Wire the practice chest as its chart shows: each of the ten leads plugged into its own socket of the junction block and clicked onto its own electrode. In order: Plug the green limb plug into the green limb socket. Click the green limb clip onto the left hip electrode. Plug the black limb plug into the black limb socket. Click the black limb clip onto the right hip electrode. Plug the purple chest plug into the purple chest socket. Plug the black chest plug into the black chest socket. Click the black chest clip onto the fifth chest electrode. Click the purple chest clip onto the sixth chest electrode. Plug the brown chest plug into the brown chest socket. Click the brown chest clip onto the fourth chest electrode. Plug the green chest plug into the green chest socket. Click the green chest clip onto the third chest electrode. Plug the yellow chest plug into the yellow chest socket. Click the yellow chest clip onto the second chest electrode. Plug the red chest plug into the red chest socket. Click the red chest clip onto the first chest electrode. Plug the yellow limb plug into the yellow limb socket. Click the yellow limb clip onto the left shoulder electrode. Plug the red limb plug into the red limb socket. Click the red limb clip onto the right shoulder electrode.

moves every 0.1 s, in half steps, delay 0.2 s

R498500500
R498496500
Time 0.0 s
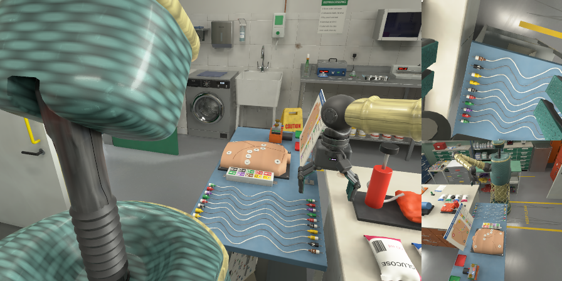C525 R582613408500600501405500530112e641538305

R500488500e500488500
R500476500e500476500
R498466500e500466500
R498458500e500460500
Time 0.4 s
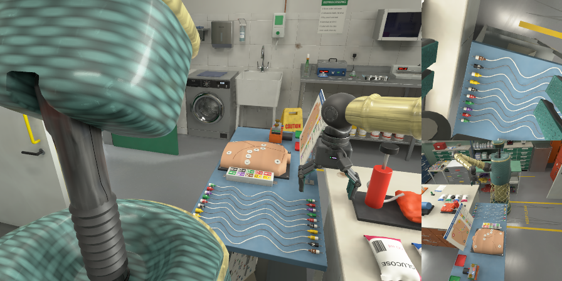C525 R582611408500600501405500530112e641537304

R498448500e498454498
R498450500e498456498
R498458500e500460500
R500460500e500460502
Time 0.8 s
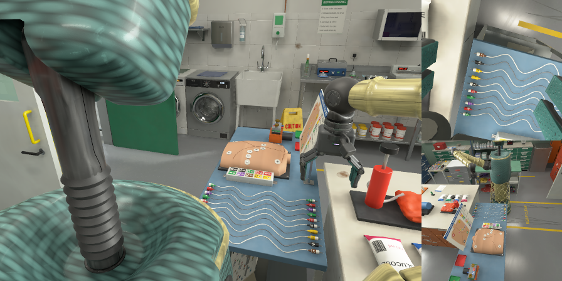C525 R582601408500600501405500530112e641528304

R500460502e500458500
R498458500e500458500
R498456500e500458500
R498456500e500458500
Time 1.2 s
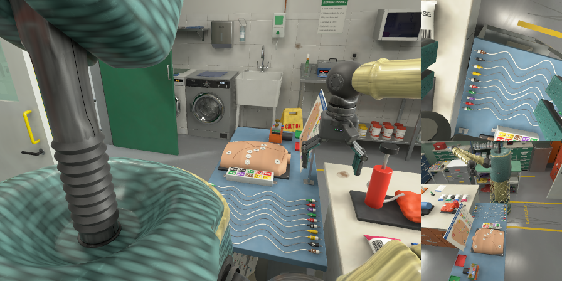C525 R582592408500600501405500530112e641519304

R498462500e500460500
R500462500e500460500
R500460500e500460500
R498458500e500460500
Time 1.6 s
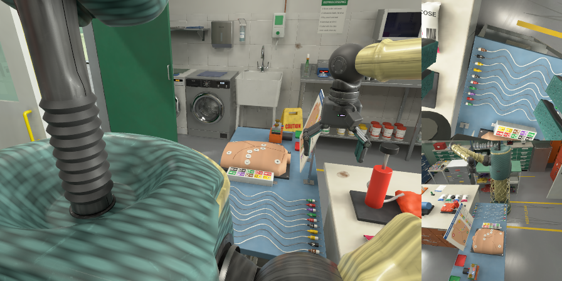C525 R582583408500600501405500530112e641510304

R498462500e500462502
R498462500e500462502
R498460500e500460500
R500460500e500460500
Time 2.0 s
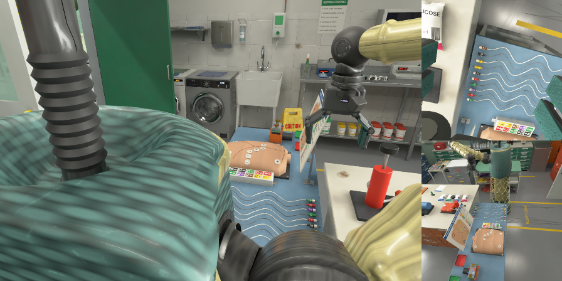C525 R582574408500600501405500530112e641501304

R500462500e500460502
R498470500e502462504
R498482500e502474504
R498492500
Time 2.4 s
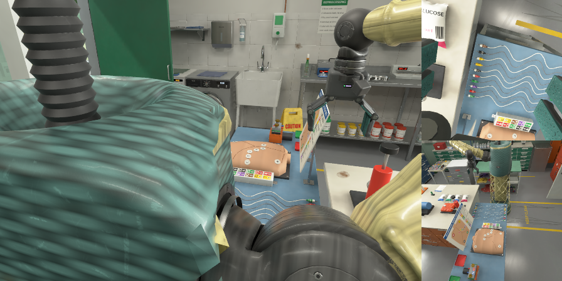C525 R582566408500600501405500530112e641492304

hold
hold
hold
hold
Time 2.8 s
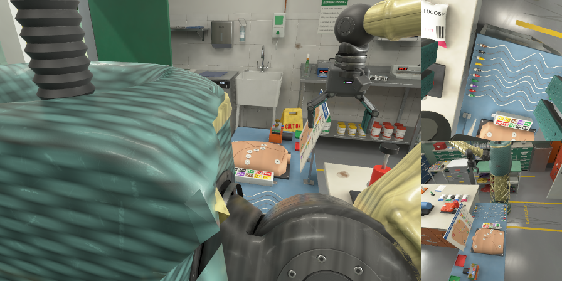C525 R582564408500600501405500530112e641489305

hold
B500500505
B501500513
B502500523
R498500506 B503500532
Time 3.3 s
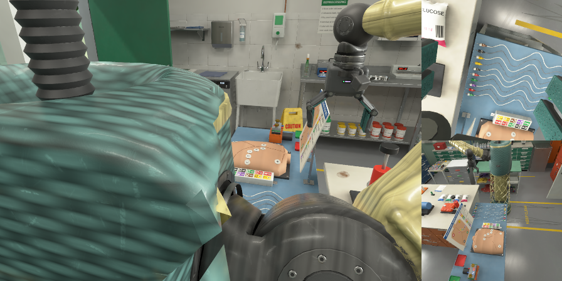C525 R581564408500600501404500529112e641489305

R496500506 B504500540
B505500548
B506500555
B506500562
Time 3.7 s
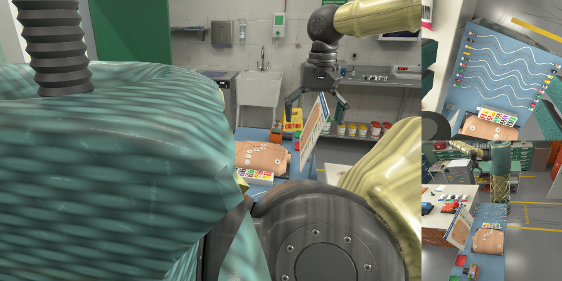C525 R571564419500600501402500521112e639489322

B507500568
R496500502 B507500573
B507501576
R496498500 B508501579
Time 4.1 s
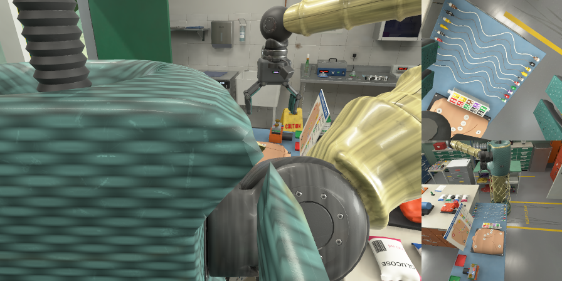C525 R547564438500600501400500502112e632489356

B509501580
B508501581
B508501581
B508501579
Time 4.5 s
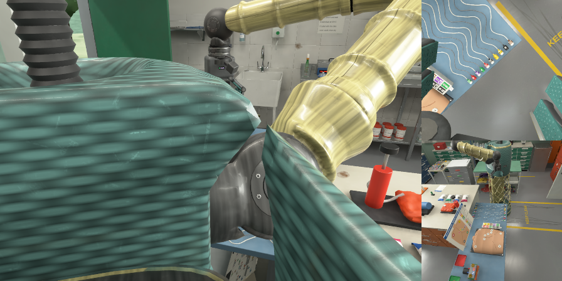C525 R505564457500600501403500475112e613488396

B507501575
B507501571
B507501566
B506500560
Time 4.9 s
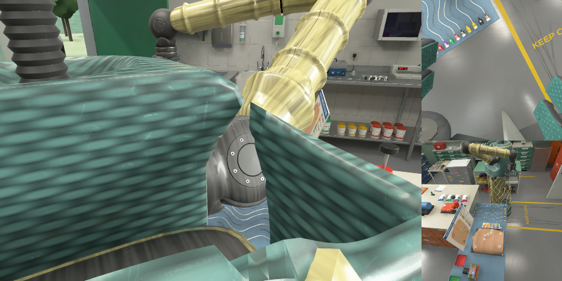C525 R471564464500600501410500456112e585488430

B505500554
R502498496 B505500547
B504500539
R502500500 B503500530
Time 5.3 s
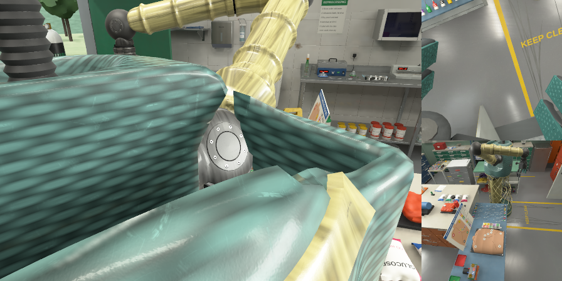C525 R437564463500600501421500438112e558488451

B502500521
B501500511
R504498498
hold
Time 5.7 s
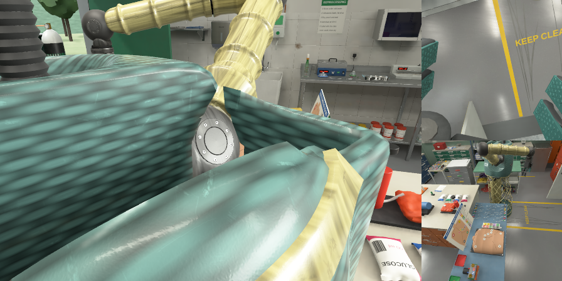C525 R423564461500600501427500432112e543489460

hold
hold
hold
B502500501
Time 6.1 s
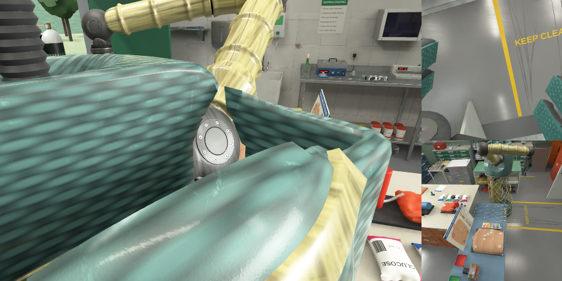C525 R424564460500600501427500432112e542489461

B509500502
B519500505
B530500508
B540500510
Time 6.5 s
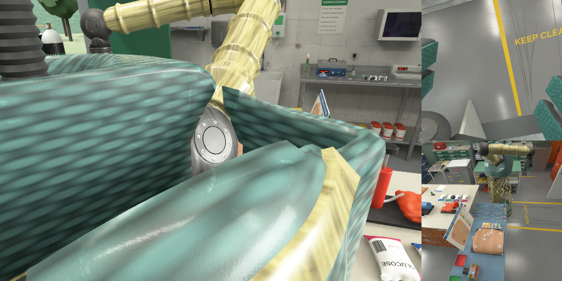C525 R422564461499600501427500432112e541489462

B548500512
B555501514
B560501516
B563501515
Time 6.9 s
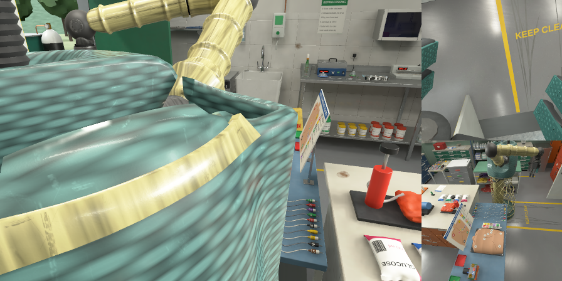C525 R403564474499600501429500429112e525489476

B563501516
B562501516
B559501515
B554501514
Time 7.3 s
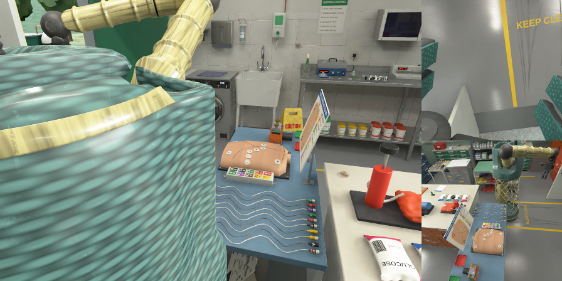C525 R376564490500600500433500426112e498489498

B547501512
B539500509
B529500506
B518500505
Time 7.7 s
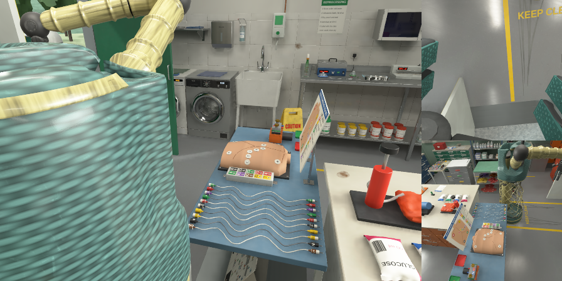C525 R352564503500600500436500423112e473489516

B508500503
B504500499
B506500495
B512500489
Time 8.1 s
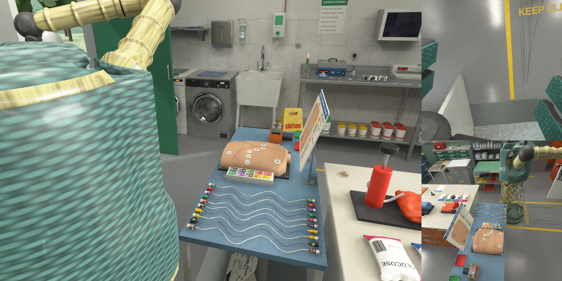C525 R346564506500600500437500422112e464489522

B517500484
B522500480
R500500500 B526499476
R502498498 B531499471
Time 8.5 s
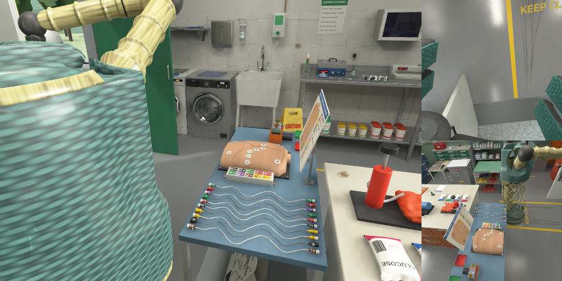C525 R347564512500600501434500425112e465489524

B536499468
B541499464
B545498460
B548498457
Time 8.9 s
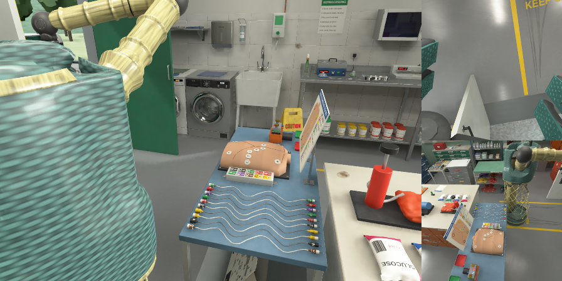C525 R350564524499600501429500430112e469489528

B552498455
B556498452
B559497449
R500502502 B561497446
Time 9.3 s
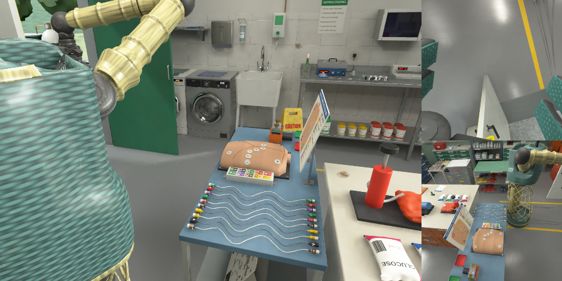C525 R358564548500600501419500441112e475489533

B563497445
B566496443
B568496440
B569496441
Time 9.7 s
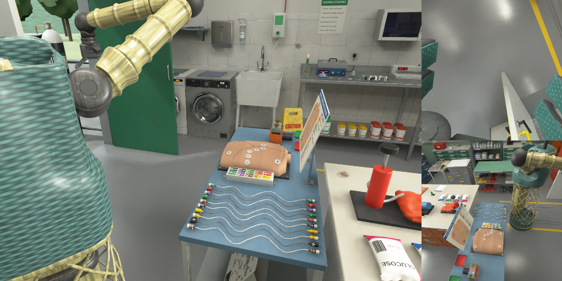C525 R370564574500600501410500456112e483489539

B570496440
B570496439
B570496438
B571495438
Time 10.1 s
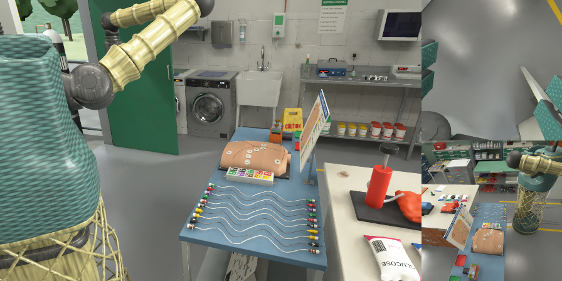C525 R386564596500600501404500471112e493489544

B570495439
B569496442
B568496443
B566496442
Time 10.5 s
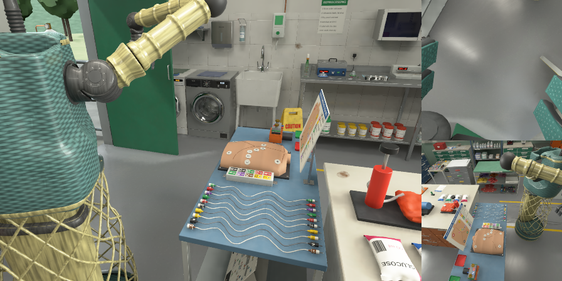C525 R413564621500600501400500492112e505489546

B564496444
B562496447
B560496449
B557497452
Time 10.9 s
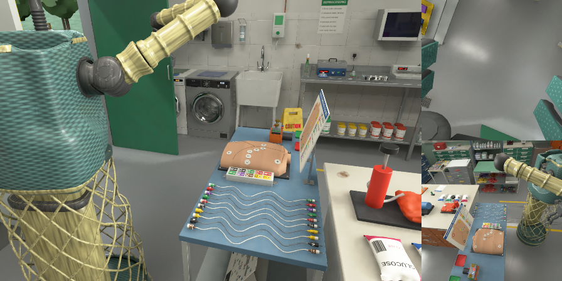C525 R439564636500600501401500510112e516489547

B553497456
R498498500 B549497458
B546498462
B542498466
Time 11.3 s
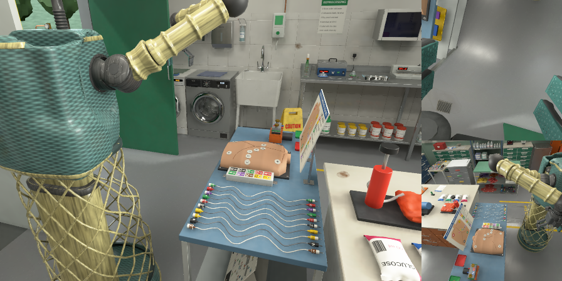C525 R462564646500600501403500525112e525489546

B538498469
B533499474
R496498498 B529499479
B524499481
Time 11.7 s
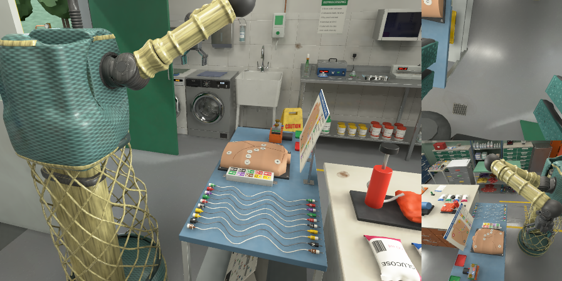C525 R481564651500600501407500536112e532489544

B519499486
B514499491
R496498500 B509499494
hold
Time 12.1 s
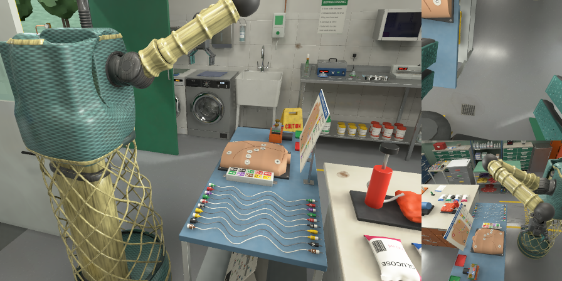C525 R490564653500600501409500541112e536489543

B501499494
B502499486
B504499476
R504500498 B506499467
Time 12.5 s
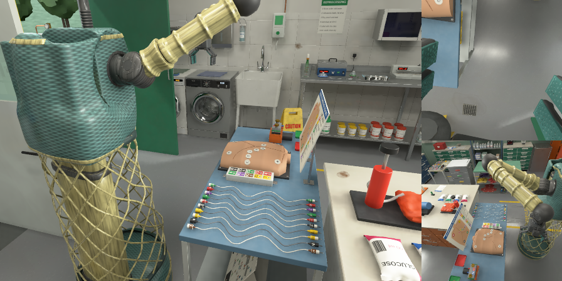C525 R491564654500600500409500542112e537489544

B508499459
R500500498 B510499452
B511499445
B512499439
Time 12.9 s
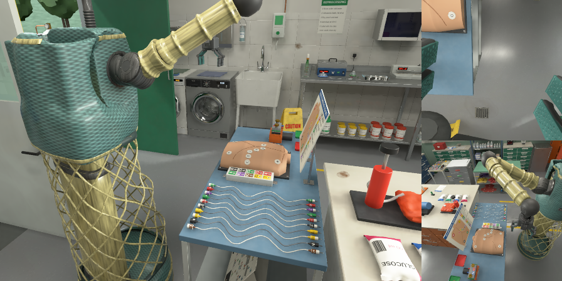C525 R502564643500600500414500551112e536489529

B514499433
R500500498 B515499428
B515498425
B515498423
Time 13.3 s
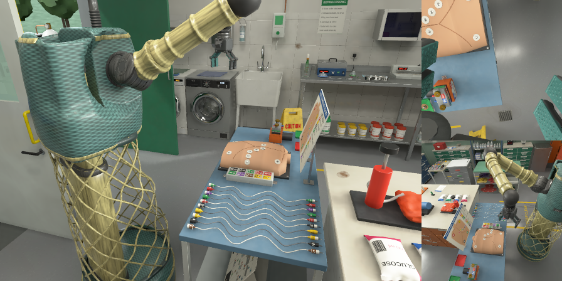C525 R521564617501600500427500568112e531489502

B515498423
B514498424
R498498502 B514498425
B514498427
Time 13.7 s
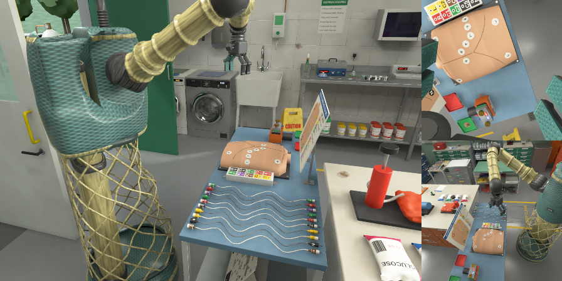C525 R536564584501600500445500584112e518489470

B513498432
B512498438
B510498445
B509498453
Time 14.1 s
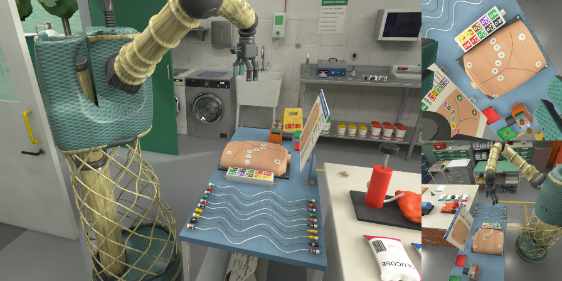C525 R541564551501600500465500594112e498489444

B507498460
R500500504 B505499469
B504499477
B502499486
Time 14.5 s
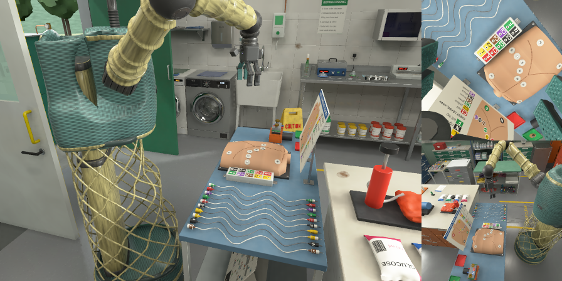C525 R541564531501600500478500598112e482489429

R500498506
hold
hold
R500500500
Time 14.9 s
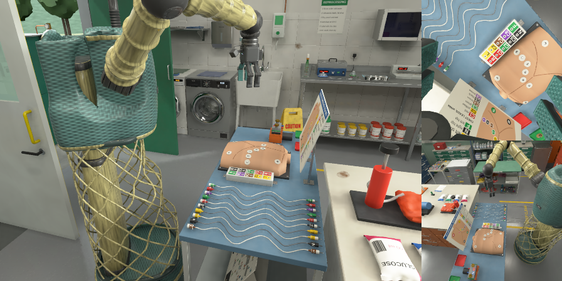C525 R541564527501600500481500598112e478489426

hold
hold
hold
hold
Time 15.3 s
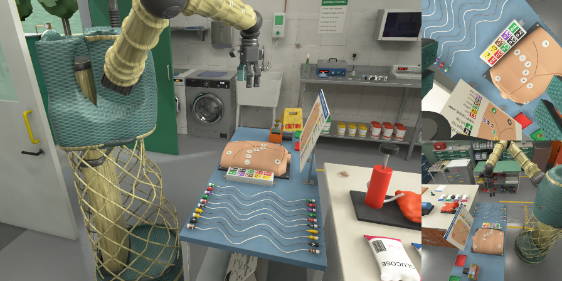C525 R541564526501600500481500598112e477489426

B500500500
R500502504502500500500
R499506508504502500500
R499510514508504503500
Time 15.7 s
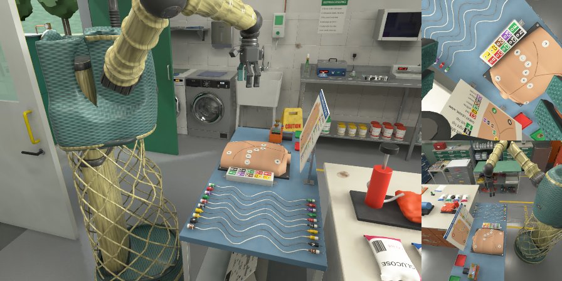C525 R541564527501600500481500598112e477489426

R500514522510504503500
R500518528514506501500
R500522534518508503500
R499524538520508505500
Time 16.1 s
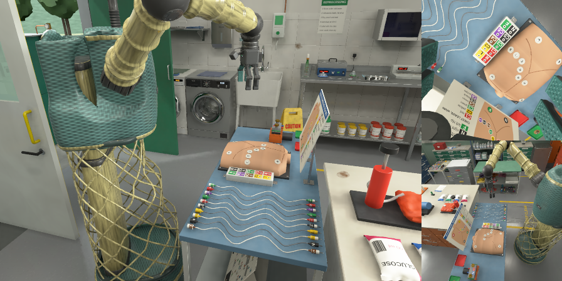C525 R541566529499600505484495599112e479490426

R501526542524510506500
R503528548528514506500
R500528552530516506500
R500526554532518508500e517540489
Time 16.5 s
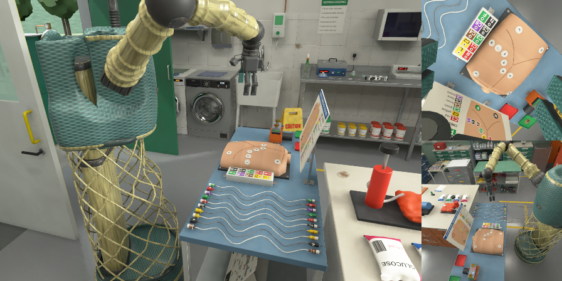C525 R541572539497597522492477597112e481494425

R502524556533520510500e517546487
R506524559535524510500e517546487
R508522559537526513500
R512518555539528515500
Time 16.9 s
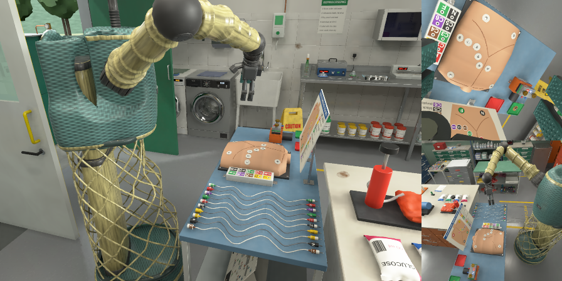C525 R542578551496589545508456589112e485501424

R516514553541532515500
R521512548541536517500e509556483
R525512540541538519500e507560480
R532510534541540521500e507558484
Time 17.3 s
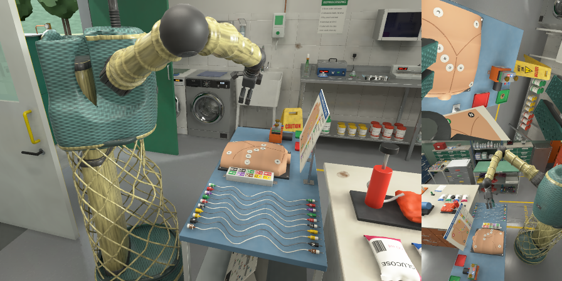C525 R545582563499573569532435569112e489510422

R538510525541542521500e503558482
R543512515541546521500e499558482
R546514503541548523500
R551518491539548523500
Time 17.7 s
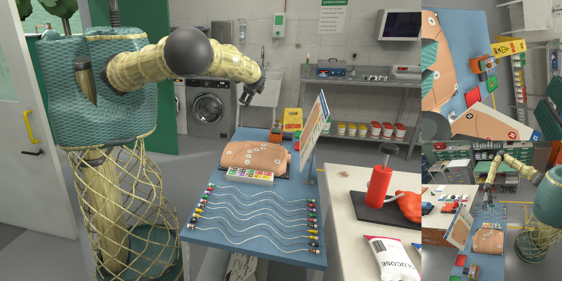C525 R553585569514550585559426534112e491522419

R554522480537550523500
R554526470536552525500
R553532460534552524500
R550538447532552524500e489546485
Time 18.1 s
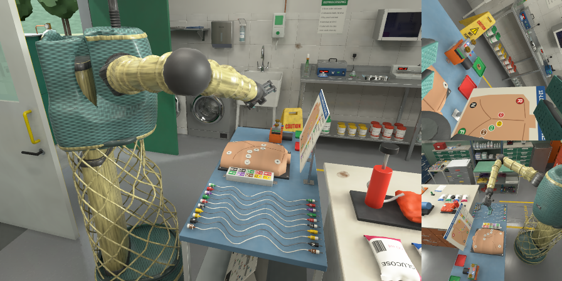C525 R564589566538530587575435489112e490533415

R544542437531554522500
R539548430529554522500
R533554424527552520500
R526556418525552518500
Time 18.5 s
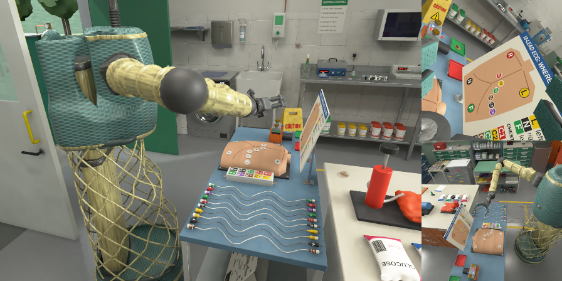C525 R575597554566520573572457446112e488543412

R518558411523552518500
R510558408519550517500
R504558410517548515500e485528489
R496556410515548513500e483530491
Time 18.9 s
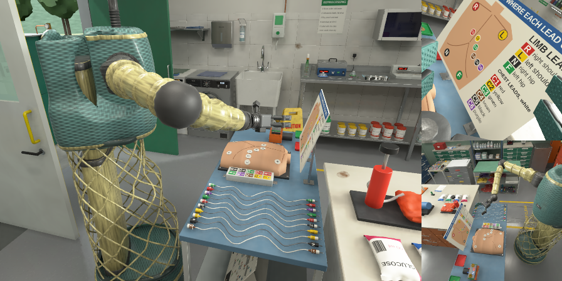C525 R580610535586519547551479416112e484551409

R488556411511546511500e483526489
R484552415509542511500e484524493
R480548418509540509500
R475544424507538509500
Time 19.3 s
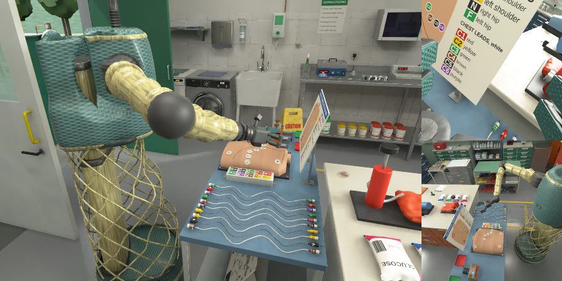C525 R579622516595524519521492403112e480556407

R473540430506534506500
R472534436504532506500
R472530444502528504500e492514497
R475524452502524504500e490516497
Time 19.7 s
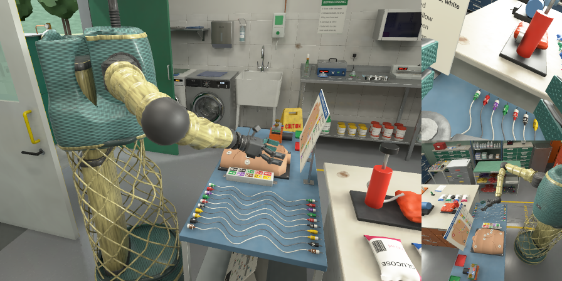C525 R574632500596529495495499400112e477560405

R477520458502520504500
R480514467500516502500
R484512477500514502500
R489508485500510500500
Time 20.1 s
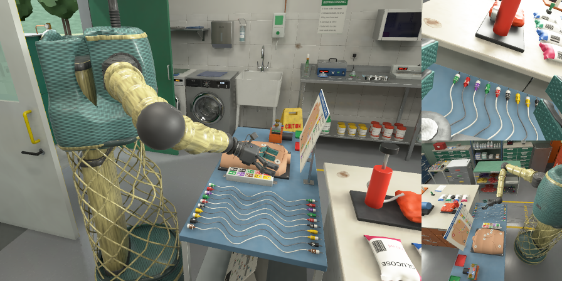C525 R568637489593532480479500402112e474562403

R495504492
hold
hold
hold
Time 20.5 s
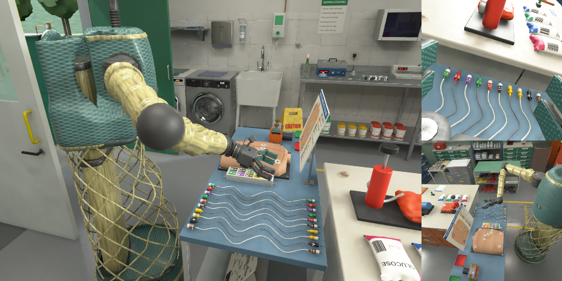C525 R566639486591532475473500404112e473563403

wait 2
R498498502
R498498504
R500498504
hold
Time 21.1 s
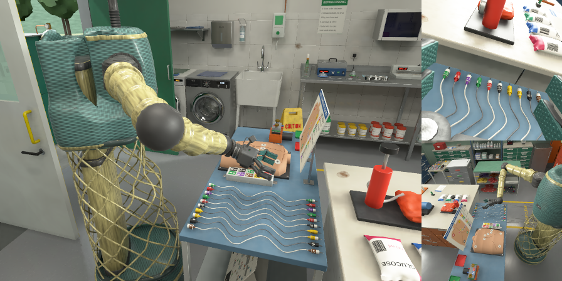C525 R566639486591532475473500404112e473563403

hold
hold
R535522490500500500468
R569544481500500500460
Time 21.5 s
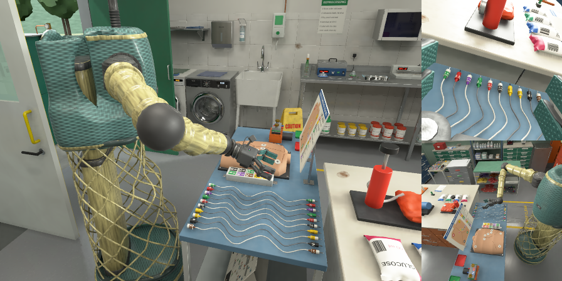C525 R566638486591532475473500404112e474563403

R584556478500500502460
R580558479500500502460
R574562479500500500462
R565568480500500500472
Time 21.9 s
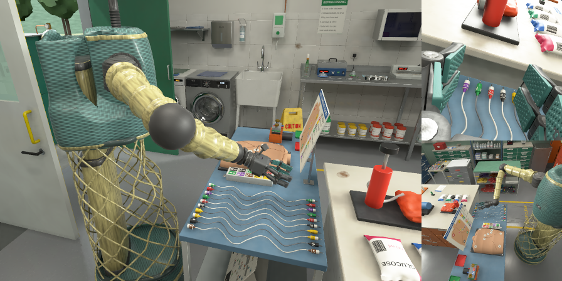C525 R581648482591533475473500404065e480564407

R557578486e542532533
R547586489
R535584490
R527570492
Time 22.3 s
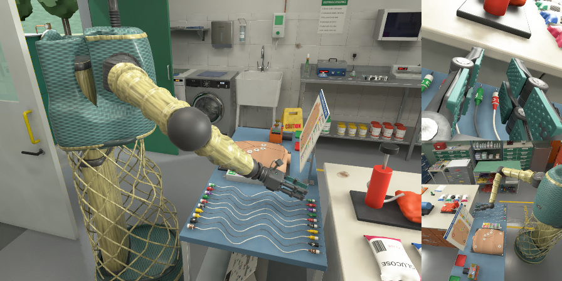C525 R595664478591533475473500404029e490568414

R514540497
R502514500
hold
hold
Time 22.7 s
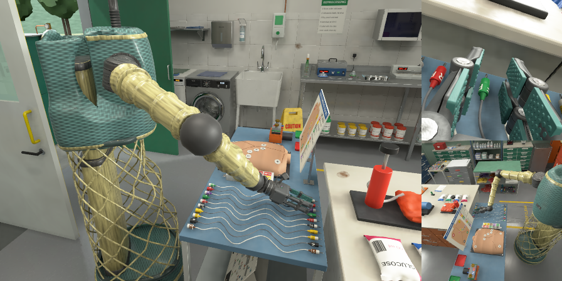C525 R600676477591533475473500404029e497575420

R510508499498500500494
R522516498498502500492
R518522499
R510524499
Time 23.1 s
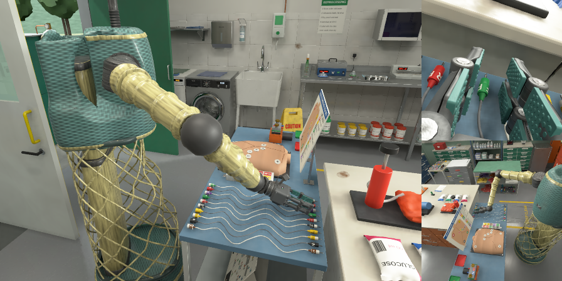C525 R601677476591532474473500404025e497575421

R502522498
R500518500
R498512502
hold
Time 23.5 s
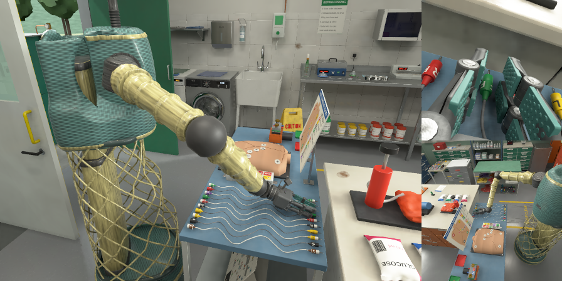C525 R603682476591533474472500404021e500578424

R498506500500500502478
hold
hold
hold
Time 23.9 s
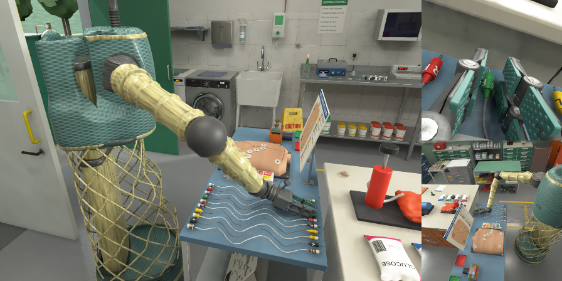C525 R603683476591532474472500404018e501579424

hold
hold
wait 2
R490474501502500506500
R479444509503500512500
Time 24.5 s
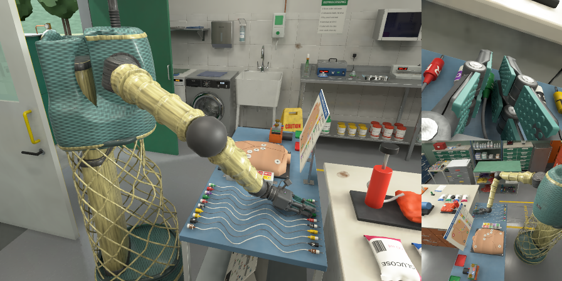C525 R603683476591532474472500404012e501579424

R466434526505500520500
R453444541508500531500
R448460555510500535500
R450472557510500537500
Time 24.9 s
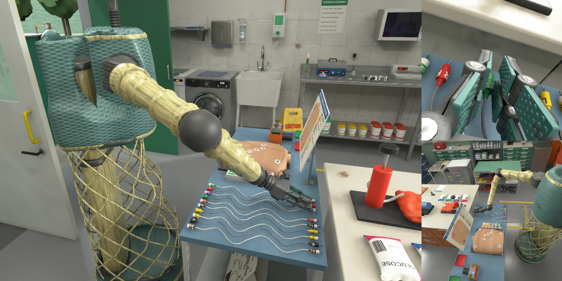C525 R598673479587543475473500404012e497572419

R450478555509500539500
R450478553511500539500
R450478553512500537500
R452478551510500537500
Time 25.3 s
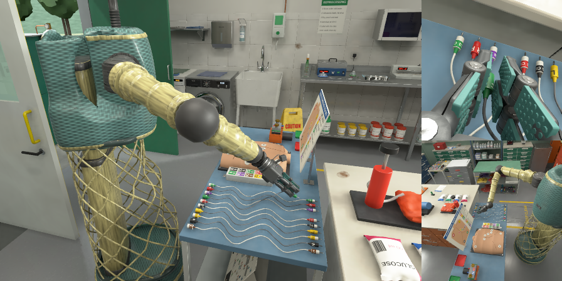C525 R587667491572567480473500404012e495563417

R454480551509500539500e513478511
R454482551511500539500e511482509
R452484551511502539500
R453484549509500539500
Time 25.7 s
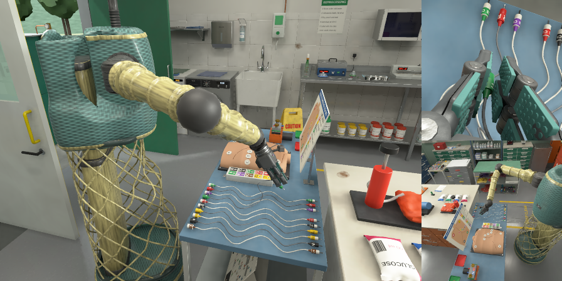C525 R578663501554583485473500404012e496558418

R454484551509500539500
R452486553509500539500
R450486553512500537500
R450488555512502537500
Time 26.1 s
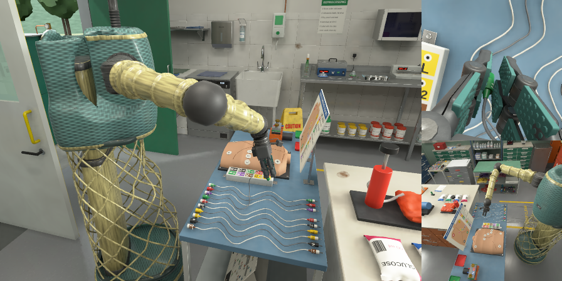C525 R567659513526596493473501404012e500554421

R448490557509502539500
R446492558509500539500e530506530
R444494562511500539500e526512526
R439496566512500537500
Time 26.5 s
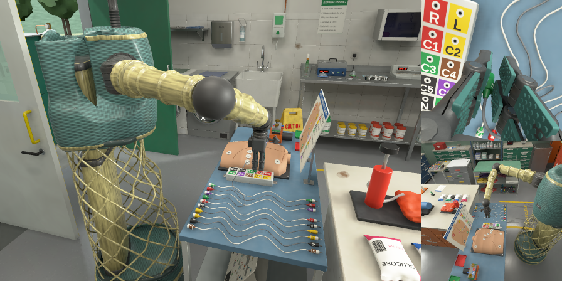C525 R556657525499600501472501404012e506551426

R435496570508500533500
R433500572506500528500
R446514560505500516500
R459526543
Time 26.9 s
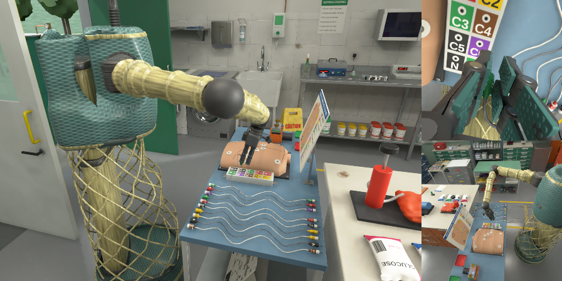C525 R543656540474596508472501404012e512554433

R476520522
hold
R500500502
hold
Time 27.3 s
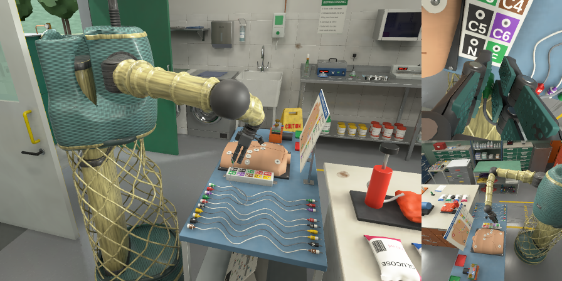C525 R536660547469595510472501404012e517556439

R500504500
R506526496e500518500
R511548493
R508546495
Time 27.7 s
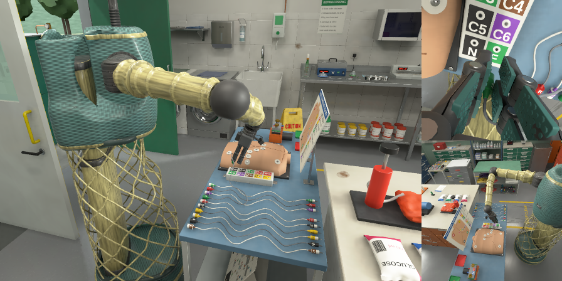C525 R536661547470595510472501404012e517557439

R504530498
R498522500
R498520502
hold
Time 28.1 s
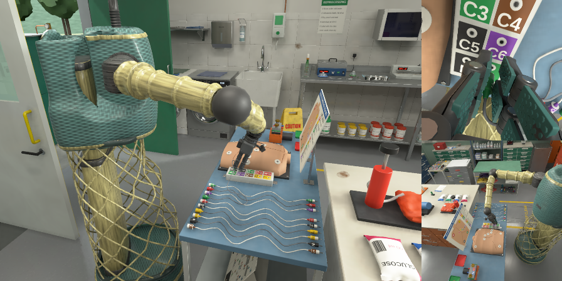C525 R538670546469595510472501404012e518561440

hold
R500504502
hold
hold
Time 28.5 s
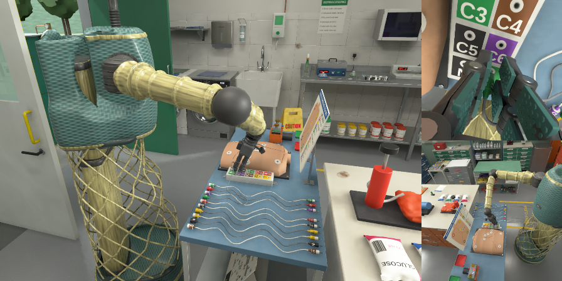C525 R538672546469594510472500404012e519562441

R500510502
R500518502
R500524502
R500530502
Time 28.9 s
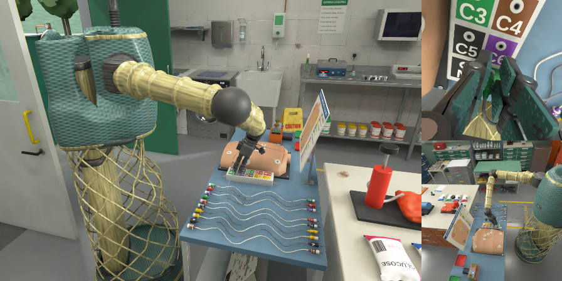C525 R538673546469594510472501404012e519562441

R500528502
hold
hold
R500506502
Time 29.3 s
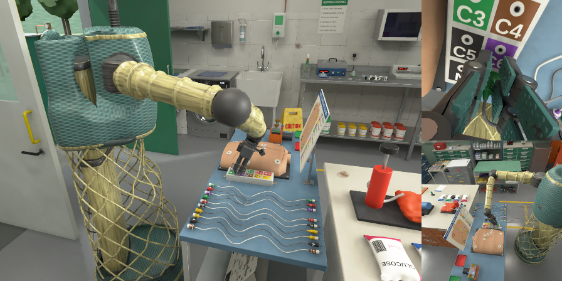C525 R538674546468594510473501404012e519563442

R500496502
R500494504
hold
hold
R502494504500500500510
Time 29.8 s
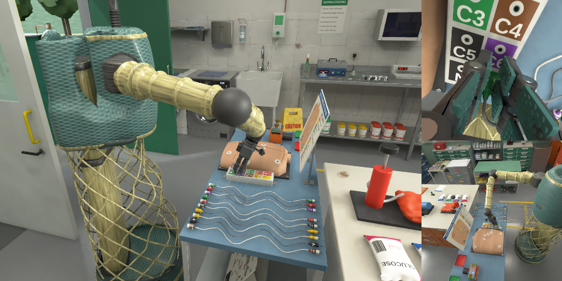C525 R538674546469595510472501404012e519563441

R502494504500500500509
hold
R498498500
R504484498
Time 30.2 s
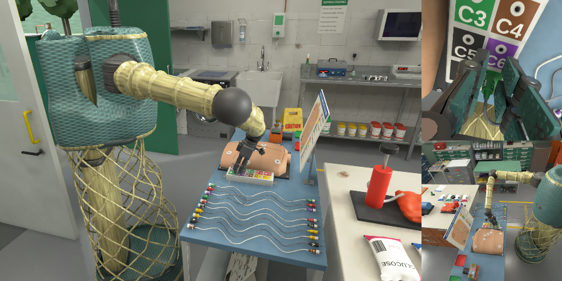C525 R538674546469595509472501404021e519563442

R516458497e491486485
R520442495506482498505
R516440495516452497500
R505446490524432496506
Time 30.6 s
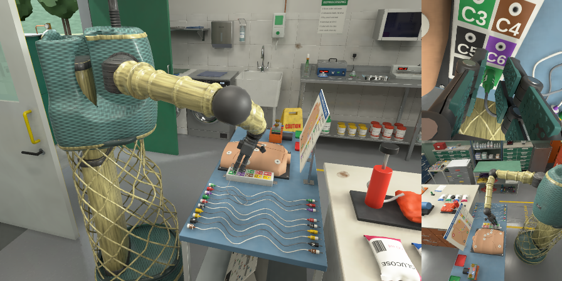C525 R539669546470595510472501404021e518561440

R491458479528426498500
R478474468530426504500
R472488466532426508500e472514468
R470498468535428510500e472526470
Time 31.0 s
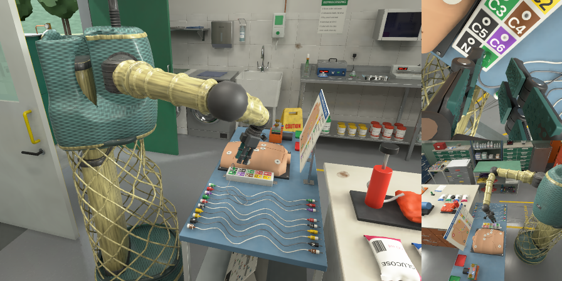C525 R541659544469595510510514402028e514557435

R468504470537428511500
R468504470541430511500
R468502470543430511500
R470502470545432509500
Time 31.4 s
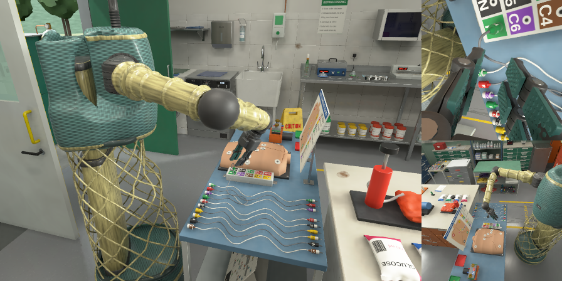C525 R535657536458590513558537428028e508561429

R470504472549434509500
R470504470551436512500
R470504470555440512500e477526482
R470504470557442510500e475530482
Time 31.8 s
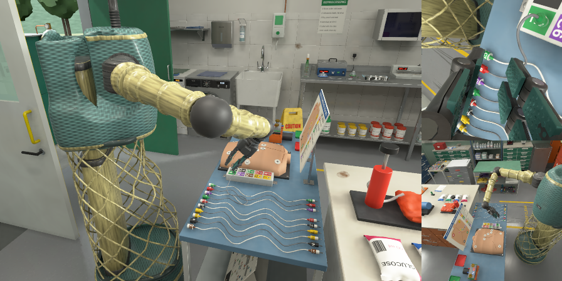C525 R527657529444581517581558489028e503565424

R468506468560444508500
R468508468563446510500
R468510468565448510500
R468514466568452509500
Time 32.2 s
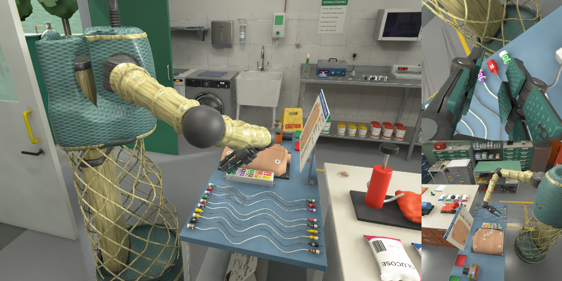C525 R521659522431569520568554549028e498570420

R468518464570456509500
R467524460563464514500
R463534453551476522500
R463546459533486522500e490540501
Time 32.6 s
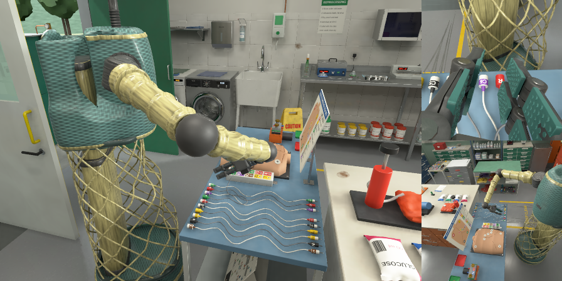C525 R514662514419553523540521589028e494575418

R464558473517494517500e495542508
R473548488505498512500
R488524497
hold
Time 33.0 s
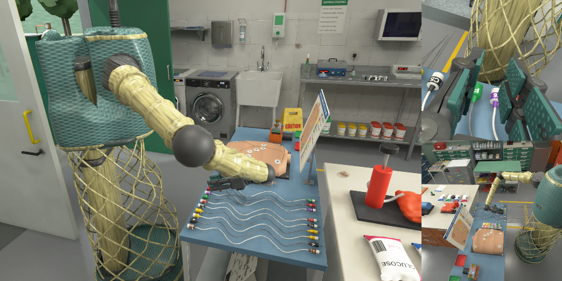C525 R506672505410534525527500596028e492583418

hold
hold
R492512499500504498496
R486524501500506498495
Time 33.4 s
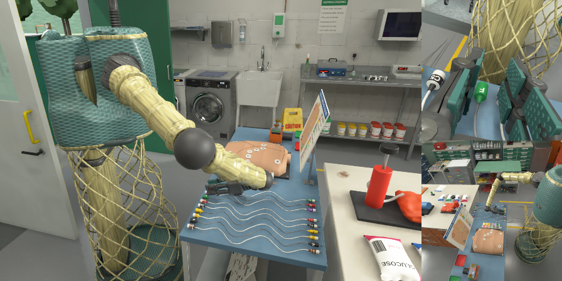C525 R504675505409532525526501596028e492585419

R486528499500504500500
R492526499500502500500
R496524502500502500500
R498520502
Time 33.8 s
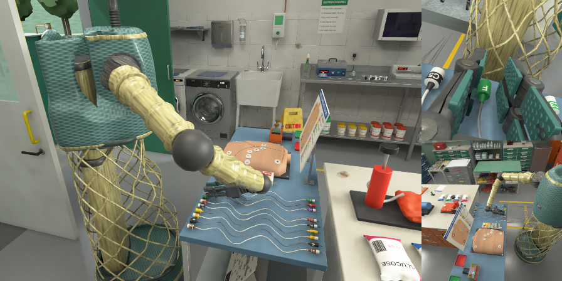C525 R502679505409532527529500596023e491586419

R498512500
hold
hold
R500500500500500500477
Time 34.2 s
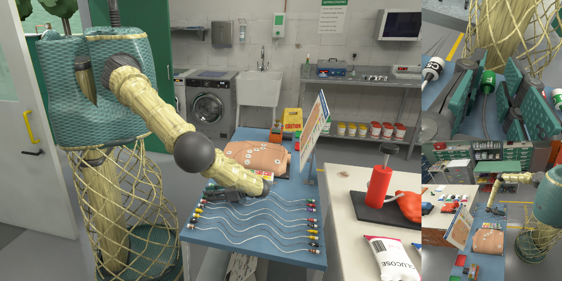C525 R502683504410532528530500595023e492588420

hold
hold
hold
hold
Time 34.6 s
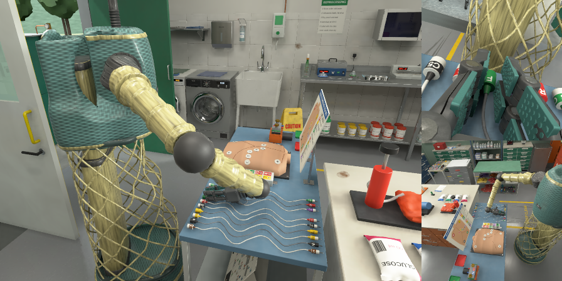C525 R502684504410532528530500595016e492588420

hold
R508466501
R518436503496500500500
R527428522480504503500
R529438544463508510500
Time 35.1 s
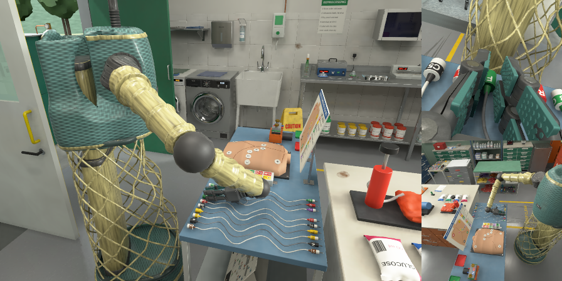C525 R502681504410532528530500595016e491587419

R528452556443512514500
R526466556427518515500e544486533
R525470552419522509500e540482531
R521472550416524500500e538472529
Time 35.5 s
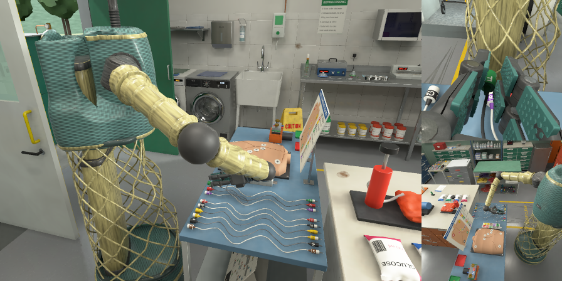C525 R508668512409534525535527590016e496581421

R521474550416524494500
R523474548418526492500
R523474548419530488500
R521476550419532484500
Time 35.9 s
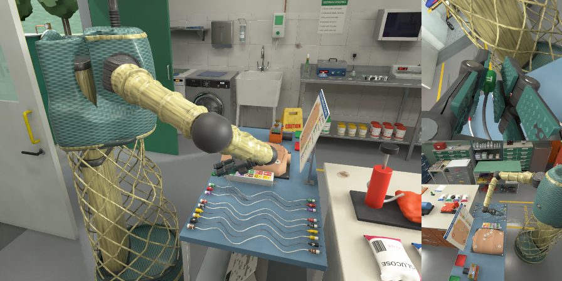C525 R513662521411542518545570556016e505575428

R518476553421538481500e539452539
R520474558423542477500e539450543
R518476559430546471500e535446541
R516478561438550468500
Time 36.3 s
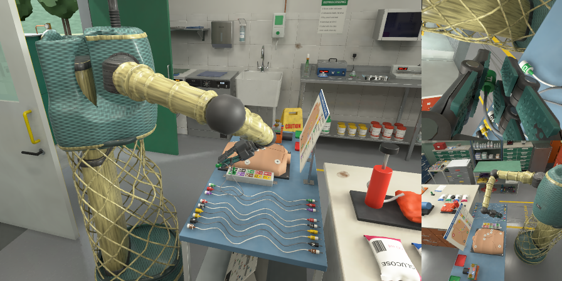C525 R518656534420560507558580487016e515565437

R512480563448556464500
R509482567458558463500
R507484567470560466500
R504486564478560466500e507460515
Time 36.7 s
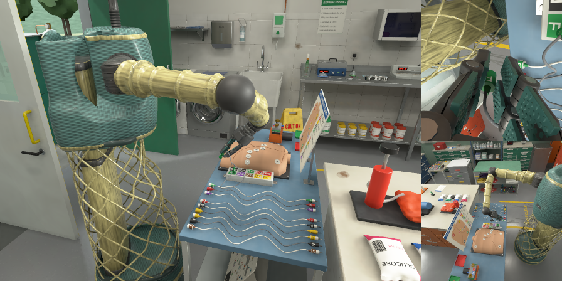C525 R522652546434575502558553438016e522553445

R502488564486560467500
R499490566492560469500
R499492572498556470500
R497496576500548470500
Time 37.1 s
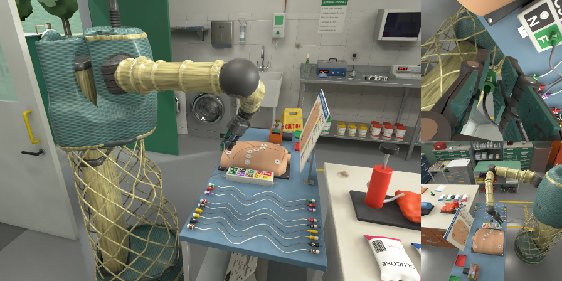C525 R523648562461592510528522407016e525543450

R501512572502532474500e528488556
R506528563503514478500e530506560
R506524536
R503510512500500496500
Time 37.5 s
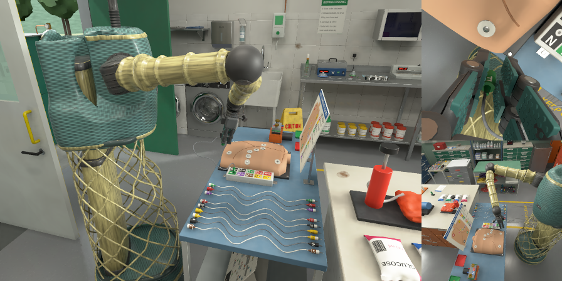C525 R523648578486597519499519402016e530536461

R500502500500500498500
hold
hold
hold
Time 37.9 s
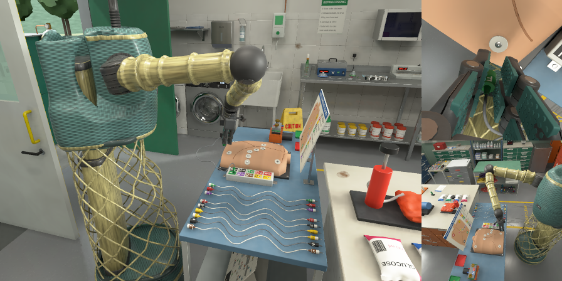C525 R524651582492598520498520402016e532537466

hold
R500500498
R500502498
hold
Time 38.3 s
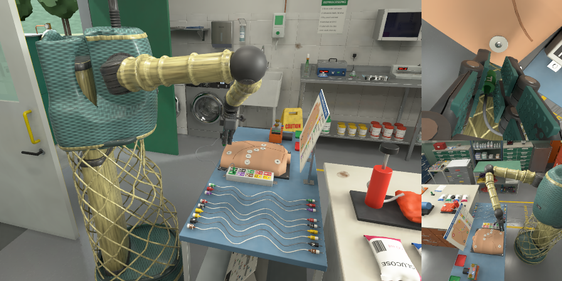C525 R524651582492598520498520402016e532537466

hold
hold
hold
R516520503
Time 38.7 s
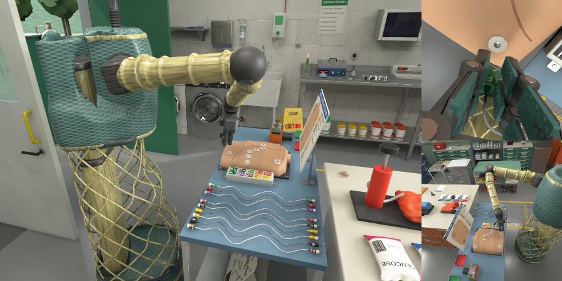C525 R524652582492598520498520402016e532537466

R532542504502500500500
R530546506
R520536505502500500500
R510524505
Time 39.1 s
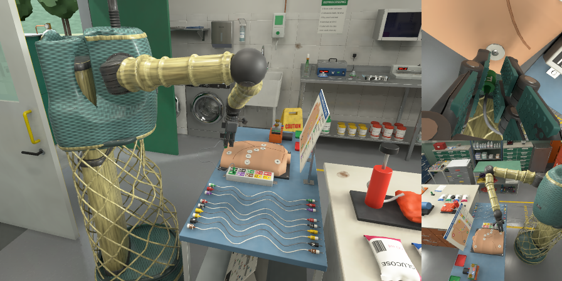C525 R528656582491598520498520402016e533540467

R504518504
R506520506
R508524507
R506520506
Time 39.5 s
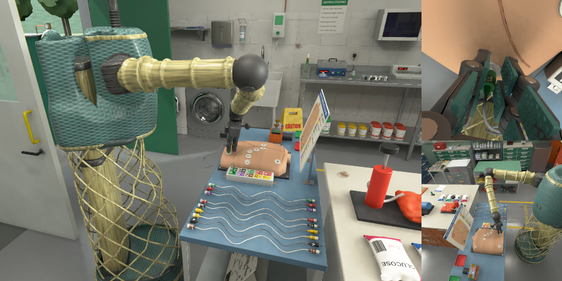C525 R530662583491597521498521402016e534544469

R506520506
hold
hold
R502508504
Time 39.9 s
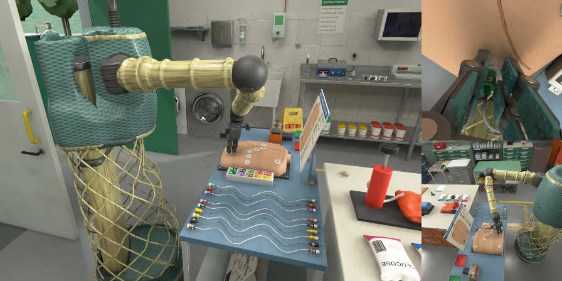C525 R531663583489597521498521402016e535545469

R500498502
R500496502
hold
R500496502
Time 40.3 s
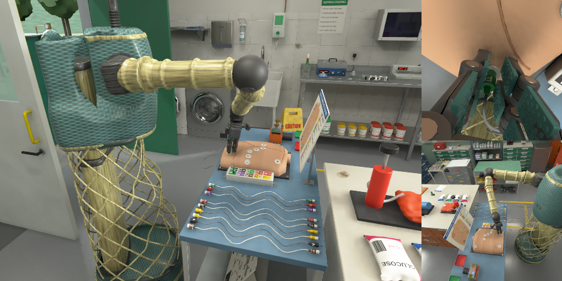C525 R531663583491597521498521402016e535544469

hold
R500496502500500500510
R500496502500500500508
hold
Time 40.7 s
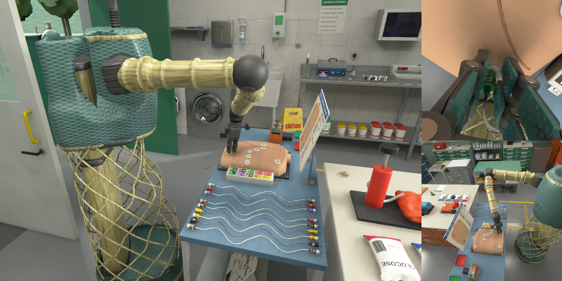C525 R531663583491597521498521402016e535544469

hold
R500496500
R504470494
R511442489500500500503e484470467
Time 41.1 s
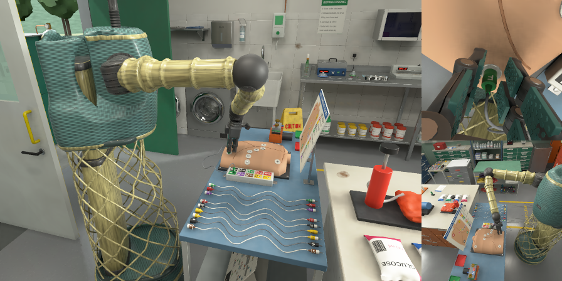C525 R531662584491597521498521402024e535544469

R514424475e475464454
R517426457
R527456434
R534490414
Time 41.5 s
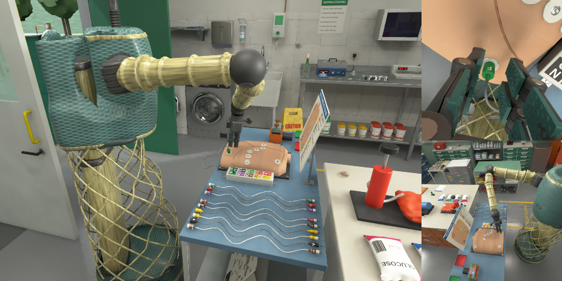C525 R532654582491597521498521402027e531538463

R537508404
R537512402e449516422
R537512404498500496500e447514424
R538512406497502490500e447508430
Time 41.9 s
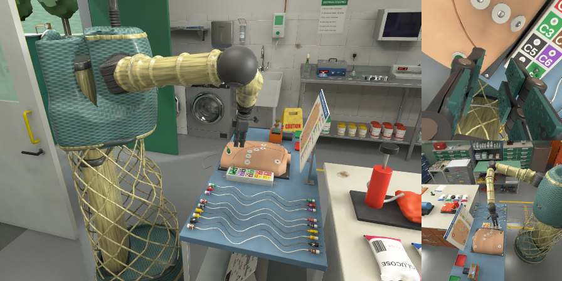C525 R540647563492597521498521402027e521535447

R538510406493504481500e448502438
R539512404490504475500e448502442
R539514404488506471500e448506446
R541512405488506469500e445512448
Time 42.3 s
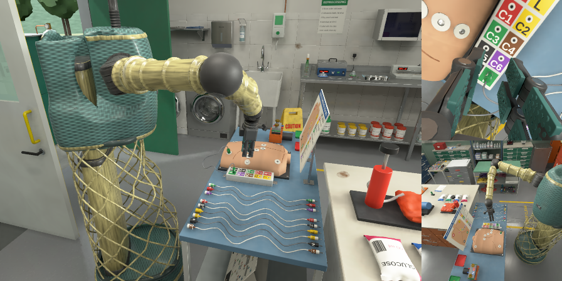C525 R548649541499598519498519402027e509538431

R540512407488506467500e443516448
R538512406488508465500e441524450
R538512406488510465500
R538510406488510465500
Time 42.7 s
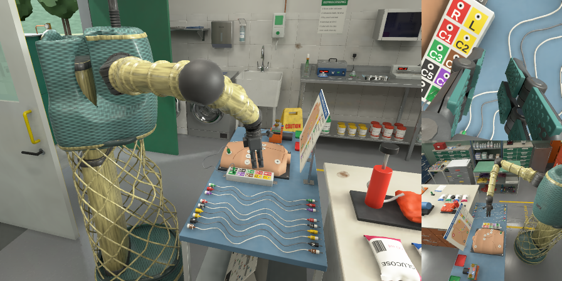C525 R557652520521597511497512401027e496540419

R538510410488512463500
R538510412488512463503
R538512410490510463500
R538510410490510463500
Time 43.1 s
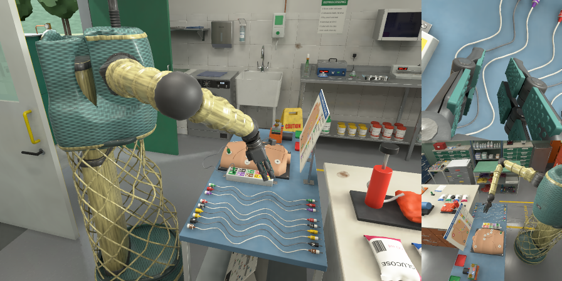C525 R565655499546589501492505400027e483546409

R538510410490512463500
R538512410490512463500
R538516408492510463500
R536520408492508463500
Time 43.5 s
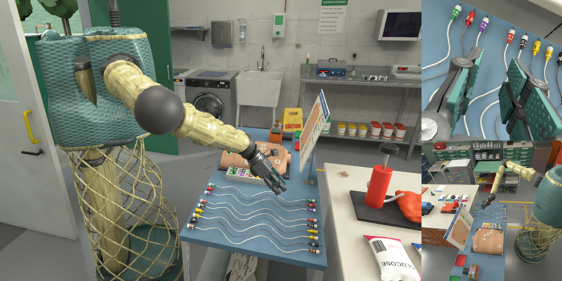C525 R572657481564576491485501401030e473553403

R534524408492508463500
R534528410492508465500
R534532410494508468500
R532534414494506472500
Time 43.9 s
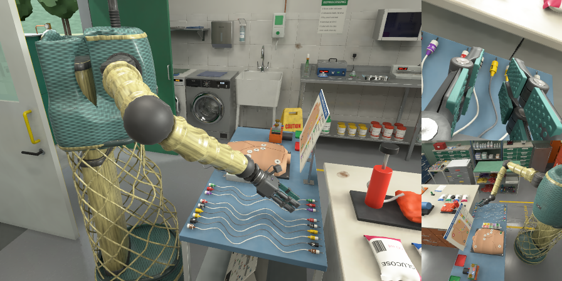C525 R580662458582554481477500403030e468558400

R528546436493504480500
R527552462497502486500
R517534485
R506512498
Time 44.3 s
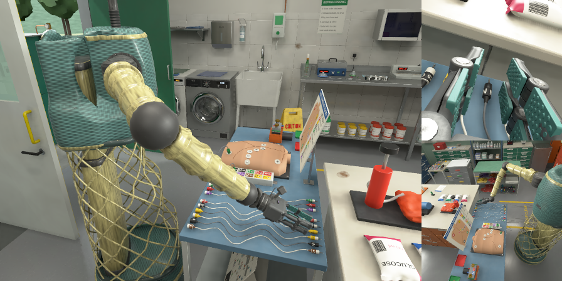C525 R586669440589537475473500404030e472562402

hold
hold
R500498504498500500500
hold
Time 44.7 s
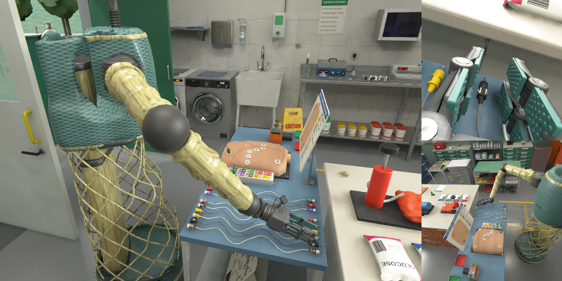C525 R589675436591533474472500404030e476564405

R504504500500500500493
R512516497500498500500
R514524499500498500496
R510526501500498500500
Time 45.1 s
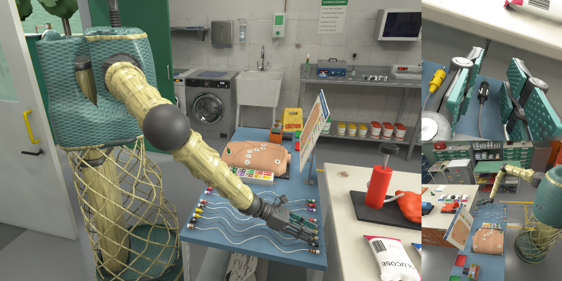C525 R590675437591533474472500404026e477564405

R506522502
R500520502
R498516502
hold
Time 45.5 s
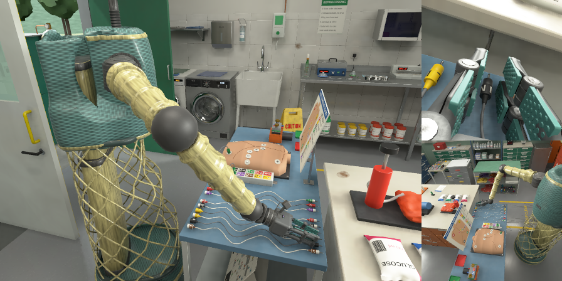C525 R592681436591533475474500404022e482566408

R500500500
R500500500500500500478
hold
hold
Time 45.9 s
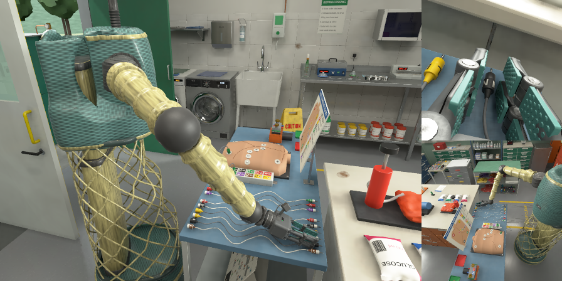C525 R592683436591533475474500404022e483567409

hold
hold
hold
R492468503500500504500
R481440513501500508500
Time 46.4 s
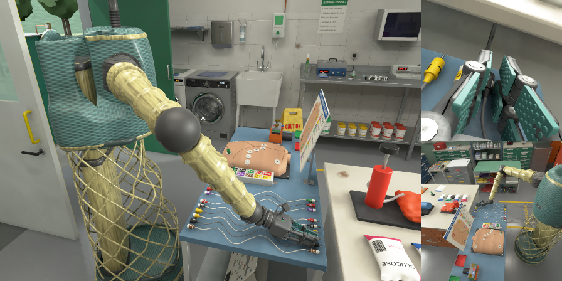C525 R592683436591532475474500404012e483567409

R471434536505500516500
R464448562506500522500
R464462586508500529500e475480486
R463474596508500535500
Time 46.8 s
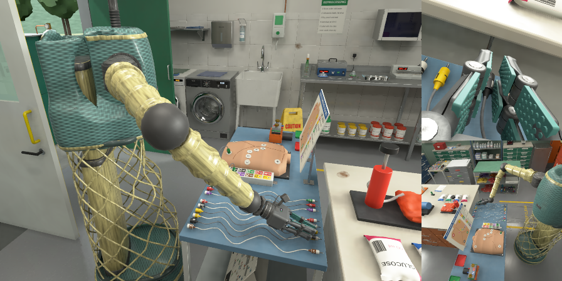C525 R588674439589539475473500404012e475562404

R461478598510500537500
R460478593510500537500
R462480590510500537500
R464482586510500537500
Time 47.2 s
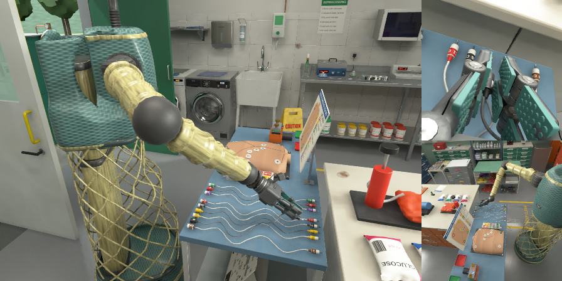C525 R580667459577560479473500404012e472557402

R466484582509500539500
R466484582509500539500
R464482584509502539500
R464482584510502537500
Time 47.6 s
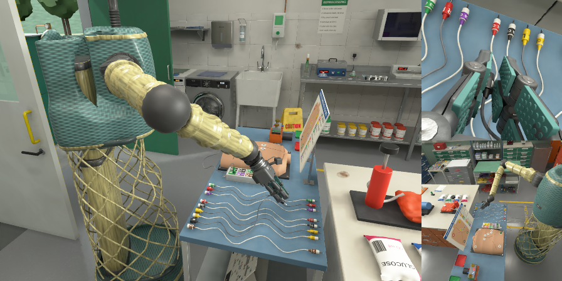C525 R572663477558580484474500404012e479551406

R466484584510500537500
R468488584509500539500e559476546
R470490586509502539500
R470492590509502539500
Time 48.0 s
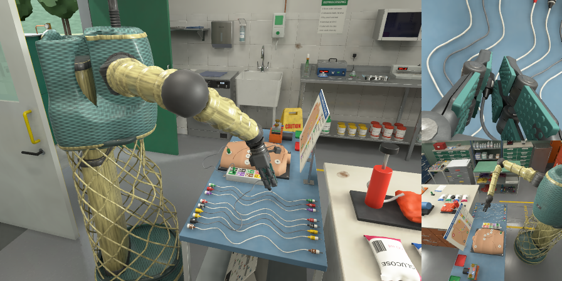C525 R565659495535593491473500404012e490544413

R470492594510500537500
R471494596510500537500
R471498598510500537500
R471500602510502537500e563512570
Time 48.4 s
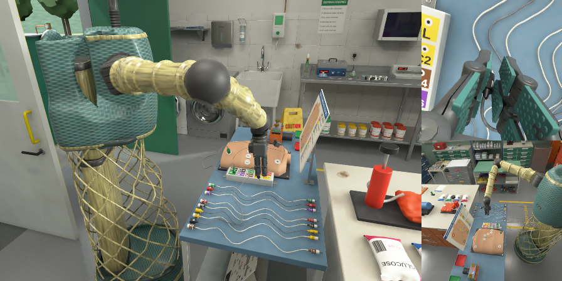C525 R558657515507600498473500404012e504540425

R471500604510502535500e559522570
R469500604510500533500e555520570
R457498599506500524500e546516561
R448500589503502514500
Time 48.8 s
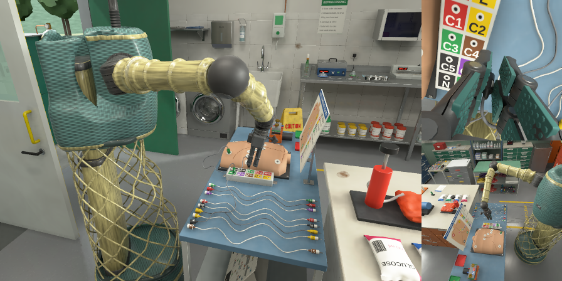C525 R552657536481598505473500404012e517541440

R447514565
R457526537502500502500
R475522516
hold
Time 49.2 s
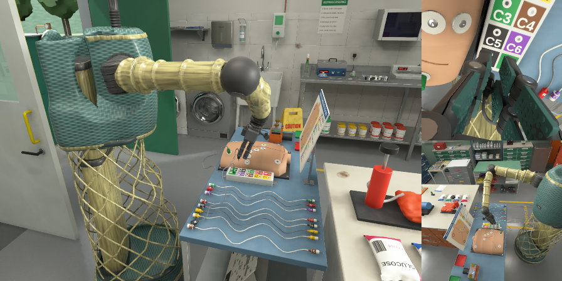C525 R543657553469595508473499404012e526543452

hold
hold
hold
hold
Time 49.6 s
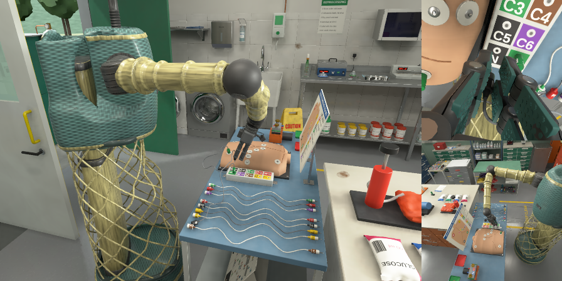C525 R539661557469595509473500404012e527545453

R502526494
R507548488
R505544492
R502530498
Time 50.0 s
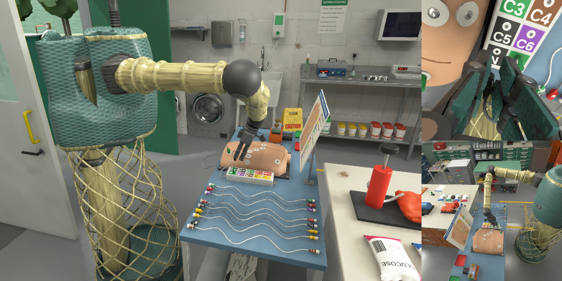C525 R539663556469595509473500404012e527546454

R500526500
R498526500
R498530500
R498534500
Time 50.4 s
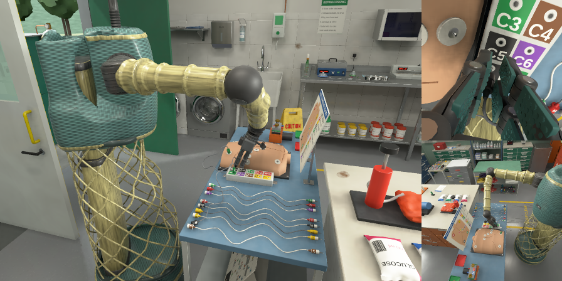C525 R540671555469595509473500404012e528550455

R498530502
hold
hold
R498508502
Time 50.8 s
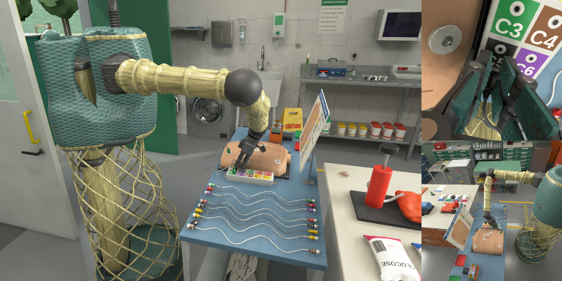C525 R540674555467594509473500404012e529552456

R498496502
R500494502e496500494
R500494502e498502496
hold
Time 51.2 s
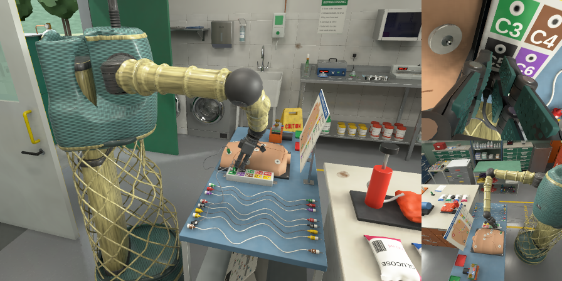C525 R540674555468594509473500404012e528552456

hold
R500496502500500500510
R500496502500500500509
hold
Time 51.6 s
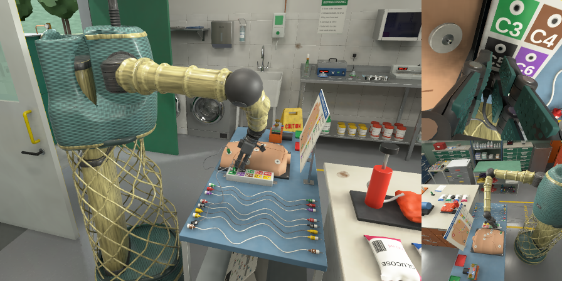C525 R540674555469595508473500404012e528552455

hold
R502494500
R512470497502498500500
R520442493504490498506
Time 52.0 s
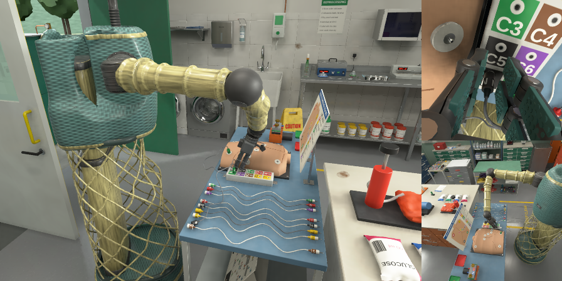C525 R540673555469595509473500404021e528552455

R517426487512464497500
R506428476520436495507
R489454459524424498500e466498448
R474480444524420500500
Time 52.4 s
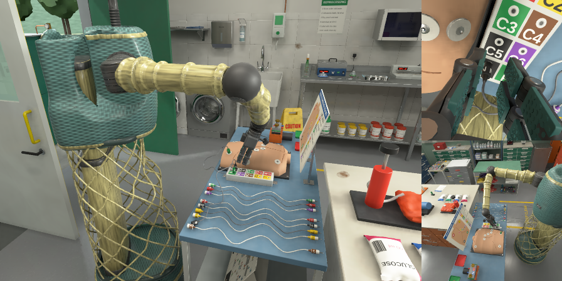C525 R543663553469595509485505401028e526547451

R466496440524418506500
R466502442521418509500
R464506443519420513500
R466504446521420513500
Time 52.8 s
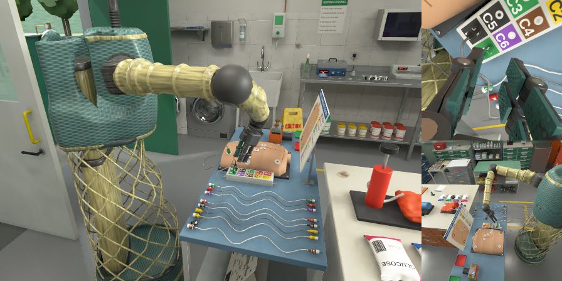C525 R540656544467594507536520409028e518547440

R468502446523420518500
R468504446525420520500e485516481
R469504448527422522500e483520479
R467504450528422524500
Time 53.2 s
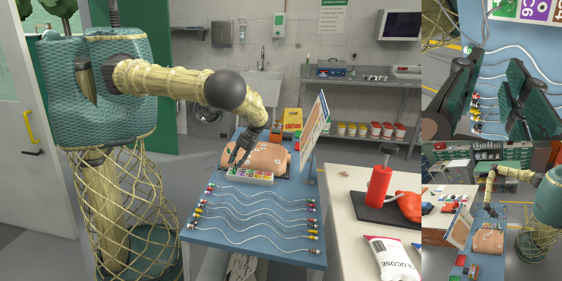C525 R532657531458591499579536450028e514549435

R467502450530424528500
R469502450532426530500
R469502448534428532500
R469502448534428534500
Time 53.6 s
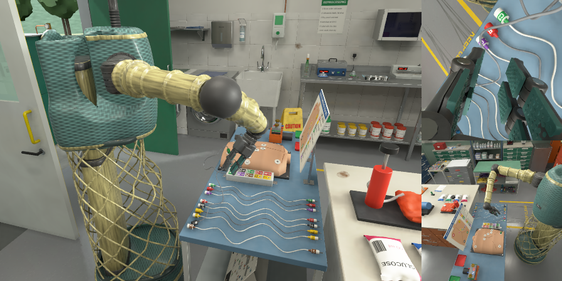C525 R525658520448584489584553511028e510553430

R467502448536430537500
R467504448539434539500e485520485
R468506444541436543500e485522485
R466508442541438545500e489520489
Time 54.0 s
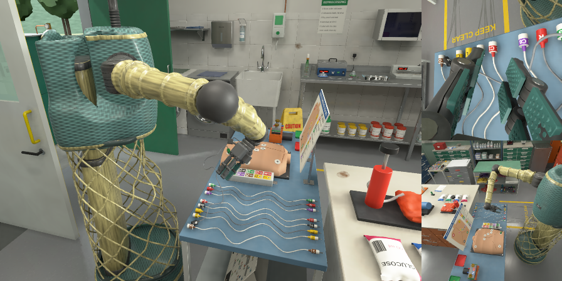C525 R517659506437574476543559569028e508555428

R466510442541440547500e489520489
R464512439543444551500e496512498
R462518433542448555500e509492509
R461524429540452555500e511496511
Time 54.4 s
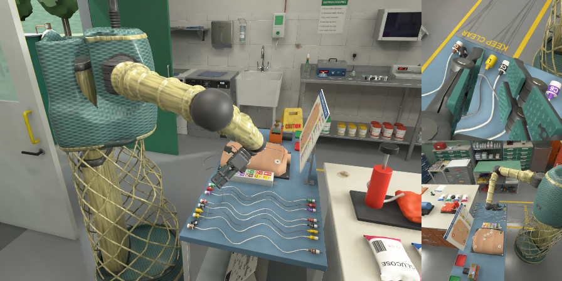C525 R510661494429561465487537592028e504560425

R459528423519468543500e517494517
R455534419498482530500e530482530
R460546433491490519500e530496530
R469552456491496511500
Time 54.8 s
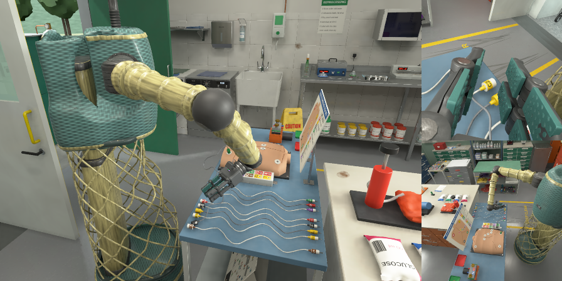C525 R501666478422543454449500586028e506559426

R481536479494498504500
hold
hold
R500498502
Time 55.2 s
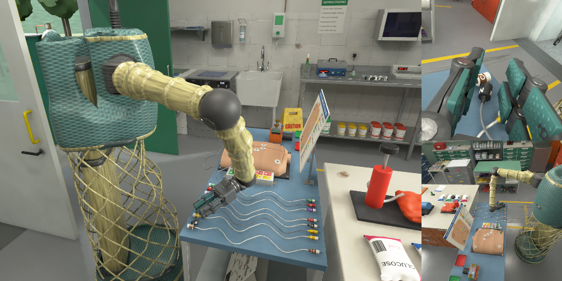C525 R494676467420532449446499584028e510561431

hold
hold
R492510495500506500496
R486522493500514500494
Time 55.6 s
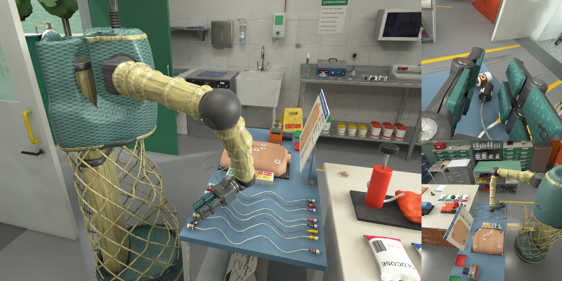C525 R494676467421532448445500584028e510561431

R488526493500512500500
R494526496500506500500
R496524500
R498520502500502498500
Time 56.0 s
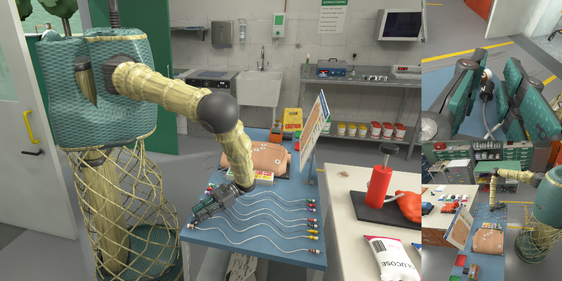C525 R492680466417532454451500587022e509563430

R498512504
R498504504
hold
R498498502500500500477
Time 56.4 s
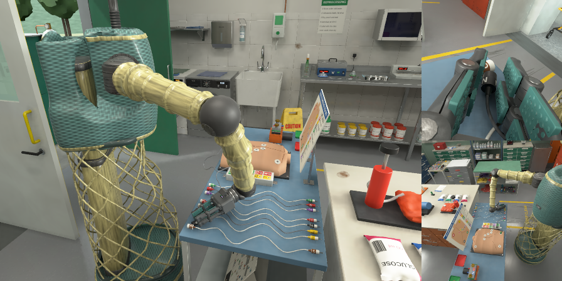C525 R492684466417532455453500588022e510566431

hold
hold
hold
hold
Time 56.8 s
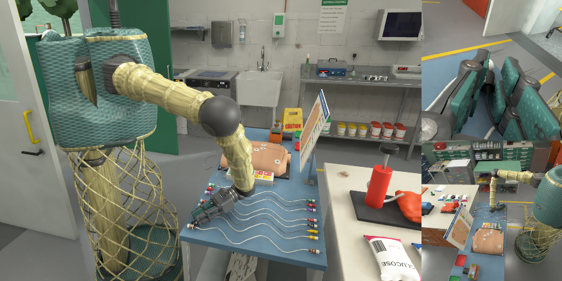C525 R491684466417533455453500588017e510566431

hold
hold
hold
R500498502
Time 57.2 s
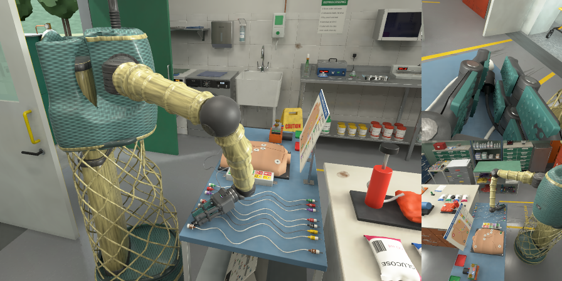C525 R491684466417533455453500588016e510566431

hold
hold
hold
R506468506500498498500
R515440517502498496500
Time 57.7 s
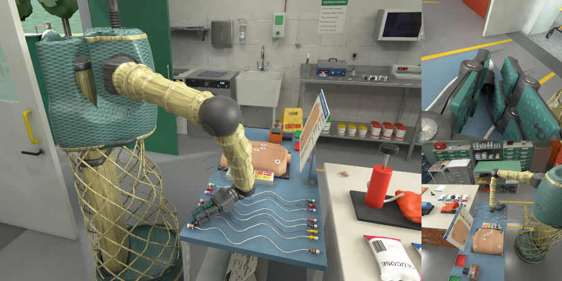C525 R491684466417533455453500588016e510566431

R523436540505498490500
R528446562507496486500
R534458583511494483500
R538470593513494479500e519480519
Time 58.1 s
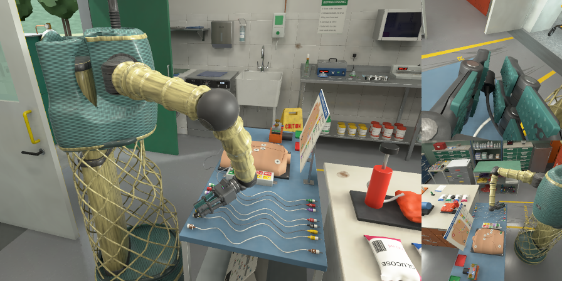C525 R494676468418536455452500587016e508559429

R538474595516494477500
R534474593518496475500
R536474595516500469500
R537474597509508462500
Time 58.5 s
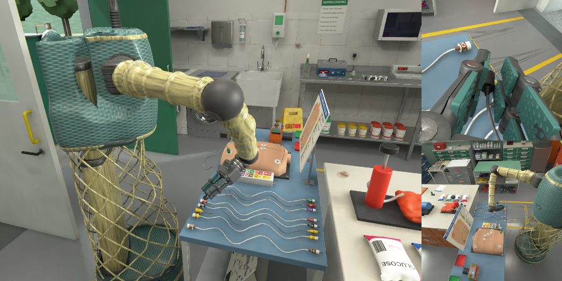C525 R501667486427551455447500585016e513554433

R537474597497524456500
R538474595486542447500
R538474595482554445500e520468529
R537474597482560445500e522472534
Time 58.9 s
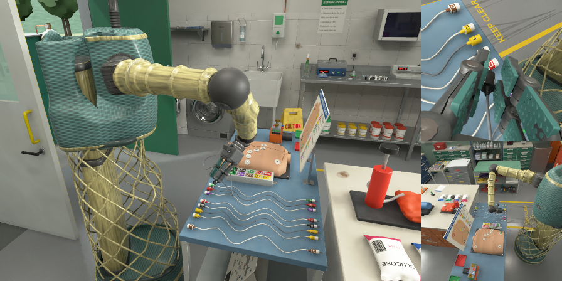C525 R511661510443573462454510588016e517547439

R536478593482566447500
R532482590481570451500
R528484590483570455500
R524486588483572459500
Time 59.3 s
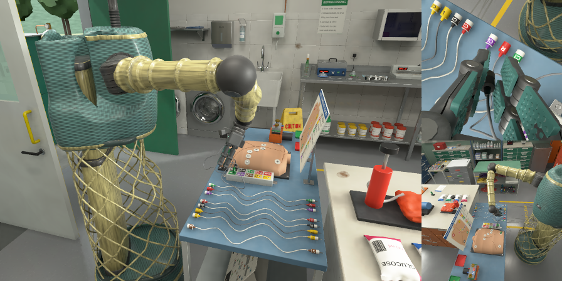C525 R519655530461587471504533594016e523541447

R520488586485574461500e530480562
R518490585484574463500e531484570
R514494583484574467500e533486580
R514494583484574471500e530486582
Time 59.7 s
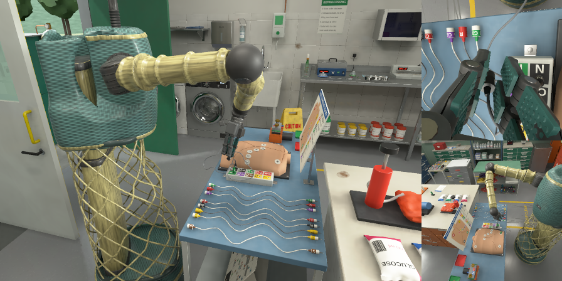C525 R524652549475594476562534571016e530535461

R512496585482574475500
R512496583479576479500
R510496583479576479500
R510496583477576478500
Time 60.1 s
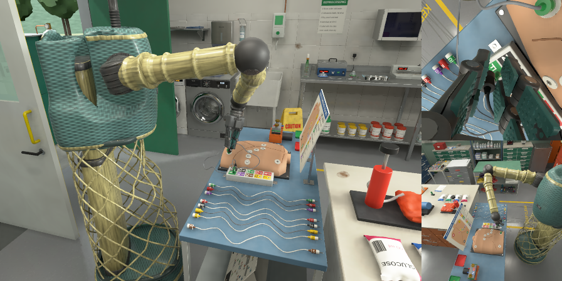C525 R528650568482595476595523522016e537532480

R510494585477574478500
R510494587476574476500
R510494587476574474500
R512494591476572474500
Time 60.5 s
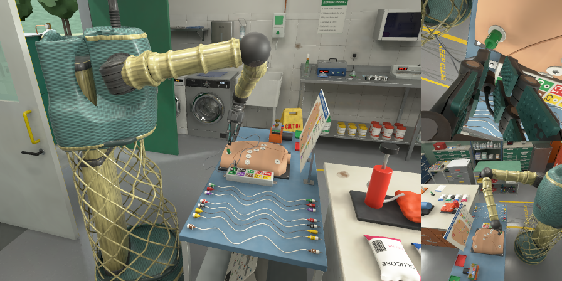C525 R530650584480594471595510469016e542529504

R512494595476572472500e494494612
R511496597476572470500e490498610
R511498599478570470500e484498611
R509502599482564473500
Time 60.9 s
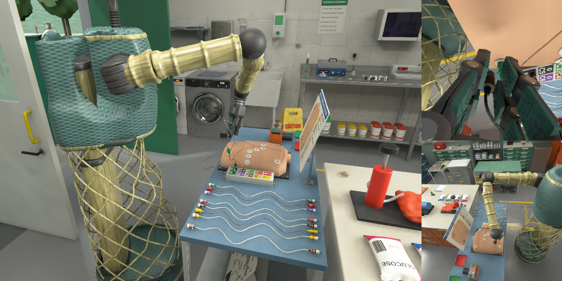C525 R533648604479591465564486424016e542527529

R509518579486550477500
R510530553491536483500
R508522525497520490500
hold
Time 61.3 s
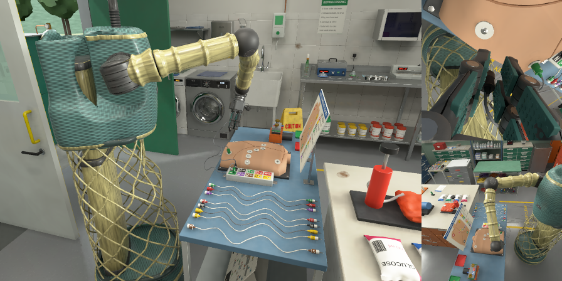C525 R535649627477589461511462408016e538528552

R500500498
hold
R500500500
hold
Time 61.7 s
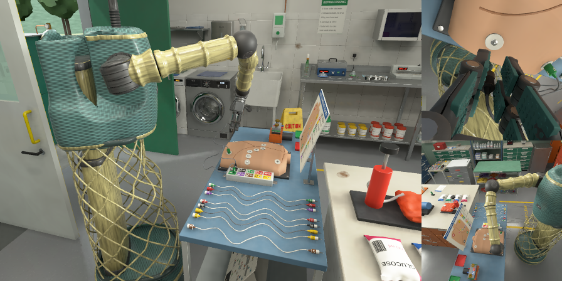C525 R536652630478590462501461408016e538530556

R509516491
R521538481500500502500
R523548480
R519542483
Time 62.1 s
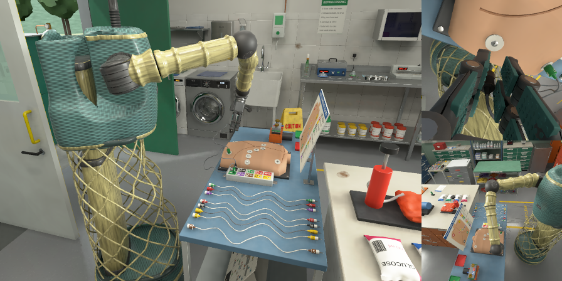C525 R537653629478590462501461408016e538531555

R511532489
R503524492
R502520494
R503524492
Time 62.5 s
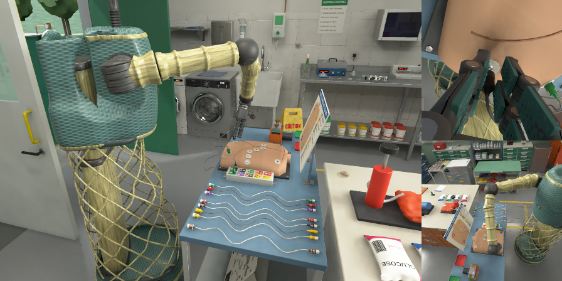C525 R542663625477589461501461408016e539538554

R502522494
R502522494
hold
hold
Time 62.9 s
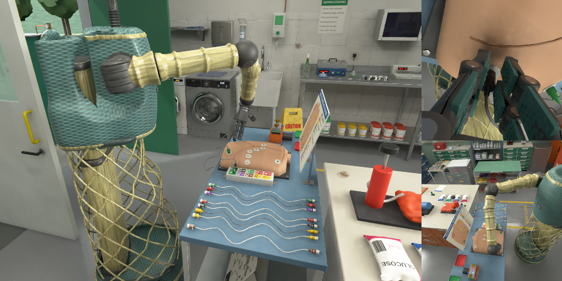C525 R542665625475589461501461408016e540540554

R500508498
R498498502
R498496502
hold
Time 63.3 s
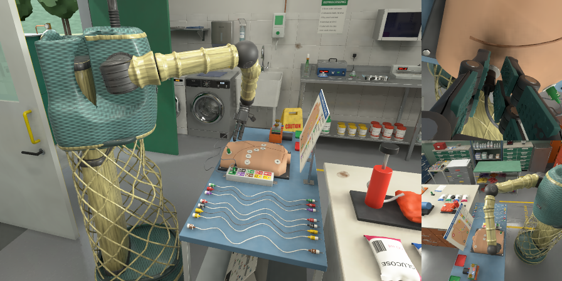C525 R542665625475589461501461408016e540540554

R500498500
hold
R500496502
R498480506
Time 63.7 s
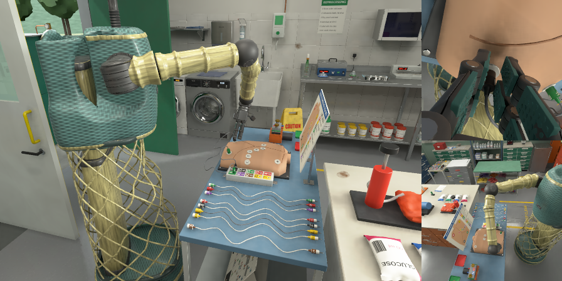C525 R542664625477589462501461408016e539539554

R495464512
R485454517
R475454520
R475466518
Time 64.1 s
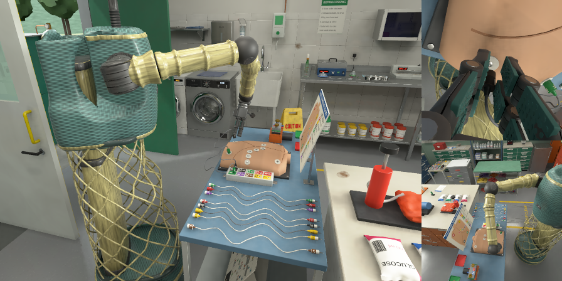C525 R541659626477590462501461408016e539536554

R483482511
R490496503500500500500
hold
hold
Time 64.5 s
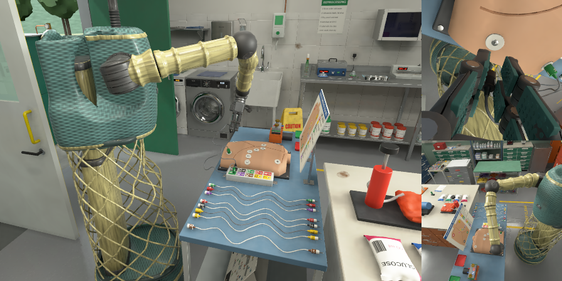C525 R536653630477590462501461408016e538531556

hold
hold
R515522491499502510500
R529544480501506520500
R530550476501506520500
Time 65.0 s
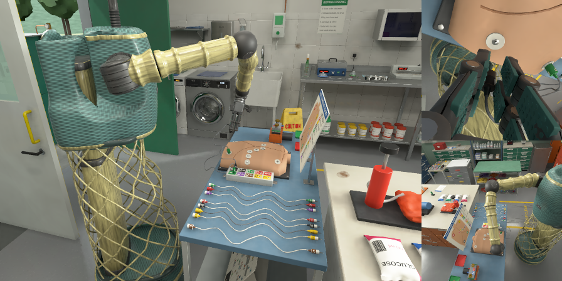C525 R536653630477589462501461408016e538531556

R521542481501504512500
R511530491500502504500
R502522494
R500524494
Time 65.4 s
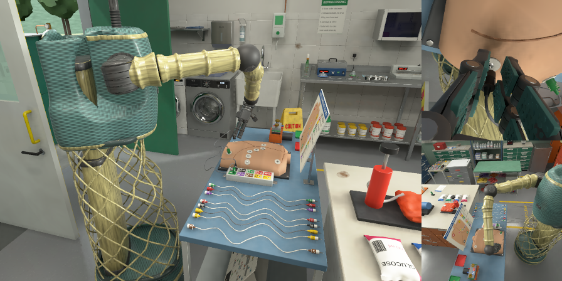C525 R542662625465586463503461408016e541543551

R503528492
R500526494
hold
hold
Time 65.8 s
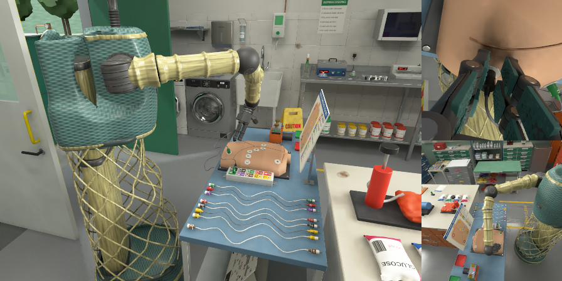C525 R542665624463585463503461408016e541546551

R500510500
R498498502
R498496504500500496500
hold
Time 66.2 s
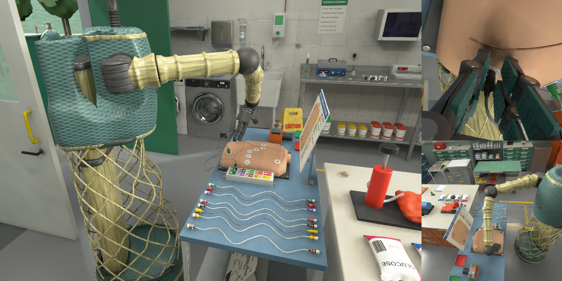C525 R542665624463585463503461408016e541547551

hold
R500496504500500500510
R500496504500500500508
hold
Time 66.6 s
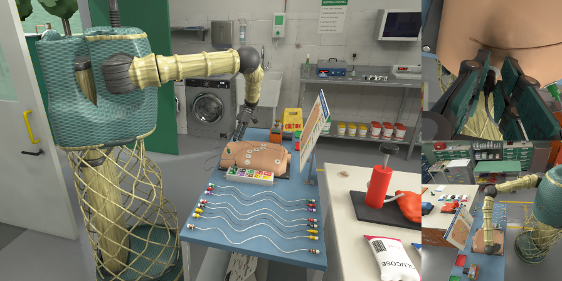C525 R542665624464586463503461408016e541546551

R498498500
R504484502
R513458511
R521434509502500500503
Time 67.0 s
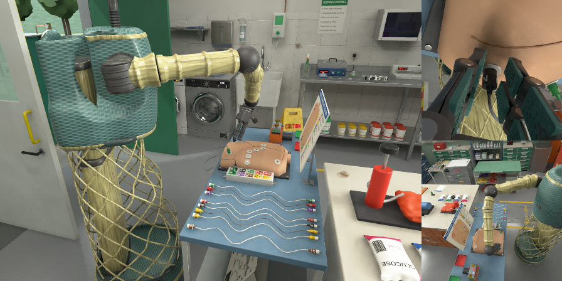C525 R542665625464586463503461408024e541545551

R524422496504496500500
R530434466508492501500
R535468430514488503500
R538496408520484505500
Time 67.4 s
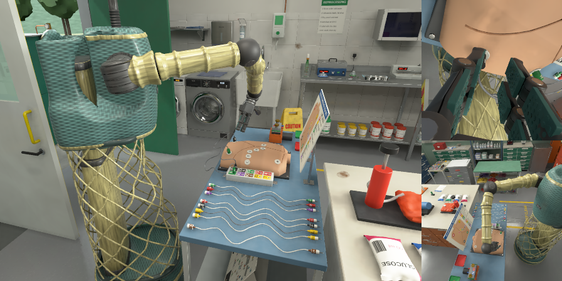C525 R547650625466587464505464407027e541537549

R539504402524482504500
R537504404526478500500
R534504406528474494500
R534504408527474488500
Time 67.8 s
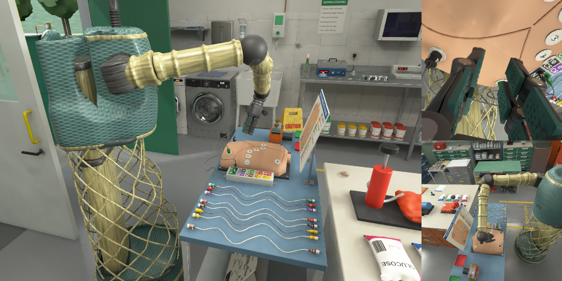C525 R554648608467590472515476404027e543533527

R536504406521476479500
R536504410516480471500
R536502414512486467500
R536502414510494467500
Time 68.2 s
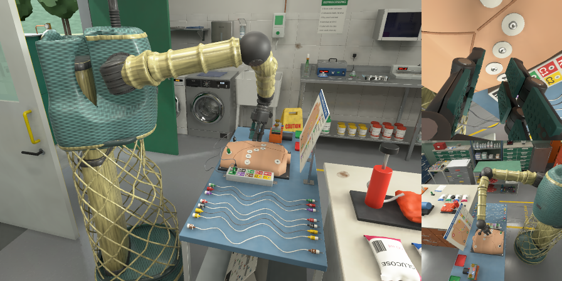C525 R563649584484598487534493406027e541529500

R536502414506500464500e471474420
R536504412503504462500
R536502412501508462500
R534502414498514464500
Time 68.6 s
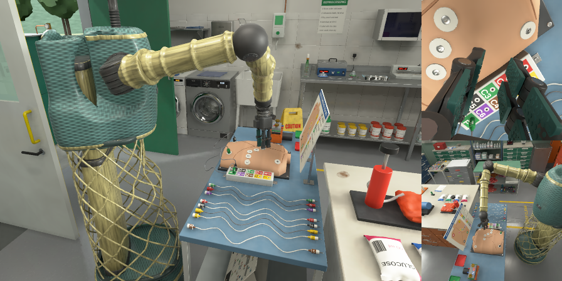C525 R570650568507599492536490407027e535522481

R534500414497520462500
R536502414497522462500e481510453
R538502414497524462500e482522447
R536504414497526462500
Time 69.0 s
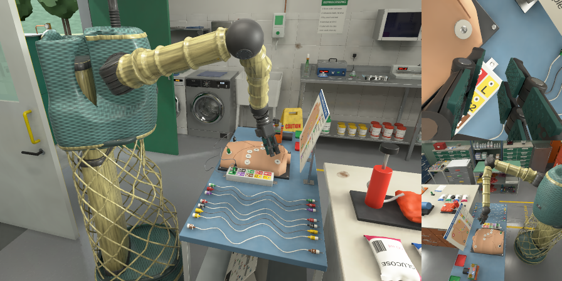C525 R579651546537592489520481404027e529518468

R536504416499526460500
R534508416501526460500
R534512414501524458500
R536516412503522456500
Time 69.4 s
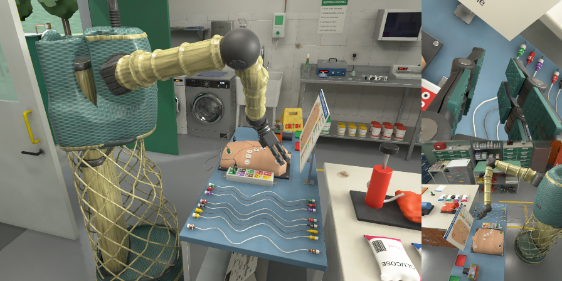C525 R586652527558579480496478403027e525524457

R536522410505520456500
R536528410507514458503
R534532410509508459500
R530542412509504461500
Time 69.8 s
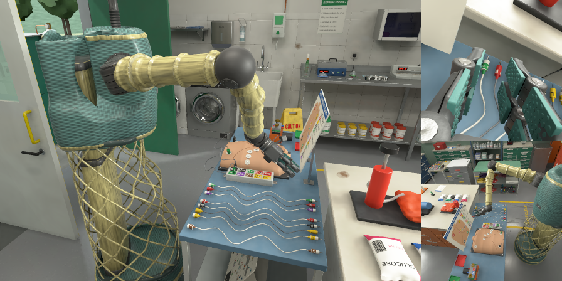C525 R594656508576559472475486404028e521535446

R524554415506500464500
R523562433504498472500
R523568455501496482500
R518554477499496490500
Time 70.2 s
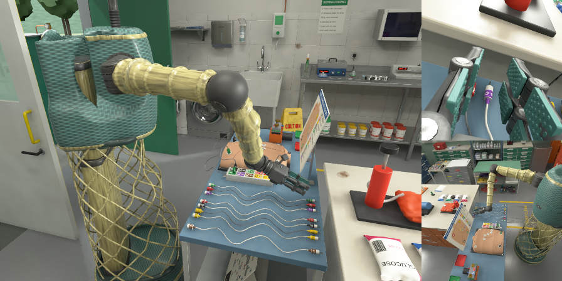C525 R600666489588539473471498404030e515550436

R507526492
hold
hold
hold
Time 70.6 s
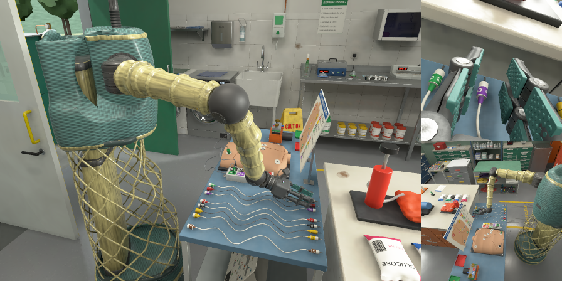C525 R603675484591533475473500404030e516559437

R510512501500500500493
R518522499500500500491
R514526499
R506524498
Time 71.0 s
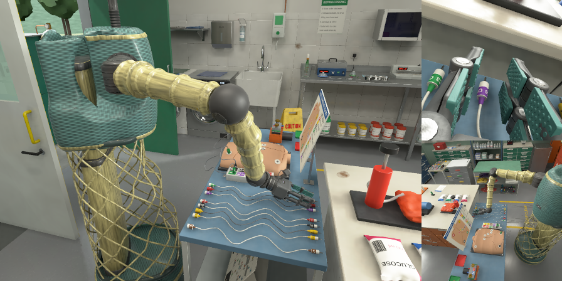C525 R603676484591533475473500404030e517560438

R500524500
R500520502
R500512502
hold
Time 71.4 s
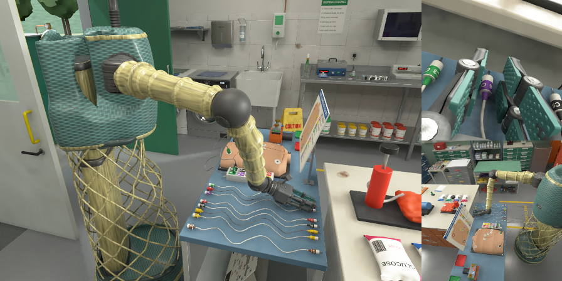C525 R605682484591533474473500404021e518563441

R498500500500500500479
hold
hold
hold
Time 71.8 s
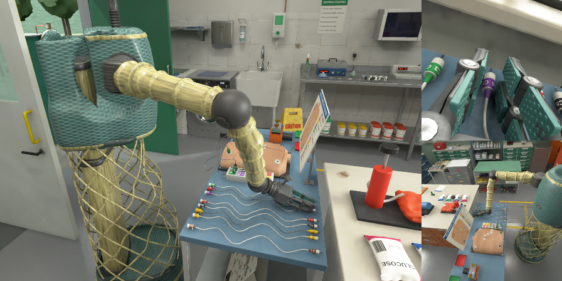C525 R605683484591533475473500404015e519565442

hold
hold
R492468503502500504500
R481440509501500512500
R468434522502500524500
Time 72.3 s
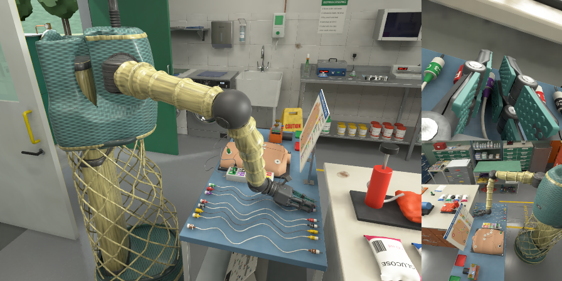C525 R605683484591533475473500404012e519565442

R459446535502500532500e487424485
R457460545499500538500
R457472547499502540500
R459476545499504540500
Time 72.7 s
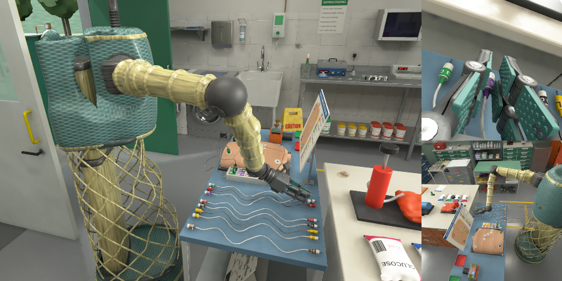C525 R599671488585547476474498403012e515551436

R459480543497504540500
R459480543497504540500
R459480543499506540500
R459480543501508540500
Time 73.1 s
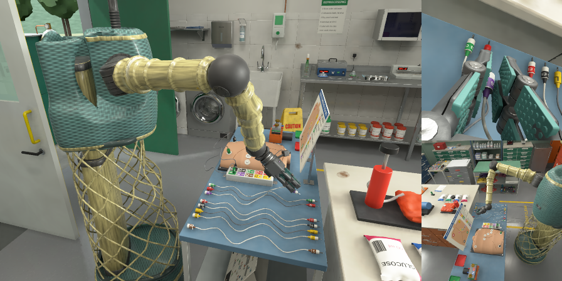C525 R591667497570567475474491404012e516538440

R461482543503508540500
R461482543505508540500
R459484545507508539500
R459484545510508537500
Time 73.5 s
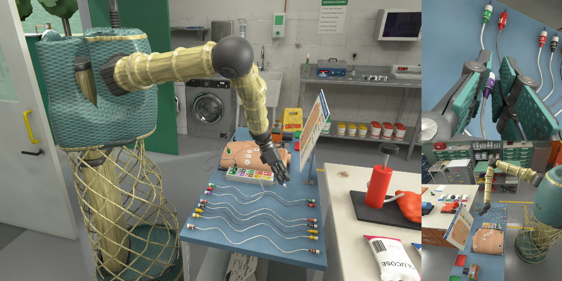C525 R581662507544586473474483405012e519527447

R459486545512508537500
R459488545516506537500
R457490545518506535500
R457490547520506533500
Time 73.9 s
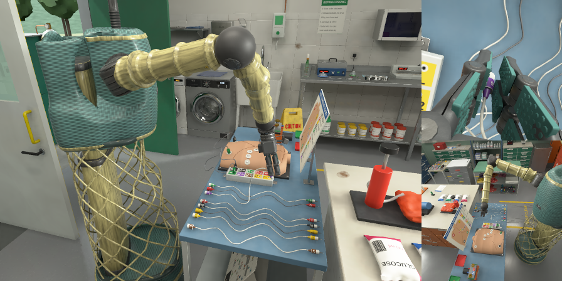C525 R572659517517596478474483405012e521523451

R455492549522506534500
R452494553522506534500
R452496555522504532500
R446498560522502530500
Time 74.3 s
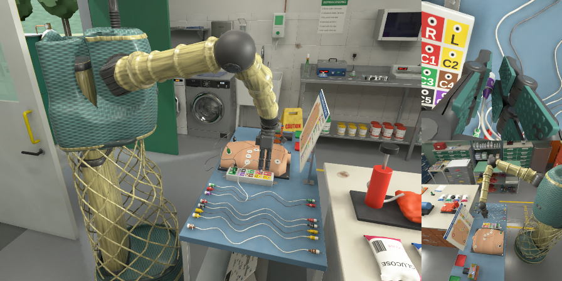C525 R564657525496599490473489404012e521526450

R441500564520502525500
R448514555515502517500
R461526541508502507500
R478520525
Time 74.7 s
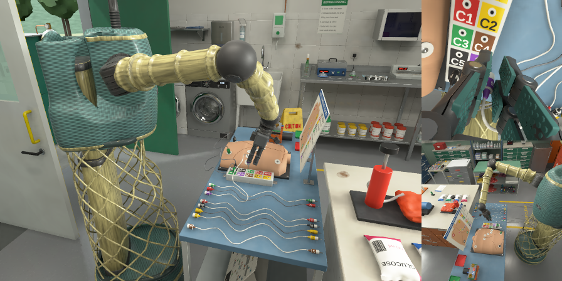C525 R552657539472596507473499404012e522532449

hold
hold
hold
R504526494
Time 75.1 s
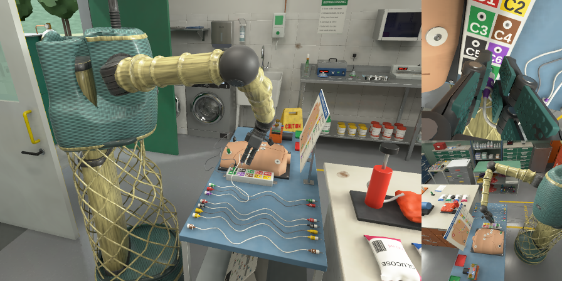C525 R547661545469595511472502404012e524535451

R509548491
R507546492
R502530496
R500524500
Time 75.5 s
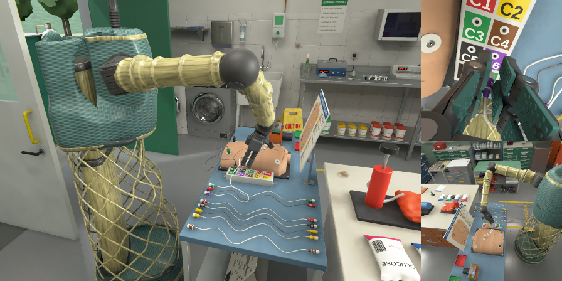C525 R548666544469594511472502404012e525538452

R498526502
R498532502
R498534502
R498528502
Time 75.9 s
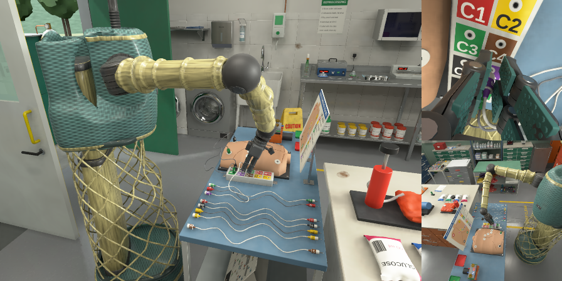C525 R548672543469594510472501404012e526541454

hold
hold
R500508502
R500496502
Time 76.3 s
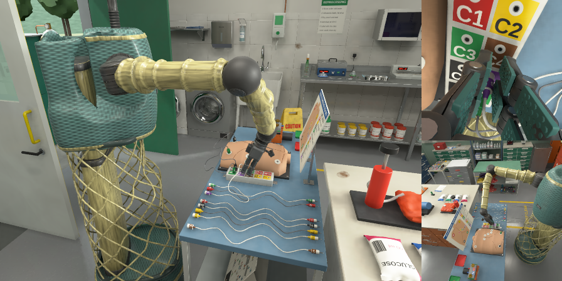C525 R548674543468594511472501404012e527543454

R500494502
hold
hold
R500494504502500500510
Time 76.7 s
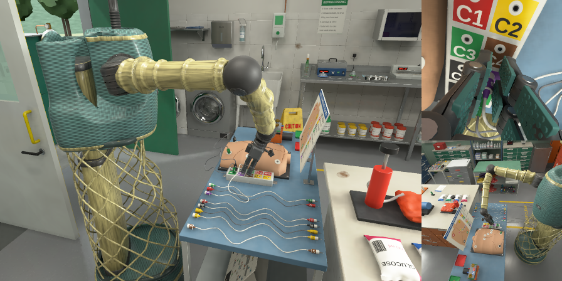C525 R548674543469594511472501404012e527543454

R500494502502500500509
R500496500500500500500
hold
R506486500
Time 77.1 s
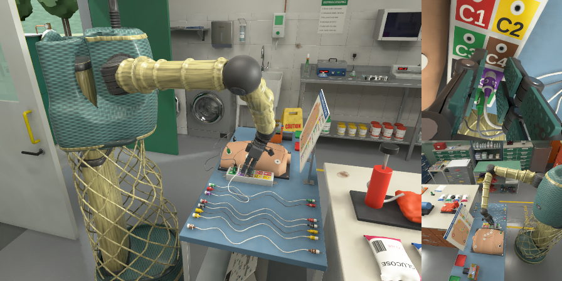C525 R548673543469594511472502404022e527542454

R518458497
R529440484501500490507e478466470
R536440468502500476500e465460454
R537456454504502468500
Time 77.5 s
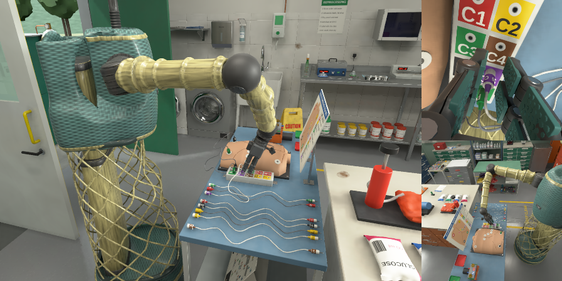C525 R550669543469595511472502404021e526540453

R536480444508502464500
R534496442510504465500
R532500444512504467500
R530498448512504467500
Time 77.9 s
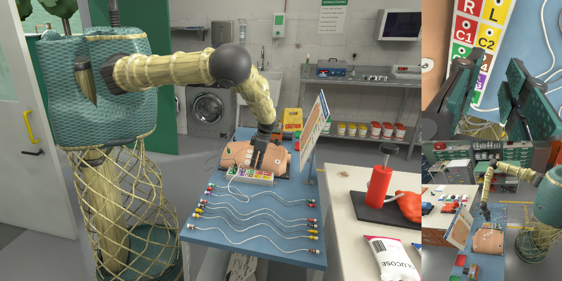C525 R558660533491598515472512405028e516533440

R527498450512506467500
R529500450512508465500e436530435
R530500448510510465500e434540437
R532500446506512464500e434544439
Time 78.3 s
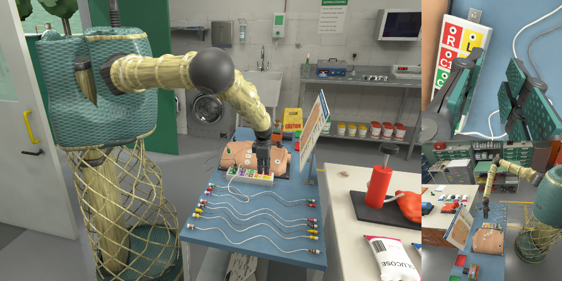C525 R565659521516596523474527407028e503535425

R532498444502512466500
R532498444498512466500
R532500442494514466500
R534500440488514467500
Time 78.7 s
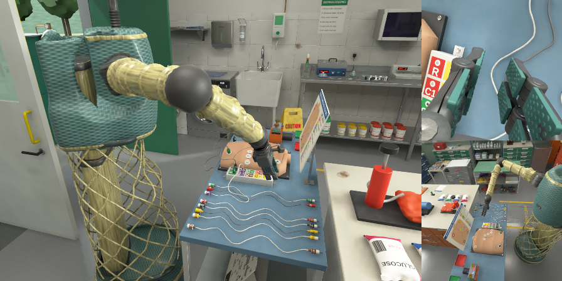C525 R571659509542587526475538411028e489543413

R534500440482514469500
R532502442478514470500
R530506442474512472500
R530508442470510474500
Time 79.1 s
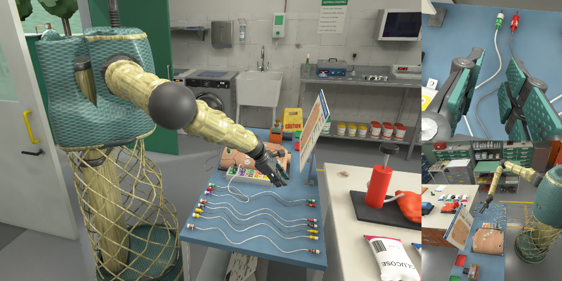C525 R577659497561578516476538411028e481551407

R528510440468510474500
R528516438466508474500
R530520438466506474500
R530526436466506474500
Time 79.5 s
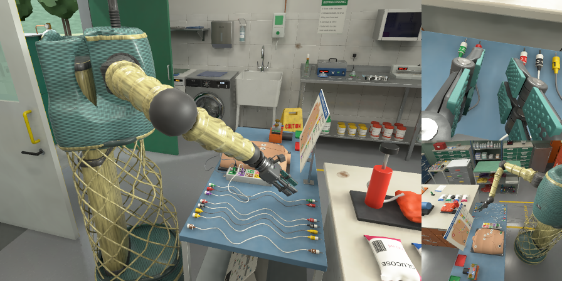C525 R584661483577563494474522406028e482555407

R531530430468504472500
R530540438476502474500
R529552454485502479500
R524546474493502487500
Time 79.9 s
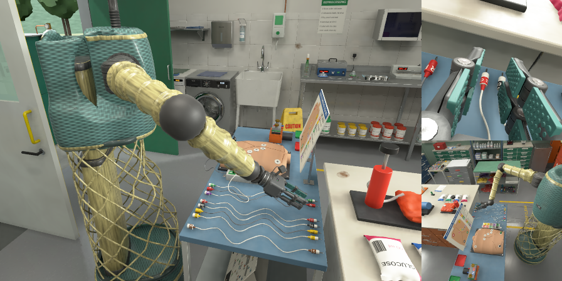C525 R591666468587544478473504404028e487560411

R511524493496502494500
R500504500
hold
hold
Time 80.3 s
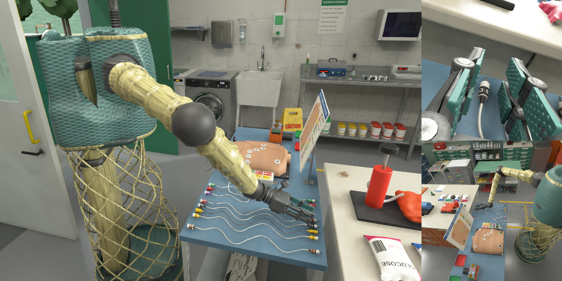C525 R596675461591533474473500404028e492566415

R512512499500498500496
R520522495500498500494
R516524495
R508524499
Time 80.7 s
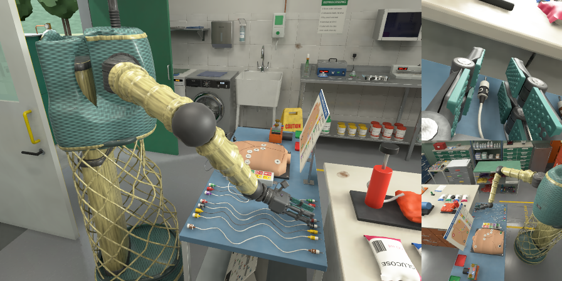C525 R597676461591532474473500404025e493566416

R502524502
R500520500
R498512500
hold
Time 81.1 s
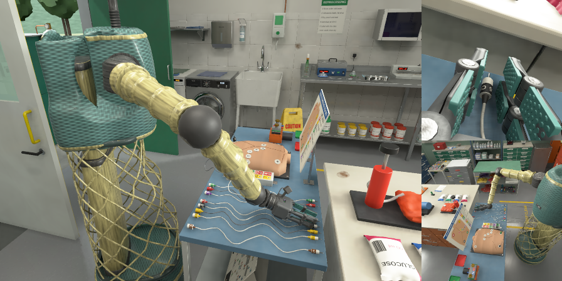C525 R599681460591532475473500404022e497569419

hold
hold
R498502502500498502478
hold
hold
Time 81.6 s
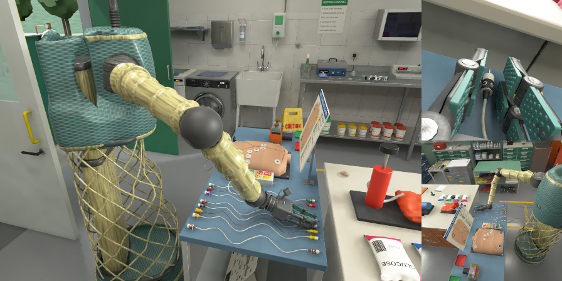C525 R599683460591532474473500404022e497570420

hold
hold
hold
R490470503500500504500
R481440511501500510500
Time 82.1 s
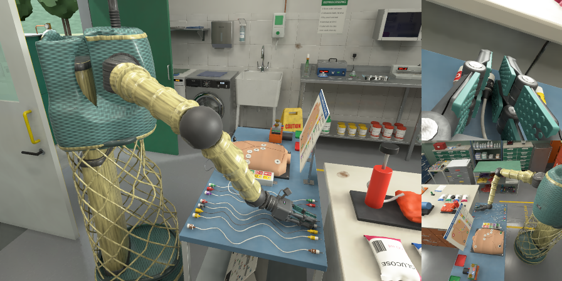C525 R599683460591532475474500404012e497570419

R470434534505500520500
R462446558508500531500
R461462574510500535500
R463474578510500537500
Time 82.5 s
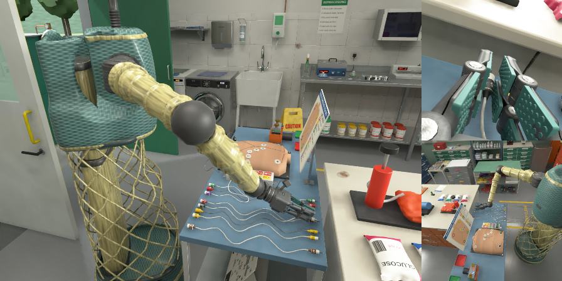C525 R595674463588540476474500403012e491563414

R463478576509500539500
R463478572509500539500
R463480570511500539500
R463480570511500539500e523464520
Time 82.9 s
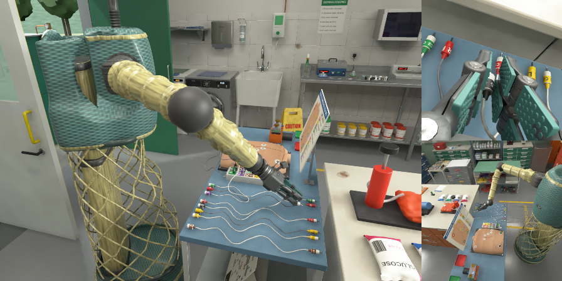C525 R587667479575564480474500403012e492554414

R465482568509500539500e526468524
R467482566509500539500
R467484568509500539500
R467484570509502539500
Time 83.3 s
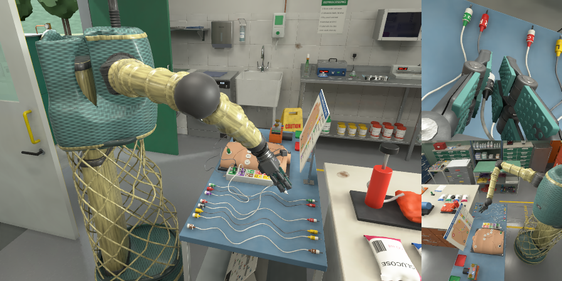C525 R579663494554583486474501403012e496547418

R467486570511502539500
R469486572511500539500
R469488574509500539500
R469492574509500539500
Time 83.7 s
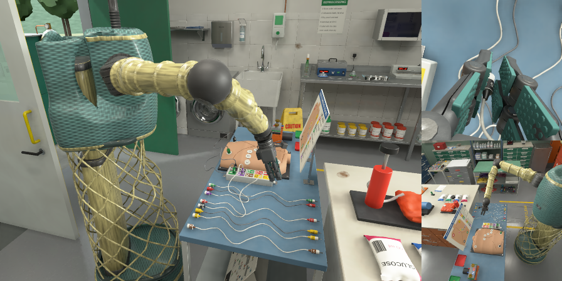C525 R572660508529595493473501404012e504540426

R471494578511500539500e543506547
R470494582511502539500e545512551
R468498588509500539500e548520557
R466500592510500537500e546522559
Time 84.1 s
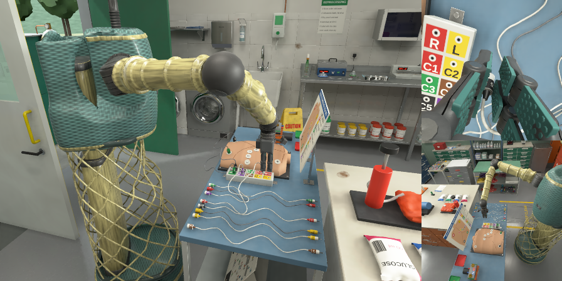C525 R566658525501600501473501404012e513538436

R456498591510502531500e538520553
R446500587506502524500e533522546
R445512564503500514500e525518538
R453526539
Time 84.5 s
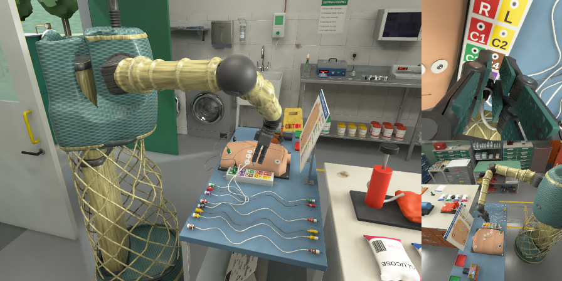C525 R558657544475597509472501404012e523542448

R473520516
hold
R500500500
hold
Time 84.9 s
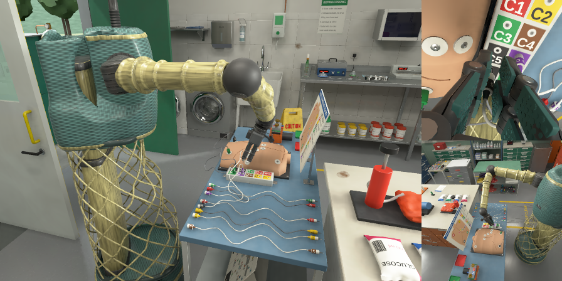C525 R549661554469595510472501404012e527544454

hold
R504526494
R509548489
R507546490
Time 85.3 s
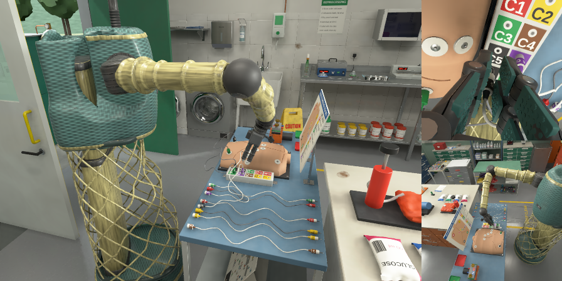C525 R549661554469595510472501404012e527545454

R502530496
R498524500
R498526502
R498530502
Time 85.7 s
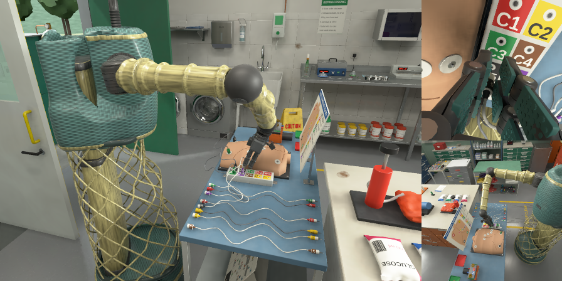C525 R551670552469595510472501404012e528549455

R498536502
R498532502
hold
hold
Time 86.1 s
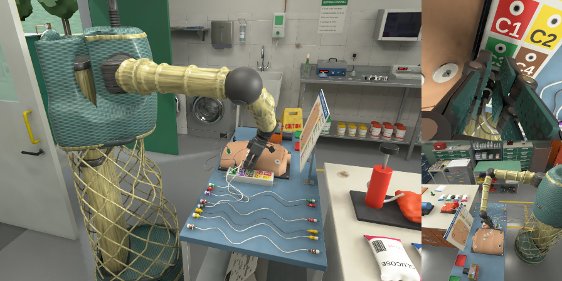C525 R551674552468594510473501404012e529552456

R500508502
R500496502
R500494502
hold
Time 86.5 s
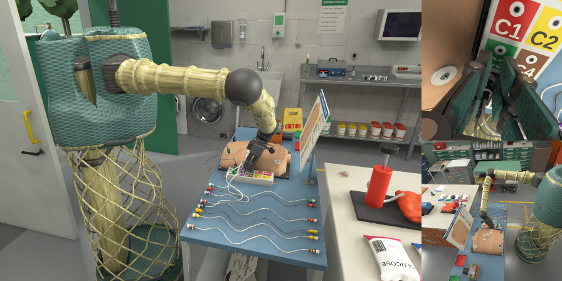C525 R550675552468594510473501404012e529552456

hold
R500494504500500500510
R500494504502500500509
hold
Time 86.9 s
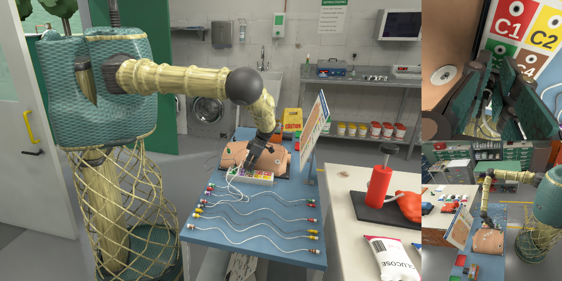C525 R550674552470595510472501404012e529551456

hold
R506486498
R516458495500498500500
R520436493506482498505
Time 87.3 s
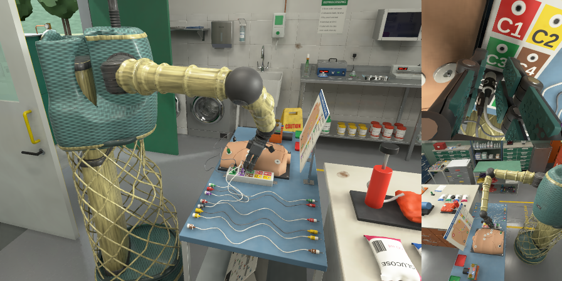C525 R550674552470595511472502404021e529551456

R515428489516452495500
R498440478522432496503e473492456
R478460464524424498500
R465484454526424502500
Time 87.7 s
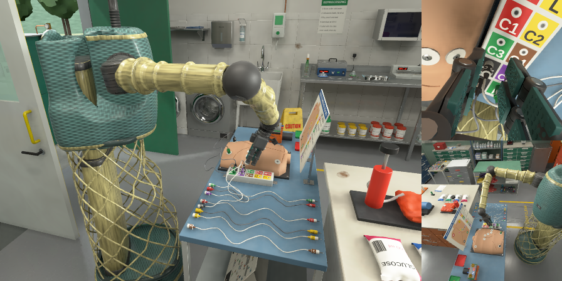C525 R554662550470595511489508401026e526546452

R459496453528424508500
R457504455527424512500
R459504459531424514500
R461504459533426514500
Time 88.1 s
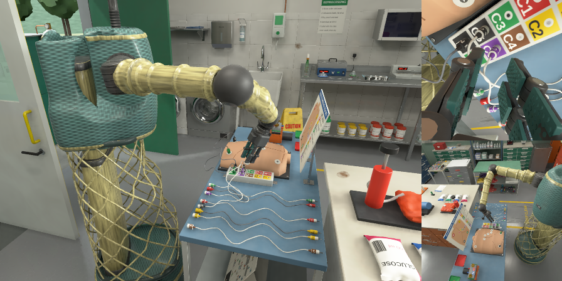C525 R547656541464593510544526414028e519548441

R463502459535428514500
R461504459537430517500
R463504459541430517500
R463502459543432517500
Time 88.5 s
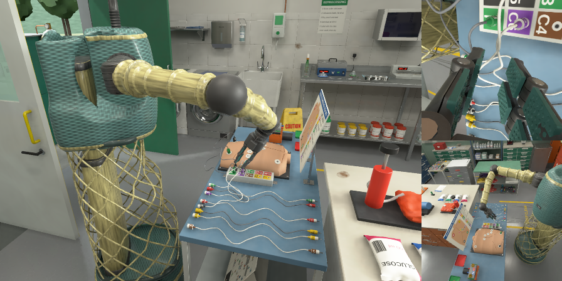C525 R540657533453588508576545452028e514553435

R461502461545434519500e479532479
R463502459549436519500e477536478
R461504459551438522500
R461506457553440522500
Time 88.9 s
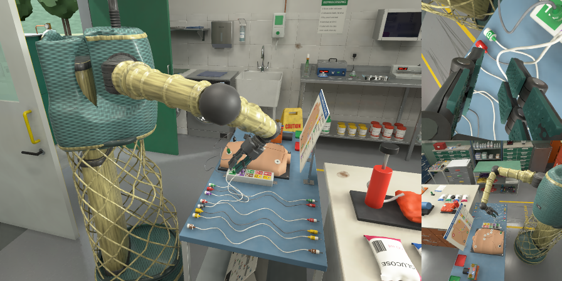C525 R530658523438578505578560519028e509558430

R461506457555442522500
R461508455558444524500
R459510453560446526500
R455516451562450528500
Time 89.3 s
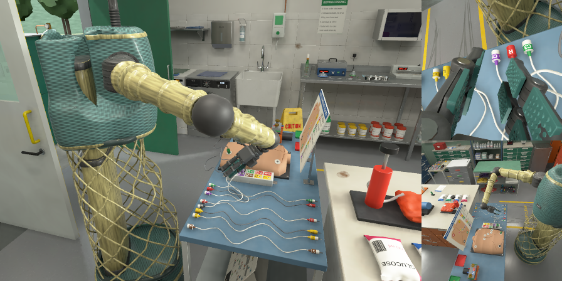C525 R522659513425567502548551572028e504564425

R455520449564454528500
R452528443552464530500
R446534434530478530500e481536489
R450544440512488527500
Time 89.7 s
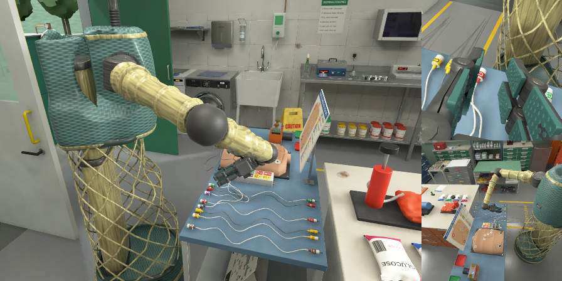C525 R512663502414551499507514599028e500570422

R457554461503494518500
R471546482499498510500
R486522495
hold
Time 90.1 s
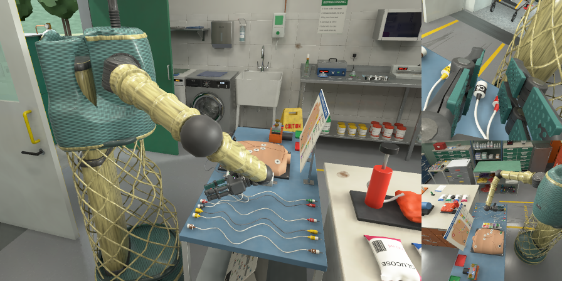C525 R501673490406534495495500600028e497577421

hold
hold
R492510501500506500494
R482522503500510500492
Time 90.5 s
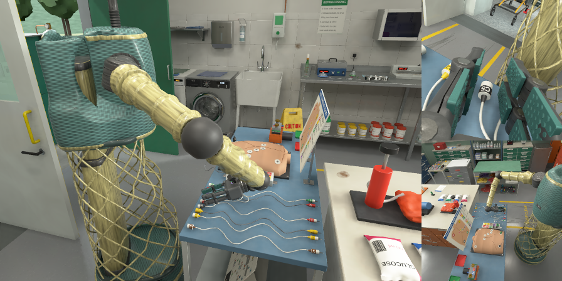C525 R499676489406532495494500600028e498578421

R482526501500508500500
R490524501500506500500
R496524502
R498522502
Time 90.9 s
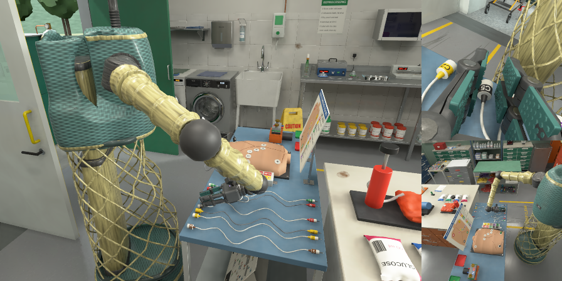C525 R497680489405532500499500600020e496580421

hold
R498504500
R500500500500500498479
hold
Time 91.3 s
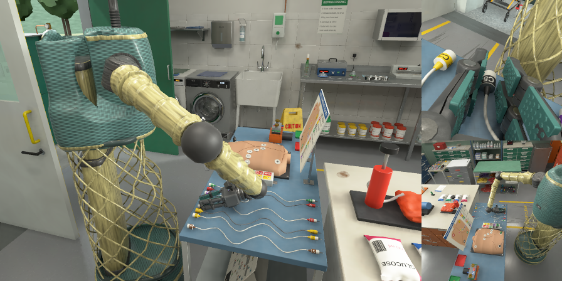C525 R497684489405532501501500600020e497582422

hold
R498500500
hold
hold
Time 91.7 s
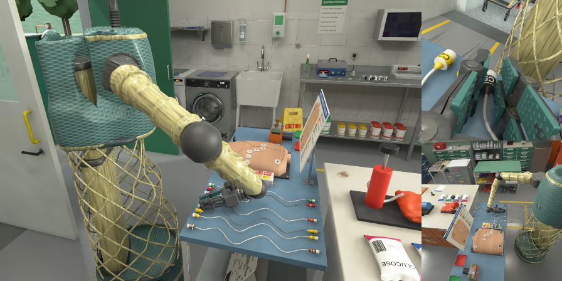C525 R497684489406533501501500600016e497582422

R508470501498502498500
R520440505498504494500
R532434528499506486500
R539442551493510481500
R546454565471522480500e508478503
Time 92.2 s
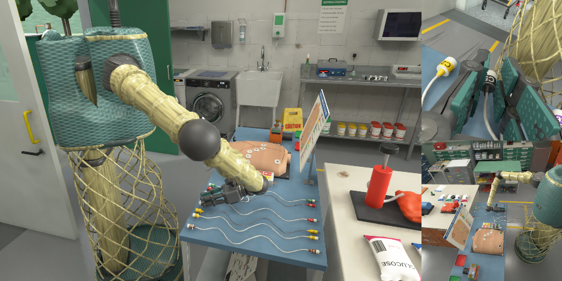C525 R499678489406535502502500600016e495578419

R547466569449534478500
R544472565437542480500
R540474561433546479500
R538476559435550480500
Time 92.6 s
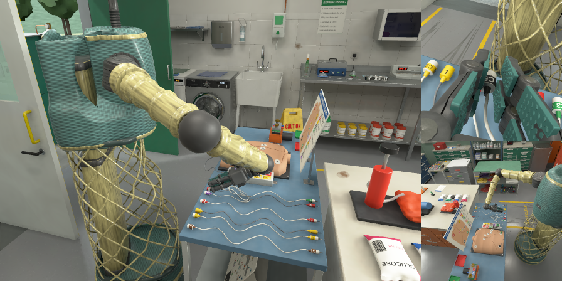C525 R507668500412548506515515598016e497572420

R538476559437554480500
R536476557439558480500
R536476557443562480500e515474513
R538476557449566480500
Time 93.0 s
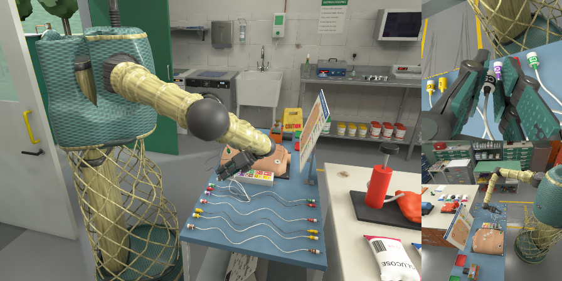C525 R517662515425565509556555563016e502565423

R538476557453570481500
R538476559459574483500
R540476563465578484500
R540476563471582486500
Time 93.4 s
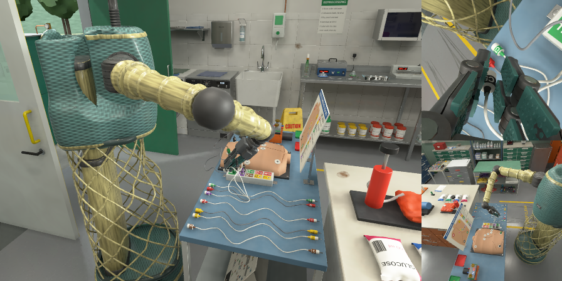C525 R526657527441579514580559504016e506558426

R540476565477584488500
R542476567482584493500e507482509
R542478567488584495500
R541480573492584501500
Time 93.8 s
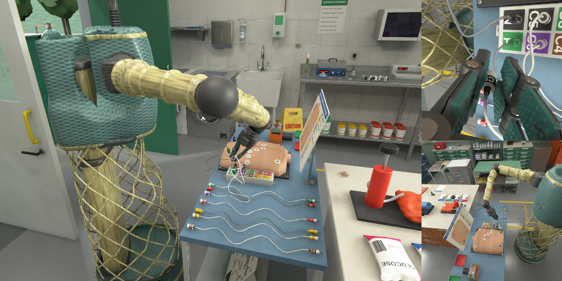C525 R535651541461588526569547445016e508551429

R543484579493582508500
R541504573493566512500
R538526561493546514500
R524526536495526510500
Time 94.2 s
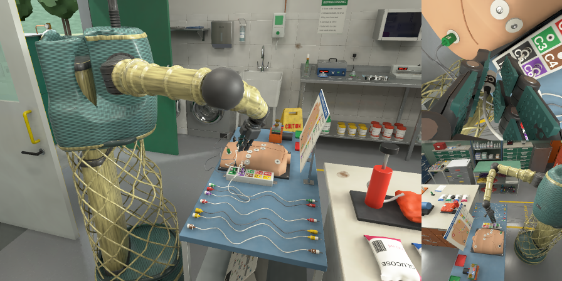C525 R544647557479590538521542412016e513547434

R507512513
hold
hold
hold
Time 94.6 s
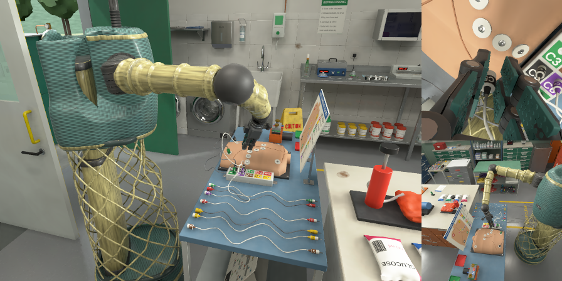C525 R550651565482590540498540408016e519547442

R504504502
R518524505
R530542508
R529546512
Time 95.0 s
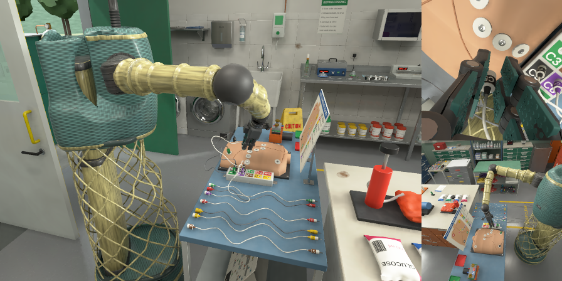C525 R550651565482590540498540408016e520547442

R521540511
R509528511
R503520508
R503522510e507520509
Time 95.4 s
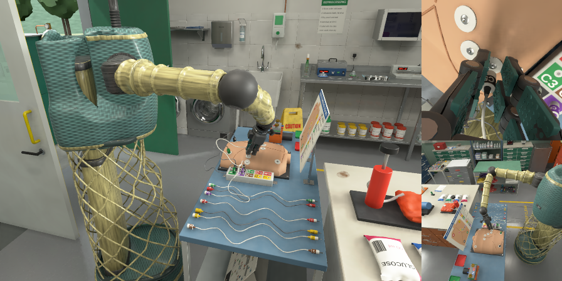C525 R556660567481590540498540408016e524552448

R501526514e507524513
R501528514e509516515
hold
R501528514
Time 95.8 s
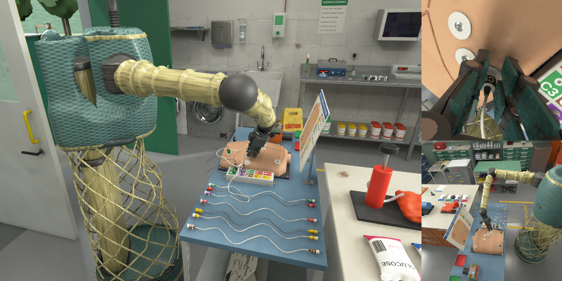C525 R557662568481590540499540408016e525555449

hold
hold
R497512508
R496498502
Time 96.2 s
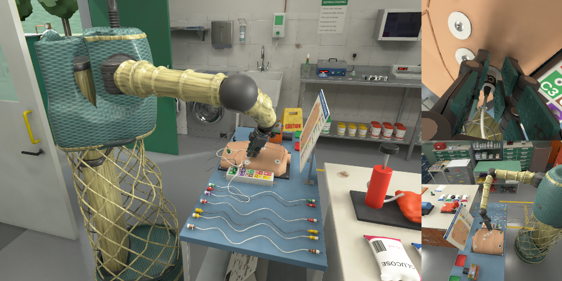C525 R557662568480590540499540408016e525555450

R496496500
hold
hold
R498496504500500500510
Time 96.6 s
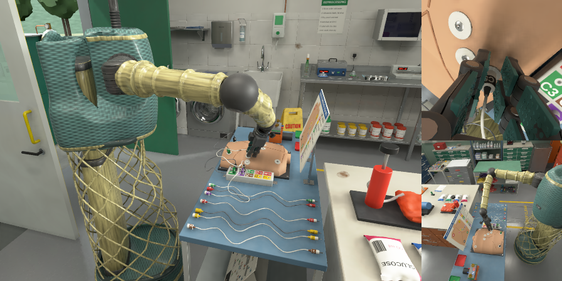C525 R557662568481590540499540409016e524554448

R498496502500502502508
hold
R498500500500500500500
R500496500
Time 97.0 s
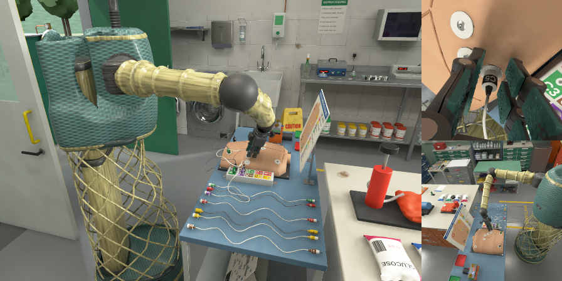C525 R556662568482590540499541409027e524554448

R509474491
R515448479500494498503
R510432465503470488500
R503432450507444478500
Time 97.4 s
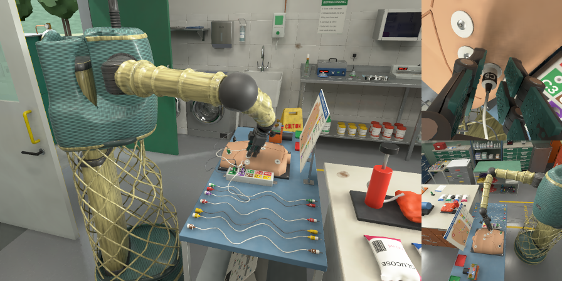C525 R557660567482590541498541409024e523553447

R493462433509428483500
R481498423509422489500
R477520422512420497500
R479522426514420503500
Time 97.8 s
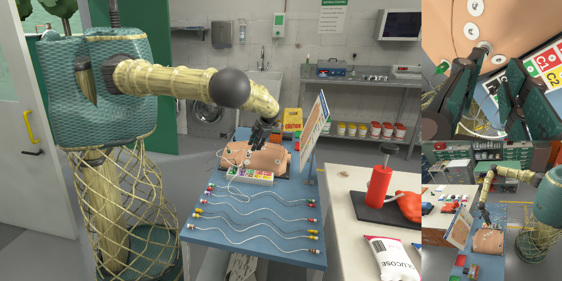C525 R558647558480590538529542414027e516549438

R477522428520422507500
R475520430526422508500
R473520430533424510500
R470520434539426511500e485538485
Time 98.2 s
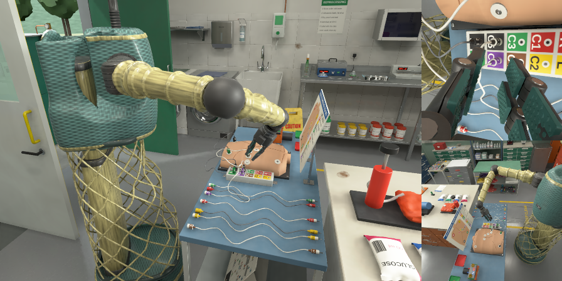C525 R553651539460587528575549456027e512554433

R464520439545432511500e481542483
R456516447551436512500e477540480
R447514456555440510500
R438512466560444508503
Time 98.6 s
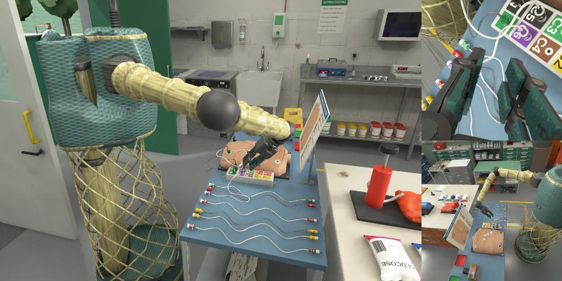C525 R546656525441577524580557516027e508562429

R432508475564448508500
R427506481568452509500
R425510487570454509500
R423520485567458511500
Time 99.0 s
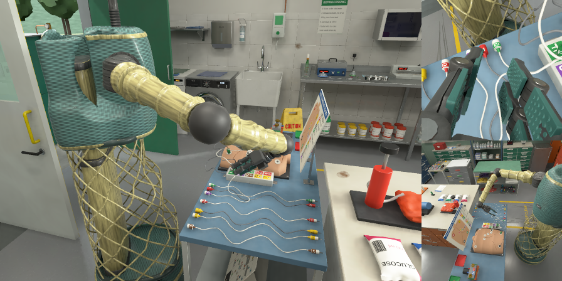C525 R533658516426562526559541570030e502569424

R423536485551470516500
R427552485531482520500
R441564490515490519500
R458566497505494512500e505546516
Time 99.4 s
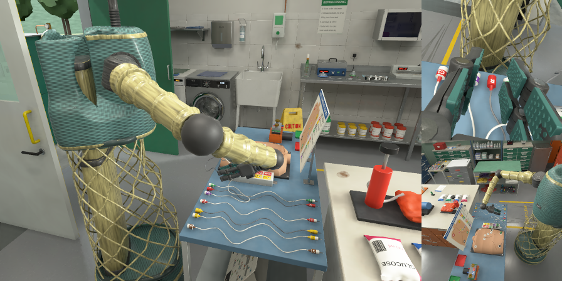C525 R516663513414543527532504595030e497577421

R478542502
R492514501
R498500500500500500500
hold
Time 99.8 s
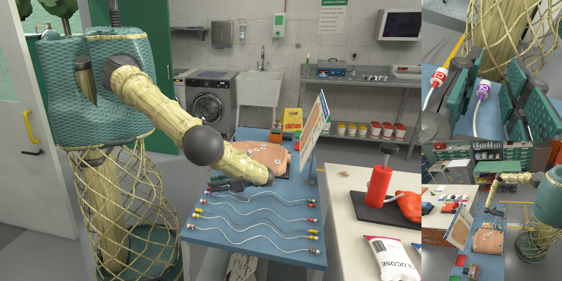C525 R507676512409532525526500597030e498585424

R500500502500500500494
R492508501498508500500
R480518503498518500497
R480524501500518500500
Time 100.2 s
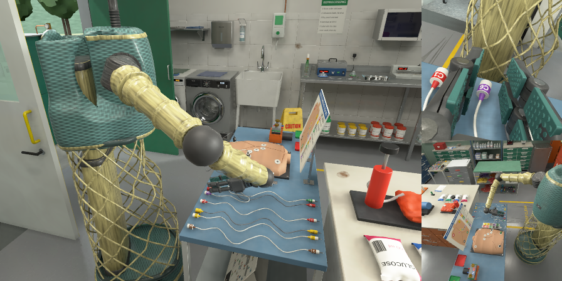C525 R507676512409532525526500597026e498585424

R488524501500512498500
R494524502500506498500
R498524502
R500514502
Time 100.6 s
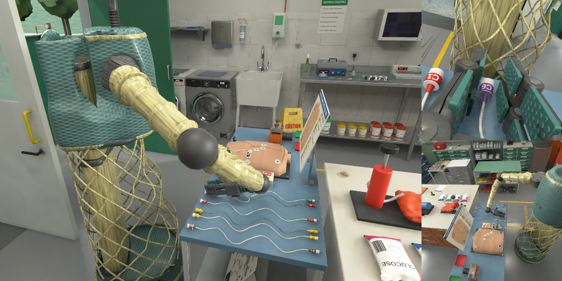C525 R503681512412533535537500593023e494586421

hold
R498502500500500500477
hold
hold
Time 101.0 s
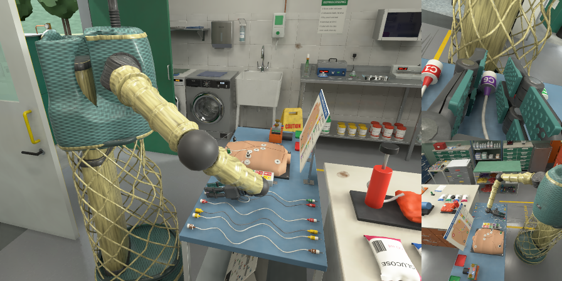C525 R503684512412533536537500593023e494588422

R498502500
hold
R498502500498500500500
hold
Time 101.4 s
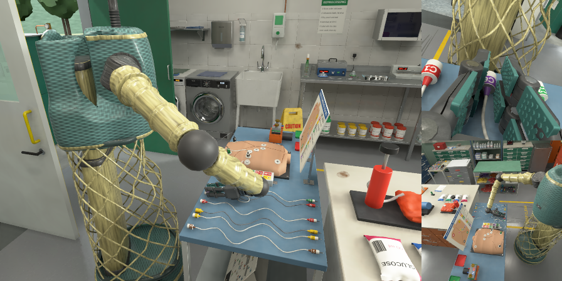C525 R503684512412532536538500593016e494588422

hold
R506472498
R516442499496502502500
R531430512484506505500
R540436531467512512500
R545446543451526515500
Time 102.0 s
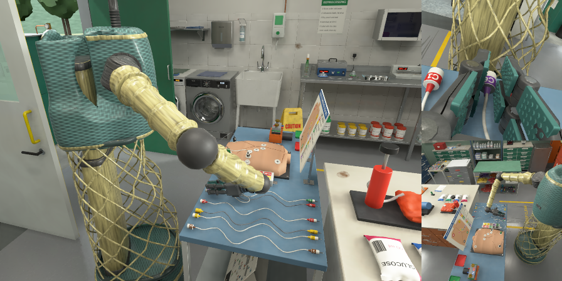C525 R505678512413533536538501592016e494585420

R545458549439538512500
R543466547433548511500
R539468545433554509500
R539470545437560512500
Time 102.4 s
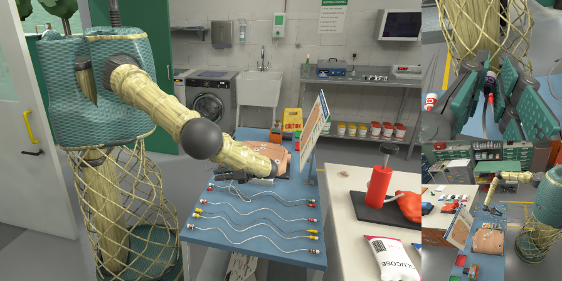C525 R514666520416538540553535577016e497578421

R539472543441564512500e485470483
R539472543445566514500
R537474543449568515500
R537474545455570517500
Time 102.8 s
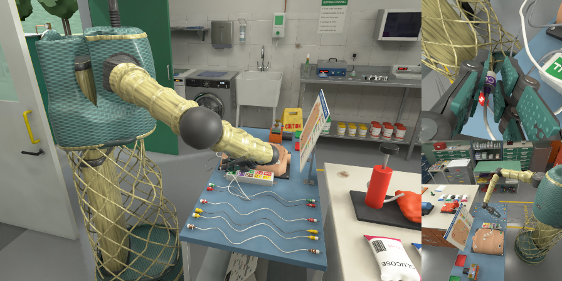C525 R522660528430550551569564532016e496569419

R537478547461572517500
R535480550465572518500
R534484552471570516500
R536490559477568512500
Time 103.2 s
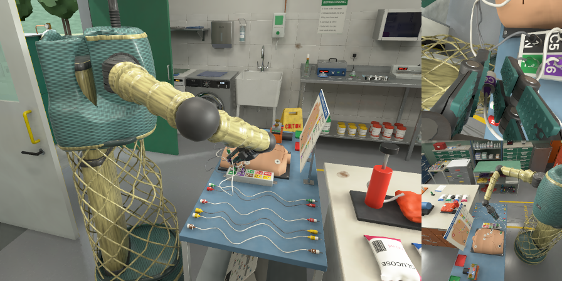C525 R532654539455564562557574465016e495562417

R536498563483562509500
R536512559490544499500
R537524547497524490500
R524520526
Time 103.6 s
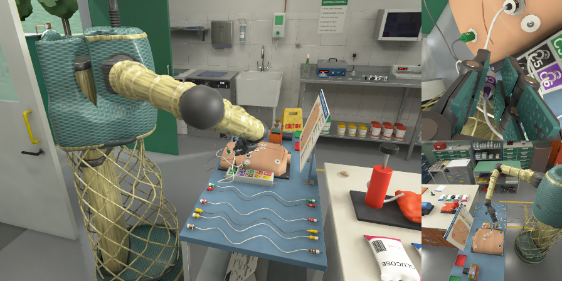C525 R540651551480571567522570432016e499555420

R508510507500502496500
hold
hold
R500500502
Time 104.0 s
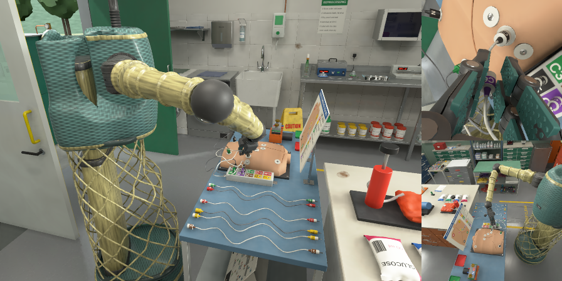C525 R545655558491573568517569429016e504553425

hold
hold
R500502502
hold
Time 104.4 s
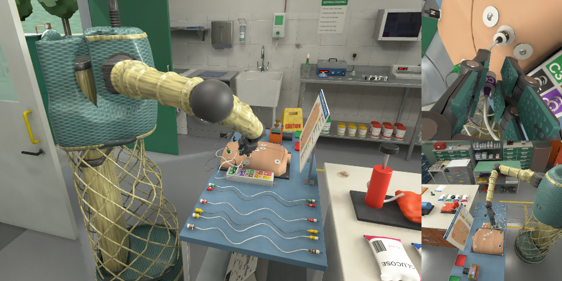C525 R545655558491573568518568429016e505553425

hold
hold
hold
hold
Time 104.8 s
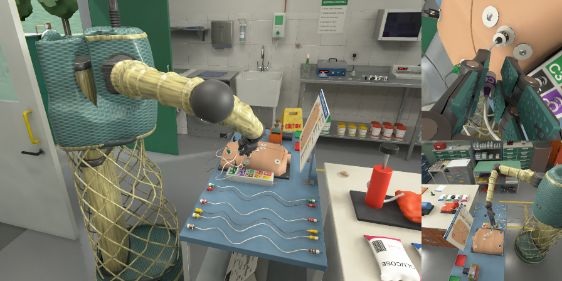C525 R545655558491573568518568429016e505554425

R524516496
R545532491502502498500
R539540493
R522540498
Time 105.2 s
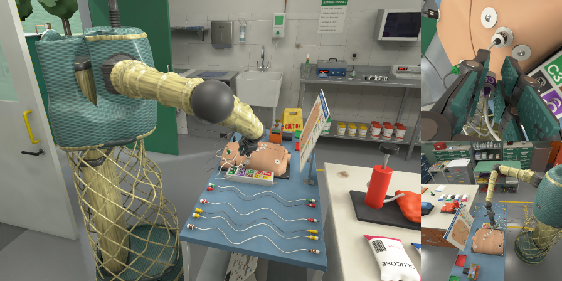C525 R547656557491573568518568429016e505555426

R510536505
R503532508
R501522512
R503516514
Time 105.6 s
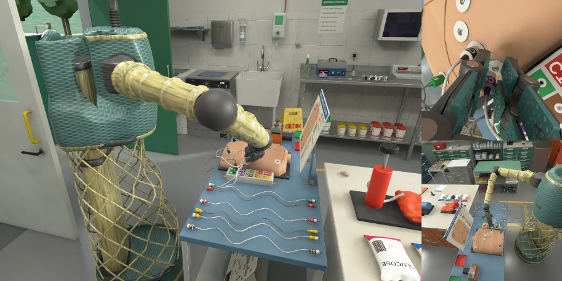C525 R553665556492572569518569430016e508561428

R505518518
R506518522
R504518522
hold
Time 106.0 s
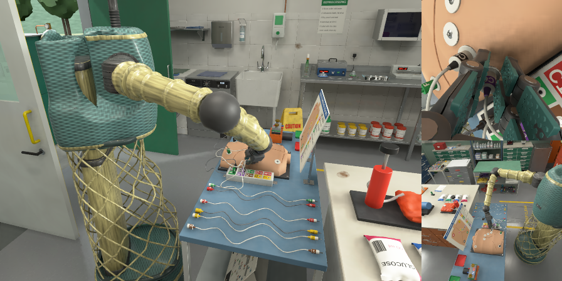C525 R554669558491572569518569430016e510563431

R504518522
hold
R504516522
R501508512
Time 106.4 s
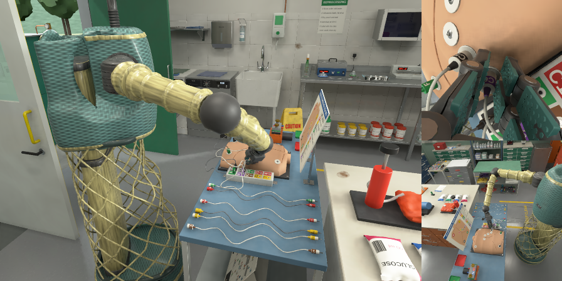C525 R554669558490572569517569430016e511563432

R498498504
R498496500
hold
hold
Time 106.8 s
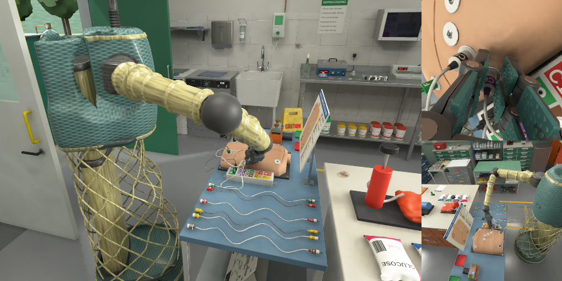C525 R554669558491572569518569430016e511562431

hold
R500496500500502502510
R500496502500500502508
R498496502500500500500
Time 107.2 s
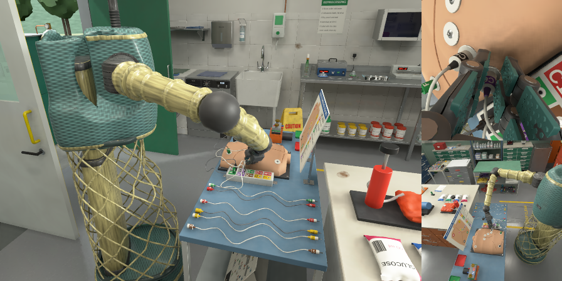C525 R554669558492572569518569430016e510563430

hold
R503486492
R509462479
R512436469498500500503
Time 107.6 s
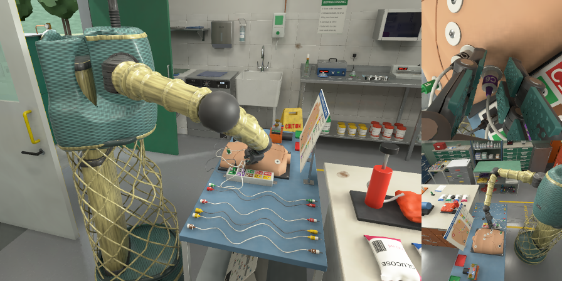C525 R554668558492572569518569430024e509563430

R509422461
R512436445496500502500
R519472421492500503500
R525498405490500503500
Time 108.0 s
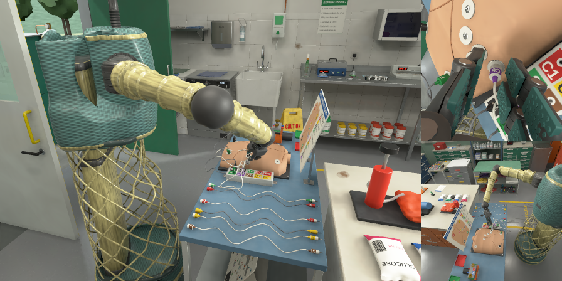C525 R556656552493573568518568429027e503556424

R527508400488500503500
R525510401482504497500
R525512405477510486500
R522510413475514480500
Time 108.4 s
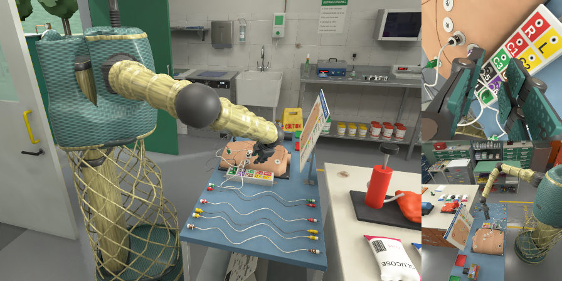C525 R561653532491577563516564425027e495554416

R522508419476516476500
R523508421476516474500
R523508425478516474500e454498471
R521508427478516472500e454508473
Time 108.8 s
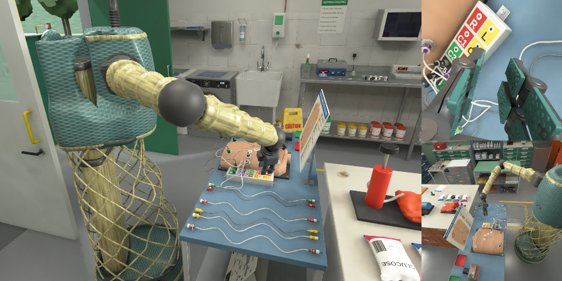C525 R565655512507587550515548414027e485550410

R519508427480516471500
R521506429482514469500
R521504431484514469500
R521506431484514469503
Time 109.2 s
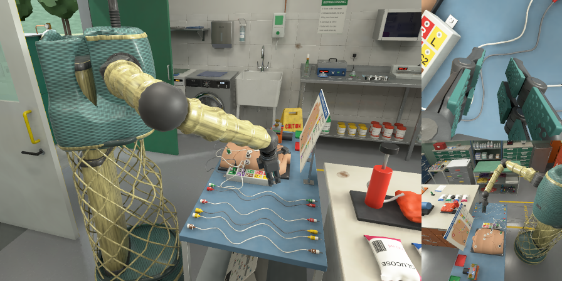C525 R570657496530589534512531406027e475551404

R521506429486514467500
R519508431486516467500
R519508431488516467500
R519510431490516467500
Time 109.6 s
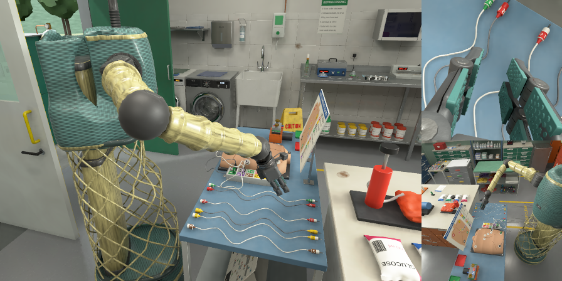C525 R574658480552583519507518402030e464554399

R519512429490518467500
R517514429490518467500
R517516429490518467500
R517518425490518467500
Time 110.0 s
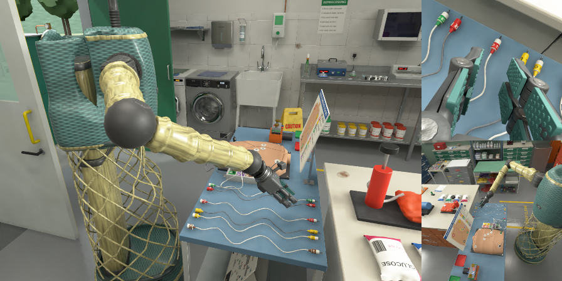C525 R578660466570571507499511401030e457558396

R517520423490520469500
R516522419488520469500
R518524415488520471500
R519534423490518475500
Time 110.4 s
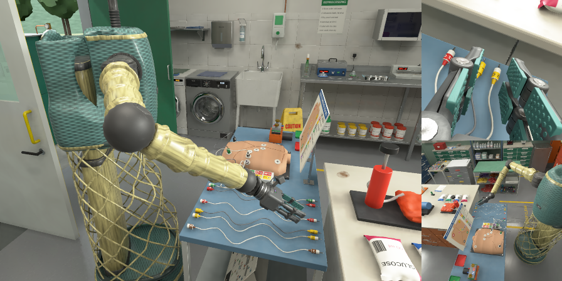C525 R582665447585551490485504401030e458560396

R522548445491514483500
R518544471495508490500
R509522491496504496500
hold
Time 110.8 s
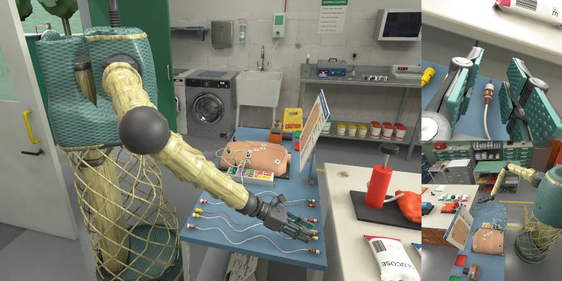C525 R585671432590536476474501403030e466564400

hold
hold
hold
R510512499500500500493
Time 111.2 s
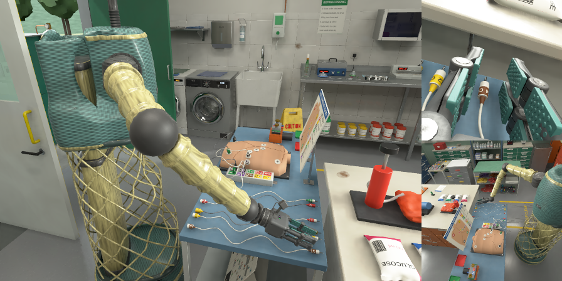C525 R587675429591532473472500404030e470565402

R516522495500498500491
R514526497
R508524499500498500500
R502522498
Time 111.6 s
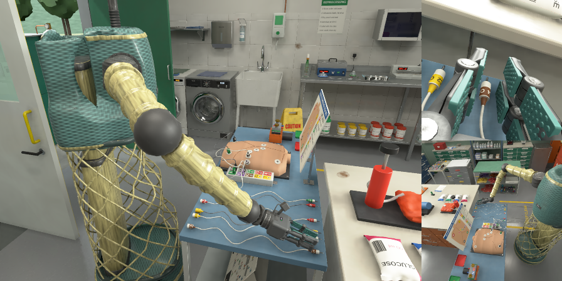C525 R589678429591532474472500404021e473566403

R500522500
R500512502
hold
R500504502500500502479
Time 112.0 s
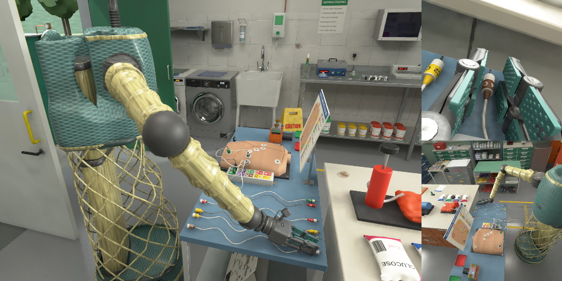C525 R590683428591532475473500404021e476568405

hold
hold
hold
hold
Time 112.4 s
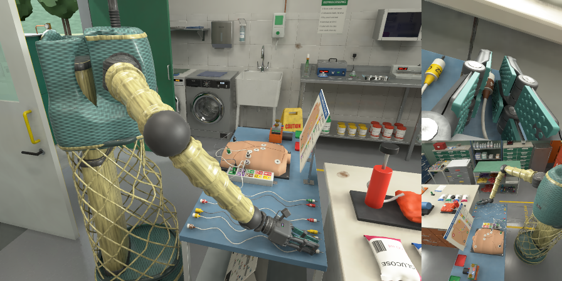C525 R590683428591532475473500404012e477568406

hold
R490474503500500504500
R481446511501500508500
R478434533505500516500
R474444560506500524500
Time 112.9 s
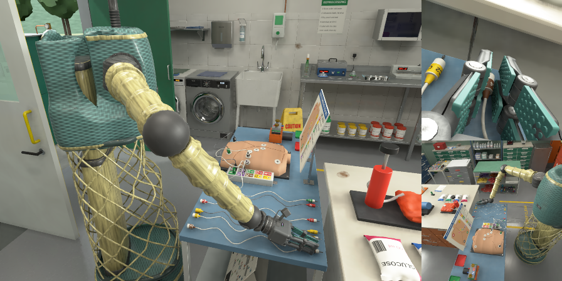C525 R589682429591533474473500404012e475567404

R474460582508500531500
R478472591510500535500e490486495
R478478591510500537500
R476480589510498537500
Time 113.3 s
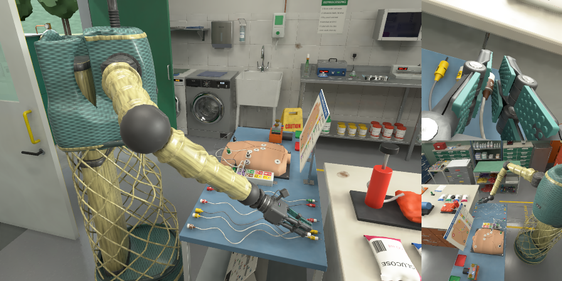C525 R585671437585546476473500404012e465561399

R478480585510498535500
R478482581510500535500
R479482579510500537500
R479484575510500537500
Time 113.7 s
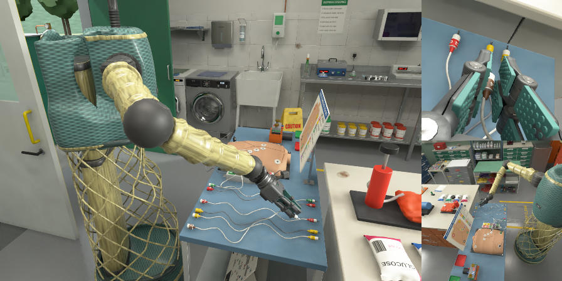C525 R580666456570568481474500404012e468557401

R479486571510500537500
R479488569512500537500
R479488573512500537500
R479486577510502537500e556480536
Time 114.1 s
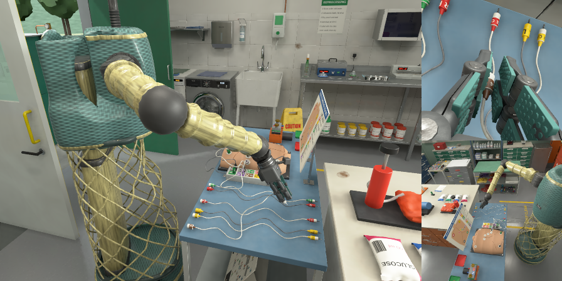C525 R575662475548587488474501404012e477552405

R478486581508502537500
R476490581508500537500
R476492581510500537500
R476494581510500537500
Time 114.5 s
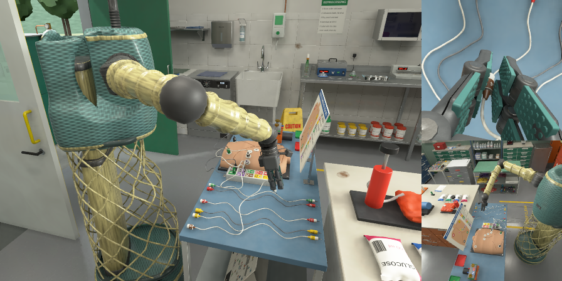C525 R571659491523597495473502404012e489547413

R476494585510500537500
R476496589510502537500e562504558
R473498594510502535500e560510560
R471498598510500533500e560512564
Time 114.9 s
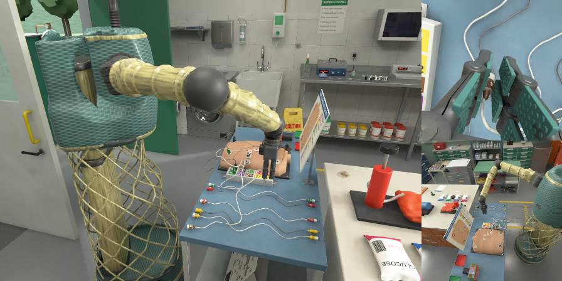C525 R566658509496600502473501404012e503544424

R473498600506500526500e554514560
R473502598505500518500e548512557
R481516579
R488526553
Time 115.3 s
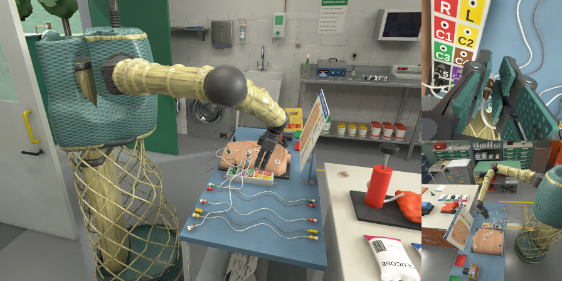C525 R560657530473596509473501404012e515547437

R494520528
R497508508500502500500
hold
hold
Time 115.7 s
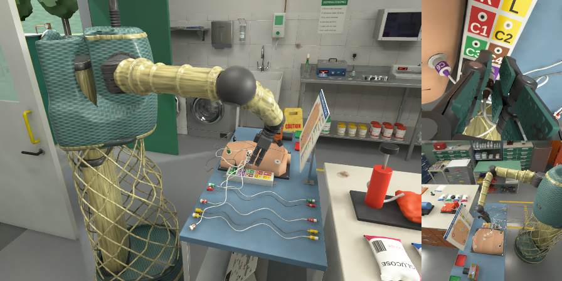C525 R557661542470595510473501404012e522549446

hold
hold
hold
R500498500
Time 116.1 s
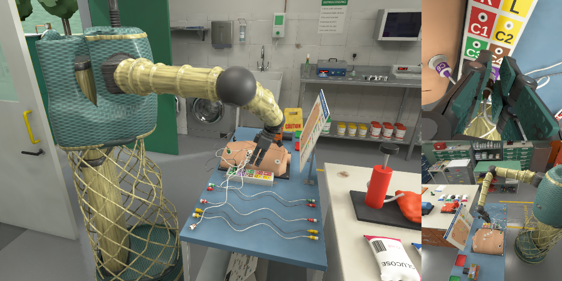C525 R557661542470595510472501404012e522549446

R500498500
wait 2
R505526492502500506500
R509548487503500512500
R507546488503500510500
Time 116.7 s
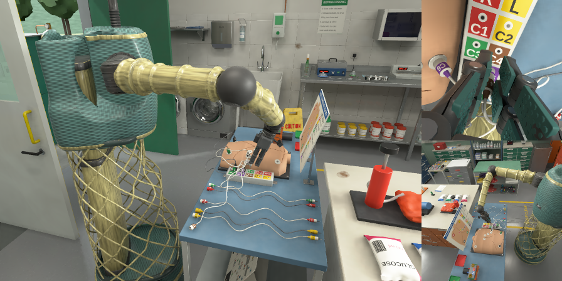C525 R557661542470595510472501404012e522549446

R502532496
R498522500
R498518502
hold
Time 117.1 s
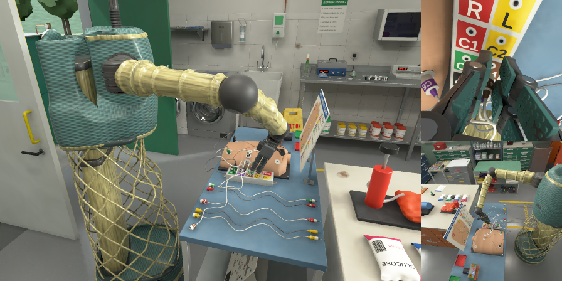C525 R559670540463592512472501404012e523555447

R500506502
hold
hold
R500510502
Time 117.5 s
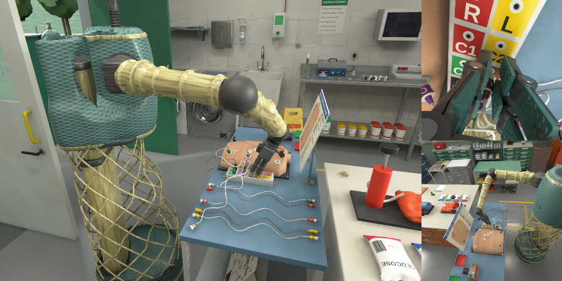C525 R559672540464592512472501404012e524556448

R500520502
R500524502
R498528502
R500526502
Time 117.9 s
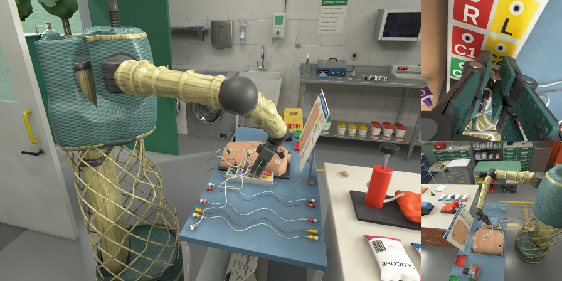C525 R559673540463592512472501404012e524557449

hold
hold
R500508502
R500496502
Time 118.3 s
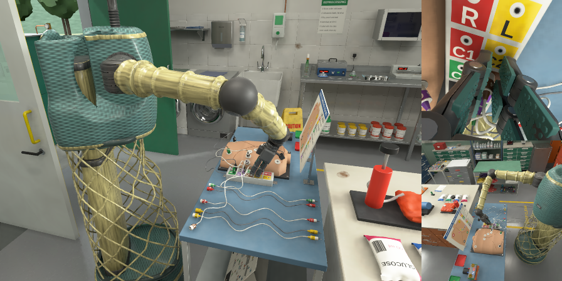C525 R559675540462592512472501404012e525558449

R500494502
hold
hold
R500494502500500500510
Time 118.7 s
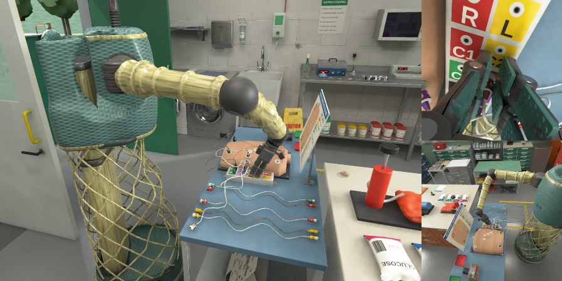C525 R559675540464592512472501404012e524557449

R502494502500500500509
hold
hold
R504486498
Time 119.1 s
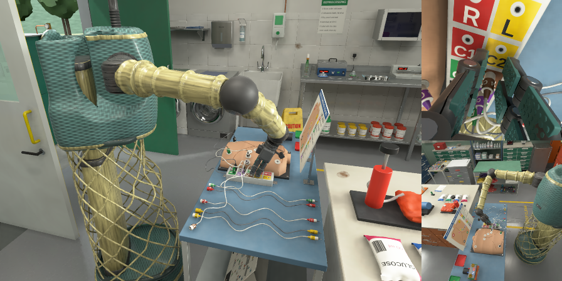C525 R559674540464593511472501404021e524556449

R516456497502496500500e493488487
R521432491510478499506
R517422483520450495500
R506436464527432492500
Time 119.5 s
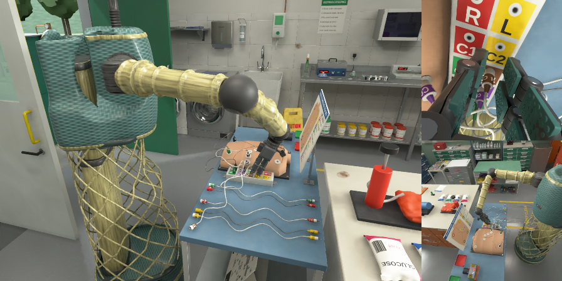C525 R560671540464593511472501404021e524555448

R494464445531424492500
R483488433528422498500
R481500429522420502500
R483504433520418503500
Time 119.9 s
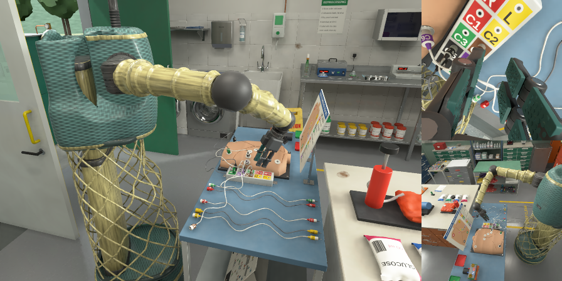C525 R562657534465593512512517402027e517551439

R480504437520418507500
R476502438519418509500e485514481
R474502440519418511500
R472504442521418515500
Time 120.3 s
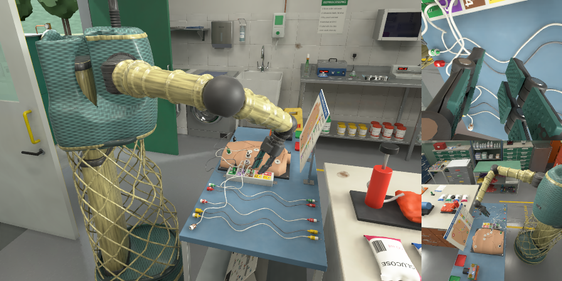C525 R558657517458591503570534437027e512553433

R467504448523420520500
R463502451523420522500
R459500453522422524500
R455500457524424528500e491512491
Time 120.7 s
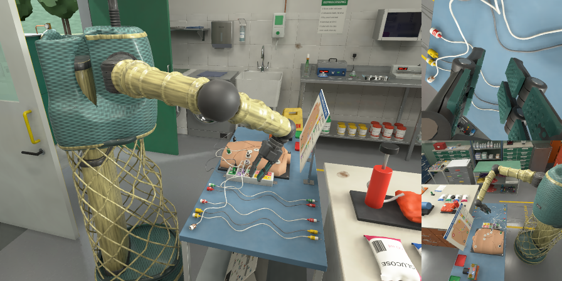C525 R551658504452587489588548494027e509554429

R453502461524424532500
R448502462526426536500
R446500466527426538500
R444500468527428540500
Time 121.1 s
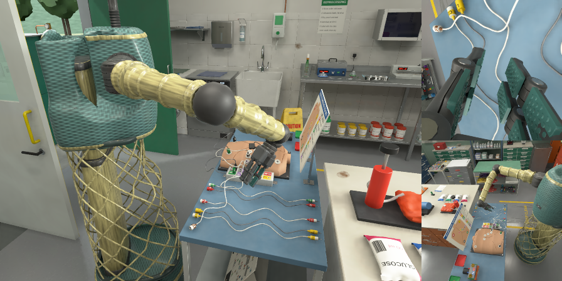C525 R541658494447581474564558550027e506556426

R442500468527432544500
R442500466527434548500
R440502466527436550500
R436502464526438554503
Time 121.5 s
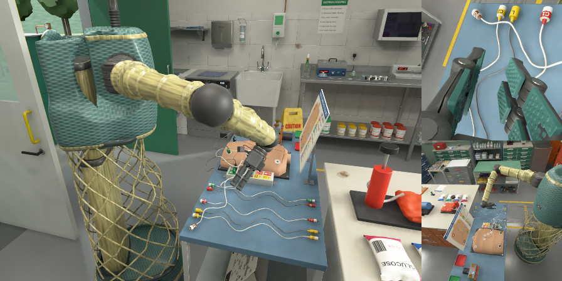C525 R529659486443571459509554583027e504556425

R434504461526442558500e549420551
R430510461526446560500e563408568
R423516453526444566500e556436564
R419526454510458555500e543488551
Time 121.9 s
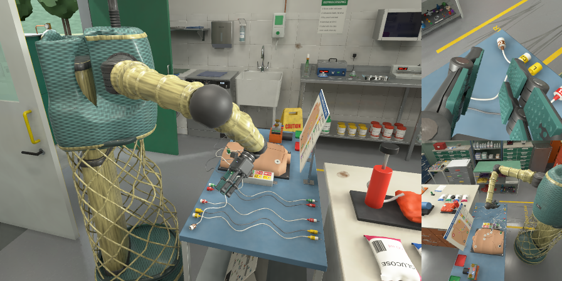C525 R517660479440560447458533584030e506554426

R419536454492476532500e535524543
R429550457483488515500
R446562466485494509500
R469550480
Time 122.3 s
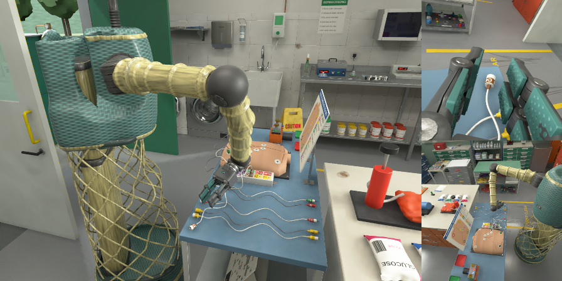C525 R498666469441540430424499564030e516548438

R486522493498500502500
hold
R498500500500500498500
R500500500
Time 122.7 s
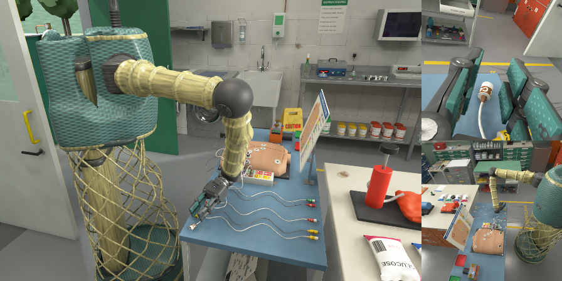C525 R491676464441532426422500562030e519556442

hold
R498506498500506500493
R491520489500518500500
R489532487500520500500
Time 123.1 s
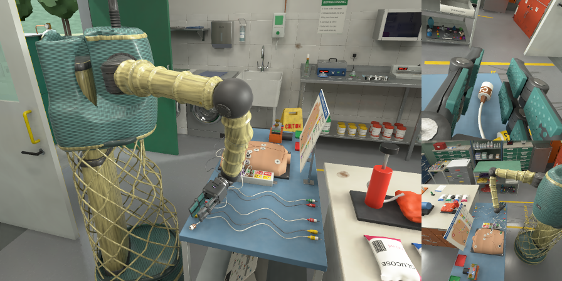C525 R490676463441533426422500562030e519556442

R493536491500512500500
R498524500
R500510504
hold
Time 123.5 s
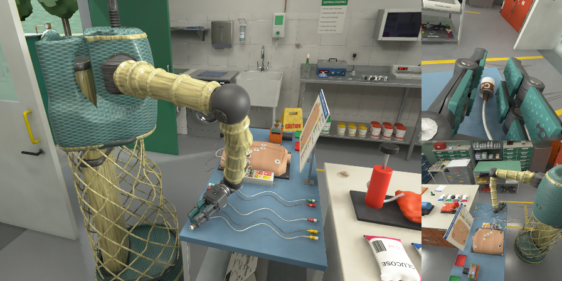C525 R489682461433532433429500571023e518560439

hold
R500498500500500500476
hold
hold
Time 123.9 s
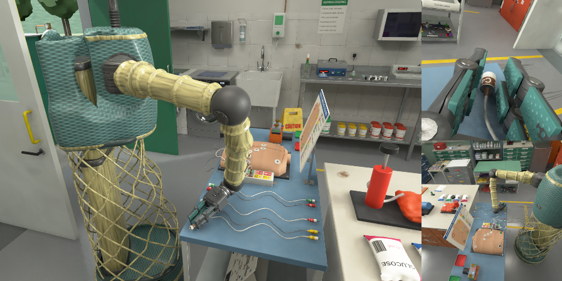C525 R489683462433532433429500571023e518561440

hold
hold
hold
R505470508502500498500
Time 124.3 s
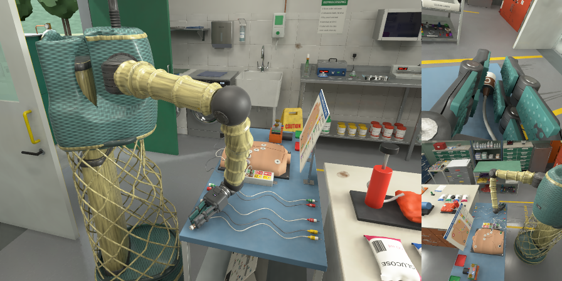C525 R489683461433532433430500571016e518561440

R515440519506502494500
R527436538513504487500
R538450557519506483500e476458472
R549464572523506480500
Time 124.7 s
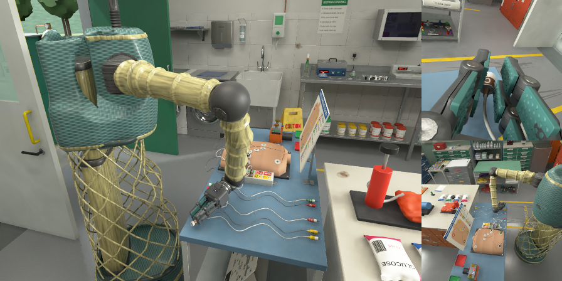C525 R490679463433534434430500571016e516556437

R553476576528508478500
R551482576528508478500
R547482573526512476500
R547482571514524465500
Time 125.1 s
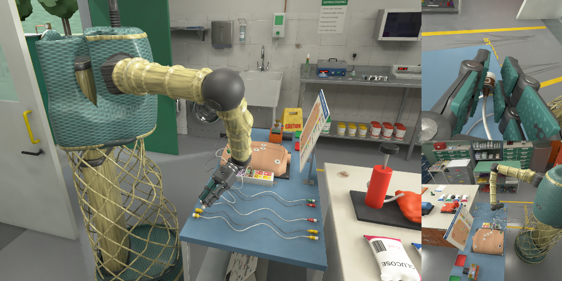C525 R501668478438556445433498574016e512547433

R547482569503540456500
R547484569497554454500
R547484569495564454500e483490485
R547482569493572455500e485494487
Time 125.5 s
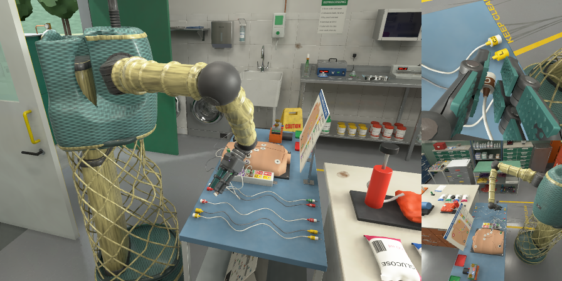C525 R512664493447576462447505585016e509542430

R547482569491578457500e489490489
R547484569493580461500
R548484567494582468500
R546484565494584474500
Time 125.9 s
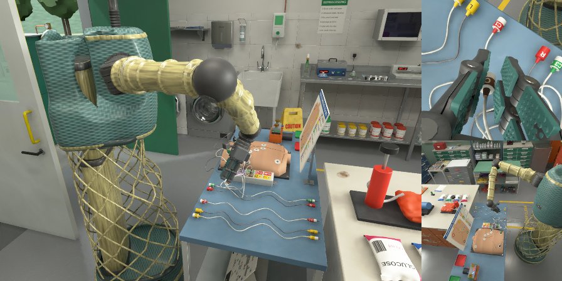C525 R522660508460590482500520598016e507540428

R544482565494586478500
R540482565491584483500
R538484563489582489500e524490528
R538484565486582495500
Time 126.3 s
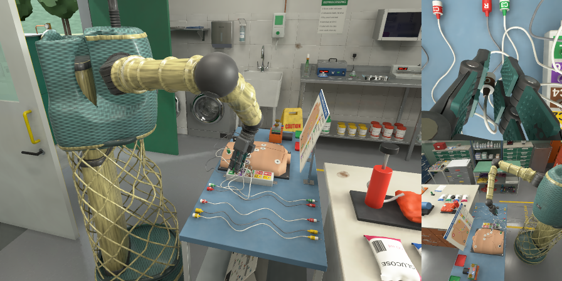C525 R531657520471596497554519582016e508537430

R534482564484582499500
R532480566482580501500
R529478568480580501500
R525478572480578501500
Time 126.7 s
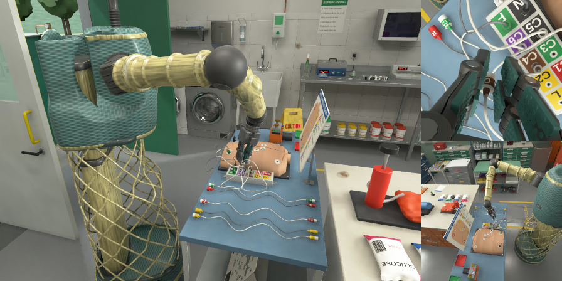C525 R541652536477597504595521525016e515533439

R523478574480578501500
R523476576482580501500
R523476578482580501500
R522478584482580501500
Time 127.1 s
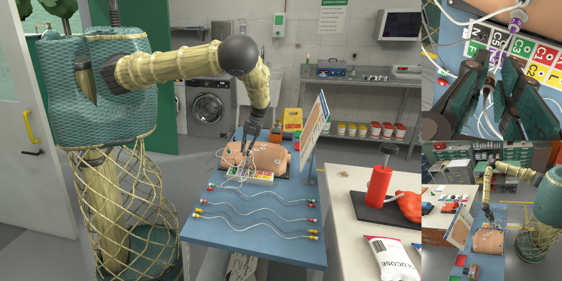C525 R546648549478597503593522472016e525527455

R520484588482578501500
R521506580484564501500
R520526563490544501500
R512524535496524500500
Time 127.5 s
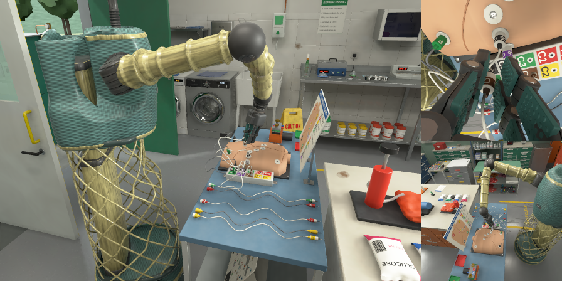C525 R552643570478597504553515417016e532520473

hold
hold
R498498500
hold
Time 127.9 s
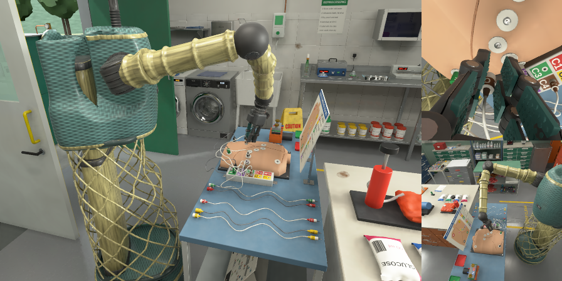C525 R555647578478597504534511407016e536521484

hold
R510518505
R521542509
R523550512502500500500
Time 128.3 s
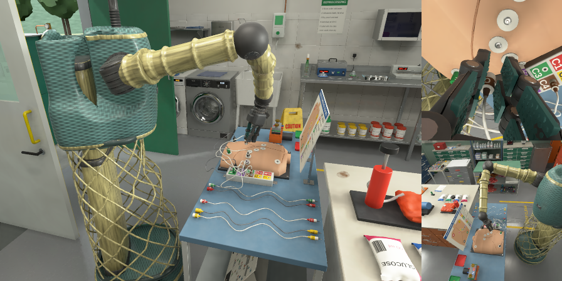C525 R555647579478597504534512407016e536521484

R519544509
R512532507
R502524504
R502522504
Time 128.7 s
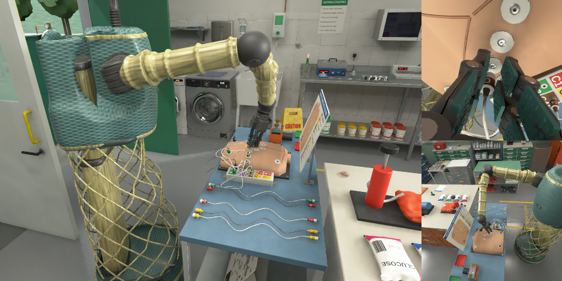C525 R559656580477597505534512407016e538528488

R502528506
R500530506
R500530506
hold
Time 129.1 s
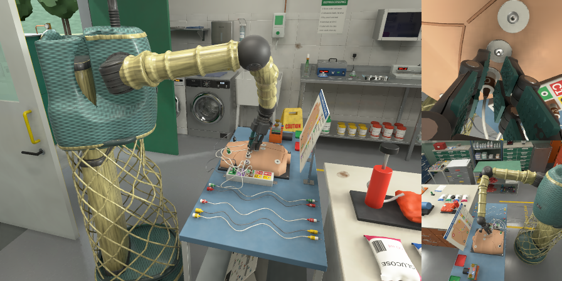C525 R560659581476597504534512407016e540531489

R500528506
hold
R498516504
R496500502
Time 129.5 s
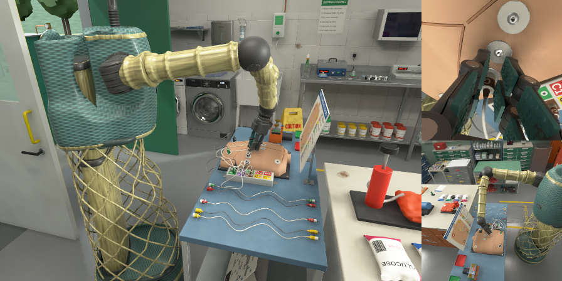C525 R560660581475597503535512407016e540532490

R496496500
R496496502
hold
hold
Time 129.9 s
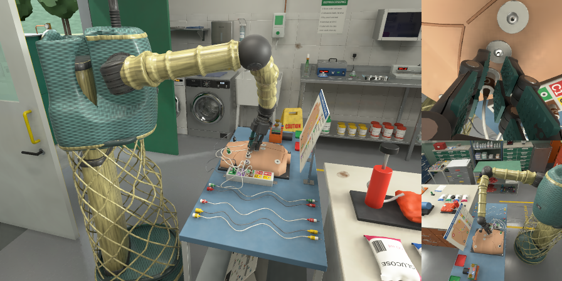C525 R560659581478597505534512407016e539531489

R496496502500500502510
R496496502500500502508
hold
hold
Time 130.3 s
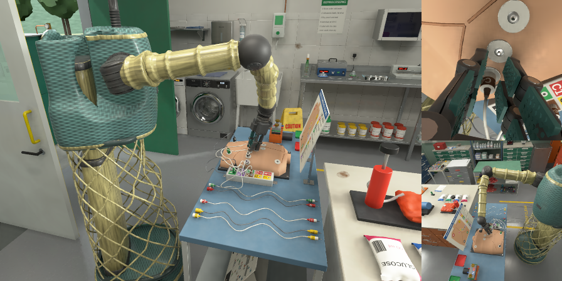C525 R560659581478597504535512407021e539530489

R504492500
R512464501
R520436497502500498503
R525422484506500498500
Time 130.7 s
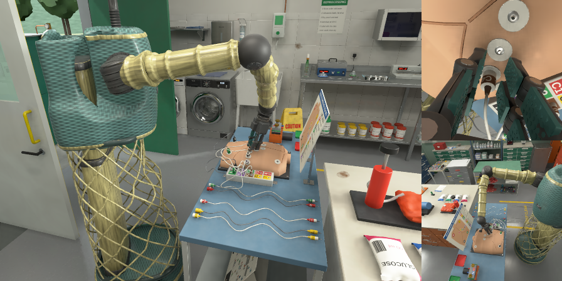C525 R560658581477597505534512407024e539530489

R531430462512502497500
R540462437520500495500
R546496419527500492500
R544512419525502482500
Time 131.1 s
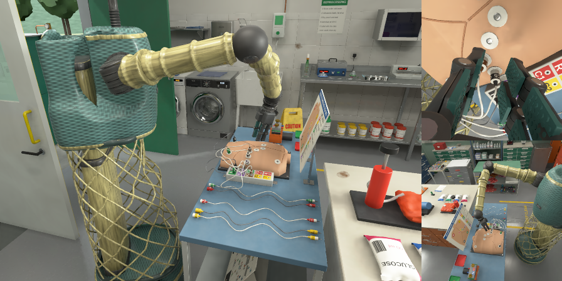C525 R565643577479597509534516407027e535523479

R539512426522504473500
R534508436516506469500
R530506440510508467500
R530506440504512464500
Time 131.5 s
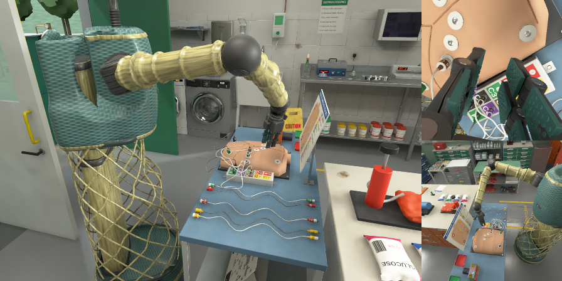C525 R575644559492596527536528411027e525528456

R530506440502514466500e465486456
R530504440500520468500e467490460
R526506438498526470500e470498464
R524504440496530472500e474514464
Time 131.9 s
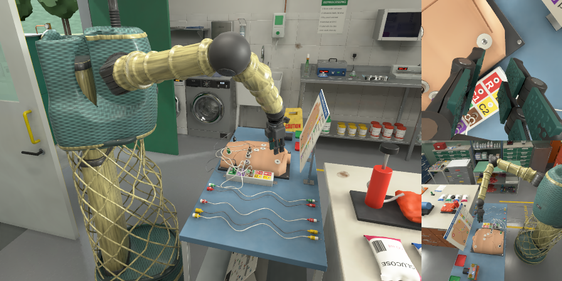C525 R583645544522592531535523409027e517526443

R524504442494532472500e475532458
R522506441492532473500e477544460
R522506441490532473500
R522508441488530473500
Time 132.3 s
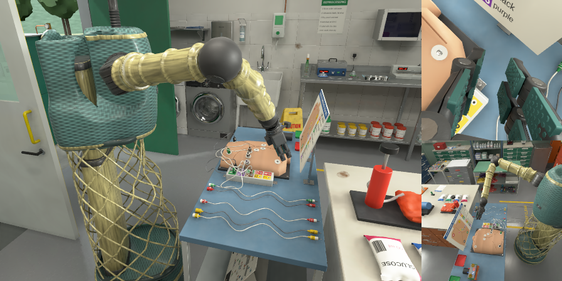C525 R588646530546586521517514403027e510529434

R522510445488528471500
R520514447488528471500
R522518449488526471500
R525526452488524469500
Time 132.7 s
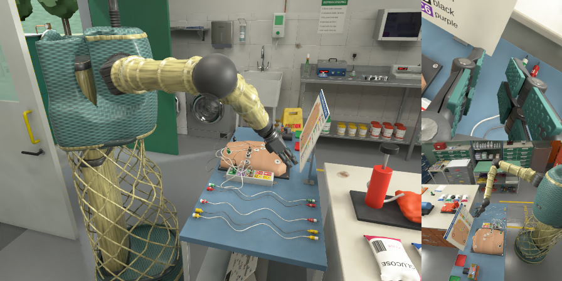C525 R592649518565576502498505400027e507538429

R529532456488522467503
R533540464490520467500
R534550468490516465500
R530562474492514463500
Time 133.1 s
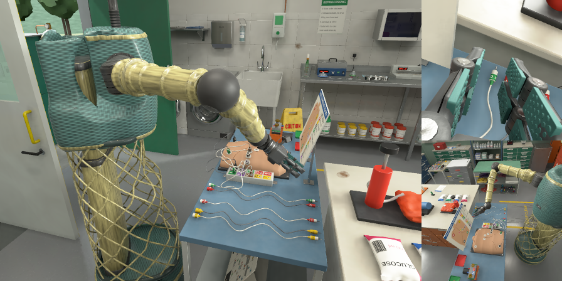C525 R597654508577562487483500401028e509547429

R527568480494510466500
R527572486494504474500
R524564494493502483500
R512536501497500492500
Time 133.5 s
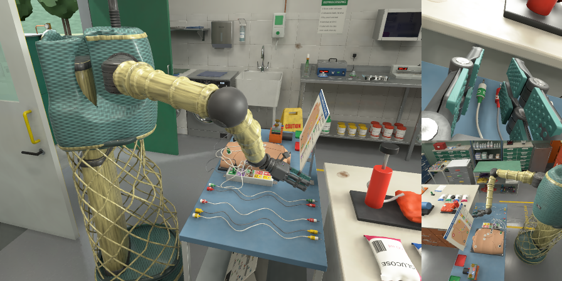C525 R605668501589538475473500404030e515561437

R502510502
hold
hold
R510512499500500500493
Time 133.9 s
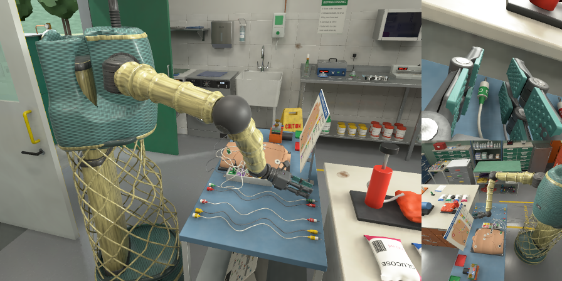C525 R607675501591533474473500404030e519569442

R518522497500500500491
R514526497
R508524499500498500500
R502522500
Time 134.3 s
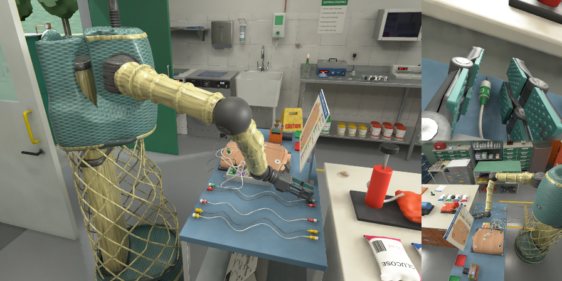C525 R610678500591533474473500404030e520570443

R500520502
R500514502
hold
R500502500500500500479
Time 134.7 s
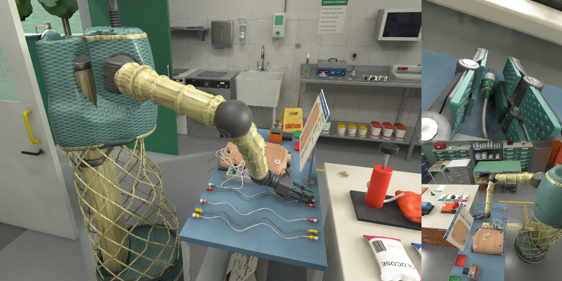C525 R610683500591532475474500404021e520573445

hold
hold
hold
hold
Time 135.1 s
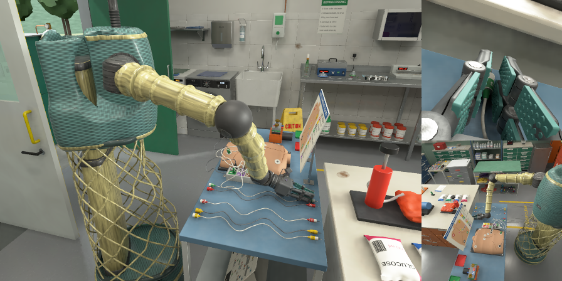C525 R610683500591532475474500403012e521574446

hold
R490472497500502506500
R478444500503502512500
R469436510506500522500
R461446517508498531500
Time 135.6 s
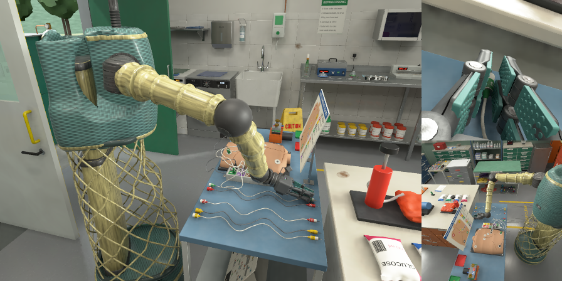C525 R609679500590535475473500404012e520572444

R458460527510500535500
R458472531510500537500
R458478529510500537500
R458478529510500537500
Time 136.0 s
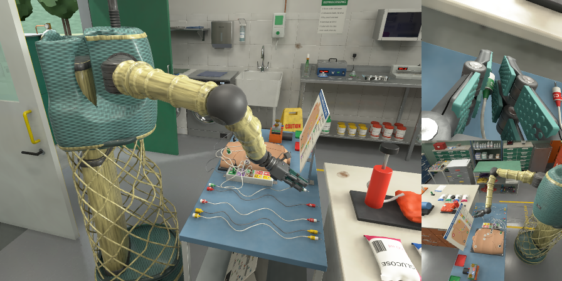C525 R600669504580556479474501403012e515559436

R460480531510500537500
R463480536510500537500
R467482538512500537500
R469482540512500537500
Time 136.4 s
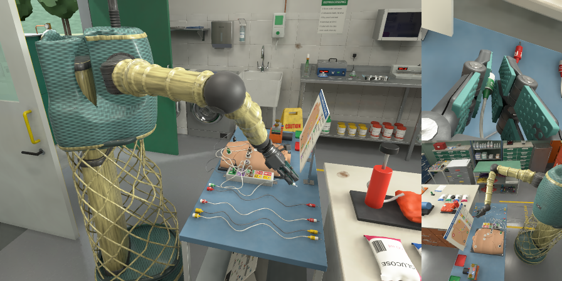C525 R592665511563576484474501403012e513550434

R471484540510500537500
R471484542509500539500
R471484544509500539500
R471484544510500537500
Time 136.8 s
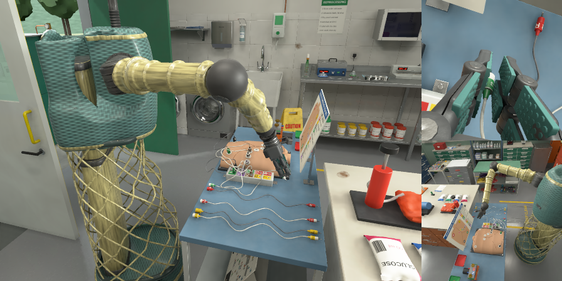C525 R585661519541591491474502403012e515542437

R469486544512502537500
R469488544512502537500
R469492548510500537500
R467494550510500537500
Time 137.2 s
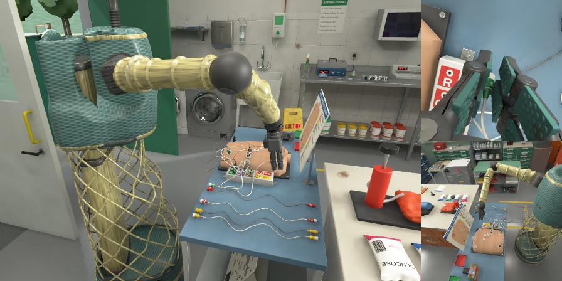C525 R579658529515599498473503404012e518538441

R464496552510500537500
R462496554510500537500
R454498553510500535500
R448500553510500531500
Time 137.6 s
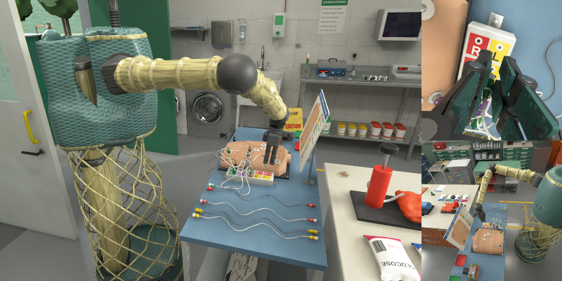C525 R572657539488599506472502404012e522540447

R449514543507500520500
R458524531
R475520516
hold
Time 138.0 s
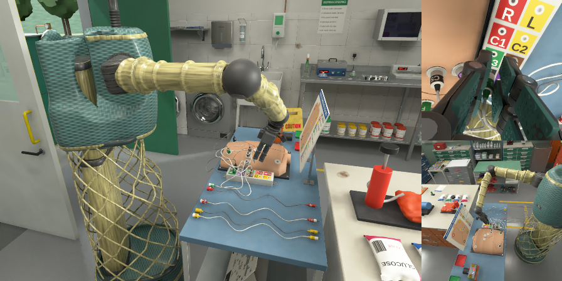C525 R562659549470595511472502404012e526545453

R498500500500502500500
hold
hold
R507524492
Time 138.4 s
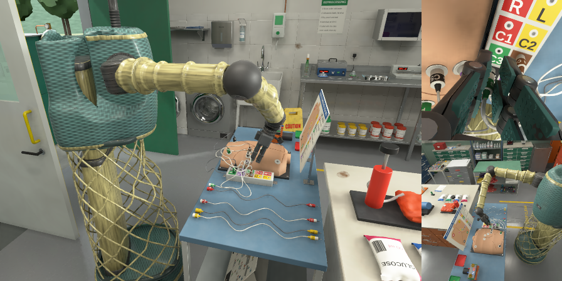C525 R559661551470595511472503404012e527546454

R509546487
R505546490
R502530498
R500524502
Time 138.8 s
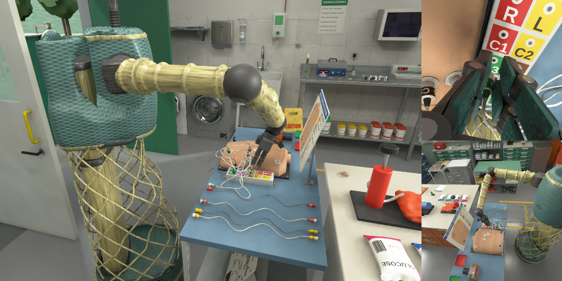C525 R561667549469594511472502404012e527549454

R498526502
R498530502e504522504
R498534502
R498532502
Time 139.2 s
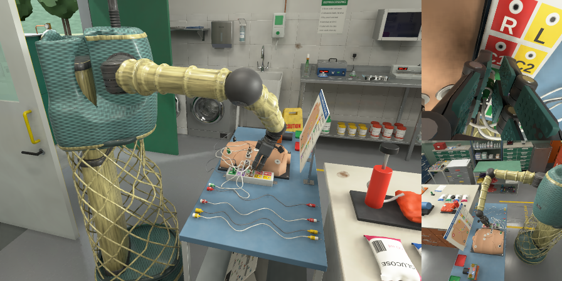C525 R561673549470595511472502404012e528552456

hold
hold
R500508502
R500496502
R500494502
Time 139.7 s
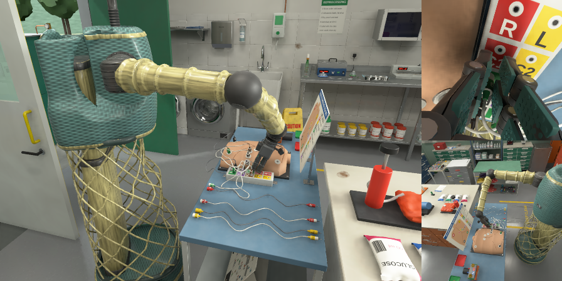C525 R561674549468594512472502404012e529554456

hold
hold
R500494504500500500510
R500494502500500500509
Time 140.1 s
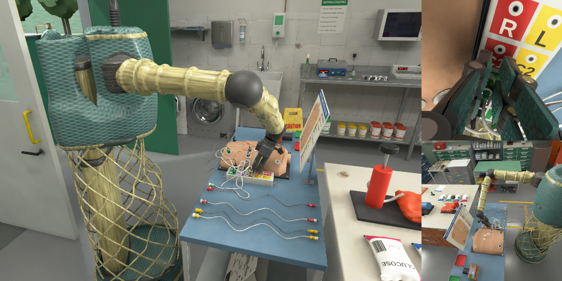C525 R561674549470595511472502404012e529553456

R500496502
hold
R506486498
R516458495500498500500
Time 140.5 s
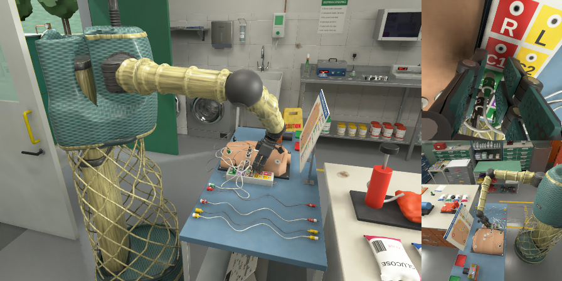C525 R561673549470595511472502404021e529553456

R521436491506480498506
R517426487516452495500
R508438474522432494500
R497462456524426494500
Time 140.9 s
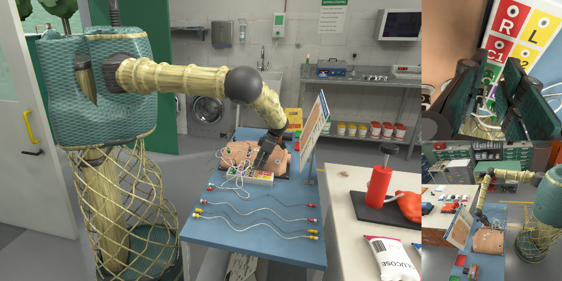C525 R564666548470595511478504403023e527549454

R490484441524424494500e460514439
R484496439525424492500e458518439
R482502443524424494500
R484502445524426494500
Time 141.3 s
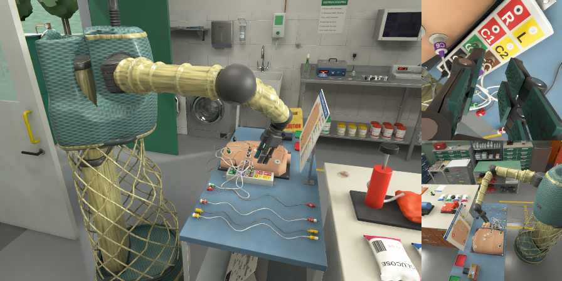C525 R564656539470595511532521407027e521548443

R484504447524426494500
R484502447524424494500
R484502447526424494500
R484502447528424498500e463520459
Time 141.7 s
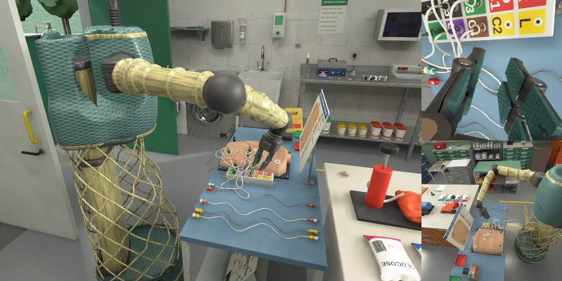C525 R560657526470595511577531444027e512551433

R479502448530426502500
R475506450534426508500
R469506454537426513500
R463508457541428515500
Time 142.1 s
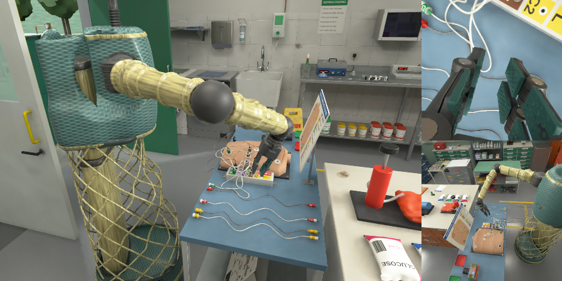C525 R556657514466593513594534502027e504554424

R454510463545430517500
R446512470549432517500
R439514478553436518500
R435516486555442520500
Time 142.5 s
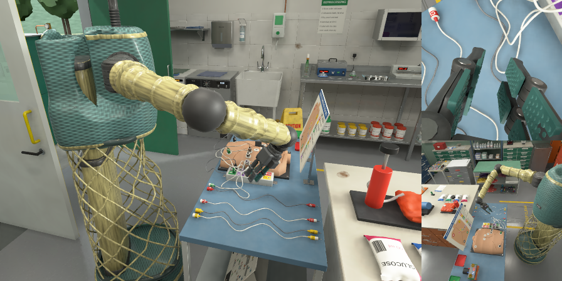C525 R549659505452586516578533553027e499558420

R432516491551452524500
R430516497542466527500e496536500
R428518499530482530503
R426518499518494533500
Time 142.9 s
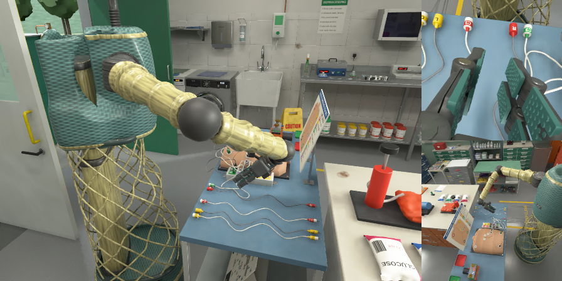C525 R534663500431569521536508593027e496564418

R423518505510498535500
R421522515508498535500
R438522534506500528500
R466518560505500516500
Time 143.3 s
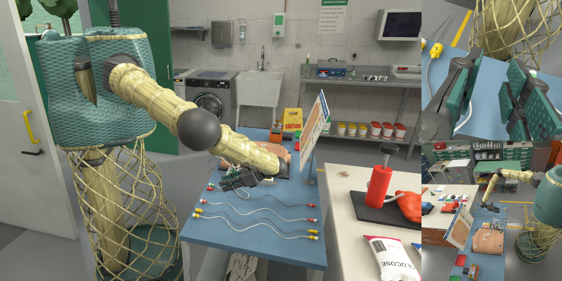C525 R520667500417549525528500596030e496571419

R491514580501500508500
R506510587
R512514581
R507522569
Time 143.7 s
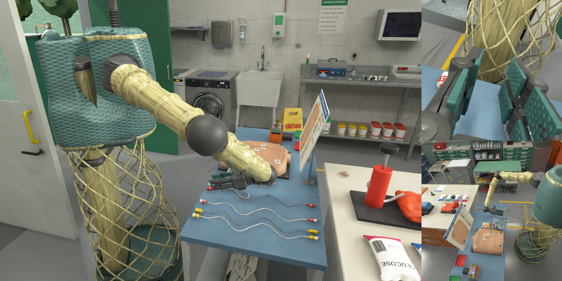C525 R509672512409532525527500596030e502578425

R501522548
R500512522
hold
R500498500
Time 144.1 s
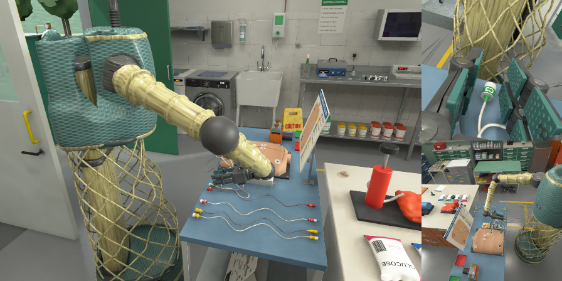C525 R511676527409532525527501596030e510583435

hold
hold
R492510503500512498493
R481520507500522498491
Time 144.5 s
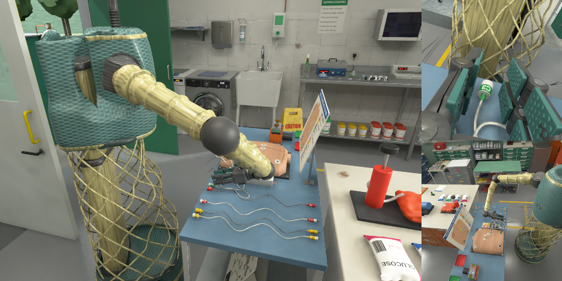C525 R511676527409532526527500596030e510583435

R480524505500520500500
R488524503500514500500
R496524504500508500500
R498522502
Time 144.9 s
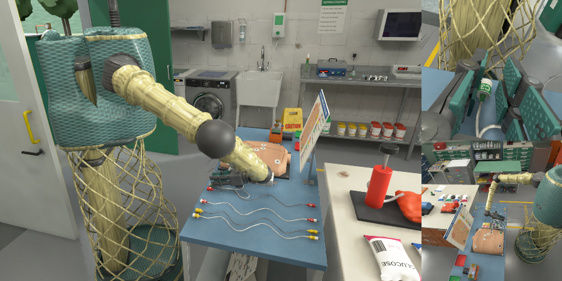C525 R508680528413533536538500593021e507584432

R496514500
R498504498
R498502498
hold
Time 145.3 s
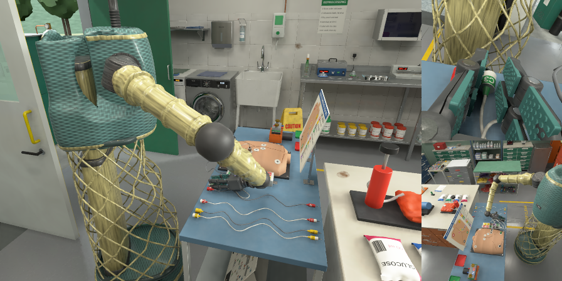C525 R508684529414532539541500591021e506586432

R498502498498500500478
hold
hold
hold
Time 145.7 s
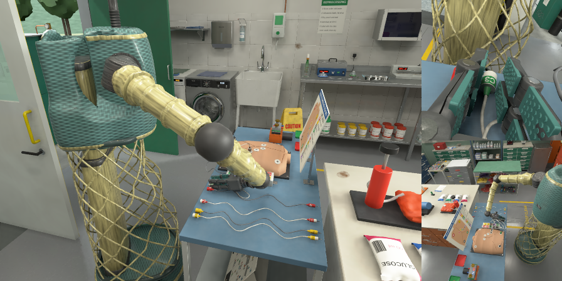C525 R508684528414532539541500591020e506586432

hold
hold
R509472491
R516446477
R516448449
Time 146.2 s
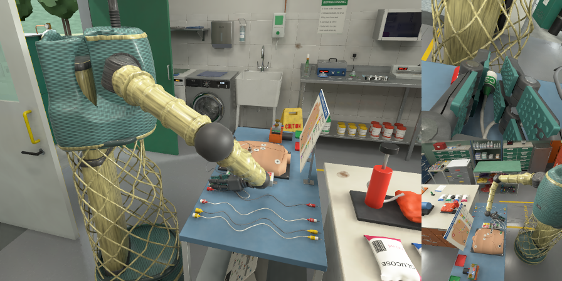C525 R508684528414532539541500591016e506586432

R509466422
R516470411496498496500e455472453
R532466420491498489500
R555458460479498485500
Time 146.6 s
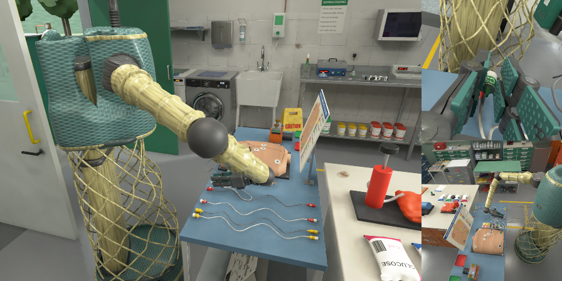C525 R510674518414533539542500591016e500579424

R576450501467500486500
R586446526445508488500
R584448532428520493500
R575450539420528493500
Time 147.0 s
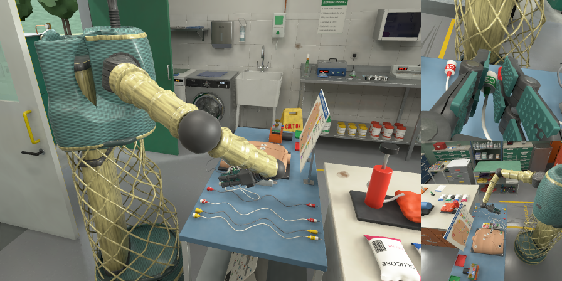C525 R521665507418546533542510590016e497571420

R569454547420532491500
R562460558423536487500
R553466570425542483500
R543472581429546479500e552450566
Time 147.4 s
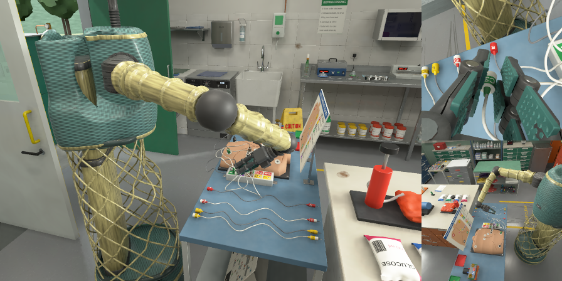C525 R538654515425564517559552562016e509559430

R534478587434550475500
R530482590440556472500
R529482596446560470500
R527482598454564469500
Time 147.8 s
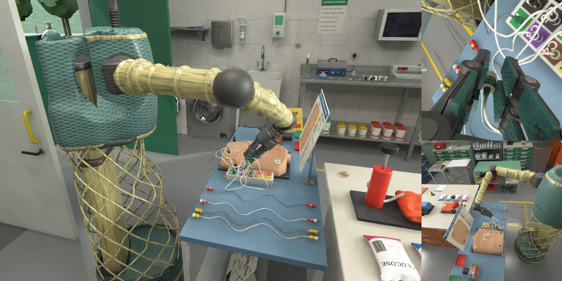C525 R549648532438579502579561505016e521548445

R527482598460566467500
R525482598468566468500
R525482598474566468500
R525486598480564475500
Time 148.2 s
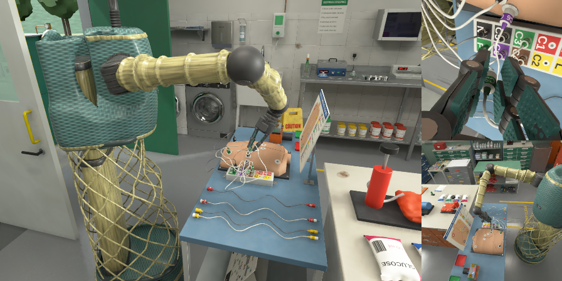C525 R555645553457590497578535448016e530535463

R523492598483560481500
R520512584487548489500
R520528561492536495500
R512524531498520498500
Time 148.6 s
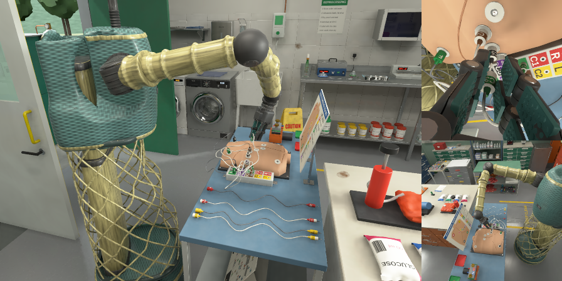C525 R561642575472596498548512413016e536525482

R503508508
R498500498
hold
hold
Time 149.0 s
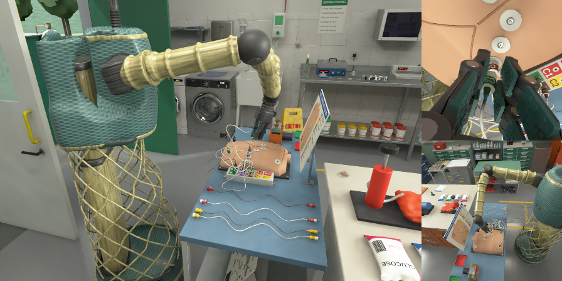C525 R564646583474596499533508406016e539526491

hold
hold
hold
R500502500
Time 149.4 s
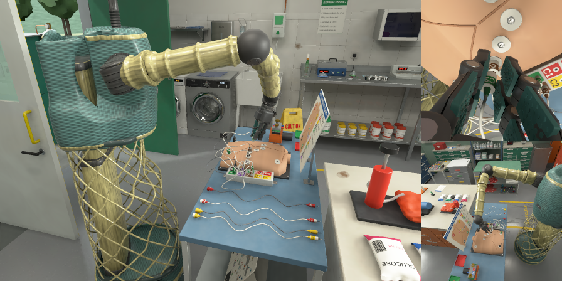C525 R564646583474597499533508406016e539527491

R500502500
hold
hold
hold
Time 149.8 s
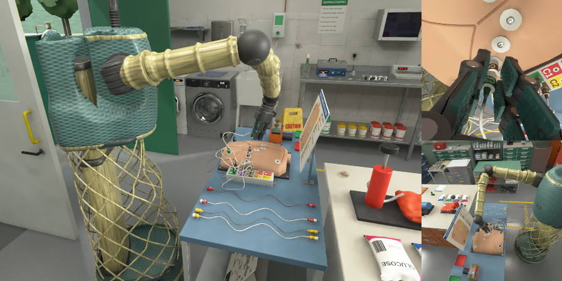C525 R564646583474596499533508406016e539527490

R512524505
R524550508
R524554506
R516542505
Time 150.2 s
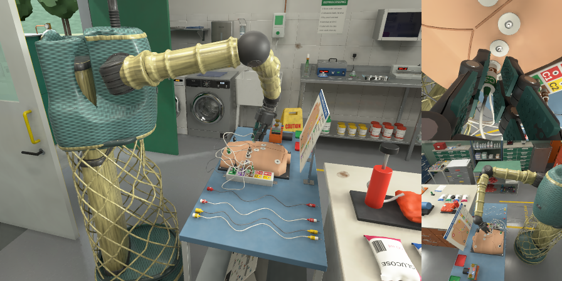C525 R565649584474596499533508406016e539528491

R506528502
R500522502
R500524502
R502528504
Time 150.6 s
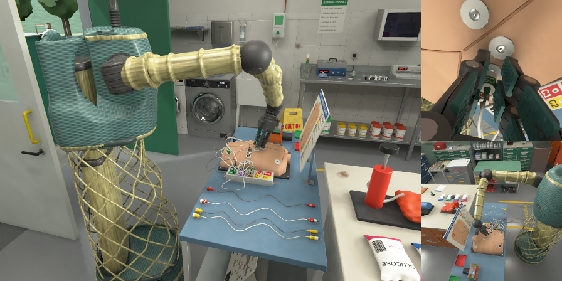C525 R569658584474596499533508406016e541535495

R500528504
hold
hold
R500512502
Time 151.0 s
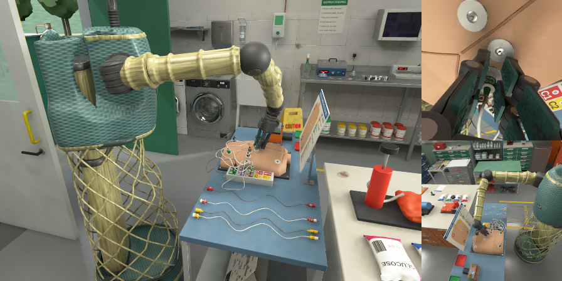C525 R569659584472596498533508406016e542537496

R498498502
R498494502
hold
hold
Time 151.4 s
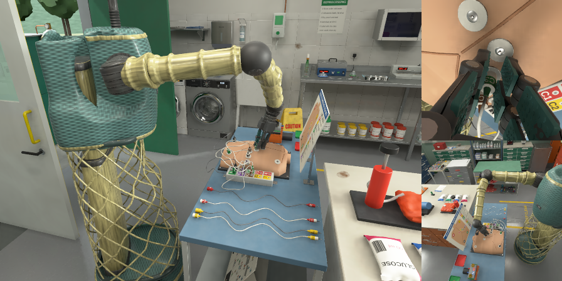C525 R569659584473596499533508406016e542536496

R500494504500500500510
R500494504500500500508
hold
R498498500
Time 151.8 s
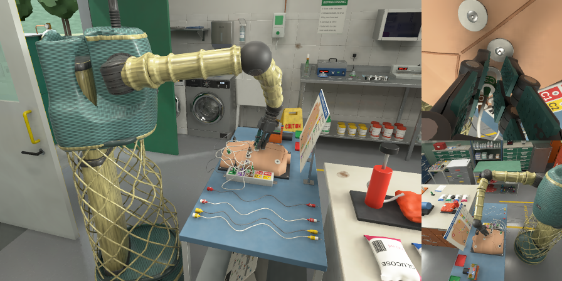C525 R569659584474596499533508406020e541536495

R504484500
R516456503
R520432497
R519422481
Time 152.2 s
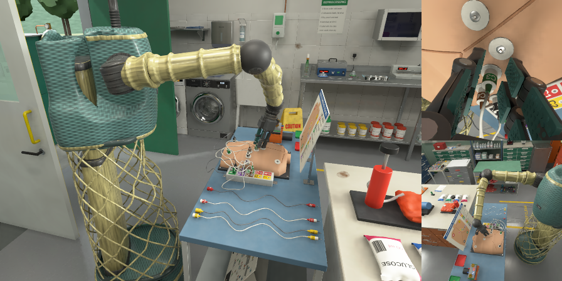C525 R569657584474596499533508406026e541535495

R519438453500500500503
R515476421
R513504401
R513514397
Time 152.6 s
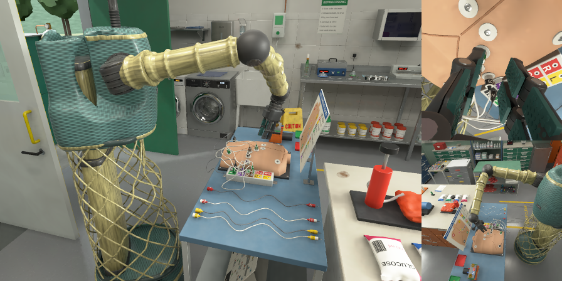C525 R573642580474597499533508406027e538527489

R513512399498500496500
R511512399497498488500
R513510399493498480500
R513512399492498471500e463480431
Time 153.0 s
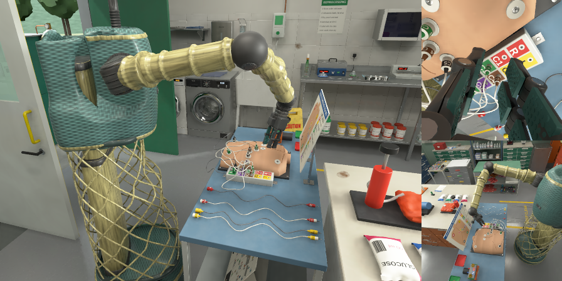C525 R577645555477597499533507406027e533527472

R515512401490498467500
R515514403490498465500
R514514407490500463500
R512512411490508463500
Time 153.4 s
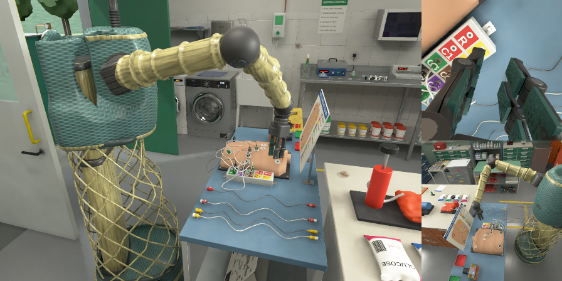C525 R580647532498600493535494406027e525523457

R512512415493514461500e462496445
R514514417495516460500e460512439
R514516415497518460500
R512516417499518460500
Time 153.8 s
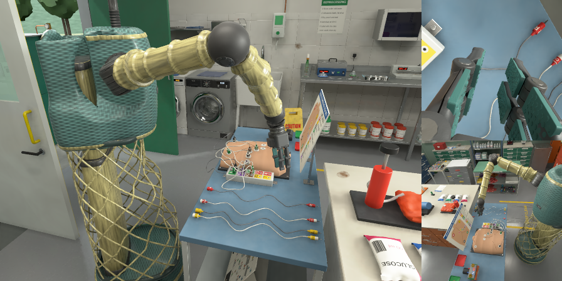C525 R582651512525596486525480405027e516520445

R512514419501518460500
R512514419503518460500
R512514419505518458500
R514514417505518456500
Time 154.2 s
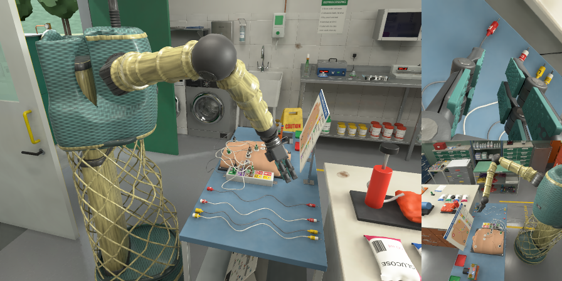C525 R585653496546587482507476403027e506526431

R512518417507518456503
R512520415509516457500
R510524412509514457500
R508530410511512457500
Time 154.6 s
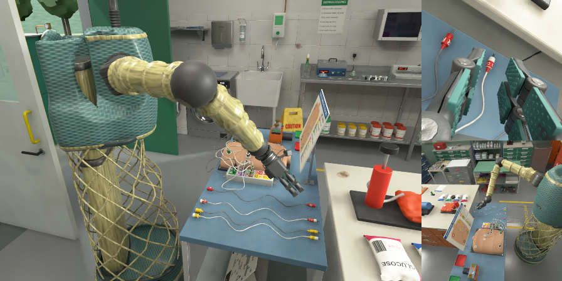C525 R587657478568570477487481403027e493540417

R506536408511510457500
R506540408509506459500
R507548420504504468500
R514558445500502478500
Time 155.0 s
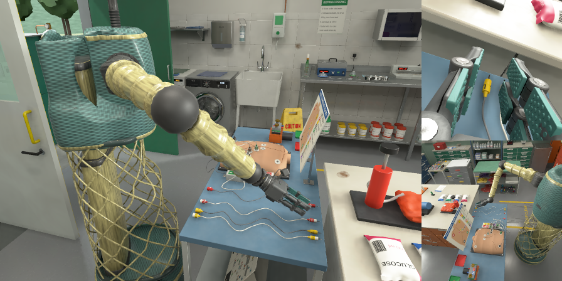C525 R589665456586545475473496404030e482553408

R516548471497500488500
R509524491
hold
hold
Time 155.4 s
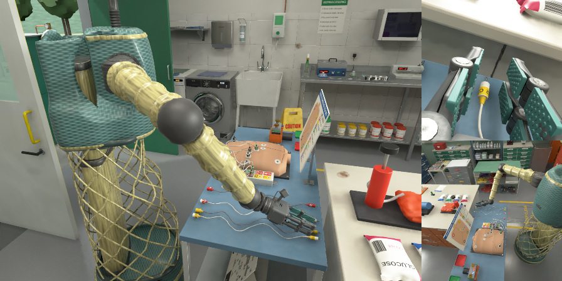C525 R592675445591533474473500404030e485561410

R498498502500500500500
hold
hold
R508510499500500500493
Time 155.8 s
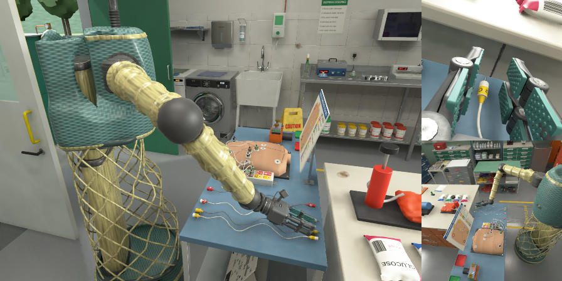C525 R591675445591533474473500404030e485561410

R516520497500500500491
R516524499
R508524501
R502522500
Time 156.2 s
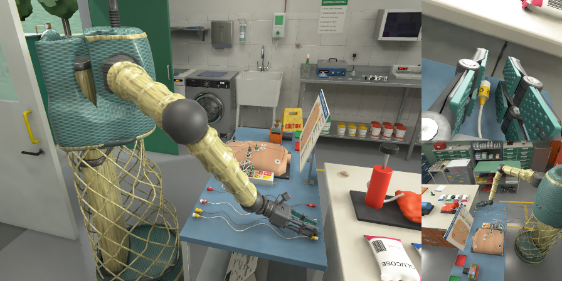C525 R594678444591533474473500404021e488562412

R498520500
R500512502
hold
R500502502500498500479
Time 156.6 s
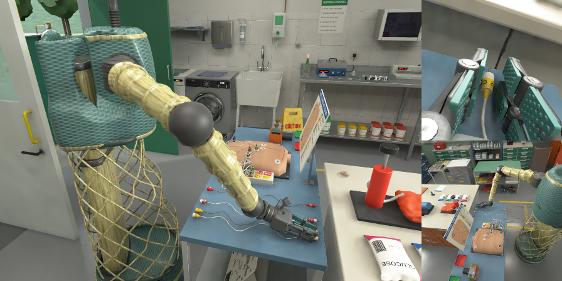C525 R594683444591533474473500404021e491565414

hold
hold
hold
hold
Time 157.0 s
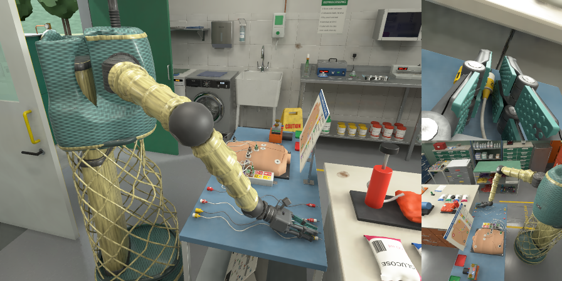C525 R595683444591532475473500404013e491565414

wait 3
R492470503
R483440511
R477432537
R474442564500500500500
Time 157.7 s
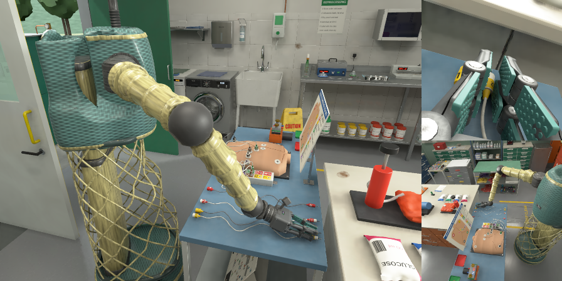C525 R594683444591532475474500404012e489564413

R476456585502502506500
R480468593503500512500
R480474589506500522500
R479476579510500531500
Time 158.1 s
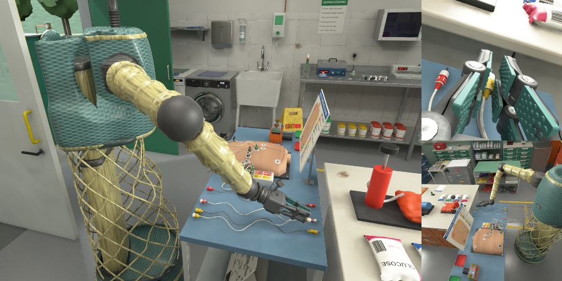C525 R589669456590535475473500404012e485559410

R481480571512500537500
R483482567512500537500
R484484565510500537500
R484484563510500537500
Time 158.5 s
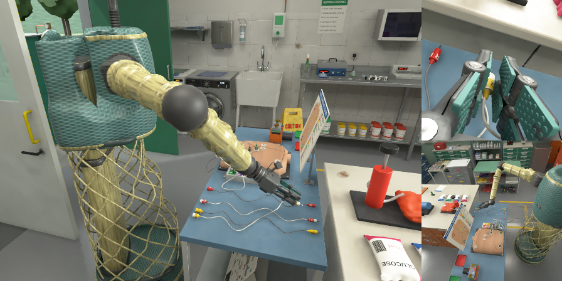C525 R585664472583551477473501404012e488553412

R484486561511500539500
R484488561511500539500
R484490559512500537500
R484492557510500537500
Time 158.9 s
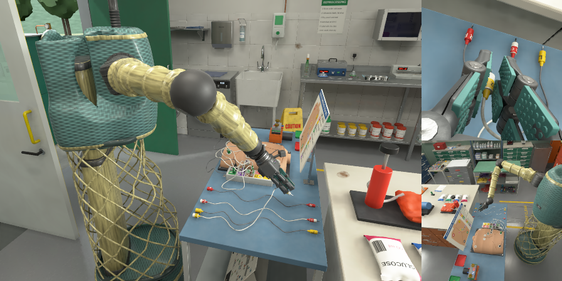C525 R581660488563576484473502404012e494544416

R484492557510500537500
R484492559510500537500
R482494559511500539500
R482496559511500539500
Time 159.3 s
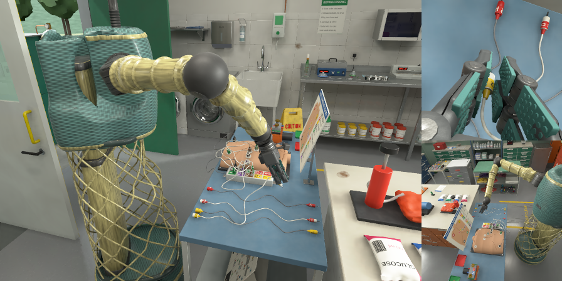C525 R577658501541591491473502404012e502535424

R484496561510500537500
R484496563510502537500
R482498565510502537500
R481500569512500537500
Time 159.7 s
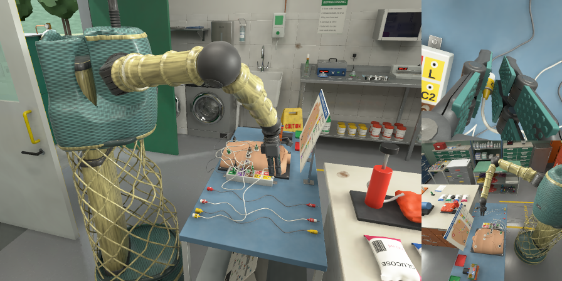C525 R574657514514599498473502404012e510531434

R479498573512500537500
R479500573510500537500e537536543
R486516563508500531500e537542545
R491528547506500522500
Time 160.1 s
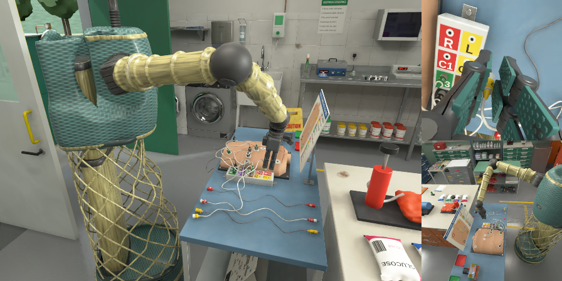C525 R570657529487599506472503404012e519533444

R494522526505500512500
hold
hold
hold
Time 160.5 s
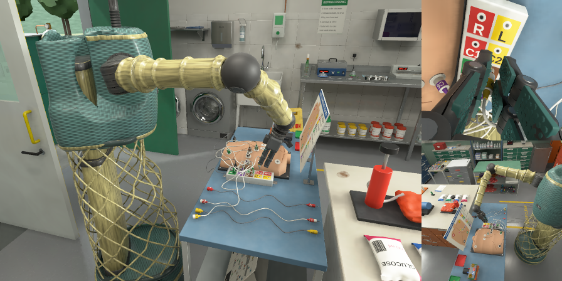C525 R567661539470595511472502404012e525541452

hold
hold
hold
R504524494
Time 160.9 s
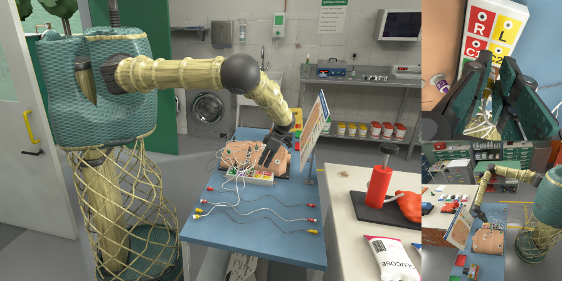C525 R567661539470595512472503404012e525541452

R509546489
R507546492
R504530498
R498524500
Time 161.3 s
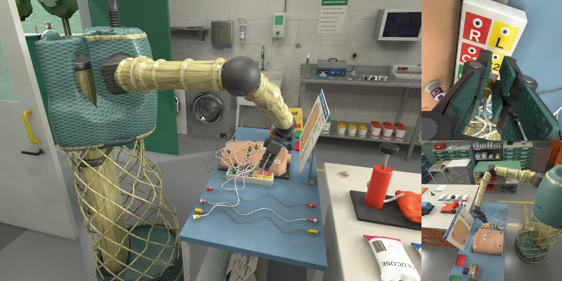C525 R568666538470595511472502404012e526544453

R498526500
R500532502
R500534502
R500532502
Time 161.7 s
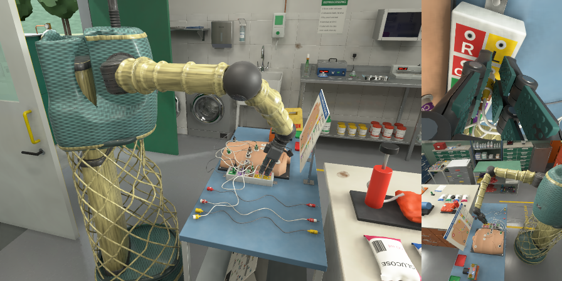C525 R569672537470595511472502404012e527547454

hold
R500522502
hold
hold
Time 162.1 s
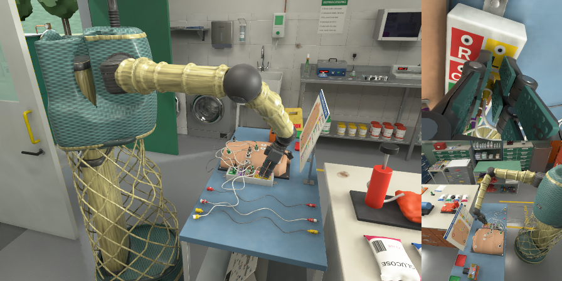C525 R569674537468594511472502404012e528549455

R500508502
R500498502
R500494502
hold
hold
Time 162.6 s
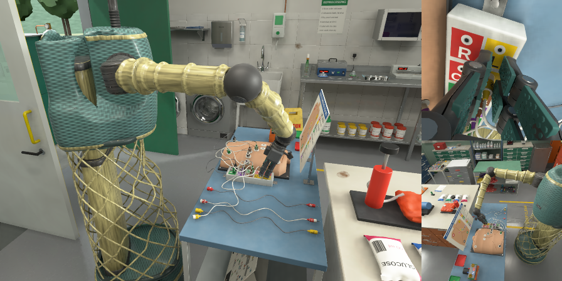C525 R569674537469594511472502404012e528548455

R502496504500500500510
R502496504500500500509
hold
hold
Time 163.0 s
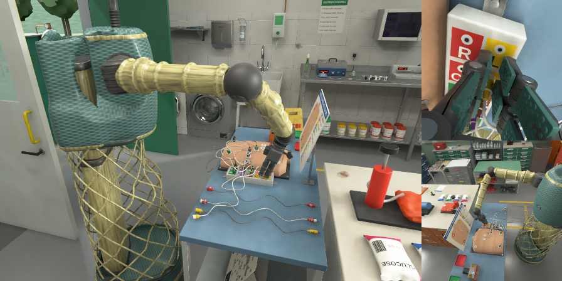C525 R569674537470595511472502404012e528548455

R504482498500498500500
R516454495502496500500
R521430487508478499506
R516420473516448495500
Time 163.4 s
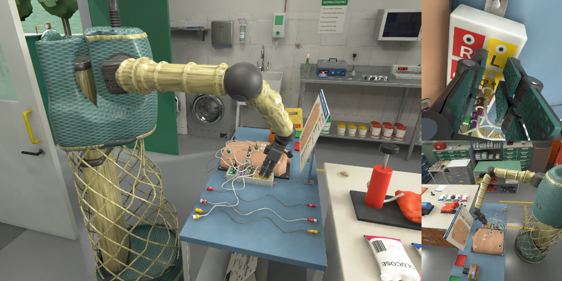C525 R569672537470595511472502404021e528547454

R503436452524428494500
R489468433526422498500
R479496420526420504500
R479504422528418508500
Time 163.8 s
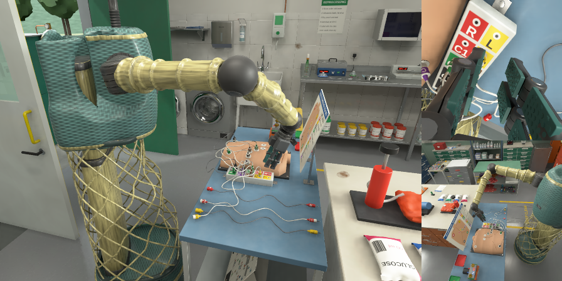C525 R572657531470595511506514401027e522542446

R475506426527418510500
R471504430529420512500
R466502436531422516500
R462504439535422518500e482526477
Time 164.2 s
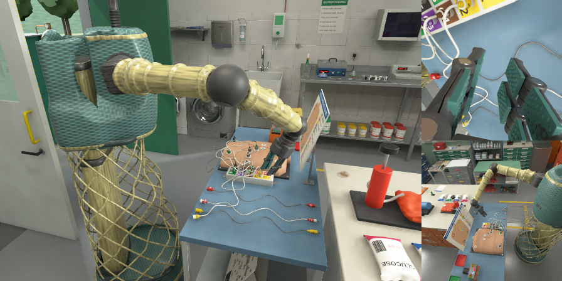C525 R568657516462592509555530422027e515546436

R456504445537424519500e476526472
R447504450539426519500
R441502458543426521500
R438498466545428523500
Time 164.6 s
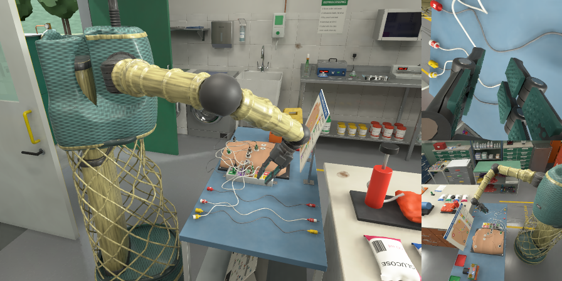C525 R559658500447585504583553482027e509551430

R432502469546432525500
R430502473550434525500
R428500475552436528500
R426500475554438530500
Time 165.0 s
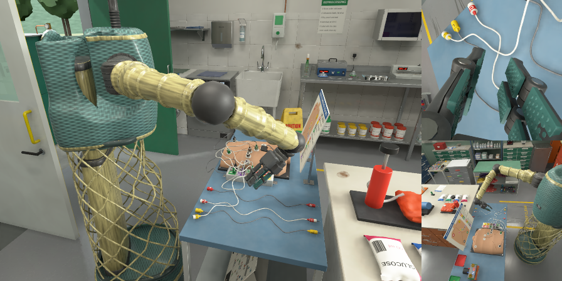C525 R547658492436577499571560537027e505555425

R424502475556440532503
R420506474560444534500
R414510472560450536500
R408518468560454538500
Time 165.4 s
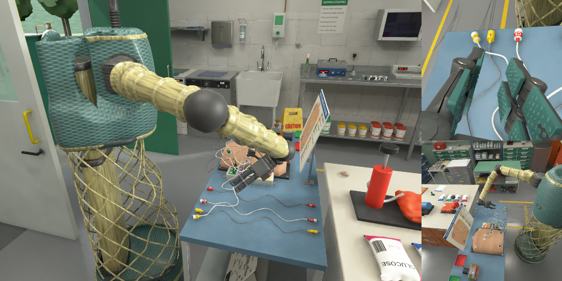C525 R529659486422562492523541588030e500559421

R408528466544464537500e479536487
R410540468518480533500
R420552472500492524500
R437562480497498514500
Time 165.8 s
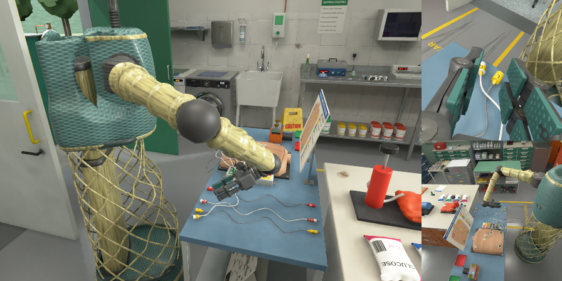C525 R509664479412545485484502599030e495566417

R461550489497500508500
R484522497
R498504500
hold
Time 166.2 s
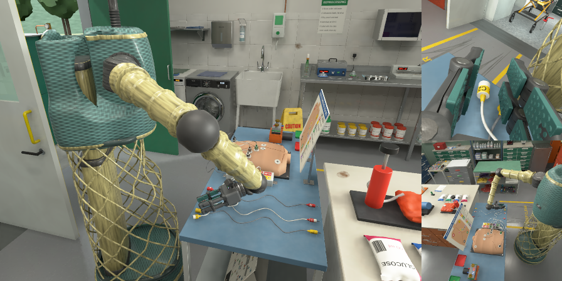C525 R495676474407532482481499598030e495572418

hold
hold
R492510499500496500494
R484522497500492500493
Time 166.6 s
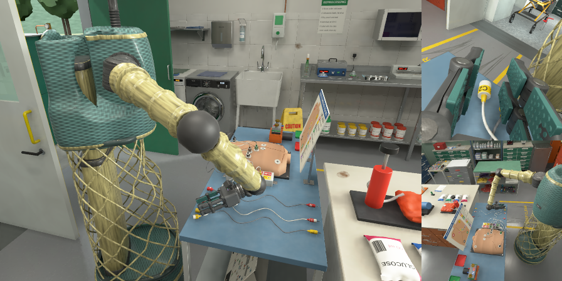C525 R495676474407533482481500598030e495573418

R484524497500494500500
R490524499500496500500
R496524500
R500520502
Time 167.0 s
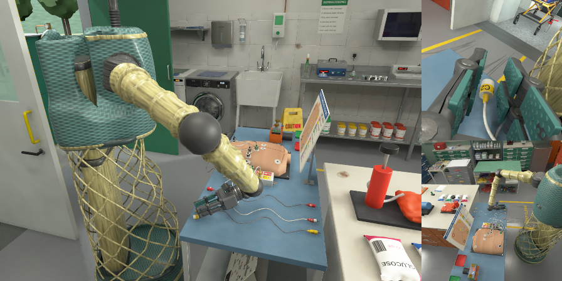C525 R493679473408532479477500597023e496574420

R498512504
hold
hold
R498500502500500500476
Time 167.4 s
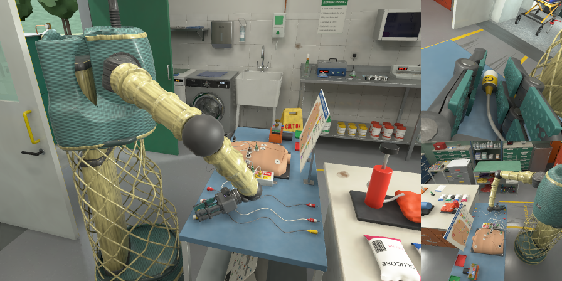C525 R492684473408532477476500597023e498576422

hold
hold
hold
hold
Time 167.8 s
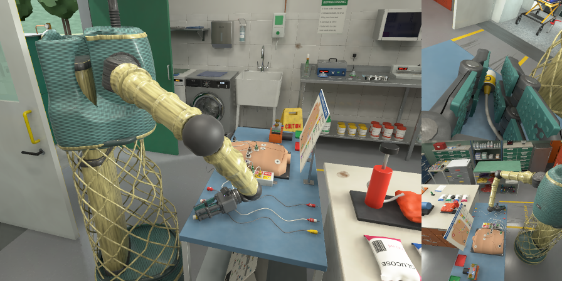C525 R492684474408532477476500597017e498576422

hold
R508470505500500496500
R519442511503502492500
R536436529505502486500
R551446548505502480500
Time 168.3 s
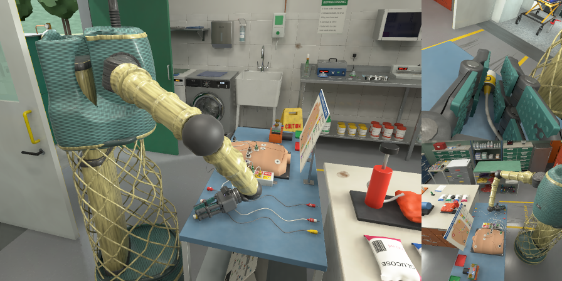C525 R493682474408533477476500597016e498575421

R566460563508504474500e510478505
R571472571508504470500e512484507
R571474573508506468500
R569474573506510464500
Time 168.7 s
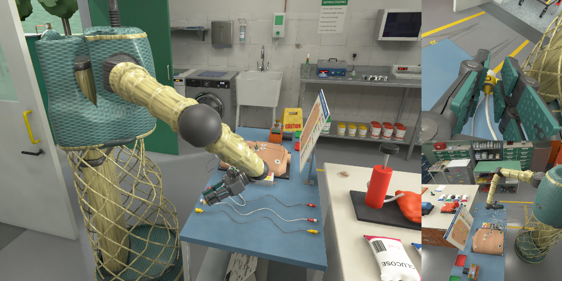C525 R502671481413545480477499597016e497568419

R571476573489524459500
R571476573471542458500
R571476573463556457500
R567478569463564459500
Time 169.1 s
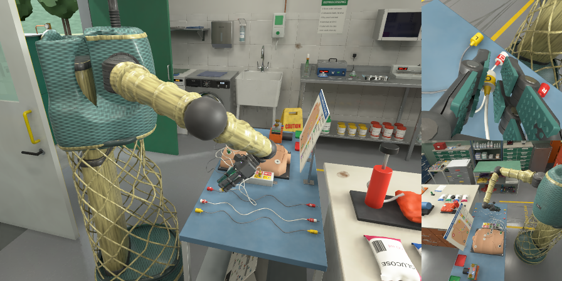C525 R520664498428569488487505599016e501563422

R564478565465570461500e517482517
R560478562466574466500
R558480560468576470500
R556482560470576472500
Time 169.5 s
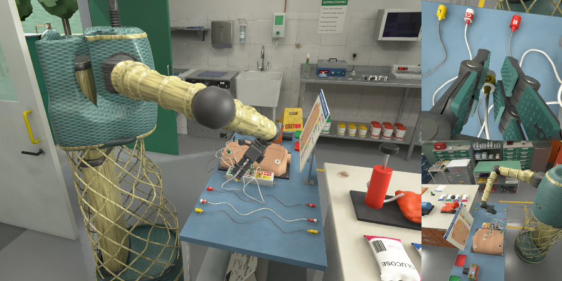C525 R535659513447585495537528588016e506558426

R552480562474578476500
R546480563475578478500
R544480563477578484500
R540482565476578492500e535488544
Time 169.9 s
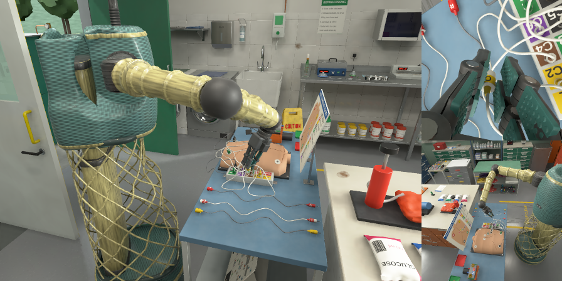C525 R548654527464593501584532545016e511553432

R538482567476578496500
R533480568476578500500
R529476570476578500500
R525482572476578500500
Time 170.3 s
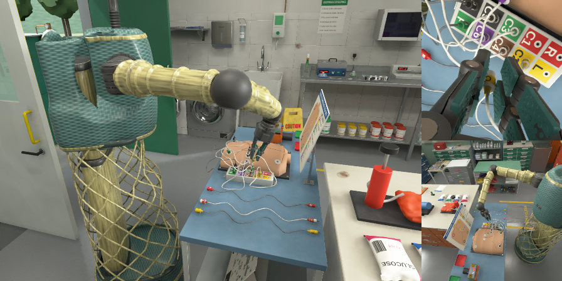C525 R557651541471596503595529484016e519549442

R525482576476578500500e538484567
R527480578476578500500e535482569
R527480580476578500500e535478575
R526478584476578500500
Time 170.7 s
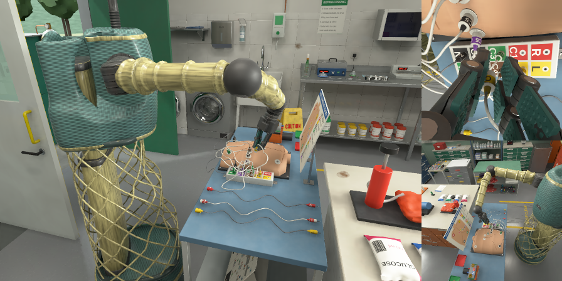C525 R563646556471596504568523430016e528544456

R526482590476578500500
R526488592478574500500
R525508578482560501500
R522528556488542499500
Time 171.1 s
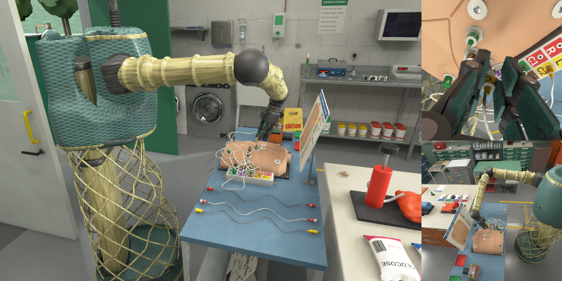C525 R569642575471596503516508402016e536539475

R512524527494522500500
R504508506
hold
hold
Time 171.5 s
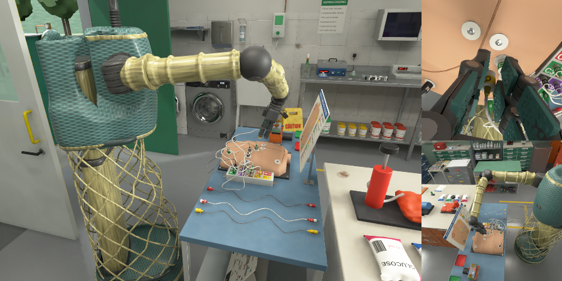C525 R574645588471596503482498402016e541540489

hold
hold
hold
R510526495
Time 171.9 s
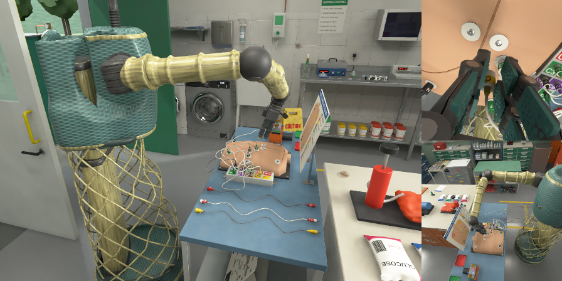C525 R574645587472596504482498402016e541540489

R523550490
R521554489502500500500
R514540495
R504530498
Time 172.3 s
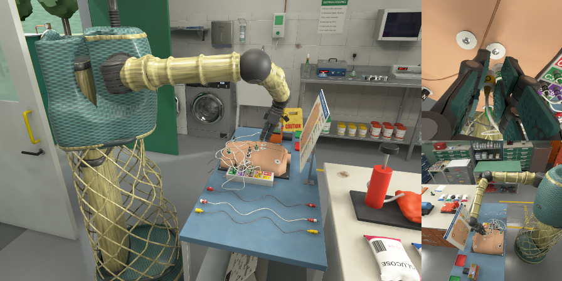C525 R576650586471596503482498402016e541543490

R502522500
R500526502
R500528504
R500530502
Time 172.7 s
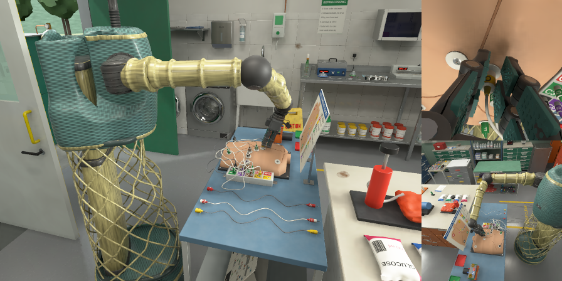C525 R578658585471596504482499402016e542548491

hold
R500528504500502496500
hold
R500526504
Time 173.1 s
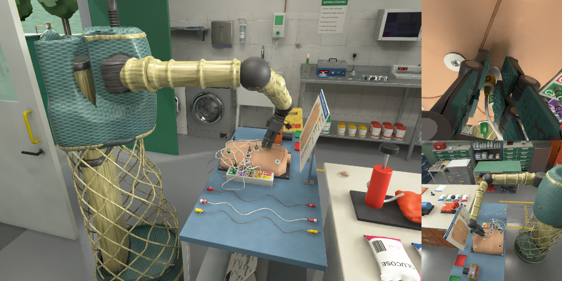C525 R578658585470595504483499402016e542549491

R500512504
R500498504
R500496504
R500496504
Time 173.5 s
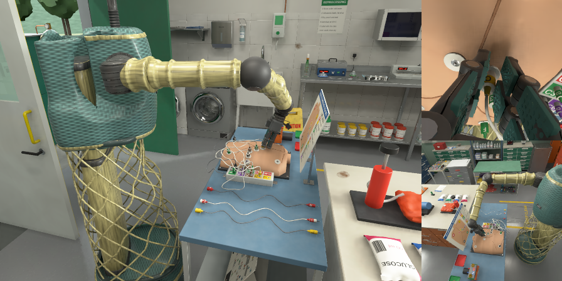C525 R578658585470595504482499402016e542549491

hold
hold
R500496504500500500510
R500496504500500500508
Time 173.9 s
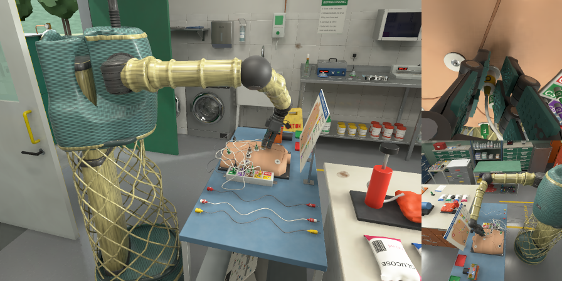C525 R578658585472596504482499402016e542548490

hold
hold
R506484498
R516456495
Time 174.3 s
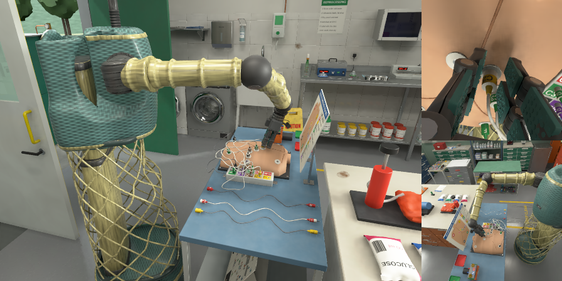C525 R578658585472596504482499402024e542547490

R523432486501502492503e492464475
R524422472499502480500
R522440447502502472500
R517474423508504468500
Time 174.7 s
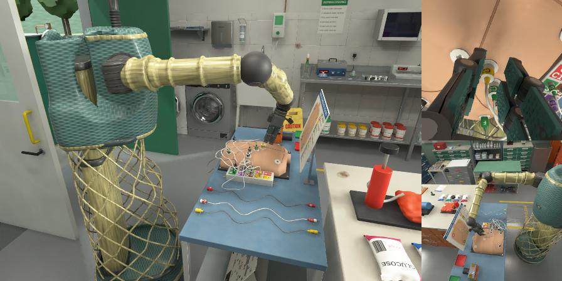C525 R582649584474597505482500402027e541543488

R514504409512506467500
R514512409514506467500
R514510417514506467500
R511510423514508467500e449506402
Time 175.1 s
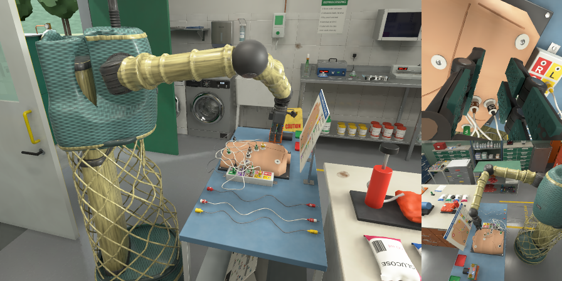C525 R585642568498599510479509403027e533533469

R509508422512510467500e446514406
R510510418510510465500
R512512417510512465500
R512512415506514466500
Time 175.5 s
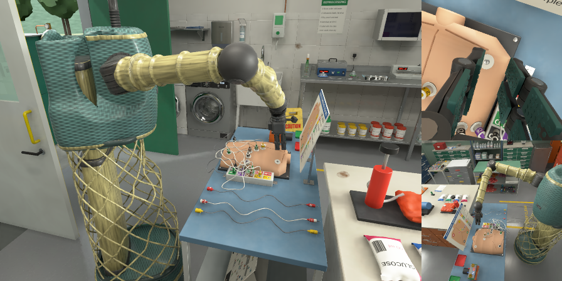C525 R588644553520596518478523405027e522534448

R514512413500514466500
R514512411494514466500
R514516409490516467500e448550440
R512518411484516469500
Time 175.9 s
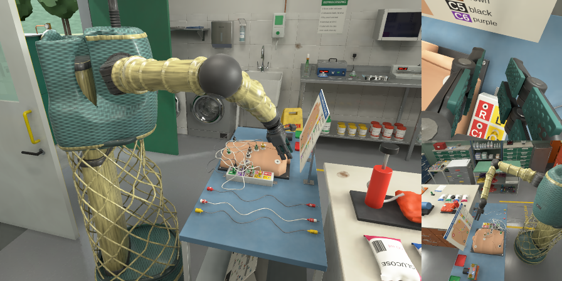C525 R591647531549585520477534409027e509540430

R514520411478514470500
R514522413474512470500
R512522413472510472500
R510526410470508474500
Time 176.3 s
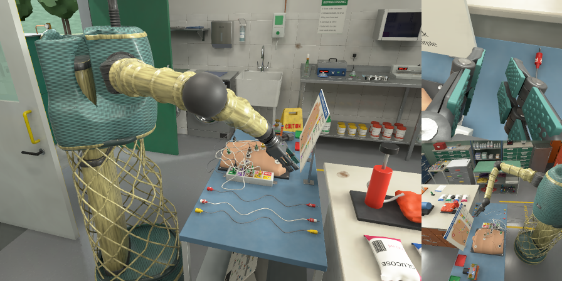C525 R593651511568573504474530408027e499549420

R510530408468508474503
R510536406466506472500
R508544408468504472500
R504554412474502474500
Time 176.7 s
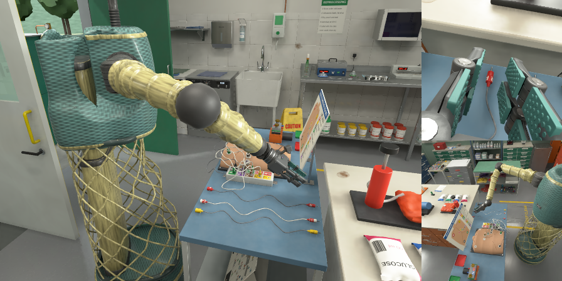C525 R595656494580559488473517405027e496555417

R505560428479500479500
R510568449487500483500
R512554473495500490500
R507526492
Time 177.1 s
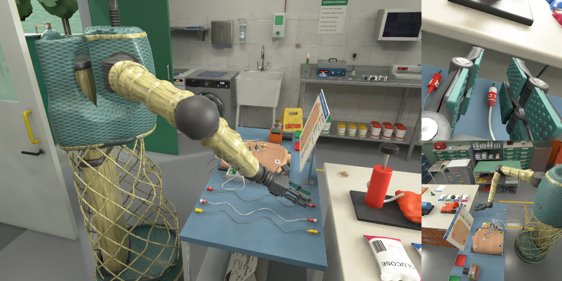C525 R597668472589537475472501404030e495563417

hold
hold
hold
hold
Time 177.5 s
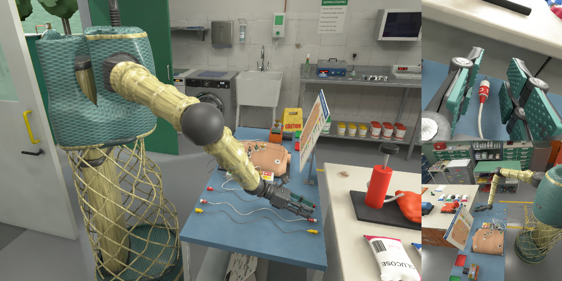C525 R598676469591533474473500404030e498567420

hold
R502496502
hold
R500498502
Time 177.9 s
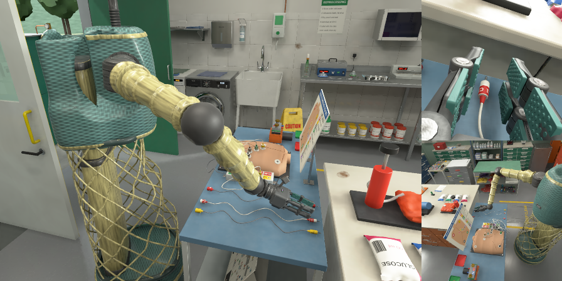C525 R598675469591533474472500404030e498567420

hold
hold
R508510499500500500493
R516520495500498500491
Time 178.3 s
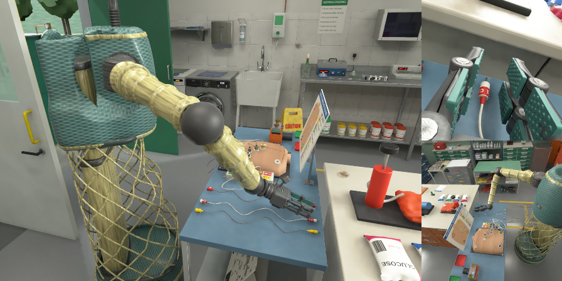C525 R599675469591533474472500404030e498567420

R514526497
R506526498
R500524500
R500518500
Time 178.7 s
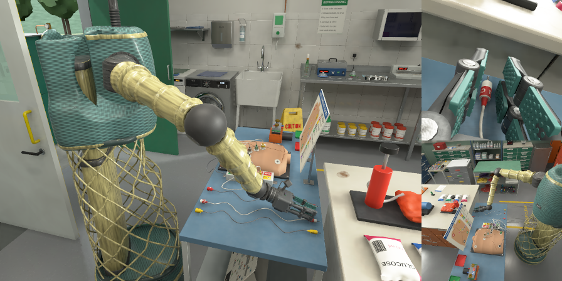C525 R601680468591533475473500404021e500569422

R500510502
hold
R498502500500500500479
hold
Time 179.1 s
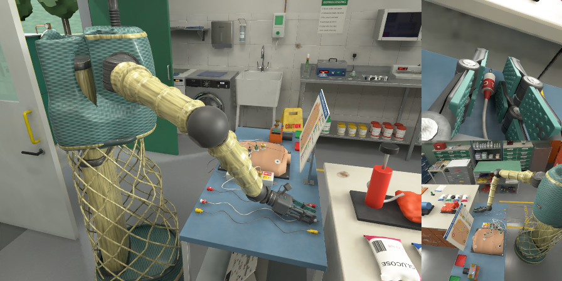C525 R601683468591533475473500404021e502571424

hold
hold
hold
R500502500
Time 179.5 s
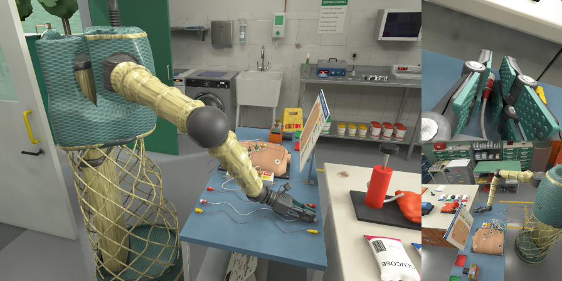C525 R601683468591532475473501404012e502571424

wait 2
R492470503500500506500
R481442509501500512500
R476434528507500520500
R473446546508500529500
R476462560510500535500
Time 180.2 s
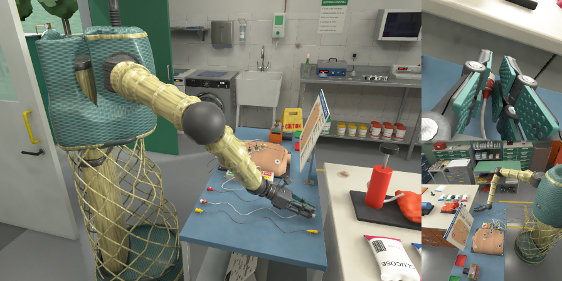C525 R599676469589538475473500404012e498567420

R477474567510498537500
R478478565511498539500
R478478561511500539500
R478478559510500537500
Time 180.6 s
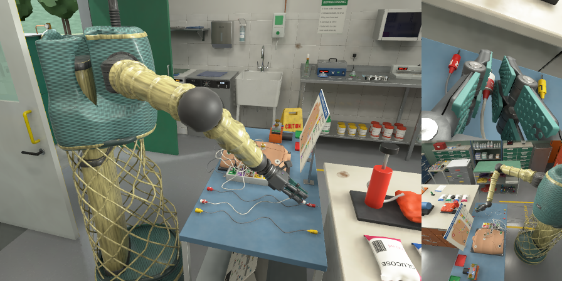C525 R594668482577561480474501403012e497557418

R478480559510500537500
R480482559512500537500
R480482559511500539500e526466528
R480484557509500539500
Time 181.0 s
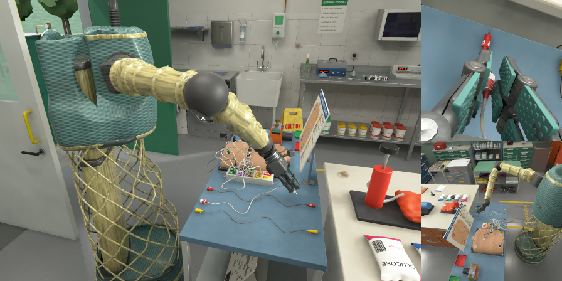C525 R590664493560578485474502403012e501548422

R482484557509500539500
R484484561510500537500
R484486563512500537500
R484486561512500537500
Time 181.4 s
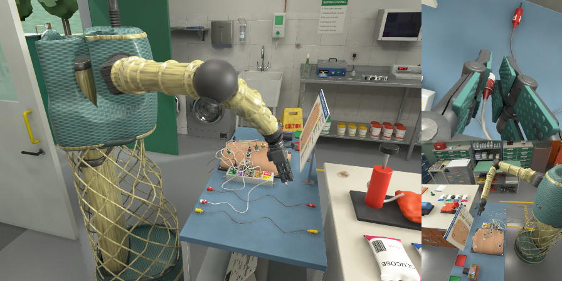C525 R585660507533594493474502404012e507541428

R484490563510500537500
R487492567510500537500
R489494569509500539500
R489496573512500537500
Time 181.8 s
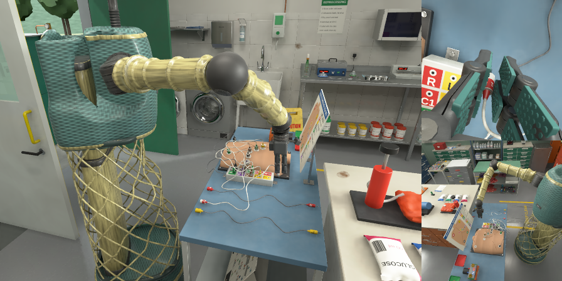C525 R582658521507600501473503404012e515538437

R487498577510502535500e540532555
R473498578510502533500
R459500575508500529500
R454512557505500516500
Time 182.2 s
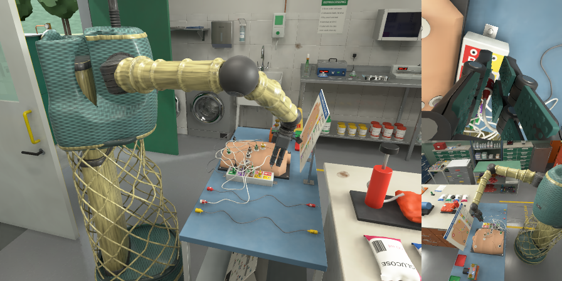C525 R579657537480598509472503404012e524542449

R457524535
R475518514
R492506503
hold
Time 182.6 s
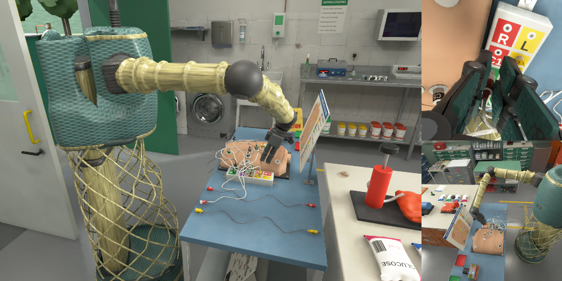C525 R571660547470595512472503404012e528546456

hold
hold
hold
R498500500
hold
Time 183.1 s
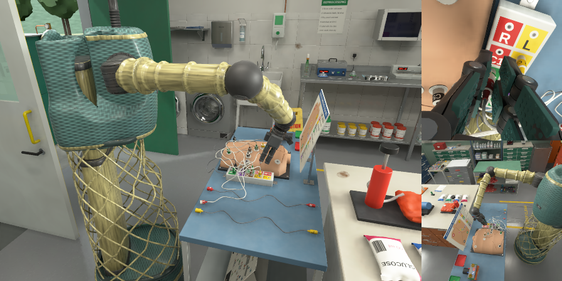C525 R570661548470595512472503404012e528547456

R498498500
hold
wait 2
R504526494501500508500
R509550489503500514500
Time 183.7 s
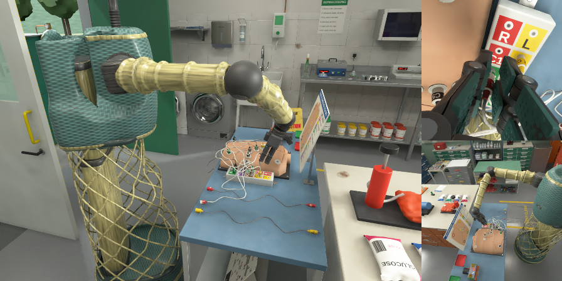C525 R570661548470595512472503404012e528546455

R507550490503500510500
R504532496
R500520500
R498518502
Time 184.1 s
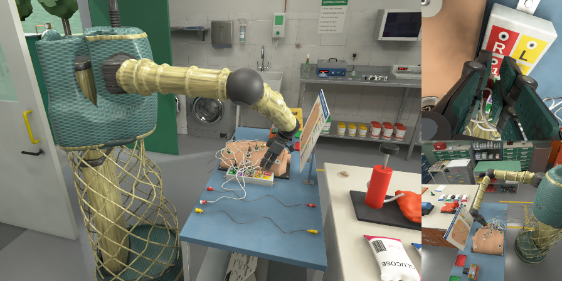C525 R571669546463592513472503404012e530553458

hold
R498512502
hold
R498502502
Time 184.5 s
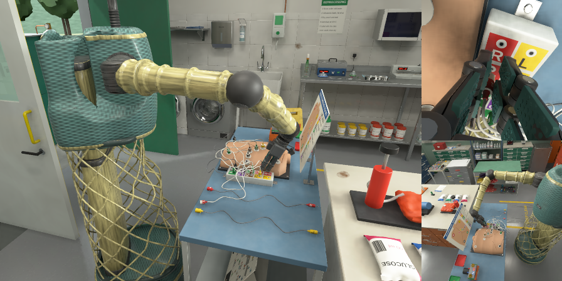C525 R571671546463592513472503404012e530554459

R498500502
R498508502
R498518502
R498524502
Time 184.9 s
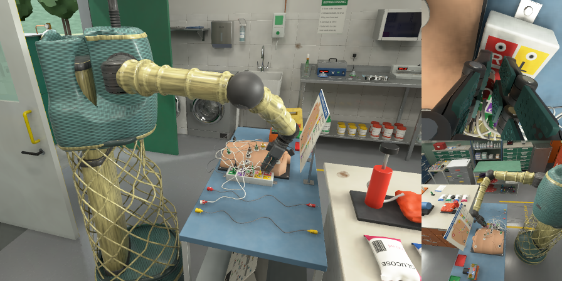C525 R571673546464592513472503404012e530555458

R500528502
R500522502
R500522502
hold
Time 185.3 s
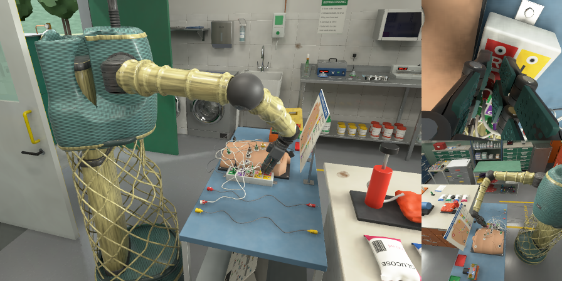C525 R571675546463592514472503404012e531556459

hold
R500508502
R500498502
R500494502
hold
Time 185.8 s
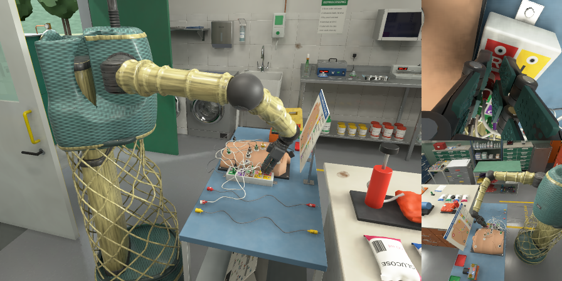C525 R571675546463592514472503404012e530556459

hold
R500494504500500500510
R502494502500500502509
R500498502
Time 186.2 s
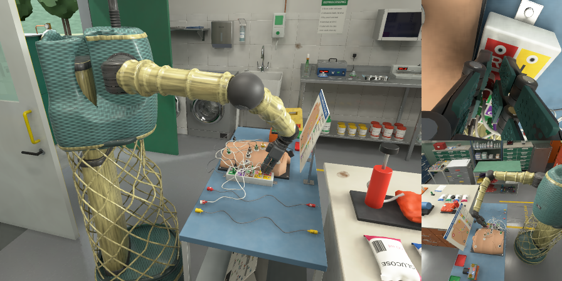C525 R571674546464592513472503404012e530556459

hold
R506484498
R516456495502498498500
R521430487508480497506
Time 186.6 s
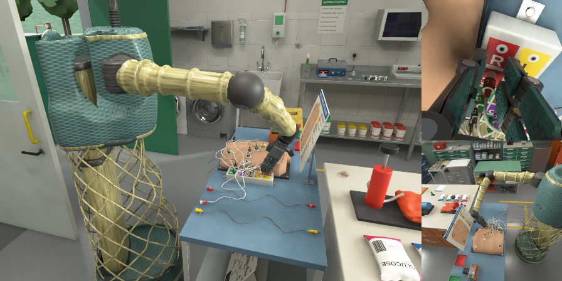C525 R571674546463592513472503404021e530556459

R516418477520450493500
R505434458528432494500
R490466435530424496500
R481492423532424500500
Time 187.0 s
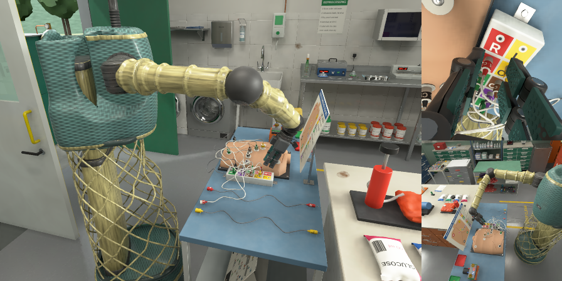C525 R575661543464592514490510401027e528550455

R479502422532424504500e467530450
R477504426534422508500
R477502430535422510500
R479502432537424511500
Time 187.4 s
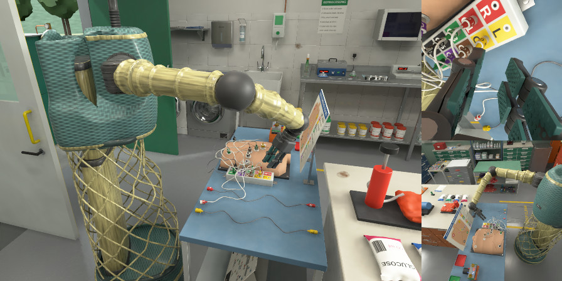C525 R572656527458590512544532416027e520553443

R476502434539426513500
R470504436541428515500
R464502441543430515500
R453502451545430515500
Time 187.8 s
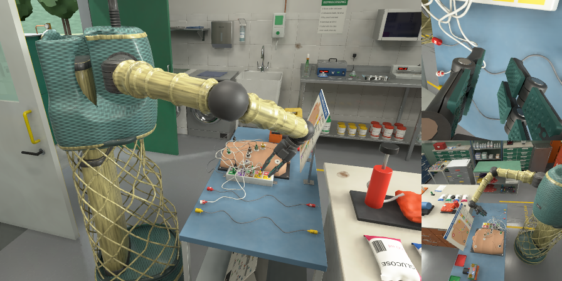C525 R567657512446584509577553465027e515557436

R443502458549432517500
R434502469551434520500
R429502481553436522500e477526478
R426502493555440522500
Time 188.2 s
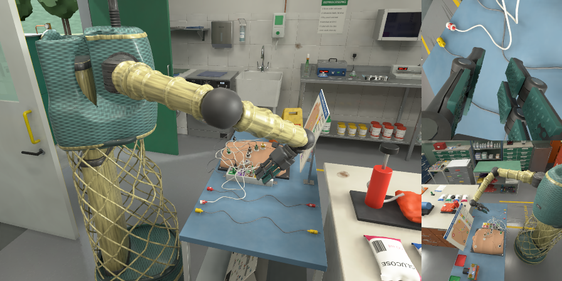C525 R557658500434575504573563527027e510561431

R424502497556442524500
R420502501560444526503
R416504502562446528500
R410510500562450530500
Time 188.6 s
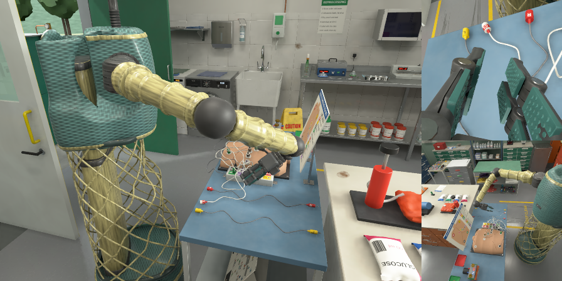C525 R543659497424565500544552573027e506566427

R406518500560456532500
R404530499546468531500
R406542502520482527500e494544504
R420554501500492522500
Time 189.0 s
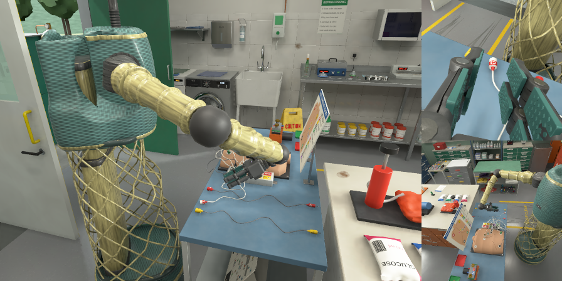C525 R521661497413548493497509600030e503572425

R438562500497498514500
R462552499497500508500
R482524501
R498504502
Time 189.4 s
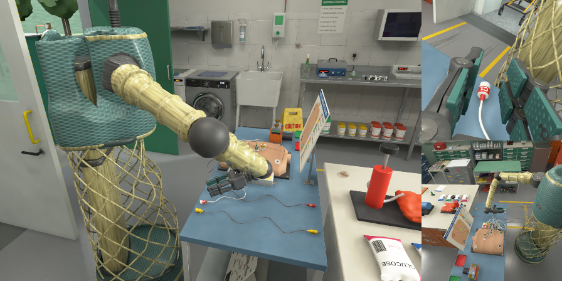C525 R503673497407534488487500599030e502581426

hold
hold
hold
hold
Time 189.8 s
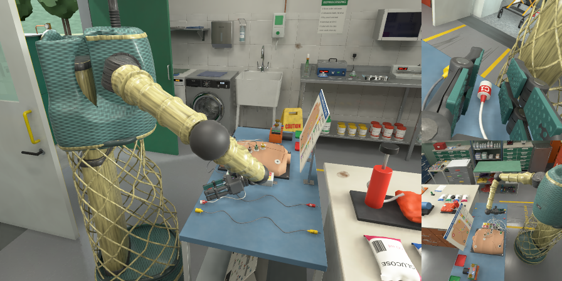C525 R501676497406532488487500599030e503582427

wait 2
R492510501500502500494
R484522499500504500492
R484526499
R488524499500502500500
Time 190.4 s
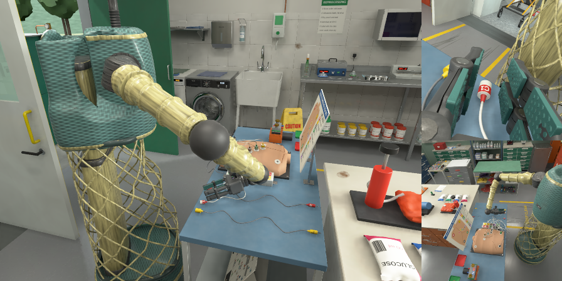C525 R501677498406533489488500599030e502583427

R494524502
R498522500
R500512500
hold
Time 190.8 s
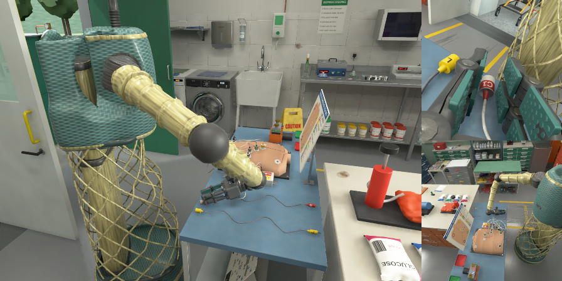C525 R498683497406532490490500599022e502585428

hold
R500502502500500500477
hold
hold
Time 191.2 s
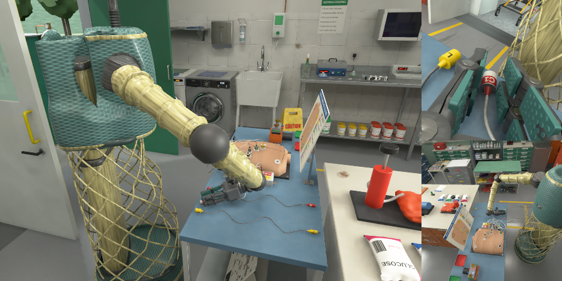C525 R498684497406532490490500599022e503586428

hold
R500502502500500498500
hold
hold
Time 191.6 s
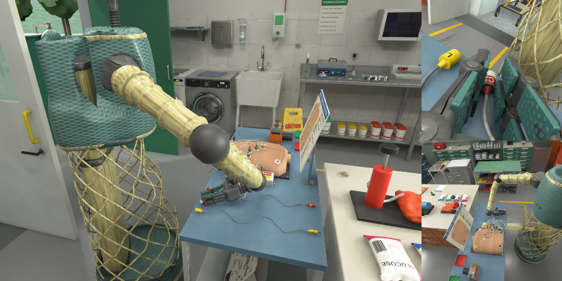C525 R498684497406532490490500599016e503586428

R510470503500500498500
R522442507500500494500
R541434521501500490500
R556442534499500486500e512476505
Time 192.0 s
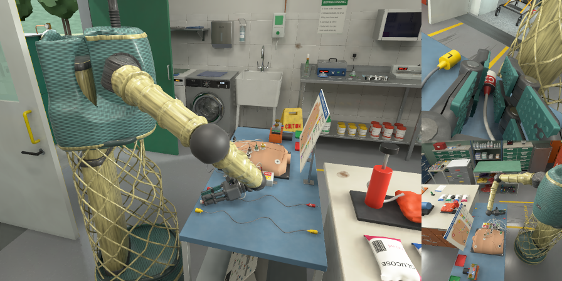C525 R499682497406533490490500599016e502585428

R573452549493502481500
R580462556485508479500
R582466558468518474500
R582466558452528471500
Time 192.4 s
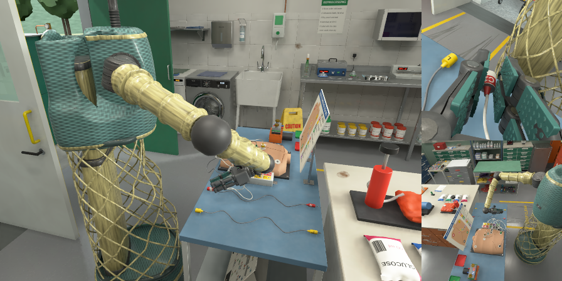C525 R509670502409541490490502599016e505578428

R582466556442538468500
R582466558440544466500e537464539
R580468558440548466500
R576468559442550468500
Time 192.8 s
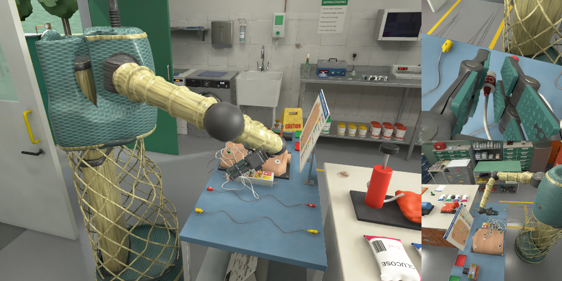C525 R529661516418557491514535593016e514571437

R570470563442554468500
R562472566444558466500
R555474570448560466500
R549476574452562469500
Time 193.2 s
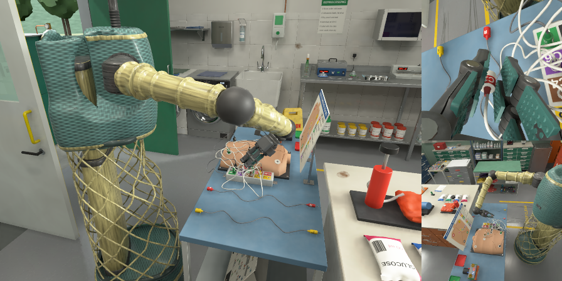C525 R547654529430571492555561556016e523562447

R543480579454564471500e529466552
R536482585456566471500e528468556
R532482586458568471500
R530482588462570469500
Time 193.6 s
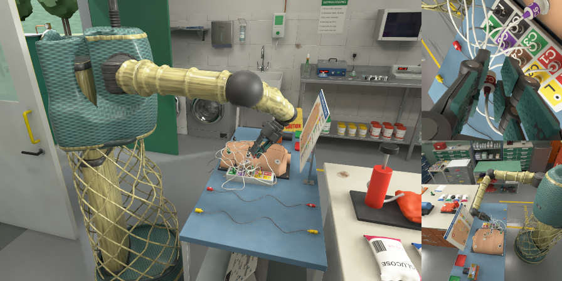C525 R558649545444582493582557500016e530553458

R528482590464572471500
R530482594468574472500
R531482596470574474500
R531480598474572474500
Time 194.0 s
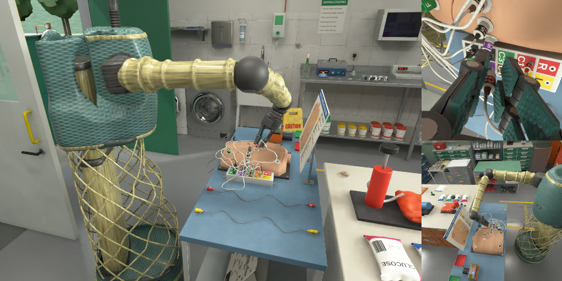C525 R565645564457590493576531442016e536544473

R529484600475570480500
R527488598479566487500
R525512580485552491500
R522530558488536493500
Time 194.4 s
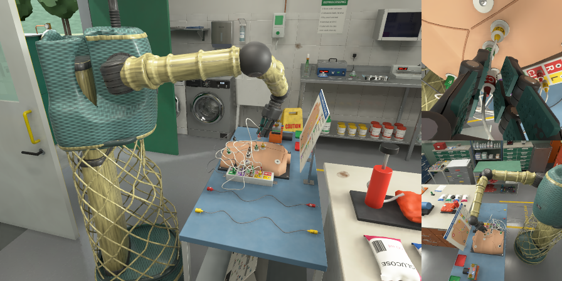C525 R572641586469595494536506407016e541536493

R514524529494520498500
R503508508
hold
hold
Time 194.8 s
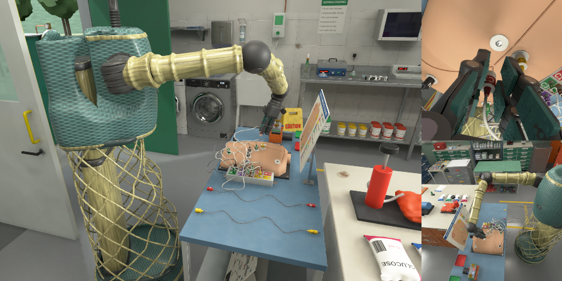C525 R577645599471595494507496400016e543537508

hold
hold
R500500500
R502506498
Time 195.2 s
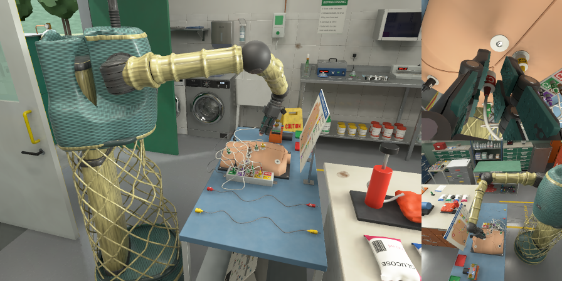C525 R577645599471596494507496400016e543537507

R512528495
R522550494502500500500
R520552495
R514542497
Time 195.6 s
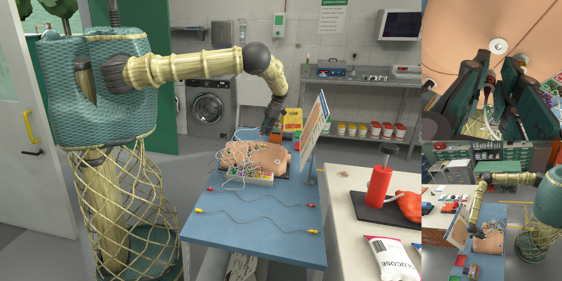C525 R578648598471595494507496400016e544539508

R506528498
R500524500
R498526500
R500528502
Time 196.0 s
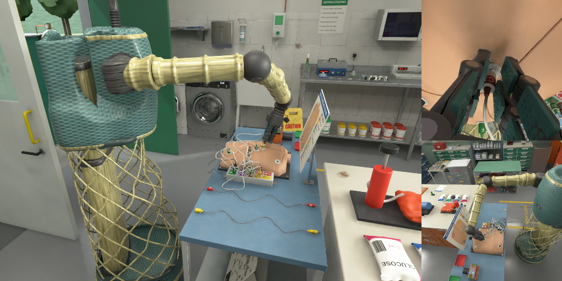C525 R582657597470595495507497400016e544546510

R500530502
hold
hold
R498512502
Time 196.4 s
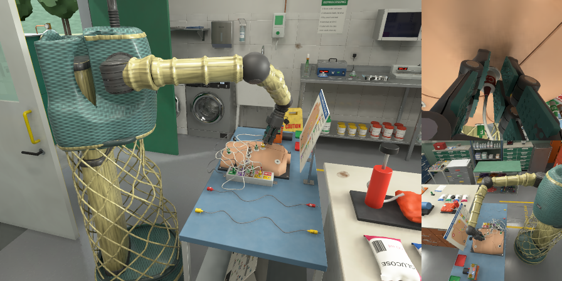C525 R582659597469595495507497400016e545547511

R498498502
R498494502
hold
hold
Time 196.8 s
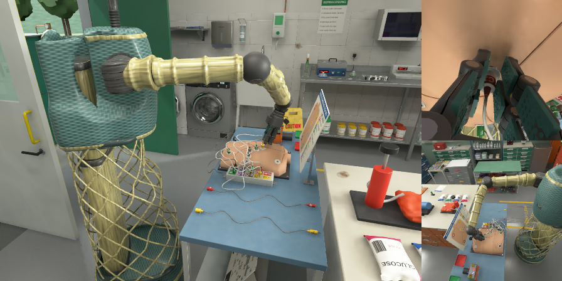C525 R582659597470595495507497400016e544546510

R500496504500500502510
R500496504500500502508
hold
hold
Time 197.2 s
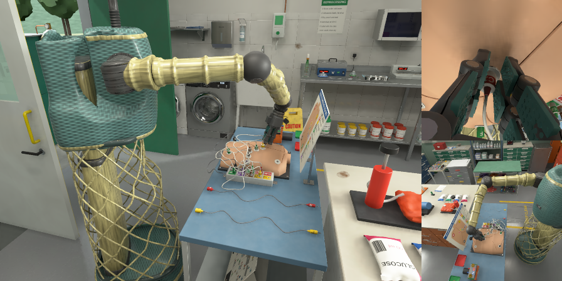C525 R581658597471596495508497400016e544546509

R506482500
R516454501
R522430494502500498503
R522422475504500498500
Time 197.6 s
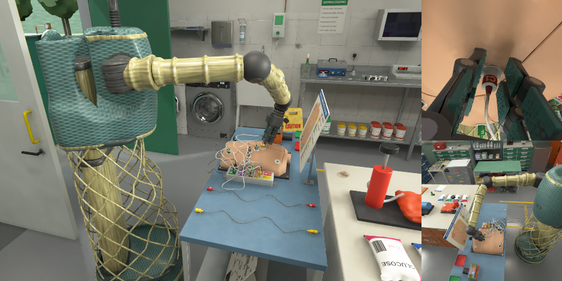C525 R582658598471595495508497400024e544545510

R518440445508502499500
R512476415512502497500e483490397
R507504394516500497500
R504512390520500495500
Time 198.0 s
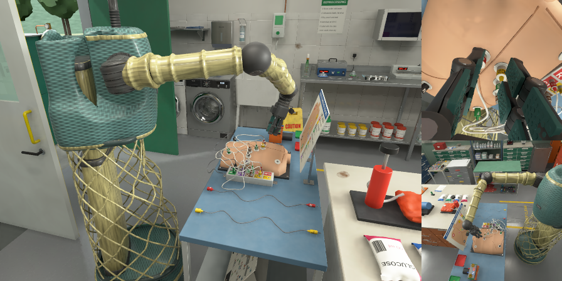C525 R586642592472596498507500400027e543537501

R503510396521500489500
R503510398519500481500
R505510400518502473500
R505510402514504467500
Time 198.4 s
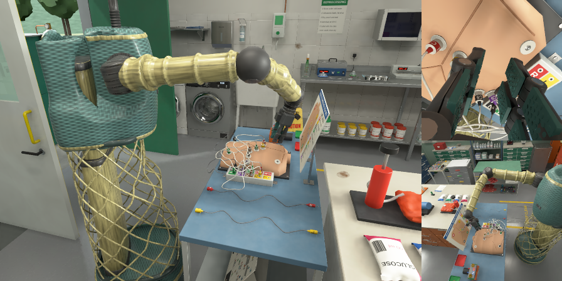C525 R588643568478597512507514401027e536539474

R505510404510506465500
R507510404506508464500
R506510406502512464500e434500409
R506510408498516464500e439502424
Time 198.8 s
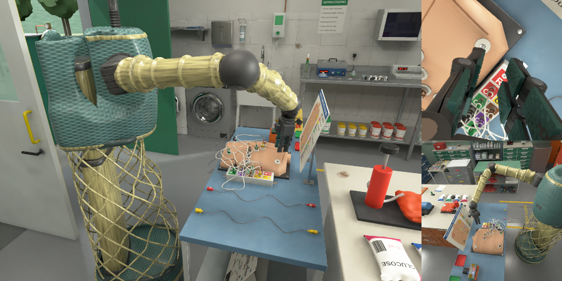C525 R589646546501597523509523403027e522538448

R506512408494520466500e441504430
R506512410492522467500e446514440
R506514412490524467500e450522446
R506516412488524469500e455528455
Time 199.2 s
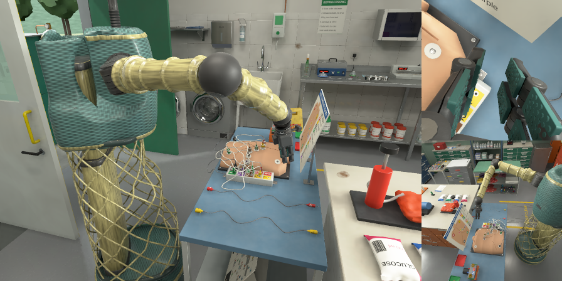C525 R590648528526594522505521402027e508538430

R506514414486522469500e459530459
R506516416484520469500e462536463
R506516416484520469503e464536467
R506518416484518469500e466540472
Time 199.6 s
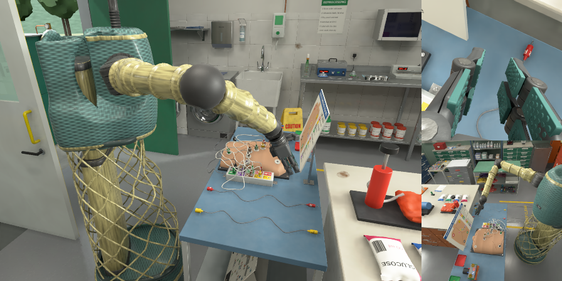C525 R591651506553585506491513401027e498544419

R506520414482516467500e468540474
R506520412482514467500
R504524410484512467500
R502530406484510465500
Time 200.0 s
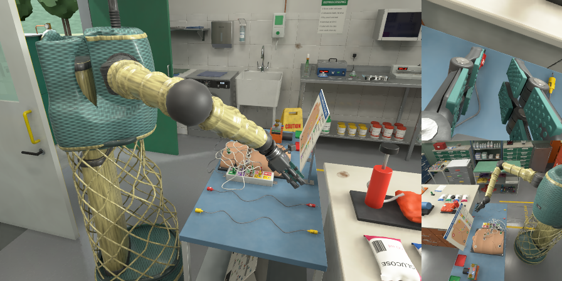C525 R592655487570570489479505402030e490552413

R498538406486506463500
R497546404488504465500
R502554418490502471500
R510564443493500480500
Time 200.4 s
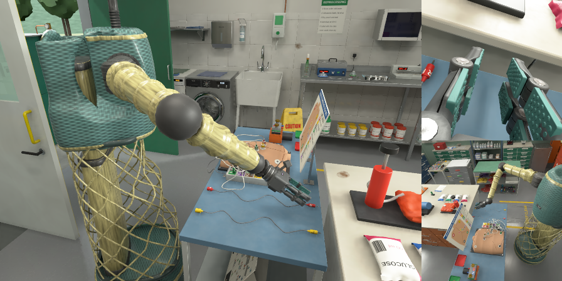C525 R592662467584548477473501404030e483559409

R510552471497498488500
R505524490
hold
hold
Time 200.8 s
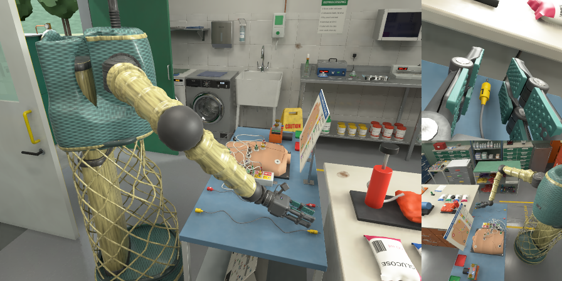C525 R594675453591533475473501404030e485566410

hold
hold
hold
R500500502
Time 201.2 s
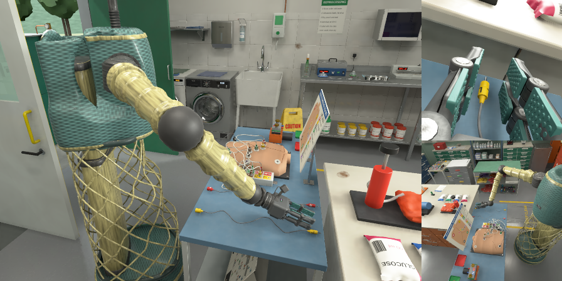C525 R594675453591533474473500404030e485567410

hold
hold
hold
R508510499498500500493
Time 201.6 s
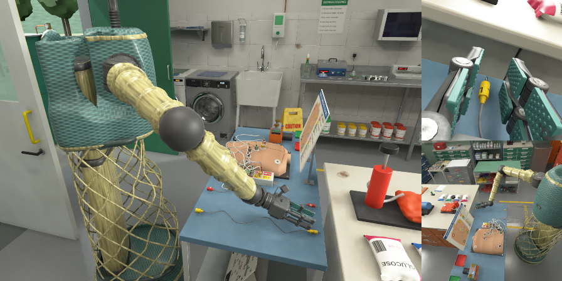C525 R594675453591533474473500404030e485567410

R516520495498500498491
R514524497
R508524499
R502522500
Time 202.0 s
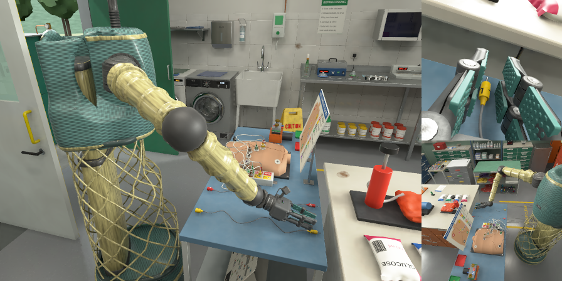C525 R596677452591532474473500404021e488568412

R500520500
R498512502
hold
hold
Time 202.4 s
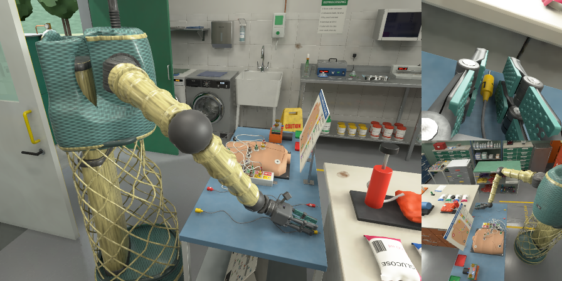C525 R597683452591532474473500404021e491571415

R500502500500500502479
hold
hold
hold
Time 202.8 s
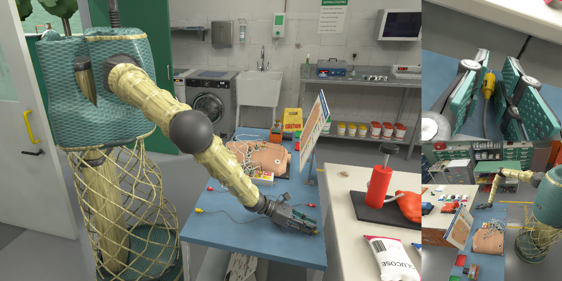C525 R597683452591532474473500404018e491571415

hold
hold
R490472503502500504500
R483442511503502510500
R480434529504504522500
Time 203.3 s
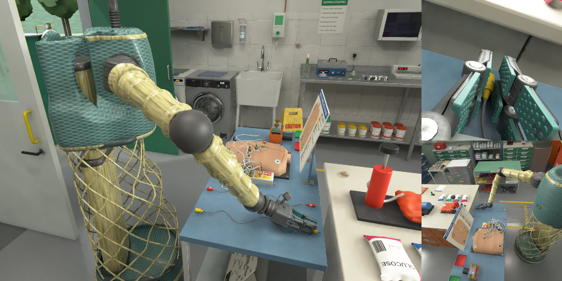C525 R597683452591532474473500404012e491571415

R480446551506504530500
R486460565506502536500
R487472569505500538500
R487478567503498538500
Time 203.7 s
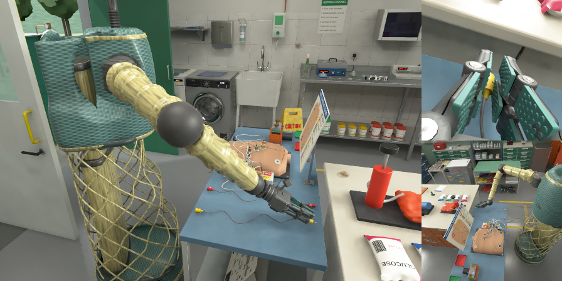C525 R593673456586543474471499404012e485562410

R486480563501498538500
R488482563503498540500
R488482561503496540500
R488480561503496540500e538462531
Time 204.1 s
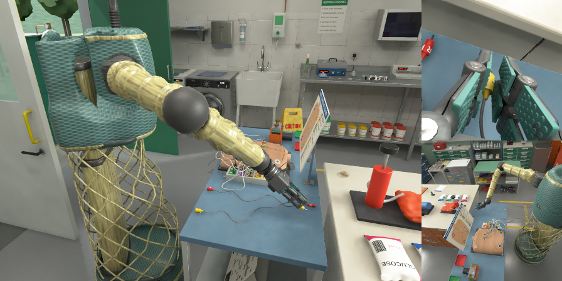C525 R590666472569568476473494404012e489554412

R488480559503496540500e540468535
R488484559503494540500e543466539
R488486559503494540500
R488484561505494538500
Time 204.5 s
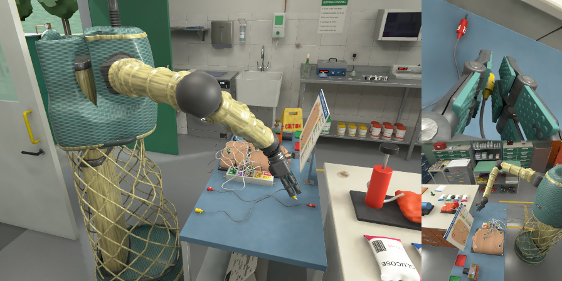C525 R588662485547586481478490403012e497546419

R486488563505494538500
R486488563505494538500
R486488565507492539500
R485490567509492539500
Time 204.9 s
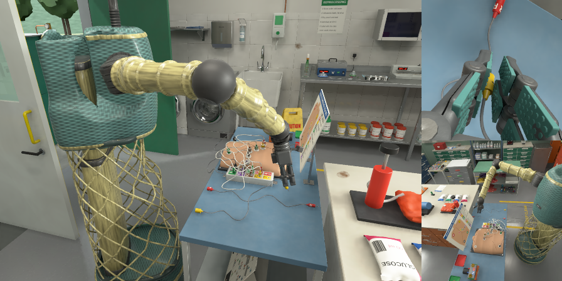C525 R585660496525596485485489402012e507541428

R483492569509492539500
R483494573509492539500
R483496577510492537500e542524555
R482496585510490533500
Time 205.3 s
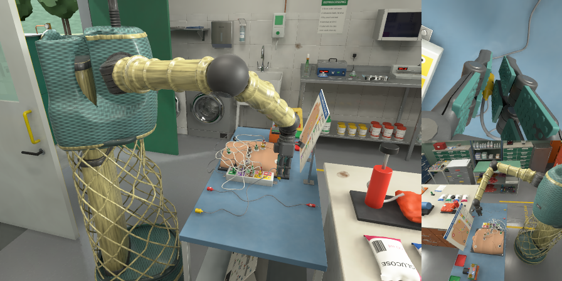C525 R582658512495600493495492400012e516540439

R480500589510490529500
R487514577507492517500
R496526558504494506500
R498520530
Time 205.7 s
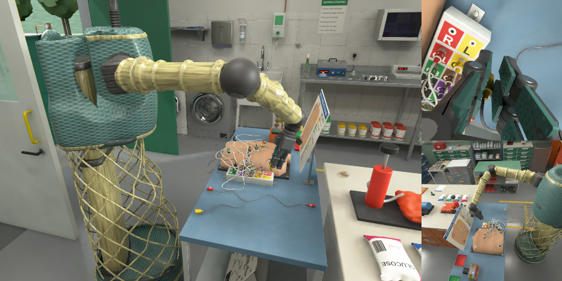C525 R578657530470595498504499400012e526544452

R499506510502500498500
R500500500
hold
hold
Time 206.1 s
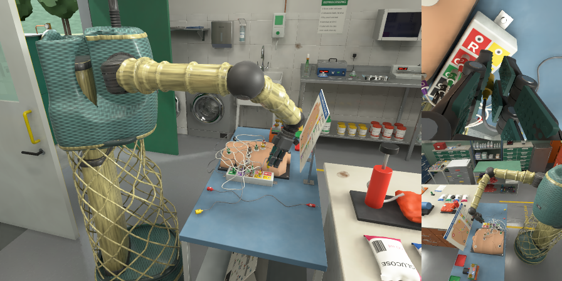C525 R578661538468595499506501400012e530547458

hold
R498498500
R496498500
hold
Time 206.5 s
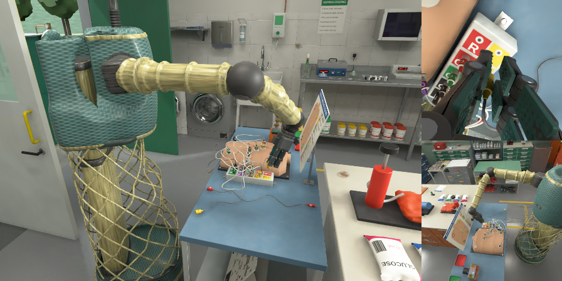C525 R578661538468595500506502400012e530547458

hold
hold
R506524494
R511548491
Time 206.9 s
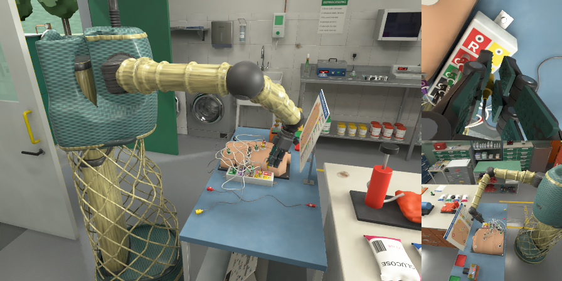C525 R577661538468595500506502400012e529547458

R509546493
R504530498
R498524502
R498526502
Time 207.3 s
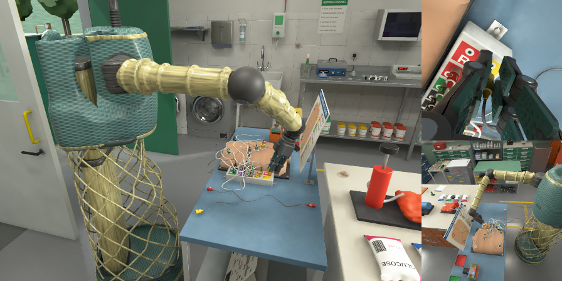C525 R579669536468595500506502400012e530551459

R498532502
R498536502
R498530502
R500522502
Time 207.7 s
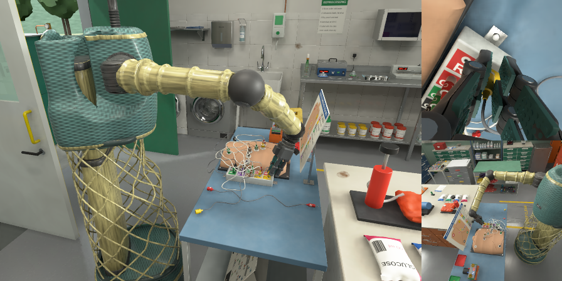C525 R579674536467595499506501400012e531554461

hold
hold
R498508502
R498496502
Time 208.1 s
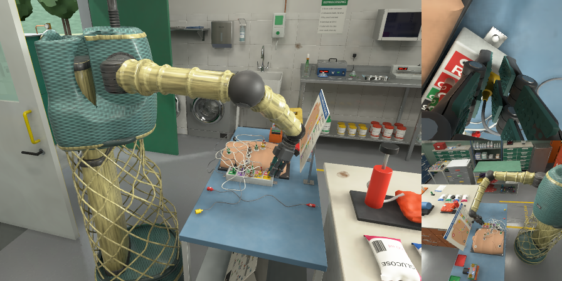C525 R579675536466594499506501400012e532555462

R500494502
hold
R500494504
hold
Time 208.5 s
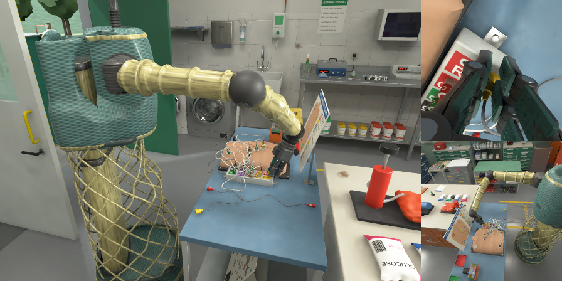C525 R579674536468595499506501400012e531554461

R500494504500500500510
R500494504500500500509
hold
hold
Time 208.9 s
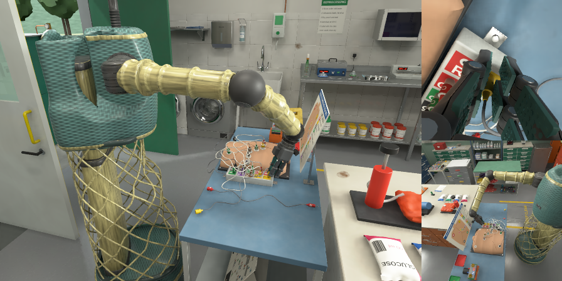C525 R579674536468595499506501400018e531554461

R500494500
R506468500502498500500
R508438499504490500507
R505420484512466501500
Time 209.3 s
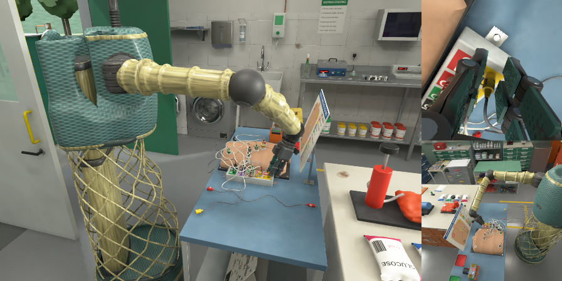C525 R579673536468595499507501400021e531553461

R496422466520440503500e473480452
R486452441524428506500
R479486422525424510500
R478502416527422516500
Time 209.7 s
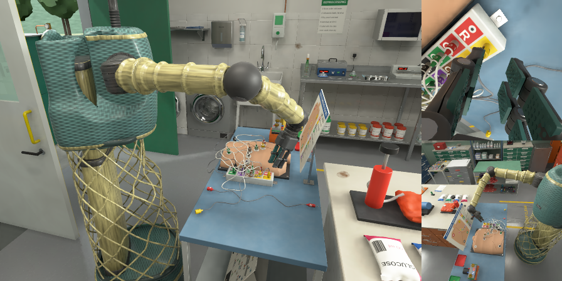C525 R579657531468595499538512408028e527547454

R475504420525424520500
R473504426527424522500
R471504428528424524500
R462504433530426526500
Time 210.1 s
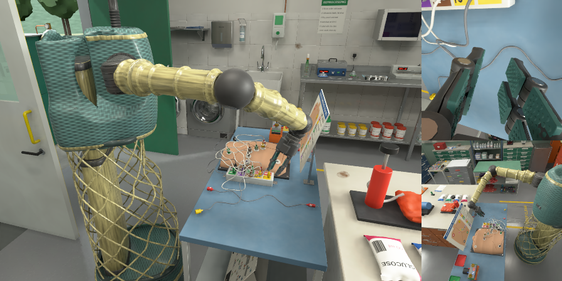C525 R574657513460591496579533447028e520550443

R454504441532428526500
R445502450534430528500
R439500460536430531500
R432500471540432533500
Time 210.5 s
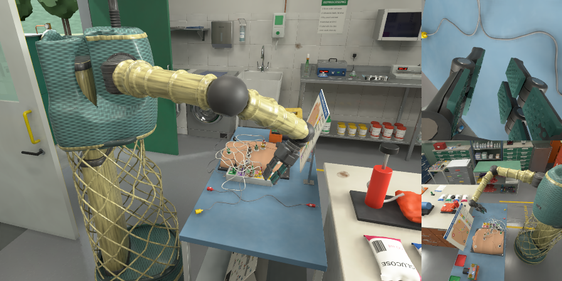C525 R565658499447584491584553505028e515553436

R427502479542436533500
R423502483544438535500
R421500487546440537500e481526481
R419502488547442539500
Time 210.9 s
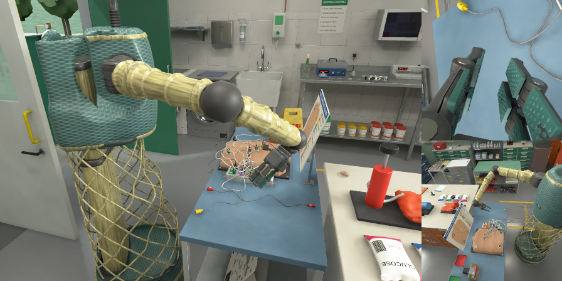C525 R550658492435575485554559560028e511556431

R417502488549444541500
R413504486553448544500e491508491
R409508484553452544500e492506493
R405516483549460545500e491516491
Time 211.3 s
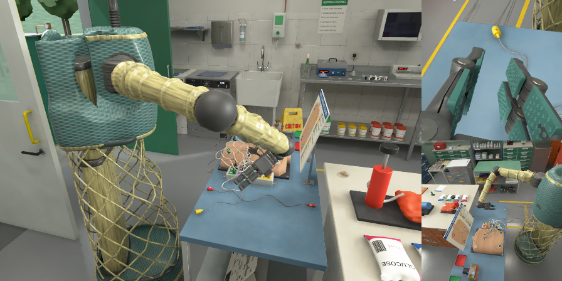C525 R534659490425563479511543590028e507561427

R403526485543468543500e489532491
R405536485524480536500e492534495
R411544486502492526500e498534502
R429554489493498516500e501540508
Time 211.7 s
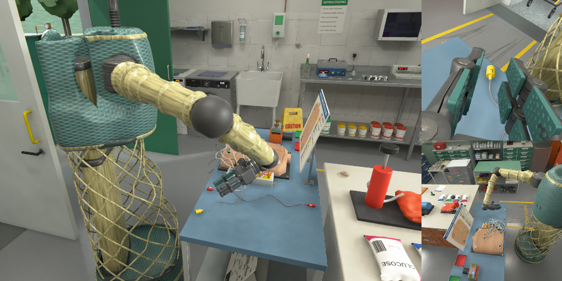C525 R514663486415546474472504596028e504565425

R450556493495500510500
R472538496
hold
R500500500
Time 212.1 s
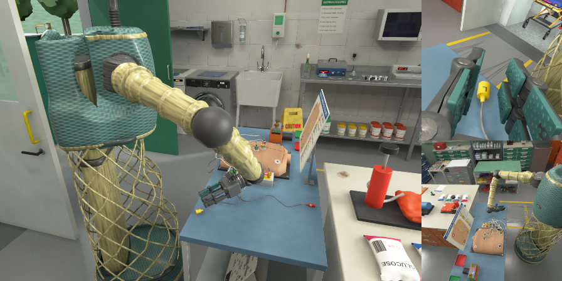C525 R498674484410533470468500595028e505572427

hold
R498500500500498500496
R490510499500494500500
R484520497500492500500
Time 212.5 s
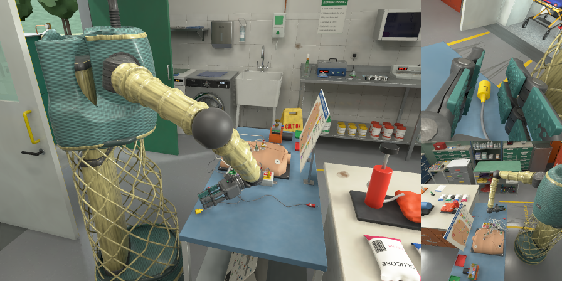C525 R497676483410533470469500595028e505573427

R486524497500494500500
R490524499500496500500
R496524502
R500522502
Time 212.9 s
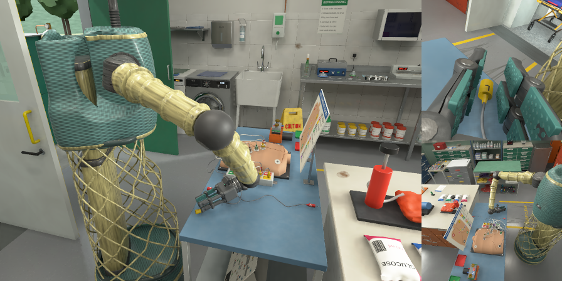C525 R494680483412532466464500593024e506575428

R500512500
hold
R498500500500500498476
hold
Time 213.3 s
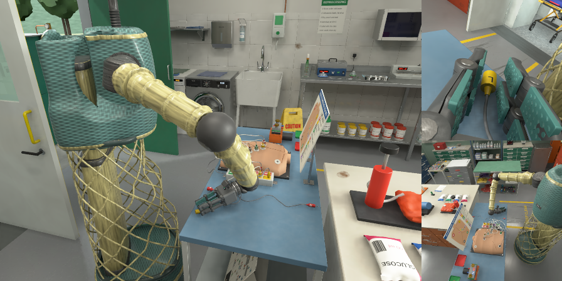C525 R494684483412532465463500593024e507578430

R500500502
hold
hold
hold
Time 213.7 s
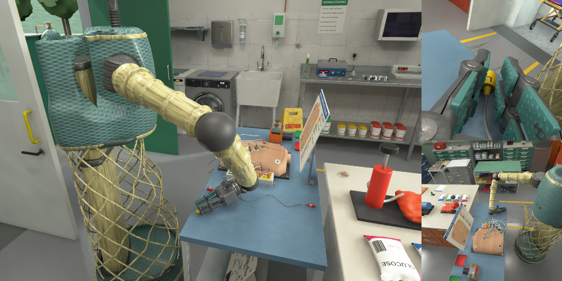C525 R494684483412533465463500593016e507577430

R510468507500500498500
R521440513502502494500
R540436527507506488500
R559446540507510484500
R575460551496518476500
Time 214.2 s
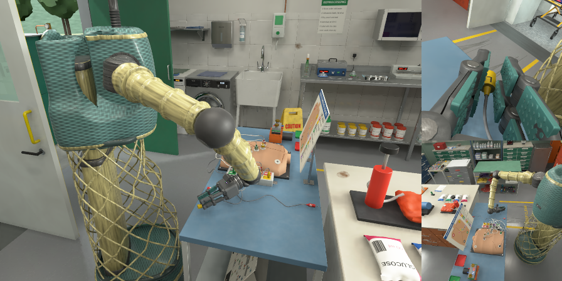C525 R497676484413536467464500593016e506573428

R584470560482526467500e513474509
R584474560469538462500
R584474560459550457500
R584474560455558457500
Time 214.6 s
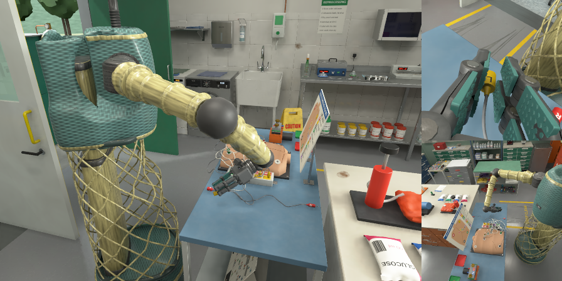C525 R512668494417550475477509597016e508567429

R582474560455564459500
R578476557456568463500
R576476555458572467500
R575476553460574471500
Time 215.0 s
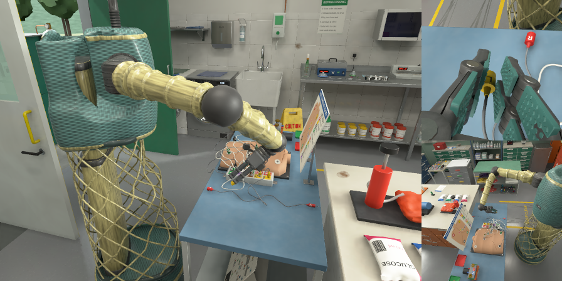C525 R530663507427568490525540588016e511559432

R575476553462576473500e507476509
R575478553465578478500
R575480553469580480500
R572480555471582482500
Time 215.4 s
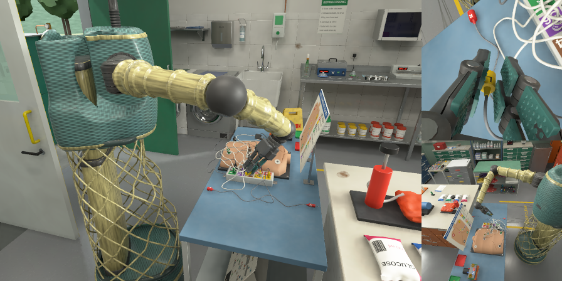C525 R550656520443582505578551537016e514553435

R574480557473584486500
R576480563477584490500
R576482567480584493500
R577484571482580497500
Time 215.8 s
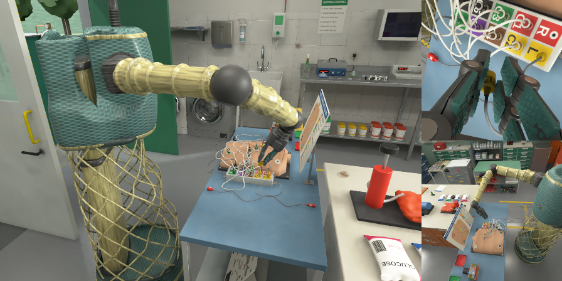C525 R566652532460590518586544474016e518547440

R575492573482572503500
R565512569484556505500
R552530558490538505500
R528526532494520504500
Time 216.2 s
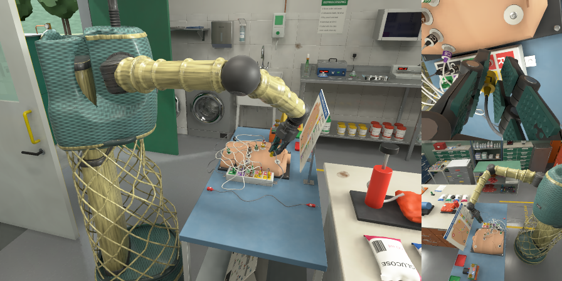C525 R583649547471592525556538427016e526542452

hold
hold
hold
R500500502500500500500
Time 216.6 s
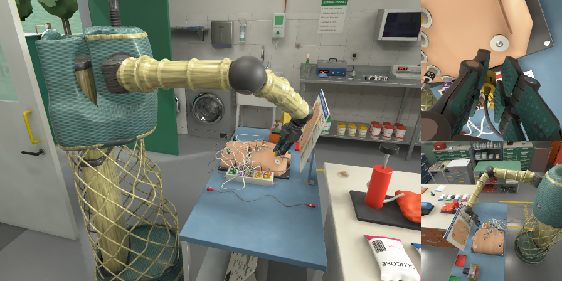C525 R589653553472593525545536418016e531544462

hold
hold
R500500500
hold
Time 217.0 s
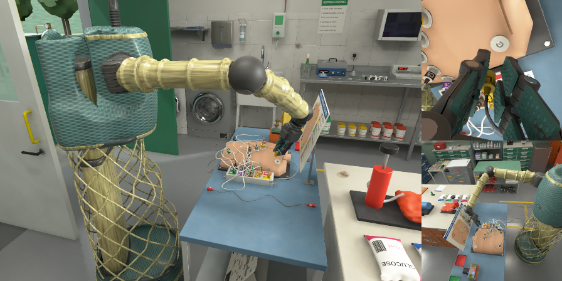C525 R589653553472593525545536418016e531544461

hold
hold
R511524513
R522544526
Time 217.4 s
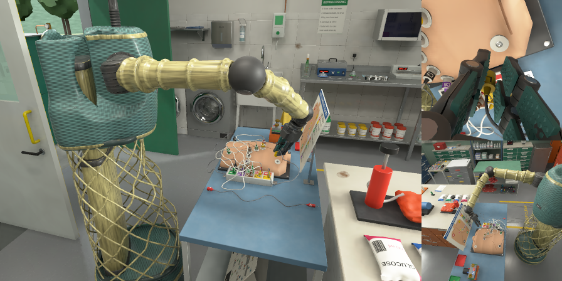C525 R589653553472593525545536418016e531544461

R520548527500500498500
R513538521
R503526514
R499518510
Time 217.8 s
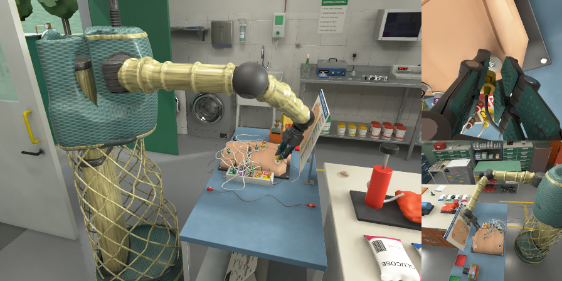C525 R593660557472593525545536418016e534549467

R499522512
R499526514
R499526514
R499526512502502498500
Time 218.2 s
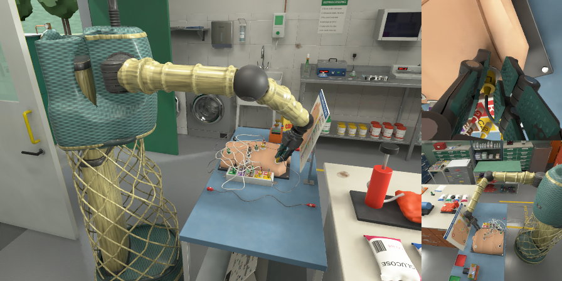C525 R593665559472593525546536418016e536552470

R499526514
hold
hold
R499510508
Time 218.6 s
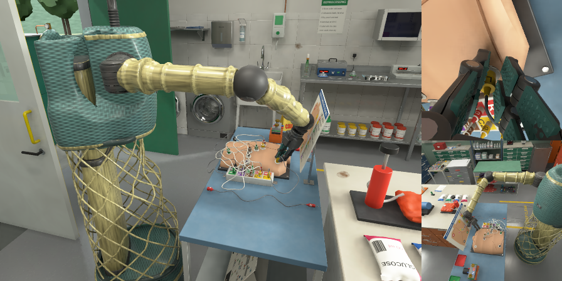C525 R593665559471593525545536418016e536553472

R498498502
R498496502
R500496502
hold
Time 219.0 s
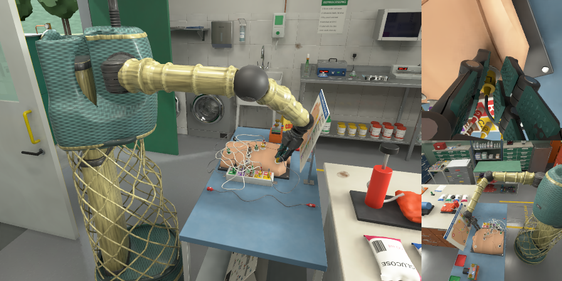C525 R593665559472593526545536419016e536552470

R500496504
R500496502
R500496502
hold
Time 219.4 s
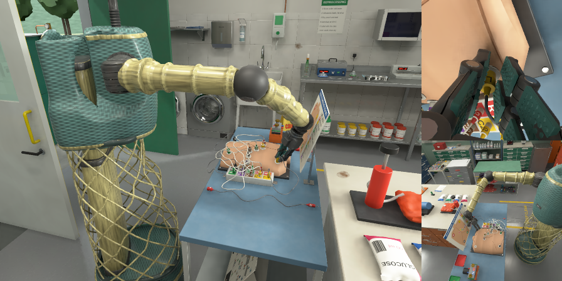C525 R593665559473593526546536419016e535552470

hold
R500496502500500500510
R500496502500500500508
hold
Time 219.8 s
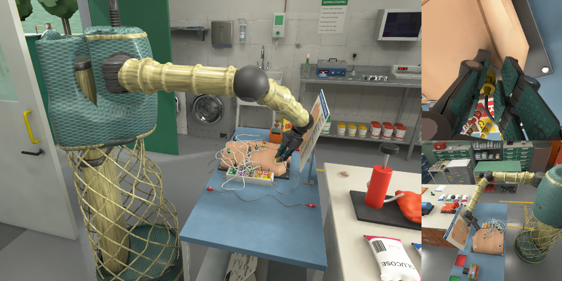C525 R593665559473593526545537419016e535552469

R498500500
R502484496
R509456491
R507432478502500498503
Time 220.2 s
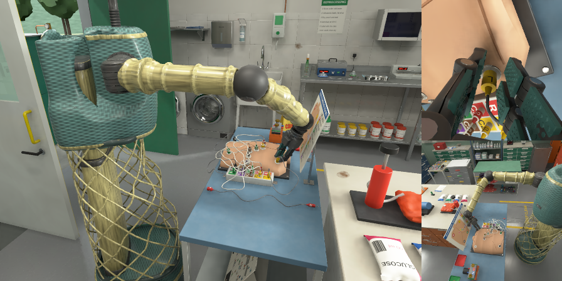C525 R593664559473593526545537419024e535552469

R500420464506500498500
R490434441510500497500
R484464419513502493500
R482490413511504487500
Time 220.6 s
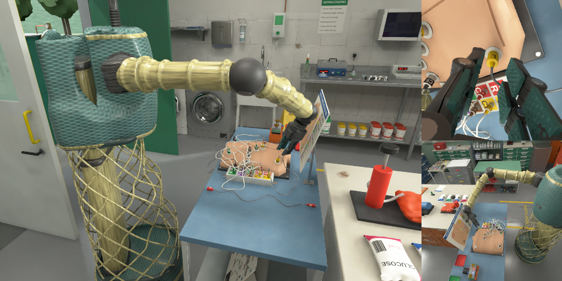C525 R594649552474592529546538420027e532545463

R488502419508506476500
R493506429502508468500
R494504435498512466500
R494504439494514466500
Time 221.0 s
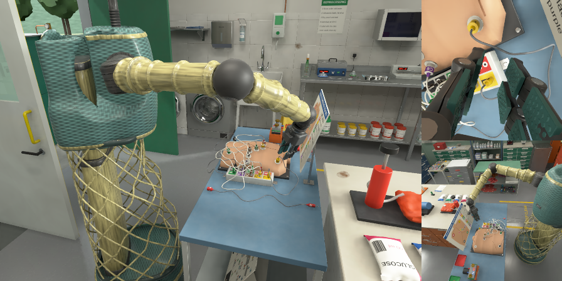C525 R591647534489593536549537421027e519543442

R498506440492516467500
R504508442492520469500
R510510447492526471500
R513512453492528473500e472498474
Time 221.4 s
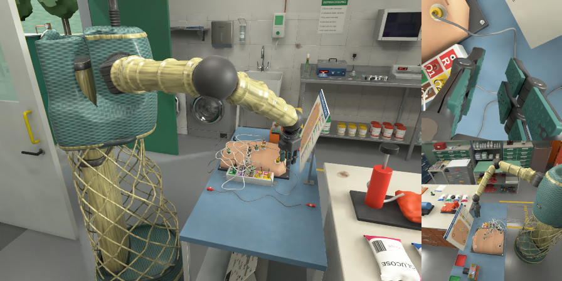C525 R590648520516593532546521414027e507539428

R517514459492530473500
R521514463492532471500
R522514471492530471500
R522516475492530471500
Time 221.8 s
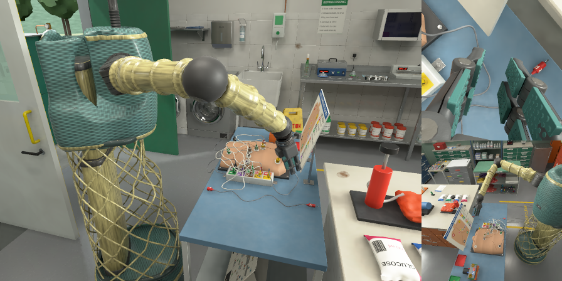C525 R593651510541589521530508405027e500539422

R522516477492530471500
R520518477494530470500
R517520479494528470500
R517522479494526468503
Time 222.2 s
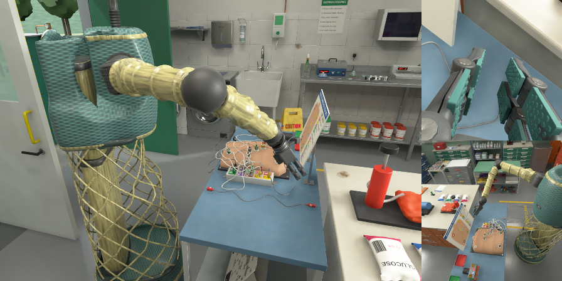C525 R598655504561579505509500400027e500545421

R517522479494526468500
R513526479496524466500
R511528479496522464500
R507534478496520464500
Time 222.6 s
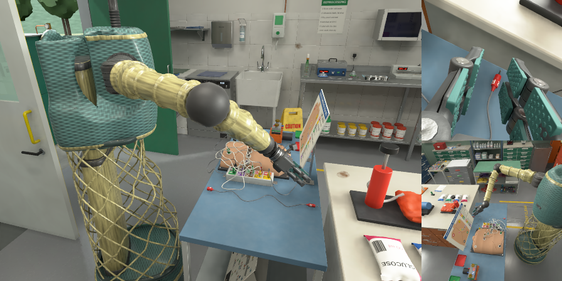C525 R601659500575566491491497400030e502555422

R505538480498516464500
R507546482496512468500
R513556489494508476500
R512548495495504486500
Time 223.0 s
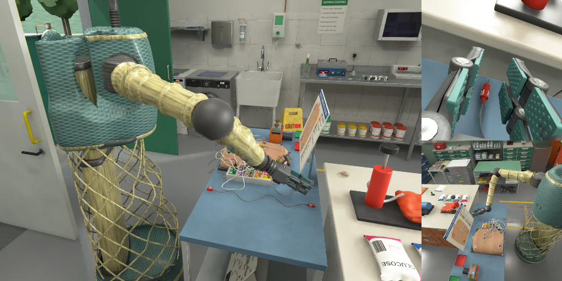C525 R603667494588541477475500403030e505566426

hold
hold
R498498500
hold
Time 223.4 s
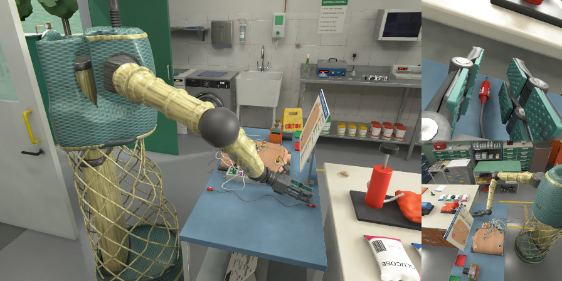C525 R605675493591533474472500404030e509575432

R506508500500500500493
R512516497
R514522495500500500492
R510524497
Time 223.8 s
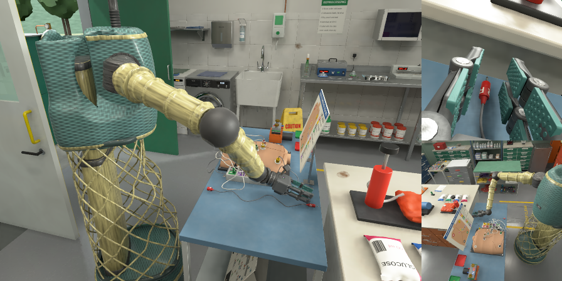C525 R606676493591533474472500404026e510575432

R506524498
R502524500
R498518500
hold
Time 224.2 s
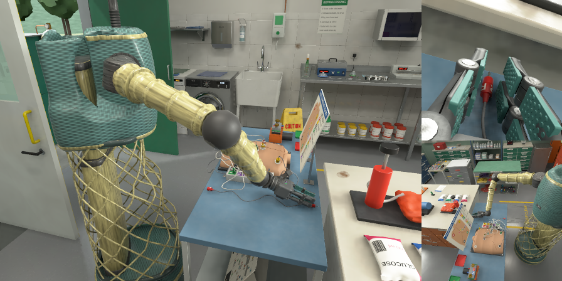C525 R608682492591533474472500404022e511578435

R498504502
R498504502500500502478
hold
hold
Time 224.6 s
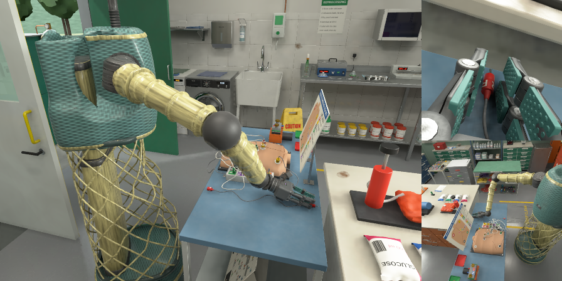C525 R608683492591532474472500404022e512579436

hold
hold
hold
R488474501500502506500
R480448503501502512500
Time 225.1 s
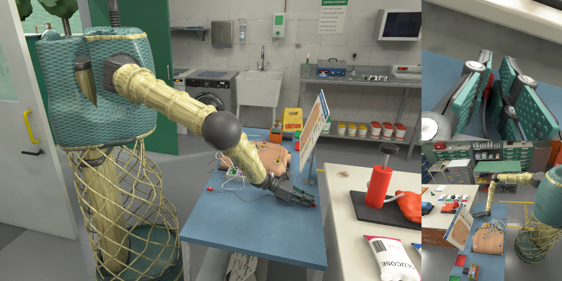C525 R608683492591532474472501404012e512579436

R479438513505502520500
R475448520508502531500
R476462530508502537500e489456481
R476472534506502536500
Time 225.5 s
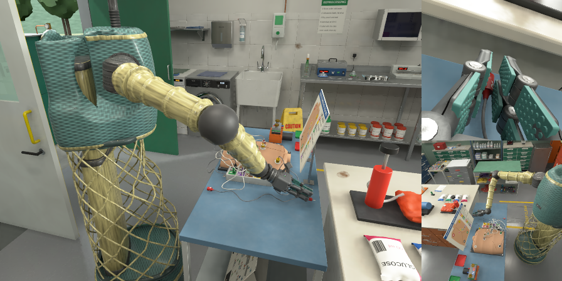C525 R604673494586543474471500404012e509572431

R475476536506500536500
R476476534505498538500
R473478536505498538500
R473478536505498538500
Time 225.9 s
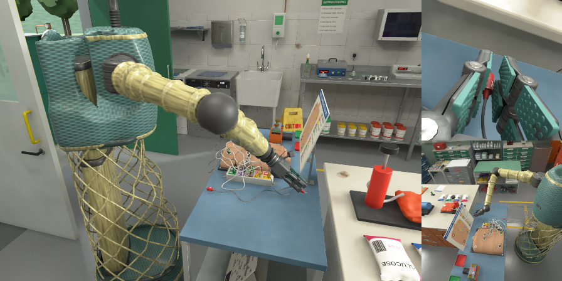C525 R599668501571566476472497404012e508563429

R476480534505498538500
R478480535505498538500
R478482535507498539500
R477482537507498539500
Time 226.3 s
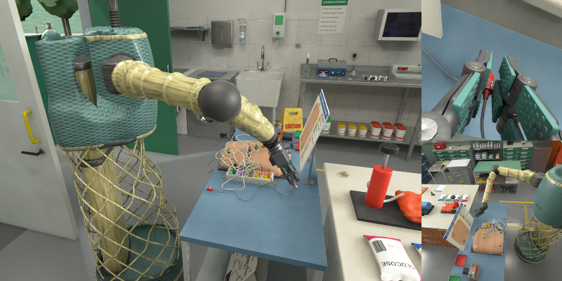C525 R593663508551584481475493403012e510555430

R481484539506496536500
R485484541506496536500
R485486545507496539500
R485488547509496539500e528504536
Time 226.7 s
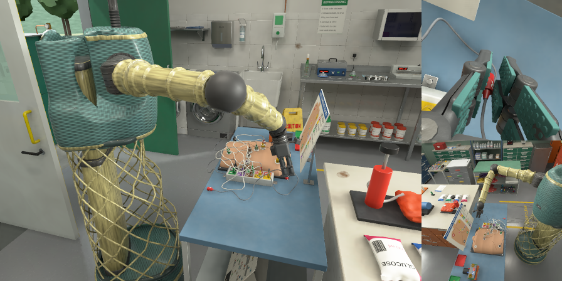C525 R589660516527595487479492402012e514550435

R485490547510496537500e526510534
R485492547510496537500e529512540
R484494551510496537500e531514544
R482498555510496535500e531520546
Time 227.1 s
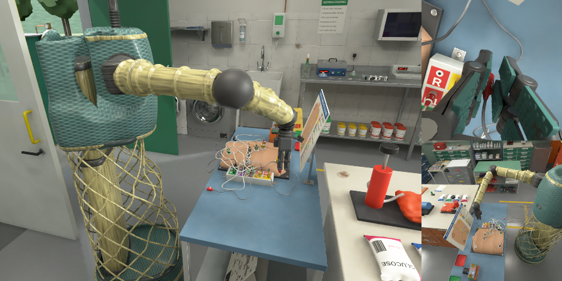C525 R586658525503600493484493402012e520550442

R480498559510494535500e529524546
R478500561510494533500
R482516555507494519500
R489528545504496506500
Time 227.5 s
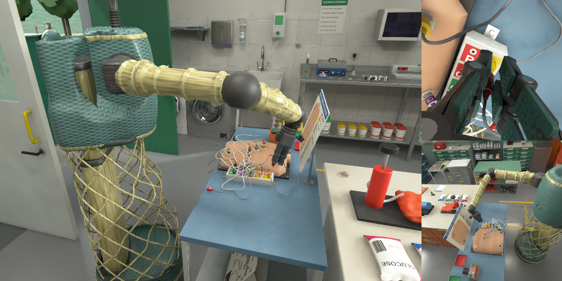C525 R583657536476597500489497401012e526553452

R492520528502498500500
hold
hold
hold
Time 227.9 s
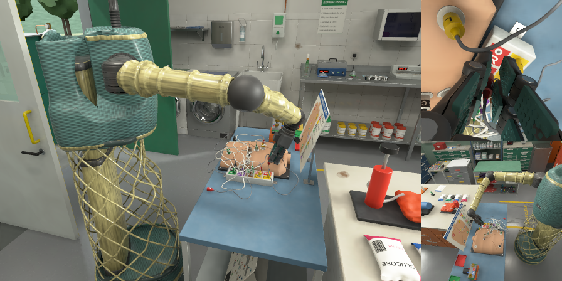C525 R580661546468595502493500400012e530558459

hold
hold
hold
hold
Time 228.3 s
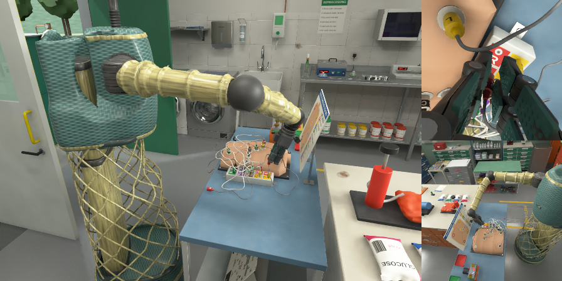C525 R580661546468595502493500400012e530558459

hold
R505524492
R509546487
R505546490
R502530496
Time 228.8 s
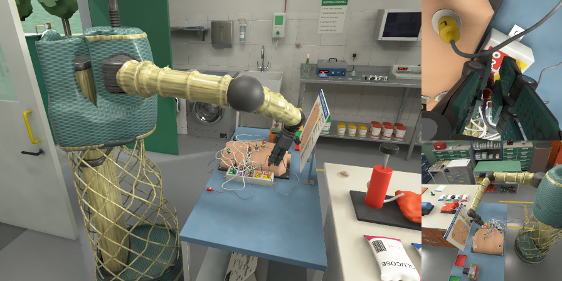C525 R581665545468595502493500400012e530558459

R500524500
R498526502500500500500
R498530502
R498536502
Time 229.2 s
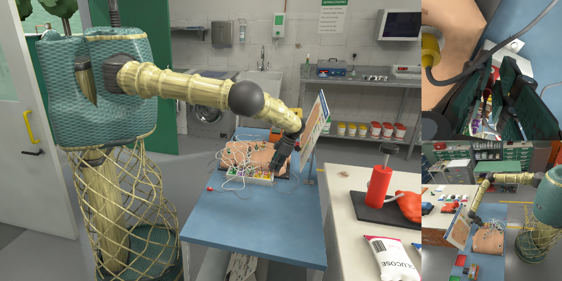C525 R582671544468595503493500400012e531562461

R498532500
hold
hold
R498508502
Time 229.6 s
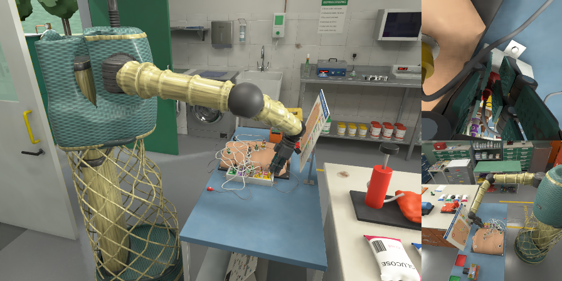C525 R582674544466594503493500400012e532565462

R498496502
R498494502
hold
R500494502
hold
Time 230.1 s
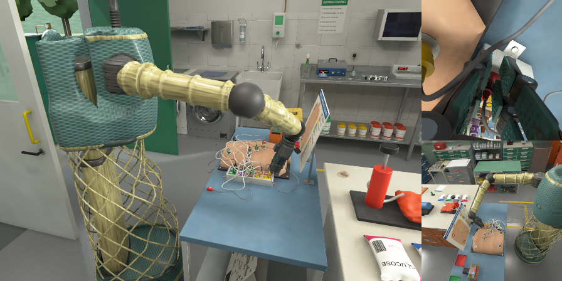C525 R582674544468595502493500400012e531564462

R500494502500500500510
R500494502500500500509
hold
hold
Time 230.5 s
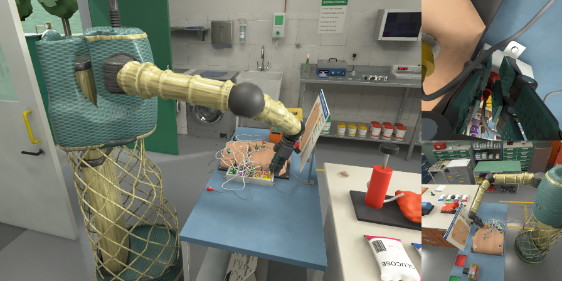C525 R582674544468595502493500400013e531564461

R500496500
R504468500500496500500
R508434497502490500507
R501418480510466501500e484470467
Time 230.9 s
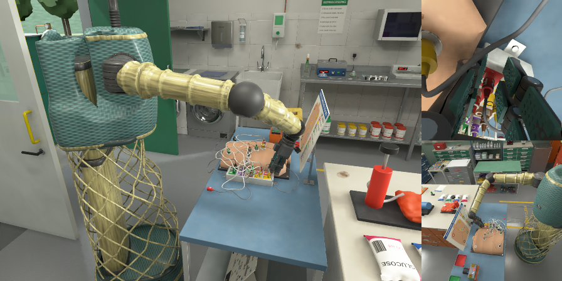C525 R582673544468595503493500400021e531563461

R491424457518440503500
R477456426521428509500
R468486408523422518500
R463502401526422524500
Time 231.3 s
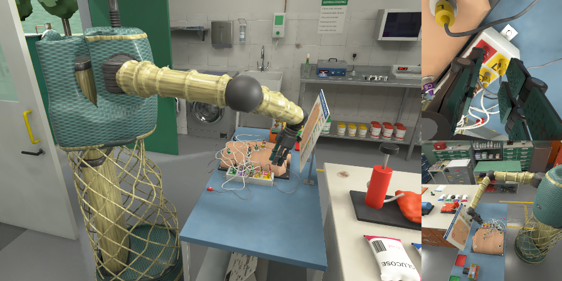C525 R582658539468595501518507402028e528557455

R464502405530424528500
R464502407534426532500
R462502411540428533500
R457508421546430531500e469530462
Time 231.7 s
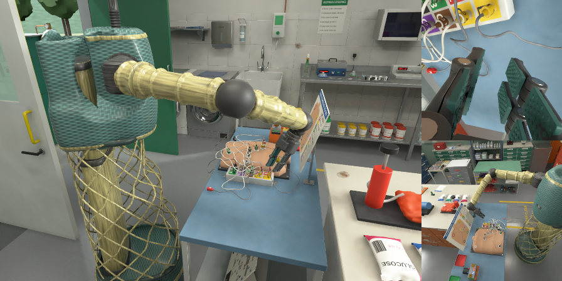C525 R574656519455589497566530431028e521558444

R453510431552436532500
R441514448556440530500
R434516467560444526500
R429516485567448523500
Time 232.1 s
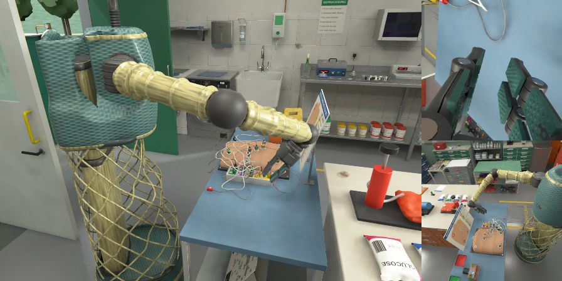C525 R565657501438579497578561487028e514563435

R424516497571452523500
R421518505573456519500
R419518509577460517500
R415518506579464515500e460538469
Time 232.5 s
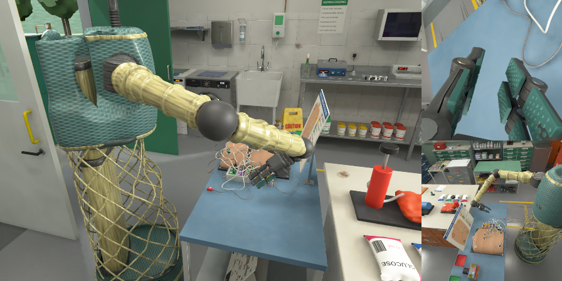C525 R552661497427568504564565541028e507569429

R411516506579468513500e458538469
R405518508569476513500e456532469
R399520509557484516500
R400522519539492519500
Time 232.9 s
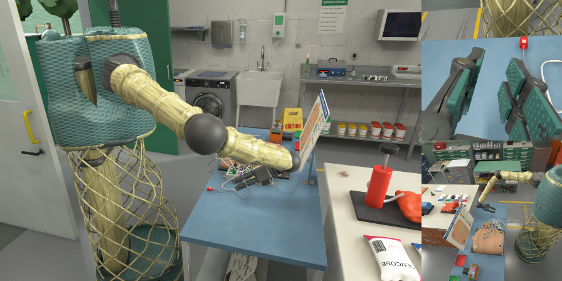C525 R531665498416552517535526590028e499577422

R413520534521500517500
R448518561507502513500
R481518579
R501524580500500502500
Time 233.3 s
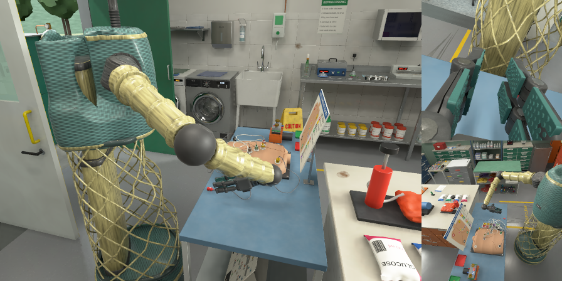C525 R511670503410535525526500596028e492582418

R501528566
R499518538
R499506512
hold
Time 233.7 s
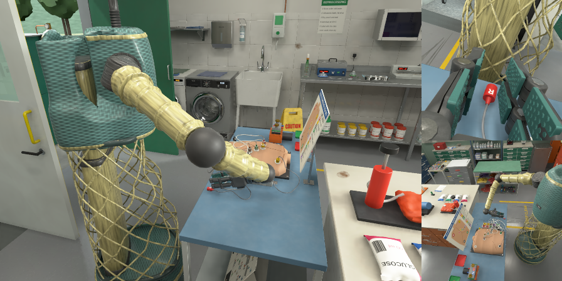C525 R509675519409532525526500597028e500588427

hold
R492510501500510500496
R482522503500520500495
R482526501500518500500
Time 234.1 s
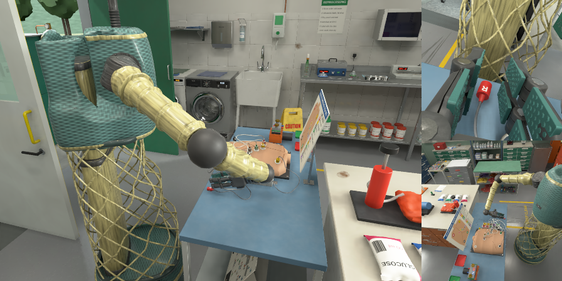C525 R508676520409532525526500596028e501589428

R490524501500510498500
R496524502
R500522502500502500500
R500512502
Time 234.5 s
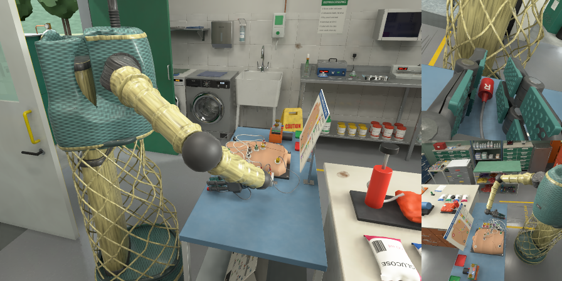C525 R506681520412532535537500593023e497590425

hold
R500504500498500500477
Re496508500
hold
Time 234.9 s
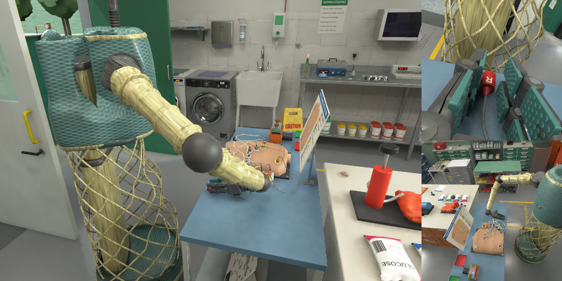C525 R506684520412532536538499593023e497592426

hold
hold
hold
R509472491
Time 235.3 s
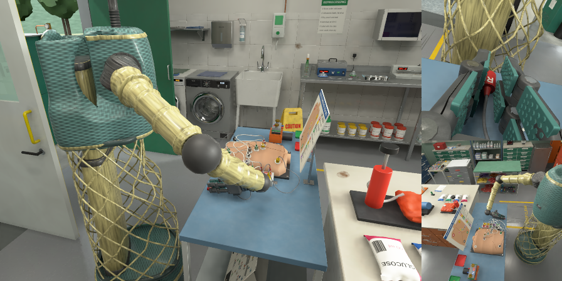C525 R506684521412532536538500593016e497593426

R520444477
R525444450498498496500
R529458426498496496500
R552462437495494492500
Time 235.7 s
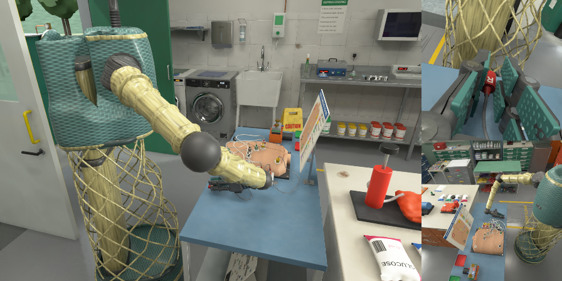C525 R508678518413533536538500592016e496589423

R581460465491490485500
R597460491487486481500
R600458507485486481500
R597456513479488481500e548480537
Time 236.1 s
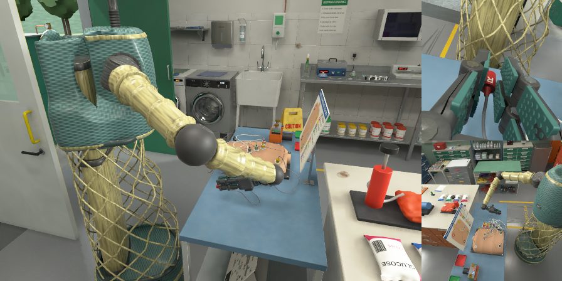C525 R519669505414540531534501594016e494581420

R597456513475490478500e547478539
R597458519474490476500e549474543
R596458529474492474500
R589462548472492474500
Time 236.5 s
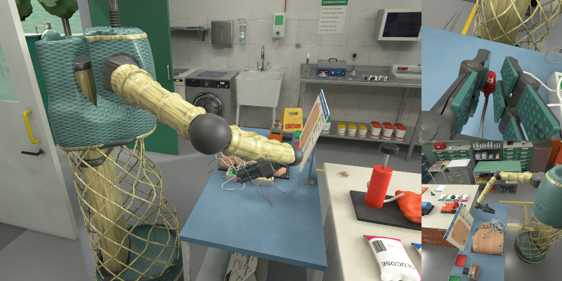C525 R540660506419556517527510596016e504576427

R580468566470494474500
R569478581472494472500
R560488590474494472500
R554494596474496470500
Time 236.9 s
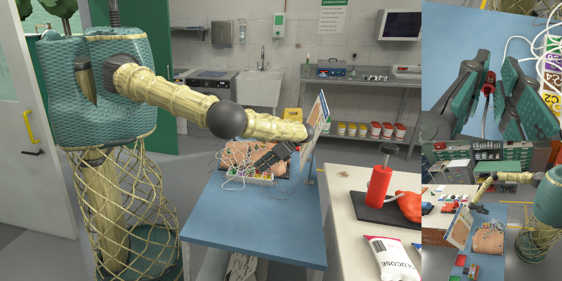C525 R558652513428570502525523594016e517570439

R549498600474498470500
R547500599476498470500e550488594
R545502599476498470500e545490597
R545500601476498468500e543486605
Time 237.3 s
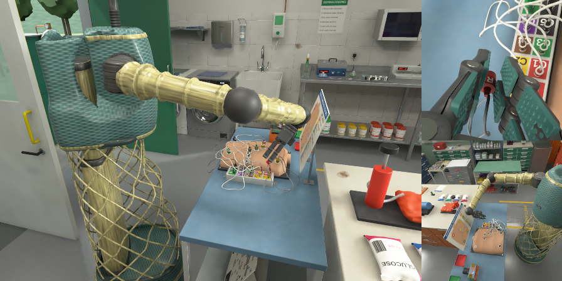C525 R572650534446582483530538587016e529565458

R543498603478498468500e539482609
R539498603480498469500e533486608
R539498603480500467500e527490608
R539496603482500467500
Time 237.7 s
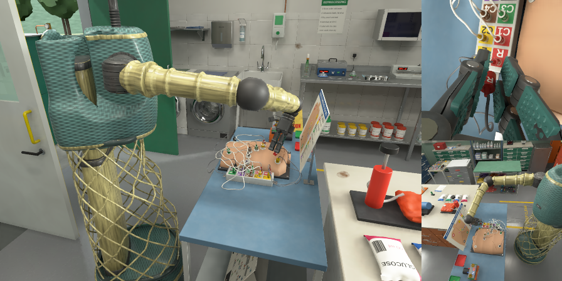C525 R583650556464587467538546580016e539562481

R537498605484500469500
R537498605486500471500
R535498605486500471500
R535496605488500473500
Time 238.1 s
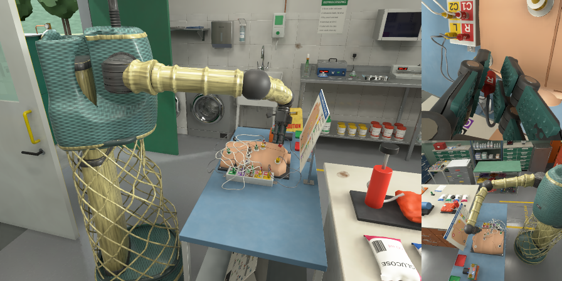C525 R592649577484588455550547573016e544560505

R537496607490500475500
R537498605493504480500
R535502601497506486500
R526518584501506490500
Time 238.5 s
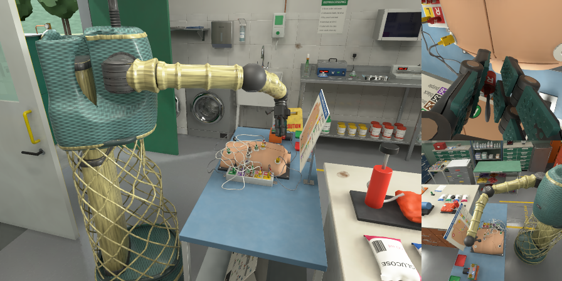C525 R600649599499584446559544568016e544560532

R516532563500504494500
R506524532
R499510512
R500500502502500498500
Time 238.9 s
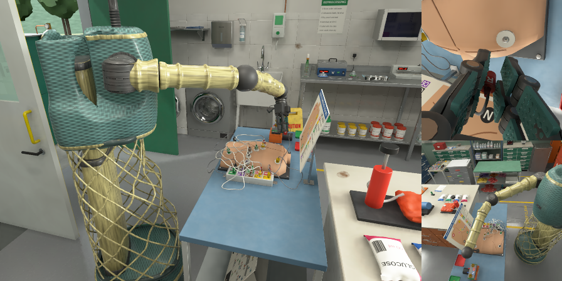C525 R606651616502584445565541564016e539566555

R500500500
hold
hold
hold
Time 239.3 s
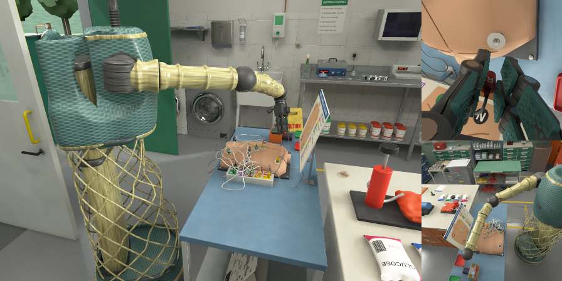C525 R606653619503584445566539564016e539567557

R484524499
R470550496500498498500
R470554494
R480540493
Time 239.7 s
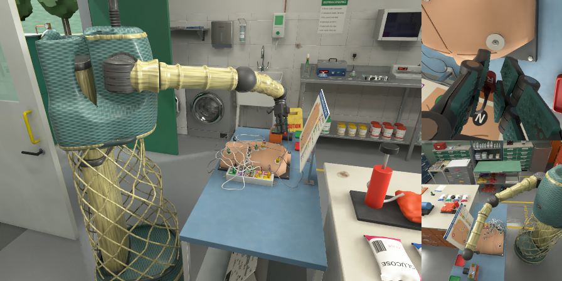C525 R606654619503584445566539564016e539568557

R486528493
R492522493
R495524492e501522492
R493526489e501520488
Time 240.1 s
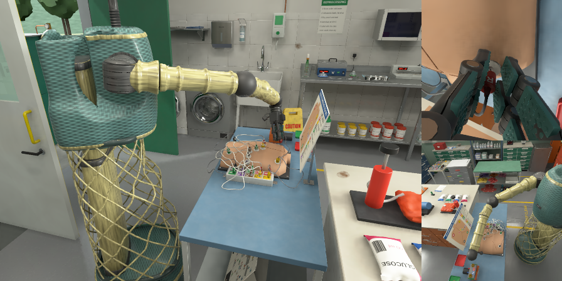C525 R601665617504584445565539565016e539572554

R493522491
R495522492
hold
hold
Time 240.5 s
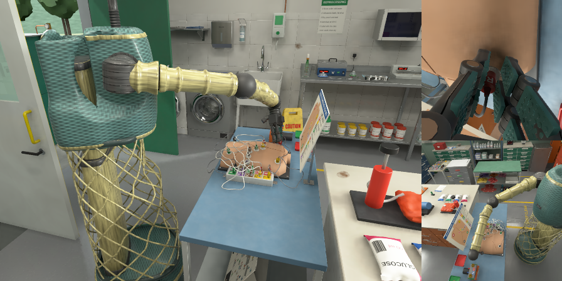C525 R600667616506583445565538565016e539574553

R498508498
R500496502
R500494502
hold
hold
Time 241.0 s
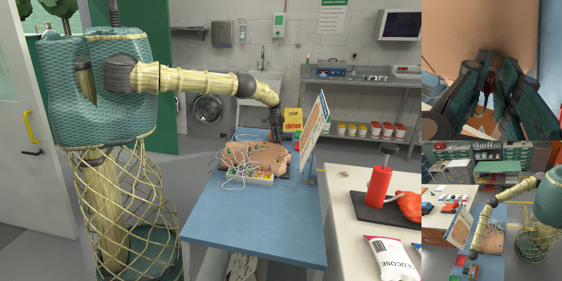C525 R600667616505583445565539565016e539574553

R500496502500500500510
R500496502500500500509
hold
hold
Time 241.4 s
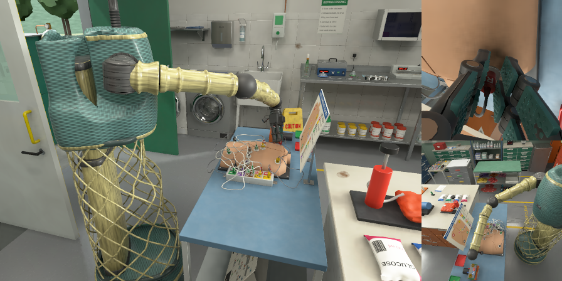C525 R600667616504584446565539565016e539574553

R497488510
R494464528
R488438535502504496511
R480420531509510493500
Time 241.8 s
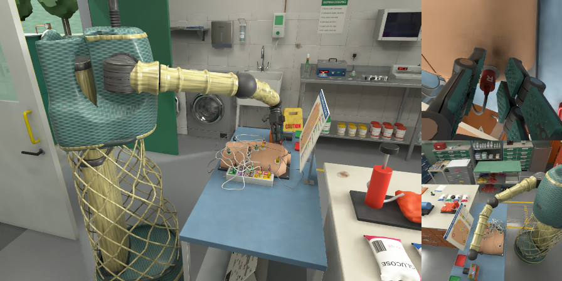C525 R600665617504584446565539565025e539573553

R471414510517518491527
R461416483525526490500
R450422467529530490524
R441430460531534490500
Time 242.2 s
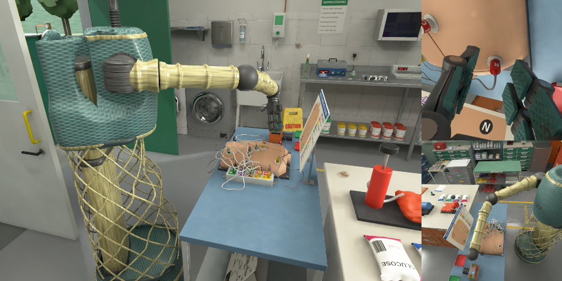C525 R596649623504587451572532562048e541563549

R431442455531536492520e510478358
R423456451532538494500
R419468446532538496515
R418476444530536498500
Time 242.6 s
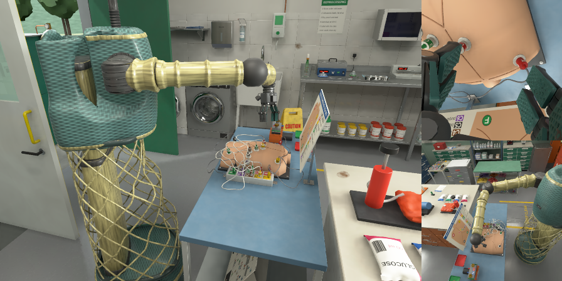C525 R583634616503596471587512548083e545554521

R415480446526534502515
R415480446522530503500e478514384
R435484457516520503500
R467494478508510503500
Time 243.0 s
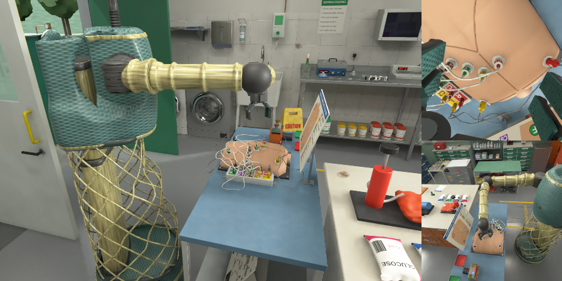C525 R565628604502600492597500525108e542553492

hold
hold
hold
hold
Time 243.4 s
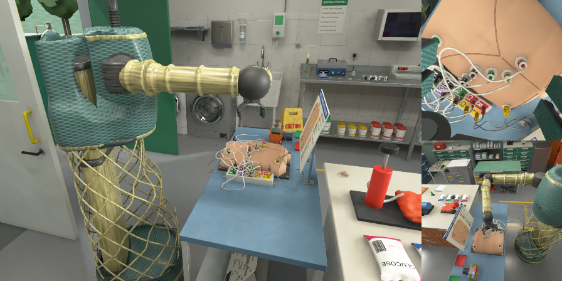C525 R557625598501600500599499515112e539554481

hold
R500502498
hold
hold
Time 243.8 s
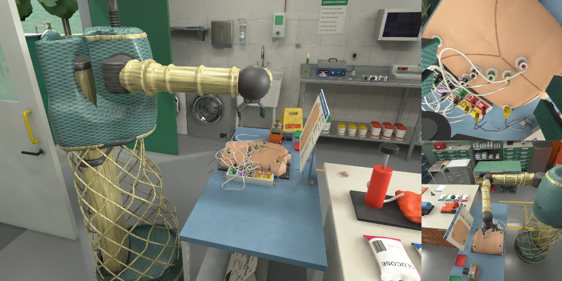C525 R557626599500600500599500516112e539554481

hold
hold
hold
hold
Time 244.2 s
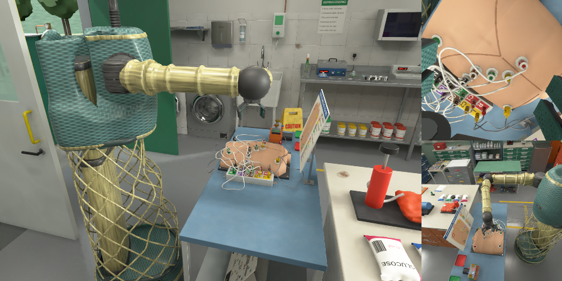C525 R557626598500600500599500516112e539555481

hold
hold
hold
hold
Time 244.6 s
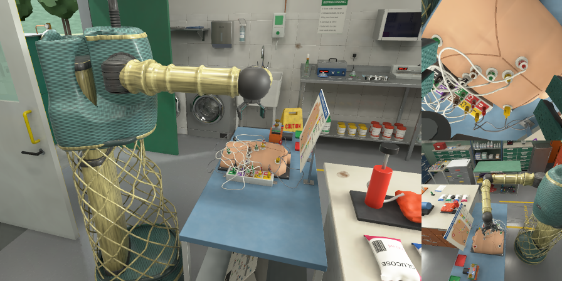C525 R557626598500600500599500516112e539555481

hold
hold
hold
hold
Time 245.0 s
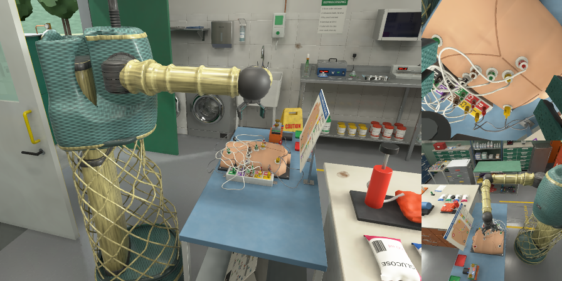C525 R557626598500600500599500516112e539555481

done
